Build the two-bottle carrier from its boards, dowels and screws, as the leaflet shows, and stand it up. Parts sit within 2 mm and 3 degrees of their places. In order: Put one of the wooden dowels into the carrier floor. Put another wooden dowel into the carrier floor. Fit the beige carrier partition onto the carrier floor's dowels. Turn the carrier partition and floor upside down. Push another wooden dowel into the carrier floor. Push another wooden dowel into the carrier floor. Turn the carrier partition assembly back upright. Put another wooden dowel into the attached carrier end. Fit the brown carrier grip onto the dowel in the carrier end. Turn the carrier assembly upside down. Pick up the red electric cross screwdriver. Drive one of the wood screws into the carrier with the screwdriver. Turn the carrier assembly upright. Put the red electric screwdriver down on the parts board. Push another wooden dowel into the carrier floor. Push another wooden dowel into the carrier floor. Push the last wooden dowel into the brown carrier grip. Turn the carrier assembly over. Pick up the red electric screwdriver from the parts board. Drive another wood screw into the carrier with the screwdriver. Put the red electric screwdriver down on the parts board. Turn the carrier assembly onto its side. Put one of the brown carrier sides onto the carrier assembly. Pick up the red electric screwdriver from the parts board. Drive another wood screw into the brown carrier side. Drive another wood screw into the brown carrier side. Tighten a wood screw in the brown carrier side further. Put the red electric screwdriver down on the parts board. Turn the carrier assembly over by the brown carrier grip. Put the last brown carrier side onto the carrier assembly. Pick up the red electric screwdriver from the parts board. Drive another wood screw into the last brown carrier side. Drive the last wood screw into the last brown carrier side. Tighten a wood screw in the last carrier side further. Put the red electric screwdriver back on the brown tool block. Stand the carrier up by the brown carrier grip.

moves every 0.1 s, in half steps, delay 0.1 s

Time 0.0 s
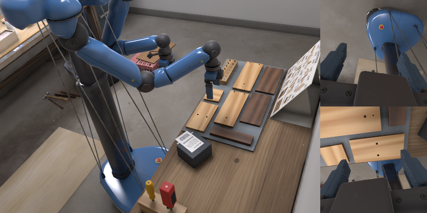C542 R532750538500600500458500409094e457715526 L477772606500600500458500409094e401723627

hold
B500502500
B500507499
B500514498
B500522498
B499529497
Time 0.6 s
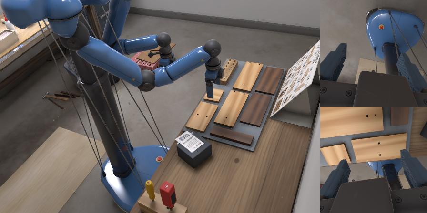C542 R533750540500600500457500410094e458715529 L479772609500600501457501410094e403723630

B499535496
B499539496
B500544495
B500547495
B499550495
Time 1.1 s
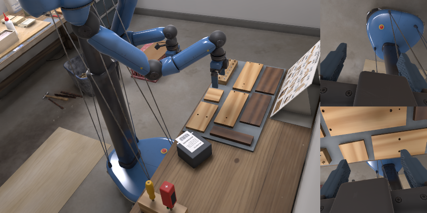C542 R542749559500600500456500410094e465715546 L489772628500600500456500410094e412723648

B499552494
B500553494
B500553494
B499551494
B499549495
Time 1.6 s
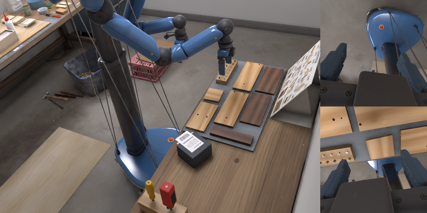C542 R554750582500600500454500411094e477715571 L502772653500600500454500411094e425723674

B499546495
B499541495
B500536496
B500531497
B500525498
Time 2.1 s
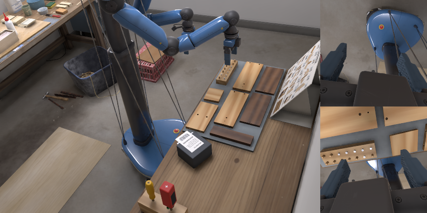C542 R564750601500600500452500412094e487715592 L513772672500600500452500412094e437723696

B499518498
B500511499
hold
hold
hold
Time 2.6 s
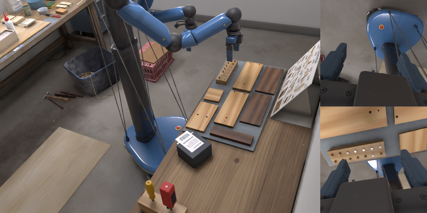C542 R567750606500600500452500412094e491715599 L517772678500600500452500412094e442723703

R498504499 L498504499
R502516501e500516500 L502516501e500516500
R502524504e500526500 L502524504e500528500
R500520503e502524501 L502520501e500526500
hold
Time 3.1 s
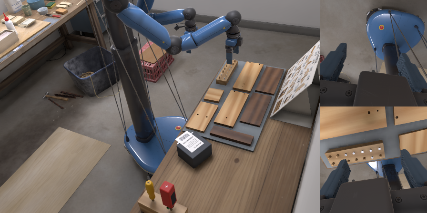C542 R567753606500600500452500412094e490718599 L516776678500600500452500412094e441726703

hold
hold
hold
hold
R484500473501494493460 L514500472494504495460
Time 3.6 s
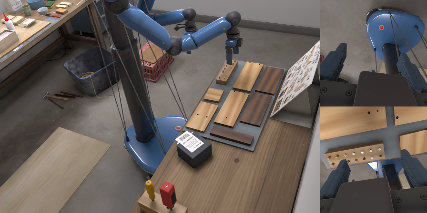C542 R566754606500600500452500412094e490719599 L516777677500600500452500412094e442727703

R467502441503486484460 L532500440486510488460
R451502414506480478460 L547500411483514480460
R438500395506478476500 L554498393480514474500
R432498387504478474464 L556496384478512473500
R432496390500478473500 L556496384478512473500
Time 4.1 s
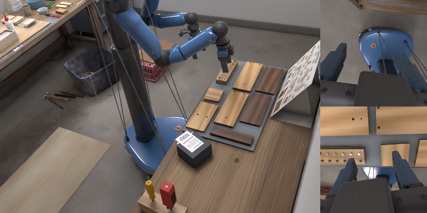C542 R555754585518598505467511406058e475729591 L527777656515598486443497418094e452731710

R434496391496482475500 L558494386480510474460
R432494392496484475500 L558494389480508474460
R432492392496486475500 L558494389481508473464
R432492390493490475500 L554496390481506473500
R432490387490494475500 L548502401481504476500
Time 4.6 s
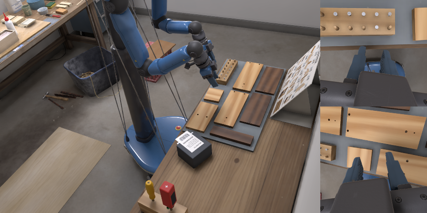C542 R536752555541591507487514402044e452737584 L543776625536587468436499424023e470737705

R431490388490496475500 L542510419486502480500
R429488390489496477500 L527516452492500488500
R431488391487498475500 L510520482495500493500
R431486391486498474500 L504514498
R431486394487500475500 L502504501
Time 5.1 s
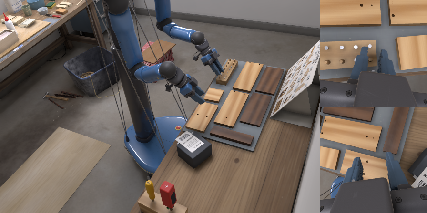C542 R516749524562579501493506400044e441739583 L550780610547579460434500424022e477739699

R445488414490500481500
R464492441492500488500
R484496470
R495498490498502499500
R500500500 L500500503
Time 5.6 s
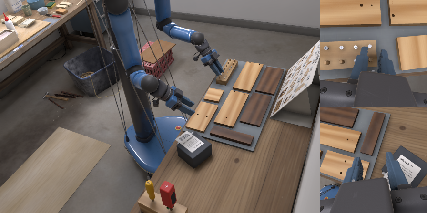C542 R505746507572570496494500400044e439738578 L551780610547579460434500424022e477739699

hold
R502500501
hold
hold
R503500500
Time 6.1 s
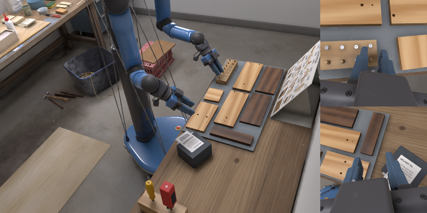C542 R505746507572569495494500400044e438738578 L550780610547579460434500424022e477739699

hold
hold
hold
L500506500
L500512500499498502500
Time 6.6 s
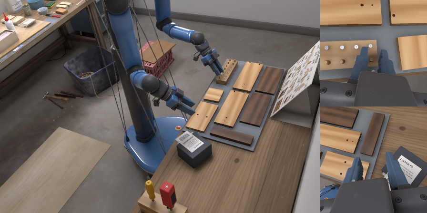C542 R506746507572569495494500400044e439738578 L551780610547579460434500424022e477739699

L500518500
L500524503
L500522503
L500514500
hold
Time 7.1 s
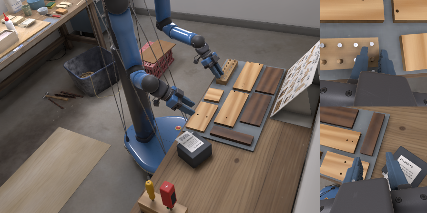C542 R506746507572569495494500400044e439738578 L551785611547579460435499424022e477739699

hold
L500500500
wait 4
L500498503
hold
hold
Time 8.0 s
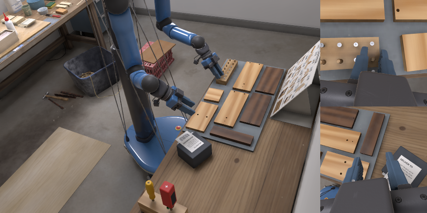C542 R506746507572569495494500400044e439738578 L551786611547579460435499424022e477738699

hold
L500500500500500500478
hold
hold
hold
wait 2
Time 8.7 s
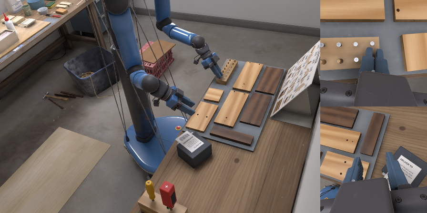C542 R506746507572569495494500400044e439738578 L551786611547579460435499424006e477738699

L500490500
L500474500
L497460492502504501500
L493452478502508501500
L483460450503516500500
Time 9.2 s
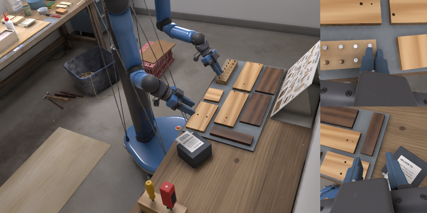C542 R506746507572569495494500400044e439738578 L550778609545579459433500426006e478739698

L471476418502526501500
L462490395502534501500
L456498381502538501500
L452502375499538502500
L451502377497538503500
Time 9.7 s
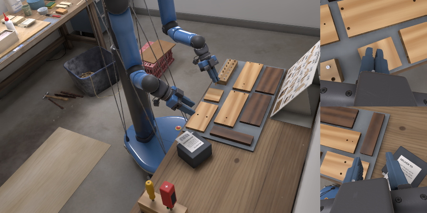C542 R506746507572570495494500400044e439738578 L541775583532580450415500447006e486739686

L451502377499538502500
L451504377497536500500
L453506384497532500500
L458510399497528500500
L466516417496524499500
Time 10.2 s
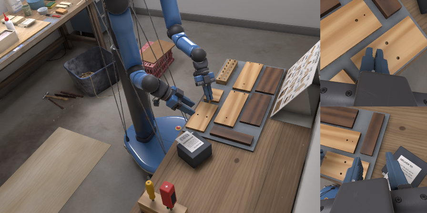C542 R506746507572570495493500400044e439738578 L528776550514580441403500477006e494735663

L476524439496520499500
L486528464498512499500
L493526486
L498518499
hold
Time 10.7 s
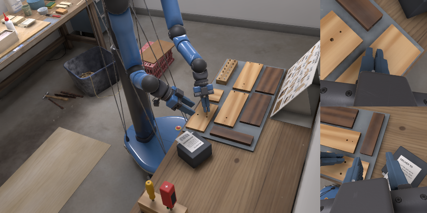C542 R506746507572570495494500400044e439738578 L523783538507579439401500489006e496731651

hold
hold
L499506502
L500512503497500500500
L500512503
L499512502
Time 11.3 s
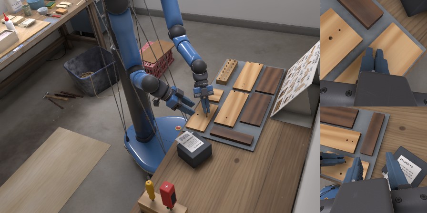C542 R506746507572569495494500400044e439738578 L523785539507578438401500489006e496731651

L500512500
L500510500
L502508501
hold
hold
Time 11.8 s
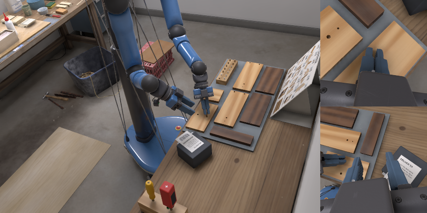C542 R506746507572569495494500400044e439738578 L523787539507577437401500489006e496731651

L502514501
L502522501
L502528501
L502532501
hold
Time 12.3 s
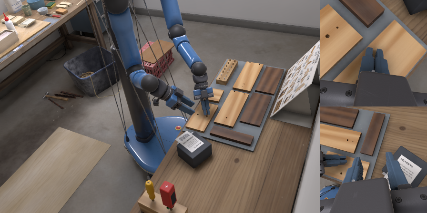C542 R506746508572569495494500400044e439738578 L523788539507577436401500489006e496731651

L502528501
hold
hold
hold
L502514501506500500516
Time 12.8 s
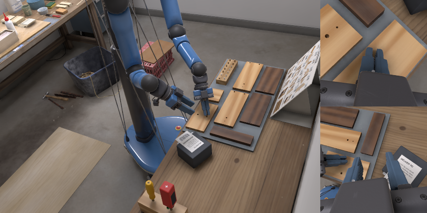C542 R505746508572569495494500400044e439738578 L523789539507576436401500489006e496731651

L502504501
L502502501
hold
hold
hold
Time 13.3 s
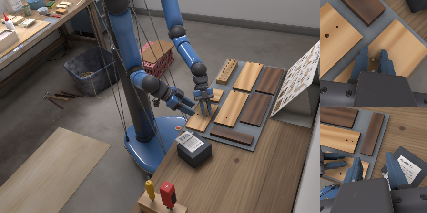C542 R506746507572570495494500400044e439738578 L523789539507578438401500489022e496731651

hold
hold
hold
hold
hold
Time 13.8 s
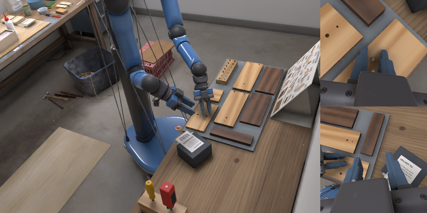C542 R506746507572569495494500400044e439738578 L523789539508578438401501489022e496731651

L499482502
L500464506
L510456525500496503500
L522458551500488503500
L535468581502482501500
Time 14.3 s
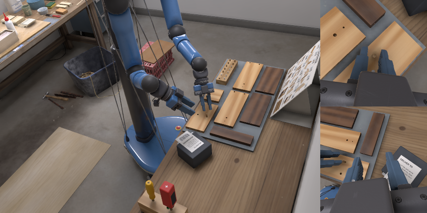C542 R506746507572569495494500400044e439738578 L525781543508578438401499486022e496732654

L545480606503478500500
L550486619503476500500
L550490624503474500500
L552494623503472500500
L552494623503470500500
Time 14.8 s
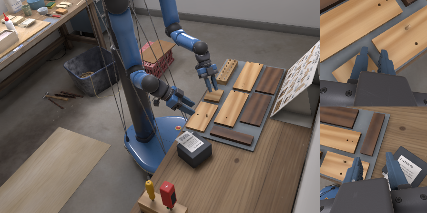C542 R506746507572569495494500400044e439738578 L537776573521579443406500465022e491738675

L553494624501468498500
L553496624501468498500
L552498626501466498500
L549500623500464500500
L545508612498464499500
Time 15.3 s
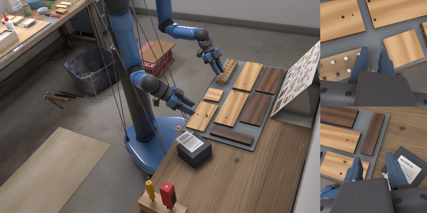C542 R506746507572569495494500400044e439738578 L551775607537580452421500439022e480739694

L538516593498468499500
L525524557498480499500
L513526525501490498500
L503518508501496498500
R500500500
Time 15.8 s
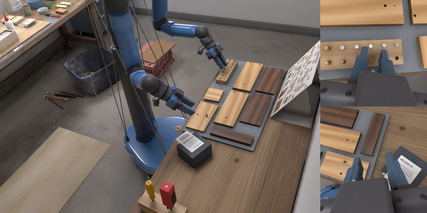C542 R506746507572569495494500400044e439738578 L558780624546579460434500425022e471738700

hold
hold
L500504500
L501512498
L501518498
L500524500
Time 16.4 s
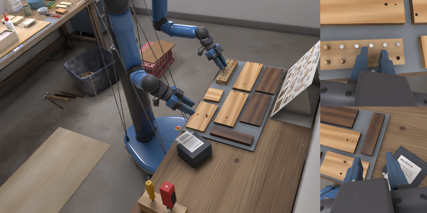C542 R506746507572569495494500400044e439738578 L558781624547579460434500424022e471738700

L500520500
L499514502
L500506500
hold
L500500500
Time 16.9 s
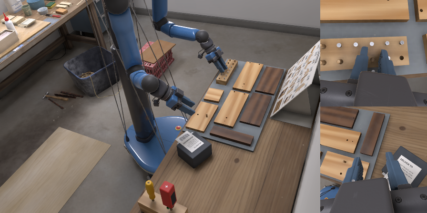C542 R506746507572569495494500400044e439738578 L558786624547579460434500424022e471738700

hold
L500500500500500500478
hold
hold
hold
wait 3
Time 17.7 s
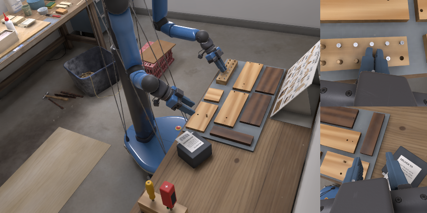C542 R506746507572569495494500400044e439738578 L558786624547579460434500424006e471738700

hold
L499496502
L499482502
L498466499
L493454486500504500500
L484450470500512500500
L468462440502524501500
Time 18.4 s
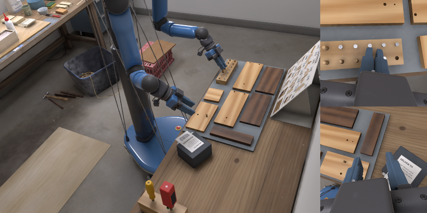C542 R506746507572569495494500400044e439738578 L557779623546579459434500425006e471738700

L450478411502534501500
L439490393502540501500
L435496387500542503500
L432502384500540503500
L432504384499540502500
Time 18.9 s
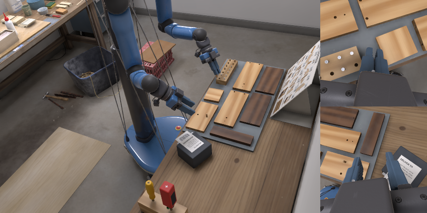C542 R506746507572570495494500400044e439738578 L544773599531580448414501449006e481739694

L430504385499540502500
L430504385499538502500
L432506387497536500500
L433508388497534500500
L438510400497532500500
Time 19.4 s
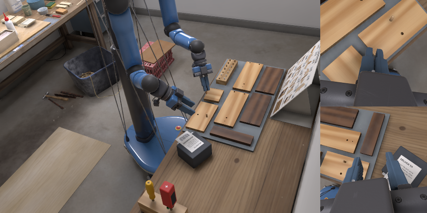C542 R506746507572570495494500400044e439738578 L525775567511579440402500482006e490738675

L448514414497528500500
L459524435499520502500
L472532456500514500500
L486530480
L497522495
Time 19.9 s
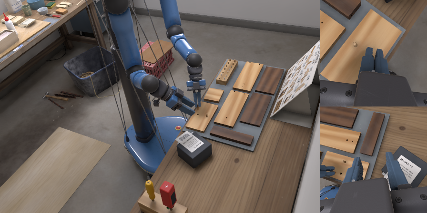C542 R506746507572570495494500400044e439738578 L512781546497579439400500505006e493734659

L500512500
hold
hold
L502506501500502500500
L502512501
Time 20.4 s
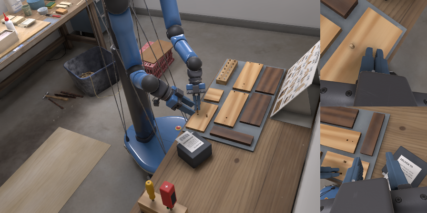C542 R506746507572569495494500400044e439738578 L512784545497579439400500506006e493734658

L500512500
L500512500
L499512502
L499510502
L500510503
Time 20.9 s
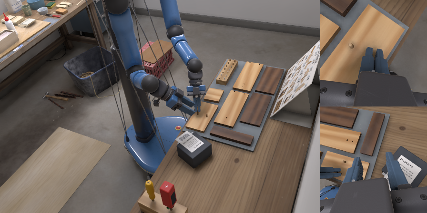C542 R506746507572569495494500400044e439738578 L512787545496579438400500507006e493734658

hold
hold
L500514503
L500522503
L500528503
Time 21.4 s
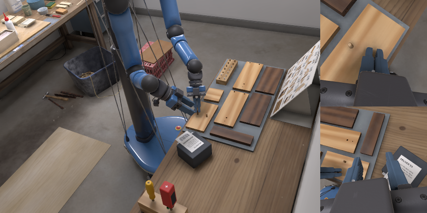C542 R506746507572569495494500400044e438738578 L512788545496578438400501507006e493734658

L500532503
hold
hold
L500528503
hold
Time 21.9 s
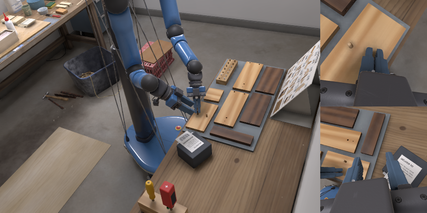C542 R505746508572569495494500400044e438738579 L512789545496577437400501507007e493734658

hold
hold
L500514503506500500516
L502504504
L500502503
hold
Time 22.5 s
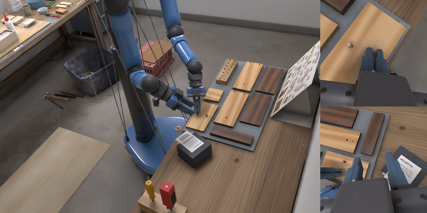C542 R506747507572569495494500400044e438738578 L512789544496579438400501507007e493734657

hold
hold
hold
L500500500
hold
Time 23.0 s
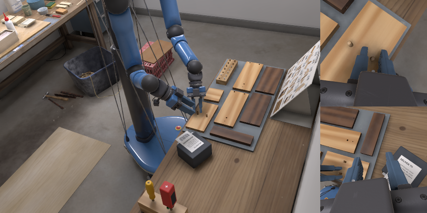C542 R506746507572569495494500400044e439738578 L512789545496579439400501507022e493734657

hold
hold
L500484500500500500540
L502470504502502501540
L514466520508508497540
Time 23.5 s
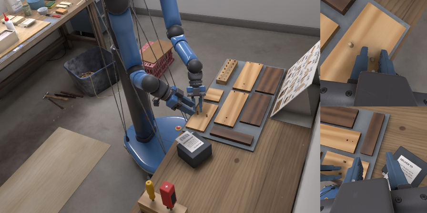C542 R506746507572569495494500400044e439738578 L512786545496579439400500507022e493734658

L528472541515514492540
L546482562525520490540
L559490581531524490540
L567492591535526491532
L568496595536526492500
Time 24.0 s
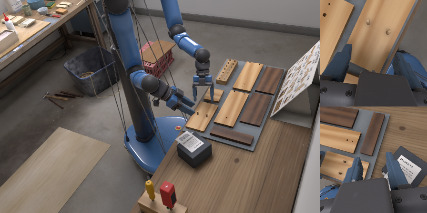C542 R506746507572569495494500400044e439738578 L523781561494590457403505524084e496734659

L562496587531526495500
L549502575527522497500
L530512548518514497500
L514518520508508499500
L505512507
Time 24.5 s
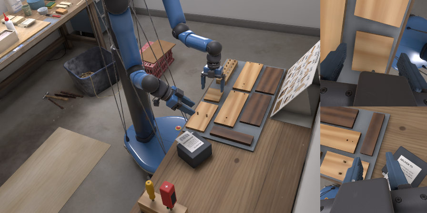C542 R506746507572569495494500400044e439738578 L536782579491598480410500543094e501733660

hold
L500500500501500498500
hold
hold
L499506502
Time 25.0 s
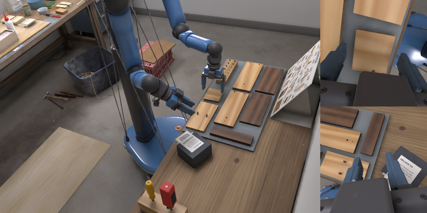C542 R506746507572569495494500400044e439738578 L536783580491598481410500544094e501733659

L499516502
L499532502
L499544502
L500542500
L500532500
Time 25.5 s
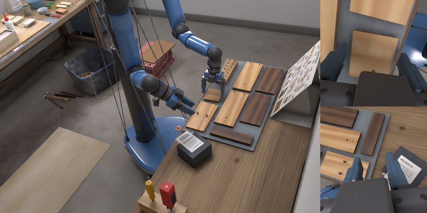C542 R506746507572569495494500400044e439738578 L536791580491598482410500543094e501733660

L500522500
L500516500
hold
hold
hold
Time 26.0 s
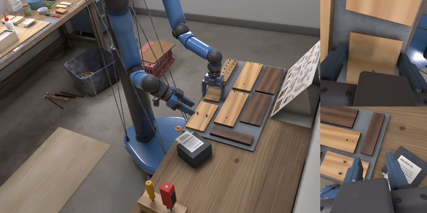C542 R506746507572569495494500400044e439738578 L536796580491598481410500544094e501733660

L502500501500498500460
L500500500500500500460
L500500500500500500460
hold
L499498502500500500460
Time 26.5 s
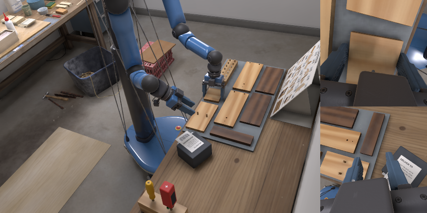C542 R506746507572569495494500400044e439738578 L536796580491598481410500543085e501733660

L499498502500500500490
R507506514510502495500 L500492500500500500490
R519520538526506486500 L500476500500500500490
R533534566544510477500 L501462498500508500500
R542542588562514472500 L501454498501524498500
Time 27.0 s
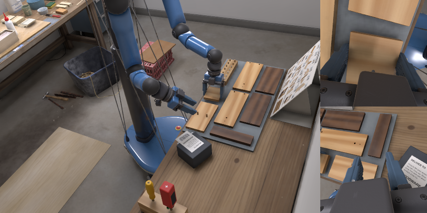C542 R509750513577564502491514401044e438738581 L536792580491598481410500544085e501733660

R547546598573514471500 L505454497503546497500
R547546600576512474500 L509464492504568495500
R545546601579510477500 L512472486505582497500
R542544598581506481500 L515474483506586500500
R539542598584504483500 L519474482503586500500
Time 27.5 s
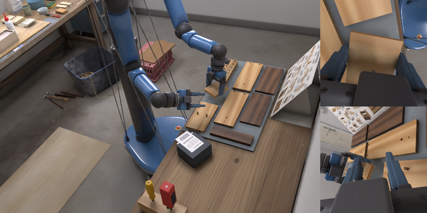C542 R522762540590533528492577437044e433740594 L538782578485599492449500586085e506730653

R537540600586500487500 L522472482502586501500
R530536587575498491500 L522470482500586503500
R521526564553498494500 L523470480499586504500
R514514539532498497500 L522474482499576504500
R505504515514498499500 L516482485499556504500
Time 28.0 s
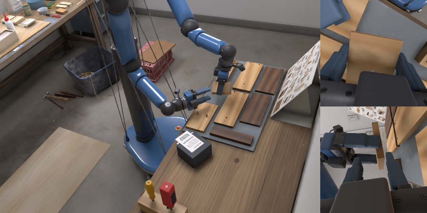C542 R530771562592502539499600497044e430739597 L544775572481598507528499596085e514719639

R500500503 L509488489499534502500
hold
hold
hold
hold
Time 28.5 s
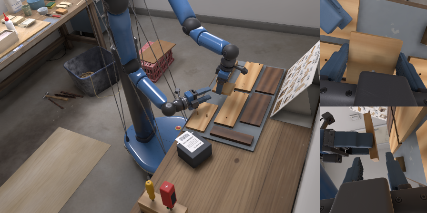C542 R530772563592500540500600500044e431739597 L546773571482598510547500588085e516714634

R517500507
R536502516500498497500
R548502521 L500500500500502500500
R554500524
R557498526
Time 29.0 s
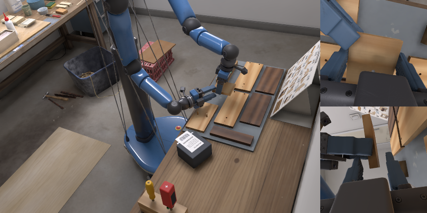C542 R539772566591499541501600500044e433740594 L546773571482598510548500588085e516714634

R553498525
R535500518
R519500509
hold
hold
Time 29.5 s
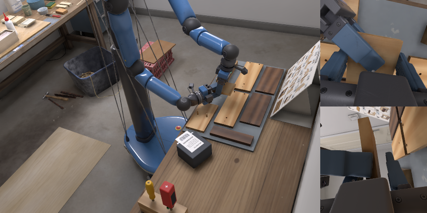C542 R549772571591499541501600500044e437739591 L546773571482598510548500588085e516714634

hold
hold
hold
R499498502
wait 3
R499500502500500500460
R499500502500500500460
R500498500500500500460
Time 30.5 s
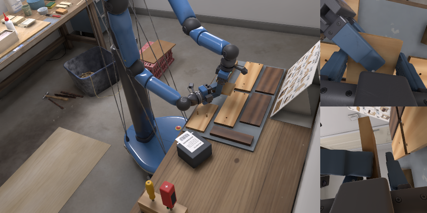C542 R549772571591499540501600500044e437739591 L546773571482598510548500588085e516714634

hold
R500500500500500500462
hold
hold
L500498500499500502500
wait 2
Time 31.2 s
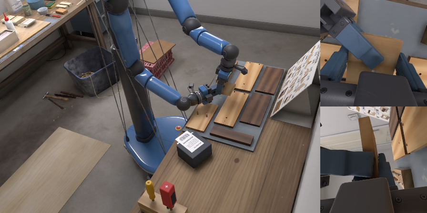C542 R549772571591500541501600500019e437739591 L546773571482598510548500588085e516714634

L500498500500500500510
hold
hold
hold
hold
hold
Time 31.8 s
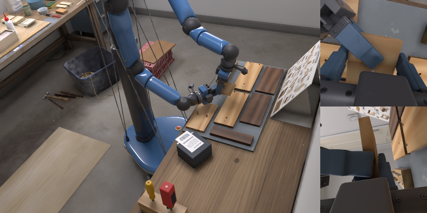C542 R549772571591499540501600500019e437739591 L546773570482598510548500588094e516714634

R491506498492502506500 L499492502
R478520494477504514500 L499476502
R463528491457504521500 L498462499497494497500
R451530483439504527500 L498452496494484495500
R446524476428502530500 L492458493485470492500
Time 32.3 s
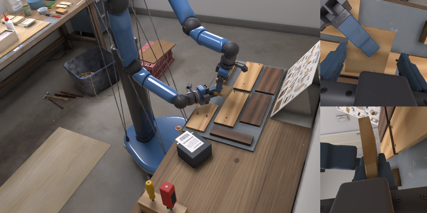C542 R544776570591515537491598482019e432740595 L546768570483598509547500589094e516715634

R446512471424500529500 L484474488471450490500
R445498462425498530500 L471488485461442493500
R446490455430496534500 L458490484456446499500
R446484450433498540500 L441494488451452502500
R444478443438504544500 L425502495448458505500
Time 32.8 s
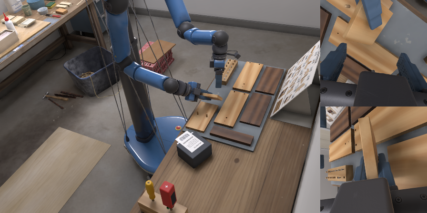C542 R529778560580559511468558425019e420738604 L540761567492597475506525597094e507727648

R445480441445508545500 L426504502452466506500
R448486444452510543500 L439506505464476508500
R462498458467508532500 L461506505479486506500
R485512481485504517500 L483504501492494503500
R498518496
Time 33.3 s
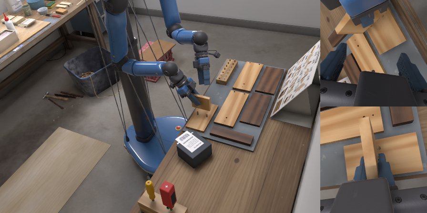C542 R515774546552581473452502413019e417738603 L524762567500581441479557579094e492738671

R503510500500500500500 L500502500
R502502501
hold
hold
hold
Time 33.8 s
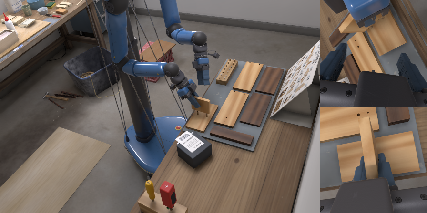C542 R515777545551581472451500413019e417738603 L523762567500580441478558578094e492738672

R504502495498500496500
R508502491497500495500
R505502494498500496500
hold
hold
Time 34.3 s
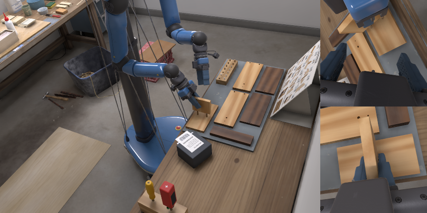C542 R516777544553580471451500413019e417738603 L523762567500580441478558578094e492738672

hold
R502504501498498499500
R502508501
R500510500
R500510500
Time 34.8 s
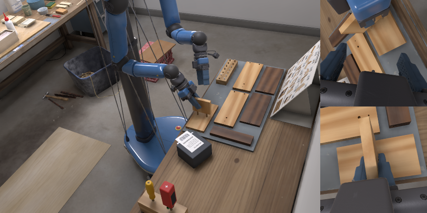C542 R516778544554579471452500412019e417738604 L523762567500580441478558578094e492738672

R500512500
R499512502
R499510502
R499514502
hold
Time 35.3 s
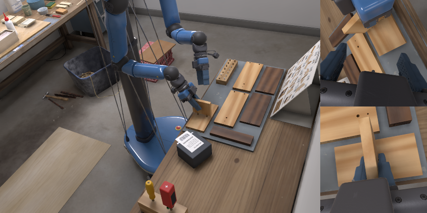C542 R516780544554579470452500412019e417737604 L523762567500580440478558578094e492738672

hold
L506500476501484514460
L508498451500468530460
L503496433503458545460
L497496425505450555460
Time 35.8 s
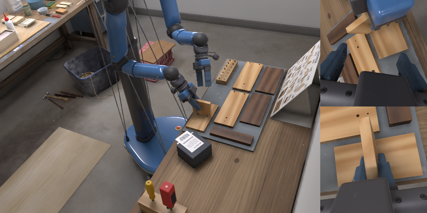C542 R516780544554579470452500412019e417737604 L524762562498580440462555575086e494737667

L491494425508450560460
L486496431511454560460
L483500440514458557460
L483506453513464552460
L491512474508478531466
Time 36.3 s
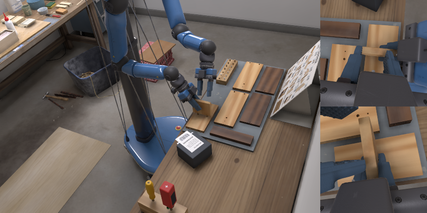C542 R516780544554579470452500412019e417737604 L521761543480580443414513549034e502729649

L498514493
L501508498
hold
hold
L500502500
hold
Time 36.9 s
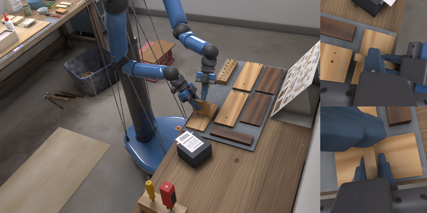C542 R516780544554579470452500412019e417737604 L519764540475579443408500540000e503727646

L501504498
L501512498
L501518498
L501518498
R500514500 L501518498
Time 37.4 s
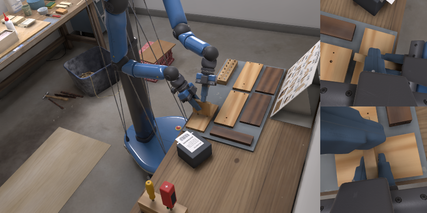C542 R516781544554579470452500412019e417737604 L519766540475579443409500540000e503727646

R500518500 L500526500
R500522500 L500530500503500500500
R502526501 L501536498
R503530500 L500542497
R503534500 L500546497
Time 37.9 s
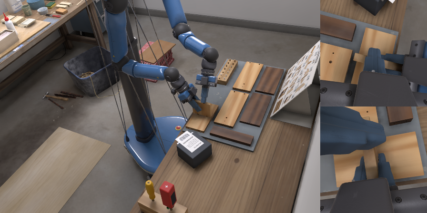C542 R516782544553579470452500412019e417738603 L519768540475578442409501540000e503727646

R503540500 L500550497
R503544500 L500556497
R503544500 L500556497
hold
R503540500503500503500
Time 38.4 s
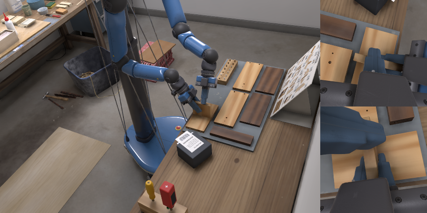C542 R516784544555578470452499412019e418738603 L519770540476577441408502540000e503727646

hold
hold
R500526500 L500534497
R499514502 L500516497
R499506502 L500490497
R497500503 L498468499
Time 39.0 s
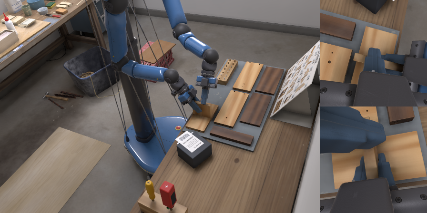C542 R516784544555578470452500412019e417738604 L519770540475578443409500540000e503727646

L498466499
R497500503
hold
hold
L500500500
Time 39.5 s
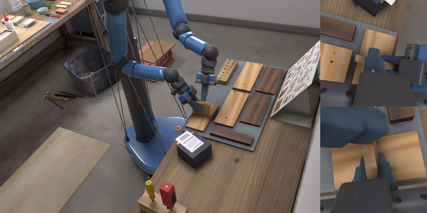C542 R516784545554579470452500412019e416738604 L519765539475579444408500540000e503727645

hold
R501502498
hold
hold
hold
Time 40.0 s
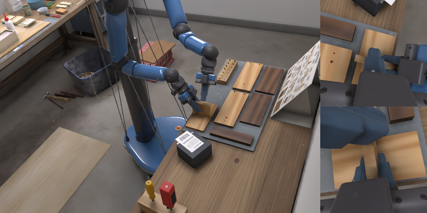C542 R516784545554579470452500412019e416737604 L519765540475579444408500540000e503727645

L501510498
L501518498
L500520500
R501506498 L500520500
R501510498 L500520500
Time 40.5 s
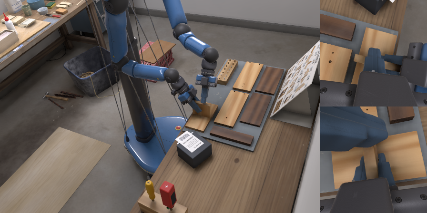C542 R516784544554579470452500412019e416737604 L519768539475579444408500540000e503727646

R501516498 L501520498
R503520497 L501522498
R504526495 L503530500
R505532497 L503540500
R507538495 L503548500
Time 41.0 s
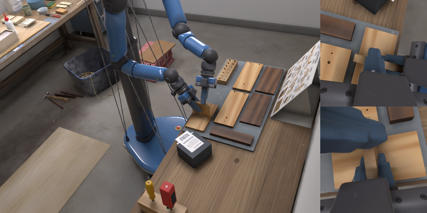C542 R516784545555578470452500412019e417737604 L519770540475578442409501540000e503727646

R507544495 L503556497
R507548495 L503564497
R507548495
hold
hold
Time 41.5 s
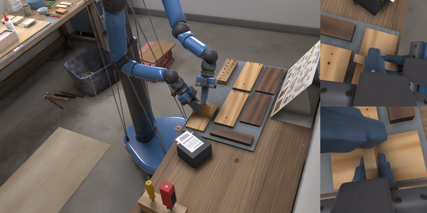C542 R516785544555577469452500412019e418737603 L519770540475576440409502540000e503727646

hold
L501564498
L503566497
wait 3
R505526497 L503544500
R503510497 L503522500
R501500498 L501494498
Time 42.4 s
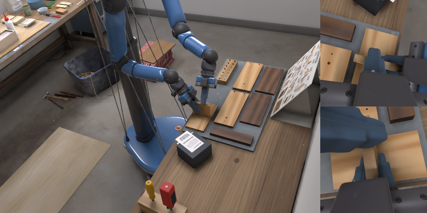C542 R516785544555578469452500412019e417738603 L519770540475577441408501540000e503727646

R501494498 L503468500
R500492500 L500464500
hold
hold
hold
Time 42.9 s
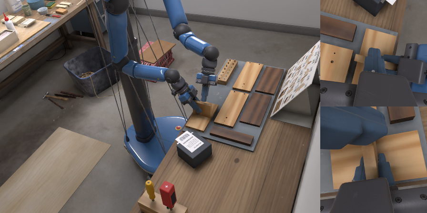C542 R516784544554579471452500412019e417738604 L520765539475579444408500540000e503727646

hold
hold
L501504498
L501504498
hold
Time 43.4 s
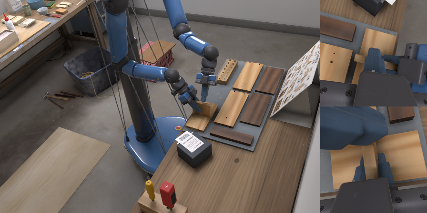C542 R516784544554579471452500412019e417738604 L519765539475579444409500540000e503727645

hold
hold
hold
L519502527500486500522
R500498500 L540502557500470500500
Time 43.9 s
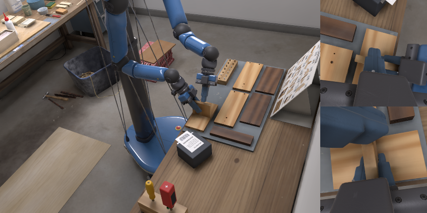C542 R516784544554579471452500412019e417737604 L520765540476579444408500539000e503727645

R499486502 L554506584500462500500
R499470502 L559512605501458498500
R500458500498500499500 L558518615501456498500
R503452497493498496500 L555522616503454500500
R508458488474494490500 L554524614503454500500
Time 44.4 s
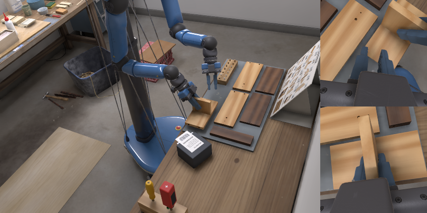C542 R516777544554578470452499412019e417738604 L535768566499580439400500502022e497736667

R513468477455490484500 L553524616501456498500
R514472475446486482500 L550522619501454498500
R511474478444486482500 L550522619500452500500
R510474480442486484500 L552522620500452500500
R510474482442482487500 L550522622500452500500
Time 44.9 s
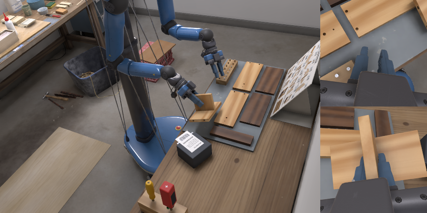C542 R520769538568551447459467415019e410736606 L549774598525580445409500459022e484740689

R511476488445480486500 L549524623498452499500
R509478492448480489500 L546524618498454499500
R508482499456482493500 L536520593498462499500
R507486501463482494500 L525514565500474497500
R506488500466482494500 L513508533501486498500
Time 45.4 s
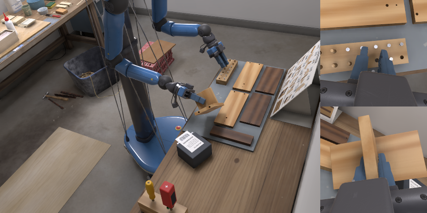C542 R522763536582517445469433433019e408735609 L561780628544579458432499427022e470738699

R506486500464482495500
R507488504460474497500 L502502501
R506490508456466499500
R507496514456462499500
R504500517457458500500
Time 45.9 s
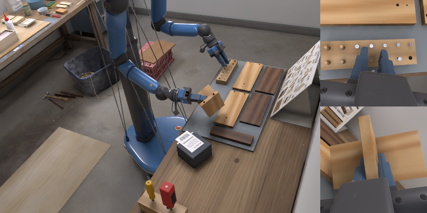C542 R524760537594497465481412456019e414736611 L562780630546579460435500424022e469737699

R500502518460456503500
R494504519463454502500
R490508520466452502500
R484510521470452503500
R483512520473452503500
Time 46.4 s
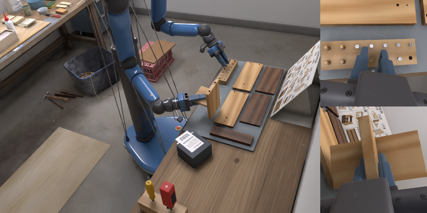C542 R523763543599494511496401484019e427739604 L562780630546579460435500424022e469737699

R481516518476452500500
R484518512482464500500
R491520508490480499500
R498522506496492499500
R500520503
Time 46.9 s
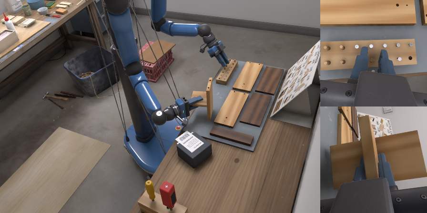C542 R518769546591500542500400500019e434739590 L562780630546579460435500424022e469737699

R500516500
R501510498
R501504498
R500502500
hold
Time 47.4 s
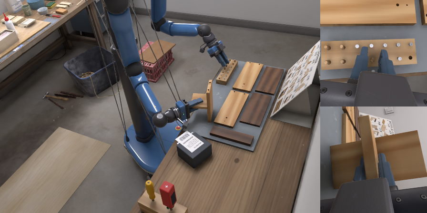C542 R518772546591500542500400500019e435739588 L562780631546579460435500424022e469737699

hold
hold
L500498500
hold
L500498500
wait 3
L498504499
L497510497
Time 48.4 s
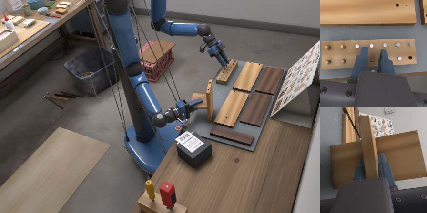C542 R518772546591500542500400500019e435739588 L562780631546579460435500424022e469737699

L498518499500500497500
L501524498
L501522498500500500500
L500514500
L500506500
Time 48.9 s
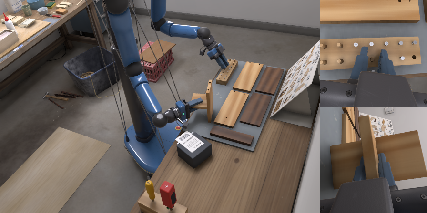C542 R518772546591500542499400500019e435739588 L561785630547579460435500424022e468737700

hold
hold
L500500500500500500478
hold
hold
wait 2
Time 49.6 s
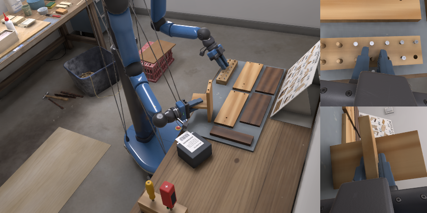C542 R518772546591500542500400500019e435739588 L561786630547579460435500424012e468737700

hold
L500490497
L500474497
L498456493500502500500
L493442483500504500500
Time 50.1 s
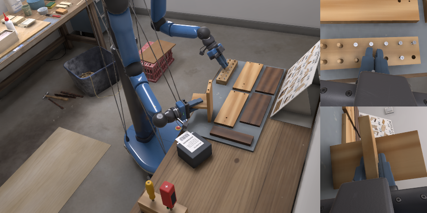C542 R518772546591500542500400500019e435739588 L561783630547578460435500424006e468737700

L485434460502510501500
L476432431502518501500
L467434407502524501500
L461434393499526502500
L456434387499528502500
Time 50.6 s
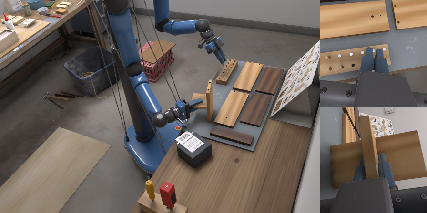C542 R518772546591500542500400500019e435739588 L555764613541579454424501435006e480739694

L456436384499528502500
L456436384500526500500
L457438385498524499500
L456438387497522500500
L454438385499522502500
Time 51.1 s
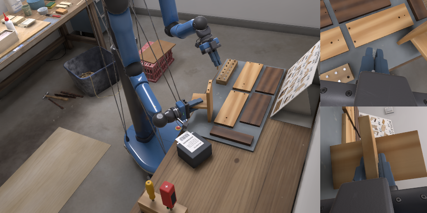C542 R518772546591500542500400500019e435739588 L544748585530579446412501452006e491739677

L456444389499522502500
L460452401499518502500
L466468417500514500500
L473492434500512500500
L483510456
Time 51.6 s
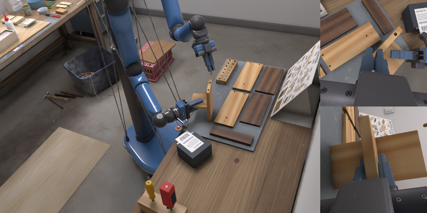C542 R518772546591500542500400500019e435739589 L533734556520579441405500469006e498732653

L493518483
L500516500
L502508501
hold
hold
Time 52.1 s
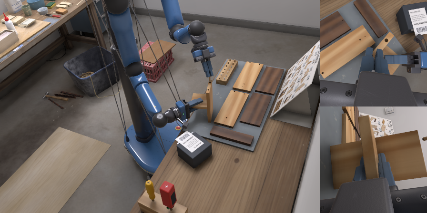C542 R518772546591500542500400500019e435739588 L530737551518578441404500471006e497731651

hold
L501506498500502500500
L501514498
L501516498
L501512498
L501512498
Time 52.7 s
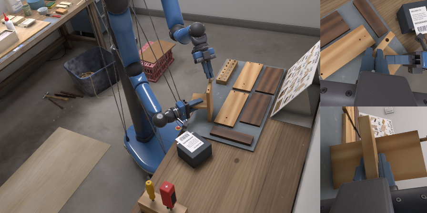C542 R518772546591500542500400500019e435739588 L530739550517578440404500472006e497731652

L500512500
hold
L500508500
hold
hold
R501502498 L500516500
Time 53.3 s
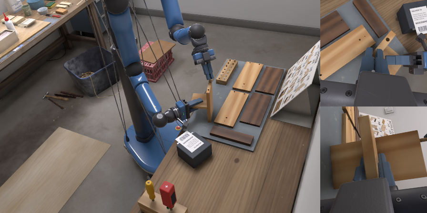C542 R518772546591500542500400500019e435739588 L530741550518578440404500472006e497731653

L500524500
R504504498 L500528500
L500532500
R505504497 L501532498
L503528500506500502500
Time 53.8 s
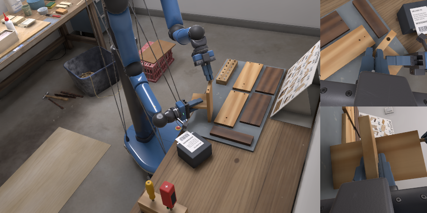C542 R518772546591499542499400500019e436739588 L530742550518577439404501472006e497732654

hold
hold
R504502498 L501516498506500502510
R501502498 L500508500506500502508
L501502498
L503500500
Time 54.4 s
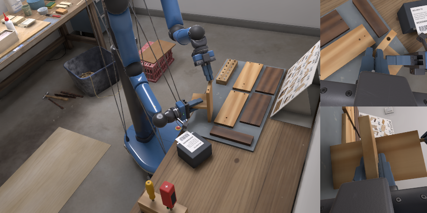C542 R518772546591500542499400500019e435739588 L530742550518578440404500472006e497732654

R500502500
L500496500
L498484499
L498474499504500501500
L494480495523500507500
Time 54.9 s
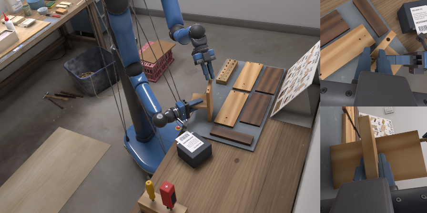C542 R518772546591500542499400500019e435739588 L530740550517579441404500472014e497731652

L489492491540500512500
L488506492540500512500
L491516495532500509500
L496512499517500505500
hold
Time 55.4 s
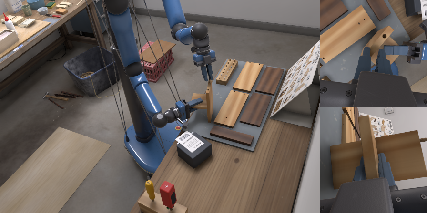C542 R518772546591499542499400500019e435739589 L528740549510594467404500472014e501722637

hold
hold
L500508500
L500516500
R503502500 L500518500
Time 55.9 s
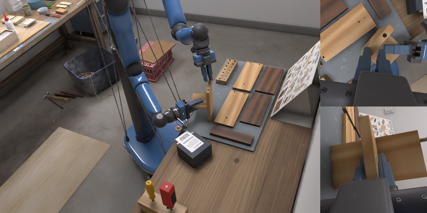C542 R518772546591500542499400500019e435739588 L528741549510594467404500472014e501722636

R504502498 L498526499
R504504498 L498534499
R505504497 L501542498502500504500
R508504497 L501546498
R510506495 L501552498
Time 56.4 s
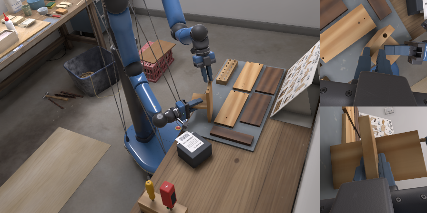C542 R518772546591500542499400500019e436739588 L528742549511593466404501472015e501722637

L500556497
R510508495 L500558497
L500558497
hold
hold
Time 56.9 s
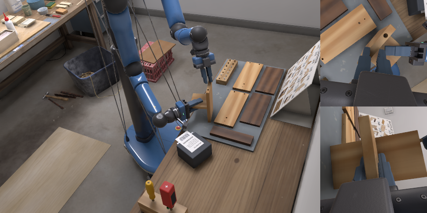C542 R518772546591499542499400501019e436739587 L528744549512593465404502472015e500723638

R505504497 L501538498505500507507
R503502500 L501518498
L504492498
L506466505
R500502500 L516462530496496499500
L527482561494492495500
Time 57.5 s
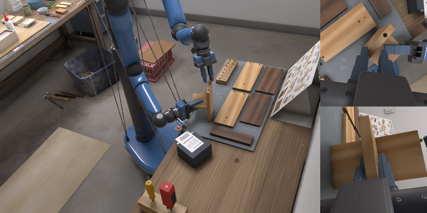C542 R518772546591500542500400500019e435740589 L528741549510594467404500472022e501722636

L538512587494488495500
L546532602493486496500
L549544607491484495500
L546548608492484493500
L546550608492482493500
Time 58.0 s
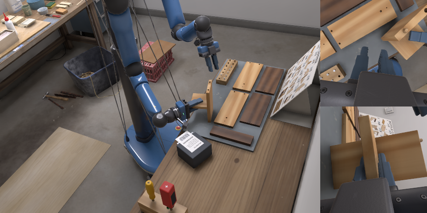C542 R518772546591500542500400500019e435739589 L538744573518591462408502461022e499733657

L546550608491482495500
L548550609491480495500
L548548609491478492500
L546550608491478492500
L545552609491476495500
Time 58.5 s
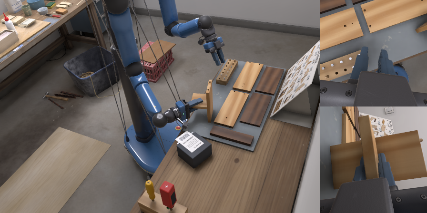C542 R518772546591500542499400500019e435739588 L551758603530586459417503445022e488739684

L545554606491474495500
L543554602490474494500
L538556590492478493500
L530556572494482495500
L518548543495488496500
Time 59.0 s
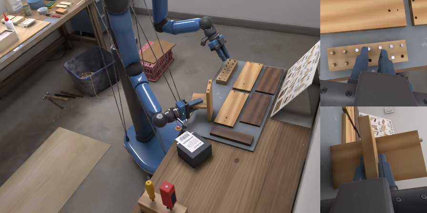C542 R518772546591500542499400500019e435739588 L563774633544580459432500427022e468738697

L508536515
L503520503
hold
hold
hold
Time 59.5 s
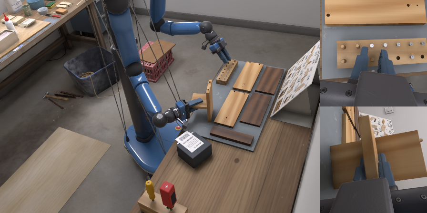C542 R518772546591500542499400500019e435739589 L565780637547579460435500424022e467737697

L500504497
L500512494
L500520494
L500522497
L500520500
L500516500
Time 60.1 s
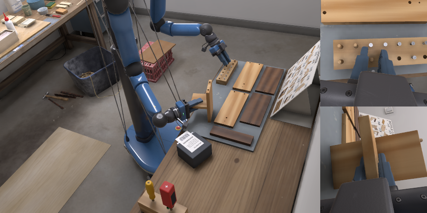C542 R518772546591500542499400500019e435739589 L565784637547579460435500424022e467737698

hold
L500502500
hold
hold
L500500500500500500478
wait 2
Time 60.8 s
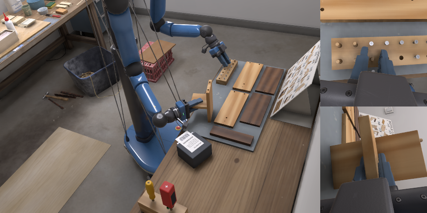C542 R518772546591500542499400500019e435739589 L565786637547579460435500424022e467737698

hold
hold
hold
L501490498
L501474498
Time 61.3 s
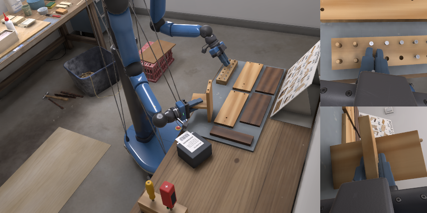C542 R518772546591500542499400500019e435739589 L565786637547579460435500424006e467737698

L498458496
L496444486500502500500
L489438464500510500500
L480436437500516500500
L472438414500522497500
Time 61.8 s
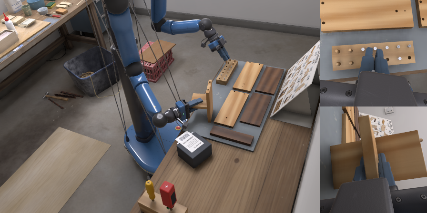C542 R518772546591500542499400500019e435739588 L563772631545579458431500427006e469738698

L465438397500526497500
L462440389498528499500
L462442386497528500500
L460444388496526499500
L460446388497524497500
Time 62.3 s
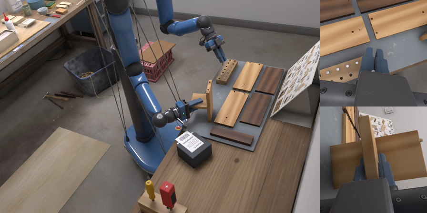C542 R518772546591500542499400500019e435739589 L553755602535577448416502446006e483739690

L460446388498524499500
L459446386497524500500
L459448386497524500500
L457450388497524500500
L456452389497522500500
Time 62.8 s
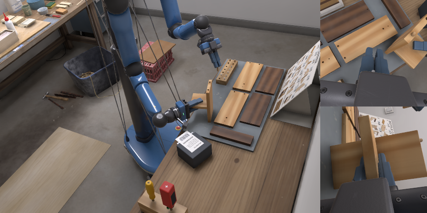C542 R518772546591500542499400500019e435739589 L542740571524576439406502465006e495737670

L455456388499522502500
L455466394502520501500
L457478404504518501500
L464496423506516502500
L472518444505514504500
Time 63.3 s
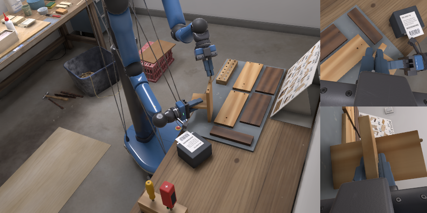C542 R518772546591500542499400500019e435739589 L529731542512577438401502484006e500728646

L484528467503508503500
L495528488
L501520498
hold
hold
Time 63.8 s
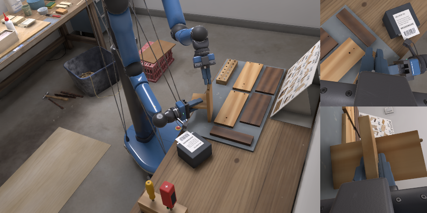C542 R518772546591500542499400500019e435739589 L526737536507579439401501489006e500725641

hold
L502508501502502501500
L500516503
L502516501
L500514500
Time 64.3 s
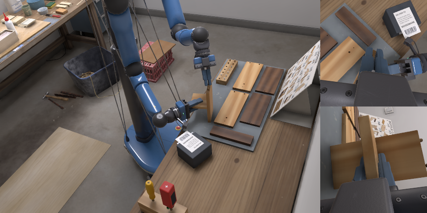C542 R518772546591500542499400500019e435739589 L526739537507579439401500489006e500725641

L500512500
L500512500
hold
hold
R503502500 L501516498
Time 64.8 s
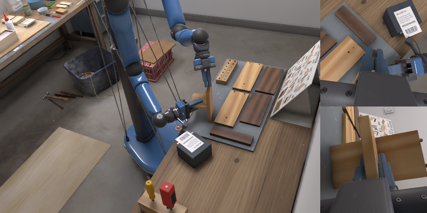C542 R518772546591499542499400500019e435739588 L526741537507579439401500489006e500726642

R504502498 L501524498
R504504498 L500530500
R505504497 L500534500
L500532500
hold
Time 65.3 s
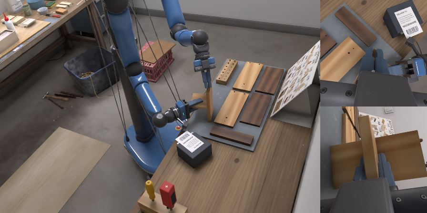C542 R518772546591499542499400500019e435739588 L526742537507577437401501489006e499726643

hold
R504502498 L500518500506500502510
R501502498 L500510500506500502508
L501504498
L500502500
L501496498
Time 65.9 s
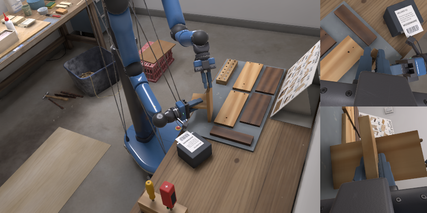C542 R518772546591500542499400500019e435739589 L526743537507579439401500489014e499726643

L500494500
L500484500
L501476498504500501500
L495480496521500503500
L488492495541500504500
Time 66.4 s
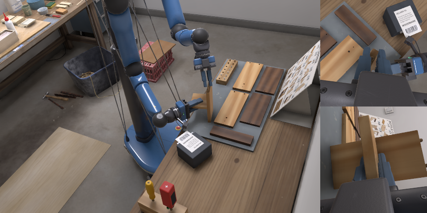C542 R518772546591500542499400500019e435739588 L526740537506580440401500489014e500725641

L487506494541500504500
L490514496531500504500
L494510500517500502500
hold
L502502501
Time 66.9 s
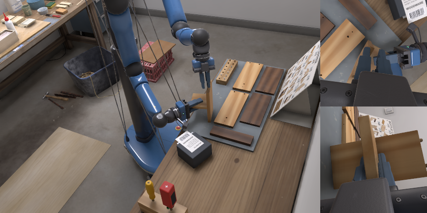C542 R518772546591499542499400500019e435739588 L523740536503594466401500489014e502714628

hold
hold
hold
L501508498
L501516498
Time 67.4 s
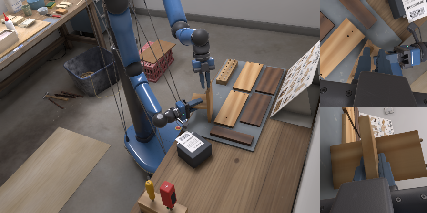C542 R518772546591500542499400500019e435739588 L523741536503594466401500489014e502714628

L501520498
R504502498 L500526500503500500500
R504504498 L500534500
R505504497 L500542500
L501546498
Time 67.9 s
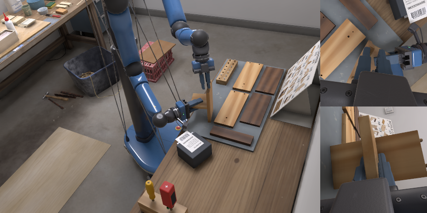C542 R518772546591500542499400500019e436739588 L524742536505594465401501489015e501714628

R508506497 L501552498
R510506495 L501556498
R510508495 L501560498505500504500
L501558498
hold
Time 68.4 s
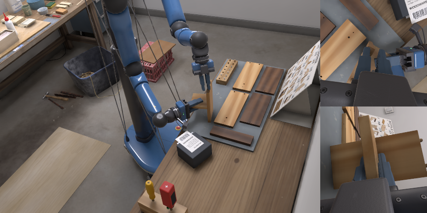C542 R518772546591500542499400500019e436739587 L524744536506593464401502489015e501715628

L501554498
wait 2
L500536500505500507500
L500516500
L503488500
L510464504499496507500
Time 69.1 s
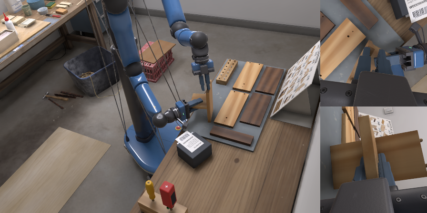C542 R518772546591499542499400500019e436739588 L523744536505594466401502489014e501715628

L536462516487482512500
L564488533477468520500
L585518551473460527500
R508506497 L592540565474460530500
R508492497 L586556575478468531500
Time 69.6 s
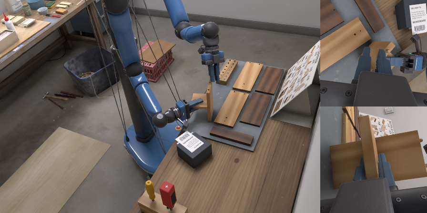C542 R519772546591500542500400500019e436739588 L537740546500587451408481466014e506721637

R508478497 L576564580481476531500
R504458498504498501500 L568566586485478532500
R503446503513500503500 L560566590488480532500
R516450509538502512500 L557566593488480532500
R532464515564502524500 L557566593489480533500
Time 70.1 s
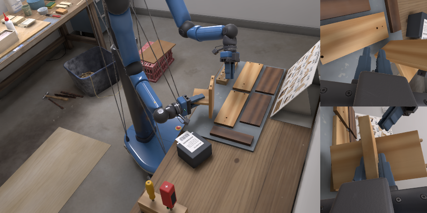C542 R521763546591500542504400492019e435739590 L557758569488577437429449452014e510731660

R541476514576502529500 L560568593489480533500
R543482514576502529500 L559568587491480532500
R545486516576500529500 L547554568493484526500
R546488517578498529500 L531536546497490519500
R545490518578498529500 L514516523
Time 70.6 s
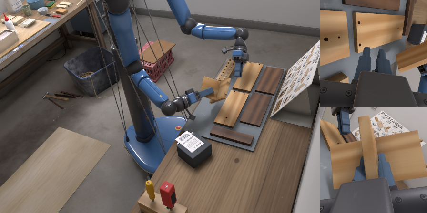C542 R533757551592497540529435430019e434739591 L571775591479565427455427448014e513733672

R544494523577498531500 L502504507502498501500
R545496524577498531500
R545496524577498531500
R547498525576498532500
R547500528577498533500
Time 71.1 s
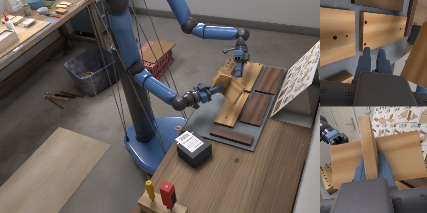C542 R546756557592496539539509408019e437739590 L572776593479565427458427447014e514733673

R544502528577498533500
R541502529576498532500
R540502530576498532500
R539504532576498532500
R536506532576498532500
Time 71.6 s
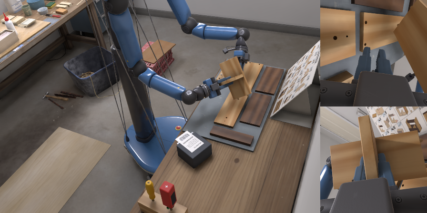C542 R558757565592498538526578443019e440739588 L572776593479565427458427447014e514733673

R532508531574498534500
R526516525567498530500
R520524520554498524500
R509524514531498514500
R502518504
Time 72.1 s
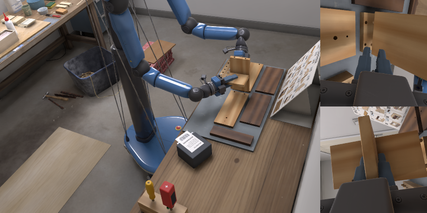C542 R566761572592500539501600499019e445739587 L572776593479565427458427447014e514733673

R498510499
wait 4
R499498502
hold
R499498502
hold
hold
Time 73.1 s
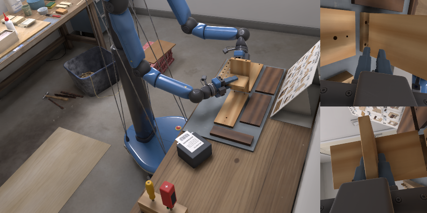C542 R566763572592500539500600500019e445738587 L572776593479565427458427447014e514733673

R500504500
R500510500
R498512499
R497510500
R499510502
R500510500
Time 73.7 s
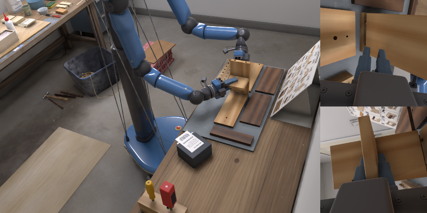C542 R566766572592500539500600500019e446738586 L572776593479565427458427447014e514733673

R500512500
R499516502
R500516503
hold
hold
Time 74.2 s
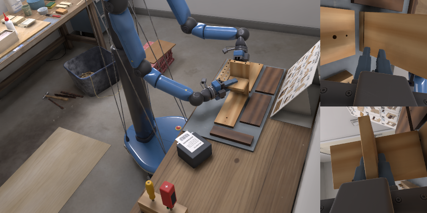C542 R566767572592499539501600500019e447738585 L572776593479565427457427447014e514733673

R500520503
R500528503
R500532503
R500536503
R500536503
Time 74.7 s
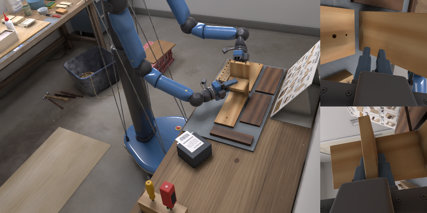C542 R566768572592498539502600501019e448738585 L572775593479565427457427447014e514733673

R500534503
R500526503
R500518503
R500508503
R500500503
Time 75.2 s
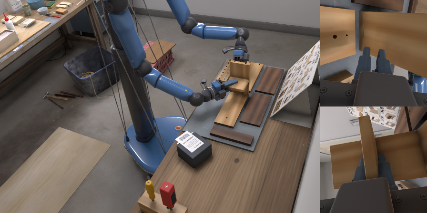C542 R566768572592499539501600500019e448738585 L572776593479565427457427447014e514733673

L503500500
hold
R500500500
hold
R500500500500500500525 L500500500500500500508
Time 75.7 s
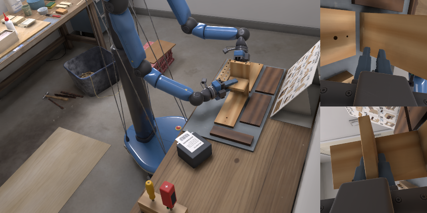C542 R566768572592500539500600499019e447738586 L573776593479565427458427447014e514733673

hold
hold
hold
hold
hold
R497500500 L499500504500500497500
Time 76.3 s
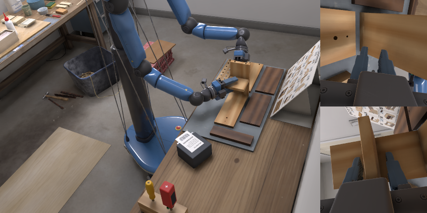C542 R566768572592500539500600499044e447738586 L573776593479565427458427447022e514733673

R484500494 L496502529503498487500
R467500487 L494504558508498473500
R451500480 L489504591516496455500
R439498478 L486502618523492443500
R436498476498502499500 L487500633529488440500
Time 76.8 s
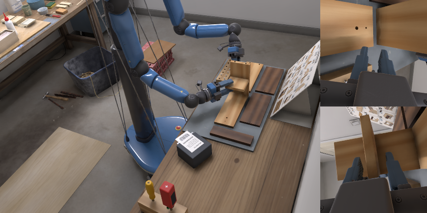C542 R558768569592500539500600499044e443739587 L571777609499575434442445439022e503737680

R441498470493506496500 L489498634532488440500
R463498454474524490500 L492502624532488446500
R485498439454544483500 L495506605530490454500
R493500432445556486500 L500516567521492470500
R491500431446558495500 L500522530509496487500
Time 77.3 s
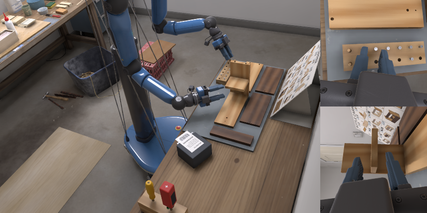C542 R547767556599498517506596474044e433740594 L568777641543580457434496425022e470738694

R484502433454556504500 L501516508
R482502433458556511500 L500508503501498498500
R479504442466548515500
R479508452474538520500
R480506456479534521500
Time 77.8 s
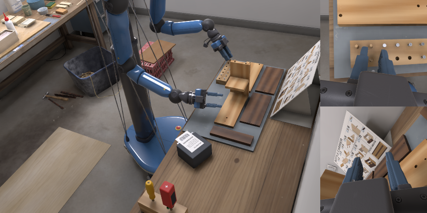C542 R542768539595503469478578441044e425739599 L569780643547579460435500424022e466737695

R481508464484526521500
R484508470489520522500
R485506471490516523500
R486508474493514526500
R483510474493512529500
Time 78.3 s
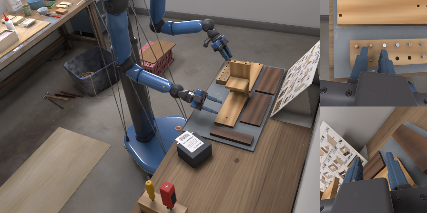C542 R537771529583519447448560440044e422739600 L569780643547579460435500424022e466737695

R481512473494508534500
R481514473495504539500
R481516473497498543500
R481518476499490547500
R480518480500482551500
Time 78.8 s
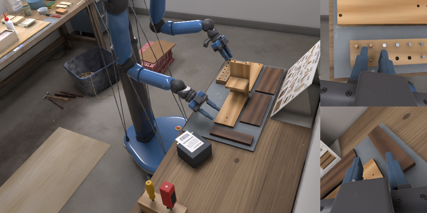C542 R532774523571542444430537439044e424739599 L568780643547579460435500424022e466737695

R480518480501474554500
R479520481505464555500
R476518484508456552500
R478514489510456546500
R483512493509466535500
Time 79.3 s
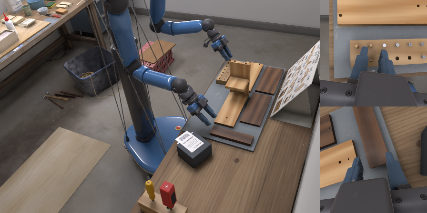C542 R527779518557576467443507418044e434740593 L569780643547579460435500424022e466737695

R488508495507476522500
R493502499504488511500
R497500500
hold
hold
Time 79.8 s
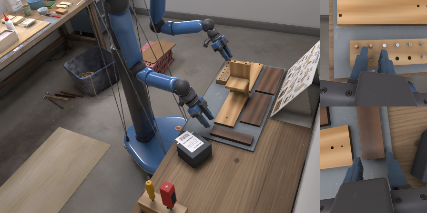C542 R525781517549584479455503411044e440739586 L568780643547579460435500424022e466737695

hold
hold
R501500498
hold
R500500500
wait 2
R500500500 L500504500500502500500
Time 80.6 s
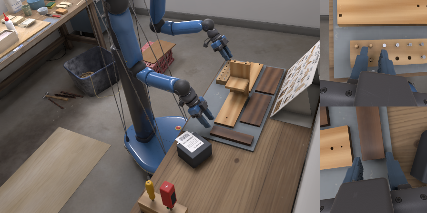C542 R525781517549584478455503411044e440739586 L568780643547579460435500424022e466737695

L500512500
L500518500
L500522500
L499520502
L500514500
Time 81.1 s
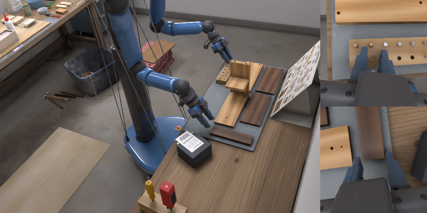C542 R525781517549584478455503411044e440739586 L569784643546579460434500424022e467737695

L500508500
L500502500
hold
hold
L500500500500500500478
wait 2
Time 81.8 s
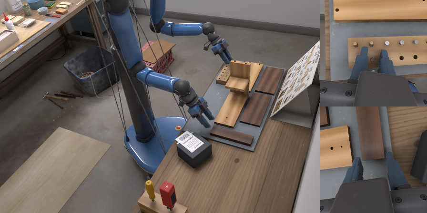C542 R525781517549584478455503411044e440739586 L569786643546579460434500424022e467737695

hold
hold
hold
L500490500
L500474500
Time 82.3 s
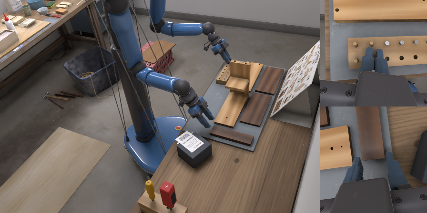C542 R525781517549584478455503411044e440739586 L569786643546579460434500424006e467737695

L498456496497498500500
L501442487491496498500
L501430469480490496500
L501420442464484495500
L501414421450482493500
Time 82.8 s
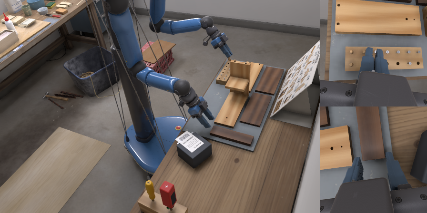C542 R525781517549584478455503411044e440739586 L569771638551573454439493421006e466737696

L501406408442484494500
L501404402436486494500
L498404400435490496500
L492410397439496497500
L485418393445502496500
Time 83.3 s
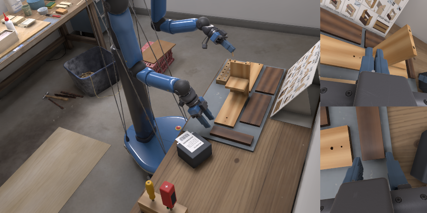C542 R525781517549584478455503411044e440739586 L569745612561537430449452429006e469737699

L479436388459508496500
L473460380476516494500
L468488376495520493500
L468518379514522491500
L468542382529522488500
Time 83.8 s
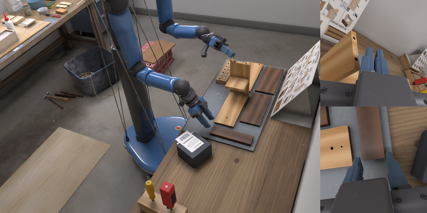C542 R525781517549584478455503411044e440739586 L562734580553517417439440449006e481739692

L470560389540522490500
L472574395549522490500
L475586404555522489500
L476594412559522491500
L476598418560522492500
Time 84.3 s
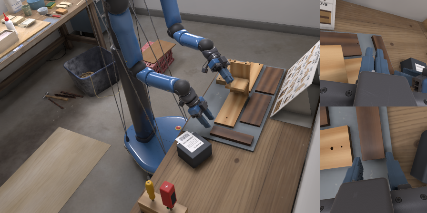C542 R525781517549584478455503411044e440739586 L554753551539547421423469444006e494737670

L477594429556522494500
L479586442548522494500
L482576457538520496500
L486564474525516498500
L492548488514510499500
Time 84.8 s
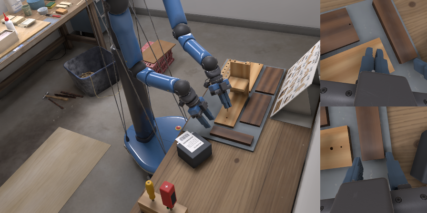C542 R525781517549584478455503411044e440739586 L549777534529576442412498453006e502726644

L497532497506504500500
L500516500
L502506501
hold
hold
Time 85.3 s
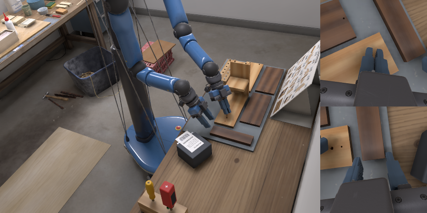C542 R525781517549584478455503411044e440739586 L548784533528578444410500455006e504723639

hold
L499504502501500498500
L499510504
L499512504
L499512502
L500512500
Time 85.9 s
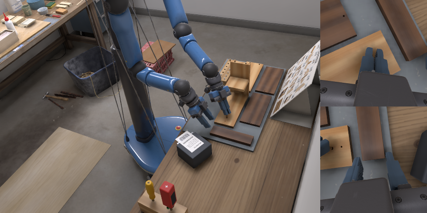C542 R525781517549584478455503411044e440739586 L548786534528578445410501455006e504723639

L500510500
hold
L499506502
hold
hold
L499514502
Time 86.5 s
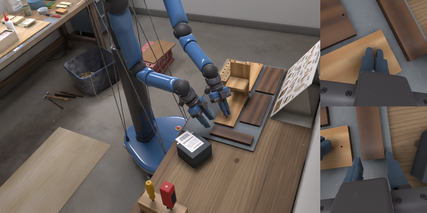C542 R525781517549584478455503411044e440739586 L548787533528578444411501455006e504722639

L499522502
L499526502
L499530502
L499530502
hold
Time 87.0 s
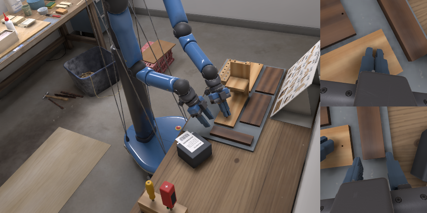C542 R524780517550584478455503411044e440739586 L548788533529577443411501455006e504722638

hold
L499516502505500504516
L499506502
L499504502
L499502502
hold
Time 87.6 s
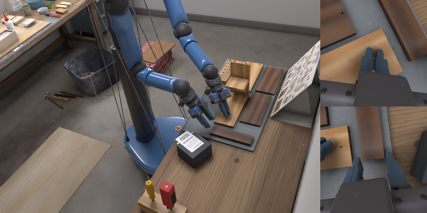C542 R525781516549584479455503411044e440739586 L548789534528578445411500455014e504722638

hold
hold
hold
hold
hold
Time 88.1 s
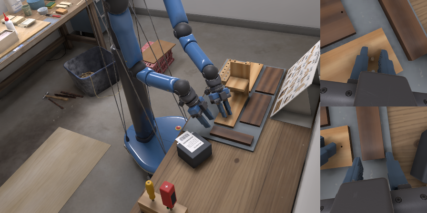C542 R525781517549584478455503411044e440739586 L548789534528579445411500455022e504722638

hold
R526498488500500503532 L499484502500500500478
R556496472501500508500 L497466503
R582496458502500513500 L495454514500504500500
R598498453504500514500 L492448530502508501500
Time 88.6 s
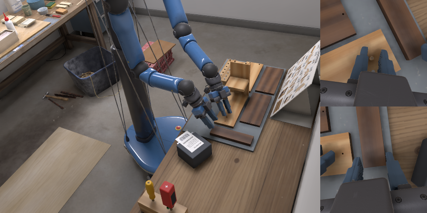C542 R531781514547586479455502411044e446738581 L548785534528579445411500455022e504723639

R598496453505502515500 L485444551503512503500
R589496456507502517500 L477440568505514504500
R576500463507504514500 L473436583505514507500
R560506471505504512500 L471436587506514508500
R534514482 L475448571506512505500
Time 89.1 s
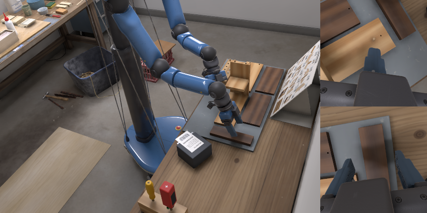C542 R556781501534592483453501412076e473723561 L543769549519581444406498465000e500732654

R515518492500502503500 L483464549505510504500
R503516497 L492482525
R501504498500500500500
R497502500
hold
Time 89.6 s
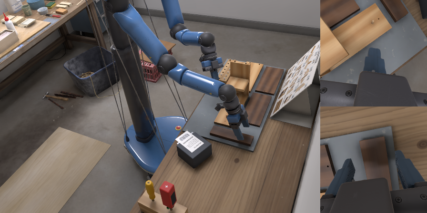C542 R561784499530594483452500412076e481716557 L539760561513583446404496472000e498734661

hold
hold
R499498502
hold
hold
hold
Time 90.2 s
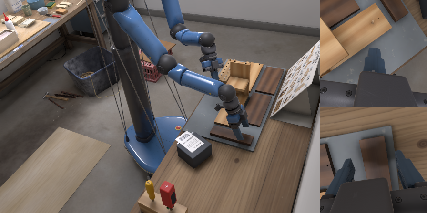C542 R561784499530594484452500412076e481717557 L539761561513583446404496472000e498734661

R500504500
R500510500
R500522500
R500534500
R499536502
R500534500
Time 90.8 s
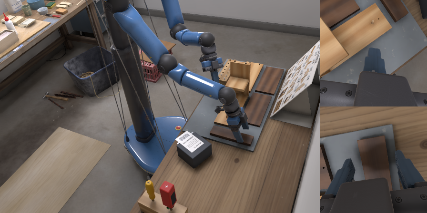C542 R561789499530594484452500412076e482716556 L539761561513583446404496472000e498734661

R500524500
R499514502
R499506502
hold
R500500500
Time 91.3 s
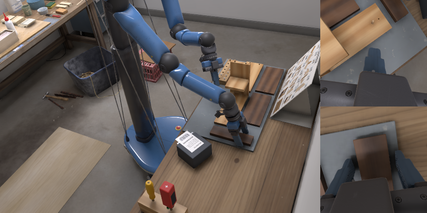C542 R561795499530594484452500412076e483714555 L539761561513583446404496472000e498734661

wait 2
R500498500500500500460
R500498500500500500460
R500500500500500500460
R500500500500500500460
R500498500500500500460
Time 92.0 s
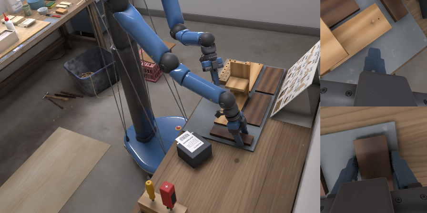C542 R561795499530594484452500412055e484713555 L539761561513583446404496472000e498734661

R499498502500500500490
R499496502500500500490
R500482500500500500490
R500466500
R500454503495498496500
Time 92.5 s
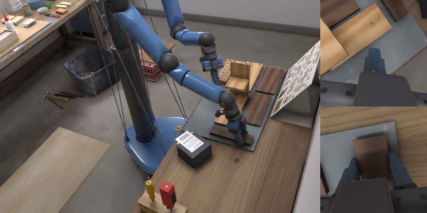C542 R561794499530594483452500412054e483714555 L539761560513583446404496472000e498734661

R502446504489496488500
R504446511479492479500
R502448515468490469500
R500444521462490461500
R496438529456490456500
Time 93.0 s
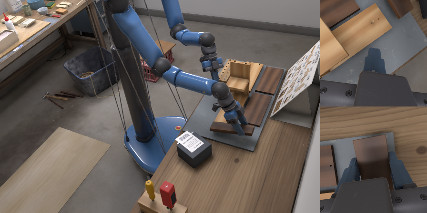C542 R562780501545585472456493410054e471726565 L539761560513583446404496472000e498734661

R494434534454492452500
R490432539456494450500
R484430542459494450500
R479430548461496447500
R474432554467496444500
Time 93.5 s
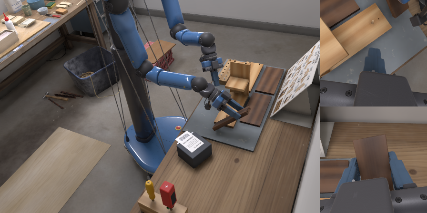C542 R559762510576541450456476413054e448738584 L539761561513583446404496472000e498734661

R468434560473494439500
R464440562485492436500
R463452563493490435500
R467472559499488443500
R472494544504488453500
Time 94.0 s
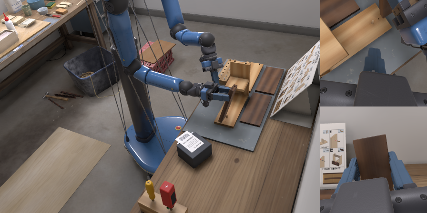C542 R550745526586483451449487415054e432740594 L539761561513583446404496472000e498734661

R484510524504492471500
R496516507
R502512501
hold
hold
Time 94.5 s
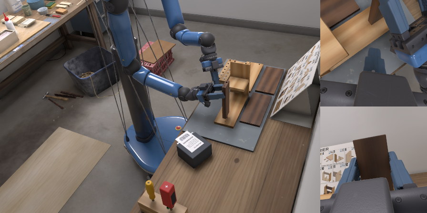C542 R546747532583466455452500412054e432740594 L539761560513583446404496472000e498734661

hold
R498502499
R498506496
R501508496
R501508498
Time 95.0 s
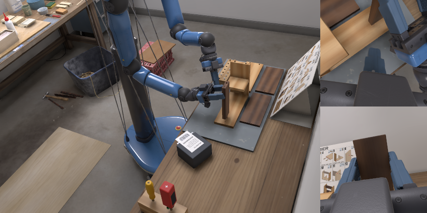C542 R546747532583466455452500412054e432740594 L539761561513583446404496472000e498734661

R500510500
R499510502
R500508500
R500510500
R500510500
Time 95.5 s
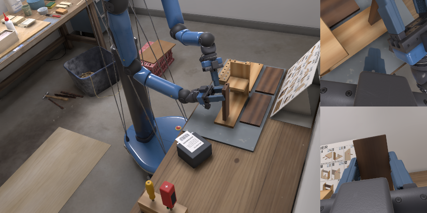C542 R546749532582465455452500412054e433739594 L539760561513583446404496472000e498734661

hold
hold
hold
L507472483500502500500
L513440464500504500500
L516414442498506499500
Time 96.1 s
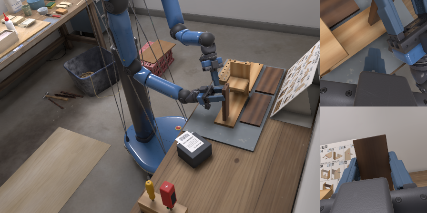C542 R546750532582465455452500412054e433740594 L540758559512583446404496472000e499734659

L517404427498508499500
L520410419498508499500
L522428418498508496500
L521456425
L520484438501502496500
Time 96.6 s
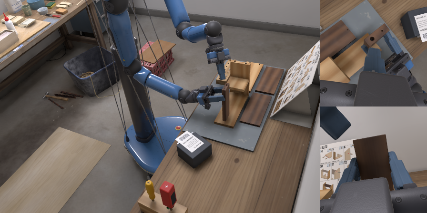C542 R546750532583465455452500412054e433740594 L545735540510582444402498479000e508721638

L513506464
L506516487
L503514500498500499500
L502506501
hold
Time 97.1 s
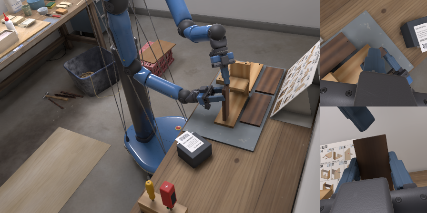C542 R546750532582465455452500412054e433740594 L547735531511582444402500480000e510716632

hold
hold
L501510498
L501518498
L501522498
R500508500 L501522498
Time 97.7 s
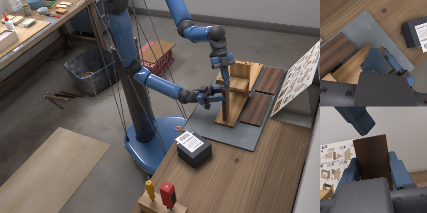C542 R546750532582465455452500412054e433740594 L547737531512582444402500480000e510716633

R503510500 L502524501
R503514500 L502530501
R504518498 L500536500
R505520497 L501542498
R507522495 L501546498
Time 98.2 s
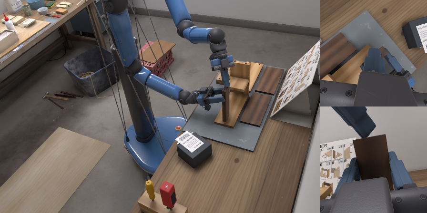C542 R546752532582465455452500412054e434739593 L547740531512581442402501480000e509717634

R507522495 L501550498
L500548500
R508516497
hold
hold
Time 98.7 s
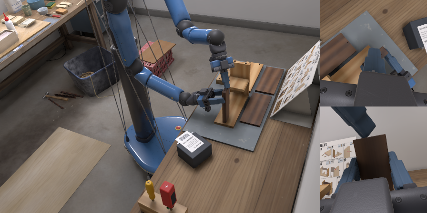C542 R546753532582465455452500412054e436739592 L547741531513580441402501480000e509718634

R505510497 L500526500
R501506498 L500508500
R501502498 L501482498
R500500500 L500460500
L500462500
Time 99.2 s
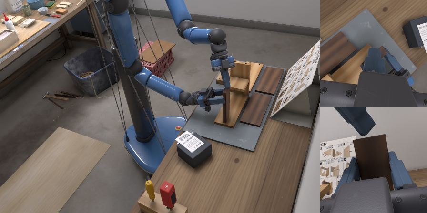C542 R547753532583465455452500412054e435740593 L548739531512582444402500480000e509717634

R499498502 L499486502
hold
L500500500
R500500500500498500522
hold
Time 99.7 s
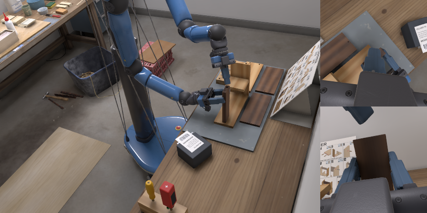C542 R546753532583466455452500412054e434740593 L548735531512582444402500480000e510716632

hold
hold
hold
hold
R496500502 L502500504
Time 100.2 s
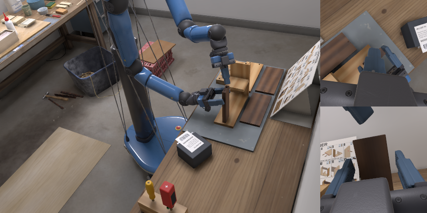C542 R546753532583465456453500412076e435739593 L548735531512582444402500480000e510716632

R484502510 L510498531497500500500
R469508518502500501500 L521498561494498500500
R458514524507502504500 L531500589493496502500
R456518525519502506500 L538498608492496501500
R475528516542502510500 L540498615491496498500
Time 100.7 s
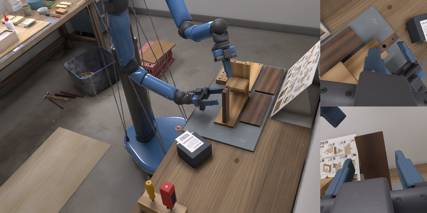C542 R538756536583471453452505412076e425739598 L554735549513579440403499478000e510725646

R497538503565500514500 L540500612493494499500
R509540505569496513500 L541502611493494499500
R511534509561492509500 L543502612493492499500
R511528512553490507500 L541504614494490500500
R511520515544488504500 L543506615496490499500
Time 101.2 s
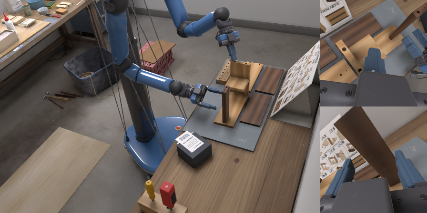C542 R539765538586506450453545424076e419738600 L564735578517574436404498472000e508733663

R508516518538488502500 L543510618497490497500
R507516517538490499500 L542512619497490497500
R510516522542484497500 L541514616500490497500
R513516528549478495500 L541516616500488497500
R516510536556470491500 L543516618500486497500
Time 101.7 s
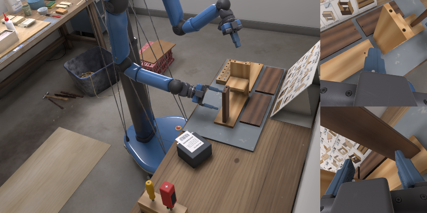C542 R542770544593524472464576445076e421738601 L576738613526572435407499462000e500738681

R517506544559462488500 L543516618501486498500
R516498549557456484500 L541518616500486500500
R512494547553454482500 L543516618498486499500
R506490548548454481500 L543516618498486499500
R504488546546454482500 L540518618500486500500
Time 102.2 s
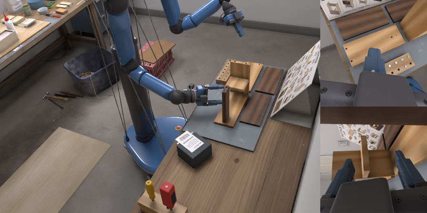C542 R545770556598514517490597479076e429739597 L586742643534571438412499452000e497739686

R508488536533464487500 L542518619501486498500
R513492522518480495500 L541516616500486497500
R509498514508490499500 L533512596498488499500
L523508568498490499500
L511504536
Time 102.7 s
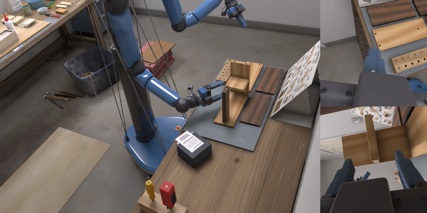C542 R548768563592500540500600500076e438739589 L596746671542569441419499442000e500738691

L504500511
hold
hold
hold
hold
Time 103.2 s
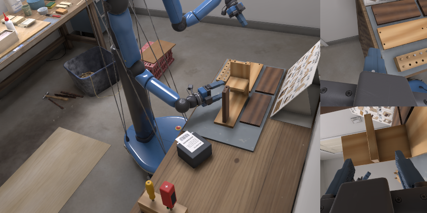C542 R547768563592500540500600500076e438739589 L597746674543569442420500441000e501738692

R502500501
R500502500
R500502500
hold
hold
R517498507500502500468
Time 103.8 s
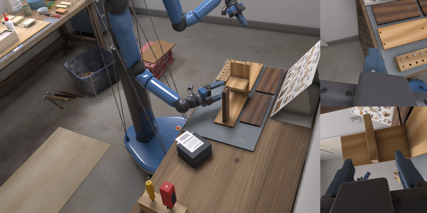C542 R548768563592500540500600500076e438739589 L597746674543569442420500441000e501738692

R534496516
R545498521
R552498522
R555500522
R554500521
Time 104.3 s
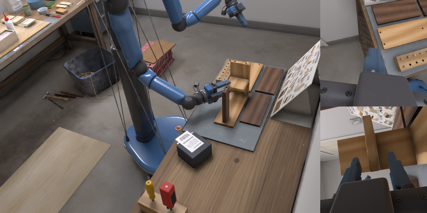C542 R559768568592500540500600500044e444739586 L597746674543569442420500441000e501738692

R536500516
R516500509
R506498502
hold
hold
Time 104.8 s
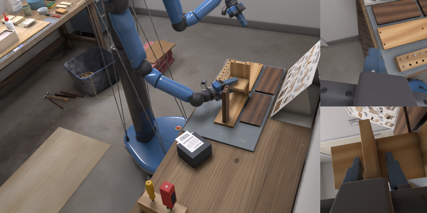C542 R566768571592500539500600500044e448738585 L597746674543569442420500441000e501738692

hold
R500500500501500498500
hold
R499500502500500500460
R499500502500500500460
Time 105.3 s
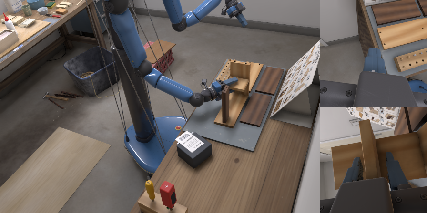C542 R566768571592499539501600500044e448738585 L597746674543569442420500441000e501738692

R500500500500500500460
hold
hold
R498498499500500500468
hold
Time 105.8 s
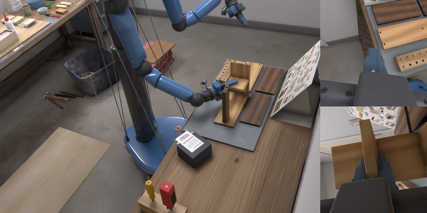C542 R566768571592499539501600500019e448738585 L597746674543569442420500441000e501738692

R499500502
R499492502
R498478499
R498462499502500501500
R500450500500500503500
R497456500507498514500
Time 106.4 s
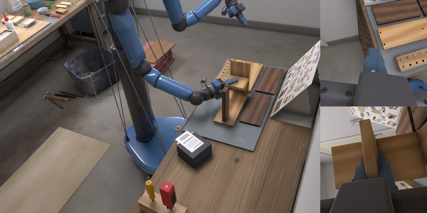C542 R566764571592500540499600501019e446738586 L597746674543569442420500441000e501738692

R491474498515496532500
R485492492523498544500
R482500490527500551500
R482504490533504553500
R482504490540508554500
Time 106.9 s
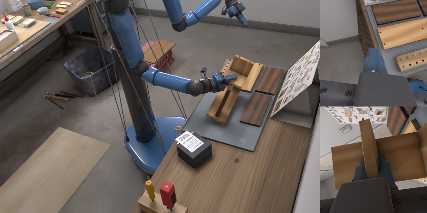C542 R563759570587523543467593518019e444739587 L597746674543569442420500441000e501738692

R480504493546512554500
R480504496550514552500
R481504497557518550500
R486502498561522546500
R489502501563522540500
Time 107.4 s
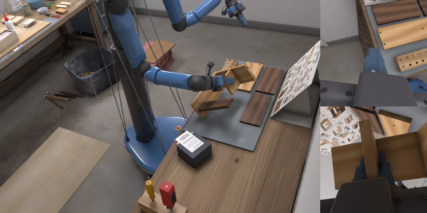C542 R558761567575543549434548558019e447738584 L597746674543569442420500441000e501738692

R490502502565522538500
R492500501566524540500
R494498498566524537500
R495500496566522537500
R497500495566520537500
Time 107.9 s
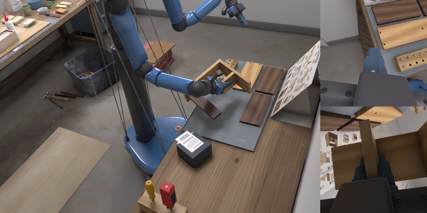C542 R555762567572536559445478581019e449737581 L597746674543569442420500441000e501738692

R498500493566520537500
R497500492569518537500
R496502489569516537500
R498504487569516534500
R500508484569514531500
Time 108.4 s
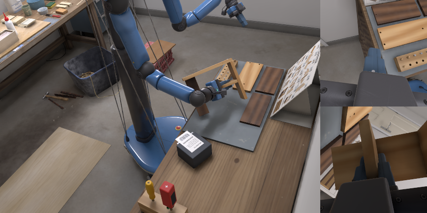C542 R555763565573521565477418552019e452736578 L597746674543569442420500441000e501738692

R499512483568512528500
R498516485555508519500
R499522489533506511500
R500524494516502506500
R500522500
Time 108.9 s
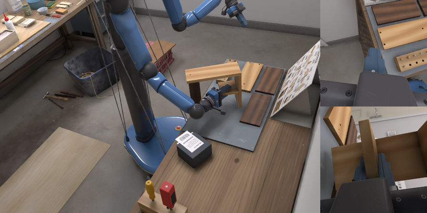C542 R555767561577501564499400502019e456734573 L597746674543569442420500441000e501738692

R499520502
R499514502
R499508502
hold
hold
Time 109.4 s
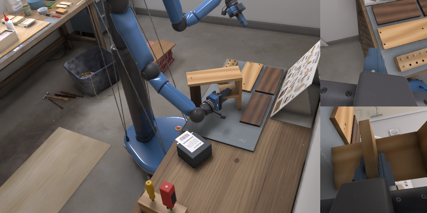C542 R555772560577500564500400500019e458733570 L597746674543569442420500441000e501738692

R500498500
hold
hold
hold
R500498500499500502500
hold
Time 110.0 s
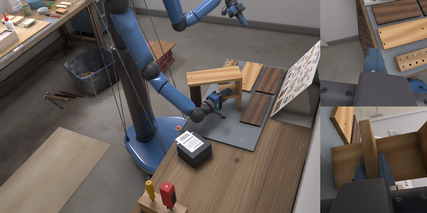C542 R555772560577501564500400500019e458733570 L597746674543569442420500441000e501738692

R500498500500500500500
hold
R500498500500500500525
hold
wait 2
R497500500
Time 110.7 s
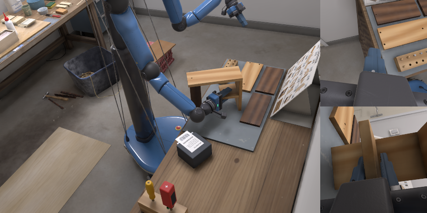C542 R556771560577501564500400500033e458733570 L597746674543569442420500441000e501738692

hold
hold
R491502495501500498500 L501482493498500499500
R478504486 L503452484494500495500
R464504474 L505422473488500492500
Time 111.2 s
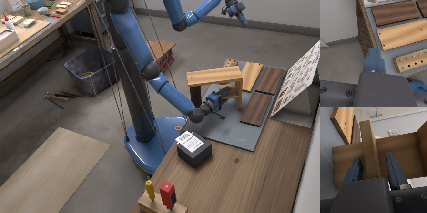C542 R554772559577500564500400500044e458733570 L597743673543568441420500441000e501738692

R453502466 L505400461484500488500
R449500461 L502404464484500488500
R451498459 L501428474488500492500
R460496467477500487500 L500458484494502495500
R470492479443498468500
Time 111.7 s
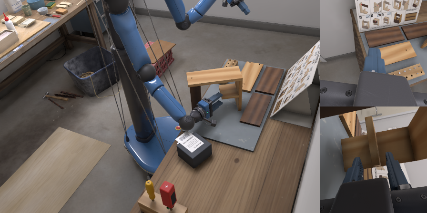C542 R541772549577500563499400502044e454733568 L598721665549557434420500440000e507737692

R481488491424496457500 L500498500
R490486496419496456500
R494484495418494457500
R495482493416492456500
R498482490417490459500
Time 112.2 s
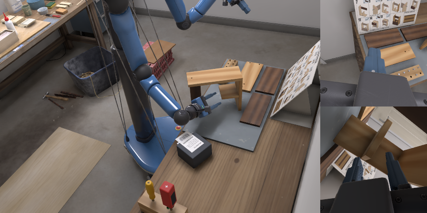C542 R537769547578516561462435566044e448736573 L598720665549556433419500441000e507737692

R501482487415488460500
R502480486417486461500
R503476484415486463500
R505474483415484463500
R504474480416482466500
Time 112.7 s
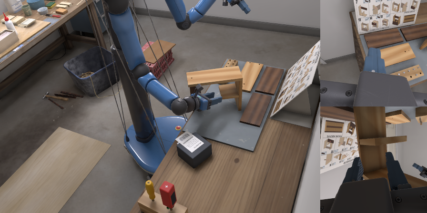C542 R538763543580532550442519580044e444737578 L598720665549556433419500441000e507737692

R506470478416480468500 L500498500
R504468477414480470500
R506464476413478471500
R506462476413478474500
R506458476414478477500
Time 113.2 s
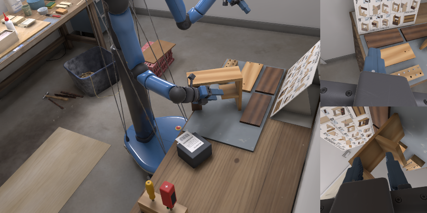C542 R539754536583544534447582523044e443738580 L598720665549556433419500441000e508737692

R506456476412476479500
R507452474412474481500
R507448477413474484500 L500500500
R506446478411474486500
R504446480411474489500
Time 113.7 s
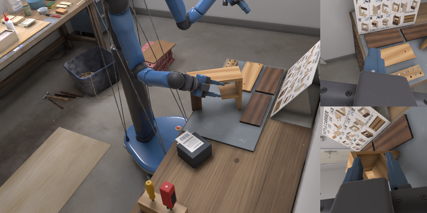C542 R541741530586549514467574441044e443738581 L598720665549556433419500441000e508737692

R506442481410472490500
R506440484410472493500
R504450490423476496500
R502464494445482499500
R503480497469490499500
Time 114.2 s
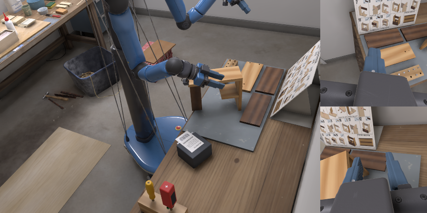C542 R542726525588548496491509401044e445738580 L598720665549556433419500441000e508737692

R501492498487496499500
hold
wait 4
R498500499
hold
hold
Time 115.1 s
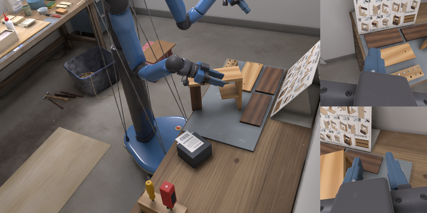C542 R542725525588547495494500400044e445738580 L598720665549556433419500441000e508737692

hold
B500499500
B499495500
B499490500
B499485500
L494496495 B498480500
B497475500
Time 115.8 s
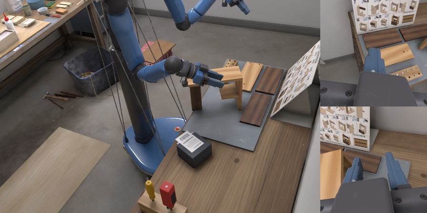C542 R540725522588547495494500400044e443738577 L596720662549556433419500441000e505737689

B497470500
B496466499
B496462499
B496459500
R497500497 B495455500
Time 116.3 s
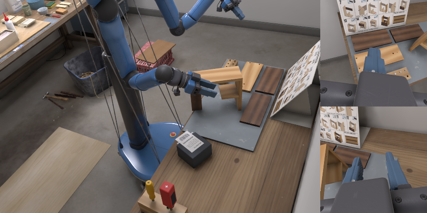C542 R530725508588547494494500400044e433738562 L586720647549556433419500441000e495737675

B494452500
B495449500
B495447500
B494444499
B493443499
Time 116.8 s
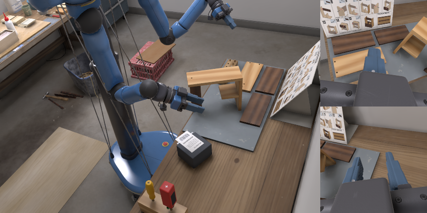C542 R514725485588547494494500400044e417738540 L570720625549556433419500441000e480737652

B494442500
B494441500
B494440500
B493441500
B494442499
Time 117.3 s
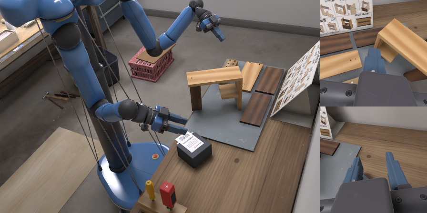C542 R495725458588547494494500400044e398738513 L551720597549556433419500441000e461737625

B494442499
B494444500
B494446500
B494448499
B495450500
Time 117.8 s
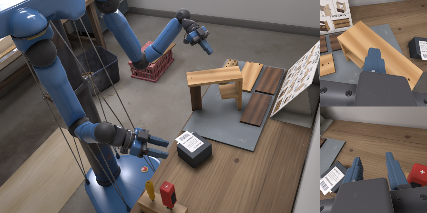C542 R476725432588547494494500400044e380738487 L533720571549556433419500441000e443737599

B495453500
B495457500
B496460499
B496464500
B496468500
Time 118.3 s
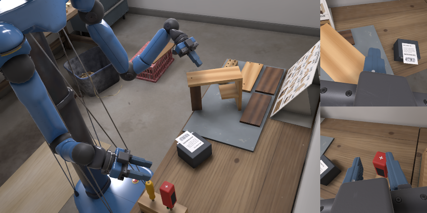C542 R461725411588547494493500400044e365738466 L518720550549556433419500441000e428737579

B497473500
B498477499
B498482500
B499487500
B499492500
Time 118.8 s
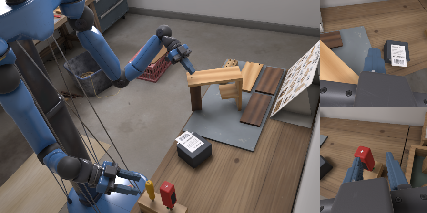C542 R453725399588547494493500400044e357738455 L510720538549556433419500442000e420737567

hold
hold
hold
L487506472502498501540
L470510434503496505540
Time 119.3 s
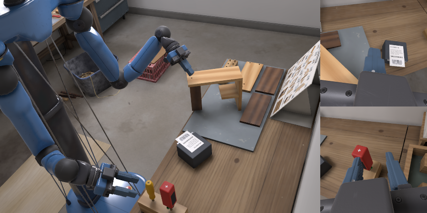C542 R452725398588547494493500400044e355738453 L509720536549556433419500441000e417737564

L456512405505496507540
L448516387506496508540
L445518384506494508540
L445518384506494505540
L446516386505496504540
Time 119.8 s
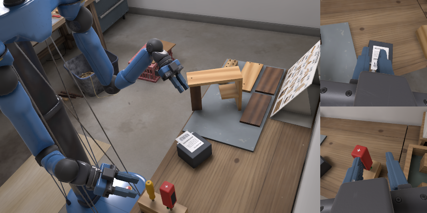C542 R452725397588547494493500400044e355738453 L497724511548563438422498438025e409739559

L445516387505498504540
L445516384504496501500
L444516382504496501500
L444516382506496500500
L446516383504494498500
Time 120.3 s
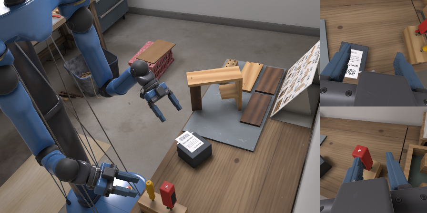C542 R452725397588547494493500400044e355738453 L482729479549567444425500434080e405739553

L446516383501492498500
L447516384501492498500
L449516383503490497500
L451516383503488497500
L456518381500486497500
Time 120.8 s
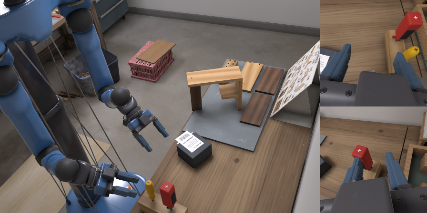C542 R452725397588547494493500400044e355738453 L468734447555567451431504428080e407736538

L463520382497484497500
L476524394494482500500
L491526410492482501500
L508522440492488501500
L517518472495494503500
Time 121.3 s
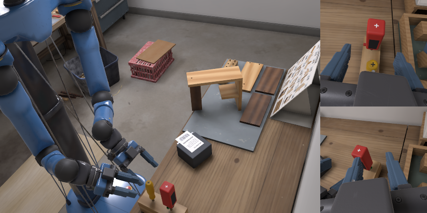C542 R452725397588547494493500400044e355738453 L460740417564565458443503418080e406727516

L515510492
hold
hold
hold
L506502508498498499500
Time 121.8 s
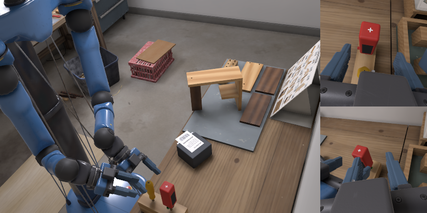C542 R452725397588547494493500400044e355738453 L462742413564565458446500416080e407725513

L514502515498496499500
L511500512
L505498507
hold
L500500500
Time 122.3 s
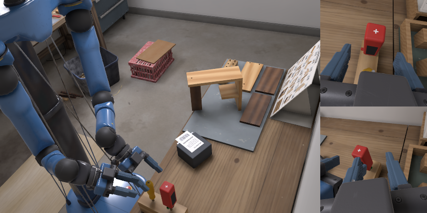C542 R452725397588547494493500400044e355738453 L464743415565564459447500415080e407726514

hold
hold
hold
L498498499
hold
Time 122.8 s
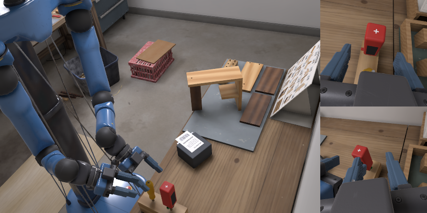C542 R452725397588547494493500400044e355738453 L464743415565564459447500415080e407726514

L500500500
hold
L500500500
L508506497
L521518489500502500500
L531528482
L538534478
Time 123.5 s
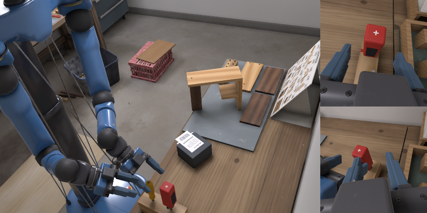C542 R452725397588547494493500400044e355738453 L466745414565564459447500415080e408725513

L540538476
L538538475
L530530481
L518518489
L507506495
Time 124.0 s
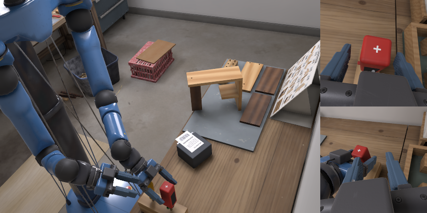C542 R452725397588547494493500400044e355738453 L476755408565564459446500416080e413720508

L501502498
hold
hold
L499498502500500500460
L499500502500500500460
L500500500500500500460
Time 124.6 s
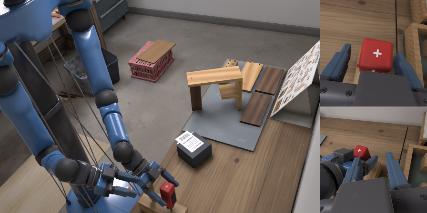C542 R452725397588547494493500400044e355738453 L477755407565564459446500416080e414720507

hold
L500498500500500500460
L500500500500500500460
L500500500500500500490
L499500502500500500490
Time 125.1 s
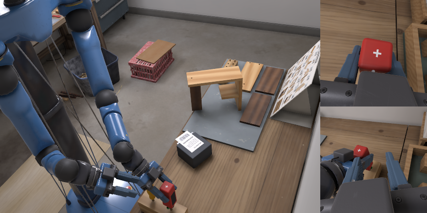C542 R452725397588547494493500400044e355738453 L477756407565564459446500416046e414719507

L499496502500500500490
L500484500
L500466500
L500446500
L499436502
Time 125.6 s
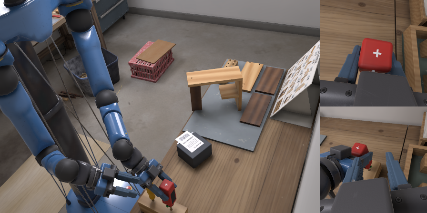C542 R452725397588547494493500400044e355738453 L477751407565564459446500416046e414719507

L499432502
L502434501
L511440499503502497500
L525446496505504497500
L547450480503500500500
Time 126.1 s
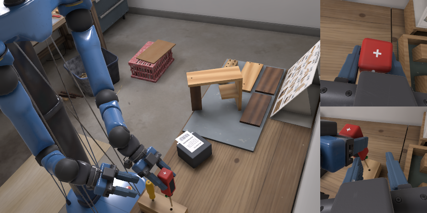C542 R452725397588547494493500400044e355738453 L479734407565564459445502416046e415717505

L563454465499496502500
L557462462496498502500
L541470472496500502500
L519482485497500500500
hold
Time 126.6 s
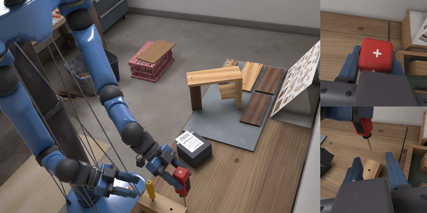C542 R452725397588547494493500400044e355738453 L493725398564565459446500416046e424704494

L497496503
hold
hold
hold
B500501500
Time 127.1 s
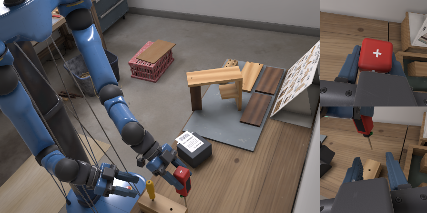C542 R452725397588547494493500400044e355738453 L492724399565564459446500416046e424704495

B500506500
B501514500
B502522500
B502529500
B502536500
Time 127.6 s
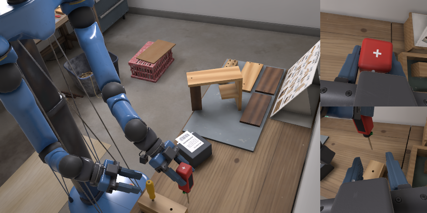C542 R455725402588547494493500400044e358738458 L496724404565564459446500416046e427704499

B503543500
B504549500
B504553500
B503557500
B504562500
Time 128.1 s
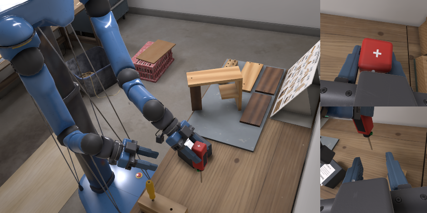C542 R470725425588547494493500400044e372738478 L511724426565564459446500416046e441704520

B504565500
B504567501
B504569501
B505570500
B505570500
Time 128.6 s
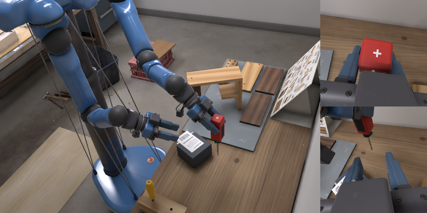C542 R490725457588547494493500400044e392738509 L531724458565564459446500416046e460704551

B505569500
B505568500
B505565500
B504562500
B504558500
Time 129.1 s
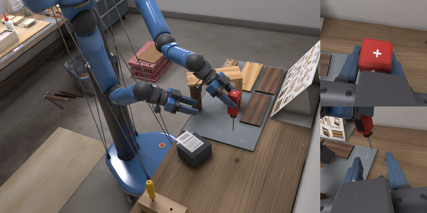C542 R511725488588547494493500400044e412738541 L552724490565564459446500416046e481704582

B503554500
B503548500
B503542500
B503536500
B502530500
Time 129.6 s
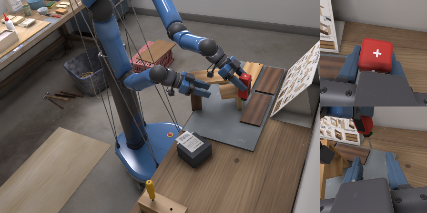C542 R526725511588547494493500400044e428738565 L566724513565564459446500416046e497704606

B501522500
B501515500
B501507500
hold
hold
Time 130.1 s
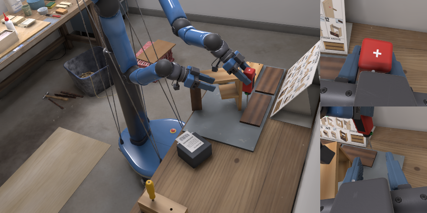C542 R531725519588547494493500400044e434738574 L571724520565564459446500416046e503704616

hold
hold
hold
hold
hold
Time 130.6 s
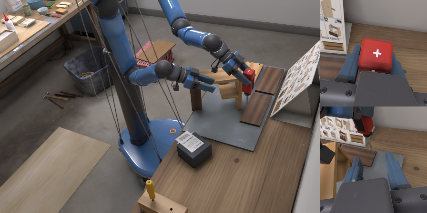C542 R531725518588547494493500400044e434738574 L571724520565564459446500416046e502704615

hold
hold
R489514525489494506526 L509488529513504503500
R481528558481488513500 L521480564529508507500
R482532590482484511500 L527472596533514505500
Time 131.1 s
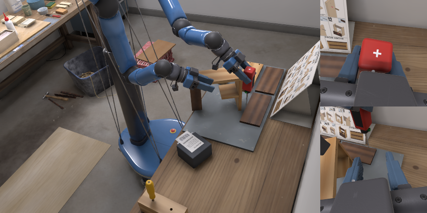C542 R529727522587550494497495400044e433738575 L573723524563568463445505417046e503704616

R487528614488482505500 L526470619530520502500
R497518625497484497500 L515480625520522496500
R504510623502484491500 L501490623508522491500
R508506621502484489500 L486502621502520489500
R512504623501482487500 L475510619498518487500
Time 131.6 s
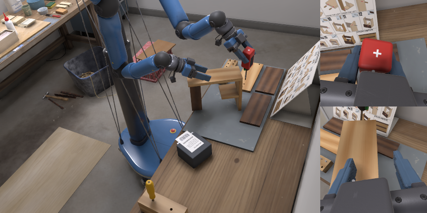C542 R528733557587548505513488402070e416739592 L576719559558573463430522432046e505721636

R515508622495480488500 L466520620492518491500
R517514619492478491500 L462524619488516495500
R524530615495478496500 L455530615485512502500
R531550607499480504500 L452538609482508508500
R537572588505484515500 L451542601481506513500
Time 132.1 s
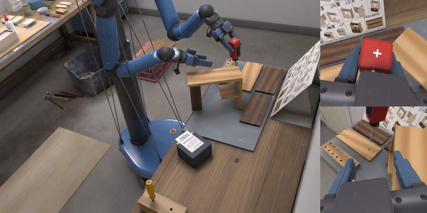C542 R533739586588544519529483406070e407738591 L566726587554567449422516439046e493735660

R541590571510486525500 L453544587482506514500
R543602554509490538500 L464546565487504512500
R542604540504494546500 L476548545491500508500
R533584523501496541500 L487540523495500503500
R521556513499498531500 L496528507499500502500
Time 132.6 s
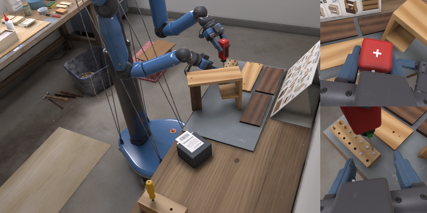C542 R544764602568567529540499409070e423740588 L556738606546564439420501440046e474740682

R508528507498500517500 L499512502
hold
hold
L497498500
L500498500
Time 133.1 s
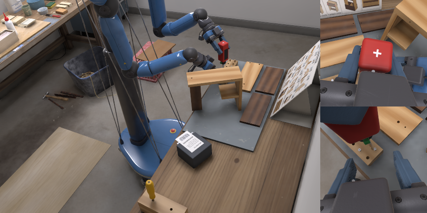C542 R546770603561574529541503409070e431739588 L556741606546564439420500440046e472739684

L506496500
L510494498
L507496498
hold
hold
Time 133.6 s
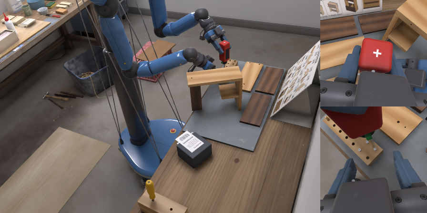C542 R546770603561574529541503409070e431739588 L558741605546564439420500440046e473740683

hold
hold
hold
L500498503
hold
hold
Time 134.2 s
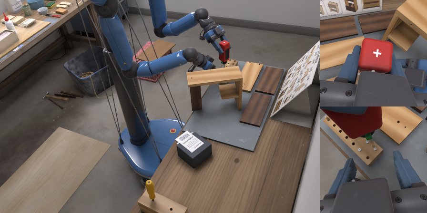C542 R546770603561574529541503409070e431739588 L558741606546564439420500440046e473740683

hold
L497502500
L497508500
L498508499
L498508499500502500500
L498508499
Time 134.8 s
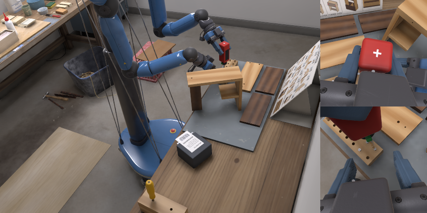C542 R546770603561574529541502409070e431739588 L557742606546564439420500440046e472739684

L499508502
L499508502
L500510500
hold
L499506502
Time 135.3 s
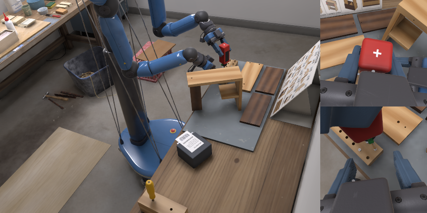C542 R546770603561574529541502409070e431739588 L557744605546564438419500441046e471739684

L500496500
R501500498 L501482498
L500464500
L499454502
L497452500
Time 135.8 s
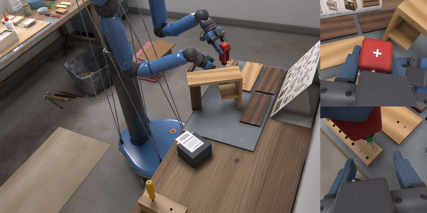C542 R546770603561574529541503409070e431739588 L557741605545565438419500441046e473740683

L498456499
R500500500 L500474500
hold
hold
hold
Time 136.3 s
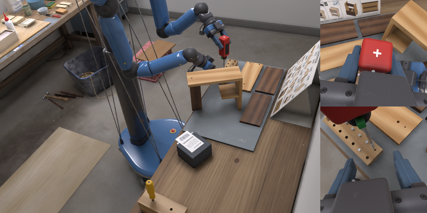C542 R546770603561574529541503409070e431739588 L557733605545564438419500441046e477739680

R481470497520512502500 L480476483504508493500
R464438492541524504500 L459450461509516487500
R449412485558532506500 L443428444512522484500
R436396479574538509500 L431416434512526481500
R432394472582538513500 L427412428510528480500
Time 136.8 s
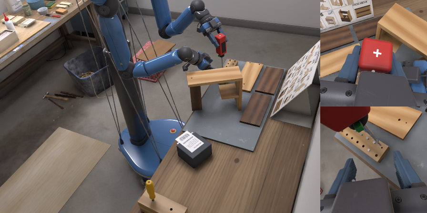C542 R539758602564567539525529408070e425739587 L550724598544565438414510450046e481739676

R432400462582534516500 L427412428512526481500
R435412450582532519500 L429412429512524481500
R434424439582532522500 L429414429509524484500
R433440428578530526500 L427418425502520491500
R434456418574528531500 L426422421496514502500
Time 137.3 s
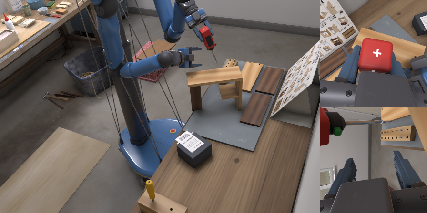C542 R521733589572540557489588453070e414739592 L530700579540564434409531474046e490733651

R435478408567528535500 L429436424488506516500
R434498399562530539500 L435454429482498529500
R438522395552532543500 L447482445487492536500
R444538397541532544500 L459504464492492536500
R458538418531526535500 L479518481496494523500
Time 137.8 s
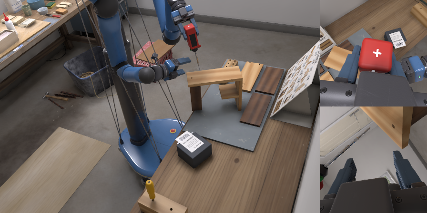C542 R502729563577530556453587518070e418739594 L512686559527563427404511474046e488723631

R472530444519518524500 L495520496
R487516472509510514500 L500512503499500502500
R495506493
hold
hold
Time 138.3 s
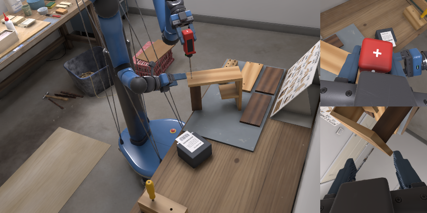C542 R495736550578536550442572539070e421739591 L509690556522564427404501472046e487724633

L497504503
L498508506
R500498500 L498512506498500499500
L499512504
L499512502
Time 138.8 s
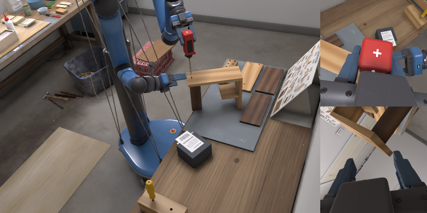C542 R495736550578536550442572539070e421739591 L509693557522564427404501472046e486726636

L499514502
L500514500
L500512500
L499506502
hold
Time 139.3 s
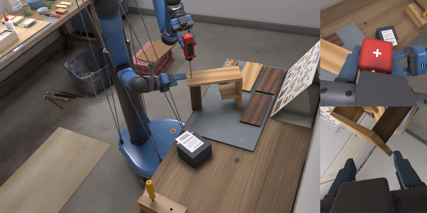C542 R495736550578536550442572539070e421739591 L509696557522564426404501472046e486728639

L499498502
hold
hold
L500502500
L498506499502502501500
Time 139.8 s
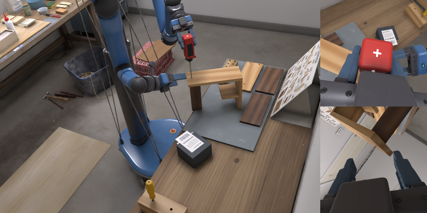C542 R495736550578536550442572539070e421739591 L509697557523564426404501471046e485728639

L500506500
L500508500
L501512498503500503500
hold
L501514498
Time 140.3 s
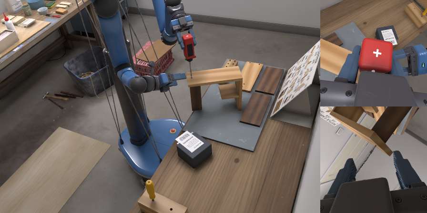C542 R495735550578536550442572539070e421739591 L509697557522564426404501472046e486728639

hold
L498514499
L500514497
hold
L501514498
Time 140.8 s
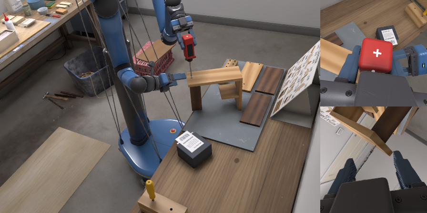C542 R495735550578536550442572539070e421739591 L509697557522564426404501472046e486728639

hold
L498514499
L498508499502500501500
L499500502499500502500
hold
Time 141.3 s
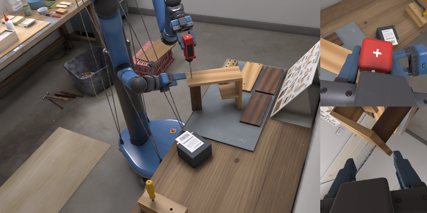C542 R495735550578536550442572539070e421739591 L509697557523564426404501472046e485728640

hold
hold
hold
hold
R489528522497494513474 L498498499
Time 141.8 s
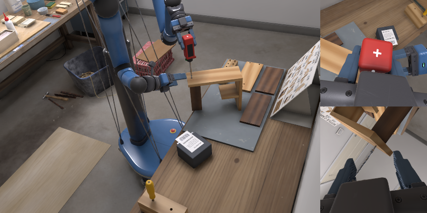C542 R495735550578536550442572539070e421739591 L509697557523564426404501472046e485728640

R480560547492488525500
R485582569486486528500
R494596583482488524500
R521594582479496508500
R549584575477504490500
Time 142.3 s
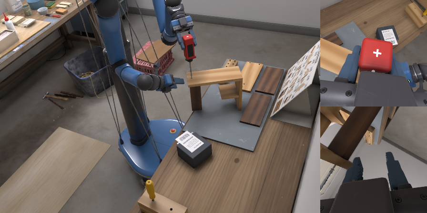C542 R494755566565556551426562525044e415738600 L509697557522564426404501472046e485728640

R565564560477514475500
R571544541479522466500
R570528524479528463500
R566518513481532462500
R558508506481534462500
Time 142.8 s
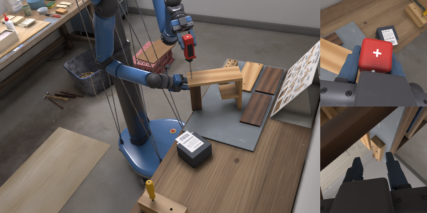C542 R512769579585545528449583520044e396734605 L509697557522564426404501472046e485728640

R552502501482534466500
R538500499487526475500
R527498497492520482500
R520498496493516486500
R517502496494516492500
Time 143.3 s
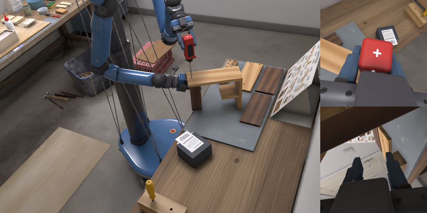C542 R523770579597525501475595518044e390734595 L509697557522564426404501472046e485728640

R518500497492516491500
R519492503493514486500
R514496502495514490500
R513500498495514493500
R511502496495514493500
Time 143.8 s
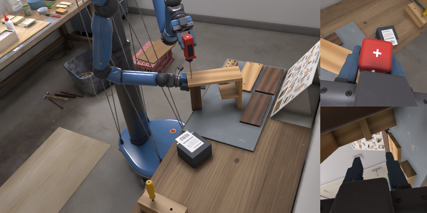C542 R528770579598515486487598514044e394735588 L509697557522564426404501472046e485728640

R511502499495514493500
R517502496491522492500
R524506491487534491500
R530506487485546492500
R531504482484552494500
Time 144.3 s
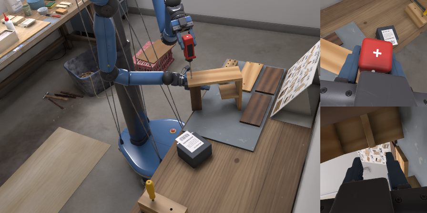C542 R534771577591505458498600506044e408738584 L509697557523564426404501472046e485728640

R527502481487542497500
R523500483493524499500
R515498486497510500500
hold
hold
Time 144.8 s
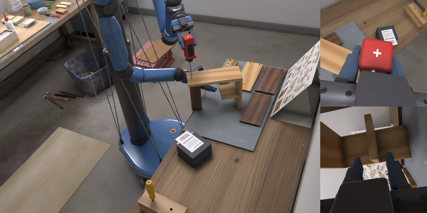C542 R539772574580500440500600500044e422740588 L509697557522564426404500472046e486728640

hold
R503500500
R516500490
R531500480
R542500470
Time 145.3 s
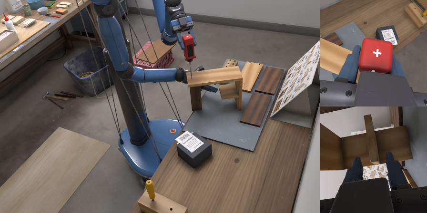C542 R541772572580500440500600500044e423740588 L509697557522564426404501472046e485728640

R546498466
R547498464
R545500465
R531500477
R515498489
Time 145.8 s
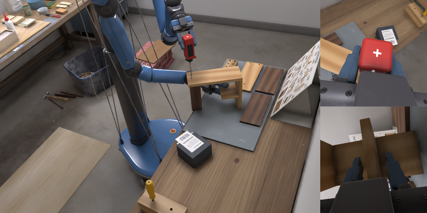C542 R554772562580499440500600500044e434739589 L509697557522564426404501472046e485728640

R505498497
hold
hold
hold
R498500499500498500460
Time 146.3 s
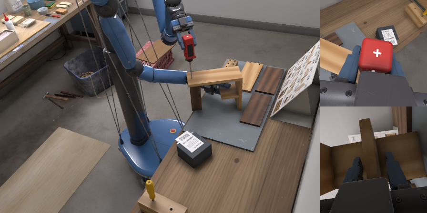C542 R555772562580500440500600500044e436738589 L509697557522564426404501472046e485728640

R498500499500498500460
R499500502500500500460
hold
R500498500500500500461
hold
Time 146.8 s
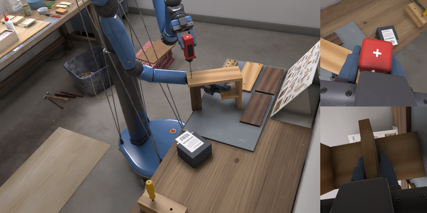C542 R555772562580500440500600500020e436738589 L509697557522564426404501472046e485728640

hold
hold
hold
hold
L500504500502500501500
R501502498 L500510500503500503500
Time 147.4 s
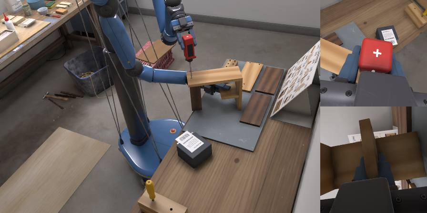C542 R555772562580500440500600500018e436738589 L509697557522564426404501472046e485728640

L500516497
R504502498 L500522497506502502500
R505504497 L501528496507502504500
L502534494
L504536495
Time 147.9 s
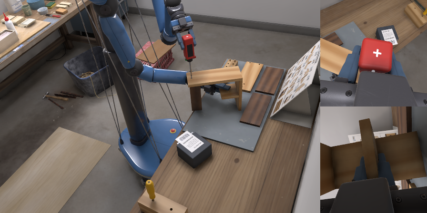C542 R555772562580500440500600500018e436738589 L509697557523564426404501472046e486728640

hold
L504536493
L504536493
L504536493509502505500
hold
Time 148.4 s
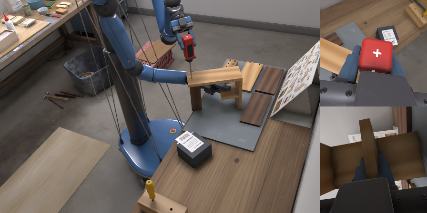C542 R555772562580500440500600500018e437738589 L509698557523563426404501471046e485729640

L504536493
hold
L502536494
hold
R505504497
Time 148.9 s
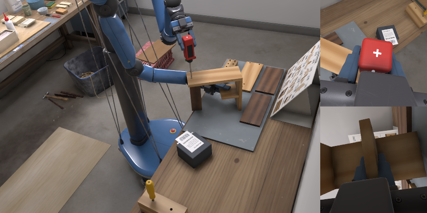C542 R555772562580499440501600500018e437738589 L509698557523564426404501471046e485729640

hold
L502534494
hold
hold
hold
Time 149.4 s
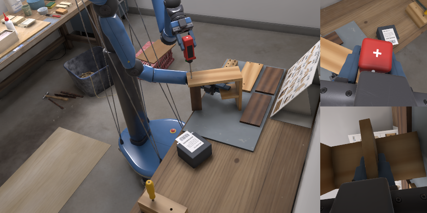C542 R555772562580499440500600500018e437738589 L509699557523564427404501471046e485729641

L504534495
L504538495
hold
L502538494509502505500
hold
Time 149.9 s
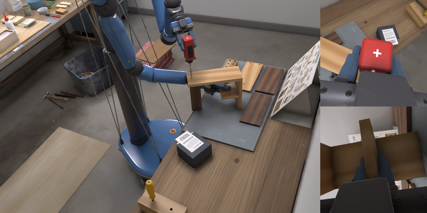C542 R555772562580499440500600500018e437738589 L509699557523564427404501471046e485729641

hold
L502538494
hold
hold
hold
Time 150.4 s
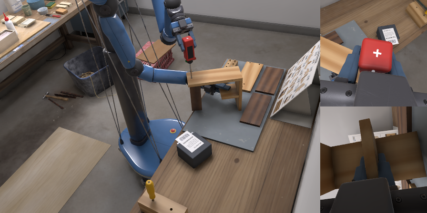C542 R555772562580499440501600500018e437738589 L509700557523564427404501471046e485729641

L504538495
hold
hold
L502536494
L502536494
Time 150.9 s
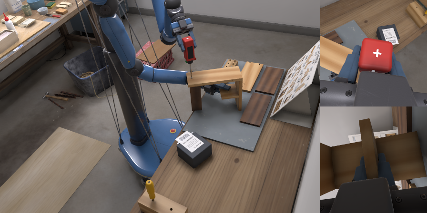C542 R555772562580499440501600500018e437738589 L509700557523564427404501471046e485729642

L502536494
hold
L501536496
L501536496
L502536494
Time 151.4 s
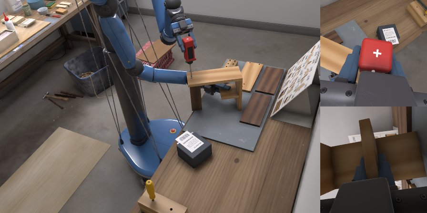C542 R555772562580500440500600500018e437738589 L509700557523564427404501470046e485730642

L502536494
hold
L502536494
hold
L502536494
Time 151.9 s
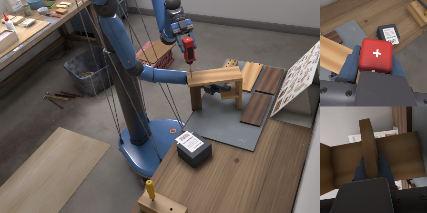C542 R555772562580500440500600500018e437738589 L509701557523564427405501470046e485730642

hold
hold
hold
L501534496
hold
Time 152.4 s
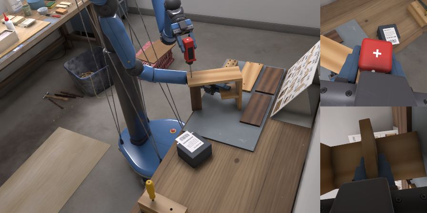C542 R555772562580500440500600500018e437738589 L509701557524565427405501470046e485730642

hold
hold
hold
L503518497503504503500
L503498500500504503500
L502466501499504502500
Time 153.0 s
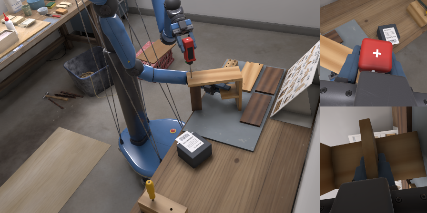C542 R555772562580499440501600500018e437738589 L509701557524564427405501470046e484730643

L508438509499504502500
L534456540500506500500
R504502498 L560492571500506500500
R504490498 L574524589502506501500
R504474498 L575544593504504501500
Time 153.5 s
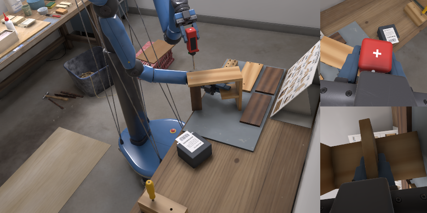C542 R555772562580500440500600500018e437738589 L515693566519564426403500475046e491728641

R501456498496500502500 L573552593507502501500
R495446496488502508500 L566554595507498501500
R486456485467502522500 L563552595506494500500
R480472472446502537500 L563550595504492501500
R479482466436502545500 L564550597504488501500
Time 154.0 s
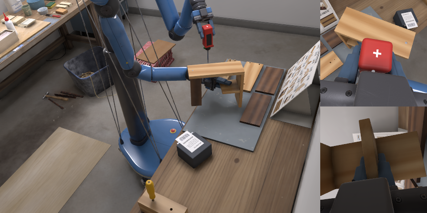C542 R555762560580500440492599489018e432739589 L535707591518568429403500476046e495735662

R479488466435502547500 L566552598504486498500
R479488466436502545500 L567552599503486497500
R479490466436504545500 L566550601503484500500
R479490466435504544500 L563548601502484501500
R479490466436502545500 L563550601502484501500
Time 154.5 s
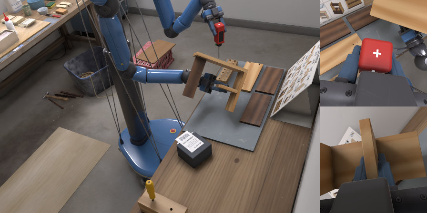C542 R550759550579497439454562437018e426739588 L553721618525570433406500465046e487738677

R480492469438502546500 L563550601502484501500
R482492469438504544500 L564548599500482500500
R484494470438504544500 L564548599500482500500
R484494473439504545500 L563548601501484498500
R484496473439504545500 L565548602501484498500
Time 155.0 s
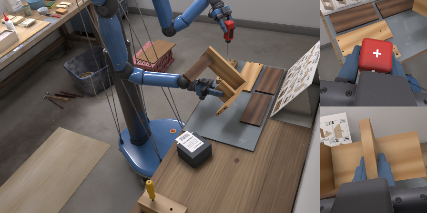C542 R545757541580494440440490421018e422740588 L571735646534570437413499451046e485739682

R486498474439504545500 L562546600501484498500
R486500477441504546500 L548536579500486500500
R486502477441502546500 L533524553500490500500
R487504478441502546500 L516510527
R487508478443502546500 L503500508501498498500
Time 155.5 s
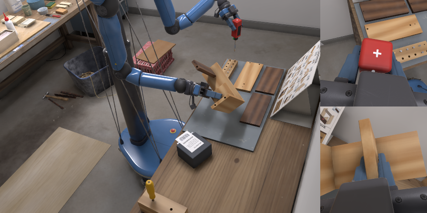C542 R542757534581495442459424450018e419739588 L585746669542569441419499441046e490738686

R489514479445502547500
R490518481448502544500 L498498499
R494520489464500532500
R497522495483500517500
R498524499
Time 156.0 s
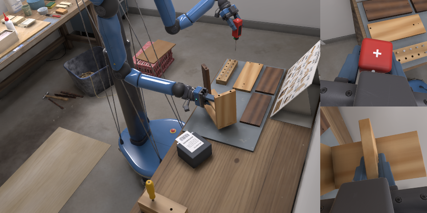C542 R539762529582499443497400497018e419739589 L586746669543569442420500440046e490738686

R497522500500500500500
R497518500
R497512500
hold
hold
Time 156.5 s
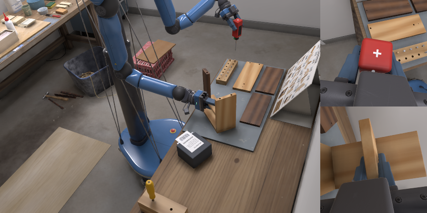C542 R539768529582500443500400500018e421740588 L586746670543569442420500440046e490738686

R499502502502500501500 L484508478511512491500
L469520454523526480500
L455528431532538472500
L445534417539546465500
L443536413543552463500
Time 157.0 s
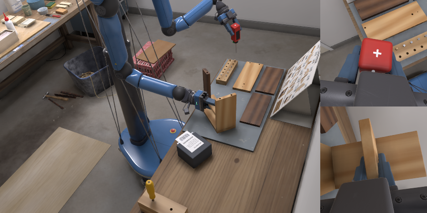C542 R539768529582500442500400500018e421740588 L580750660542573446412519457046e483739683

L445536414545556465500
L445536417543558463500
L447536418544560462500
L448534420544560462500
L452532421543560463500
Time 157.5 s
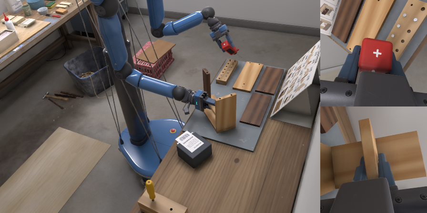C542 R539768529582500442500400500018e421740588 L566761637543579456420556522046e467739684

L454532422542562465500
L457532422542562465500
L460532422543562463500
L463532424543562463500
L464532426543560463500
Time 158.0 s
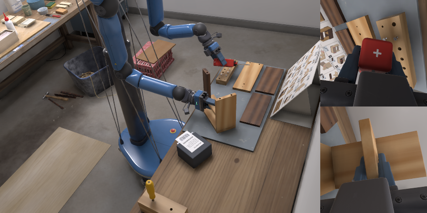C542 R539768529582500442500400500018e421740588 L554771615547580464472553580046e467739688

L467532428543558463500
L472534438542554468500
L478534449538546472500
L483532461530536478500
L488530471523528483500
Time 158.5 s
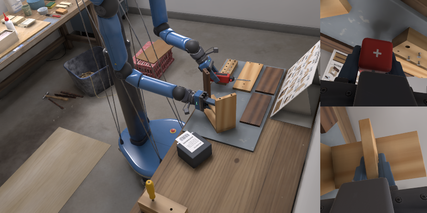C542 R539768529582500442500400500018e421740588 L546781597555578469532515594046e473739684

L492528482515518489500
L495526490509512492500
L497524497
L498522499
L500520500
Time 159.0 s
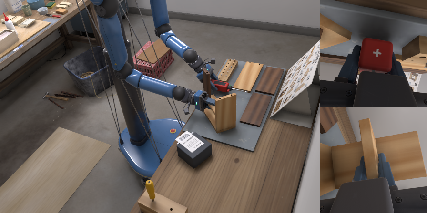C542 R539768529582500442500400500018e421740588 L544789592557576471548498588046e475740681

L500518500
L499514502
L499510502
hold
hold
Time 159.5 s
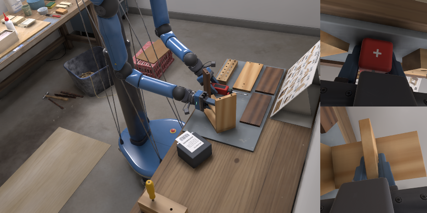C542 R539768529582500442500400500018e421740588 L544795592557576470548498588046e475739680

L500502500501500498520
hold
hold
hold
hold
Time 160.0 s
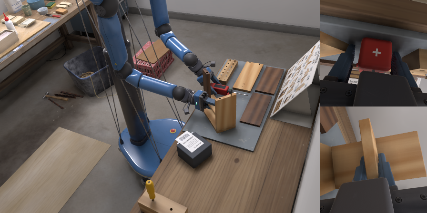C542 R539768529582500442500400500018e421740588 L544794592558576471548498588066e475739680

hold
L498500499
L498484499
L500466500
L500450500
L500440503497496503500
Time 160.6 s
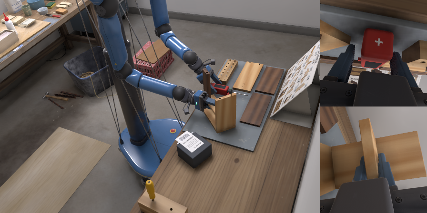C542 R539768529582500442500400500018e421740588 L544789592558576471548498588066e475740680

R498500499 L503446518484474515500
L505458534468450528500
L510470546457436537500
L515482553453428538500
L521490555453426538500
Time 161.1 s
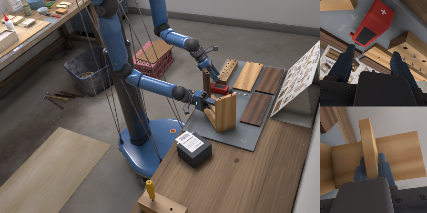C542 R539768529582500442500400500018e421740588 L545777600551581471507529595066e473740683

L523492555453424538500
L529492555454424537500
L533494556453424536500
L539496556454424534500
L542496555454422534500
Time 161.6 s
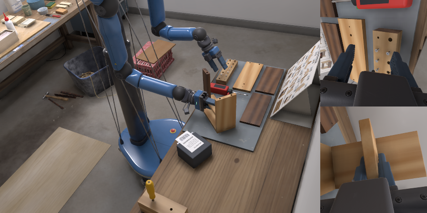C542 R539768529582500442500400500018e421740588 L553776615544584467433555551066e469739687

L545496555454422534500
L549498556452422533500
L550498555452422533500
L550500555452422533500
L552506553454422531500
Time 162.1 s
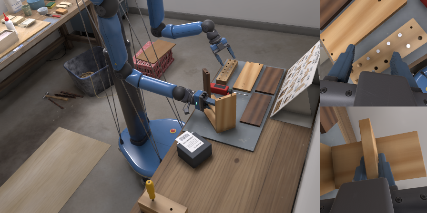C542 R539768529582500442500400500018e421740588 L566775631543581461411531467066e468739685

L547512549456426528500
L530518532470450519500
L514522515486476509500
L505514504496490505500
L500504500
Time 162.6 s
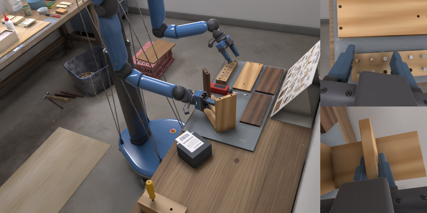C542 R539768529582500442500400500018e421740588 L575780640547579460435500424066e470739683

hold
hold
L498506499501502498460
L498512499500502497460
L498520499498500499460
L499524502500500500500
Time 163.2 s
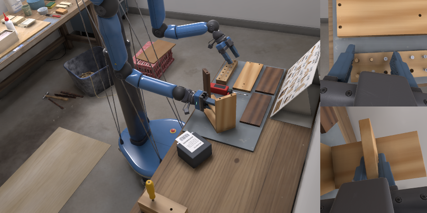C542 R539768529582500442500400500018e421740588 L575781640547579460435501424066e470739683

L500520500
L500514500500500500469
L498508499
hold
hold
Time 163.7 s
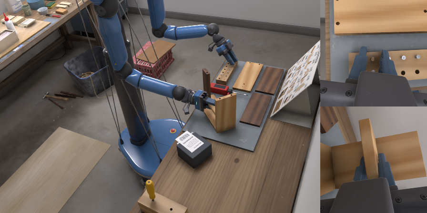C542 R539768529582500442500400500018e421740588 L575786640547578460435501424022e470739683

hold
hold
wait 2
L500500500500500500478
hold
hold
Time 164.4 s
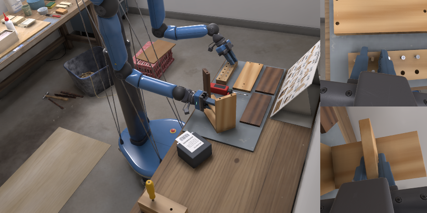C542 R539768529582500442500400500018e421740588 L575786640547578460435501424022e470739683

hold
hold
hold
L499496502
L499482502
L498466499
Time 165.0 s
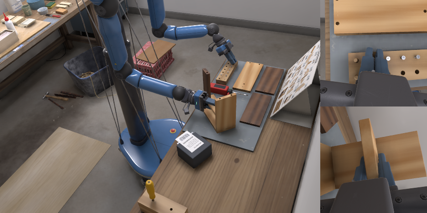C542 R539768529582500442500400500018e421740588 L575786640547578460435501424006e470739683

L498450490
L496440478502502501500
L490436451503506500500
L485438423501510498500
L481440401501514498500
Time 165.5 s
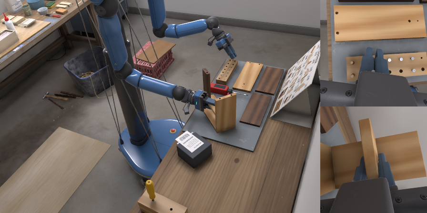C542 R539768529582500442500400500018e421740588 L573770632546579460433502426006e473740682

L479444388501516498500
L477446384501514498500
L476448383500514500500
L474452381500514500500
L475452380500512500500
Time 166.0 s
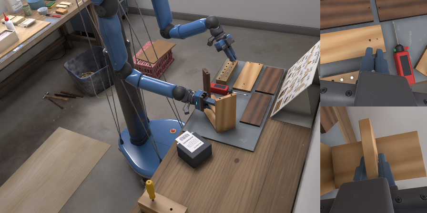C542 R539768529582500442500400500018e421740588 L568757604542579456424504435006e484739675

L477452381500510500500
L476452383500510500500
L474452381500510500500
L474452381499508502500
L476452383499506502500
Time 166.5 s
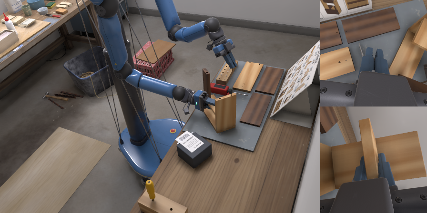C542 R539768529582500442500400500018e421740588 L561742567538579452418504443006e497731650

L476454383499506502500
L474456381499506502500
L474458384497504500500
L476464391496504502500
L478476404496502502500
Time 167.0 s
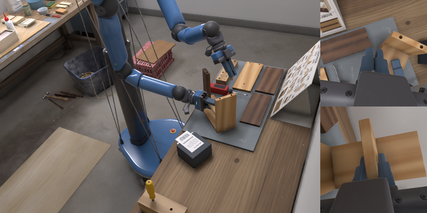C542 R539768529582500442500400500018e421740588 L555731538535579450416503446006e501719631

L484496424496502502500
L488516447
L495524472497500500500
L498524493
L500514503
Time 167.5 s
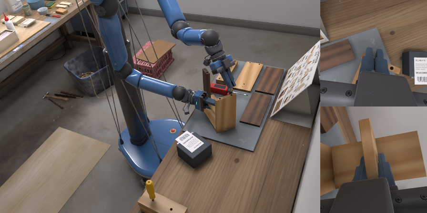C542 R539768529582500442500400500018e421740588 L551731519533578447415501447006e501709620

L500506503
hold
L500500500
hold
L500500500
L500504500
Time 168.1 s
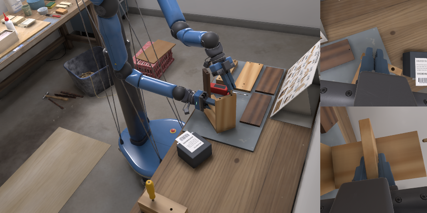C542 R539768529582500442500400500018e421740588 L551733519533578447415500447006e501710621

L503510500
L503514500
L500512500
L500510500499500502500
L500512500
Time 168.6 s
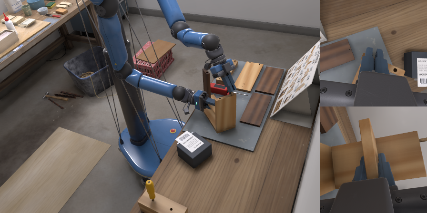C542 R539768529582500442500400500018e421740588 L551737519533578447415500447006e501711621

L500510500
L500508500
hold
hold
R500502500 L500514500
R501502498 L500524500
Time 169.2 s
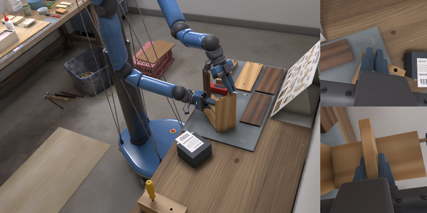C542 R539768529582500442500400500018e421739588 L551737519533578446415500447006e501711621

L500528500
R503504497 L500532500
L500532500
hold
hold
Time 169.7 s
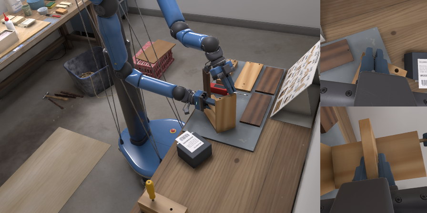C542 R539768529582500442500400500018e422739588 L551739519534577445415500447006e501712622

R501502498 L500518500506500502510
R498502499 L500510500506500502508
R498500499 L501504498
L500502500
hold
L498494499
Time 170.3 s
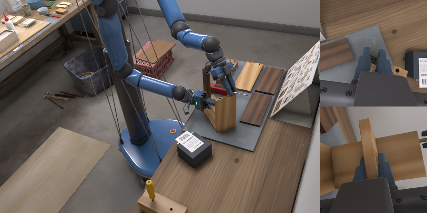C542 R539768529582500442500400500018e421740588 L551739519533578447415500447014e501711622

L498482499
L498472499502500501500
L494478495513500509500
L489490491525500514500
L489502491525500514500
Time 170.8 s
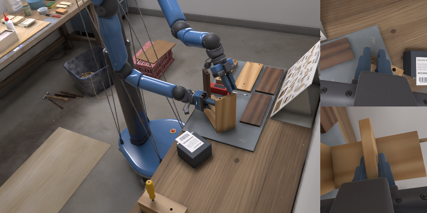C542 R539768529582500442500400500018e421740588 L551735519530581451415500447014e502708618

L491512495519500512500
L494510498510500506500
L497502500
hold
hold
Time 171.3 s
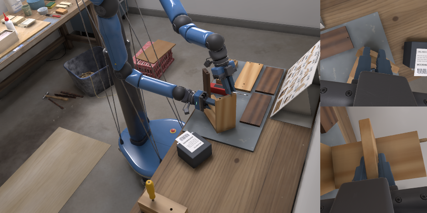C542 R539768529582500442500400500018e421740588 L549736517523590463415500447014e504698611

hold
hold
L500500497
hold
hold
L500500500
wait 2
L500506500
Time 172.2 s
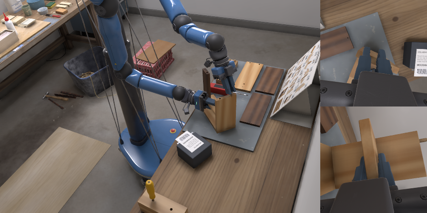C542 R539768529582500442500400500018e421740588 L549737517523590463415500447014e505697611

L499514502
R500502500 L499520502
R501502498 L499528502
L499536502
R503504497 L499544502
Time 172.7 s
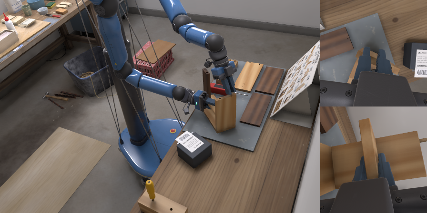C542 R539768529582500442500400500018e421739588 L549737517524589462415500447015e504698612

R504504495 L499548502
R504506495 L497554503
R507506495 L497560503
R508506494 L499562502
L499562502
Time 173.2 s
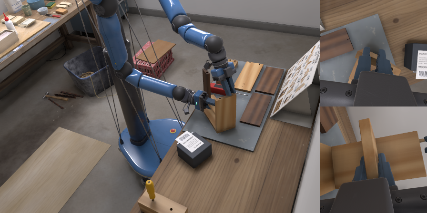C542 R539768529582500442500400500018e422739588 L549739517526588461415501447015e504698612

hold
hold
R508508494 L497564503
R509508492 L497570503
hold
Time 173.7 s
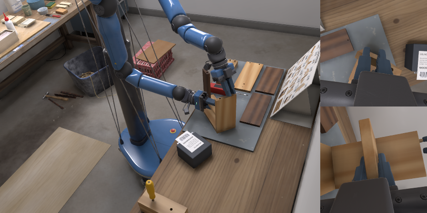C542 R539768529582500442500400500018e422739588 L549739517526588460415502447015e504699612

hold
hold
R504504495 L499550502508500509507
R498502499 L499530502
R498500499 L500504500
L499476504
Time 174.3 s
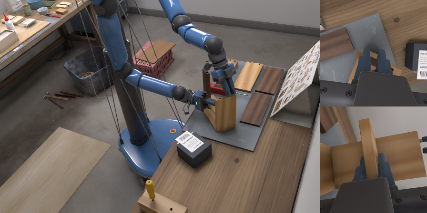C542 R539768529582500442500400500018e421740588 L549740517525589462415502447014e504698612

L509458526500500500500
L510456549497500497500
L514484581497500497500
L519510605498498496500
L522528618498498496500
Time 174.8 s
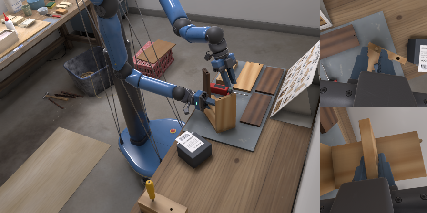C542 R539768529582500443500400500018e421740588 L551732527525589462415501447022e504706618

L520534622497498495500
L521536625497498495500
L520538622498496496500
L520540622498494496500
L520540622498494496500
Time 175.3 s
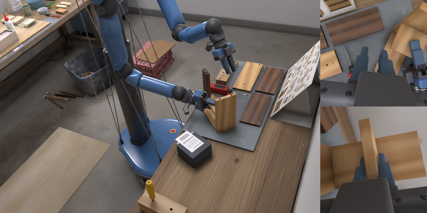C542 R539768529582500443500400500018e421740588 L557741560530586460416503445022e500727643

L520542622497494497500
L520542622498494499500
L519540621498492499500
L519540621497490497500
L519542621497488497500
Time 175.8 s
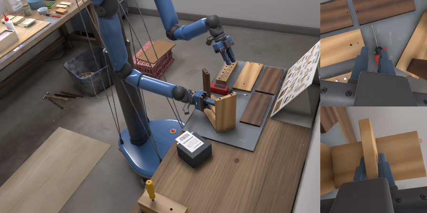C542 R539768529582500443500400500018e421740588 L563752594534585459420504440022e490737667

L520542619495488496500
L520542619495488496500
L519544618494486498500
L519548615494484498500
L518552612494486498500
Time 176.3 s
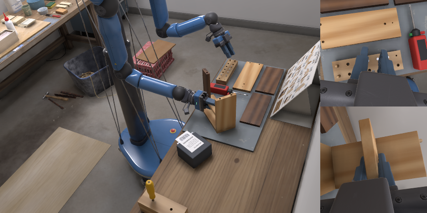C542 R539768529582500443500400500018e421740588 L568763627541581459427502432022e474740682

L517556595494488498500
L513556573497490497500
L507548541500492497500
L501534517
L500516503
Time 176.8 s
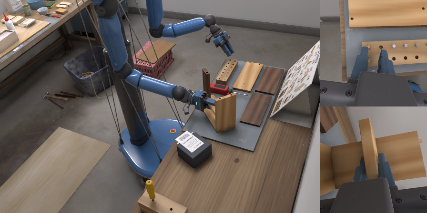C542 R539768529582500443500400500018e421740588 L572778649547579460435500424022e465739683

L500506500
L500500500500500500500
hold
hold
L501504498
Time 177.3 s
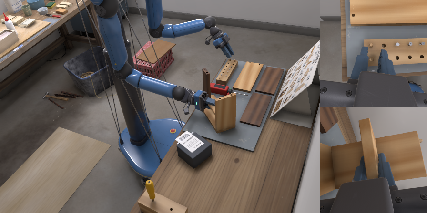C542 R539768529582500443500400500018e421740588 L572780650547579460435500424022e465739683

L501510498499500502500
L500518497
L498524499
L499520502
L499514502
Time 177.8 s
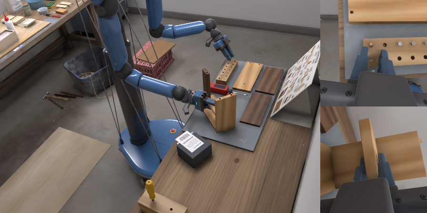C542 R539768529582500443500400500018e421740588 L572784650546579460435499424022e465739683

L500508500
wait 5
L499498502
hold
hold
hold
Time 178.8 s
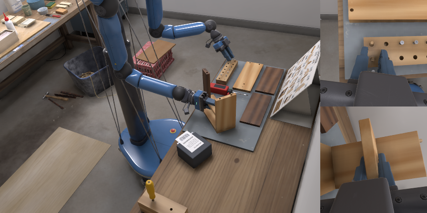C542 R539768529582500443500400500018e421740588 L572786650546579460435500424022e465739683

L500500500500500500478
hold
hold
hold
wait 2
L500490500
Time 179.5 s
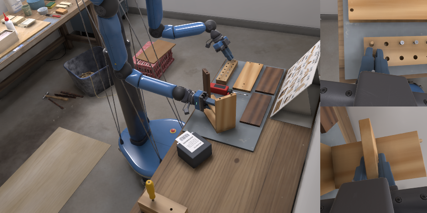C542 R539768529582500443500400500018e421740588 L572786650546579460435500424006e465739683

L500472500
L497454495500502500500
L495442485
L491436462503504500500
L482436433503510500500
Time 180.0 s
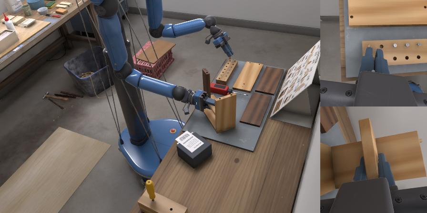C542 R539768529582500443500400500018e421740588 L572777648546579459434500425006e466739683

L474440408503512500500
L472446393503514500500
L470448383501516498500
L468450382501516498500
L468452382501514498500
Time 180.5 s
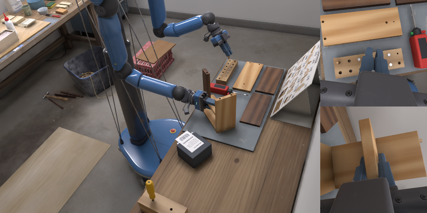C542 R539768529582500443500400500018e421740588 L565761623543580457426503432006e473740683

L468454379500514500500
L468456379500514500500
L467458380500512500500
L467458380500510500500
L467456380499508502500
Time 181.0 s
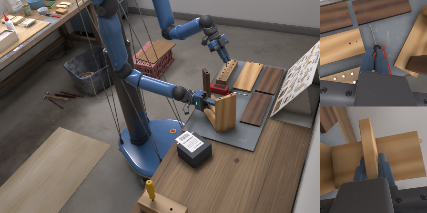C542 R539768529582500443500400500018e421740588 L557748590538580454419505442006e486738669

L468456382499506502500
L468458382497506500500
L468460379497506500500
L468460379499504502500
L468460382499504502500
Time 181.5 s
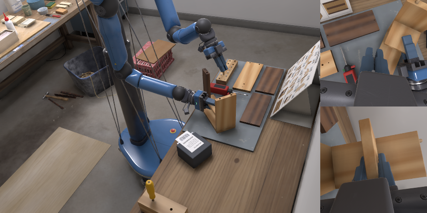C542 R539768529582500443500400500018e421740588 L548737556535580451416504447006e494730646

L468462379497502500500
L470470386494502500500
L474478397
L478494416496500502500
L483514437496498502500
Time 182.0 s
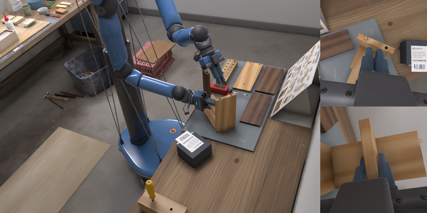C542 R539768529582500443500400500018e421740588 L540728525533579449415502448006e495715623

L492528464
L498528487
L501520498
hold
hold
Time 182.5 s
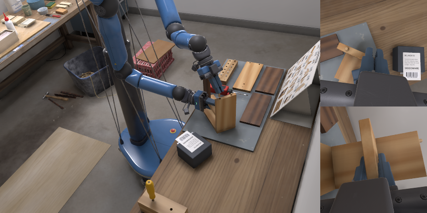C542 R539768529582500443500400500018e421740588 L537733515533578447415501447006e494711619

hold
L500502503
L502506501
L504510501499500502500
L502512501
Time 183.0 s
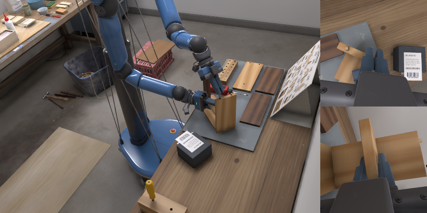C542 R539768529582500443500400500018e421740588 L538734515533578447415501447006e495711619

L500512500
L500512500
L499512502
hold
hold
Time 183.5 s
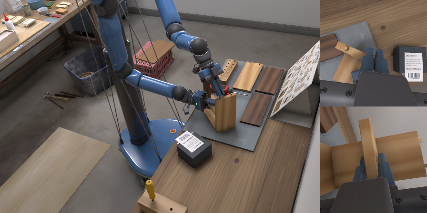C542 R539768529582500443500400500018e421739588 L538737515533578446415500447006e495712620

L502516501
R501502498 L502524501
L500528503
R503504497 L500534503
hold
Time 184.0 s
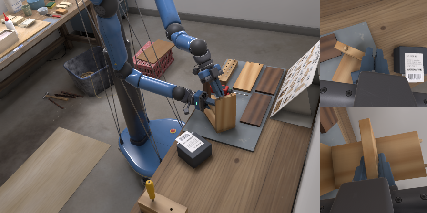C542 R539768529582500443500400500018e421739588 L538738515533577446415500447006e494712620

L500530503
hold
hold
R501502498 L502518501506500502510
R498500499 L502508501506500502508
L502504501
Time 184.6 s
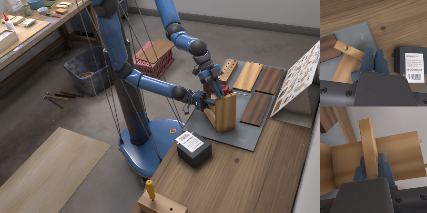C542 R539768529582500443500400500018e421740588 L538738515534577446415500447006e494713621

L500502503
L499498502
L500494500
L500484500
L498474499503500503500
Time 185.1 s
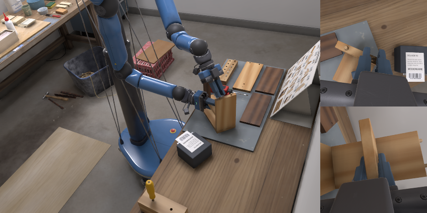C542 R539768529582500443500400500018e421740588 L538738516533578447415500447014e495712620

L492478493513500509500
L489490491525500514500
L489504491525500514500
L490514494519500512500
L494510498510500506500
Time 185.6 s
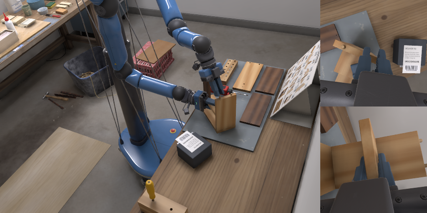C542 R539768529582500443500400500018e421740588 L536736514525588460415500447014e497702612

hold
hold
hold
L500508500
L498518499
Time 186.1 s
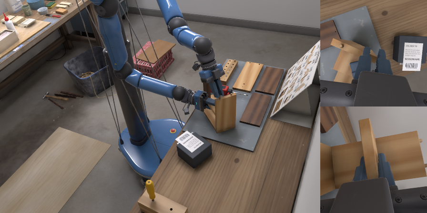C542 R539768529582500443500400500018e421740588 L536736513523590463415500447014e498699610

R500502500 L498520499
R501502498 L497528500
L498536499
R504504498 L498544499
R505504497 L498548499
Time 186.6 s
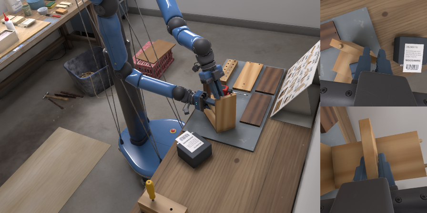C542 R539768528582500443500400499018e421739588 L536738513525589462415501447015e498699610

R505506497 L498554499
R507506495 L498560499
L498564499503502505500
R510506495
hold
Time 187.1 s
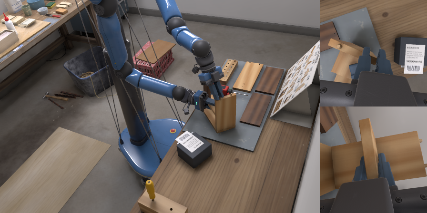C542 R539768529582500442500400499018e422739588 L536739513526588461415501447015e497699610

L498558499
hold
hold
R504504498 L500542500505500507507
R500502500 L500522500
R500500500 L500494500
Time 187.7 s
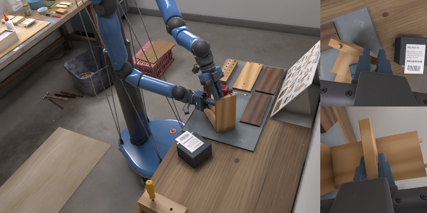C542 R539768529582500442500400500018e422740588 L536739513526589461415502447015e497700610

L500468506
L512454532
L521466564501500498500
L533494593
L540516609503498497500
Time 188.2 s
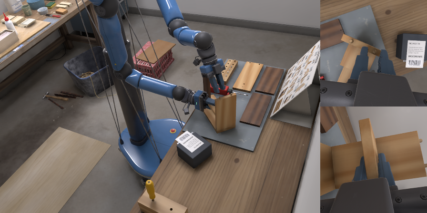C542 R539768529582500442500400500018e421740588 L538732520524590463415501447022e498704614

L542530619501496496500
L540534621
L540536621500496497500
L539538619498494496500
L539538619498494496500
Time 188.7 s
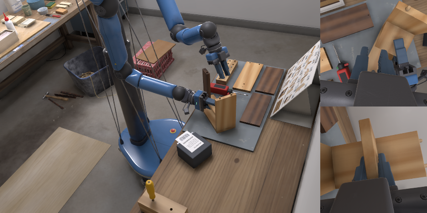C542 R539768529582500442500400500018e421740588 L549739552528589464416504445022e499723636

L537538621498494496500
L537540621497494495500
L539540619497492495500
L537538618495490496500
L537538618495490496500
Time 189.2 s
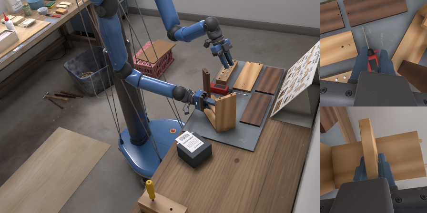C542 R539768529582500442500400500018e421740588 L559750585533587463420505440022e493735661

L537540618495490496500
L539540617494488498500
L537540615493488496500
L537542615493486496500
L536546614493486496500
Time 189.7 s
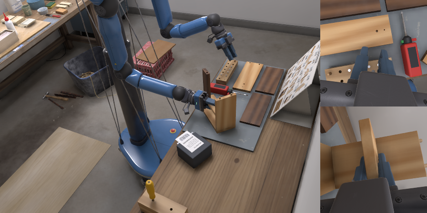C542 R539768529582500442500400500018e421740588 L570761617540583461426503432022e481739678

L534550610493486496500
L529556595493488496500
L522558572495492496500
L514548542498496499500
L505534515
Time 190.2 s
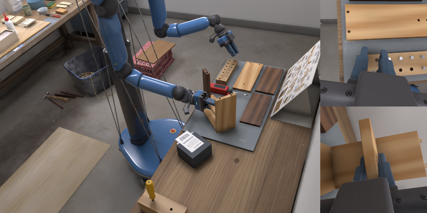C542 R539768529582500442500400500018e421740588 L578775645546579460434500425022e473740682

L500518503
hold
hold
hold
L501506498
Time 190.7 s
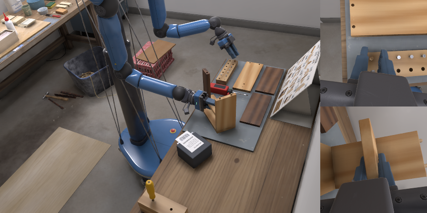C542 R539768529582500442500400500018e421740588 L578780647546579460435500424022e472739682

L501512498498500499500
L501518498
L498524499
L500520500
L499514502
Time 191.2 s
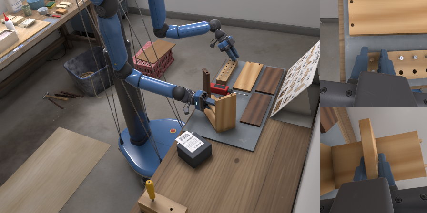C542 R539768529582500442500400500018e421740588 L579784646547579459435500424022e472739682

L500506500
hold
L500500500
hold
L500500500500500500478
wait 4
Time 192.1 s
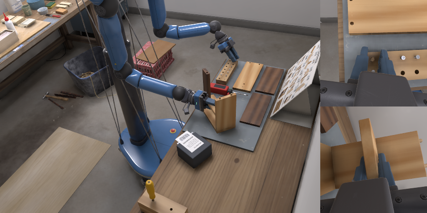C542 R539768529582500442500400500018e421740588 L579786646547578460435500424021e472739682

hold
L499496502
L499482502
L498466499
L495450490500502500500
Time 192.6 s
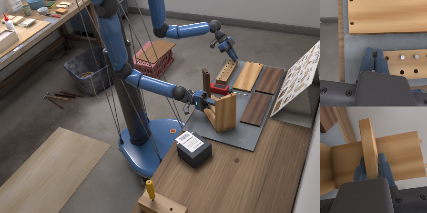C542 R539768529582500442500400500018e421740588 L578784646547578459435500424006e472739682

L489438479500504500500
L473434455502510501500
L459434429500518503500
L449434413500524500500
L441436403500526500500
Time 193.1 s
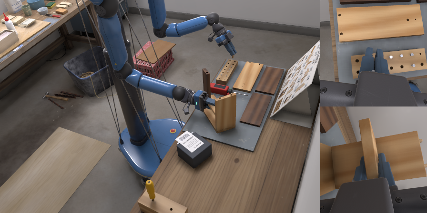C542 R539768529582500442500400500018e421740588 L573768637543579457429500429006e472740682

L437438399500526500500
L437438399500528500500
L437438399497528500500
L437438399497528500500
L437440399498526499500
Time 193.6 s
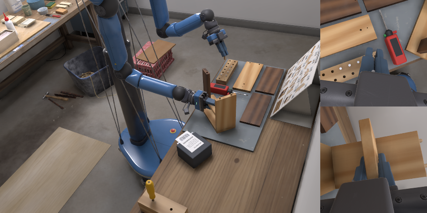C542 R539768529582500442500400500018e421740588 L554749607531579447413501451006e479739678

L437440396498526499500
L437442396497524500500
L437444399496522502500
L440452407496520502500
L447462418499518502500
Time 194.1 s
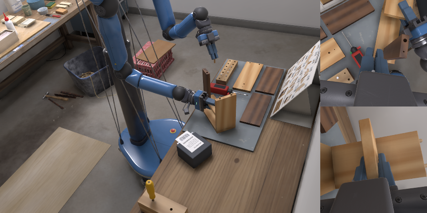C542 R539768529582500442500400500018e421740588 L539735582521578441405501469006e487737666

L458482436499514502500
L467504452499510502500
L483516474
L495518493
L500514500
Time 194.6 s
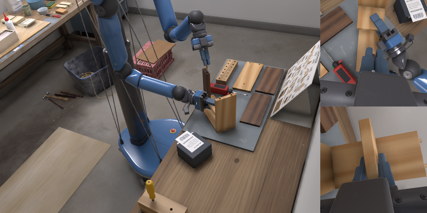C542 R539768529582500442500400500018e421740588 L529732566513578438402500480006e489735657

L502504501
hold
hold
L500506500
L498514499498500499500
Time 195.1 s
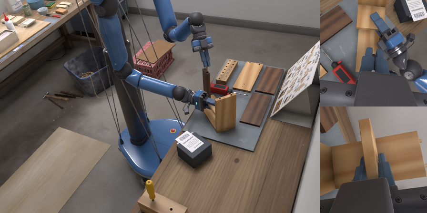C542 R539768529582500442500400500018e421740588 L529733566513577438402500480006e489735658

L498514499
L500512500
L500512500
L500512500
hold
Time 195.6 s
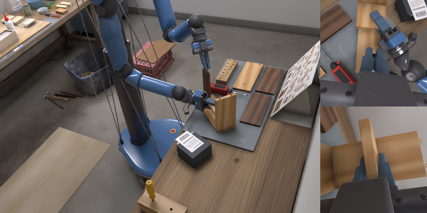C542 R539768529582500442500400500018e421740588 L529737566513577438402501480006e487736660

L500506500
L500506500
hold
L500508500
R500502500 L500514500
R501502498 L500522500
L500528500502500501500
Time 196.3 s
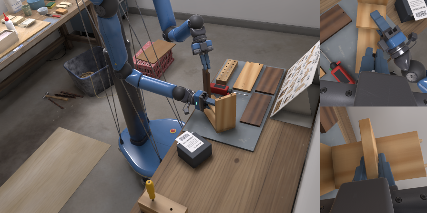C542 R539768529582500442500400500018e421739588 L529737566514576437402501480006e487736660

R503504497 L500532500
hold
hold
L500526500
hold
hold
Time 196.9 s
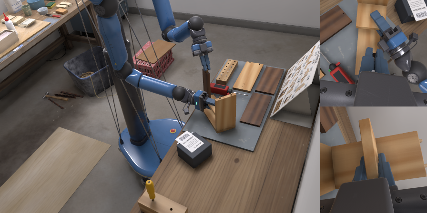C542 R539768529582500442500400500018e421739588 L529739566514575435402501480006e486736662

R501502498 L500514500506500502510
R498500499 L500506500506500502508
L500500500
L500498500
hold
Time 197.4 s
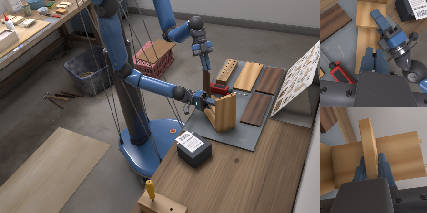C542 R539768529582500442500400500018e421740588 L529739566513577437402500480011e486736661

L500494500
L498484499
L498474499504500501500
L493478496517500505500
L487490494532500507500
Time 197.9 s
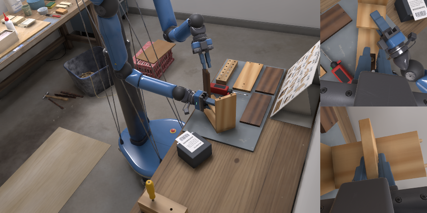C542 R539768529582500442500400500018e421740588 L529735566513579440402500480014e488735659

L487504494532500507500
L488514495523500504500
L493512499513500503500
L497504500504500501500
hold
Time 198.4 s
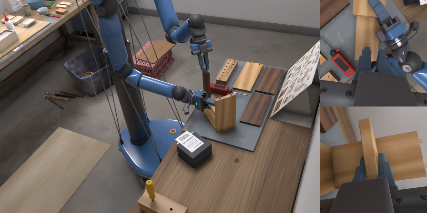C542 R539768529582500443500400500018e421740588 L526736565509590457402500480014e492731647

hold
L500506500
L498516499
R500502500 L498520499
R501502498 L500526500
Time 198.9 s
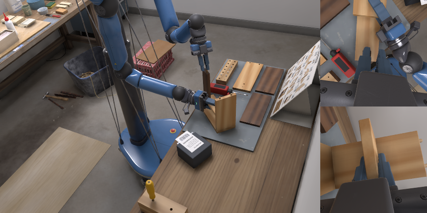C542 R539768529582500443500400500018e421739588 L526737565510590457402501479015e491731648

L500534500
R503504497 L498542499
R504504495 L498546499
R507506495 L500550500
L500554500
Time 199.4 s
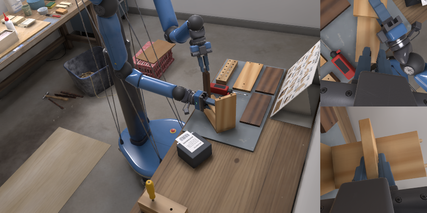C542 R539768529582500443500400500018e422739588 L526739565512588455402502479015e490732650

R508506494 L498558499
L500556500
hold
hold
L500536500
L500516500
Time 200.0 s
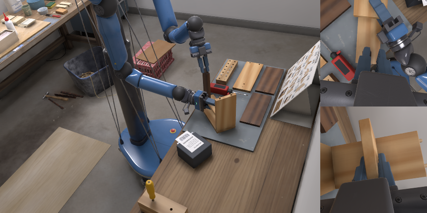C542 R539768529582500443500400500018e422739588 L526740565513588454402503479015e490732651

L500488500
R507504495 L506458505
R507486495 L530446524494496500500
R507464498503498497500 L556454549486492495500
R506440500508492491500 L575462572480488493500
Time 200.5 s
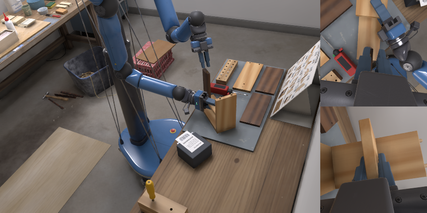C542 R540767528582501443501400499018e421740588 L529733567511589455402501478014e493731648

R500432503516484488500 L588462588478484491500
R496438505523482489500 L590464595477482490500
R496450502528484490500 L587466592478482489500
R496460499528488493500 L570472572482484490500
R497468495527490500500 L548482548487488494500
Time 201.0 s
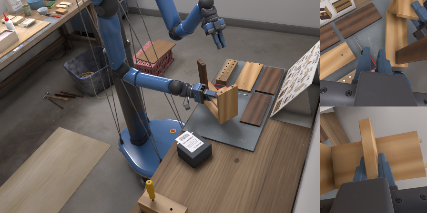C542 R540752529589502455493402482018e417739590 L552722590525576441407503464014e496735662

R495470490531496504500 L526492522
R491468486539500505500
R488464487543506506500
R486460482549512508500
R486462482550516507500
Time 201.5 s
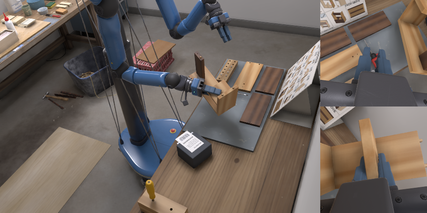C542 R539744526590518461497412453018e417739591 L559720596530572438409503459014e496735666

R488470487540516503500
R491482492526512501500
R495492496
L499500502
R499496502 L499500502498500499500
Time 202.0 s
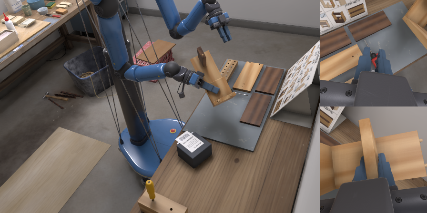C542 R536738523584535459494429429018e421740588 L559720596530572438409503459014e496735666

hold
hold
hold
hold
R500498503
hold
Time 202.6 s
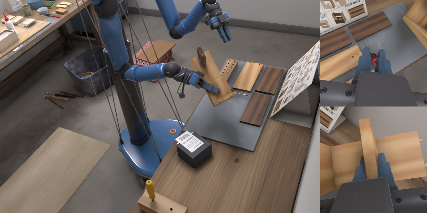C542 R536738523584534459494429430018e421740588 L559720596531572437409503459014e496736666

R500496503
hold
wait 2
B504502500
B512505501
L502500501 B520508502
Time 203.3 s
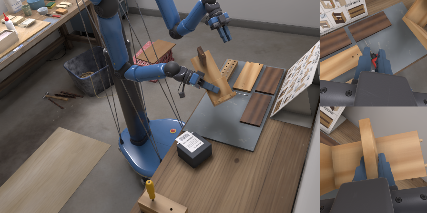C542 R536737523585534459494429430018e422740588 L559720596531572437409504459014e496736666

B526509502
B528511502
B528511503
R499498502503500500500 B524509502
B517506501
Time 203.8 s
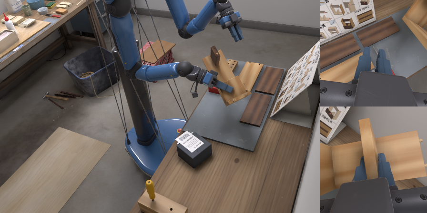C542 R553738522585534459495429430018e437740586 L575721595531572438409503458014e511736665

B508503501
hold
hold
hold
hold
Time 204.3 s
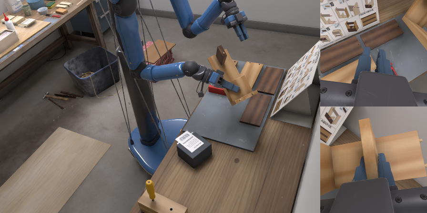C542 R557738521585534460495429429018e442740585 L579720595532572438409503458014e515736664

hold
hold
hold
hold
R509498529515496489500 L504518522498500509500
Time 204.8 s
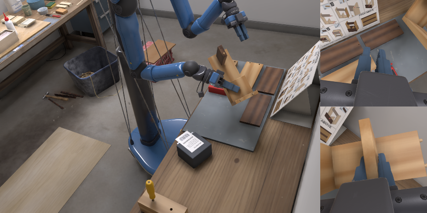C542 R558738521585535460495429429018e442740585 L579720595531572438409503458014e515736664

R524500561528490480500 L517542544497498519500
R537504588541484472500 L528560565496496526500
R545504606550480467500 L533570577493496532500
R547506613555480468500 L535576581494496534500
R546506615558478474500 L534576583495494536500
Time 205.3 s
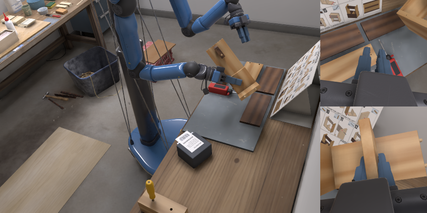C542 R565739539594525478492454412018e439739586 L584733608519574436411485456014e514737671

R543506612561478476500 L534574583495492536500
R541506611563480480500 L536572580494490534500
R540510612563480486500 L536572580495490536500
R540512612563480489500 L536572583495490536500
R541512611563480495500 L536570583495488536500
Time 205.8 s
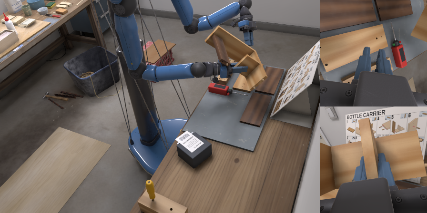C542 R577741570599508506505510401018e441740585 L594754630498573432426453452014e520736677

R540512609565480499500 L538568581497488537500
R536514604563482505500 L535564576498488536500
R532516597558484506500 L530558569499488531500
R528516592556484509500 L522542551501492523500
R527516585553486512500 L513526533501494514500
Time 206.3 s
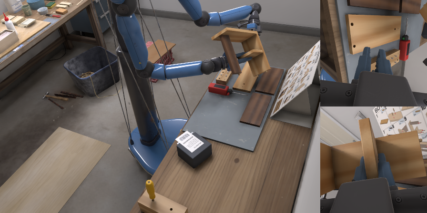C542 R588746598597498523519564426018e451739585 L604772652482566427451429448014e535729685

R525516581549488514500 L505512515
R523518576546488514500
R520518574545488516500
R519520570544490517500
R518524564542490519500
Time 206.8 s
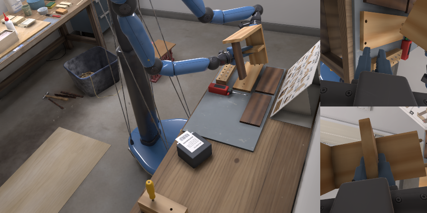C542 R595751620594497533514593467018e462737588 L606776656480565427457427447014e540727687

R517530560538490517500
R512536547528494514500
R506538529518496510500
R502530513509498505500
R499520504
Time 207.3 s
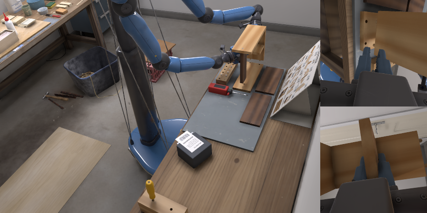C542 R599760634592499539501600500018e472734592 L606776656480565427457427447014e539727687

hold
hold
R499498502496500499500
hold
hold
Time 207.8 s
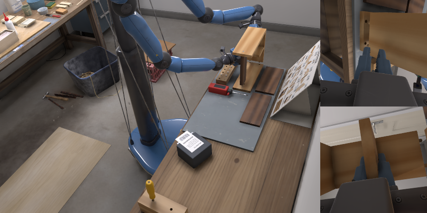C542 R599763634592499539501600501018e473734593 L606776656480565427457427447014e539727687

R498498499497500500500
hold
R498502499497500500500
R500508497497498500500
R501512498
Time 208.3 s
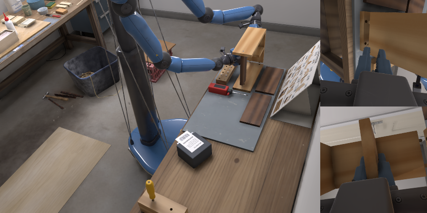C542 R599763634592500539500600500018e473734593 L606776656480565427457427447014e539727687

R501512498497500500500
R500510500
R500510500499500502500
R497512500
R497516500
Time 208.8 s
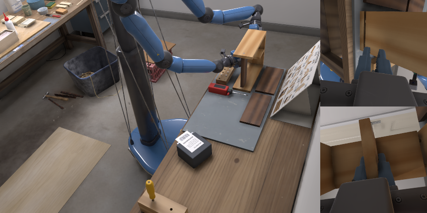C542 R600766634592500540500600500018e475733593 L606776656480565427457427447014e539727687

R499518502
hold
hold
L507482498504498490486
L512460495506496478500
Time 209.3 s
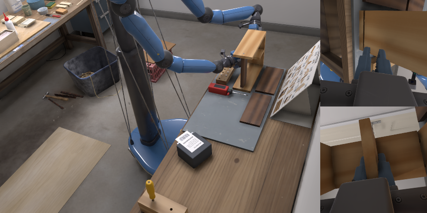C542 R600767634592499540501600500018e476733593 L606775656481565427457427447014e539727687

L518436492509494465500
L522416487511492454500
L523398483514492448500
L521386479518490446500
L512384465518494446500
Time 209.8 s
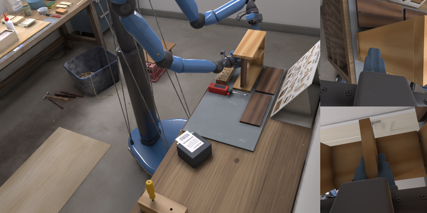C542 R600767634592500540501600499018e476733593 L611749652519576437436461434000e526733683

L497390446517502451500
L476418428517516462500
L459450416518526473500
L455480423516528482500
L464500441512524486500
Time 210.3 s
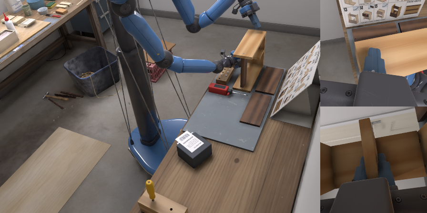C542 R600767634592500540501600499018e476733593 L603730633535576445419496442000e521735675

L481514467507514492500
L495520488501506498500
L501516498
hold
hold
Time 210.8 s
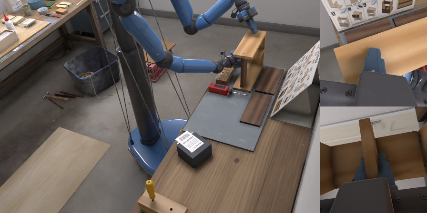C542 R600767634592500540501600499018e476733593 L600733629534576445415501448000e518736674

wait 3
L504500501
L507502501
L504502501
hold
hold
L502510501
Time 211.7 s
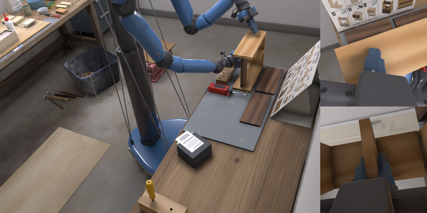C542 R600767634592500540501600499018e476733593 L601733629534576445415500448000e518736674

L502518501
R500518500 L504522501
R501520498 L504522501502500501500
R501522498 L503522503
R503522497 L503530503
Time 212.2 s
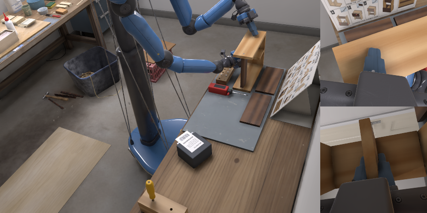C542 R600767634592500540501600500018e477732593 L601736629534576445415501448000e516736675

R505524497 L503538503
R505524497 L503542503
L503544503
hold
hold
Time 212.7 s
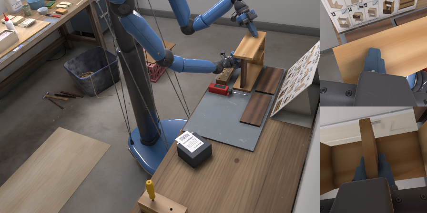C542 R600768634592499540501600500018e478731594 L601737629537574444415502448000e515737675

R504514498 L503526503
R501508498 L503506503
R500502500 L503482503
R497498500 L502460501
L499464502
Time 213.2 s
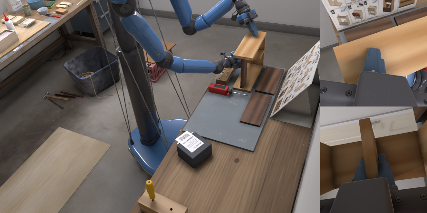C542 R600768634592500540500600499018e476733593 L601736629534576445415500447000e517737675

L497484500
hold
hold
hold
hold
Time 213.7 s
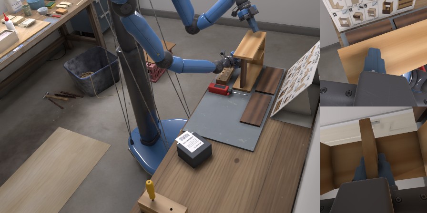C542 R599768634592500540500600499018e475733593 L601731629534577446415500448000e520736674

L496500502
R497498500 L494500500
hold
R498498499497500500500
R500498500
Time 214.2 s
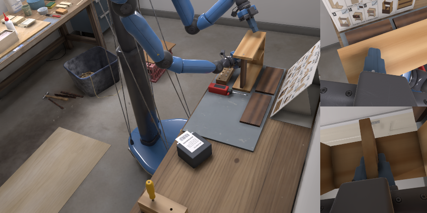C542 R599768633592501540500600499018e475733593 L601731629534577446415500448000e520736674

hold
R499496502 L497500500500500500540
R499484502 L497500500500500500540
R499470502 L499498502500500500540
R500456500 L497498500500500500540
R498456499496500499500 L497498500500500500540
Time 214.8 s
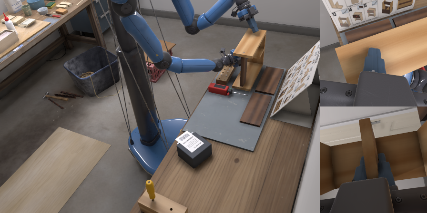C542 R599764634592501540499600499018e473734592 L601731629534577446415500448002e520736674

R498472490489504501500 L497500500500500500540
R502482483483508501500 L496506499502500501540
R505488483477510501500 L494510498500500503529
R508490485476508500500
R509494487476506500500 L493514499503502503500
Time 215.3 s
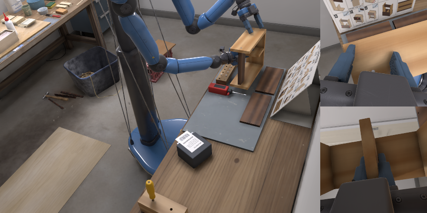C542 R597760628594507534498599487019e467736591 L601729629534576445415499447066e520735674

R509496487474508499500
R508498485476508497500 L494514498
R506500484476506497500
R504494480473508497500
R501494477471508496500e498502499 Le493504499
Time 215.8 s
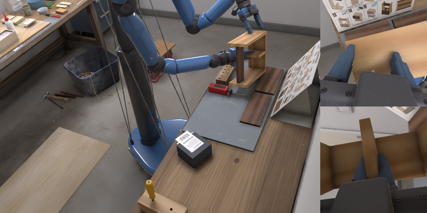C542 R598761621596510525498594467019e465737590 L601730629533577445415499447066e521735674

R499498477470508495500e496512499
R496500475470508495500
R495494469466508494500
R492496469467506492500
R491494468468508491500
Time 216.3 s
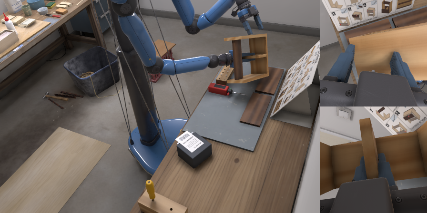C542 R597760613598511515499583444019e462737589 L601731629533577445415499448067e520735674

R489496467470508492500
R491498468470508492500
R492498466470508492500
R491496465470506492500
R488492463470506492500
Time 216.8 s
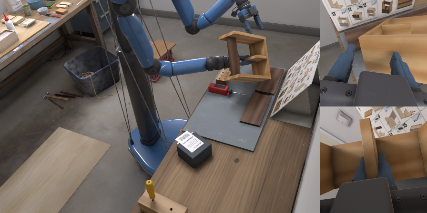C542 R594758604600506506500564423019e459738588 L601731629533577446415500448067e520735674

R488490460468508493500
R485490457468508493500
R483488453468508493500
R481486449466508494500
R481488443464510495500
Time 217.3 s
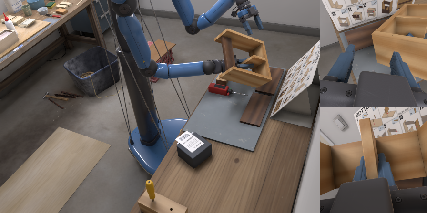C542 R590755591600499497498535406018e453739586 L601731629533577446415500448067e520735674

R479488439466510496500
R476488434467512498500
R474490432467512498500 L493504499503504497500
R474492432466512499500 L474518487512516486500
R473492434465514501500 L452536476521530476500
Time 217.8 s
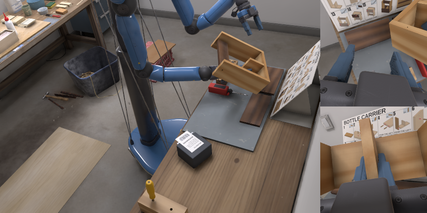C542 R584753575599494489489506401018e448739585 L600732628533577446413503450067e519736674

R473490434465514501500 L433552465532546467500
R473490437466512502500 L419562458541558459500
R472490438466512502500 L417566459544562456500
R473490439463512502500 L420564461543564458500
R473490439460512503500 L424562462543566460500
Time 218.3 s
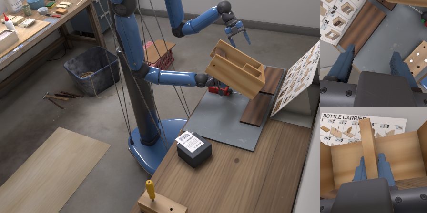C542 R577751558597489480478472407018e444739585 L580749618537582457410543504067e500739677

R472490438458512506500 L427560465543566460500
R470494437457512507500 L431558466543568460500
R470492434454512507500 L434554466544568462500
R467494426450512509500 L435550464543568463500
R465496419447512512500 L438548464543568463500
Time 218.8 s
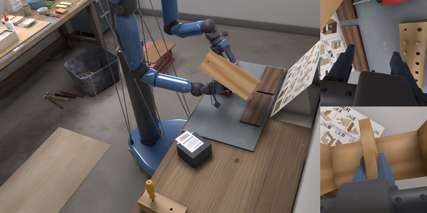C542 R570750540596484476472433432018e442739585 L561765608544583467456552573067e488739686

R465502416443508516500 L441546464543566463500
R465508416443506519500 L441544464543566463500
R465516421449502522500 L442542460543568463500
R470520428455496524500 L447538461542564465500
R475524441465492522500 L458528469532548472500
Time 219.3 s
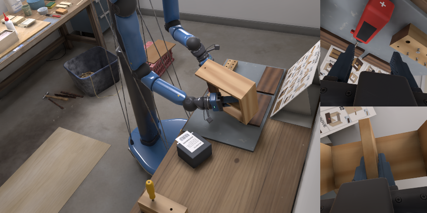C542 R560753518598488481484403479018e445739583 L545777597553579470527517595067e490739691

R480526453473492519500 L470518479522532482500
R485528468482494514500 L487508491511516491500
R489528479489496509500 L496502499
R494526489495498506500
R497524497499498504500
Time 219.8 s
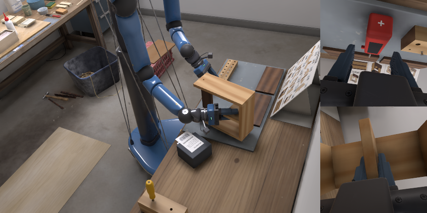C542 R555761507599499490499400501018e450739575 L540781593557577470547499588067e492739689

R500522500
R500522500
R499518502
R499510502504500501500
hold
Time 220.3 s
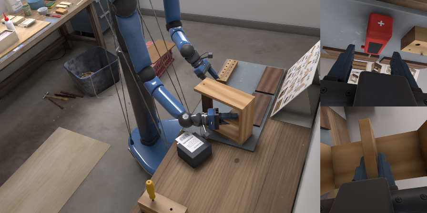C542 R555767507600500490500400501018e452738572 L540781593557577470547500588067e492739689

hold
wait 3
L500498503
hold
hold
L499500502498502499500
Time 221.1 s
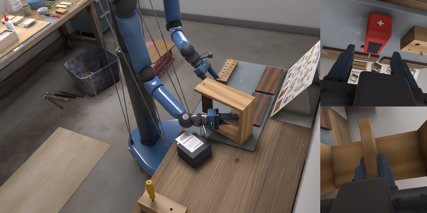C542 R555768507600500490500400500018e452738572 L540781593557577470547500588067e492739689

L502512501
L503524503
L506532500
L508536497
L510538495
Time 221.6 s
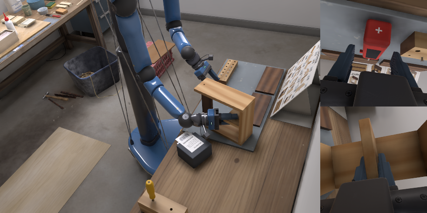C542 R555768507600500490500400500018e452738572 L541786593557576469548500588067e492739690

L508536497
L507526498
L504514498
L500506500
hold
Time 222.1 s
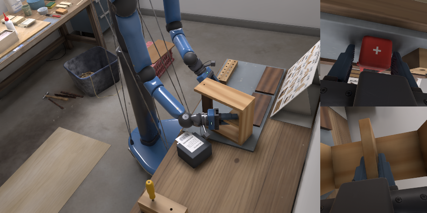C542 R555768507600500490500400500018e452738572 L544794592557576469548500588067e492739687

hold
hold
R499496502
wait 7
R499498502500500500526 L500498500500500500460
L500498500500500500460
L499500502500500500460
L499500502
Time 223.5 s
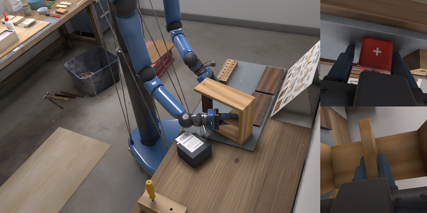C542 R555768507599500490500400500018e452738572 L544794592557576469548500588067e492739687

hold
L500498500500500500460
L500500500500500500490
L500500500500500500490
R497500500 L500494500500500500490
R482502503 L500474500
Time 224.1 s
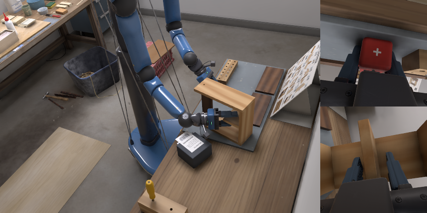C542 R555768507600500490500400500044e452738573 L543794592557576469548500588046e492739687

R463502505 L502448501495498503500
R448500508 L502428507485488514500
R440498508 L502418515473474527500
R435498507 L504426522460458542500
R438492504503504497500 L506436529452448554500
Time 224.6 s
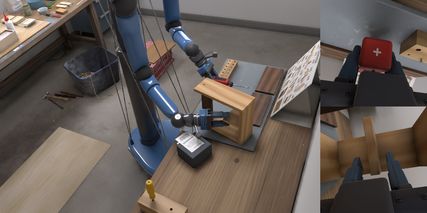C542 R544768508599501490501400500044e447739578 L544780594551579466538515591046e491739690

R446466495513514488500 L508438531453446560500
R454434483523524477500 L510436531456446559500
R460406476533532468500 L512432532459444562500
R463386473543536458500 L513428533460446566500
R463376478547538453500 L516424533463448566500
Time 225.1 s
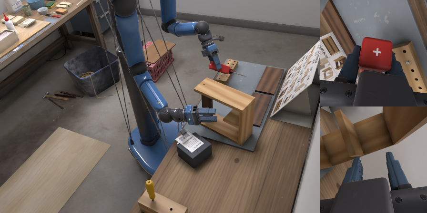C542 R530755506596489473484402485044e440739590 L546763602524583450469556577046e484738691

R465376488552536453500 L519420533466450569500
R472384510555528455500 L519420536468454573500
R482402532553520461500 L519428536472456574500
R496438550545510473500 L518448534482458575500
R508468558536500486500 L512472529487464569500
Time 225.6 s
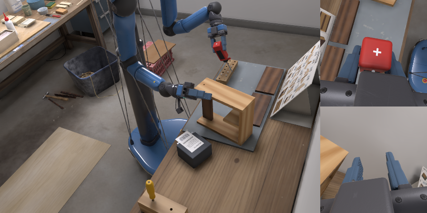C542 R522724506575477438441434454044e427736604 L550742612499571430410530532046e488739682

R517488560527492497500 L507496517494480540500
R521500561521488503500 L502514504499494513500
R530514575523480510500 L500514497
R543528602527472518500 L498506499
R549544623529464525500
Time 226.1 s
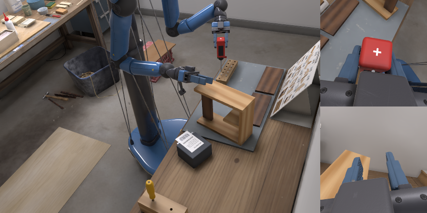C542 R527721524579493439444451433044e414733604 L552741616489565425401500515046e491739681

R549554629526462531500
R548564630523460534500
R544570629522458535500
R535576627519456538500
R528578626519456538500
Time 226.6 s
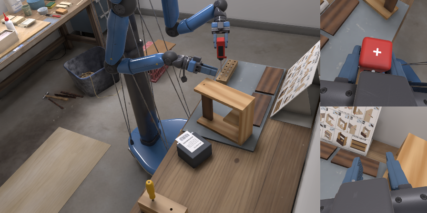C542 R540737558591530472485460410044e409733593 L552741616489565425401500515046e491739681

R522580626521456540500
R517580626522456541500
R511580627522456541500
R505580627521454543500
R500568609518458537500
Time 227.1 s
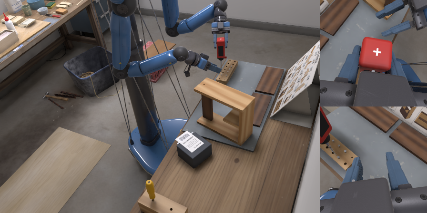C542 R545758593576563517535482408044e422737585 L552741616489565425401500515046e491739681

R499548579516468527500
R499528547511480518500
R500510518
hold
hold
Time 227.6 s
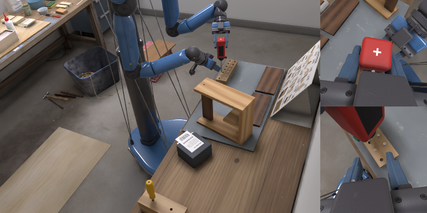C542 R545770612553574541559502420044e434739585 L552741616489565425401500515046e491739681

hold
hold
hold
R501502498 L501500498
hold
hold
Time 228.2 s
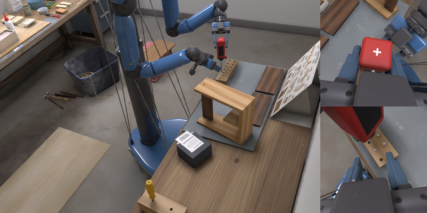C542 R545770612553574541559503419044e435739585 L552741616489565425401500515046e491739681

hold
L499502502
L497508503
L499512502
L499512502
L499510502
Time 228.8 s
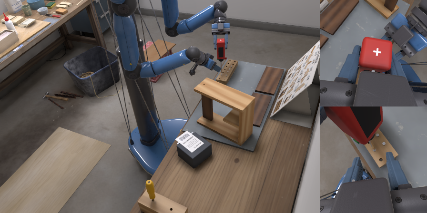C542 R545770612553574541559503419044e435739585 L552743616489565425401500515046e490739681

L500508500
L500508500
L500506500
R501500498 L500496500
L500480500
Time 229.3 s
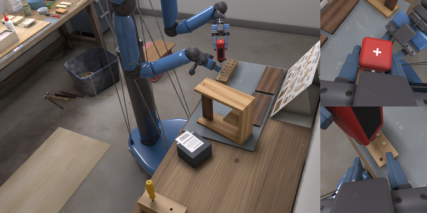C542 R545770612553574541559502419044e435739585 L552744616489565425401500515046e489739681

L500464500
L500456500
L499454502
L497458500
L500474500
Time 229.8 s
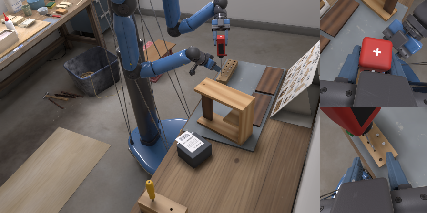C542 R545770612553574541559503419044e435739585 L552736616489565425401500515046e494739680

L500490500
hold
hold
R487486472515520508526 L488478474498502496500
R474470442531542516500 L477458445498504493500
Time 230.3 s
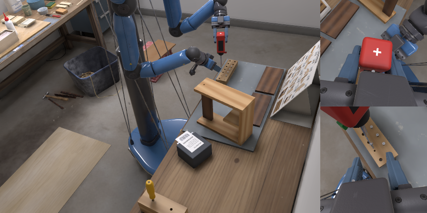C542 R545770612553574541559503419044e435739585 L552732616489565425401500515046e496739679

R462458419544558523500 L468440421499506489500
R454454404553568528500 L461428405498506487500
R451450398557572529500 L460422398495504488500
R453450400558572527500 L460420398495504488500
R451452404558570527500 L461420399496502489500
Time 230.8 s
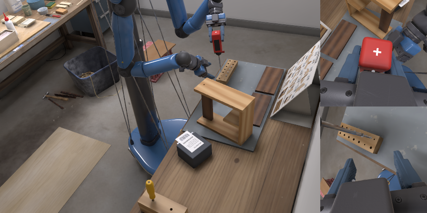C542 R534759589560569541505548412070e426738590 L544717594492565425402510519046e506738670

R452450407558566525500 L463420400497500492500
R450450408560564523500 L461422399495498493500
R450448408561566522500 L461422396495494496500
R450446405562566520500 L461422396497492500500
R450446403565568517500 L461426399499488504500
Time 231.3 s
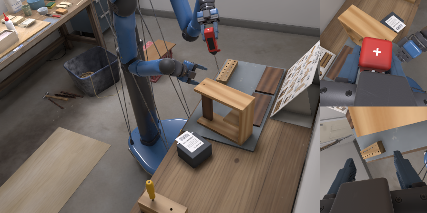C542 R521745563570562537448579467070e431738598 L533696565498563423403518517046e515729643

R450446403564568512500 L461438405501484511500
R453448408561566506500 L465454416503480518500
R464458429551552502500 L472482435503480521500
R477472453535536499500 L479506455501482520500
R490484475517518499500 L489518477499488513500
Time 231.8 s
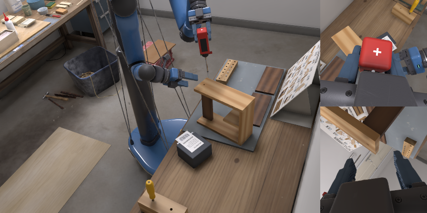C542 R508732539583550524445569547070e440739593 L523682540502565424400506502046e512715620

L500520494
R502498501500502500500 L503512503
hold
L500500503
hold
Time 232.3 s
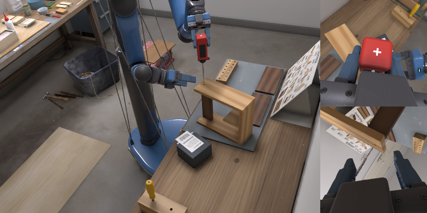C542 R507730536585548520449565557070e441739592 L522686537502565424400500497046e510716621

hold
hold
hold
R499498502
hold
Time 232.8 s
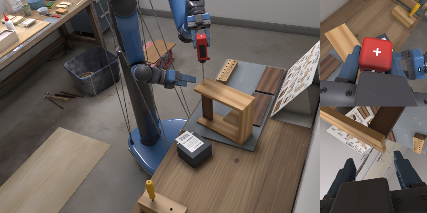C542 R507730536585548520449565557070e441739592 L522686537502565424400500497046e510717621

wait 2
L496502502
L495506503
L496510505
L497510503
L499512502
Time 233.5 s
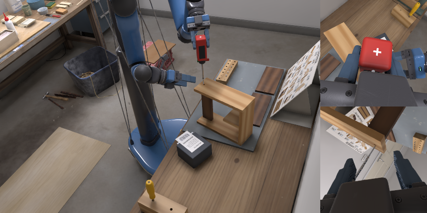C542 R507730536585548520449565557070e441739592 L521688538502565424400500497046e509718623

L502514501
L502520501
L502526501
L502526501
hold
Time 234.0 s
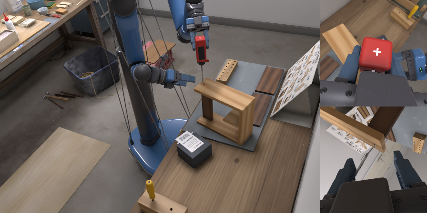C542 R506729536585548520450565557070e441739592 L520689538502563422400499497046e509720625

hold
hold
hold
L497496503
L496486505
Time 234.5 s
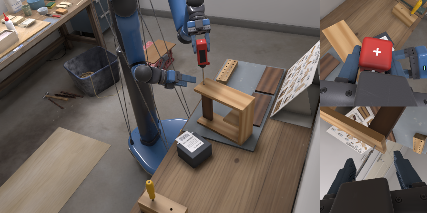C542 R507730535585548520449565557070e441739592 L522693537502565424400500497046e508720626

L496486505
hold
L500502500
L500508500
L502506501
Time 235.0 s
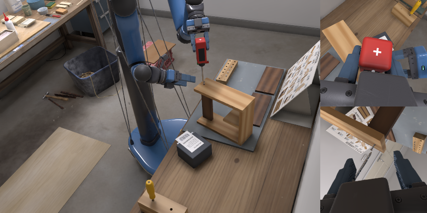C542 R506730536585548520450565557070e441739592 L521691538502565424400500497046e508720625

L500502503
hold
hold
R500500500
L501500498
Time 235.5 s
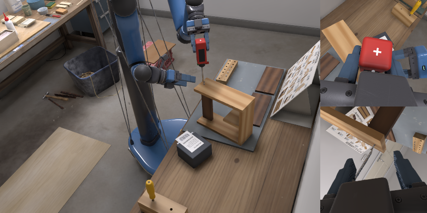C542 R506730536585548520450565557070e441739592 L521692538502565424400500497046e508720626

L501494498
L501492498
L501490498
L500496500
L499504502
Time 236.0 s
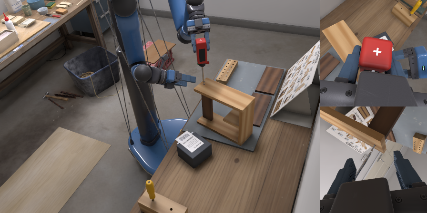C542 R507730536585548520449565557070e441739592 L521691538502565424400500497046e508719625

L499508502
hold
L502502501
hold
hold
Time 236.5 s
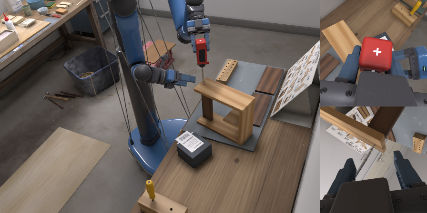C542 R506730536585548520450565557070e441739592 L521692538502565424400500497046e508720626

L500494500
L500484500
L499476502
L499476502
L499476502
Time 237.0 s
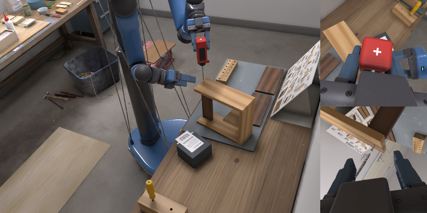C542 R507730536585548520449565557070e441739592 L521690538502565424400500497046e509719624

L499478502
L499486502
hold
hold
L499504502
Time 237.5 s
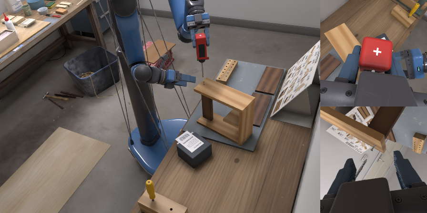C542 R506730536585548520450565557070e441739592 L521686538502565424400500497046e509716621

L500510503
L500512503
L502512501
L500514500497500500500
L500514500
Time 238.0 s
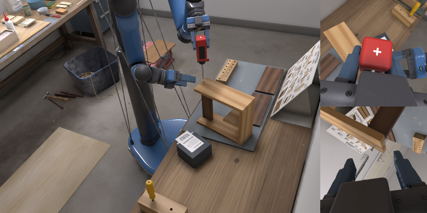C542 R506730536585548520449565557070e441739592 L521689538502565424400500497046e509718623

L499512502
L499510502
L499510502503502500500
L500510500
L500512500503500500500
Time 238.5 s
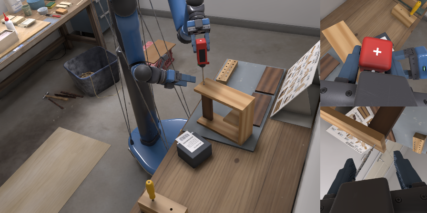C542 R506730536585548520450565557070e441739592 L521692538502564424400500498046e508720626

hold
hold
hold
hold
L503510497
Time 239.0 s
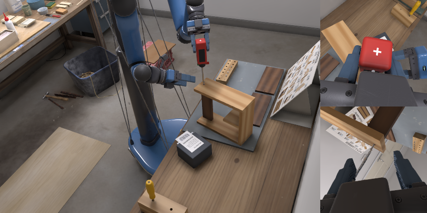C542 R506730536585548520450565557070e441739592 L521692538502564423400500498046e508720626

L504508498
hold
L501510498
L501512498
L503514497
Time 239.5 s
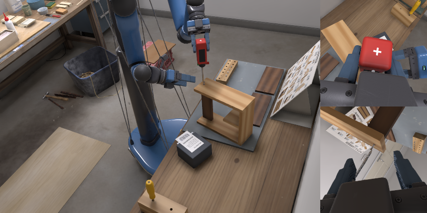C542 R506730536585548520450565557070e441739592 L521692538502565424400500498046e508720626

L503516497
L503516497504500498500
L504516495
hold
L501506498
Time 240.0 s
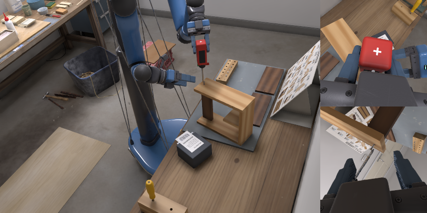C542 R506730536585548520450565557070e441739592 L521694538502566425400500498046e508720626

hold
hold
hold
L500488500496500499500
L500480500
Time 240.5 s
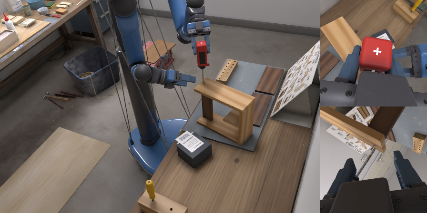C542 R506730536585548520449565557070e441739592 L521695538502567426400500498046e508720626

L500478500
L500480500496500499500
L500482500
L500482503497500500500
L500488503
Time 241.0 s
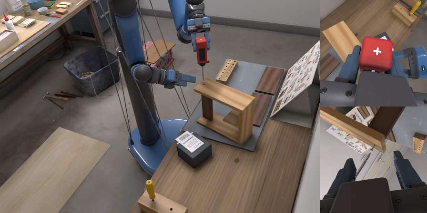C542 R506730536585548520450565557070e441739592 L521690538502565424400500498046e509719624

hold
hold
L499498502
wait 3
L497496503
hold
L499498502
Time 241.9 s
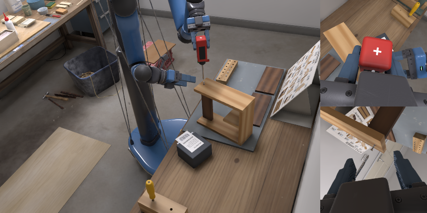C542 R506730536585548520449565557070e441739592 L521689538502565424400500498046e509718624

hold
hold
R510498477504488493500
R520496453510476485500
R533494438520470477500
R545494433529470470500
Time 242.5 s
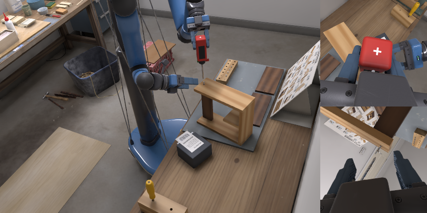C542 R510729529585540533448566554070e443739583 L521688539502564424400500498046e509719624

R549492439536472468500
R546490450538474472500
R538492466530480478500
R526496480520490486500
R512498492509496492500
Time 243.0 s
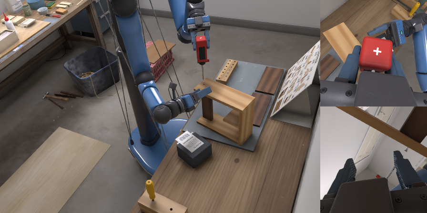C542 R522727515580504560450561562070e451735557 L521689538502565424400500498046e509719624

hold
R499500502
hold
hold
L500502500
L503508500
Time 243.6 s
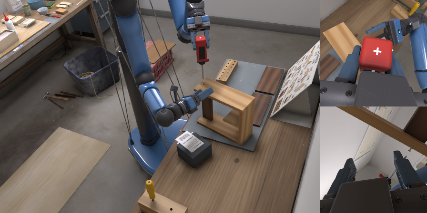C542 R523727515579501561451560563070e452734555 L521689538502565424400500498046e509719624

L503510500
L503508500501500498500
L500504500
hold
hold
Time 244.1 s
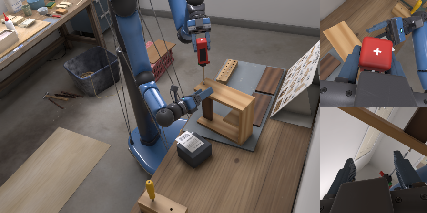C542 R523727515579501561451560563070e452734555 L522691538502565424400501498046e509719625

hold
L500502503499500502500
L500506503
L500506503
L500504503
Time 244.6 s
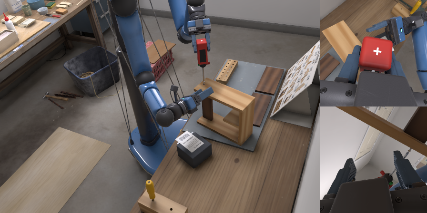C542 R523727515579501561451560563070e452734555 L522692538502565424400500498046e509720626

L500504500
L500504500502500501500
hold
hold
hold
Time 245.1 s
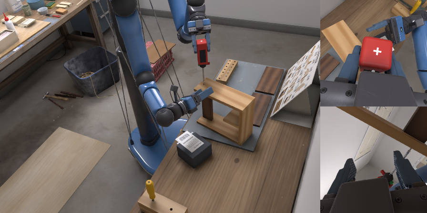C542 R523727515579501561451560563070e452734555 L522693538501565424400500498046e509720626

hold
L500504500
L500506500503500500500
L500508500
L500510497
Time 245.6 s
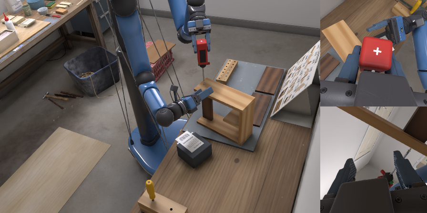C542 R522727515579501561451560563070e452734555 L522693538502565424400500498046e509720626

L500512497504500501500
hold
L501514498
hold
L500514500
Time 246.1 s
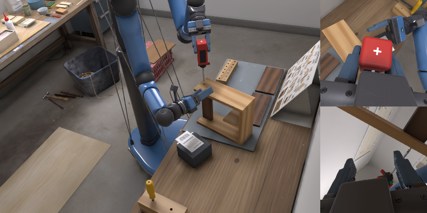C542 R522727515579501561451560563070e452734555 L522693538502565424400500497046e509720626

hold
L500514497
L500514497
hold
hold
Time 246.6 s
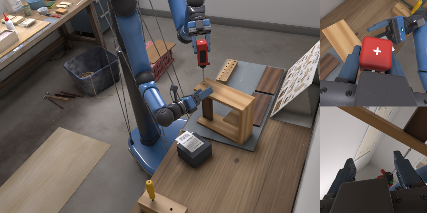C542 R522727515579501561451560563070e452734555 L522693538502565424400500497046e509721626

L500514500
hold
hold
hold
hold
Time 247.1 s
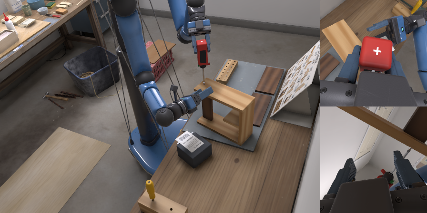C542 R522727515579501561451560563070e452734555 L522694538502565424400500497046e508721627

L501510498
L500516497
L500522497507500501500
L500528497
L501534496510502501500
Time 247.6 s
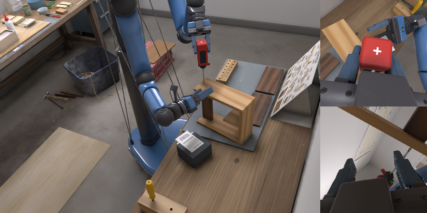C542 R522727515579501561451560563070e452734555 L522694538503565424400500497046e508721626

R503502497502500501500
L502534494
L502534494
L501534496
L501534496
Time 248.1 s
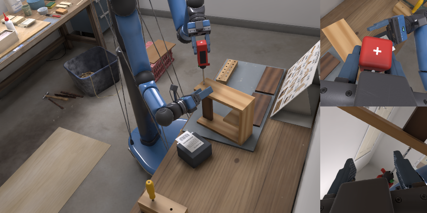C542 R522727515579501561451560563070e452734555 L522694538503566424400500497046e508721626

L501534496
L501534496
hold
L502534494
hold
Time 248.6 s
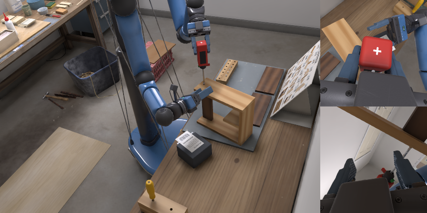C542 R522727515579501561451560563070e452734555 L522695538503566425400501497046e508721627

L501534496
hold
hold
hold
hold
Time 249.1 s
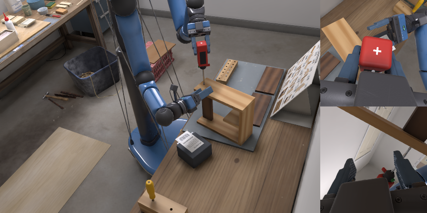C542 R522727515579501561451560563070e452734555 L522695538503566425400501497046e508721627

hold
hold
L501534496
L501538496
L501538496
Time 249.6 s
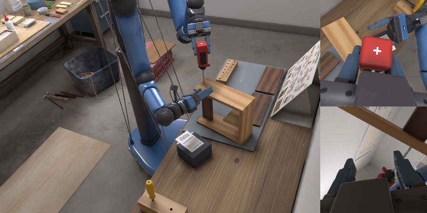C542 R522727515579501561451560563070e452734555 L522696538503566425400501497046e508721627

hold
L501538493
hold
L501538493
hold
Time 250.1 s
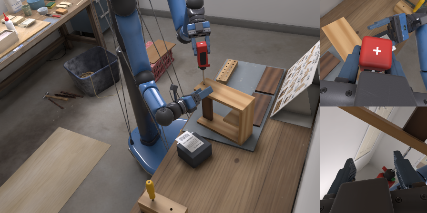C542 R522727515579501561451560563070e452734555 L522696538503566425400501496046e508722628

L502538494
hold
L501538493
hold
L501538493
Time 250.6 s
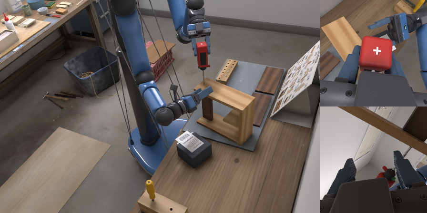C542 R522727515579501561451560563070e452734555 L522696538503566425400501496046e508722628

hold
hold
L501538493
hold
hold
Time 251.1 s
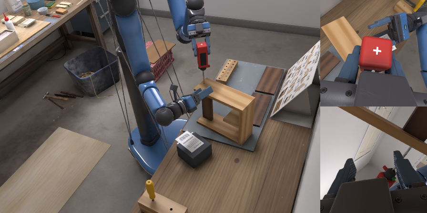C542 R522727515579501561451560563070e452734555 L522697538503566425400501496046e508722628

L501538493
hold
hold
L501538493
hold
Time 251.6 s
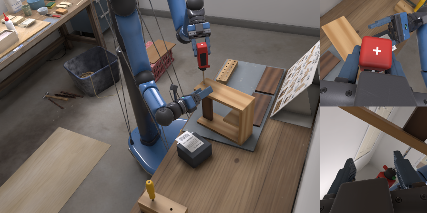C542 R522727515579501561451560563070e452734555 L522697538504566425400501496046e508722628

hold
hold
hold
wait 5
L501522496503504503500
L500504497500504503500
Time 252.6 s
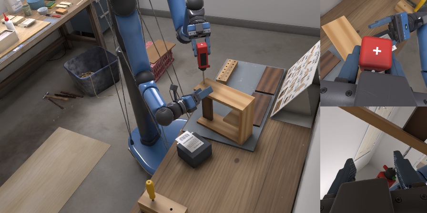C542 R522727515579501561451560563070e452734555 L522697538504566425400501496046e508722628

L500476497
L503450503499502504500
L520456528494484524500
L543488554494466546500
L557526569496460555500
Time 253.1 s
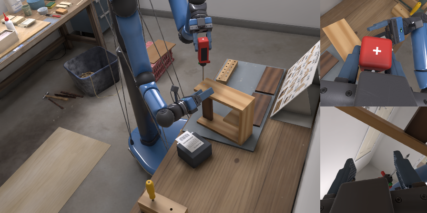C542 R523727514579501561451560563070e452734555 L524691540501565424401492492046e511720626

L565552571501460557500
L565566568503460554500
L562570565503462551500
L558572564504462546500
L557572566507462546500
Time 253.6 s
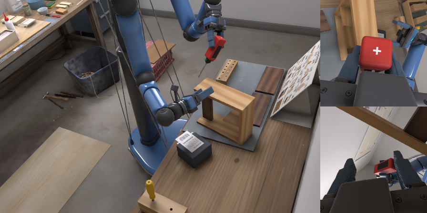C542 R523727515579501561451560563070e452734555 L541704559496564424427446458046e516729645

L557572566507462546500
L558572567507462546500
L558572567509462545500
L558574567510462546500
L557576566510460546500
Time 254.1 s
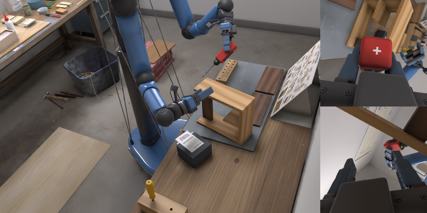C542 R523727515579501561451560563070e452734555 L557725577494567426477427435046e514735662

L554576566509460545500
L552574568509460545500
L552574568511460545500
L551574569511458545500
L551576569510458543500
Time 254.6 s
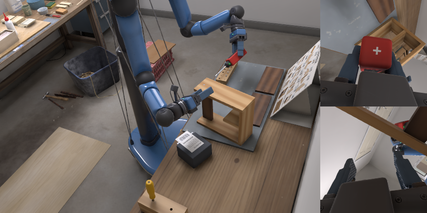C542 R523727515579501561451560563070e452734555 L572746596491570430535436431046e513737670

L550578568510458543500
L547578565511458545500
L542574564511458542500
L541570560511460539500
L533564550509466535500
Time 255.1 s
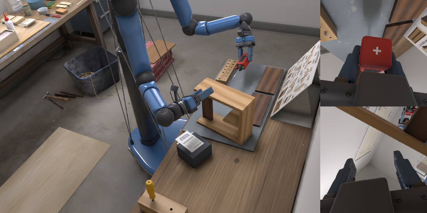C542 R523727515579501561451560563070e452734555 L586768614488573432581467451046e516737674

L524556540507472528500
L519546530506478521500
L513538522505482515500
L507532517504488511500
L504530511502492507500
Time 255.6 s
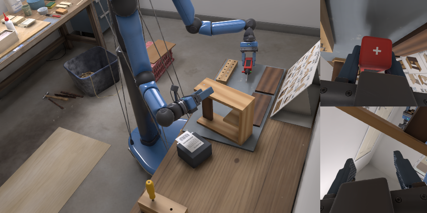C542 R523727515579501561451560563070e452734555 L592783624487574434596493473046e521735675

L503526505
L500522503
L500520500
L498520499
L498514499
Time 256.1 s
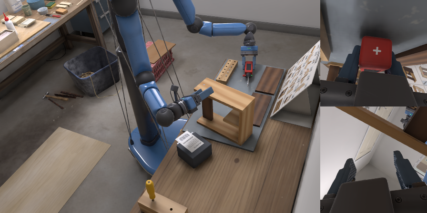C542 R523727515579501561451560563070e452734555 L593791626487575435597496476046e523735675

L499508502
L499504502
hold
L500500500499500502500
hold
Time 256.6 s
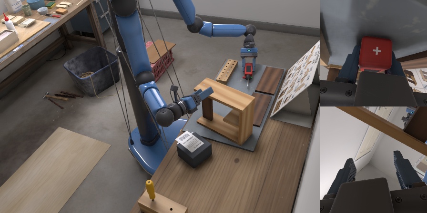C542 R522727515579501561451560563070e452734555 L593794626487575435597496476046e523734675

hold
R526502522499498510460
R555504546497498524460
R581506566495498533460
R594508578493498539460
R599514582491498540460
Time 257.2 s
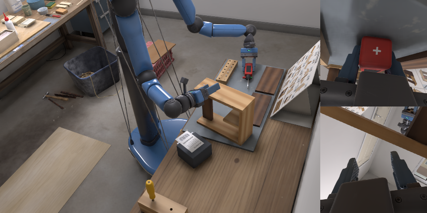C542 R533728523577514562441553561053e455735558 L593794626487575435597496476046e523734675

R600520580488500540461
R600528577484502536500
R600534574482502532500
R597546572479502527500
R595558568477502523500
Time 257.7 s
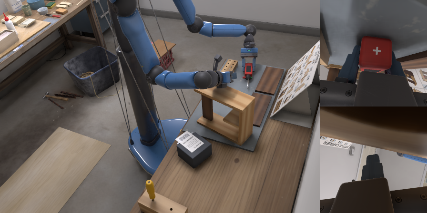C542 R561735545566548558425536556000e467733563 L593794626487575435597496476046e523734675

R590568564476502519500
R587576558475500516500
R584586556477500514500
R580590552475502513500
R577594549475504513500
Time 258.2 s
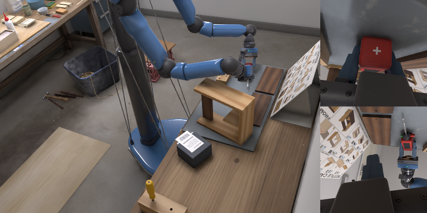C542 R586755563556570545419533548000e481729568 L593794626487575435597496476046e523734675

R572596545477504511500
R560592537479504508500
R544584528483504507500
R524564516492504503500
R507540504
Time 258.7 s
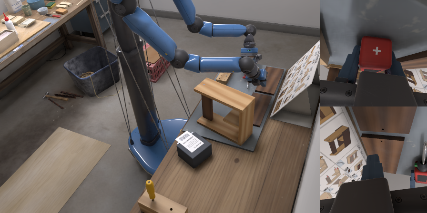C542 R603780574549582529417534544000e497720574 L593794626487575435597496476046e523734675

R501520498497502500500
hold
hold
hold
R496508502
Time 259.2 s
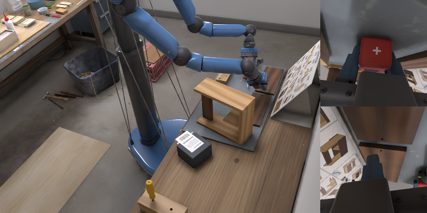C542 R604785575549583527417535545000e499719574 L593794626487575435597496476046e523734675

R495516503
R497520503
R500518500
R500516500
R500518500
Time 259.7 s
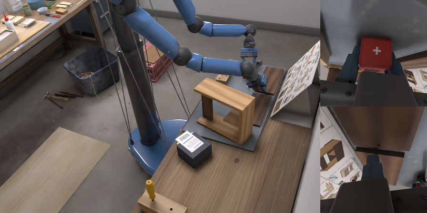C542 R604789575549583527417534545000e499719574 L593794626487575435597496476046e523734675

R500516500
R500512500
R500508500
hold
R500500500
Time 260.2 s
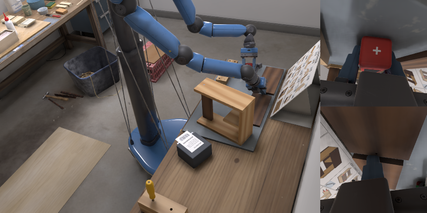C542 R604793575549583527417534545000e501717574 L593794626487575435597496476046e523734675

hold
hold
R498500499502498501500
R498500496
R498500493
R497500492
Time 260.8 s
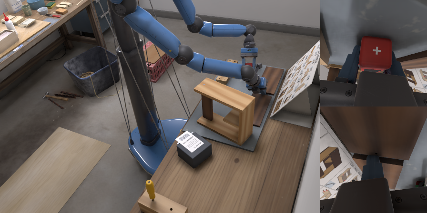C542 R604793575548583528417534544000e501717573 L593794626487574435597496476046e523734675

R496502489
R495502488
R495502488
R498502493
R503498500
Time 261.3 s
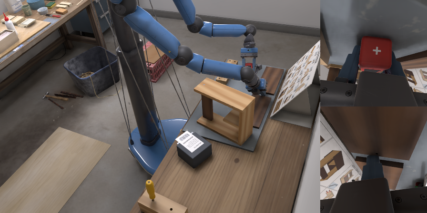C542 R603793572548583528417534544000e501717572 L593794626487574435597496476046e523734675

R505494507
hold
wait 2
L500498500
L500498500500500500500
hold
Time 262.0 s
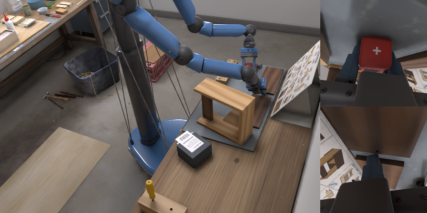C542 R603792573548583528417534544000e501717572 L593794626486574435597496476046e523734675

hold
R500498500500500500540 L500500500500500500520
R500500500500500500540
R500500500500500500540
R500500500500500500540
R500500500500500500540
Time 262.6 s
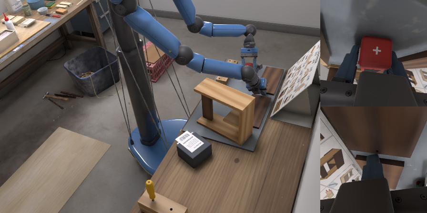C542 R603792573548583528417534544000e501717572 L593794626487575435597496476059e523734675

R500500500500500500530
hold
R499498502
R499492502 L500494500
R499476502 L499480502
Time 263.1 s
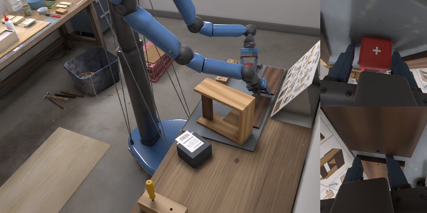C542 R603792573548583528417534544044e501717572 L593794626487575435597496476066e523734675

R498458499498500496500 L499462502
R495442493495496493500 L499448502
R487428481489488488500 L500440503498506493500
R478414462480476477500 L506438511495522472500
R467408447472470468500 L514442523494538449500
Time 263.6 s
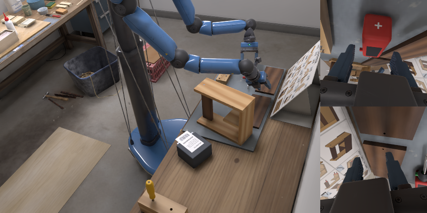C542 R602779571552582526417540539044e494722573 L593783626487575435596494474066e522735676

R456402435471470461500 L519448533493548435500
R452398428469472457500 L520452541496552429500
R449400425467476455500 L520454544499552425500
R446404423467482455500 L520454547502552425500
R441408419467486455500 L517456550507554426500
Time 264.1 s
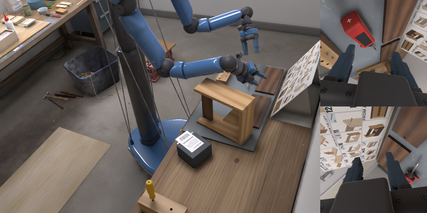C542 R590752553573565521433574502044e476732571 L598768636504575434557444440066e517736678

R435414416467488455500 L516458551511554424500
R431424412466492457500 L515458553515552425500
R426434408465496458500 L513458554519550427500
R420446406465498458500 L513460554524550428500
R415458403466502460500 L512462556528550429500
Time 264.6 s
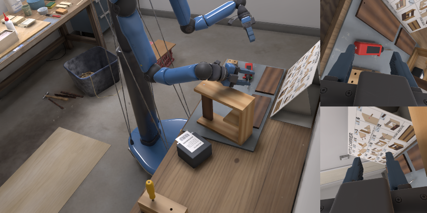C542 R572730530592536512468590470044e460737570 L603756650524572435475440424066e512737681

R409476404469504465500 L512464559532550430500
R406500407475506470500 L513470554533544436500
R408532417484506475500 L511478542527532452500
R416562429496504480500 L506486527518520471500
R430590446513498488500 L504492511509510487500
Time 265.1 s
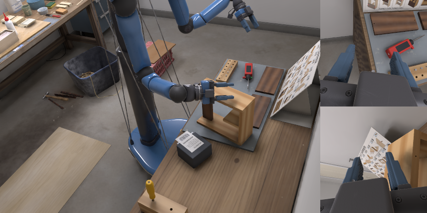C542 R547727505600509504494586449044e450738571 L606747665541570441423493437066e510738683

R447610467529490494500
R464620490543484500500
R481618510551478505500
R497606524554474508500
R507580528546478508500 L499500502
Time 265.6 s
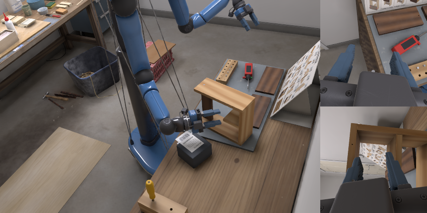C542 R534756499599501516503597477044e450736563 L606746666543569442420500440066e510738684

R517546523527486505500
R519520514510494504500
R510506506
hold
hold
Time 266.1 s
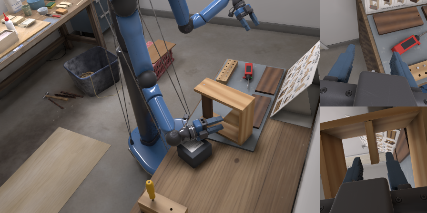C542 R537768504596500528501600500044e454733554 L606746666543570442420500440066e510738684

hold
hold
hold
L501500498
R501500498
hold
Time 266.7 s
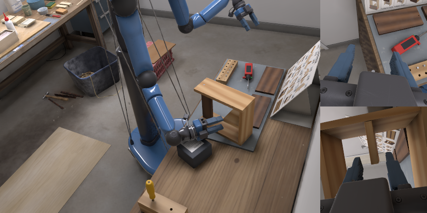C542 R537768504596500528500600500044e454733555 L606746666543570442420500440066e510738684

hold
hold
R516498506500498500500
R533498513
R545498516
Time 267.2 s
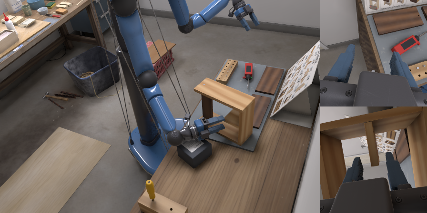C542 R540768504596500529500600500044e455733554 L606746666543569442420500440066e510738683

R552500517
R555500516
R551500515
R535498509
R517498505
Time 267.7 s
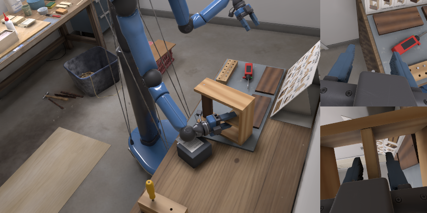C542 R554768509596500529500600500044e461732553 L606746666543570442420500440066e510738683

R507500504
R502500501
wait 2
R500500500500500500460
R500500500500500500460
R500498500500500500460
hold
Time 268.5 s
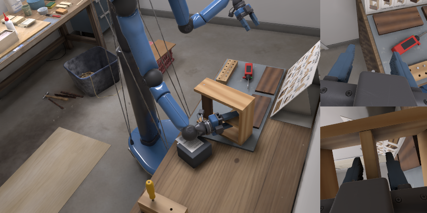C542 R556768509596500529500600500044e462731553 L606746666543570442420500440066e510738683

hold
R500500500500500500471
hold
hold
R500492500
R500478500
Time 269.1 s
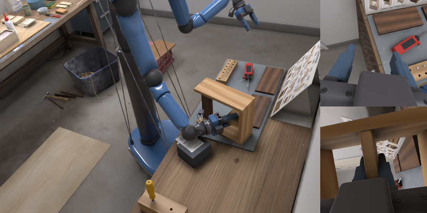C542 R555768509596500529500600500018e462731553 L606746666543570442420500440066e510738683

R500460500
R497448503502500501500
R497454513495500509500
R496472529484500518500
R497488543476500527500
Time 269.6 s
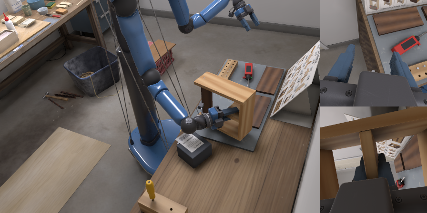C542 R555759511596507528495600494018e459734559 L606746666543570442420500440066e510738683

R495500549469500532500
R491506553464500535500
R488508556461500538500
R485510556461498538500
R482514556461496538500
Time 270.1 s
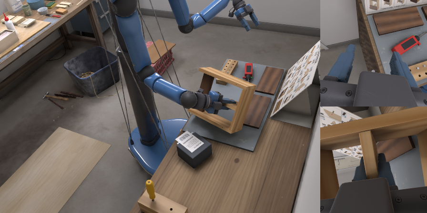C542 R553762526585551516459581458019e450739576 L606746666543570442420500440066e510738683

R482518556460496539500
R481524555458496538500
R481528555458494538500
R479532554460492539500
R480532549463494536500
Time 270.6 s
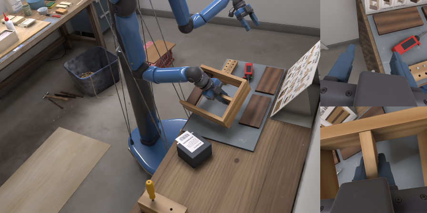C542 R548769540562578493440542432018e445739583 L606746666543570442420500440066e510738683

R482532545467494532500
R484528539473492527500
R486526531480492523500
R490524520488496516500
R494522510494498510500
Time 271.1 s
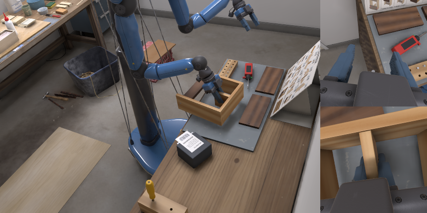C542 R545778550542586471438504422018e443739585 L606746666543570442420500440066e510738683

R496522505
R497522503
R497518500
R497512500
R497504503
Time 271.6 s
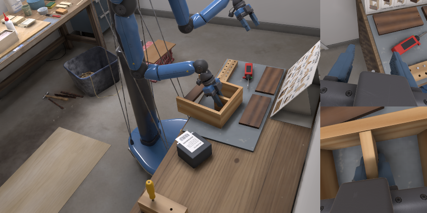C542 R544785551540586470438501421018e443739585 L606746666543570442420500440066e510738683

R497500503
hold
hold
R499496502
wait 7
R499498502500500500526 L500500500500500500460
L500500500500500500460
R499500502 L499498502500500500460
L499498502
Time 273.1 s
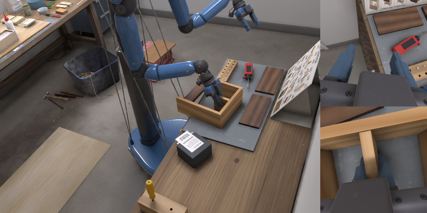C542 R544785551539587469438500421018e443739585 L606747666543570442420500440066e510738683

L499500502500500500460
L500500500500500500460
L500500500500500500467
hold
hold
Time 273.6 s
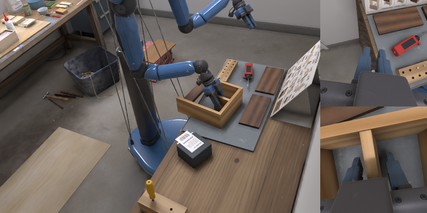C542 R544785551539587469438500421044e443739585 L606746666543570442420500440008e510738684

hold
R497496500 L499502492501502498500
R493486505 L498512463510508495500
R488474511 L496522432518514492500
R481460515 L494534404525522490500
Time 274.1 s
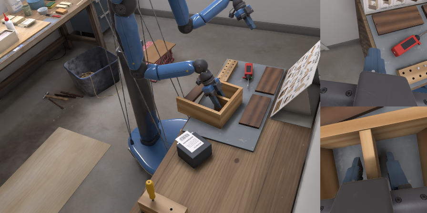C542 R543784551539587469438500421044e442739585 L606748663542571443418503443000e509738683

R477448517 L493542384529528488500
R476444519 L491542377532532488500
R485446511496494499500 L492542379532532485500
R516452485486474498500 L494542377532534485500
R548460454476456500500 L494542377532534485500
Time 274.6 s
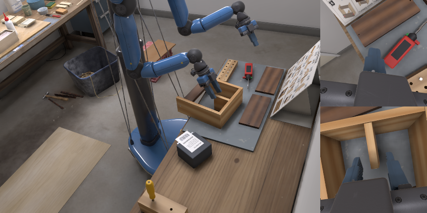C542 R538770556541586469440500420044e438739586 L605759632537581454408525470000e509738676

R569466428466446502500 L495542376532534485500
R577478413459440507500 L496544374532536485500
R576496407456434514500 L496544377533536487500
R572514409455430524500 L495544381533534487500
R561536418460428534500 L496542390529532488500
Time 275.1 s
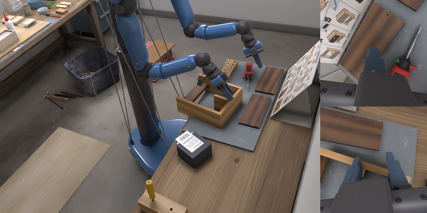C542 R556763536553578467488469406044e452739581 L603771598535588468409541512000e518734662

R549552429466428539500 L497544404525528490500
R539562441471426541500 L500548428521522492500
R530564451476428543500 L500546452514516493500
R520562465481438534500 L500536479505508497500
R511554478486450525500 L500524497
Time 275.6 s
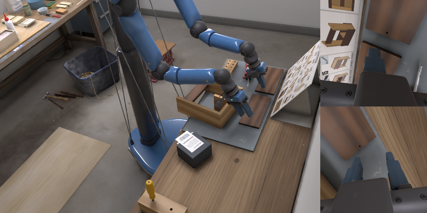C542 R570779516542588477567453442044e476731567 L602785574537591480420542543000e526726644

R502538491492472515500 L500510503
R500522500
R499512502
hold
hold
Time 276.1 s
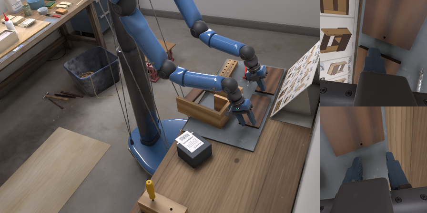C542 R571787514537591480580458457044e479729565 L603787574537591480420543543000e527726644

R499500502500500500460
R496502505500500500460 L499502502
R495504506500500500460 L497504500500502500500
R495502503 L497502500
R499500502500502500463 L497500500
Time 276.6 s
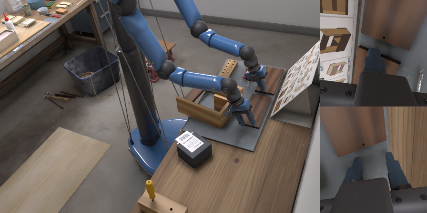C542 R570788515537591480580458457037e478730565 L602788574537591480420542543000e526726644

R500508503 L497506497
R503514505 L498514496
R502516504 L500518497
R502516501 L498518499
R500516500 L497516500
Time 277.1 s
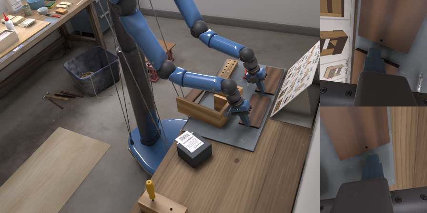C542 R570790516537591480579458456000e478730566 L602791574537591480421542543000e527725644

R498514499 L499514502
R499516502 L500514500
R500514503 L498514499
R502508504 L497508497
R502502504 L498502496
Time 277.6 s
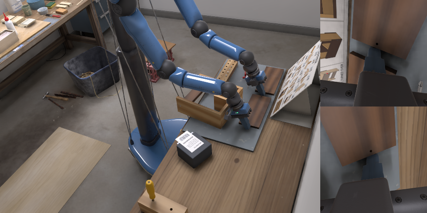C542 R570795516537591480579458456000e479730565 L602795573537591480421542543000e527725643

R503500505 L497500495
R503500508 L494500492
hold
hold
hold
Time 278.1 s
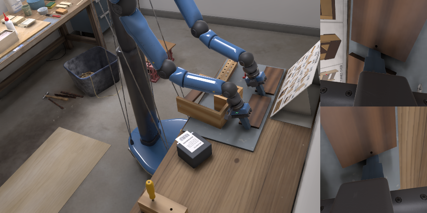C542 R570795516537591479579457456000e479730566 L602795573538590480420543543000e527724642

R505498510 L494498492
R505492510 L494492492499502502500
R505484510 L494482492
R503468508 L495466490
R503454508 L494452492
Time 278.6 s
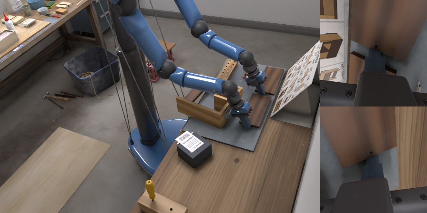C542 R570793516536591478579458456000e479730566 L602793573538591481420542544000e527725643

R505440510 L494440492
R505434510 L495432490
R503432508 L495430490
R501434508 L491432489
R491440511 L484438491
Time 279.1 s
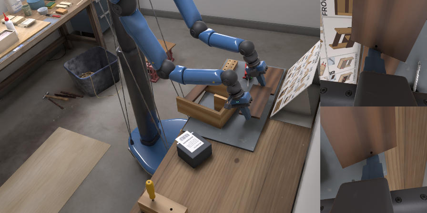C542 R570775516536591478579458456000e478730566 L601775573538591481420542543000e526726644

R477448514504500498500 L473446492497506500500
R456462517504504498500 L454460494497508500500
R437476520501506498500 L440474495497510503500
R426488523501506498500 L432484496497510503500
R422496525504506498500 L429492496497510500500
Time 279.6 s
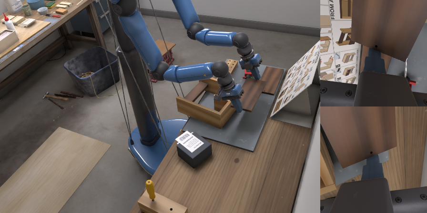C542 R556766519535590476577457452000e468735571 L590767574537591480423542548000e520729647

R422498522504506498500 L427498495497512500500
R422500522503506500500 L427498495497512503500
R424500523503508500500 L427498495497510503500
R425500522501508498500 L429498496497510503500
R440506519503504497500 L440504495496510502500
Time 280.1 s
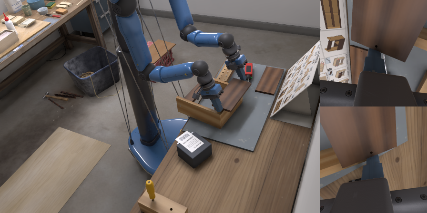C542 R536766522533591474573458446000e454738578 L574767575535591477426542553000e512733652

R457512515504502498500 L454510494496508502500
R475514513503502500500 L468512493
R492512509 L483512493499504502500
R501510508 L491508492
R505508507 L494506492
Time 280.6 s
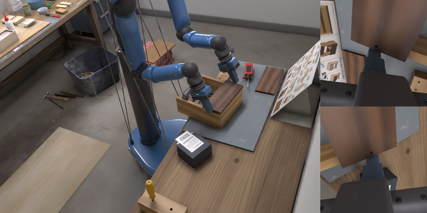C542 R526769524532591473571458444000e444739583 L566770575535591476429542556000e507735656

hold
R505500507
R500500503 L496498499
R497498497 L500498503
R494494492 L506494508
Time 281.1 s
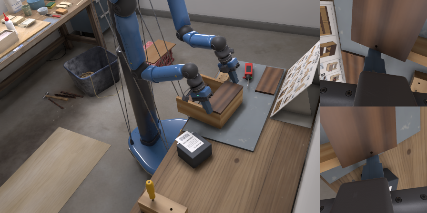C542 R526770524533591474572458444000e444739584 L566770575534591475429542556000e507735657

R491488489 L509488511
R491474489 L509474511
R492462491 L506462511
R497472495 L503472505
L502490501
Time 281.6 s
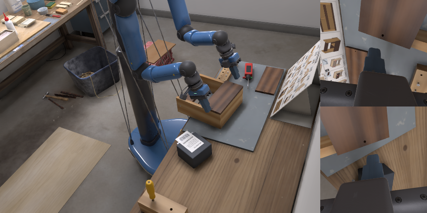C542 R524764521533591474571458444000e445739583 L568764578534591474429542556000e508735657

R500498500
hold
R500498503500502497540 L500500500497500503540
R505490507503512481540 L499496507493500517540
R511478515506524466540 L500494516485502535540
R514470523512534450540 L499488523478504552540
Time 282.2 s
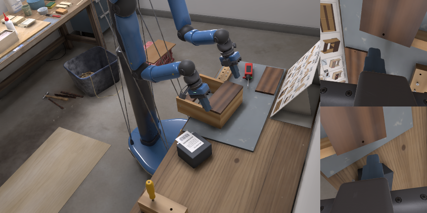C542 R525763522538589474567454441000e444739584 L568764578528592472426539555000e509735657

R518466531520542438540 L497480527474506563540
R516468536527544433537 L499472531473508567540
R514474536535542433500 L501468533473510564540
R509478538543540434500 L502470528479510551540
R507482538547538435500 L503478521485508535529
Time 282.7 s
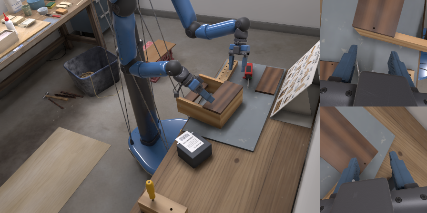C542 R529755530571564470509449414058e428737597 L568758586475583451416507554066e521733660

R504488541551534436500 L501488511493504517500
R501492541554532436500
R498496541560530435500
R497500543563526438500 L498500499
R497504540562524442500
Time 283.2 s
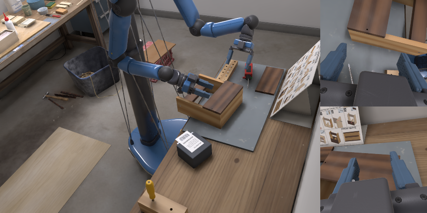C542 R530752541589530467463508407058e411731606 L568755588460574446418497557094e526731660

R494510537559522445500
R492516536559520448500
R491520535559520451500
R488526532558520455500
R487534526560520457500
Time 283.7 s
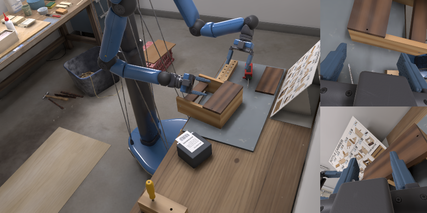C542 R527756553590504456470578446058e400729591 L568755588460575446418497557094e526731660

R491542516565524453500
R496548507565526453500
R507536498548520467500
R514518491526512483500
R509506492
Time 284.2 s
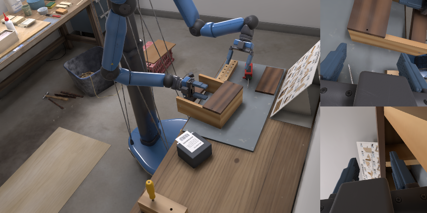C542 R526766555580500440497600495058e407732579 L568755588460575447418497557094e525731660

R503500497501502498500
hold
hold
R512500489
R527500478
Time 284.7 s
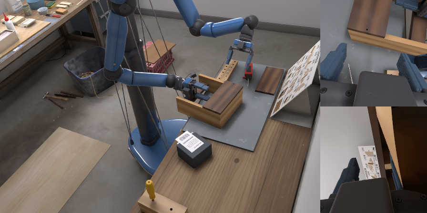C542 R527767554579500438500600500058e410733580 L568755588460575447418497557094e526731660

R539498471
R547498464
R550500461
R547502462
R534506474
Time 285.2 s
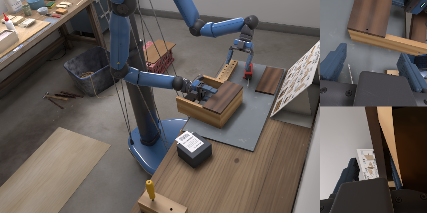C542 R538767546579499438500600500058e419736586 L568755588460575446418497557094e526731660

R519512485
R511514491
R507510495
hold
hold
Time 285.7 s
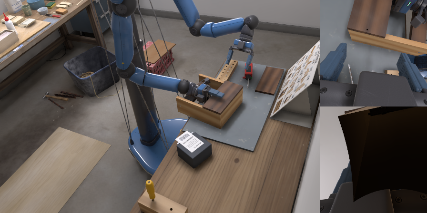C542 R544770541579500438500600500058e425738587 L568755588460575447418497557094e526731660

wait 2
R500500500500500500460
R500500500500500500460
R500500500500500500460
R500500500500500500460
R500500500500500500465
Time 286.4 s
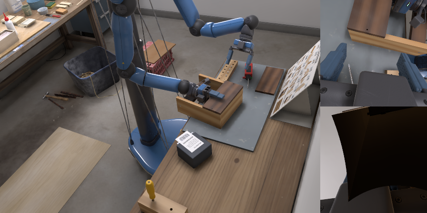C542 R544770541579500438500600500035e426738587 L568755588460575447418497557094e526731660

hold
hold
hold
R500496500
R500482500
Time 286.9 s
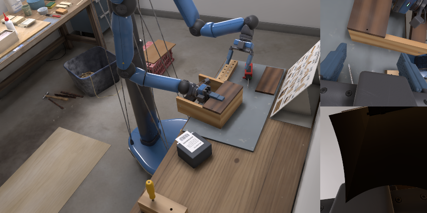C542 R544770541579500438500600500016e426738587 L568755588460575447418497557094e526731660

R498464499497500500500
R497446500486502504500
R496430499471506509500
R496418499449512516500
R494414500431516521500
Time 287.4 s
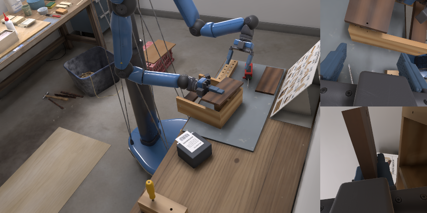C542 R544757541577494436494598483016e423737587 L568755588460575447418497557094e526731660

R493416502422522525500
R493420505421526526500
R495430509423530530500
R497440513424532535500
R498452517426534542500
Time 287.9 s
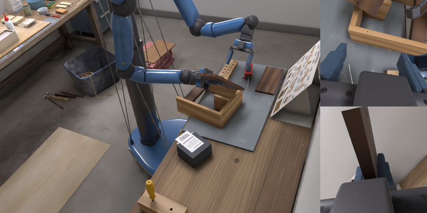C542 R542736542567465434459557428016e425738586 L568755588460575447418497557094e526731660

R501464520429534547500
R505480518432534552500
R508496518434536557500
R513512519437534562500
R518526519442530563500
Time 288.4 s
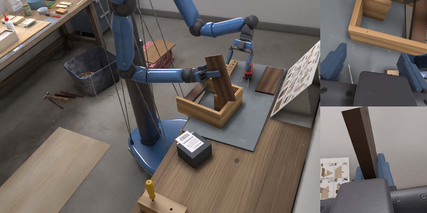C542 R544731548567457440426470439016e427738585 L568755588460575447418497557094e526731660

R522542517446526567500
R524556516451524571500
R525572514455520575500
R525582514458516575500
R523586510465512570500
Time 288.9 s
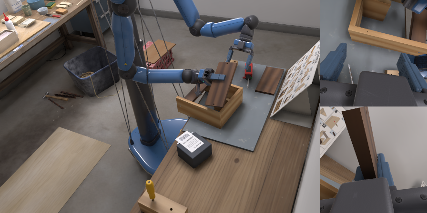C542 R550746551577476441456413478016e427738585 L568755588460575447418497557094e526731660

R519584506472508566500
R513574503479506551500
R507558501486504531500
R503540500492500515500
R500526500
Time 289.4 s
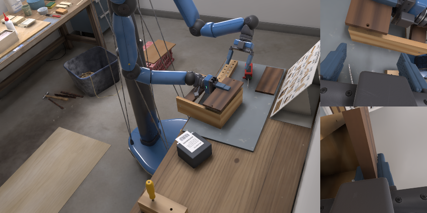C542 R554766553579499439498400499016e432739584 L568755588460575447418497557094e526731660

hold
hold
R499498502
hold
R500500500499502502500
R497504500
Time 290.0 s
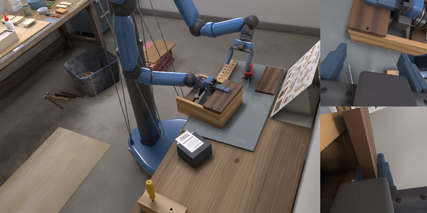C542 R554768553579500439499400500016e433739584 L568755588460575447418497557094e526731660

R496510502499502502500
R496510502
R499506502
hold
hold
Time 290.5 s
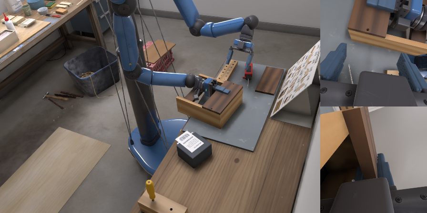C542 R553770553578500438500400500016e434739584 L568755588460575447418497557094e526731660

R500502500500500500540 L500500500500500500472
R500502500500500500540
R500502500500500500540
R500502500500500500540
R500500500500500500532
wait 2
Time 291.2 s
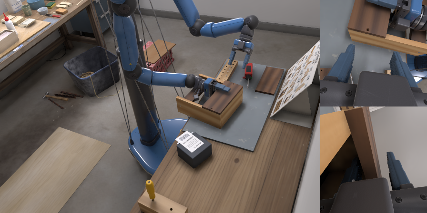C542 R553771553578500438500400500055e434739584 L568755588460575447418497557066e526731660

hold
R499496502 L500500503500496503500
R492488506 L505502510508480515500
R481480515 L511506518516460527500
R464484529 L519508527524440540500
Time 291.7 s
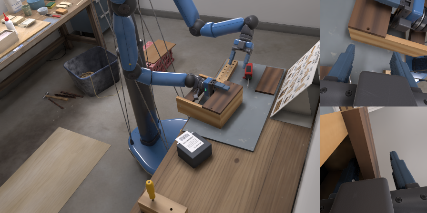C542 R552769553578500438500400500058e433739584 L568755589460574446415492551066e525732661

R447494542 L523512534529428549500
R437498551 L528514535530422553500
R438496552501498498500 L528516535532422555500
R464482550513484488500 L531518538530422556500
R493466547528466474500 L532520539529420555500
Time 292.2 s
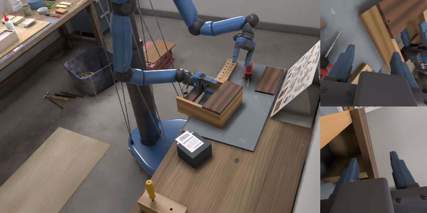C542 R538767565579501438500400499058e422737578 L575759598465572440418446483066e524733666

R511460545538456472500 L534520540527420554500
R520460544542452476500 L533520545526422555500
R526466547549450484500 L533524548525422557500
R530476551551450494500 L533526550525422557500
R529492552549454508500 L530526551524422558500
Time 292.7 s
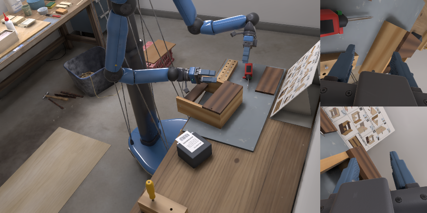C542 R542757579597499477489411456058e409733580 L585765611475572435499433426066e524734672

R527504551545458518500 L529526549523424555500
R520504541535470518500 L521522537517444541500
R512506526524480516500 L513514522510464525500
R510510519517486517500 L507508514508474518500
R508510518514490518500 L505508515508476518500
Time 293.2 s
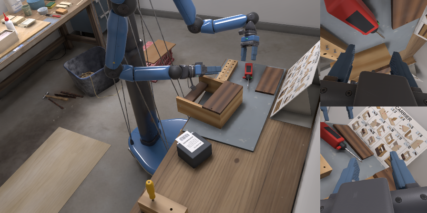C542 R547758589599514507515430430058e410734585 L591771621481574435559456433066e523734674

R507510519515490516500 L507508517507476519500
R507510519515488516500 L507510517507474519500
R510520531523484528500 L510518525510458531500
R514532544534480549500 L512530537517438547500
R510540549539482561500 L509532532515444543500
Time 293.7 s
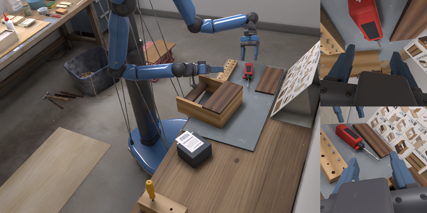C542 R549761595593530522536447423058e415735586 L593774626484575436584476451066e523734675

R506540548537488567500 L504530514509466526500
R501534538528492559500 L500522503504486511500
R496522526520494544500
R495512514512498526500
hold
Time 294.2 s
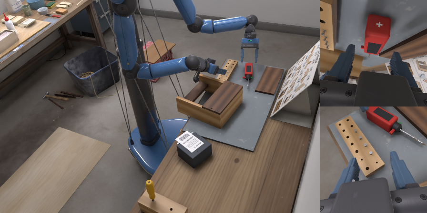C542 R551771606564562545559498419058e433739585 L594781630485576437597500477066e523734676

hold
hold
hold
hold
hold
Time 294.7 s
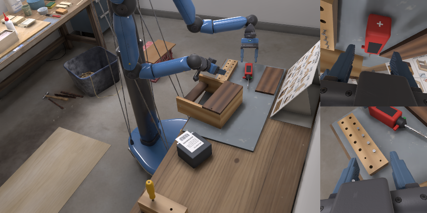C542 R550771607561564546559502419058e435739585 L594781630485576437597500477066e523734676

R500500503
R500500503
hold
hold
L501512496501498498500
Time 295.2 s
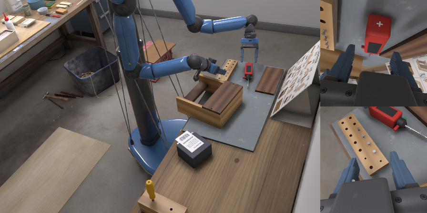C542 R550771607561564546559502419058e435739585 L594781630485576437597500476066e523734676

L501526490
L499534489500498500500
L498536490
L496538489
L496536489
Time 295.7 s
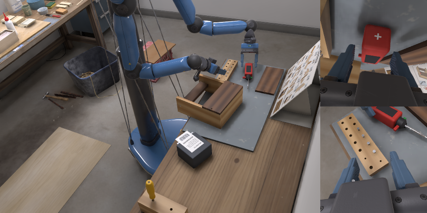C542 R550771607561564546559502419058e435739585 L593789628486577437598500478066e523734676

L498526493
L498516496
hold
L500502500
hold
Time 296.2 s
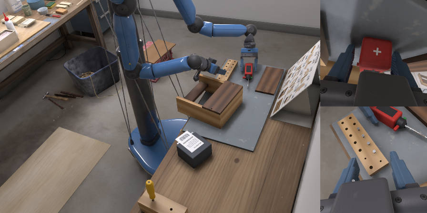C542 R550771607561564546559502419058e435739585 L593794626486577437598499478066e524734675

hold
L500498500500500500460
L500498500500500500460
L500498500500500500460
hold
L500500500500500500460
L500500500500500500460
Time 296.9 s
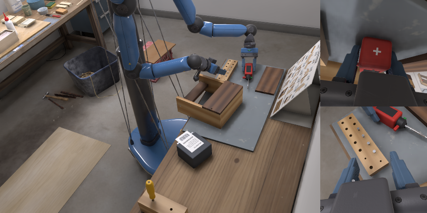C542 R550771607561564546559502419058e435739585 L593794626486577437598499478046e524734675

L500500500500500500490
L500500500500500500490
L500496500500500500490
L500476500
L498452499500502497500
L498434496496518480500
L494424495493534462500
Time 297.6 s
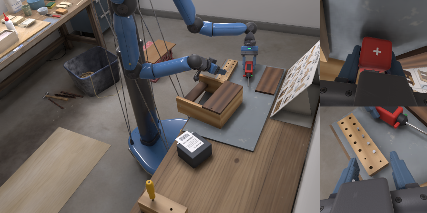C542 R551772607561564546559502419058e435739585 L593789626487577438597499477046e522735675

L488430489495550445500
L483444485496562432500
L479450484495568427500
L476446484497568428500
L469442484497568428500
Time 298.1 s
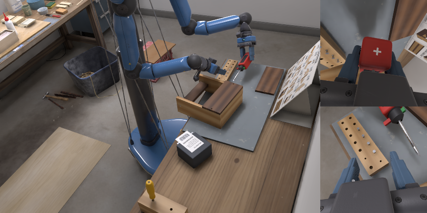C542 R550771607561564546559502419058e435739585 L590772623499579439561452437046e513737676

L461436481496568429500
L452428476493570430500
L445422475493570430500
L440422474493570430500
L438426477493570430500
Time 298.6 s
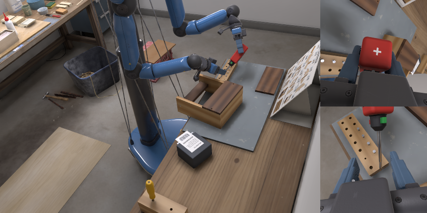C542 R550771607561564546559502419058e435739585 L578754617510573433471438428046e501739678

L439436481496570429500
L444448485500570428500
L448468489501566429500
L456488493503558436500
L473506497503536460500
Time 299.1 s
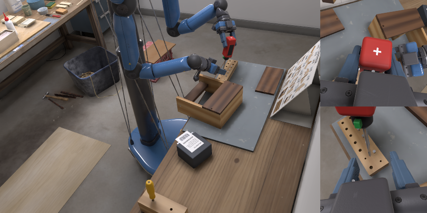C542 R550771607561564546559502419058e435739585 L563739613510565425405483473046e491739681

L492516501
L500514500
L502504501
hold
hold
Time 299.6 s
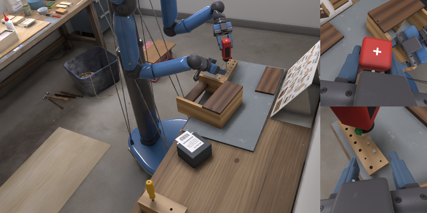C542 R550771607561564546559502419058e435739585 L559741612509565424401500488046e487739682

L500498500498500499500
hold
L499500502
L503504503502500501500
L503508503
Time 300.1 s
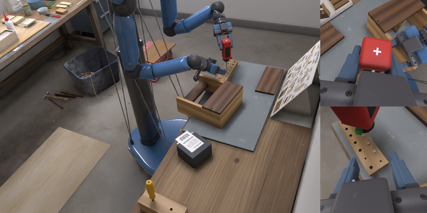C542 R550771607561564546559502419058e435739585 L559741612509564424401500488046e487739682

L502510501
L500510500
L499510502
L499508502
hold
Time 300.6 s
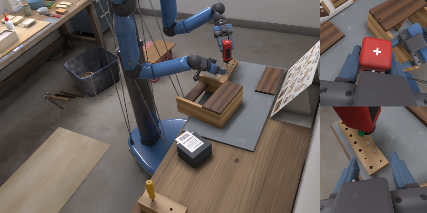C542 R550771607561564546559502419058e435739585 L560744613509564424401501488046e486739682

L500502500
L500490500
L500474500
L500460500
L497454500
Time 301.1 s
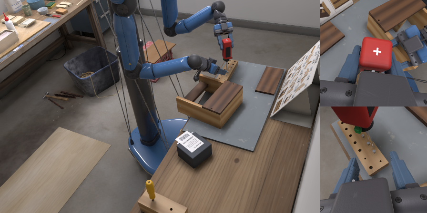C542 R551772607561564546559502419058e435739585 L560740613509565424401500488046e488739682

L497454500
L499464502
L500484500
hold
L500498500
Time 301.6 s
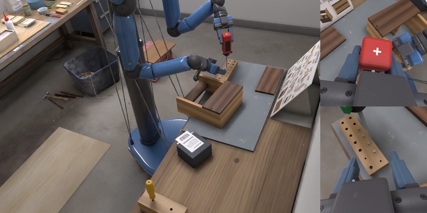C542 R550771607561564546559502419058e435739585 L560732613509565424401500488046e493739680

hold
hold
R512504492497492513512
R526508483493486529500
R538510472493484542500
R540512466493484553500
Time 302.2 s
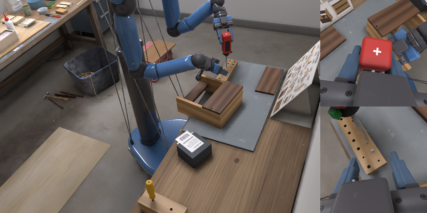C542 R553772606552571547563506422058e444739585 L559732613509565424401500488046e493739680

R542506465494490558500
R542502468495498560500
R540496476498504557500
R536490484500510551500
R526490491500510537500
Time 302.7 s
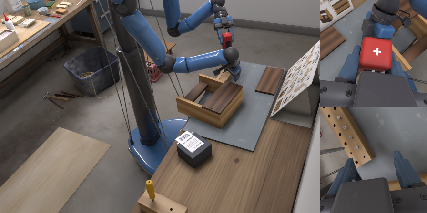C542 R565774597505588547556536426070e482730580 L560732612509565424401500488046e493739680

R518494495497506524500
R507496498499502513500
hold
hold
hold
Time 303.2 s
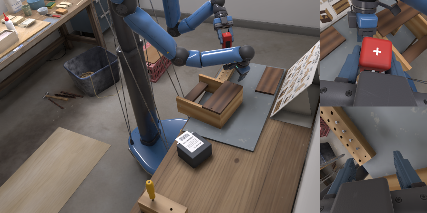C542 R569773596489587547544547423070e496722578 L560732613509565424401500488046e493739680

R500500500
L500502500
L497516500
L493532502
L493536502
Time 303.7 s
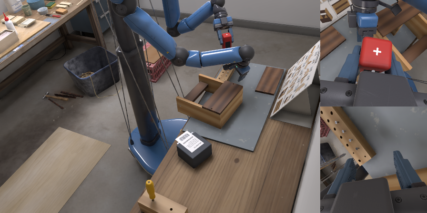C542 R569773596489587547544547423070e496722578 L560734612509565424401500488046e492739680

L496530502
L499518502
hold
hold
hold
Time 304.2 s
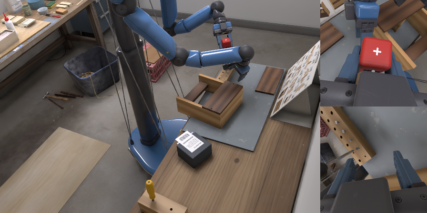C542 R569773596489587547544547423070e496722578 L559741613509565424401500488046e487739682

L498504499
L500510497
L500510497
L500510500499500502500
L499510502
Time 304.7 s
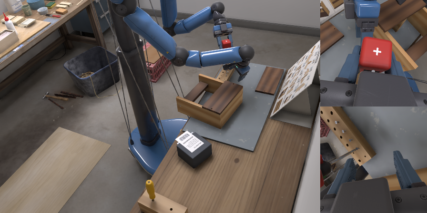C542 R569773596489587547544547423070e496722578 L559743612509565424401500488046e487739682

L499510502
hold
L500504500
L500494500
L501480498
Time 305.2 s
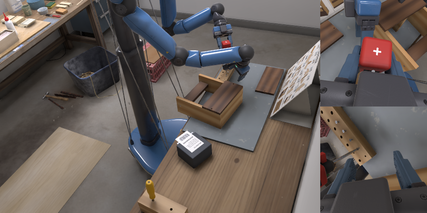C542 R569773596489588547544547423070e496722578 L559744612509564424401500488046e486739683

L501464498
L497456500
L497454500
L497458500
L500472500
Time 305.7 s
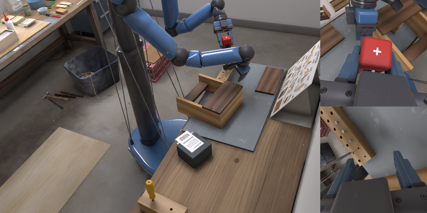C542 R569773596489587547544547423070e496722578 L559736612509565424401499488046e490739681

L500490500
hold
hold
R495492493501500487500
R492482482501498474500 L498494496500498500500
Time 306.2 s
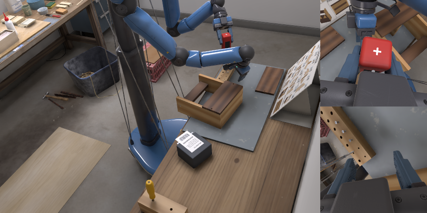C542 R569773595490588547544546423070e494723578 L559733612508564424401499488046e492739680

R485468471500494460500 L498484475501494498500
R481458462500494449500 L500470449503490497500
R473454449498500445500 L502456422503484497500
R465452437495510445500 L505446403501478496500
R454452422493524451500 L505442398500474497500
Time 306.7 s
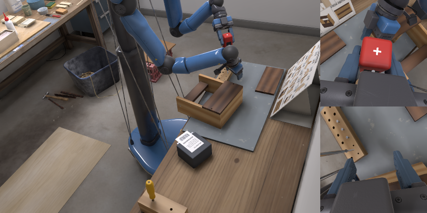C542 R565764587522586547560525424070e476733577 L560727602516566426402501480046e498739677

R446458416492536461500 L505442400498472499500
R453468429494534473500 L506448412498472499500
R466478451497524482500 L506458423497474500500
R484490475499514492500 L506478442495476503500
R497498492 L506498457496478505500
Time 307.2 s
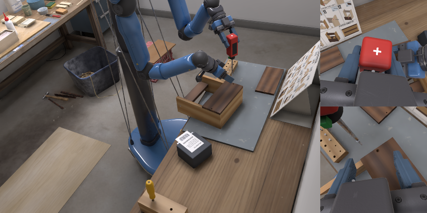C542 R553754568559574531544503410070e451739581 L562713576535565433410503456046e510735658

L504512477497488503500
L502516494
hold
hold
R499498502 L497498503
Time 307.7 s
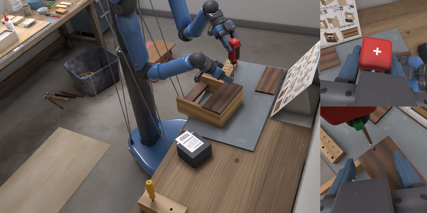C542 R552753567560574530541503409070e450739581 L563716569540565435415499447046e509735655

hold
L500500500
L501504498
L501510498
L500512500
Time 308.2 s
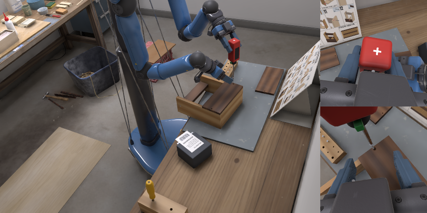C542 R552753567560574530541503409070e450739581 L563716569540565435415500447046e509735655

L499510502
L499510502
L500510500
L500510500
L499510502
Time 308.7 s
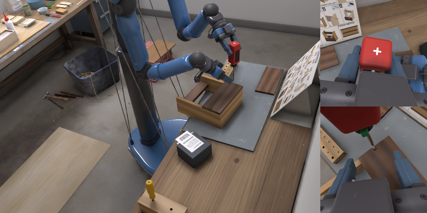C542 R552753567560574530541503409070e450739581 L563720569540565435415500448046e508736657

L499506502
hold
hold
hold
L500504500
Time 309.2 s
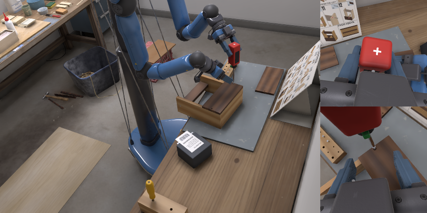C542 R552753567560574530541503409070e450739581 L563721569540564435415500448046e507736658

L501508498502500501500
hold
L500512500504498501500
hold
L500514497
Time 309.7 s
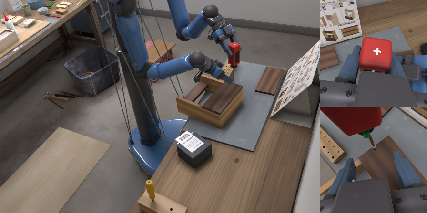C542 R552753567560574530541502409070e450739581 L563721569541564435415500447046e507736658

L500516497503502503500
L501516498
L501516498
hold
L501516498
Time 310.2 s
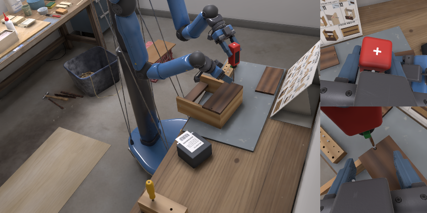C542 R552753567560574529541502409070e450739581 L563721569541564435415500447046e507736658

hold
L500516497
hold
L501516498
L501516498
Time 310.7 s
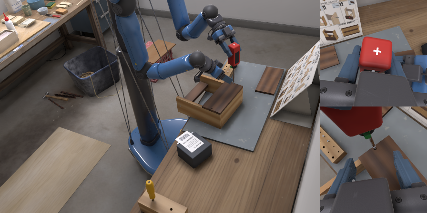C542 R552753567560574529541502409070e450739581 L563722569541565436415501447046e507736658

hold
hold
L500508500502502501500
L499502502499502502500
L500500500
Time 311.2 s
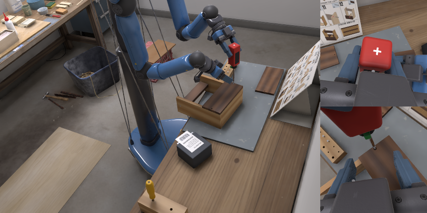C542 R552753567560574530541503409070e450739581 L563722569541564435415500447046e507736659

L498500499
hold
hold
hold
R492510527505500504500 L499480504500502500500
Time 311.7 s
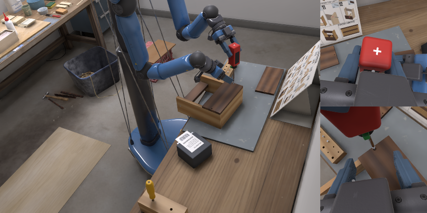C542 R552753567560574530541503409070e450739581 L563722569541564435415500447046e507736659

R484520558508502509500 L500466516501506498500
R487526584506496508500 L502478552508520491500
R494528604503488503500 L504506586512534484500
R504530613497482497500 L507526607510536482500
R516532612494480492500 L507536613508534485500
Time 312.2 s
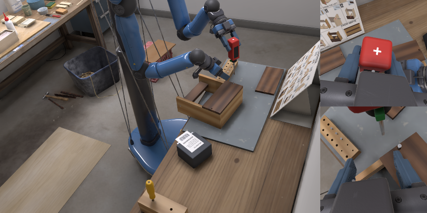C542 R550759583555576535544508411070e445739584 L563719579535566433408508461046e507737663

R520536608495480493500 L504540610505528491500
R519540599498484496500 L501542602503524500500
R515532577500490497500 L496542592499518510500
R510522552500494497500 L494538583493510517500
R506510527 L494540564491506519500
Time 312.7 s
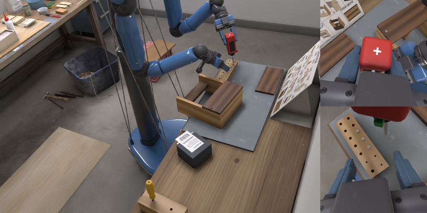C542 R555768611553575540558503418070e445739585 L564730609519567428402512486046e495739679

R501502508500498500500 L494542546494502516500
L496534523498500509500
L498524506
L498514499
R500500500
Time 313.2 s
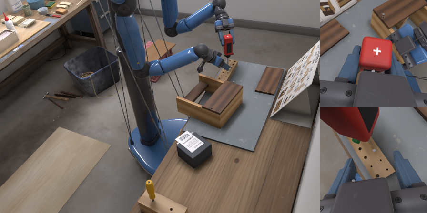C542 R555770615553575541559502419070e446739585 L562740619509564424401500488046e488739681

hold
hold
hold
hold
L500496503
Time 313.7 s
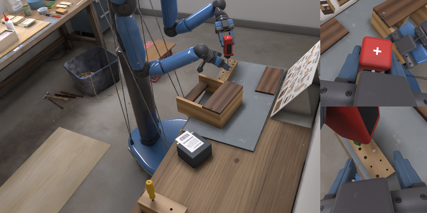C542 R556770615553574541559502419070e446739585 L562741619509565424401500488046e488739681

R498500499
hold
hold
hold
L501506498499502502500
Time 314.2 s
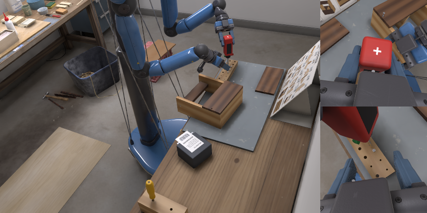C542 R555770615553574541559502419070e446739585 L563741619509565424401500488046e488739681

L503514497
L503514497
L500510500
L499510502
L499512502
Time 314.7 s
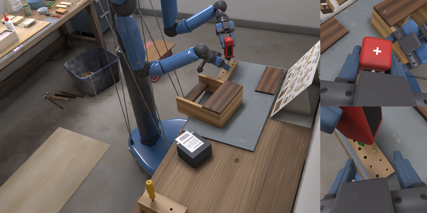C542 R555770615553574541559502419070e446739585 L563744619508564424401499489046e488739681

hold
L501510498
L501496498
L500482500
R500498500 L500464497
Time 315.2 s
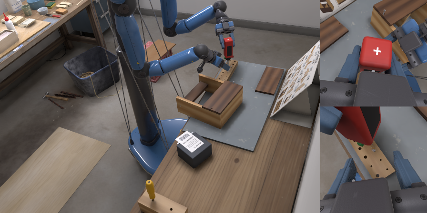C542 R555770615553575541559502419070e446739585 L563744619508564424401499489046e487739681

L498456499
L497454500
L499456502
L499474502500500500500
hold
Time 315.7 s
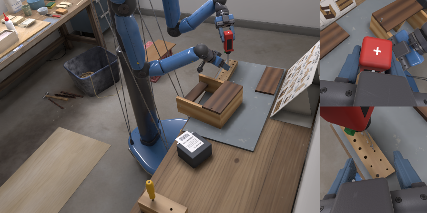C542 R555770615553574541559502419070e446739585 L563733619508564424401500489046e493739680

hold
L500498500
R495496496503502500500 L498496496
R487486475511510499500 L490488472499506492500
R477474448523522501500 L481478443499512483500
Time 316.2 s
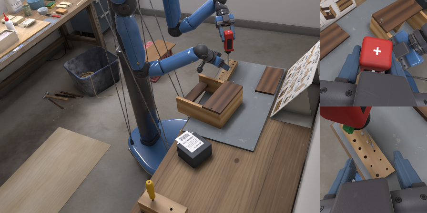C542 R555769614553574541558504418070e445739585 L563732618508565424401500489046e494739680

R467462420537534503500 L472468417500516476500
R457458404547544507500 L467462399501520472500
R451464398553548515500 L463460390502522467500
R451472401558550522500 L465460389501522466500
R453480405561550527500 L465460392500518470500
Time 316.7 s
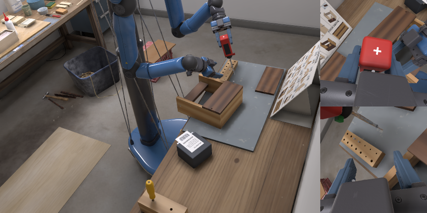C542 R544759590564561547523543413070e433739588 L555724592512563424404526507046e500739675

R452488407564550530500 L465462392499514477500
R450490405566548531500 L462462392
R447492406567546533500 L458464391498504499500
R446494401569546534500 L453468390499498510500
R445494399572546534500 L452470391498494520500
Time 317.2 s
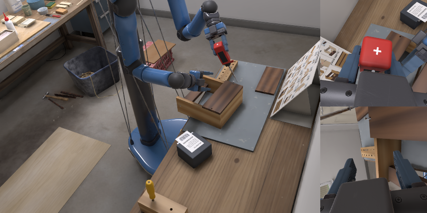C542 R530756564571550550471585457070e434739593 L544715562512562422408537515046e508736658

R448500393573546532500 L451474393497490527500
R452506388567544530500 L451478398498486533500
R459516384558542525500 L456484408499484534500
R467524386546538517500 L462492422502484531500
R477524408530530511500 L472508441501486523500
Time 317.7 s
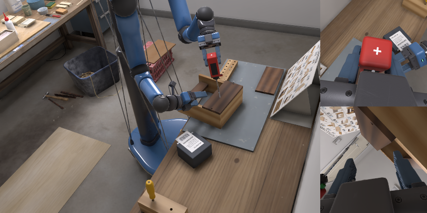C542 R517758533580538546446579529070e443739583 L532710534504564423401511504046e510727636

R486518437517520507500 L482522463501490517500
R495510469509510505500 L492526485499494510500
L498518499
L502510504
hold
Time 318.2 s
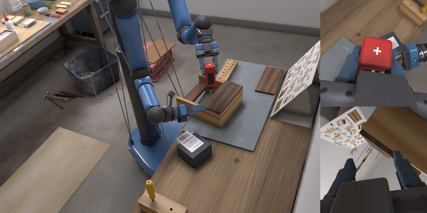C542 R514761521584536541447572545070e445739575 L528715526502565424400500497046e508725632

hold
hold
hold
hold
L500502503
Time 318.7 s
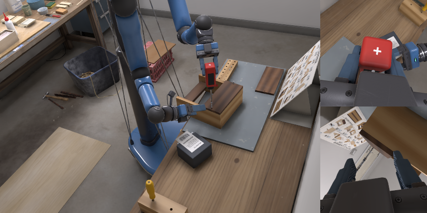C542 R514761521584537540447572545070e445739575 L528716526502565424400500497046e508725633

L500508503
L499510502
L499510502
L499510502
L499512502
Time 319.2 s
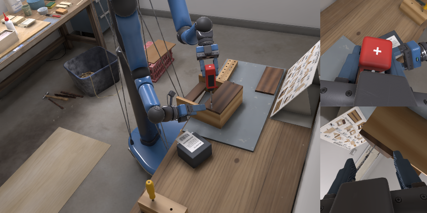C542 R514761521584537540447572545070e445739575 L528718527502565424400500497046e508726634

L499512502
L500510503
L500504503
hold
hold
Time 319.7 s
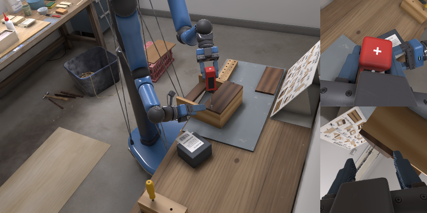C542 R514761521584537540447572545070e445739575 L528721527502564424400500497046e507727636

L498502499
L498504499502500501500
L500506500
L500508500
L500510500503500500500
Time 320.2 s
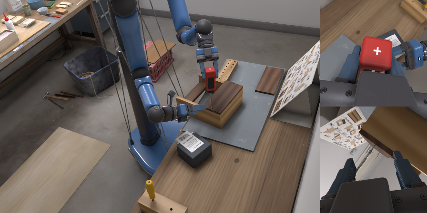C542 R514761522584537540447572545070e445739575 L528721527502565424400500497046e507727635

L500512500
hold
L500514500
hold
hold
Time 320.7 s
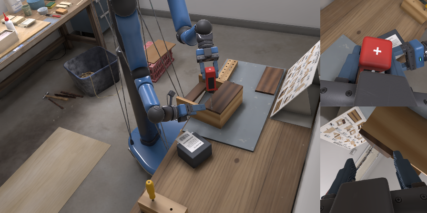C542 R514761522584537540447572545070e445739575 L528721527503565424400500497046e507727635

L498514499
hold
L500516500
hold
hold
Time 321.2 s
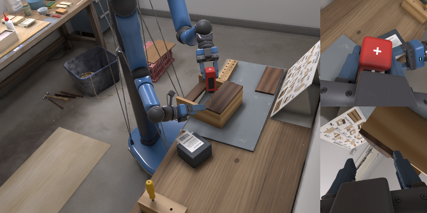C542 R514761522584537540447572545070e445739575 L528722527503564424400500497046e507727635

hold
hold
L500512497
L500510497
L500514497504500501500
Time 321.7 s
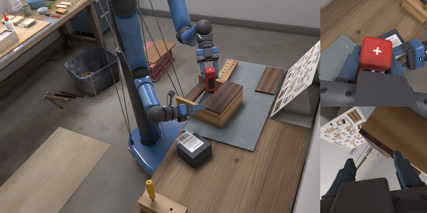C542 R514761522584537540447572545070e445739575 L529722526503565424400500497046e507727635

L500522497504500501500
L500528497504500501500
L500534497507502501500
L500536497
hold
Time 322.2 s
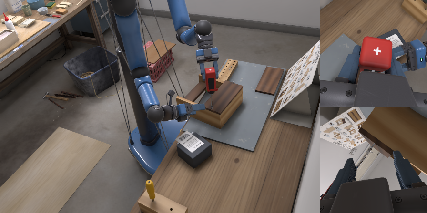C542 R514761522584537540447572545070e445739575 L528722526503565424400501496046e507726635

hold
L501536498
hold
L501536498
hold
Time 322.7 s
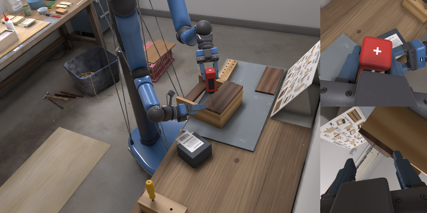C542 R514761522584537540447572545070e445739575 L528722526503565424400501496046e507726635

hold
L500536497
hold
hold
L501534498
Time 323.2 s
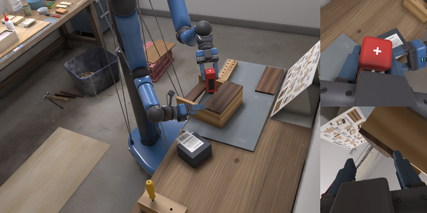C542 R514761522584537540447572545070e445739575 L528723526503566425400501496046e507726635

L501534498
hold
hold
hold
hold
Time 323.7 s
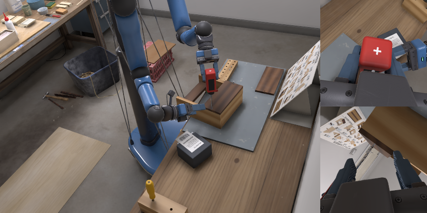C542 R514761522584537540447572545070e445739575 L528723526503566425400500496046e507727635

L500538497
L500544497509502502500
L500546497
hold
hold
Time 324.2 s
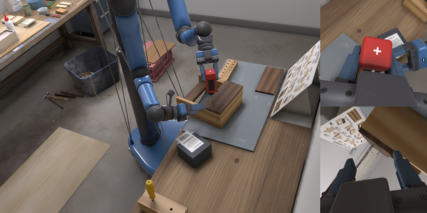C542 R514761522584537540447572545070e445739575 L528724526504566425400501496046e507726635

L500546497
hold
hold
L501546498
hold
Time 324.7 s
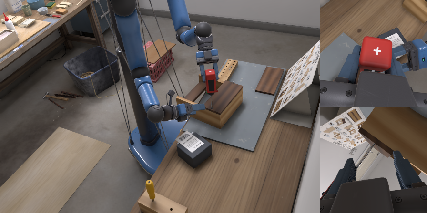C542 R514761522584537540447572545070e445739575 L528724526504566425400501496046e507727635

hold
hold
L500544497
L500544497
L500544497
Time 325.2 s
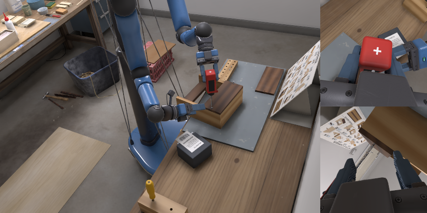C542 R514761522584537540447572545070e445739575 L528725526504566425400501496046e507727635

L500544497
L500544497
L501544498
L501544498
hold
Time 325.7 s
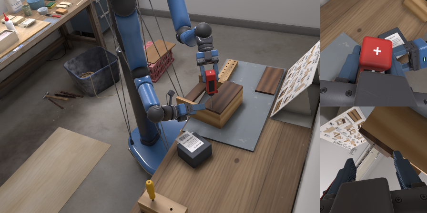C542 R514761522584537540447572545070e445739575 L528725526503566425400500496046e507727635

L500544497
L500544497
L500544497
L500544497
L500544497
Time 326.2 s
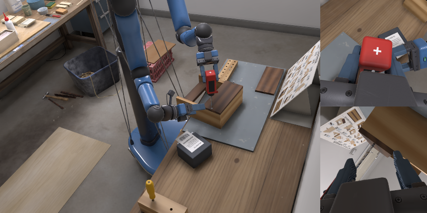C542 R514761522584537540447572545070e445739575 L529725526504566425400500495046e507727636

hold
L500544497
hold
L500544500
L500544500
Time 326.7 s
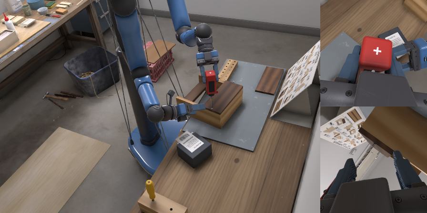C542 R514761522584537540447572545070e445739575 L528726526504566425400501495046e507727636

L500544497
L500546497
hold
hold
hold
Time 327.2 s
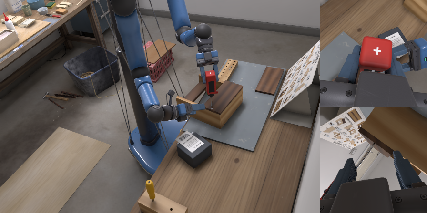C542 R514761522584537540447572545070e445739575 L528726526504566425400501495046e507727636

L500546497
hold
hold
hold
hold
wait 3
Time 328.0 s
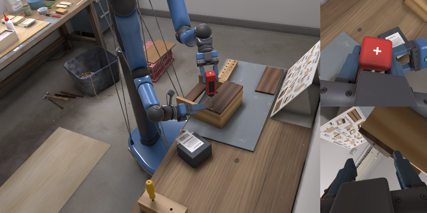C542 R514761522584537540447572545070e445739575 L528726526504566425400501495046e507727636

hold
hold
hold
hold
L500530500503504503500
L499510504500504503500
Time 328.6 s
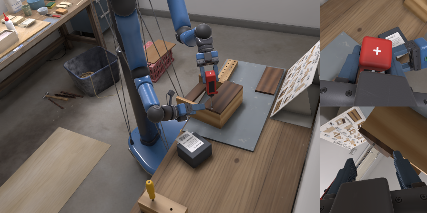C542 R514761522584537540447572545070e445739575 L528726526504566425400501495046e507727636

L500480503499504502500
L503452508499502502500
L526438534499490502500
L549454565500478500500
L566472588501470498500
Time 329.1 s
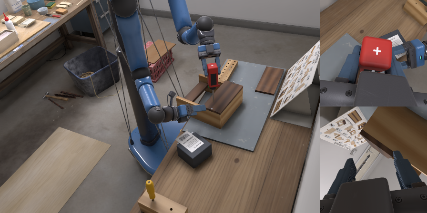C542 R514761521584537540447572545070e445739575 L533718531506565424400500491046e508727636

L579486598501468498500
L583492600500466500500
L581496595498466499500
L572498588498468499500
L560500577498470499500
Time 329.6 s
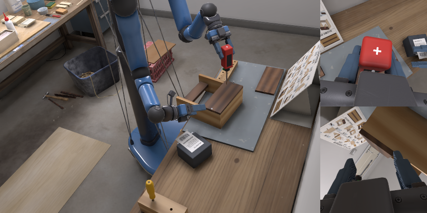C542 R514761521584537540447572545070e445739575 L554714557529565430407500462046e510732648

L545510564498476499500
L533518548497482500500
L519522524
L506520508500496500500
L502512501
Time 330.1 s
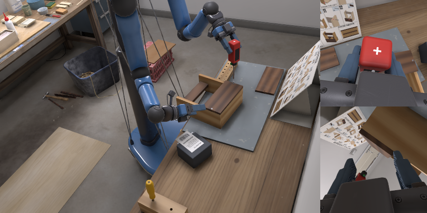C542 R514761522584537540447572545070e445739575 L563718570540564434415499448046e508735657

hold
hold
hold
L499502502
L497508500501500498500
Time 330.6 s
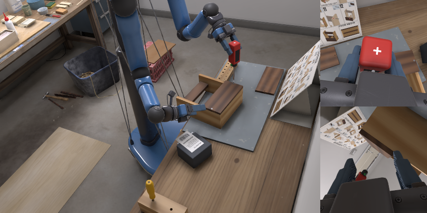C542 R514761521584537540447572545070e445739575 L563719570540564435415500447046e508736658

L497512500
L497512500500500500500
L500510500
L500512500502500501500
L500510500503500503500
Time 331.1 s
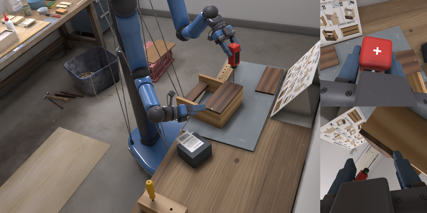C542 R514761521584537540447572545070e445739575 L563722570541564435415500447046e506736659

hold
hold
hold
hold
hold
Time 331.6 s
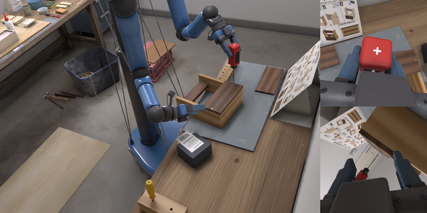C542 R514761522584537540447572545070e445739575 L563722570541564435415500447046e507736659

L500510500
L500516500
L501522498506500502500
L503528497507502504500
L503534497
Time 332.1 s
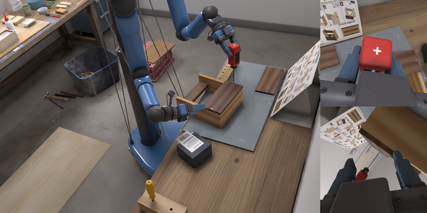C542 R514761522584537540447572545070e445739575 L563722569541564436416501446046e507736659

L503536497508502507500
hold
L504536498
hold
L503536497
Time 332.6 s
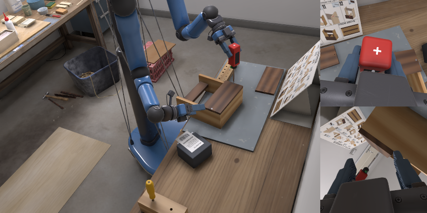C542 R514761522584537540447572545070e445739575 L563723569541565436415500447046e507736659

hold
L503536497
hold
hold
L501536498
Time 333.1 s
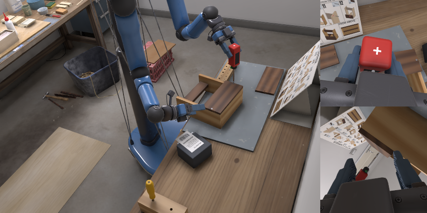C542 R514761522584537540447572545070e445739575 L563723569541565436415500447046e507736659

hold
hold
L503534497
hold
hold
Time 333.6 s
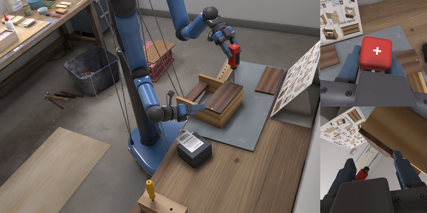C542 R514761522584537540447572545070e445739575 L563724569541565436416500446046e507736659

hold
hold
L501536498
L503540497
L503540497
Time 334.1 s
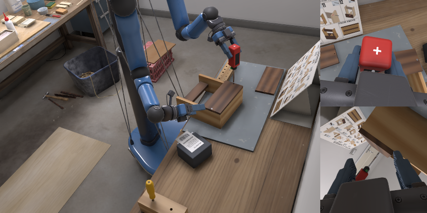C542 R514761522584537540447572545070e445739575 L563724569541565436416500446046e506736659

L503540497
hold
L504540495
L503540497
L503540497
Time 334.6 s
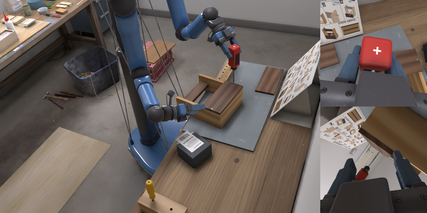C542 R514761522584537540447572545070e445739575 L563724569541565436416500446046e506736660

hold
L503540497
hold
hold
L503540497
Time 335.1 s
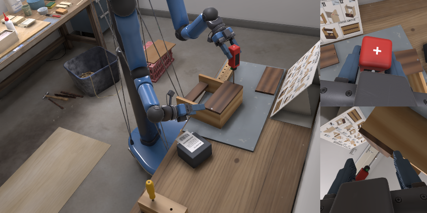C542 R514761522584537540447572545070e445739575 L563725570541565436416500446046e506736660

hold
L503540497
L503540497509502505500
hold
hold
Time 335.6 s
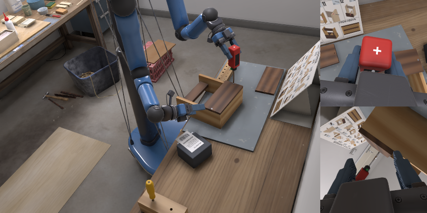C542 R514761522584537540447572545070e445739575 L563725570542565436416501445046e506736660

L503540497
hold
L503540497
hold
L503540497
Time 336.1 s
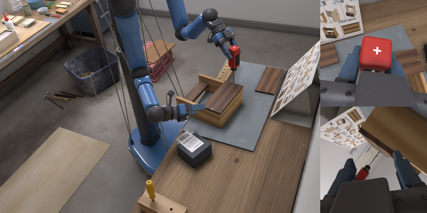C542 R514761522584537540447572545070e445739575 L563726570542565437416501445046e506736660

hold
L503540497
hold
L503540497
hold
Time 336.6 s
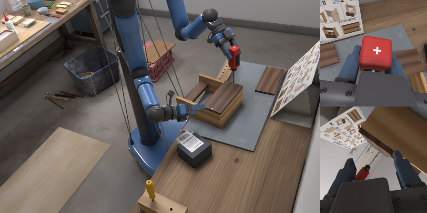C542 R514761522584537540447572545070e445739575 L563726570542565437416501445046e506737660

L503540497
hold
L503540497
hold
hold
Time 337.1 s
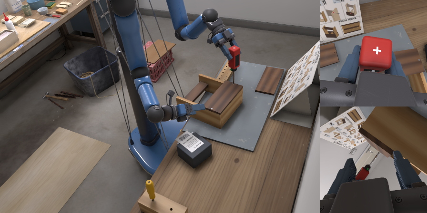C542 R514761522584537540447572545070e445739575 L563726570542565437417500445046e506737660

L501540496
hold
hold
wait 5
R506500487479496497500 L501524498505506504500
R506498476454490494500 L500506500500506503500
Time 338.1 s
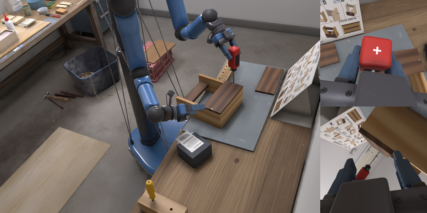C542 R514761522584537540447572545070e445739575 L563726570542565437416501445046e505737661

R507492468437482493500 L500476500499506502500
R505486464424476492500 L503452505500502503500
R500482463417474491500 L520476531501492514500
R496480465419472492500 L536522561506482529500
R498478466419468495500 L545558577501470544500
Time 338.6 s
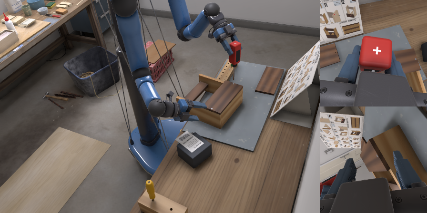C542 R515758513581552527451586485070e446739573 L565722573539568437417496445046e509736658

R502476467419466498500 L547578576496460553500
R505476467419464501500 L547588571494454558500
R504474466421462502500 L544588568494450561500
R502472467421460505500 L540588567495448563500
R501472472425460506500 L535586566497446564500
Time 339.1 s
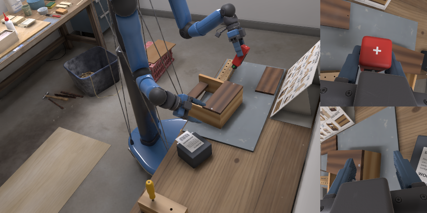C542 R515751504576565508470546417070e447738571 L577743593521582446455460421046e511737666

R502478480441466507500 L531584562497444564500
R501484487461476505500 L526580558497444564500
R500492494479488503500 L522574554500444564500
L517570547500446564500
L514566539501446565500
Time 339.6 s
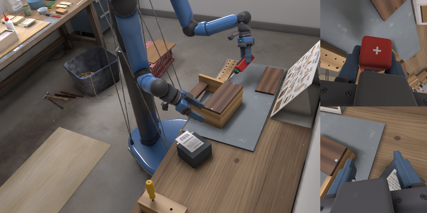C542 R516746498572569496494500400070e448738569 L585766609496586448530452418046e517736670

R500500500 L509560535503448564500
L506552529505454555500
L501546523506460548500
L500538516505470537500
L498532511503482524500
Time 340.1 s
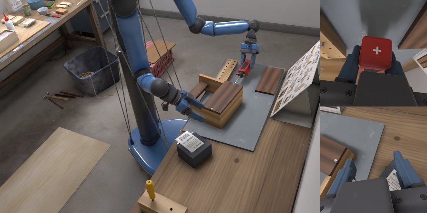C542 R516746498572569495494500400070e448738570 L588783618474578443582487444046e526733671

L499528507501490511500
L499524502500496503500
L500522500
L500520500
L500516500
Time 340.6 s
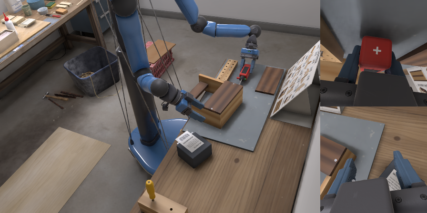C542 R516746498572569495494500400070e448738570 L588791619471576442588497452046e528732672

L500510500
hold
L499500502
hold
hold
L500500500502500501520
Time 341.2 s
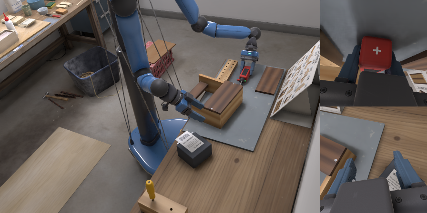C542 R516746498572569495494500400070e448738570 L588794619471576442588497452046e529732671

hold
hold
hold
hold
hold
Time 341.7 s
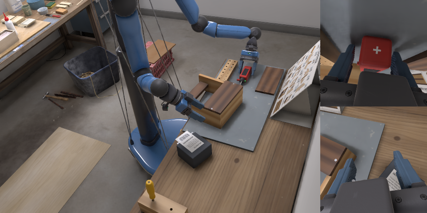C542 R516746499572569495494500400070e448738570 L588794619470576442588498452066e529732671

L499492502
L499478502
L500460500
L500448500
L498440499
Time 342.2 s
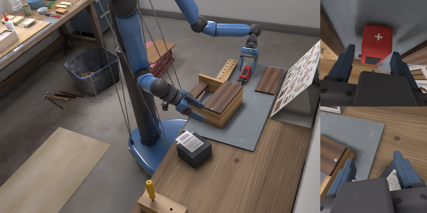C542 R516746499572569495494500400070e448738570 L588787619471576442588498452066e528732672

L498436499
L498440499
L499450502
L499468502
L500486500
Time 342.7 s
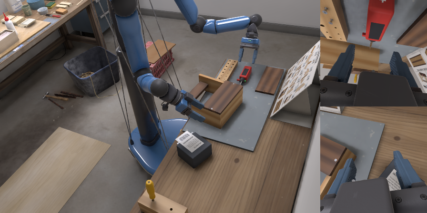C542 R516746498572569495494500400070e448738570 L588772619471576442588498453066e527733672

hold
hold
hold
B496502500
B486506500
B473511500
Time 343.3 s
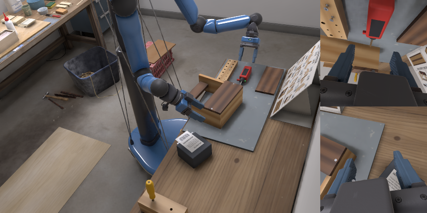C542 R516746499572569496494500400070e448738570 L587771620470576442588498452066e527733672

B462516501
B455520501
B454520501
B459517500
B470513500
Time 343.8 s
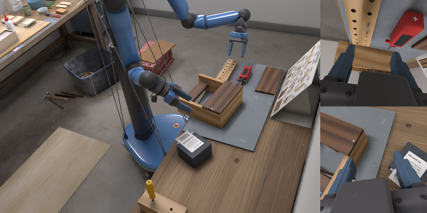C542 R501746517572569496494499400070e434738588 L573771638471576442588498453066e513733690

B484507500
hold
hold
hold
hold
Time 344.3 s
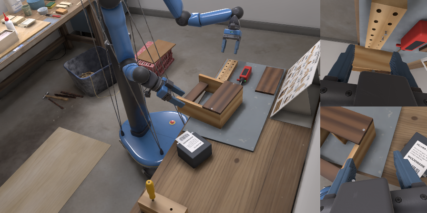C542 R496746523572569496494500400070e428738595 L568771644471576442588498453066e507733697

hold
hold
hold
hold
hold
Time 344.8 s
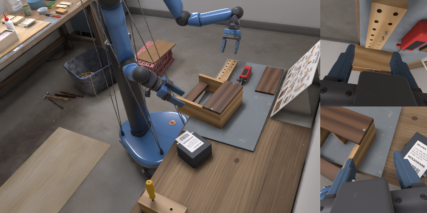C542 R496746524572569495494499400070e428738595 L567771645471576442588498453066e507733697

hold
R513510522500514494468 L482474478485514492514
R526522547501530487500 L459444456468530485500
R536532569502542480500 L441420437453540477500
R539538580501548472500 L432404426443544471500
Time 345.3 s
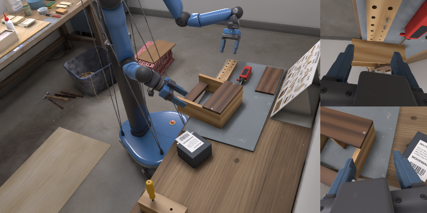C542 R499749528574566488483501401070e426739603 L564766639468571437582487444076e506733696

R531536583502546464500 L427398422440546468500
R522532581507540458500 L429398424440542468500
R512528580514534451500 L442418441450532475500
R502526582519528445500 L461442460465522482500
R491526583526524443500 L480468480481510491500
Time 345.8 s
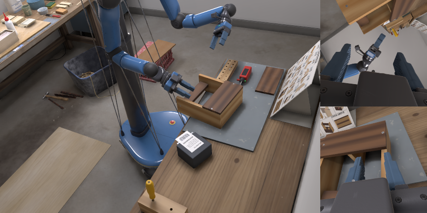C542 R507759552583538459448524418038e398733632 L545739619456543421545434439080e499735694

R481530582533522441500
R478532577536518444500
R476534570539514449500 L500500500499500502500
R480532562538510454500
R482534551537510461500
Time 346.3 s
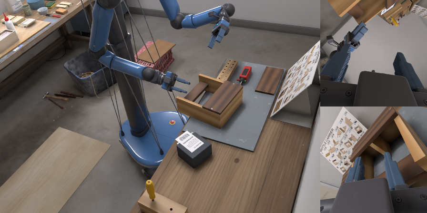C542 R502766571587511451458568440038e382729624 L543736618455539420541430442080e499735694

R486540543540510463500
R490544539543510463500
R496552534551514460500
R505558528557516457500
R515542510541514469500
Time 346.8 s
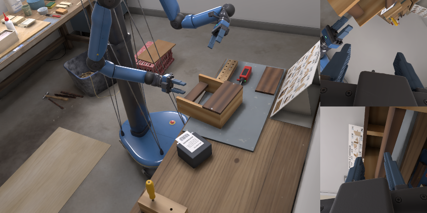C542 R499779583583501444485597479038e387732602 L543736618455539420542430442080e499735694

R521518494520508486500
R514504491508504494500
hold
R500500500
hold
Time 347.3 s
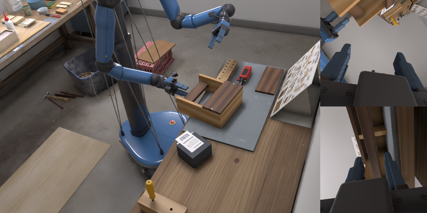C542 R502784583579500438500600500038e396735602 L543736618455539420542430442080e499735694

R504500498
R516498488499498502500
R532496475
R546498463
R553500458
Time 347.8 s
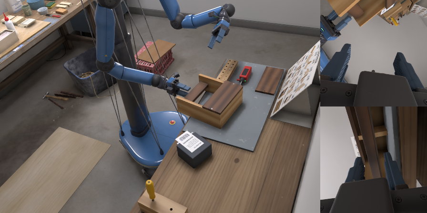C542 R507784580579500439500600500038e399736607 L543736618455539420542430442080e499735694

R554500457502500501500
R551500460
R536498471
R518500486
R505500497
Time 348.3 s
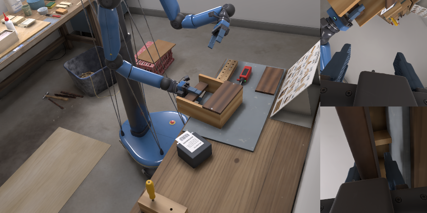C542 R519784570579500439499600500038e407738611 L543736618455539420542430442080e499735694

hold
hold
hold
R500500500500500500462 L500500500500500500460
L500500500500500500460
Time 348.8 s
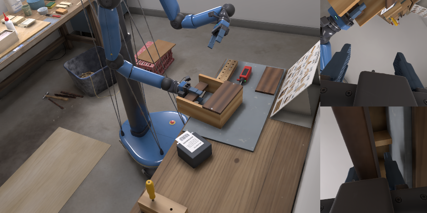C542 R520784570579501439499600500038e408738611 L543736618455539420542430442080e499735694

L500498500500500500460
hold
L500500500500500500460
L500500500500500500460
L500500500500500500460
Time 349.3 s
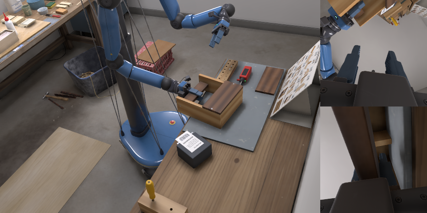C542 R520784570579501439499600501022e408738611 L543736618455539420542430442041e499735694

L500500500500500500466
hold
hold
R500496500 L502500504500500497500
R500484500 L517504526496500478500
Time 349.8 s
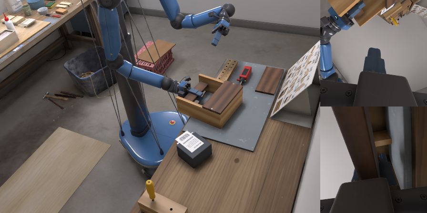C542 R520784570579502439499600501022e408738611 L543736618455539420542430442000e499735694

R500468500 L534506552492502458500
R503448500497498497500 L548510579490504438500
R508434499494492495500 L556512597492504424500
R524426497491482498500 L559514605498506418500
R538428493490474505500 L562516608503508418500
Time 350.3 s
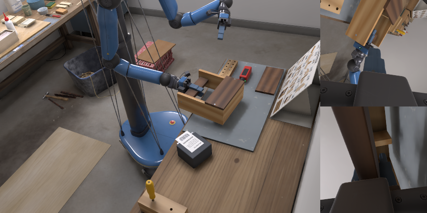C542 R522775569583505444495600502022e402737612 L555739637477552418498415447000e496737699

R547434488489472509500 L564516609509510417500
R550442485490472515500 L564518609515510420500
R550444483488474519500 L564518612523510422500
R549440484487476521500 L564516615528510426500
R549440487486476522500 L561514618532512430500
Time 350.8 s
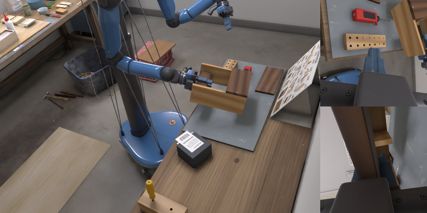C542 R534761564593523471474596491022e407738617 L573744667515566427437449441000e492738706

R546442487487474523500 L558512615534510434500
R540448482487476526500 L547508592529506449500
R535450478488476529500 L532506563522504466500
R532456475489478533500 L518502531513502482500
R528458474490478536500
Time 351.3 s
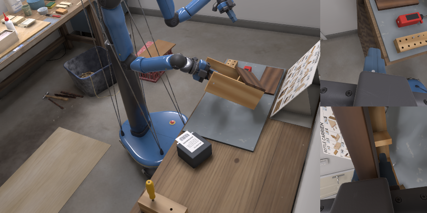C542 R545749559584554491446580473022e427739607 L585746691542569441420498441000e490738709

R524462476488474538500
R521464476485472538500
R516470476481470539500
R513476477477466538500
R510482477475462537500
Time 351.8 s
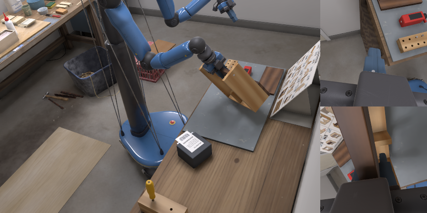C542 R551741552552585500428544446022e457730589 L586746691543570442420500440000e490738709

R508488475475460534500
R506492476477456535500
R506492476477454533500
R506490478472454520500
R503488481465452506500
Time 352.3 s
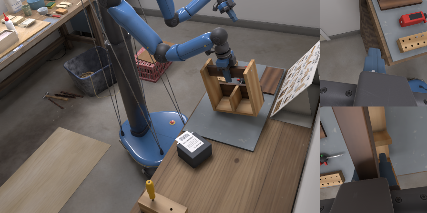C542 R553740544519598491450502413022e476717583 L586746691543570442420500440000e489738709

R501488487460448500500
R499486489457448494500
R501490490456450493500
R501494493456450493500
R503502497456452493500
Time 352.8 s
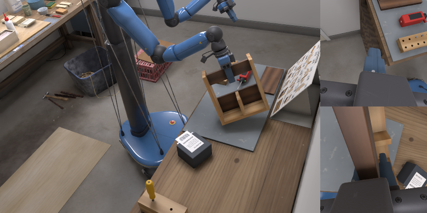C542 R555739540531588464497463407022e472722589 L586746691543570442420500440000e490738709

R503508500454454489500
R499516504455456484500
R496524510458458481500 L497498503
R494534513458462479500
R493540517460466476500
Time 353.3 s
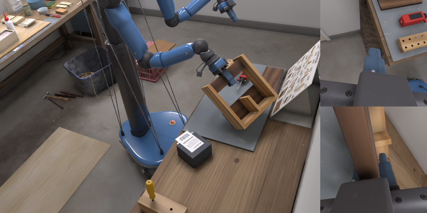C542 R556746541561563451525427437022e452734598 L586746691543570442420500440000e490738709

R489542522463470475500
R486542522466472475500
R483544522467476474500
R480544523468482472500
R474546520470490474500
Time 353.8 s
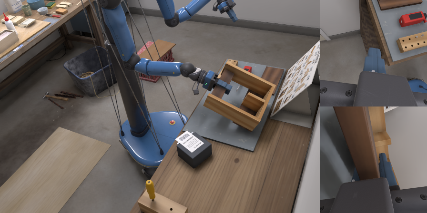C542 R553761547586526457516404475022e429739607 L586746691543570442420500440000e490738709

R474546517473494473500
R475544516474496475500
R475540510476502476500
R477534501479508481500
R485528505485506487500
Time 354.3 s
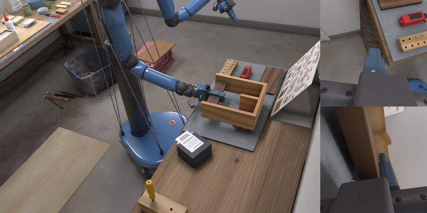C542 R546773550589500455499400497022e428739607 L586746691543570442420500440000e490738709

R490522505489504491500
R495518503
R499516502
R499516502
R497510500
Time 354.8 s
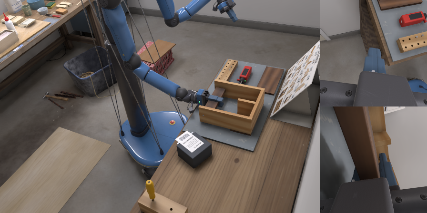C542 R545781550588495453496400502022e432739606 L586746691543570442420500440000e490738709

R499510502498500496500
R500510500
hold
hold
hold
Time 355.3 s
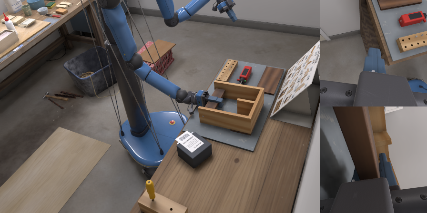C542 R545782551588493453494400504022e435738604 L585746692543569442420500440000e489738709

hold
hold
R501506498 L503500497
L503502497
hold
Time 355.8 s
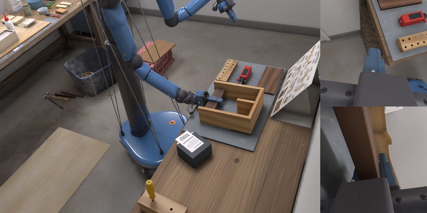C542 R545782551588493453494400504022e435738604 L585746692543569442420500440000e490738709

hold
hold
hold
hold
hold
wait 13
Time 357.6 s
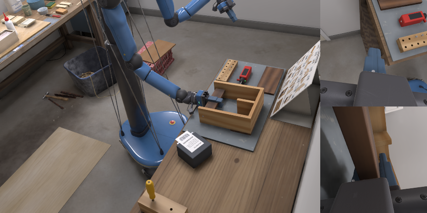C542 R545782551588493453494400504022e435738604 L585746692543569442420500440000e489738709

hold
hold
hold
hold
hold
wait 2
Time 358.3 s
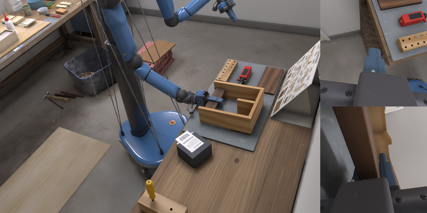C542 R545782551588493453494400504022e435738604 L585746692543569442420500440000e489738709

hold
hold
hold
hold
hold
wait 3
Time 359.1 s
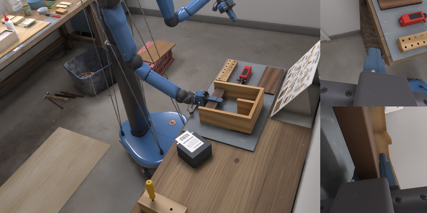C542 R545782551588493453493400504022e435738604 L585746692543569442420500440000e489738709

hold
hold
hold
hold
hold
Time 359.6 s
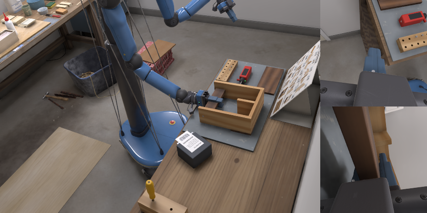C542 R545782551588492453493400504022e435738604 L585746692543569442420500440000e489738709

hold
hold
hold
R503498497502500501500
hold
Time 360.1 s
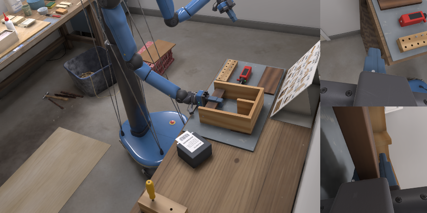C542 R545782551588493453494400503022e435738604 L585746692543569442420500440000e489738709

R501500498
hold
R501502498500500500516
hold
hold
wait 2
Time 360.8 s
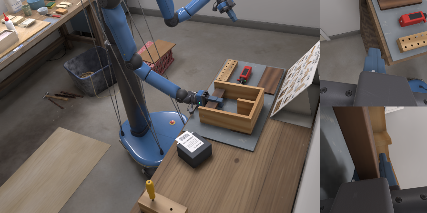C542 R545782551588493453494400503025e434739605 L585746692543569442420500440000e489738709

hold
R495502503
R484506510
R473508516
R459510522500500500500
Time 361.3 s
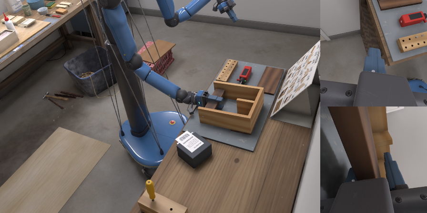C542 R544782551588493453494400503038e434739605 L586746691543570442420500440000e490738709

R448512526
R442514529
R441514531
R440514532
R438512531503500500500
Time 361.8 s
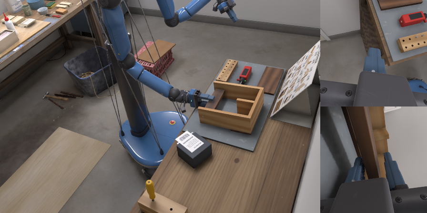C542 R534783557588493453494400504038e423739610 L586747691543570442420500440000e490738709

R447496518510502501500
R462474498518504500500 L500498500
R472460481530508500500
R480450469538508502500
R482438463544506501500
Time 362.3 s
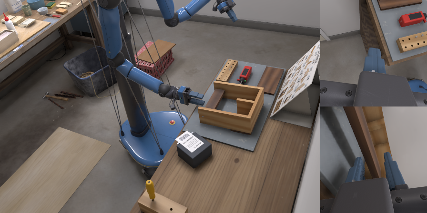C542 R521779558586501449494401489038e408738617 L586746691543569442420500440000e490738709

R482430460547506498500
R485428463545504497500
R487430467545500497500
R487430470541496496500
R488432474535494496500
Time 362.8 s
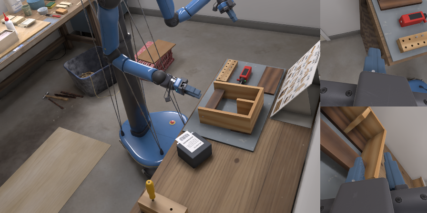C542 R516761548584522451493415448038e403736624 L586746691543569442420500440000e490738709

R493446481525492498500
R495462488517494499500
R497482495508496499500
R501494498
hold
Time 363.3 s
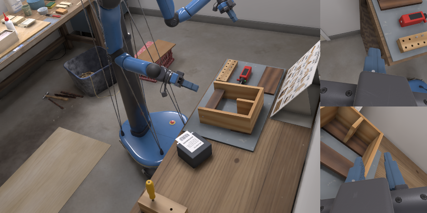C542 R514748544587530462495428431038e409737625 L586746691543570442420500440000e490738709

R500500500
hold
B504500500
B512500500
B520500500
B526500500
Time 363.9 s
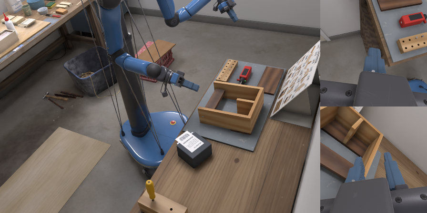C542 R516747543587530462495428431038e411737624 L587746691543569442420500440000e492738708

B531500500
B534500499
B534499499
B532499500
B529500500
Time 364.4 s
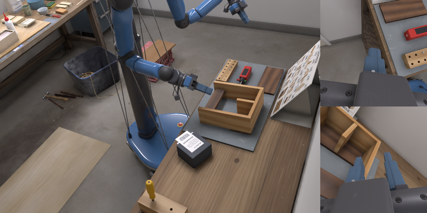C542 R532748534587531462495428431038e426737615 L603747682543570442420500441000e506738699

B523500500
B516500500
B508500500
hold
hold
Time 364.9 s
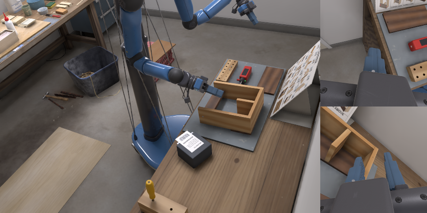C542 R542748529587531462495428431038e435737610 L613747676542570442420500441000e516738694

R521502521506496502462 L504514480511510494500
R555508540512492505500 L520536451525522487500
R583516554517490507500 L535554427536530484500
R598520565523488510500 L541562417543538482500
R602520571525490511500 L540566412544542480500
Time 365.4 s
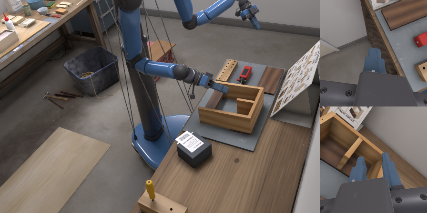C542 R551750537588536468500434425024e437738604 L616753667540575448412515454000e518738692

R600518574526494513500 L540564412545546479500
R597520575529498515500 L537564415547548480500
R597524572531504516500 L537562418547548480500
R595534568535512520500 L538560427543546482500
R592544562538522526500 L534556437539542486500
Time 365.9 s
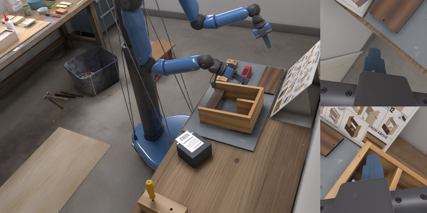C542 R579756557583553483509456411000e456739593 L627772643536587467409541508000e530734683

R583556551542536531500 L527552452532532488500
R566564543543546536500 L519546469521522492500
R549568532541554536500 L509536487511512496500
R534566525535556533500 L501522498504504498500
R521562519524550527500 L499510502
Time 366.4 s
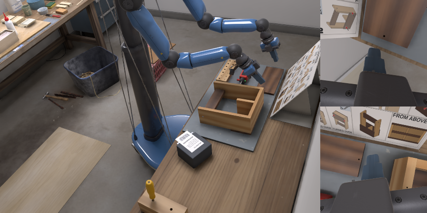C542 R600772570557581483481492402000e487731591 L634785632537591480420542542000e538730674

R512556511517542520500
R503542505509524511500
R500526503
L498498499
R498500499500500500500
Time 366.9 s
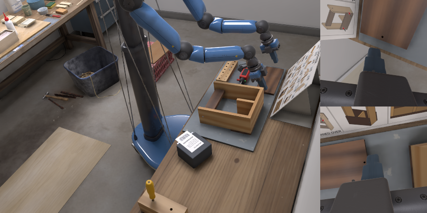C542 R603786573538590480453500412000e502722591 L634787632537591480420542543000e538730674

R498500499
R500500500
R502502501 L502502501
R502512501 L504512501
R502524501 L506522500498502499500
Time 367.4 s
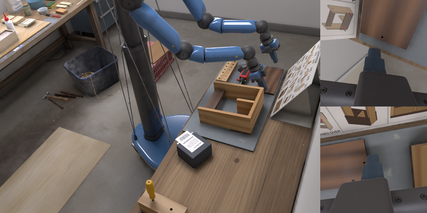C542 R603786573537590480453500412000e502722591 L634787632537591480420542543000e538730674

R502530501 L503530500
R502532501 L500532500
R502524501 L500524500
R500514503 L498516499
R500506506 L497506495
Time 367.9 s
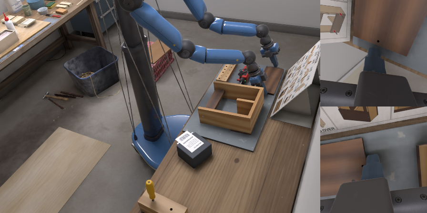C542 R604794573537591480453500412000e505720591 L635794632537590479421543543000e540729674

R503502508 L494500492
R505500510 L492498491
R503498508 L494500492
R503498508
R505498507501500498500
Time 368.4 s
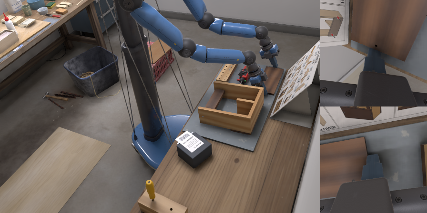C542 R604795574537591479453499412000e506719592 L634795631538590480421543543000e539729673

hold
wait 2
L497498492
R505490507 L497492492
R503480508 L495482493
R505460510 L495464493
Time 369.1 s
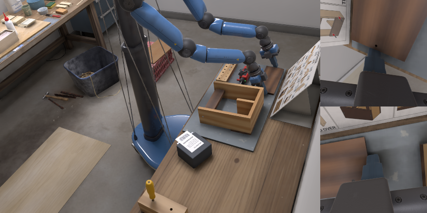C542 R604794574537591479452499412000e506719592 L634794630538590480421543543000e539729673

R505444510 L495446493
R503430508 L494432495
R503422508 L494426495
R503420505 L494422492
R499422502 L492424485
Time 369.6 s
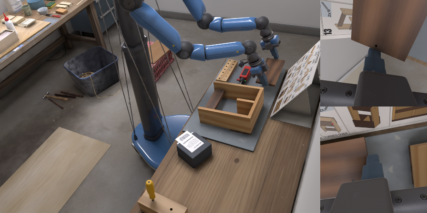C542 R604778574537590479452499412000e503722592 L634778631538590481421543543000e538730674

R488430487 L480430472
R475440470 L466440457
R459456453503498497500 L451458438497502500500
R447470440501498496500 L439472425
R440484429 L429484414496502499500
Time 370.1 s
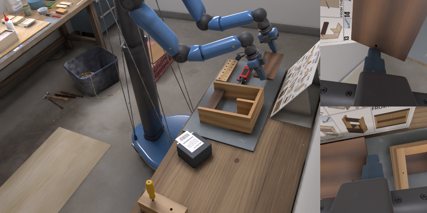C542 R597763565538590479452499412000e498725589 L626763621539590480421543543000e536730671

R436492425501500496500 L426492408
R434496423 L426498408496502499500
R434498423501498496500 L426498408
R434498423 L425498410496502499500
R433498422500498497500 L425498407
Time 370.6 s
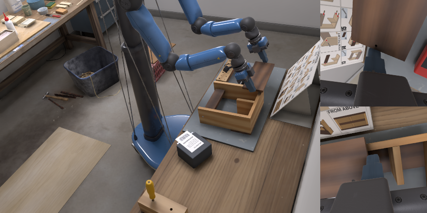C542 R577761540540589478453500412000e482732582 L606762596541589479422546542000e527731663

R436498422500500497500 L425498407496502499500
R436498422501500496500 L425496407
R434498423501498496500 L423498408496502499500
R437500426500498494500 L426498411
R453512448 L445508433494502500500
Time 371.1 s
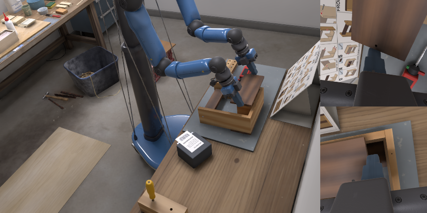C542 R560761519542588477453500412000e474734578 L589762575543588479423548542000e523729655

R473520471 L465518455
R486520488 L477518472
R494514498 L485512481
R499510502 L491508486497502500500
R500506506 L494504489
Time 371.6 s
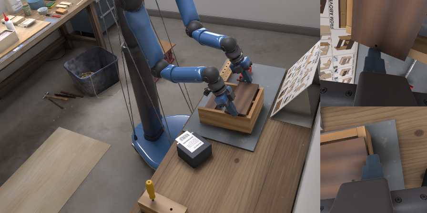C542 R553766511543587476453499412000e470735576 L582766567544587478423549541000e521728651

R502504507 L494502492
hold
R500500503 L497500497
R497500497 L502498504
R495496490 L505496510
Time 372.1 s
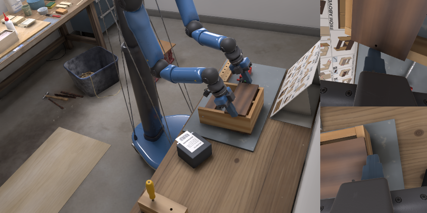C542 R553767510543587477453500412000e470735576 L582767567544587477423549541000e520728651

R492490488 L507490514
R494472489 L505472512
R495460490 L504460511
R497470495 L503472505
L503490503
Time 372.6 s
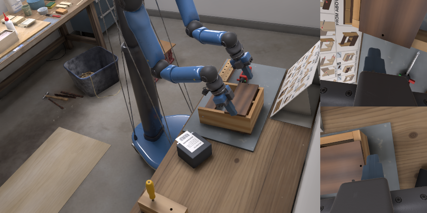C542 R551760508543587477453500412000e471734574 L583760570543587477423549541000e521728652

hold
hold
hold
hold
R495496509495512488540 L503496500495504517540
R493494517493524472540 L509492502492510536540
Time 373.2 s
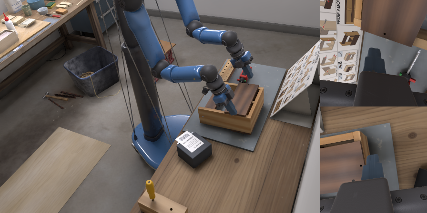C542 R551760507543587477453500412000e471734574 L584760570543587477423549541000e521728652

R490490529490532460540 L512484505489518552540
R490486536490536451540 L512476508485524562540
R486484541492536445540 L514466512483526565540
R481484542496534441500 L515460513481526564540
R482488548500530436500 L514462512483522549540
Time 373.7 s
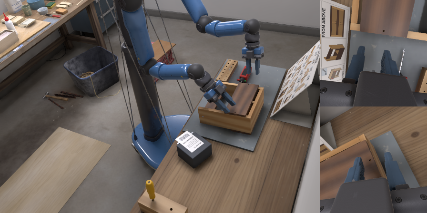C542 R548757515563564456432517429047e453739592 L586755572493593463416514552040e538721650

R482492551507524434500 L509472511488514535540
R483498552517518432500 L503486505494508519500
R486506552524514430500 L500494500
R492516552532508430500
R497524548538502432500
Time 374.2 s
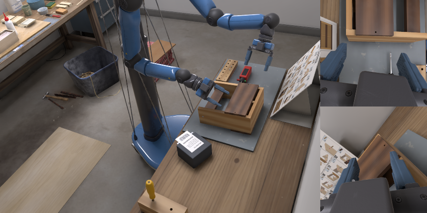C542 R544756530580522445448570451058e430737608 L588749574463583458421497561094e549713649

R501528541541500438500
R505526534542496444500
R510526531542490449500
R513526528541488453500
R515516513529492470500
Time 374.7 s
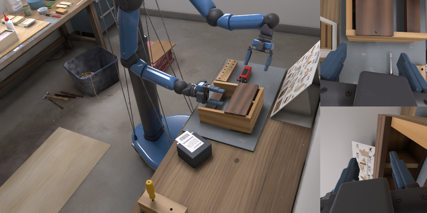C542 R544763539587498450492598483058e429736607 L589749574464583458421497561094e549713649

R517506499515494486500
R512500495
hold
hold
hold
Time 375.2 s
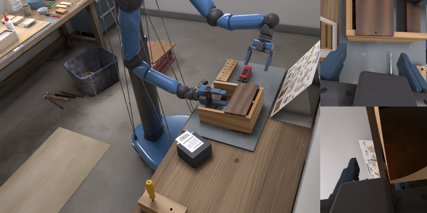C542 R548765540588492453507600497058e433738605 L589749574464583458421497561094e549713649

R514496493
R533494484499500502500
R548492476
R554496473
R555496471
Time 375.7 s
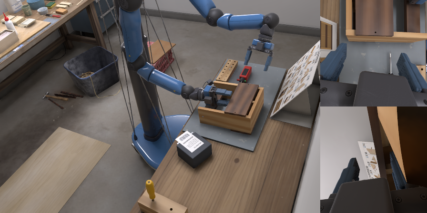C542 R555764536588492453507600496058e438739602 L588749574464583458421497561094e549713649

R554496473
R538502481 L499498502
R521510489
R511512494
R510508495
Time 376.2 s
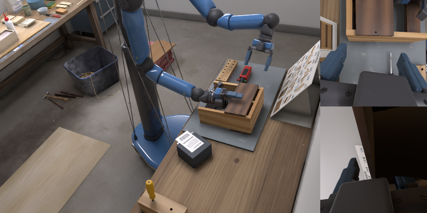C542 R566765531588492454507600496058e449739595 L589749574464583458421497561094e549713649

R505504497
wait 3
R499500502500500500460
R499500502500500500460
R500500500500500500460
hold
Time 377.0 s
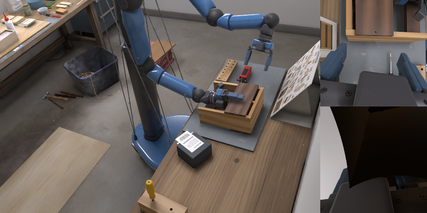C542 R567766530588493453506600496058e451739594 L588749574464583458421497561094e549713649

hold
R500498500500500500460
R499498502500500500468
hold
hold
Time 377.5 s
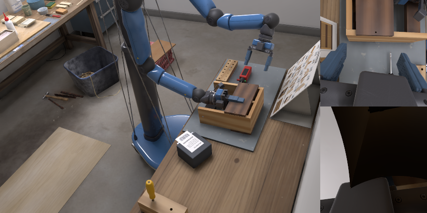C542 R567766530588493453506600496016e451739594 L589749574464583458421497561094e549713649

hold
R500490500
R500474500
R500454500492502501500
R498434499479504500500
R497424500462508498500
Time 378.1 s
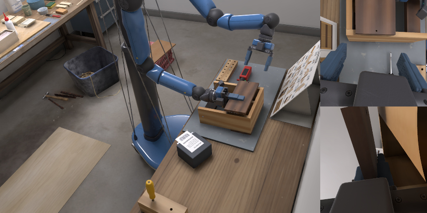C542 R567761530588492453506600493016e450739595 L589749574464583458421497561094e549713649

R497422500442514499500
R496422502428520500500
R495422503422526504500
R492426506420532507500
R492432509418536511500
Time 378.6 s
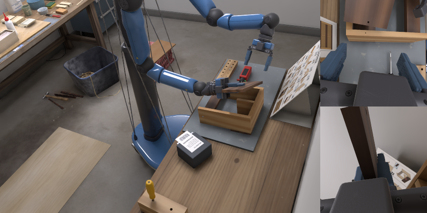C542 R566740531581466452499580441016e450739595 L589749574464583458421497561094e549713649

R494442513419542516500
R497456516422546522500
R500472518424546529500
R505488518427548537500
R510500516429548541500
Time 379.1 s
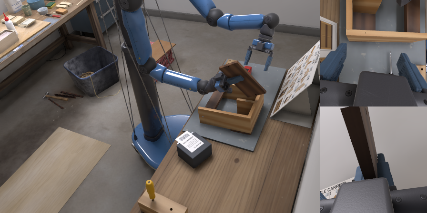C542 R565727534571445457458515411016e453739593 L589749574464583458421497561094e549713649

R515514516432546547500
R521528516437544554500
R525544514440540559500
R529556512443534562500
R530570511449528564500
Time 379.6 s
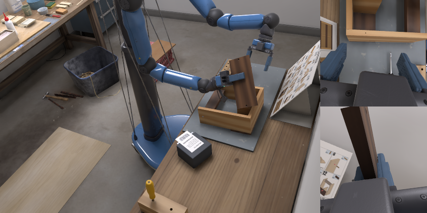C542 R571734538580456458440434455016e453739594 L589749574464583458421497561094e549713649

R530578511454524564500
R529582507459518562500
R526580504463514558500
R519568503471508541500
R511558502482504527500
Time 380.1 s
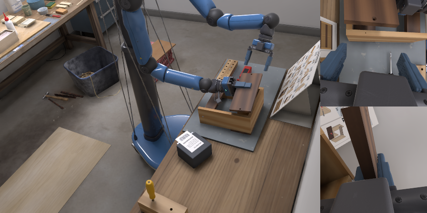C542 R578754540588485455480402494016e455739593 L589749574464583458421497561094e549713649

R504542501490502515500
R500524500
R500510500
hold
hold
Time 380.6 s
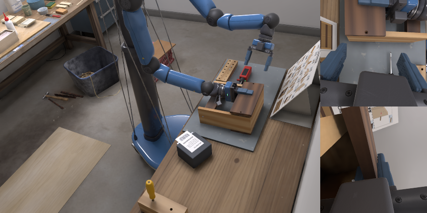C542 R580764540588492454493400503016e458739592 L589749574464583458421497561094e549713649

hold
R494498498499502502500
R491498495499504502500
hold
hold
hold
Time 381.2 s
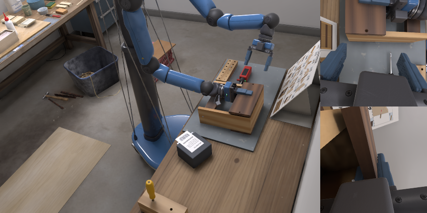C542 R579764540588493453494400504016e457739593 L589749574464583458421497561094e549713649

hold
R500498500
R501496498
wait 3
R499506502
R497510503
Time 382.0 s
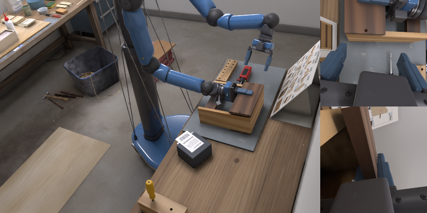C542 R579764539588493453494400504016e457739592 L589749574464583458421497561094e549713649

R499508502
R500506500
R503504500
R504502498500500503500
R504504498502500504500
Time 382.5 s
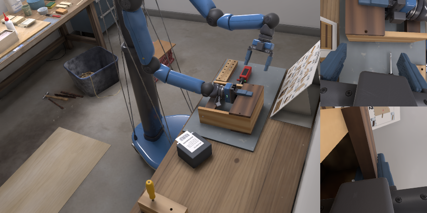C542 R579766540588492453493400504016e458739592 L589749574464583458421497561094e549713649

R504504498502500504500
R504504498502500504500
R504504498502500504500
R504504498502500504500
R504504498502500504500
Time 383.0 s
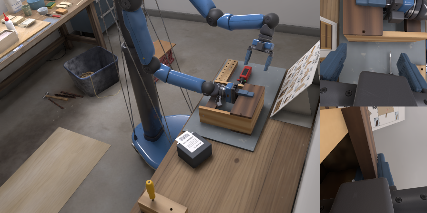C542 R580767539588497453498400501016e458739592 L588749574464583458421497561094e549713649

hold
hold
hold
R500500500
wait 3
R500500500500500500540 L500500500500500500472
R500500500500500500540
R500500500500500500540
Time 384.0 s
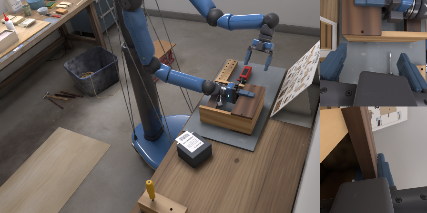C542 R581767539588500453500400500016e459739592 L588749574464583458421497561094e549713649

R500500500500500500540
R500500500500500500540
R500498500500500500528
hold
hold
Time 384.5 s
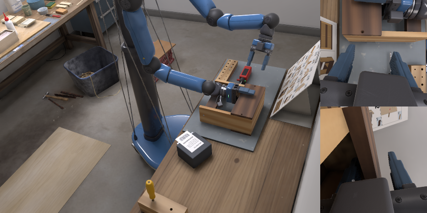C542 R581767539588500453500400500056e459739592 L589749574464583458421497561066e549713649

R496496502 L499500504502492504500
R488486508 L498506514510474516500
R473480516 L497512527517454529500
R449488527 L495516539522436538500
R433496537 L494518546527426545500
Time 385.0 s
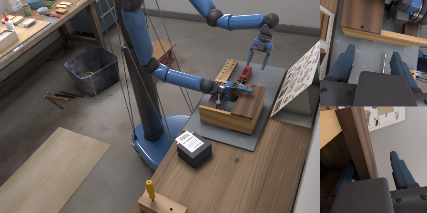C542 R578765540588500452500400500058e454739593 L588751577462582456412483544066e549715652

R422498543 L497520548530422548500
R429488550511496494500 L500522548530422548500
R453468560537486482500 L503524548530422548500
R477454565558478476500 L504524546528426546500
R493458566561476482500 L506524542525434544500
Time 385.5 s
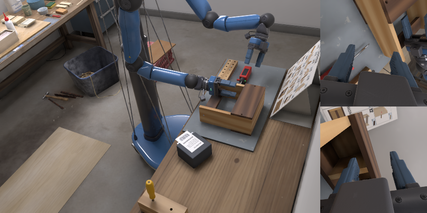C542 R560761553590501457495401487058e434738600 L588757590462578450425442468066e544723662

R503468566557476486500 L505522539524440540500
R508480576556472496500 L506522542525440538500
R508496587557468511500 L504526546527436542500
R509510599555466522500 L505528552527430545500
R508528611555464535500 L505530555530426548500
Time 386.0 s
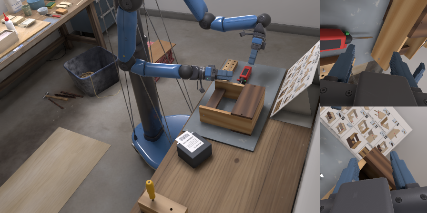C542 R560755572598512484498424435058e425736601 L589763602464576445486438423066e540728670

R506538614548464542500 L504534556530424551500
R502542613544466547500 L504536556530424551500
R496544614540468551500 L499538555532426552500
R489546613539472556500 L498540551532426552500
R486540597533478553500 L497540540527436545500
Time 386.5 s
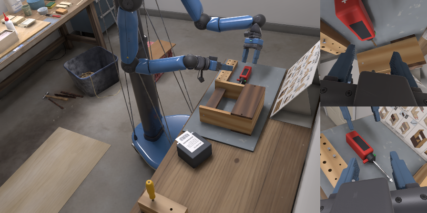C542 R560765603584547526544469416058e432738598 L590773618469576443565474429066e534732678

R488528572522484541500 L496534520516462527500
R492516546513488528500 L495524506506484511500
R497506519 L497510500503496503500
hold
hold
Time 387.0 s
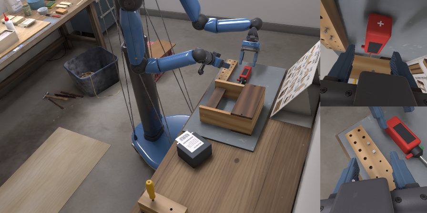C542 R558771620561564546559502420058e442739596 L589781623470576443588500453066e531734681

hold
L500500500
L500502500
L500512497
L500524494
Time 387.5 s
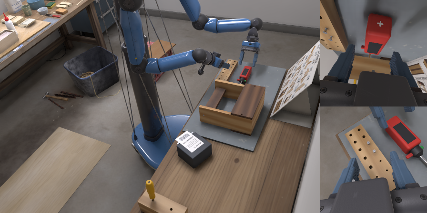C542 R558771620561564547560501420058e442739596 L589781623470577443588500453066e531733680

L497532492
L495536490
L495538490
R499500502 L495536490
L497528492
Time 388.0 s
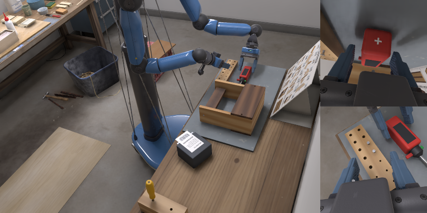C542 R558771620561564546560501420058e442739596 L588791620469577443588500453066e532733680

L498518496
L498508499
hold
hold
hold
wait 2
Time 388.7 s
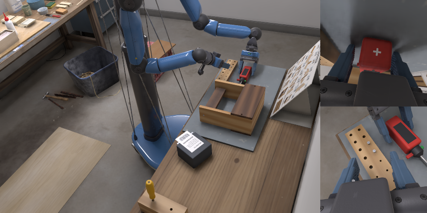C542 R557772620561564547560501420058e442739596 L588794620470577443588500453066e532733679

hold
L499498502
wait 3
L500500500500500500460
L500500500500500500460
L500500500500500500460
hold
L500498500500500500460
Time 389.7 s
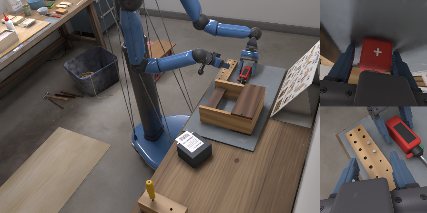C542 R557772620561564547560501420058e442739596 L588794620470577443588500453056e532733679

L500498500500500500460
L498500499500500500490
L498500499500500500490
L498488499500500500490
L498466499
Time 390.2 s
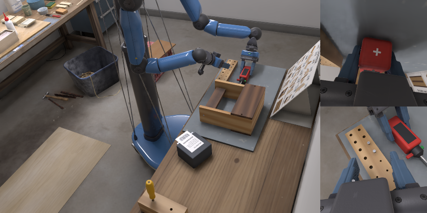C542 R558772620561564546560501420058e442739596 L588794620469577444588500453046e532733679

L501442498495506490500
L504426498488518474500
L504424498482530454500
L507432498476540436500
L505440497477546426500
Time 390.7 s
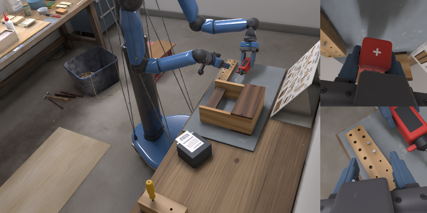C542 R558772620561564547560502420058e442739596 L589777619481578440575473440046e526735681

L504440498482546420500
L501440498486546419500
L497438500489548418500
L492436503493550420500
L485434505498550418500
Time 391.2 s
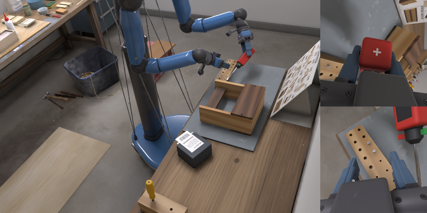C542 R558772620561564547560502420058e442739596 L589759619513572431493432427046e510739687

L478434507503552418500
L465432509508558419500
L450432512508564424500
L436438515511570430500
L428452519513572440500
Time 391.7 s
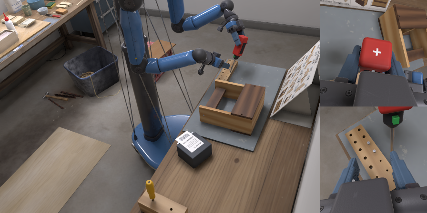C542 R558772620561564547560501420058e442739596 L580743622522563425422466448046e500739690

L428474522514570448500
L444496518512554462500
L472514507506528484500
L493518502
L500510500
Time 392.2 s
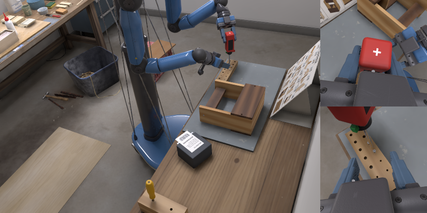C542 R557772620561564547560501420058e442739596 L566740626509564424401500489046e494739692

hold
hold
hold
L503506500501500498500
L504514498
L501514498
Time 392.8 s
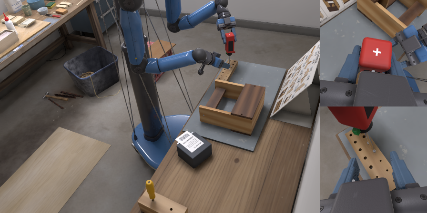C542 R557772620561564547560501420058e442739596 L566741625509565424401500489046e493739693

L500510500
L500508500
L499510502
L499508502
L500506500
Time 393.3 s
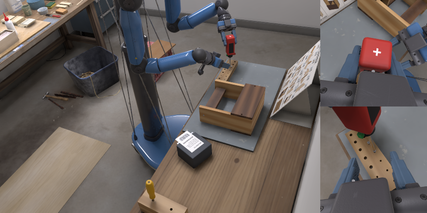C542 R557772620561564547560501420058e442739596 L567744625509565424401501489046e492739693

L501496498
L501482498
L501466498
L499456502
L497452500
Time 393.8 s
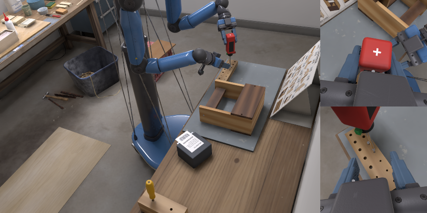C542 R558772620561564547560502420058e442739596 L567741625509565425401500488046e494739692

L497458500
L499474502
L500490500500500500500
hold
hold
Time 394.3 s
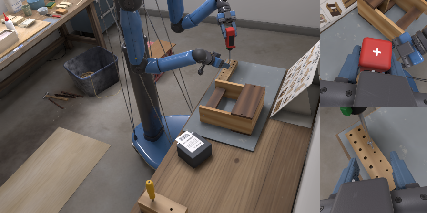C542 R557772620561564547560501420058e442739596 L567733625509565425401501488046e499739691

R508490470500504503512 L508486473500498497500
R519480436499508504500 L515474441500494497500
R529470406498510506500 L522464415501492498500
R534466389498510506500 L529458398501488498500
R537464383498510506500 L533454390500486497500
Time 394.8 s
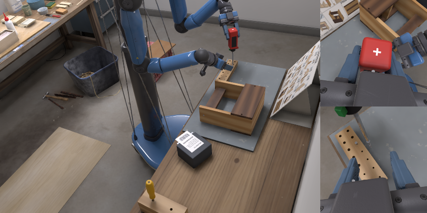C542 R561768608561566543556502417061e447739596 L570728614513566426401502485046e507739687

R535464382496510507500 L530452390500484497500
R534462380496510507500 L529450392498482499500
R532460382496510507500 L529450395497480500500
R531460383495510506500 L532452395497478500500
R530462388496510505500 L530456396499478502500
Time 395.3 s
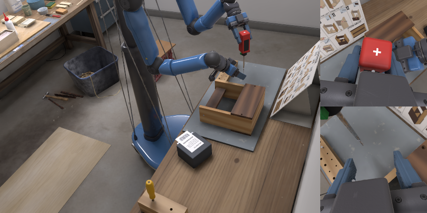C542 R571757575560571536548504412070e466737587 L579716584525566429405503469046e524733666

R524470409497508503500 L528462405499478502500
R517478438497506503500 L525472420497478500500
R507488471 L520490441497482500500
R500494494 L513506461497486503500
L506514481499492502500
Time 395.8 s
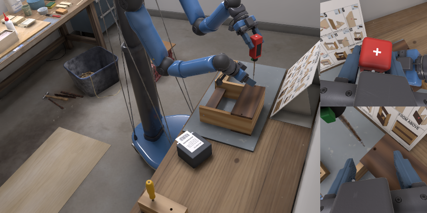C542 R577751554560574531542503409070e478733577 L586709559538565435413502451046e530723648

L503516497498496499500
L500510503
hold
hold
hold
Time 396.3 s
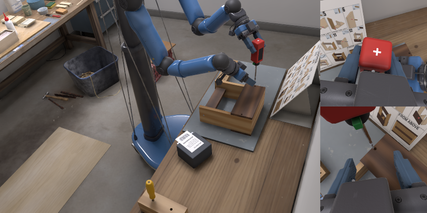C542 R577750554560574530542503409070e477733577 L587712557540565435415501448046e529723647

L499498502
hold
hold
R497498503
hold
hold
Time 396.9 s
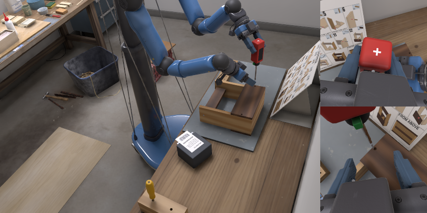C542 R576750554560574530542503409070e477733577 L587712557540565435415501448046e529723647

hold
L497498497
L497498495
L497496495499500502500
hold
L499498502500500500500
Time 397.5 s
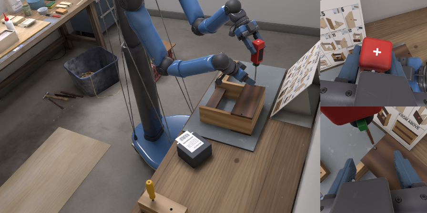C542 R576750554560574530542503409070e477733577 L587712556540565435415500448046e529723647

hold
hold
hold
L499502502
L500508503
L500510503
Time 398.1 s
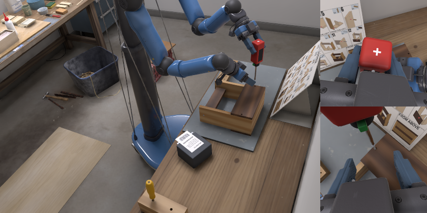C542 R576750554560574530542503409070e477733577 L587713556540565435415500448046e529723647

L499510502
L499510502
L499512502
R500500500 L500518500
L500522500
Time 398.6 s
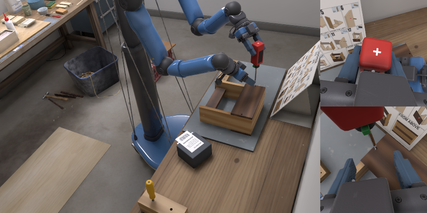C542 R576750554560574530542503409070e477733577 L587715556540564435415500448046e528724648

L499524502
hold
hold
L499494502
hold
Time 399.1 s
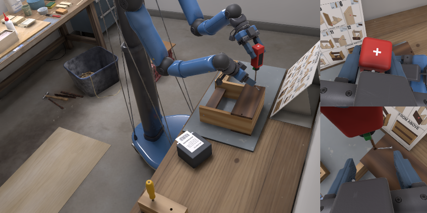C542 R577751554560574530542503409070e477733577 L587719556540565436415500448046e527725649

hold
L497498503
L497498503
hold
hold
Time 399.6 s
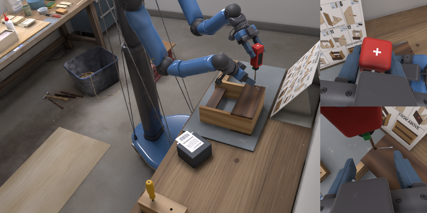C542 R576750554560574530542503409070e477733577 L587718556540565435415500448046e527725649

hold
L499500502
L500502500502500501500
L500504500
L500502500
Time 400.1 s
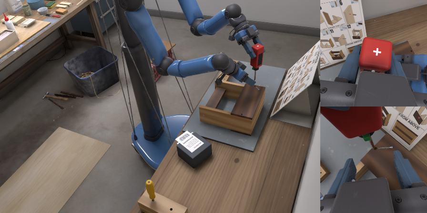C542 R576750554560574530542503409070e477733577 L587719556539566436415500448046e527725649

L500504500
L500502500501500498500
L497500500
L497498500500500500500
hold
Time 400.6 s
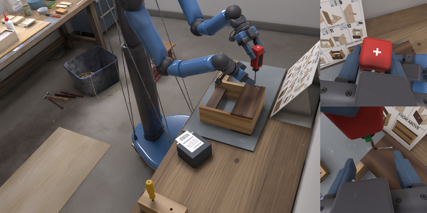C542 R576750554560574530542503409070e477733577 L587720556540566436415501448046e527725649

L500498503
L499500502
hold
hold
hold
L499498502
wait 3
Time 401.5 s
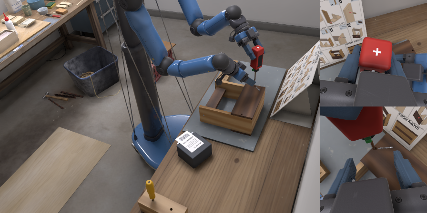C542 R576750554560574530542503409070e477733577 L587721556539566436415501448046e527725649

L497490503498500499500
L497484503497500497500
hold
hold
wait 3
L500498500
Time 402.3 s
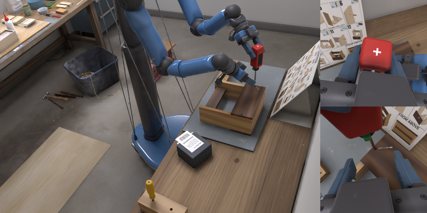C542 R576750554560574530542503409070e477733577 L587719556540565436415501448046e527725649

hold
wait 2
R508502491489482504500
R519504479479462508500
R528506468474444514500
R530506463471432517500
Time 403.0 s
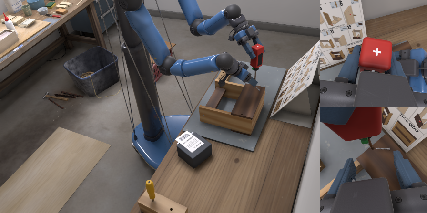C542 R578751552554578532554497416070e483730574 L587719556540565436415501448046e527725649

R529504464472426520500
R525502469473426519500
R521500476474424517500
R519498485475422516500
R516496490478420513500
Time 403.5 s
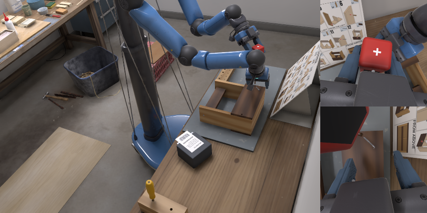C542 R586753543514593534596496472070e509708562 L587719556540565436415501448046e527725649

R514496493481424513500
R508496497485442511500
R504496498492462506500
R498500499496480502500
hold
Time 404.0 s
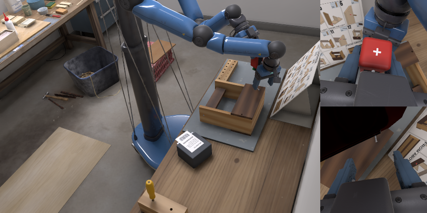C542 R590752541487597520595506532070e525686562 L587719556540565436415501448046e527725649

hold
R500498500
hold
hold
hold
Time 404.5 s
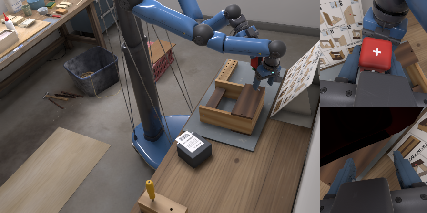C542 R590752541486597519594506535070e525686562 L587719556540565436415501448046e527725649

hold
R499498502500500500460 L499480502
R499500502500500500460 L499468507501502498500
R500504506496502499460 L501480535510512495500
R498508511491502495500 L500504567519522490500
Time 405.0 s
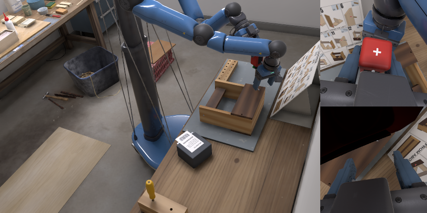C542 R590752541487597519594506534070e524687563 L587715557539566436414502449046e528725649

R497514521485502492500 L500532594525526490500
R497518527482504490500 L500552606525528490500
R496520529481506486460 L499562613525528490500
R496522526479506484466 L497564615526528491500
R495522514488504489500 L497564615525528493500
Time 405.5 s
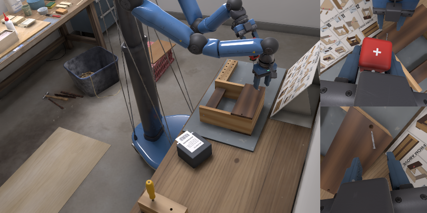C542 R589756546496600506595502531040e517704570 L587725581532575442406518472046e526731661

R498518506495502496500 L497566615524526494500
R501510498 L499568613522526496500
L499566613522526496500
L499564616523524499500
L497560612521522497500
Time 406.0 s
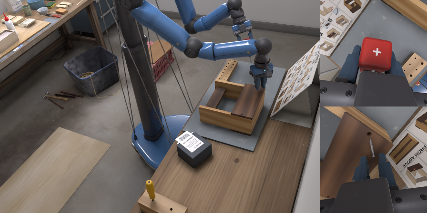C542 R589760548500600500596500528020e513709574 L587743612522585453404526502046e518737678

L496548590517518499500
R497498500 L497534561511512499500
L498518533507508498500
L499504510503502500500
hold
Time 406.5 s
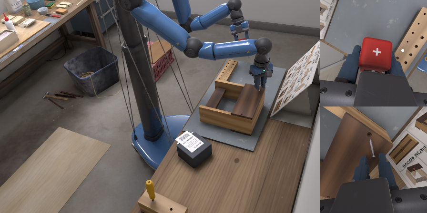C542 R589760548500600500596500528020e513709574 L586755633517591461405526519046e512739685

hold
R500514500
R500526500
R498524499
R498514499
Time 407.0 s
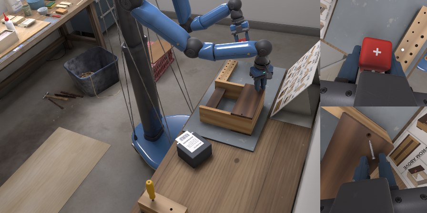C542 R589763548500600500596500528020e513709574 L586755633517591462405525519046e512739685

hold
R500500500
hold
hold
R499498502502498501496
hold
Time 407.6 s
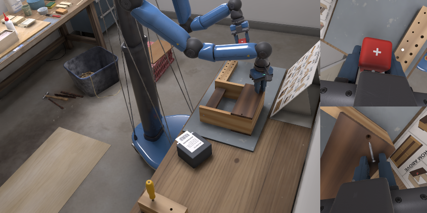C542 R589765548500600500596500528020e513709574 L586755633517591462405525519046e512738685

R500500500500500500500
hold
hold
R497498500500500500496
hold
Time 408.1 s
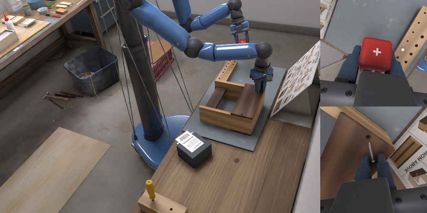C542 R589765548500600500596500529016e514709573 L586755633517591462405525519046e512738685

R500498500500500500497
R500500500
R500500500500500500497
hold
hold
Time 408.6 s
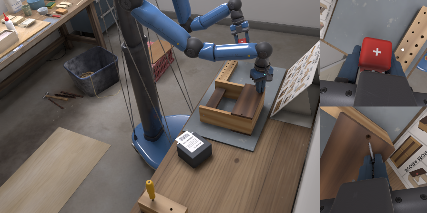C542 R589765548500600500596500529007e514708573 L586755633517591462405525519046e512738685

R497498500
R497492500
R500482500
R500466500
R499458502
R499472502
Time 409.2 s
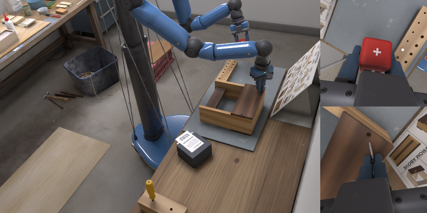C542 R589761548500600500596500529007e514708573 L586755633517591462405525519046e512738685

hold
hold
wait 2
R498498499
hold
hold
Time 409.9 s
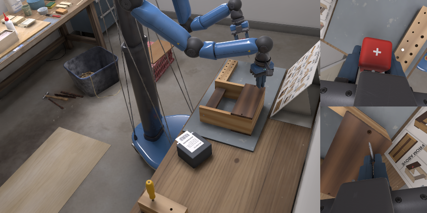C542 R589758548500600500596500529007e514708573 L586755633517591462405525519046e512738685

hold
R502502510496500486500
R501504523493500472500
R500506540488498460500
R499504552482496447500
R493502563479492439500 L497496503501500498500
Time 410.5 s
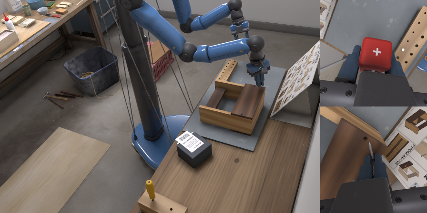C542 R590759552518598495594484530007e504719578 L587755633516591462405525519046e512738685

R488500572476488434500
R479504578469482433500
R471504581462474434500 L498498499
R464504583456468438500
R457506588452464442500
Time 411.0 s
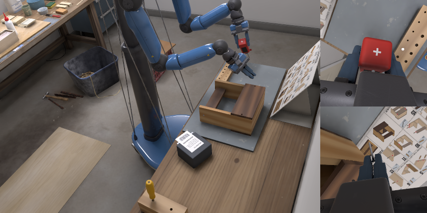C542 R584760574576561480560444557007e458739595 L586755633517591462405526519046e512738685

R452510594448458447500
R448512595446452452500
R449518588451452462500
R455520575457456470500
R463520563465462477500
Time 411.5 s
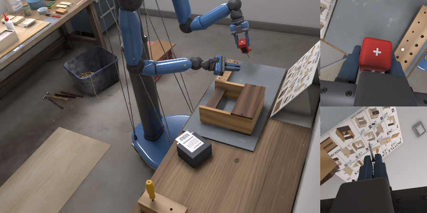C542 R572762596598519496512461591007e436739595 L586755633517591462405526519046e512738685

R467522556469464481500
R467528556468460485500
R461538556467458487500
R469544542477468490500
R482546524486478495500
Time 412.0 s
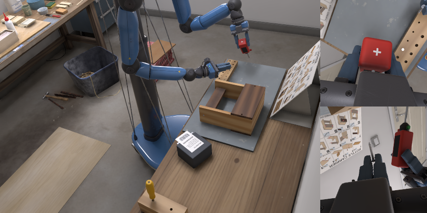C542 R562769612596505528472493596007e431738595 L586755633517591462405526519046e512739685

R492536512
R497526503
R500512500
hold
hold
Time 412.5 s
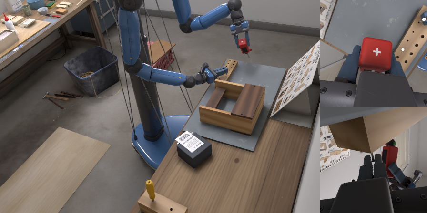C542 R560777615593505537463500593007e434738596 L586755633517591462405526519046e512739685

R499502502
R499506502
R498508499
R498510499
R499510502
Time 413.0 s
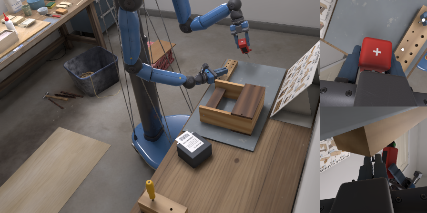C542 R560778615593505537463500593007e434738596 L586755633517591462405526519046e512739685

R499508502
R500506500
R500508500
R499510502
R499510502
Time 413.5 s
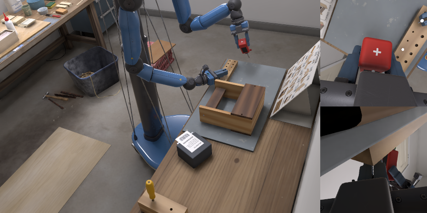C542 R560781615593505537463500593007e436738596 L586755633517591462405526519046e512738685

R500510500
R498508499
R498504499
hold
hold
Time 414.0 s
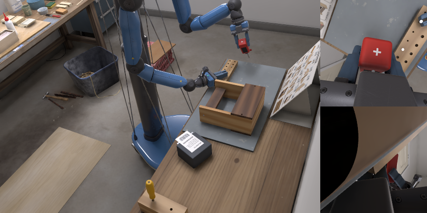C542 R560783615593505537463500593007e437739596 L586755633517591462405526519046e512739685

R500500500500500500540
R500500500500500500540
R500498500500500500540
R499498502500500500540
R499500502500500500540
R500500500500500500527
hold
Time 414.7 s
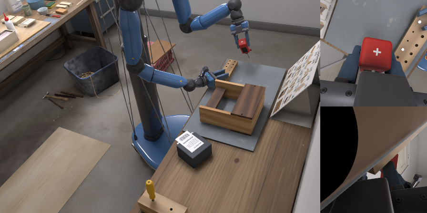C542 R560784615593505537463500593037e437739596 L586755633517591462405526519046e512739685

hold
L498496499
R496490499 L482486487490500505500
R490478496 L460470470479502511500
R475468492498500499500 L436456454469502518500
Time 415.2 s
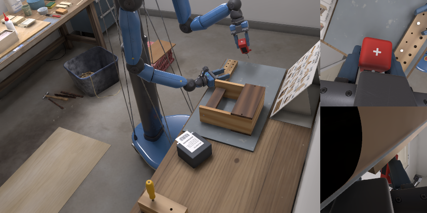C542 R560783615593505537463500593050e436739596 L585754631515590459405525519046e512739685

R459464486500498497500 L420444443462504522500
R445464481 L417440443463504524500
R436464476500500500500 L423444448466504523500
R443470477 L438460459470502525500
R456478483 L451480470476500524500
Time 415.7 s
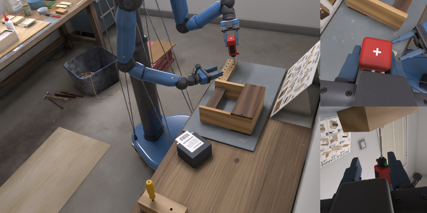C542 R548774610593505537463500593050e422735600 L565741617498574433402511515046e506739687

R475486492 L472498483485500517500
L488512495
L498512499
hold
R498500499
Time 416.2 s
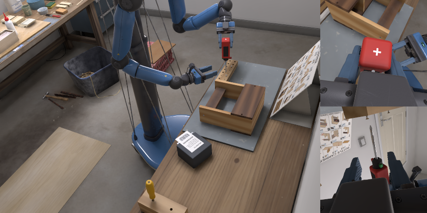C542 R542770608593505537463501593050e417733603 L558740613489565425401501515046e502739689

L499498502
hold
L500504500
L503512497
L503514497
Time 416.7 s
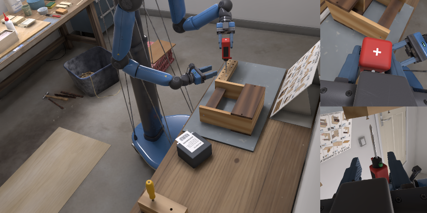C542 R542771608593505537463501593050e417733603 L558741613489565425401501515046e502739689

L500512500
L499510502
L499510502
hold
L502510501
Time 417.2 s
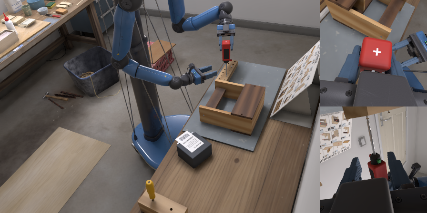C542 R541770608593505537463501593050e417733603 L559744612489564424401501515046e501739690

L503500500
L501486498
L501468498
L499458502
L499454502
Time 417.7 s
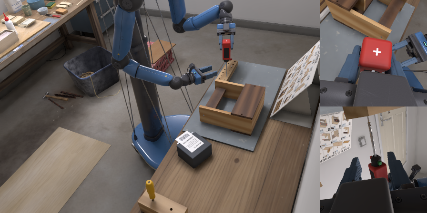C542 R542771608593505537463500593050e417733603 L559741612489565425401500515046e502739689

L497456500
L500470500
L500488500
hold
hold
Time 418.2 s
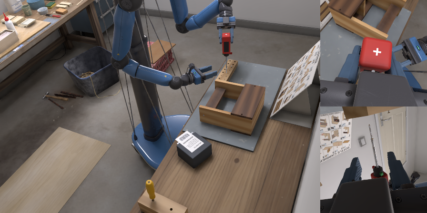C542 R542771608593505537463500593050e417733603 L559733612489565425401501515046e506739687

R513476485494498495500 L513484474500492500500
R529454464485496490500 L526470443501484498500
R546448439483496493500 L540460415503476497500
R557452417487496499500 L549454399504470498500
R561462404492500506500 L554448393501468498500
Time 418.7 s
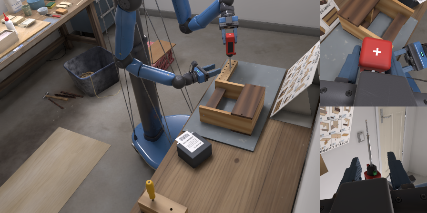C542 R547763601592504539461510591050e423735606 L564727601498566425400502504046e514738681

R559474397495502514500 L554446393498464499500
R556480397497504519500 L552444396498462499500
R554484396498504520500 L549444399498462499500
R554486396501504523500 L545450409496464499500
R552486399503506524500 L543460421496466499500
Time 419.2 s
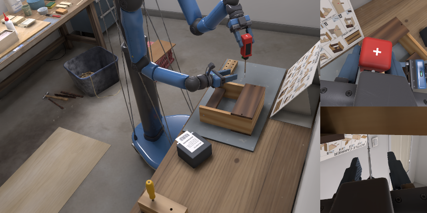C542 R564756573591517538460509591050e446739598 L579714572523567430404502471046e527729658

R540488421504506520500 L536480438496470502500
R526492446504504514500 L526498456496474502500
R513494474501502508500 L513510479
L504514498498496499500
L500510506
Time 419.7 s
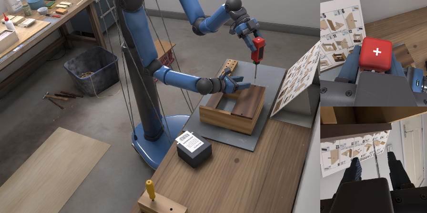C542 R573753553588530536463500593050e461738585 L587711556539565435414501448046e529723646

hold
L499498502
hold
hold
L499498502
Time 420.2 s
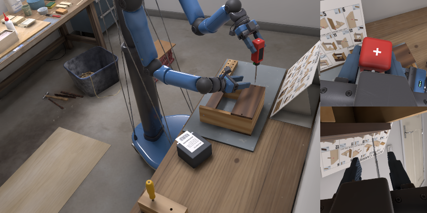C542 R573753554588531535463500593050e461738585 L587712557540565435415501448046e529723647

L499500502
L498506499499498502500
L500510497
R500500500 L500512497
L500510500
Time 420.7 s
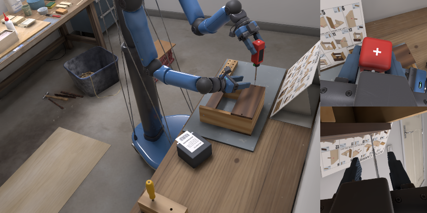C542 R573753554588531535463501593050e461738585 L587714556540565435415500447046e529724647

L499510502
L499510502
L499510502
L499508502
hold
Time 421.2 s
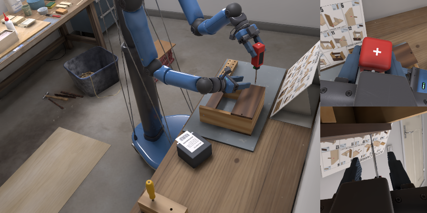C542 R573753554588531535463500593050e461738585 L588718556540565435415500447046e528725649

hold
L500502500
L500506500502500501500
L500508500
L500510500
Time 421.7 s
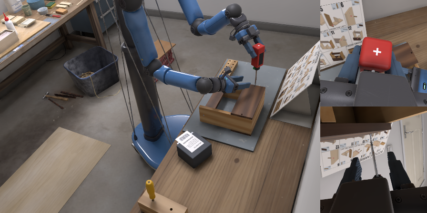C542 R573753554588531535463501593050e461738585 L588718556540565435415500447046e528725649

L500512500504500501500
L500514500
hold
L500516500
hold
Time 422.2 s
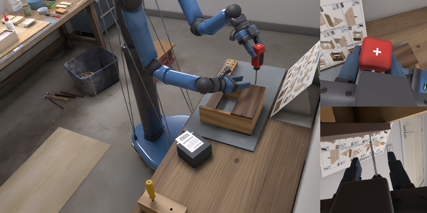C542 R573753554588531535463501593050e461738585 L588718556541565435415500447046e527725649

hold
L500518503
hold
L500518500
hold
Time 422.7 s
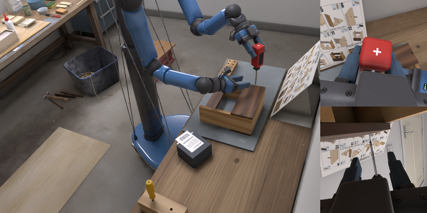C542 R573753554588531535463501593050e461738585 L588718556541564435415500447046e527725649

L500520500
hold
L502520501
hold
L502514501503500503500
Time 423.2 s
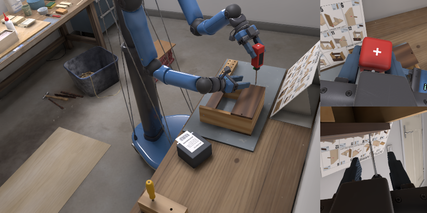C542 R573753554588531535463501593050e461738585 L587718556541564435415501447046e527725649

L499506502502500501500
hold
L500506500
hold
hold
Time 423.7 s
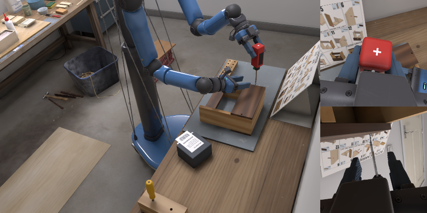C542 R573753554588531535463500593050e461738585 L587718556541564435415500447046e527725649

L499500502
L502496501
L502494501
hold
hold
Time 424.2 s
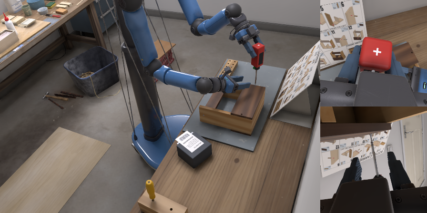C542 R573753554588531535463500593050e461738585 L588718557540565436415500447046e527725649

hold
hold
hold
L500504500
L501510498502500501500
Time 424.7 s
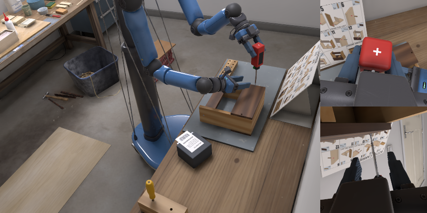C542 R573753554588531535463501593050e461738585 L587718557540565436415500447046e527725649

L500508500
L499510502
L499512502
L500514500
L500516500
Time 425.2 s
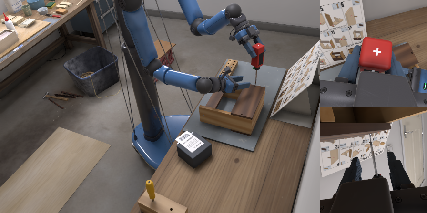C542 R573753554588531535463501593050e461738585 L588718556541565435415500447046e527725649

L501518498
hold
hold
hold
L500520500
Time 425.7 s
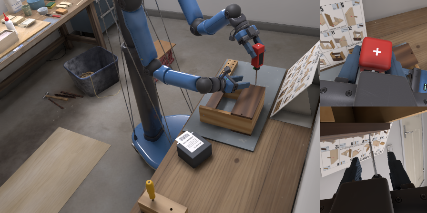C542 R573753554588531535463501593050e461738585 L587718556541564435415500447046e527725649

hold
hold
hold
L503522500
hold
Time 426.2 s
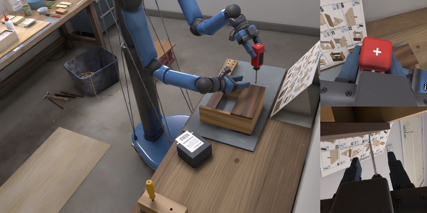C542 R573753554588531535463501593050e461738585 L587718556541564435415500447046e527725650

hold
L500514500
L499508502503500503500
hold
L500506500
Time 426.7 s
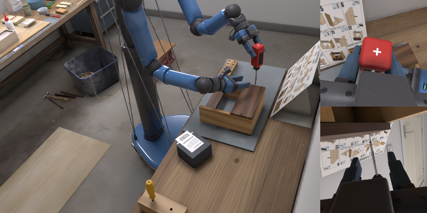C542 R573753554588531535463501593050e461738585 L587718557541564435415500447046e527725650

hold
hold
L499500502
L500496503
L502496501
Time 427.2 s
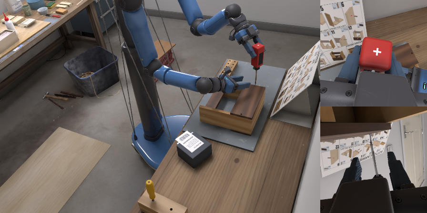C542 R573753554588531535463501593050e461738585 L587718557540565435415500447046e527725649

hold
hold
hold
hold
hold
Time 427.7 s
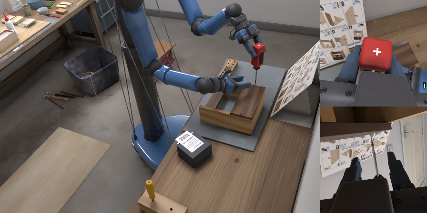C542 R573753554588531535463500593050e461738585 L588718557540565436415500447046e528725649

L500502500
L500508500
L500508500
L498510499503500500500
L498512499
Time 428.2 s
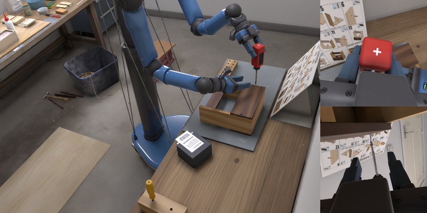C542 R573753554588531535463501593050e461738585 L588718557540565435415500447046e527725649

L501514498503502503500
L501516498
L501518498
L501518498
hold
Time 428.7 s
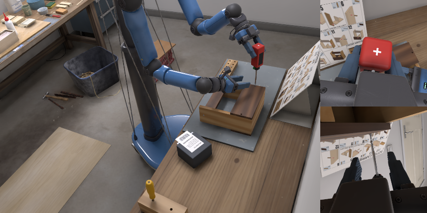C542 R573753554588531535463501593050e461738585 L587718557540565436415500447046e528725649

L501518498
hold
L503518497
hold
L501518498
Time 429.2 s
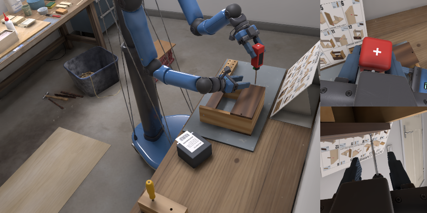C542 R573753554588531535463501593050e461738585 L587719557540566436415500447046e528725649

L501518498502500501500
hold
hold
L501510498500502500500
L500502500498502499500
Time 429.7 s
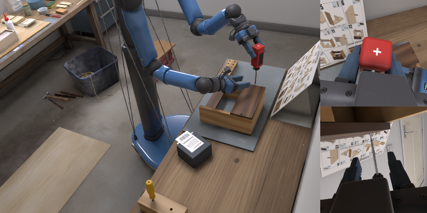C542 R573753554588531535463501593050e461738585 L587719557540566436415500447046e527725649

L500500500
hold
hold
hold
R495504536504498501500 L499480502
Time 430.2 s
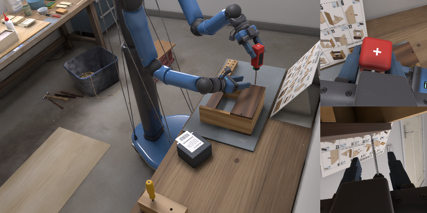C542 R573753554588531535463500593050e461738585 L587719557540565436415500447046e527725650

R489508576507494501500 L498462511498504499500
R481510609507492501500 L489468549501512498500
R477512629510492501500 L477490586501520498500
R475514640511490502500 L473508609501522498500
R474516642510488504500 L472520617501522498500
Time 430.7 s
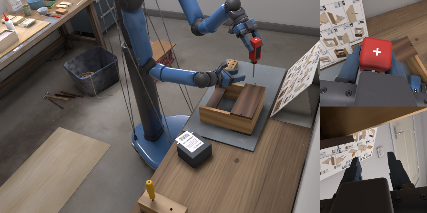C542 R570756575586529541458494591050e451739594 L585714566535566433411501455046e527728654

R473528636506488502500 L473528615500522500500
R473540628500486500500 L474532611500520500500
R471554621493482496500 L474534611500518500500
R470564612485482492500 L474534611500518500500
R476558588487484494500 L473534612500516500500
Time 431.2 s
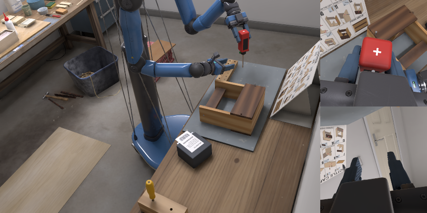C542 R563765612580529552447492585050e438739598 L578722598522566428404502473046e518737677

R482542559490488496500 L474534611500514500500
R492522530 L478536603499512502500
L480538589499512502500
L486542565500508500500
L491544543500506500500
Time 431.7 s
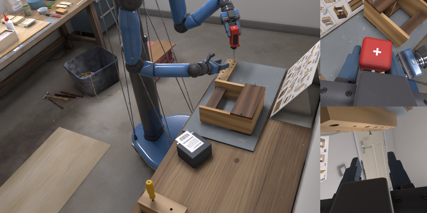C542 R559774626576531557440500580050e436739596 L571732626511565425401501486046e502739690

L494538522
L496526507
L499512502
hold
hold
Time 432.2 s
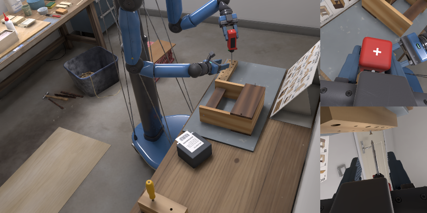C542 R559774626576531557440500580050e436739596 L570740632509565424401501489046e495739691

L500506500
L500516500500498503500
L500516500
L499510502500500500500
L499508502
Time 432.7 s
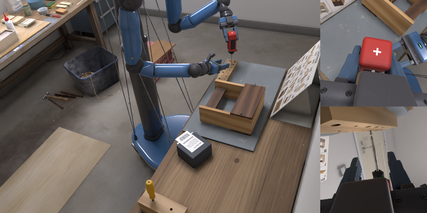C542 R559774626576531557440500580050e436739596 L570743632509565425401500488046e494739692

L500510503
L500508500
L500506500
R500500500 L500496500
L500482500
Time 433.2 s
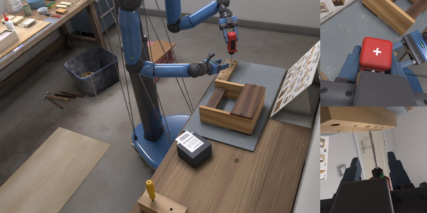C542 R559774626576531557440500580050e436738596 L570744632510565424401501488046e494739692

L501466498
L500456500
L497454500
L497456500
L499474502
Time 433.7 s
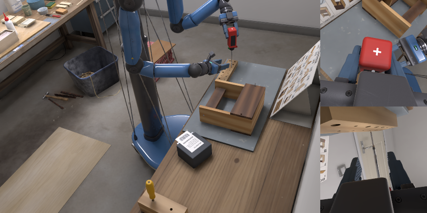C542 R559774626576531557440500580050e436739596 L570736632509565425401500488046e498739691

L502490501
hold
hold
R493484472497498497540 L497488468498502499500
R486468440495498496540 L491474431498502496500
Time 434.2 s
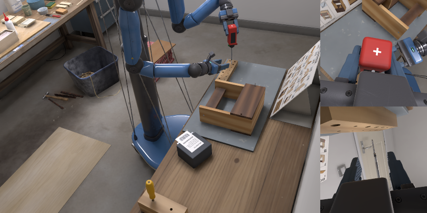C542 R559774626576531557440500580050e436739596 L570733632509565425401500488046e501739690

R483458413495500496540 L490464403498502493500
R482454396494500498540 L490456382497504492500
R483456383497500497532 L489454373495502493500
R487464379500502497500 L491454374497500495500
R491474377503504500500 L491454374497498495500
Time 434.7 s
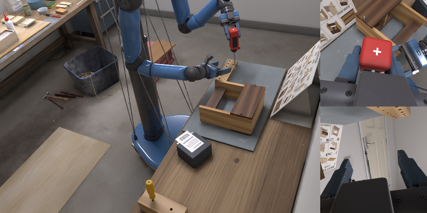C542 R554764602577531556440505580089e436738601 L568724605511563423401505490046e511739683

R494480377504506501500 L491454374495496496500
R493484374506506500500 L490456372494494498500
R495488373506506500500 L490458372496494499500
R498488373504506501500 L488462372499492502500
R498490373504506501500 L488466372499490504500
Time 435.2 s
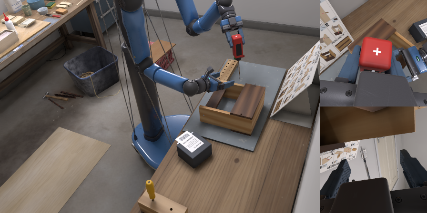C542 R552758568580528554444502583094e450739594 L566713570516561422401508486046e522732662

R498490373503508500500 L488470372499488504500
R498490373502510501500 L489474373500486503500
R495492373500512503500 L488476372502486504500
R492492373500512503500 L489480373502486504500
R492492373497512503500 L490488384502484504500
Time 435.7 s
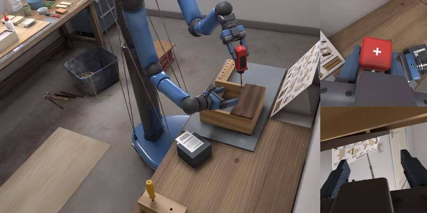C542 R551756532583528548450499587094e462736573 L563706534522563425403504475046e524718636

R492492379495512503500 L491498401502486504500
R494494404497512503500 L494514428500488503500
R497496436497508503500 L497528455500492503500
R500496470 L499530480499496502500
R500496494 L501520498
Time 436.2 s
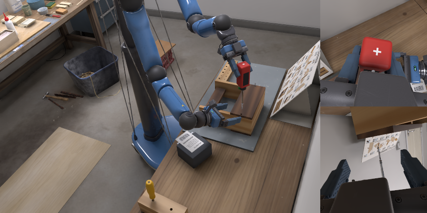C542 R550755503587530539459500591094e467727554 L561709510528565430407501464046e522703621

R499498504500502500500 L500510506
hold
hold
hold
hold
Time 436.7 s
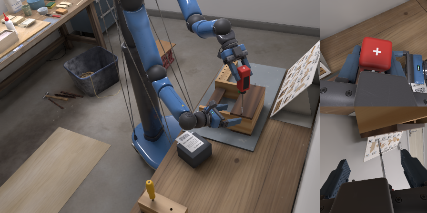C542 R550755503587530538460500592094e467727553 L561712510528565429407501464046e522704622

R500498500
R507504514
R516514533
R524522548
R524526551499500502500
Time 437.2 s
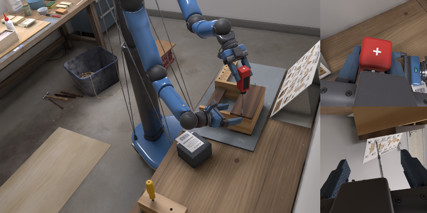C542 R551756506587531538460500592094e467728555 L561712509528565429407501464046e522704622

R519526538
R511528518
R505524504
R498516499
R498506499
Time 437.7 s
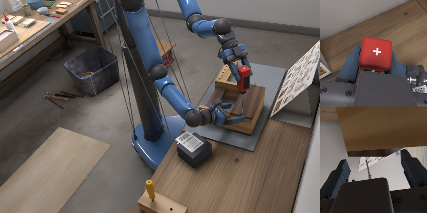C542 R556764513587531538460500592094e468730560 L561712509528565429407501464046e522704622

hold
hold
hold
hold
R503500500
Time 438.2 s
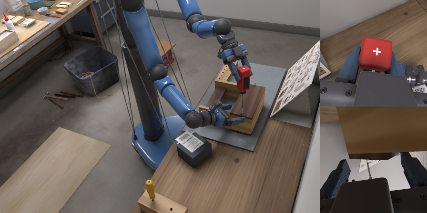C542 R556765513587531538460500592094e468730560 L561712509528565429407501464046e522704622

R504500498
R504498498
R503498500
R503498500
hold
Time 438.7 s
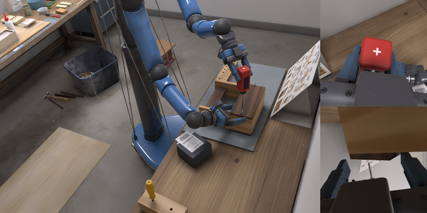C542 R557765513587531538460500592094e469730559 L561712509528565429407501464046e522704622

hold
hold
R500500500
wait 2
R500498500
hold
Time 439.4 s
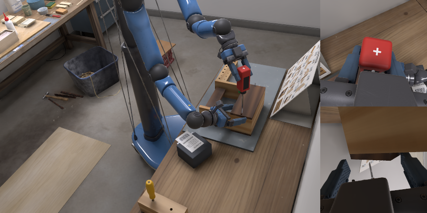C542 R557765512587531538460500592094e469729559 L561712509528565429407501464046e522704622

hold
hold
L500502500499500502500
L500508500500498503500
L500510503
L500510503
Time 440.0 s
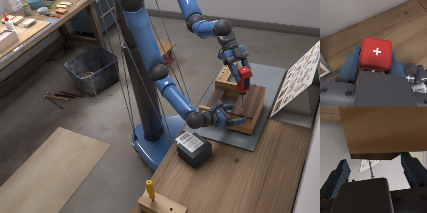C542 R557765512587531538460500592094e469729559 L562714509528565430407500463046e522704622

L499510502
L499510502
L499510502
L499510502
L499504502
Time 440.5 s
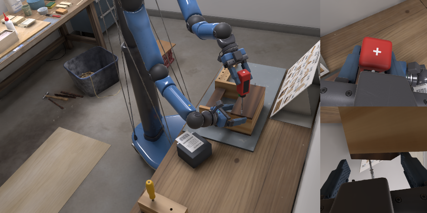C542 R557765512587531538460500592094e469729559 L562717509528565430407500463046e522705622

hold
hold
L500498500
hold
L502496501
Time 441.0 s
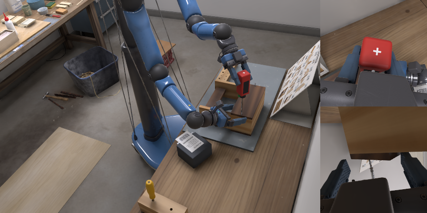C542 R557765512587531538460500592094e469729559 L562718509528565430407500463046e522705623

L503496500
hold
hold
hold
L499500502
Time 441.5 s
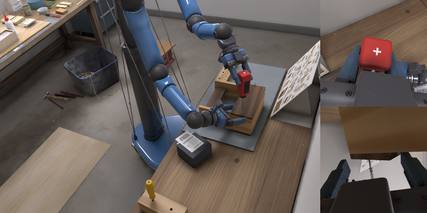C542 R557765512587531538460500592094e469729559 L562718509528565430407500463046e522705622

L500504500500500500500
L500506500
L499508502503500500500
L500510500
L500512500
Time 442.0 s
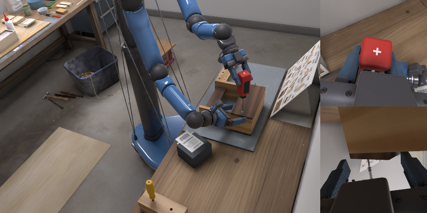C542 R557764513587531538460500592094e469729559 L562718509528565430407500463046e522705622

hold
L500514500
hold
L501514498
hold
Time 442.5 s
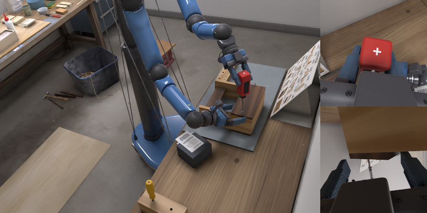C542 R557764513587531538460500592094e469729559 L562718509528565430407500462046e522705622

hold
L501514498
hold
hold
L501514498
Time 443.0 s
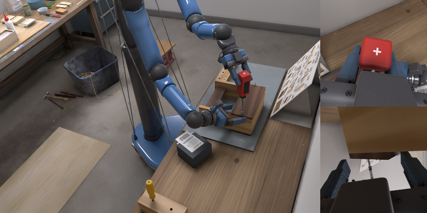C542 R557764513587531538460500592094e469729559 L562718509528566430407500462046e522705622

hold
hold
L500512500
hold
L501516498502502501500
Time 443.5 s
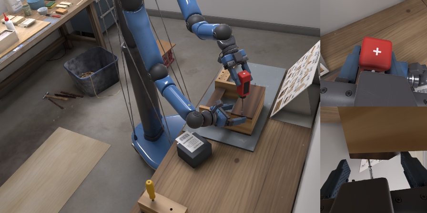C542 R557764513587531538460500592094e469729559 L562719509528566430407500462046e522705622

L503522497504502501500
L503530497506500502500
R503502497 L503538497506500502500
L501540498506502502500
L501540498
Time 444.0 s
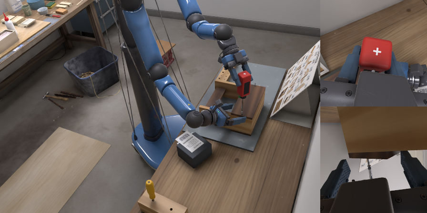C542 R557764513587531538460501592094e469729559 L562719509528566431407500462046e522703621

hold
L503540497
L501540498
L501540498
L501540498
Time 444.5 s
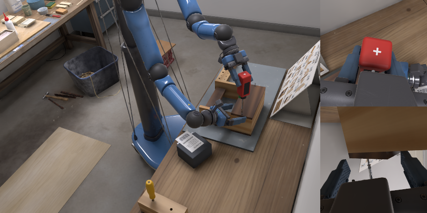C542 R557764513587531538460501592094e469729559 L562719509528567431407500463046e523703621

L501540498
hold
L501540498
hold
hold
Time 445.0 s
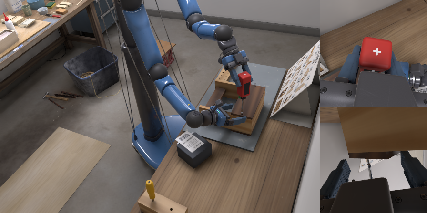C542 R557764513587531538460501592094e469729559 L562720509528567431407500462046e523704621

hold
L501538498
hold
hold
hold
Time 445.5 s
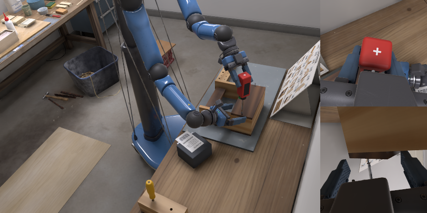C542 R557764513587531538460501592094e469729559 L562720509528567431407500462046e522704621

L501542498506502502500
L501546498
L501548498507502501500
hold
hold
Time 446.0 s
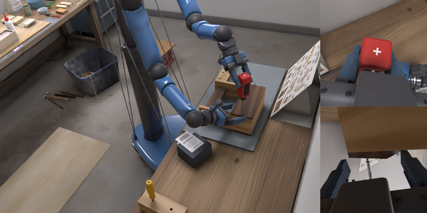C542 R557764513587531538460501592094e469729559 L562721509529567431408500462046e522703621

L503548497
hold
hold
hold
L501546498
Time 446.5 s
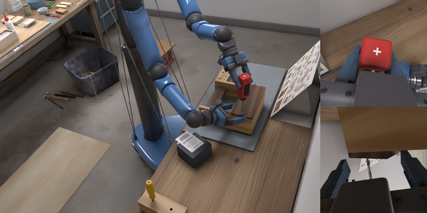C542 R557764513587531538460501592094e469729559 L562721508529567431408500462046e522703621

L501546498
hold
L503546500
hold
L501546498
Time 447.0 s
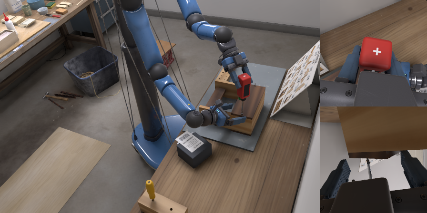C542 R557764513587531538460501592094e469729559 L562722508529567431408500462046e522703621

L501546498
hold
hold
L503546500
hold
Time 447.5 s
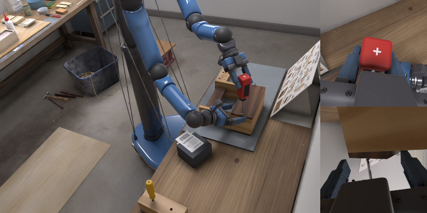C542 R557764513587531538460501592094e469729559 L562722508529567432408500462046e522703621

hold
L501546498
hold
hold
hold
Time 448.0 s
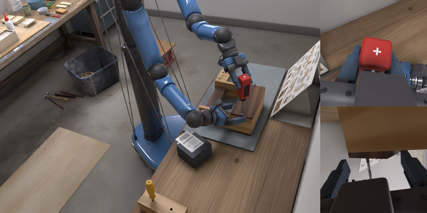C542 R557764513587531538460501592094e469729559 L562722508529567432408500462046e522704621

L501546498
hold
hold
hold
L501546498
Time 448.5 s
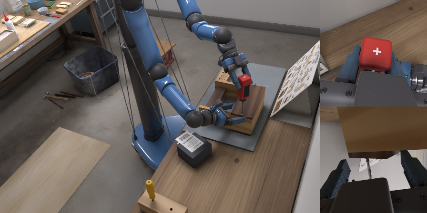C542 R557764513587531538460501592094e469729559 L562723508529567432408500461046e522704621

hold
hold
hold
L501546498
hold
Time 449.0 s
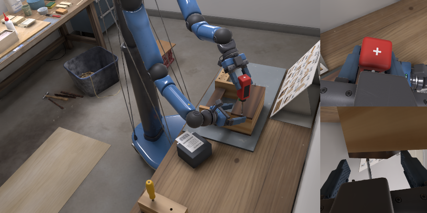C542 R557764513587531538460501592094e469729559 L562723508529567432408500461046e522704621

hold
hold
hold
hold
L501544498506506502500
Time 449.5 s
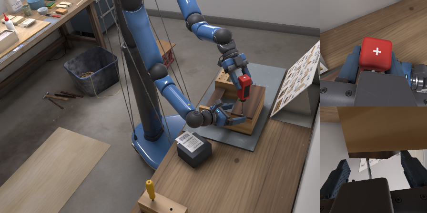C542 R557764513587531538460501592094e469729559 L562723508529567432408500461046e522704621

hold
hold
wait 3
R504504495502500501466 L499528502503506500500
L499508504498506499500
R503504497500500500500 L499478504498506499500
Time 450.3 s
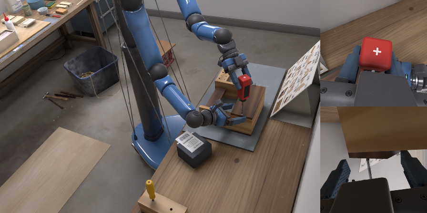C542 R557764513587531538460500592094e469729559 L562723509529566431408500461046e522705622

R501500498 L503450508497502500500
R495484503 L519440538498496499500
R489466509 L534450573498494499500
R487448515 L549468599500492500500
R493438523 L559482611500488500500
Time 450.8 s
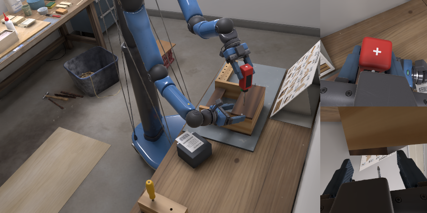C542 R556761513587531538460500592074e468730560 L566713517530566431408500461046e524708626

R515456553500502500500 L562490611500488500500
R536482583498504499500 L559494608498488499500
R546498599500504497500 L553496600498488499500
R548502603 L544500587498490499500
R548504606501502498500 L533508569498492499500
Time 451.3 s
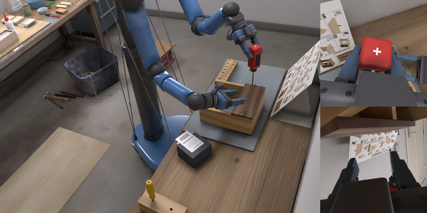C542 R562752529588531536462501593060e464736574 L582710546537565434413500451046e528719641

R545504601 L523520550
R535504579 L512524526501498498500
R523502552 L503520505
R512502526 L498510499
L498502499
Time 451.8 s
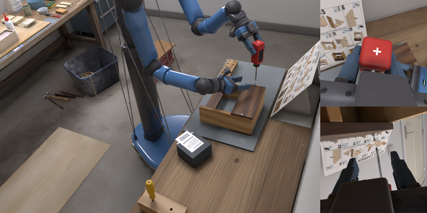C542 R573753553589531535463501593060e461738585 L587715557540565435414501448046e528724648

hold
L499498502
hold
hold
L499504502499498502500
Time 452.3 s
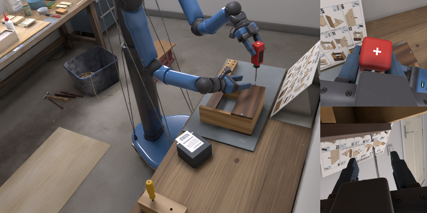C542 R573753554589531535463501593060e461738585 L587716557540565435415501448046e528724649

L499512502
L499514502
L499512502
L499510502
L500512500502500501500
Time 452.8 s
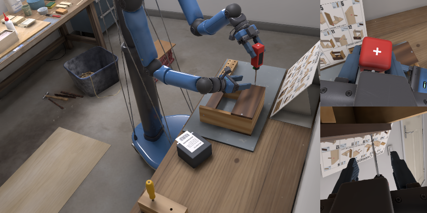C542 R573753554589531535463501593060e461738585 L587718557540565435415500447046e527725650

hold
hold
hold
hold
hold
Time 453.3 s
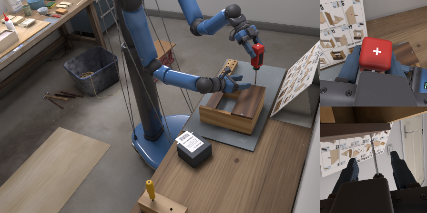C542 R573753554589531535463501593060e461738585 L587719557540565436415500447046e527725650

hold
L498510499
hold
L500518497503502503500
L501524498505502504500
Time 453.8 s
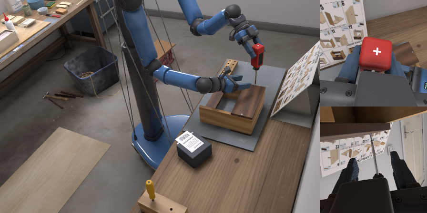C542 R573753554589531535463501593060e461738585 L587719557541565436415500447046e527725650

L503530497506500505500
L503536497
L501538496507502504500
hold
L503538497
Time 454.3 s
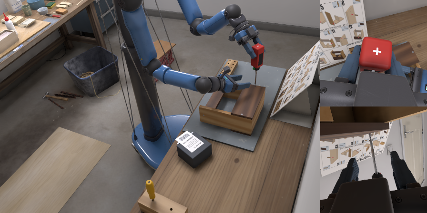C542 R573753554589530535463501593060e461738585 L587719557541565436415501447046e527725649

hold
R505502497 L504540498
hold
hold
L503538497
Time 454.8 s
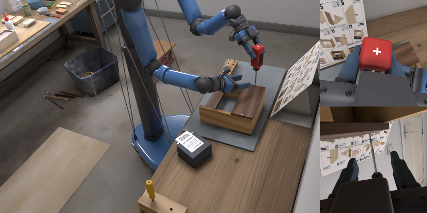C542 R573753554589531535463501593060e461738585 L587719557541565436415501447046e527725650

L503538497
L503538497
L503538497506502505500
hold
L501538498
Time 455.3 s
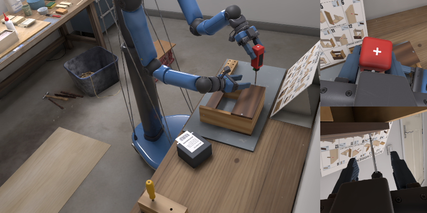C542 R573753554589531535463501593060e461738585 L587720557541565436415501447046e527725650

hold
hold
hold
hold
L503540497508502507500
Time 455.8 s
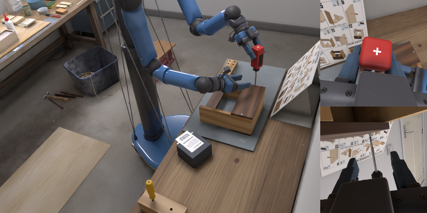C542 R573753554589531535463501593060e461738585 L587720557541565436416501446046e527726650

L503542497
L503544497
hold
R505504497502500501500 L503544497
hold
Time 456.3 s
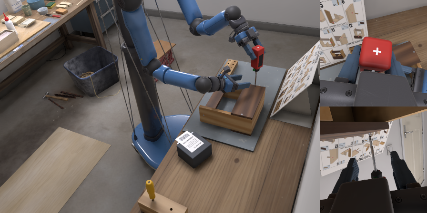C542 R573753554589530535463501593060e461738585 L587721557541565436416501446046e527725650

L503544497
R505504494
hold
L501544496
hold
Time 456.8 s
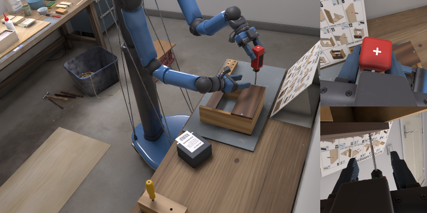C542 R573753554589531535463500593060e461738585 L587721557541565436416500446046e527726650

hold
L501544498508504507500
hold
hold
L503544497
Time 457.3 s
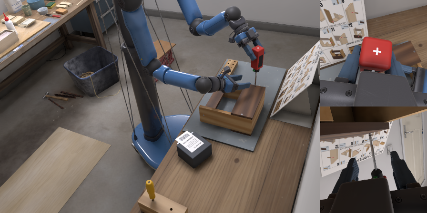C542 R573753554589531535463500593060e461738585 L587722557541565436416501446046e527726650

hold
hold
L501544498
hold
hold
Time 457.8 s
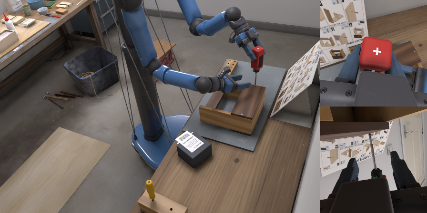C542 R573753554589531535463500593060e461738585 L587722557541565436416500446046e527726650

hold
L500544497
hold
hold
L501544498
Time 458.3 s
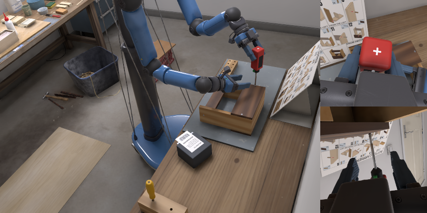C542 R573753554589531535463500593060e461738585 L587722557541565437416501446046e526726650

hold
hold
L501544498
hold
hold
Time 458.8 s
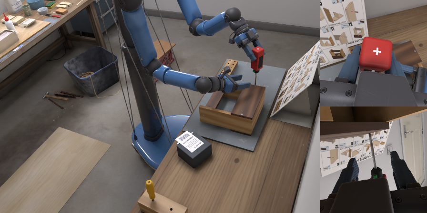C542 R573753554589531535463500593060e461738585 L587723557541565436416500446046e526726651

L500544497
hold
L501544498
hold
hold
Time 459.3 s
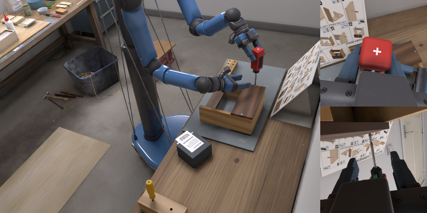C542 R573753554589531535463500593060e461738585 L587723557542565437416500445046e526726651

L500544497
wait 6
R496502505521510500478 L500526500505506504500
R487498515547520501500 L499508502502506501500
R475496523567528500500 L499478502502506501500
R466492526581534496500 L498448509500504500500
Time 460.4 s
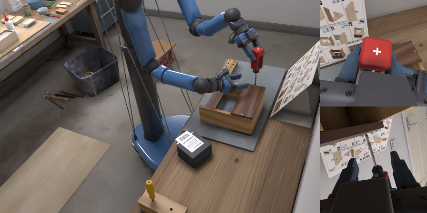C542 R571753556591525533470484594060e457739588 L587723557541565436416500446046e526727651

R459490528589532496500 L506444542500504497500
R455490527590528494500 L514462581501506496500
R455492521590526494500 L520492608503506497500
R456496517593524494500 L526516619503504497500
R457500513594520493500 L529528619
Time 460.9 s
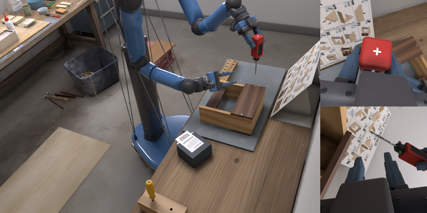C542 R560750562599501516492418556038e440739602 L590714572539566435413502451046e529728656

R457504510593516491500 L527534617503500500500
R454508504594514490500 L526534616
R452512500596510488500 L524534617504498501500
R453516499595508485500 L524536617
R454518497595508483500 L526536619502496501500
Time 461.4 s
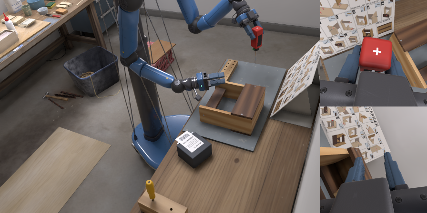C542 R548752564599488496488405470038e427735611 L597723604538567437413503451046e524735675

R456524496597506481500 L527538617500494503500
R457528494595506480500 L527538617502494504500
R457530494594504478500 L527538617503494503500
R457534494595504477500 L526534616502492501500
R457536494595504474500 L526536616500492503500
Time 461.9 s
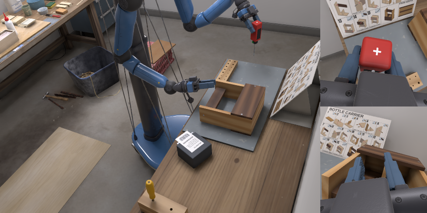C542 R536759563596484477473470409038e418732614 L605733637539569439415502448046e517738687

R460540497593504473500 L526536616500492503500
R464542498595504471500 L526534619502492501500
R469544499595502471500 L526532613500492500500
R474546499594502469500 L520526589500492500500
R480544498593504467500 L514518560
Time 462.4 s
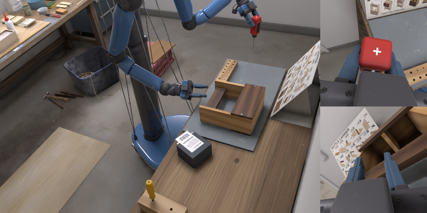C542 R526770562591489461475561425038e412730612 L611743669542569441418500442046e516738693

R489544498593504467500 L506508529
R495540496589502469500 L501500508
R508528494562502478500
R515514492533502487500 L500498500
R512504495514502493500
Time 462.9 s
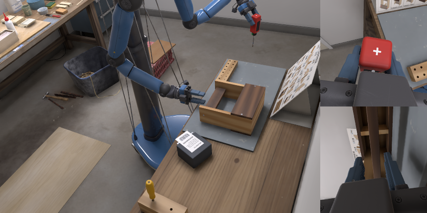C542 R524781562589499454498600494038e412731606 L613746677543570442420500441046e517738694

R503502497
hold
hold
hold
hold
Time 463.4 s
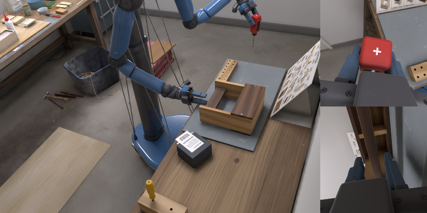C542 R525782561588499453501600500038e413732605 L613746677543570442420500441046e517738694

R519498487
R540498476499498502500
R552498468
R559498467
R562498466
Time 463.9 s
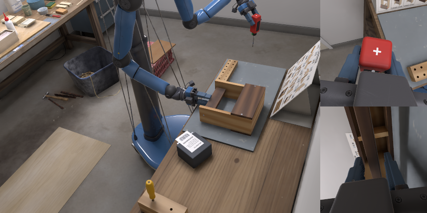C542 R532781557589499454500600499038e420734606 L613746677543570442420500440046e517738694

R557498468
R538500478
R519498487
R505498497
hold
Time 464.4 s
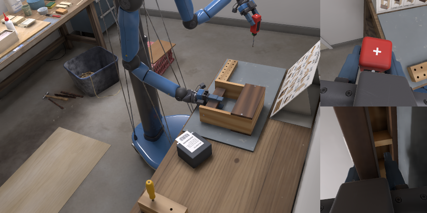C542 R545781550589499454500600499038e431737603 L614746677543570442420500440046e517738694

hold
hold
R500500500500500500462
hold
hold
hold
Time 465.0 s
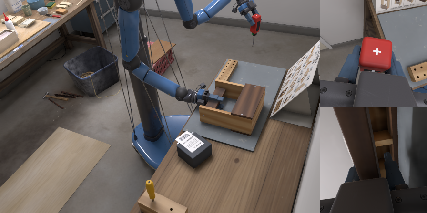C542 R545781550589500454500600499032e431737603 L613746677543570442420500440046e517738694

hold
hold
R498498499
R498484499
R500468500
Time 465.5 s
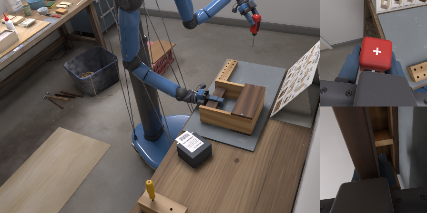C542 R545781550589499454501600499022e432738603 L613746677543570442420500440046e517738694

R503450505500498503500
R509434511499494502500
R531426519499488504500
R554422529498482511500
R565430536500480518500
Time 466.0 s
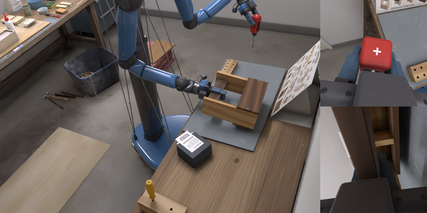C542 R550769553591515461485599504022e426736605 L613746677543570442420500441046e517738694

R566438534500482521500
R563446534501488523500
R562446536504492522500
R556450533508496521500
R552450532513502522500
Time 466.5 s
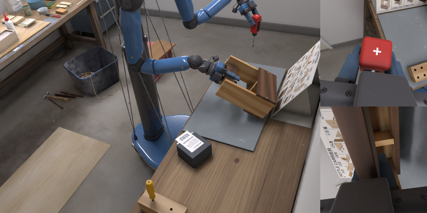C542 R567756562584548475452587507022e438739598 L614746677543570442420500440046e517738694

R547454531516512525500
R547456531519516524500
R547462531519514527500
R546468530516512530500
R547472531515508532500
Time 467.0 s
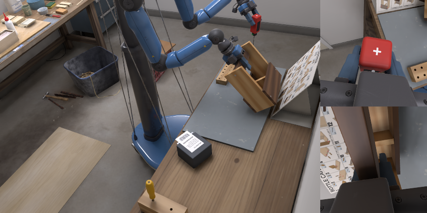C542 R580747571558579478427562529022e470737593 L614746677543570442420500440046e517738694

R547476531513502533500
R547478528512496535500
R544480526512494535500
R538484523513492533500
R531488519513492530500
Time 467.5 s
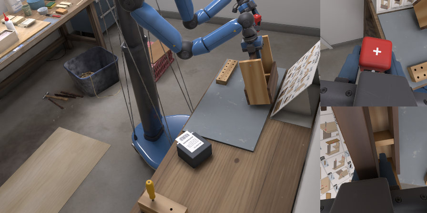C542 R593744578522597491410524535022e504721591 L614746677543570442420500440046e517738694

R524496516512492526500
R516504512510494522500
R508510507505496512500
R502512504502498504500
R497516503
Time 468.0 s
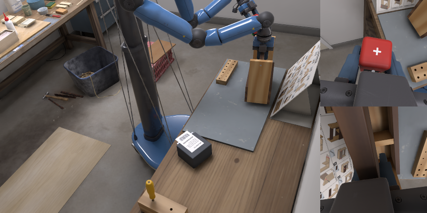C542 R599747581501600501405501531022e520705589 L614746677543570442420500440046e517738694

R496514502
R494510500
R497504500
hold
hold
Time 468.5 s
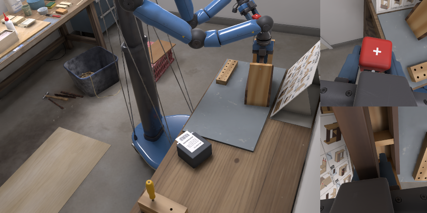C542 R598752581501600501405501531022e519706589 L614746677543570442420500441046e517738694

hold
R499488502500500500500
hold
hold
R497490500
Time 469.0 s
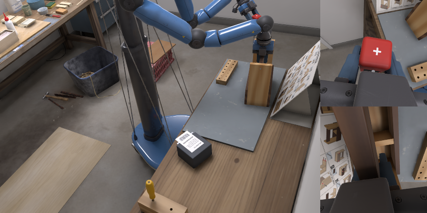C542 R599752581501600501405501531022e519706589 L614746677543570442420500440046e517738694

hold
R496486502
hold
hold
hold
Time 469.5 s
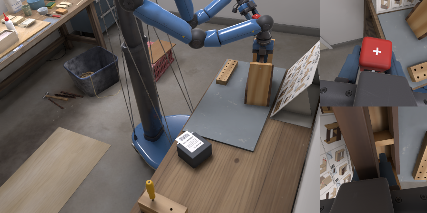C542 R599751582501600501405501531022e519706589 L614746677543570442420500440046e517738694

R497492500
R497502500500500500532
hold
hold
hold
hold
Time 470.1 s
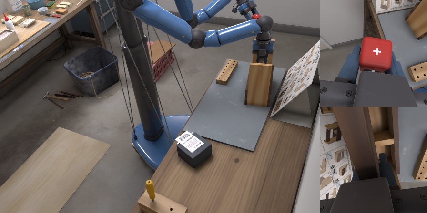C542 R599752581501600501405501531026e519706589 L613746677543570442420500440046e517738694

hold
hold
hold
R497494500497500497500
R497484500494500492500
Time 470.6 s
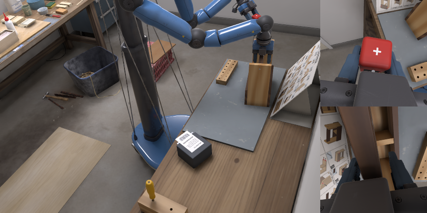C542 R599752582501600501405501531054e519706589 L613746677543570442420500440046e517738694

R497470500492500485500
R497452500489500477500
R497440500486500474500
R498436499486500474500
R497438500487500475500
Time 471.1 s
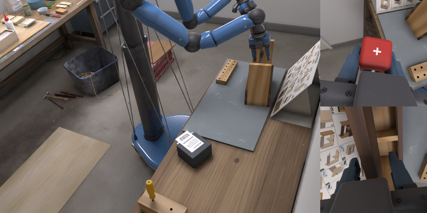C542 R598742582518598492407519530054e513713591 L613746677543570442420500441046e517738694

R493440505486500477500
R479450511486502477500
R455466524487502475500
R430480537484502473500
R414486547482502469500
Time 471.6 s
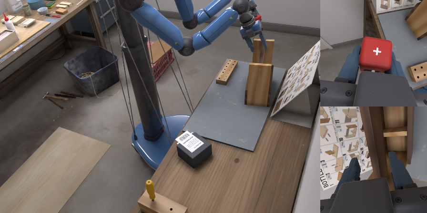C542 R593727584540589479415545527054e504721596 L614746677543570442420500441046e517738694

R415488545484500470500
R433490534487498478500
R457494521492498488500
R484500510
hold
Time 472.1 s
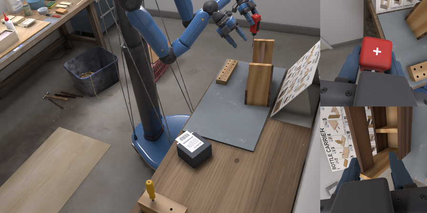C542 R574724594560574469427566519054e481734601 L613745677543569442420500441046e517738694

hold
hold
R497498500
hold
R496498502
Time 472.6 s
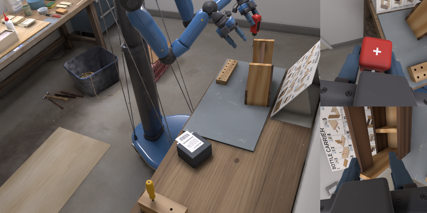C542 R574724594559574469427566519054e480734601 L614746677543570442420500441046e517738694

hold
hold
hold
hold
L499462489494500495500
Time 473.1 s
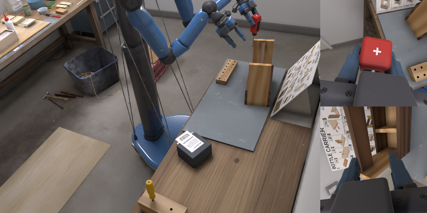C542 R574724595559574469427566519054e480734602 L613746677543570442420500440046e517738694

L500428479488498492500
L501416477487500491500
L500422479487502491500
L501452487
L501484496497500497500
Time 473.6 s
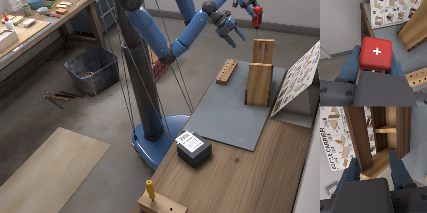C542 R574724595559574469427566519054e480734602 L614729672547561437420500440046e521737695

L500496500
hold
hold
B500497500
B499493500
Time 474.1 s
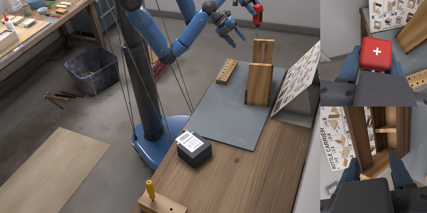C542 R574724595559574469427566519054e480734601 L614728672548560436420500440046e521737695

B497488500
B496482500
B495477500
B495472500
B494468500
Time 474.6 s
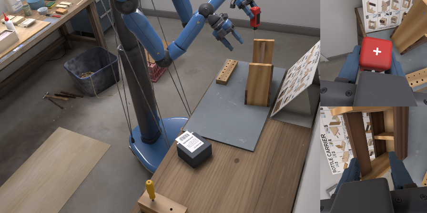C542 R568724588559574469427566519054e475734595 L608728665548560436420500440046e516737689

B493464500
B491460500
B491456500
B491453500
B490450500
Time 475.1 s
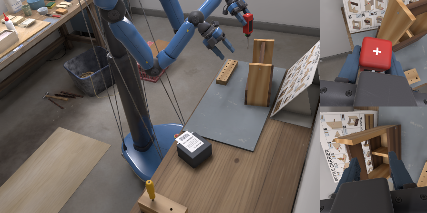C542 R554724570559574469427566519054e461734579 L594728647548560436420500440046e502737672

B489447500
B489445500
B489443500
B488442500
B488441500
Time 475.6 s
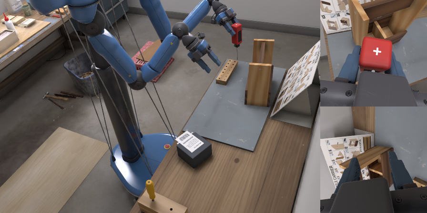C542 R534724546559574469427566519054e442734556 L574728623548560436420500440046e483737649

B488441499
B488441499
B488441500
B488441500
B489443500
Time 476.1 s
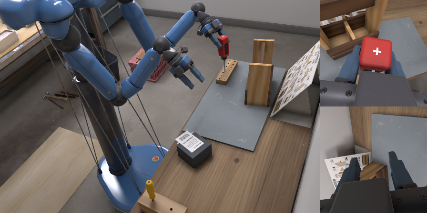C542 R512724520559574469427566519054e421734530 L552728597548560436420500440046e462737623

B489445500
B489447500
B490450500
B491453500
B491457500
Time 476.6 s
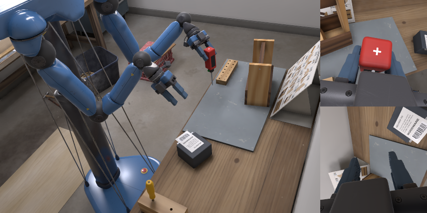C542 R493724497559574469427566519054e401734506 L533728574548560436420500440046e442737600

B492460500
B493464500
B494468500
B494473500
B495478500
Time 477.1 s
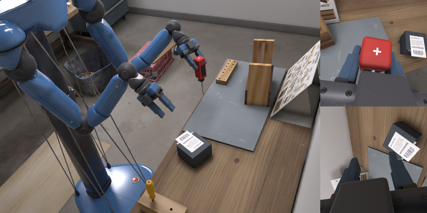C542 R479724481559574469427566519054e387734489 L520728558548560436420500440046e428737583

B496483500
B498488500
B499493500
hold
hold
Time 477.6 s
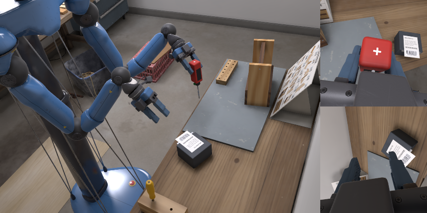C542 R475724476559574469427566519054e381734483 L515728552548560436420500440046e422737576

hold
hold
hold
hold
hold
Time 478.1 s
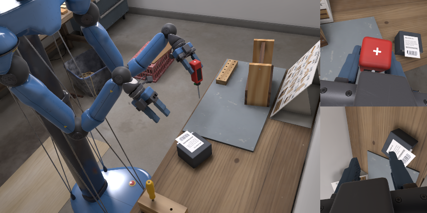C542 R475724476559574469427566519054e381734483 L515728553548560436420500440046e422737576

hold
hold
R498510472492482506516 L490498469502498501500
R497520436482462514500 L479496433503498503500
R494530404474446517500 L471496400505498504500
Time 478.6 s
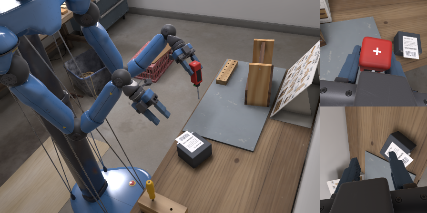C542 R475727470559576472422563504054e380734480 L514728546548561437420500440046e420737574

R494534386470434519500 L467494380505496504500
R495538381467426516500 L462494373503496505500
R498538384467426513500 L462494376503496505500
R500538388468426509500 L465494379503496503500
R499536392469426505500 L465494379502498501500
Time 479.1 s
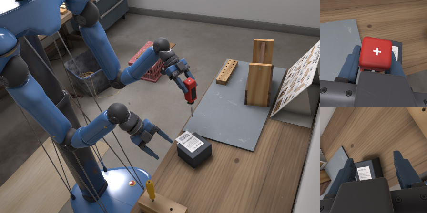C542 R474736441561578488431545443070e376735470 L505727515547566442423499436046e417738568

R496536395469428502500 L465494379502498501500
R495536397470428500500 L464492378502496501500
R494536401471428496500 L464492375502494501500
R488538407474428493500 L464494375500494500500
R481542419477424493500 L465494376500494500500
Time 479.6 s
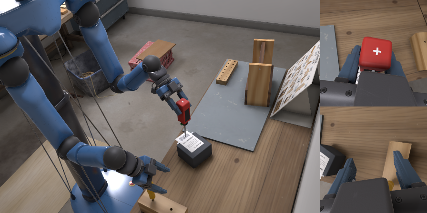C542 R474747412562578511488523403070e379732455 L496726481549568446426500433046e420736557

R473544434478418491500 L465492379500492500500
R466544448482416490500 L465492379498490499500
R459542461487420491500 L465492379498490499500
R464532474488436492500 L465494379498490499500
R474520485492456493500 L467496377498488499500
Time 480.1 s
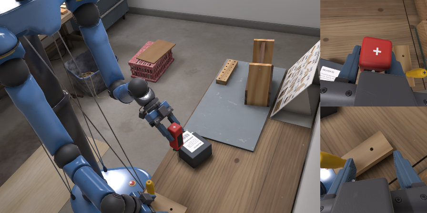C542 R465759397549577542559506420070e385722435 L487725447555567450432501427046e422730537

R486510495497478497500 L465498379498486499500
L466500382498486499500
L470506391497488497500
R499498502500500500500 L476514407497488497500
L482528433497490500500
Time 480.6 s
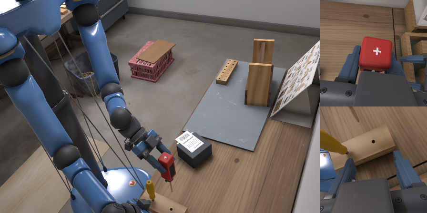C542 R463761396544577547570503429070e387718431 L478727415562566457442501418046e420717514

L487538457499494502500
L496536480
L501522496
L503510505
L503502505500498500500
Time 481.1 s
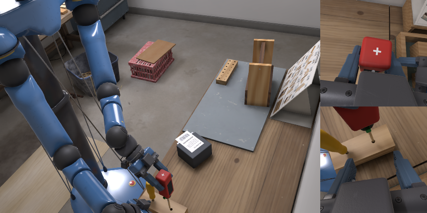C542 R463761395544576547571503429070e387718431 L475735406563566459445500416046e418710506

hold
hold
hold
hold
R502498501
hold
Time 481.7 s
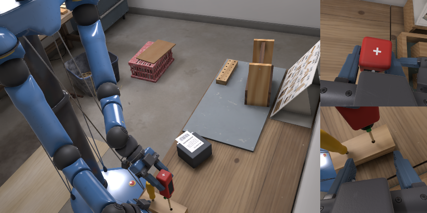C542 R463761395544576547570503429070e387718431 L476736406564566460446500416046e418710507

hold
R500500500
hold
hold
L497504503
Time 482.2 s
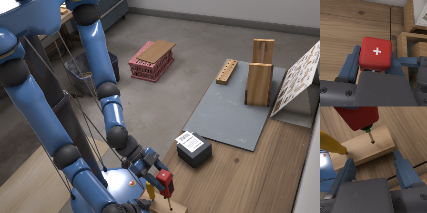C542 R463761395544576547571503429070e387717430 L476736406564566460446500416046e418710507

L498510506498502499500
R499498502 L498512506
L500510503
L500510500
L499510502
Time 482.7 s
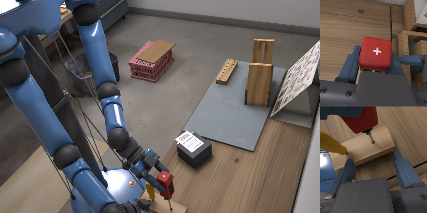C542 R463761396544576547570503429070e387717430 L476739407564565459445500416046e418711508

hold
L497498500
hold
hold
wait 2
L499522502
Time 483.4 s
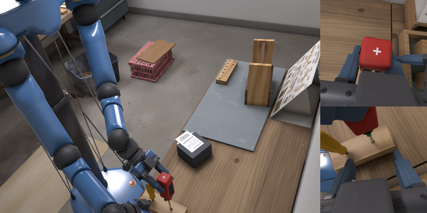C542 R463761395544576547571503429070e387717430 L476740407564565459445500416046e418711508

L499546502
L497560503
L500584503
L504596501
L512580495
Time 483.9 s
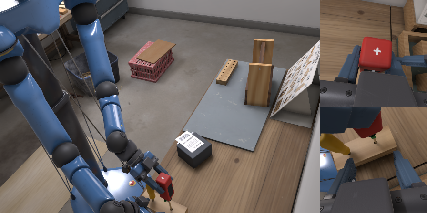C542 R462759397544576547571502429070e387717430 L474744408565563458446500416047e418711508

L508522494
hold
hold
hold
hold
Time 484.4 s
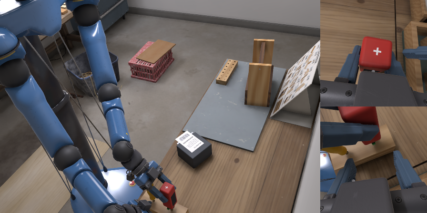C542 R463761395544576547571503429070e387718430 L476755407564565458445500416046e418712509

hold
hold
L500500500502500501534
hold
hold
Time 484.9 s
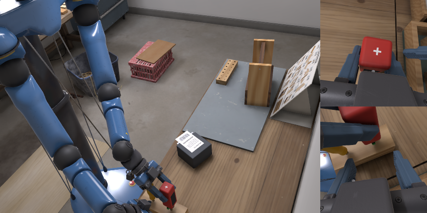C542 R463761395544576547570503429070e387717430 L476755407563566459445500416046e418712508

hold
hold
hold
R493498499500504500500 L495496503
R477492499498512499500 L482484511
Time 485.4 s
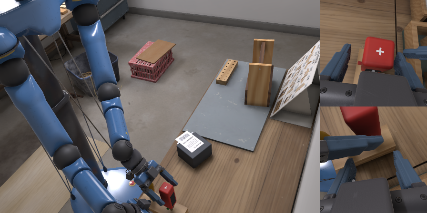C542 R463761396544576547570503429070e387717430 L476755407563565459445500416080e418712509

R459484498498524499500 L470470519
R439476497500536497500 L461458527
R423472494500544494500 L455454530
R414470491498550493500 L452452530
R409466489499556492500 L458456527
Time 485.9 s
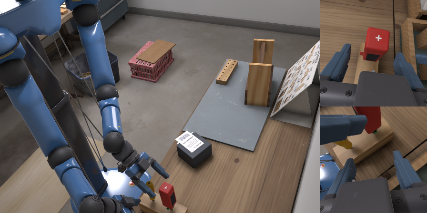C542 R450756394557576533549501413070e374728440 L467747412563565458445500416080e414718514

R403464486501562490500 L467466522
R409466489502558491500 L480478514
R430472492502544491500 L492488506
R456482493502528494500 L499498502
R481494497503512497500
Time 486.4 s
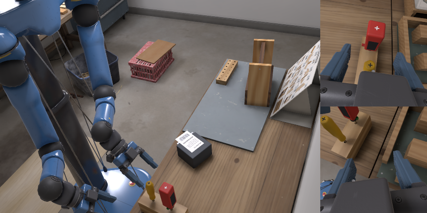C542 R426747391571570499500499400070e357738459 L460738417563565459445500416080e410721518

hold
R501500498500500500500
hold
hold
hold
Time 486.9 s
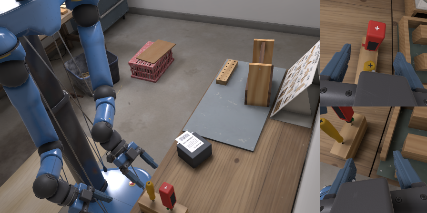C542 R423746390572569496494500400070e356738461 L460739417563565459445500416080e410721518

hold
hold
hold
hold
hold
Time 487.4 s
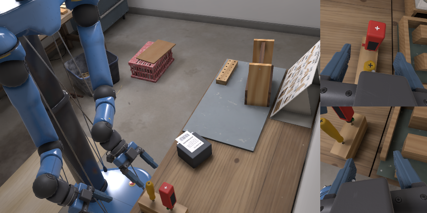C542 R423746391572569496494500400070e356738461 L460739417563565459445500416080e410721518

hold
hold
hold
hold
hold
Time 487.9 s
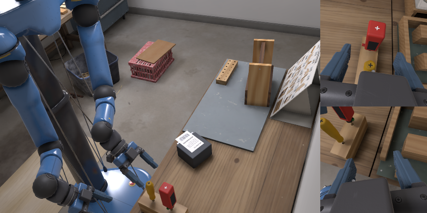C542 R423746391572569496494500400070e356738461 L460739417563565459445500416080e410721518

hold
hold
hold
hold
hold
hold
R500500500
done
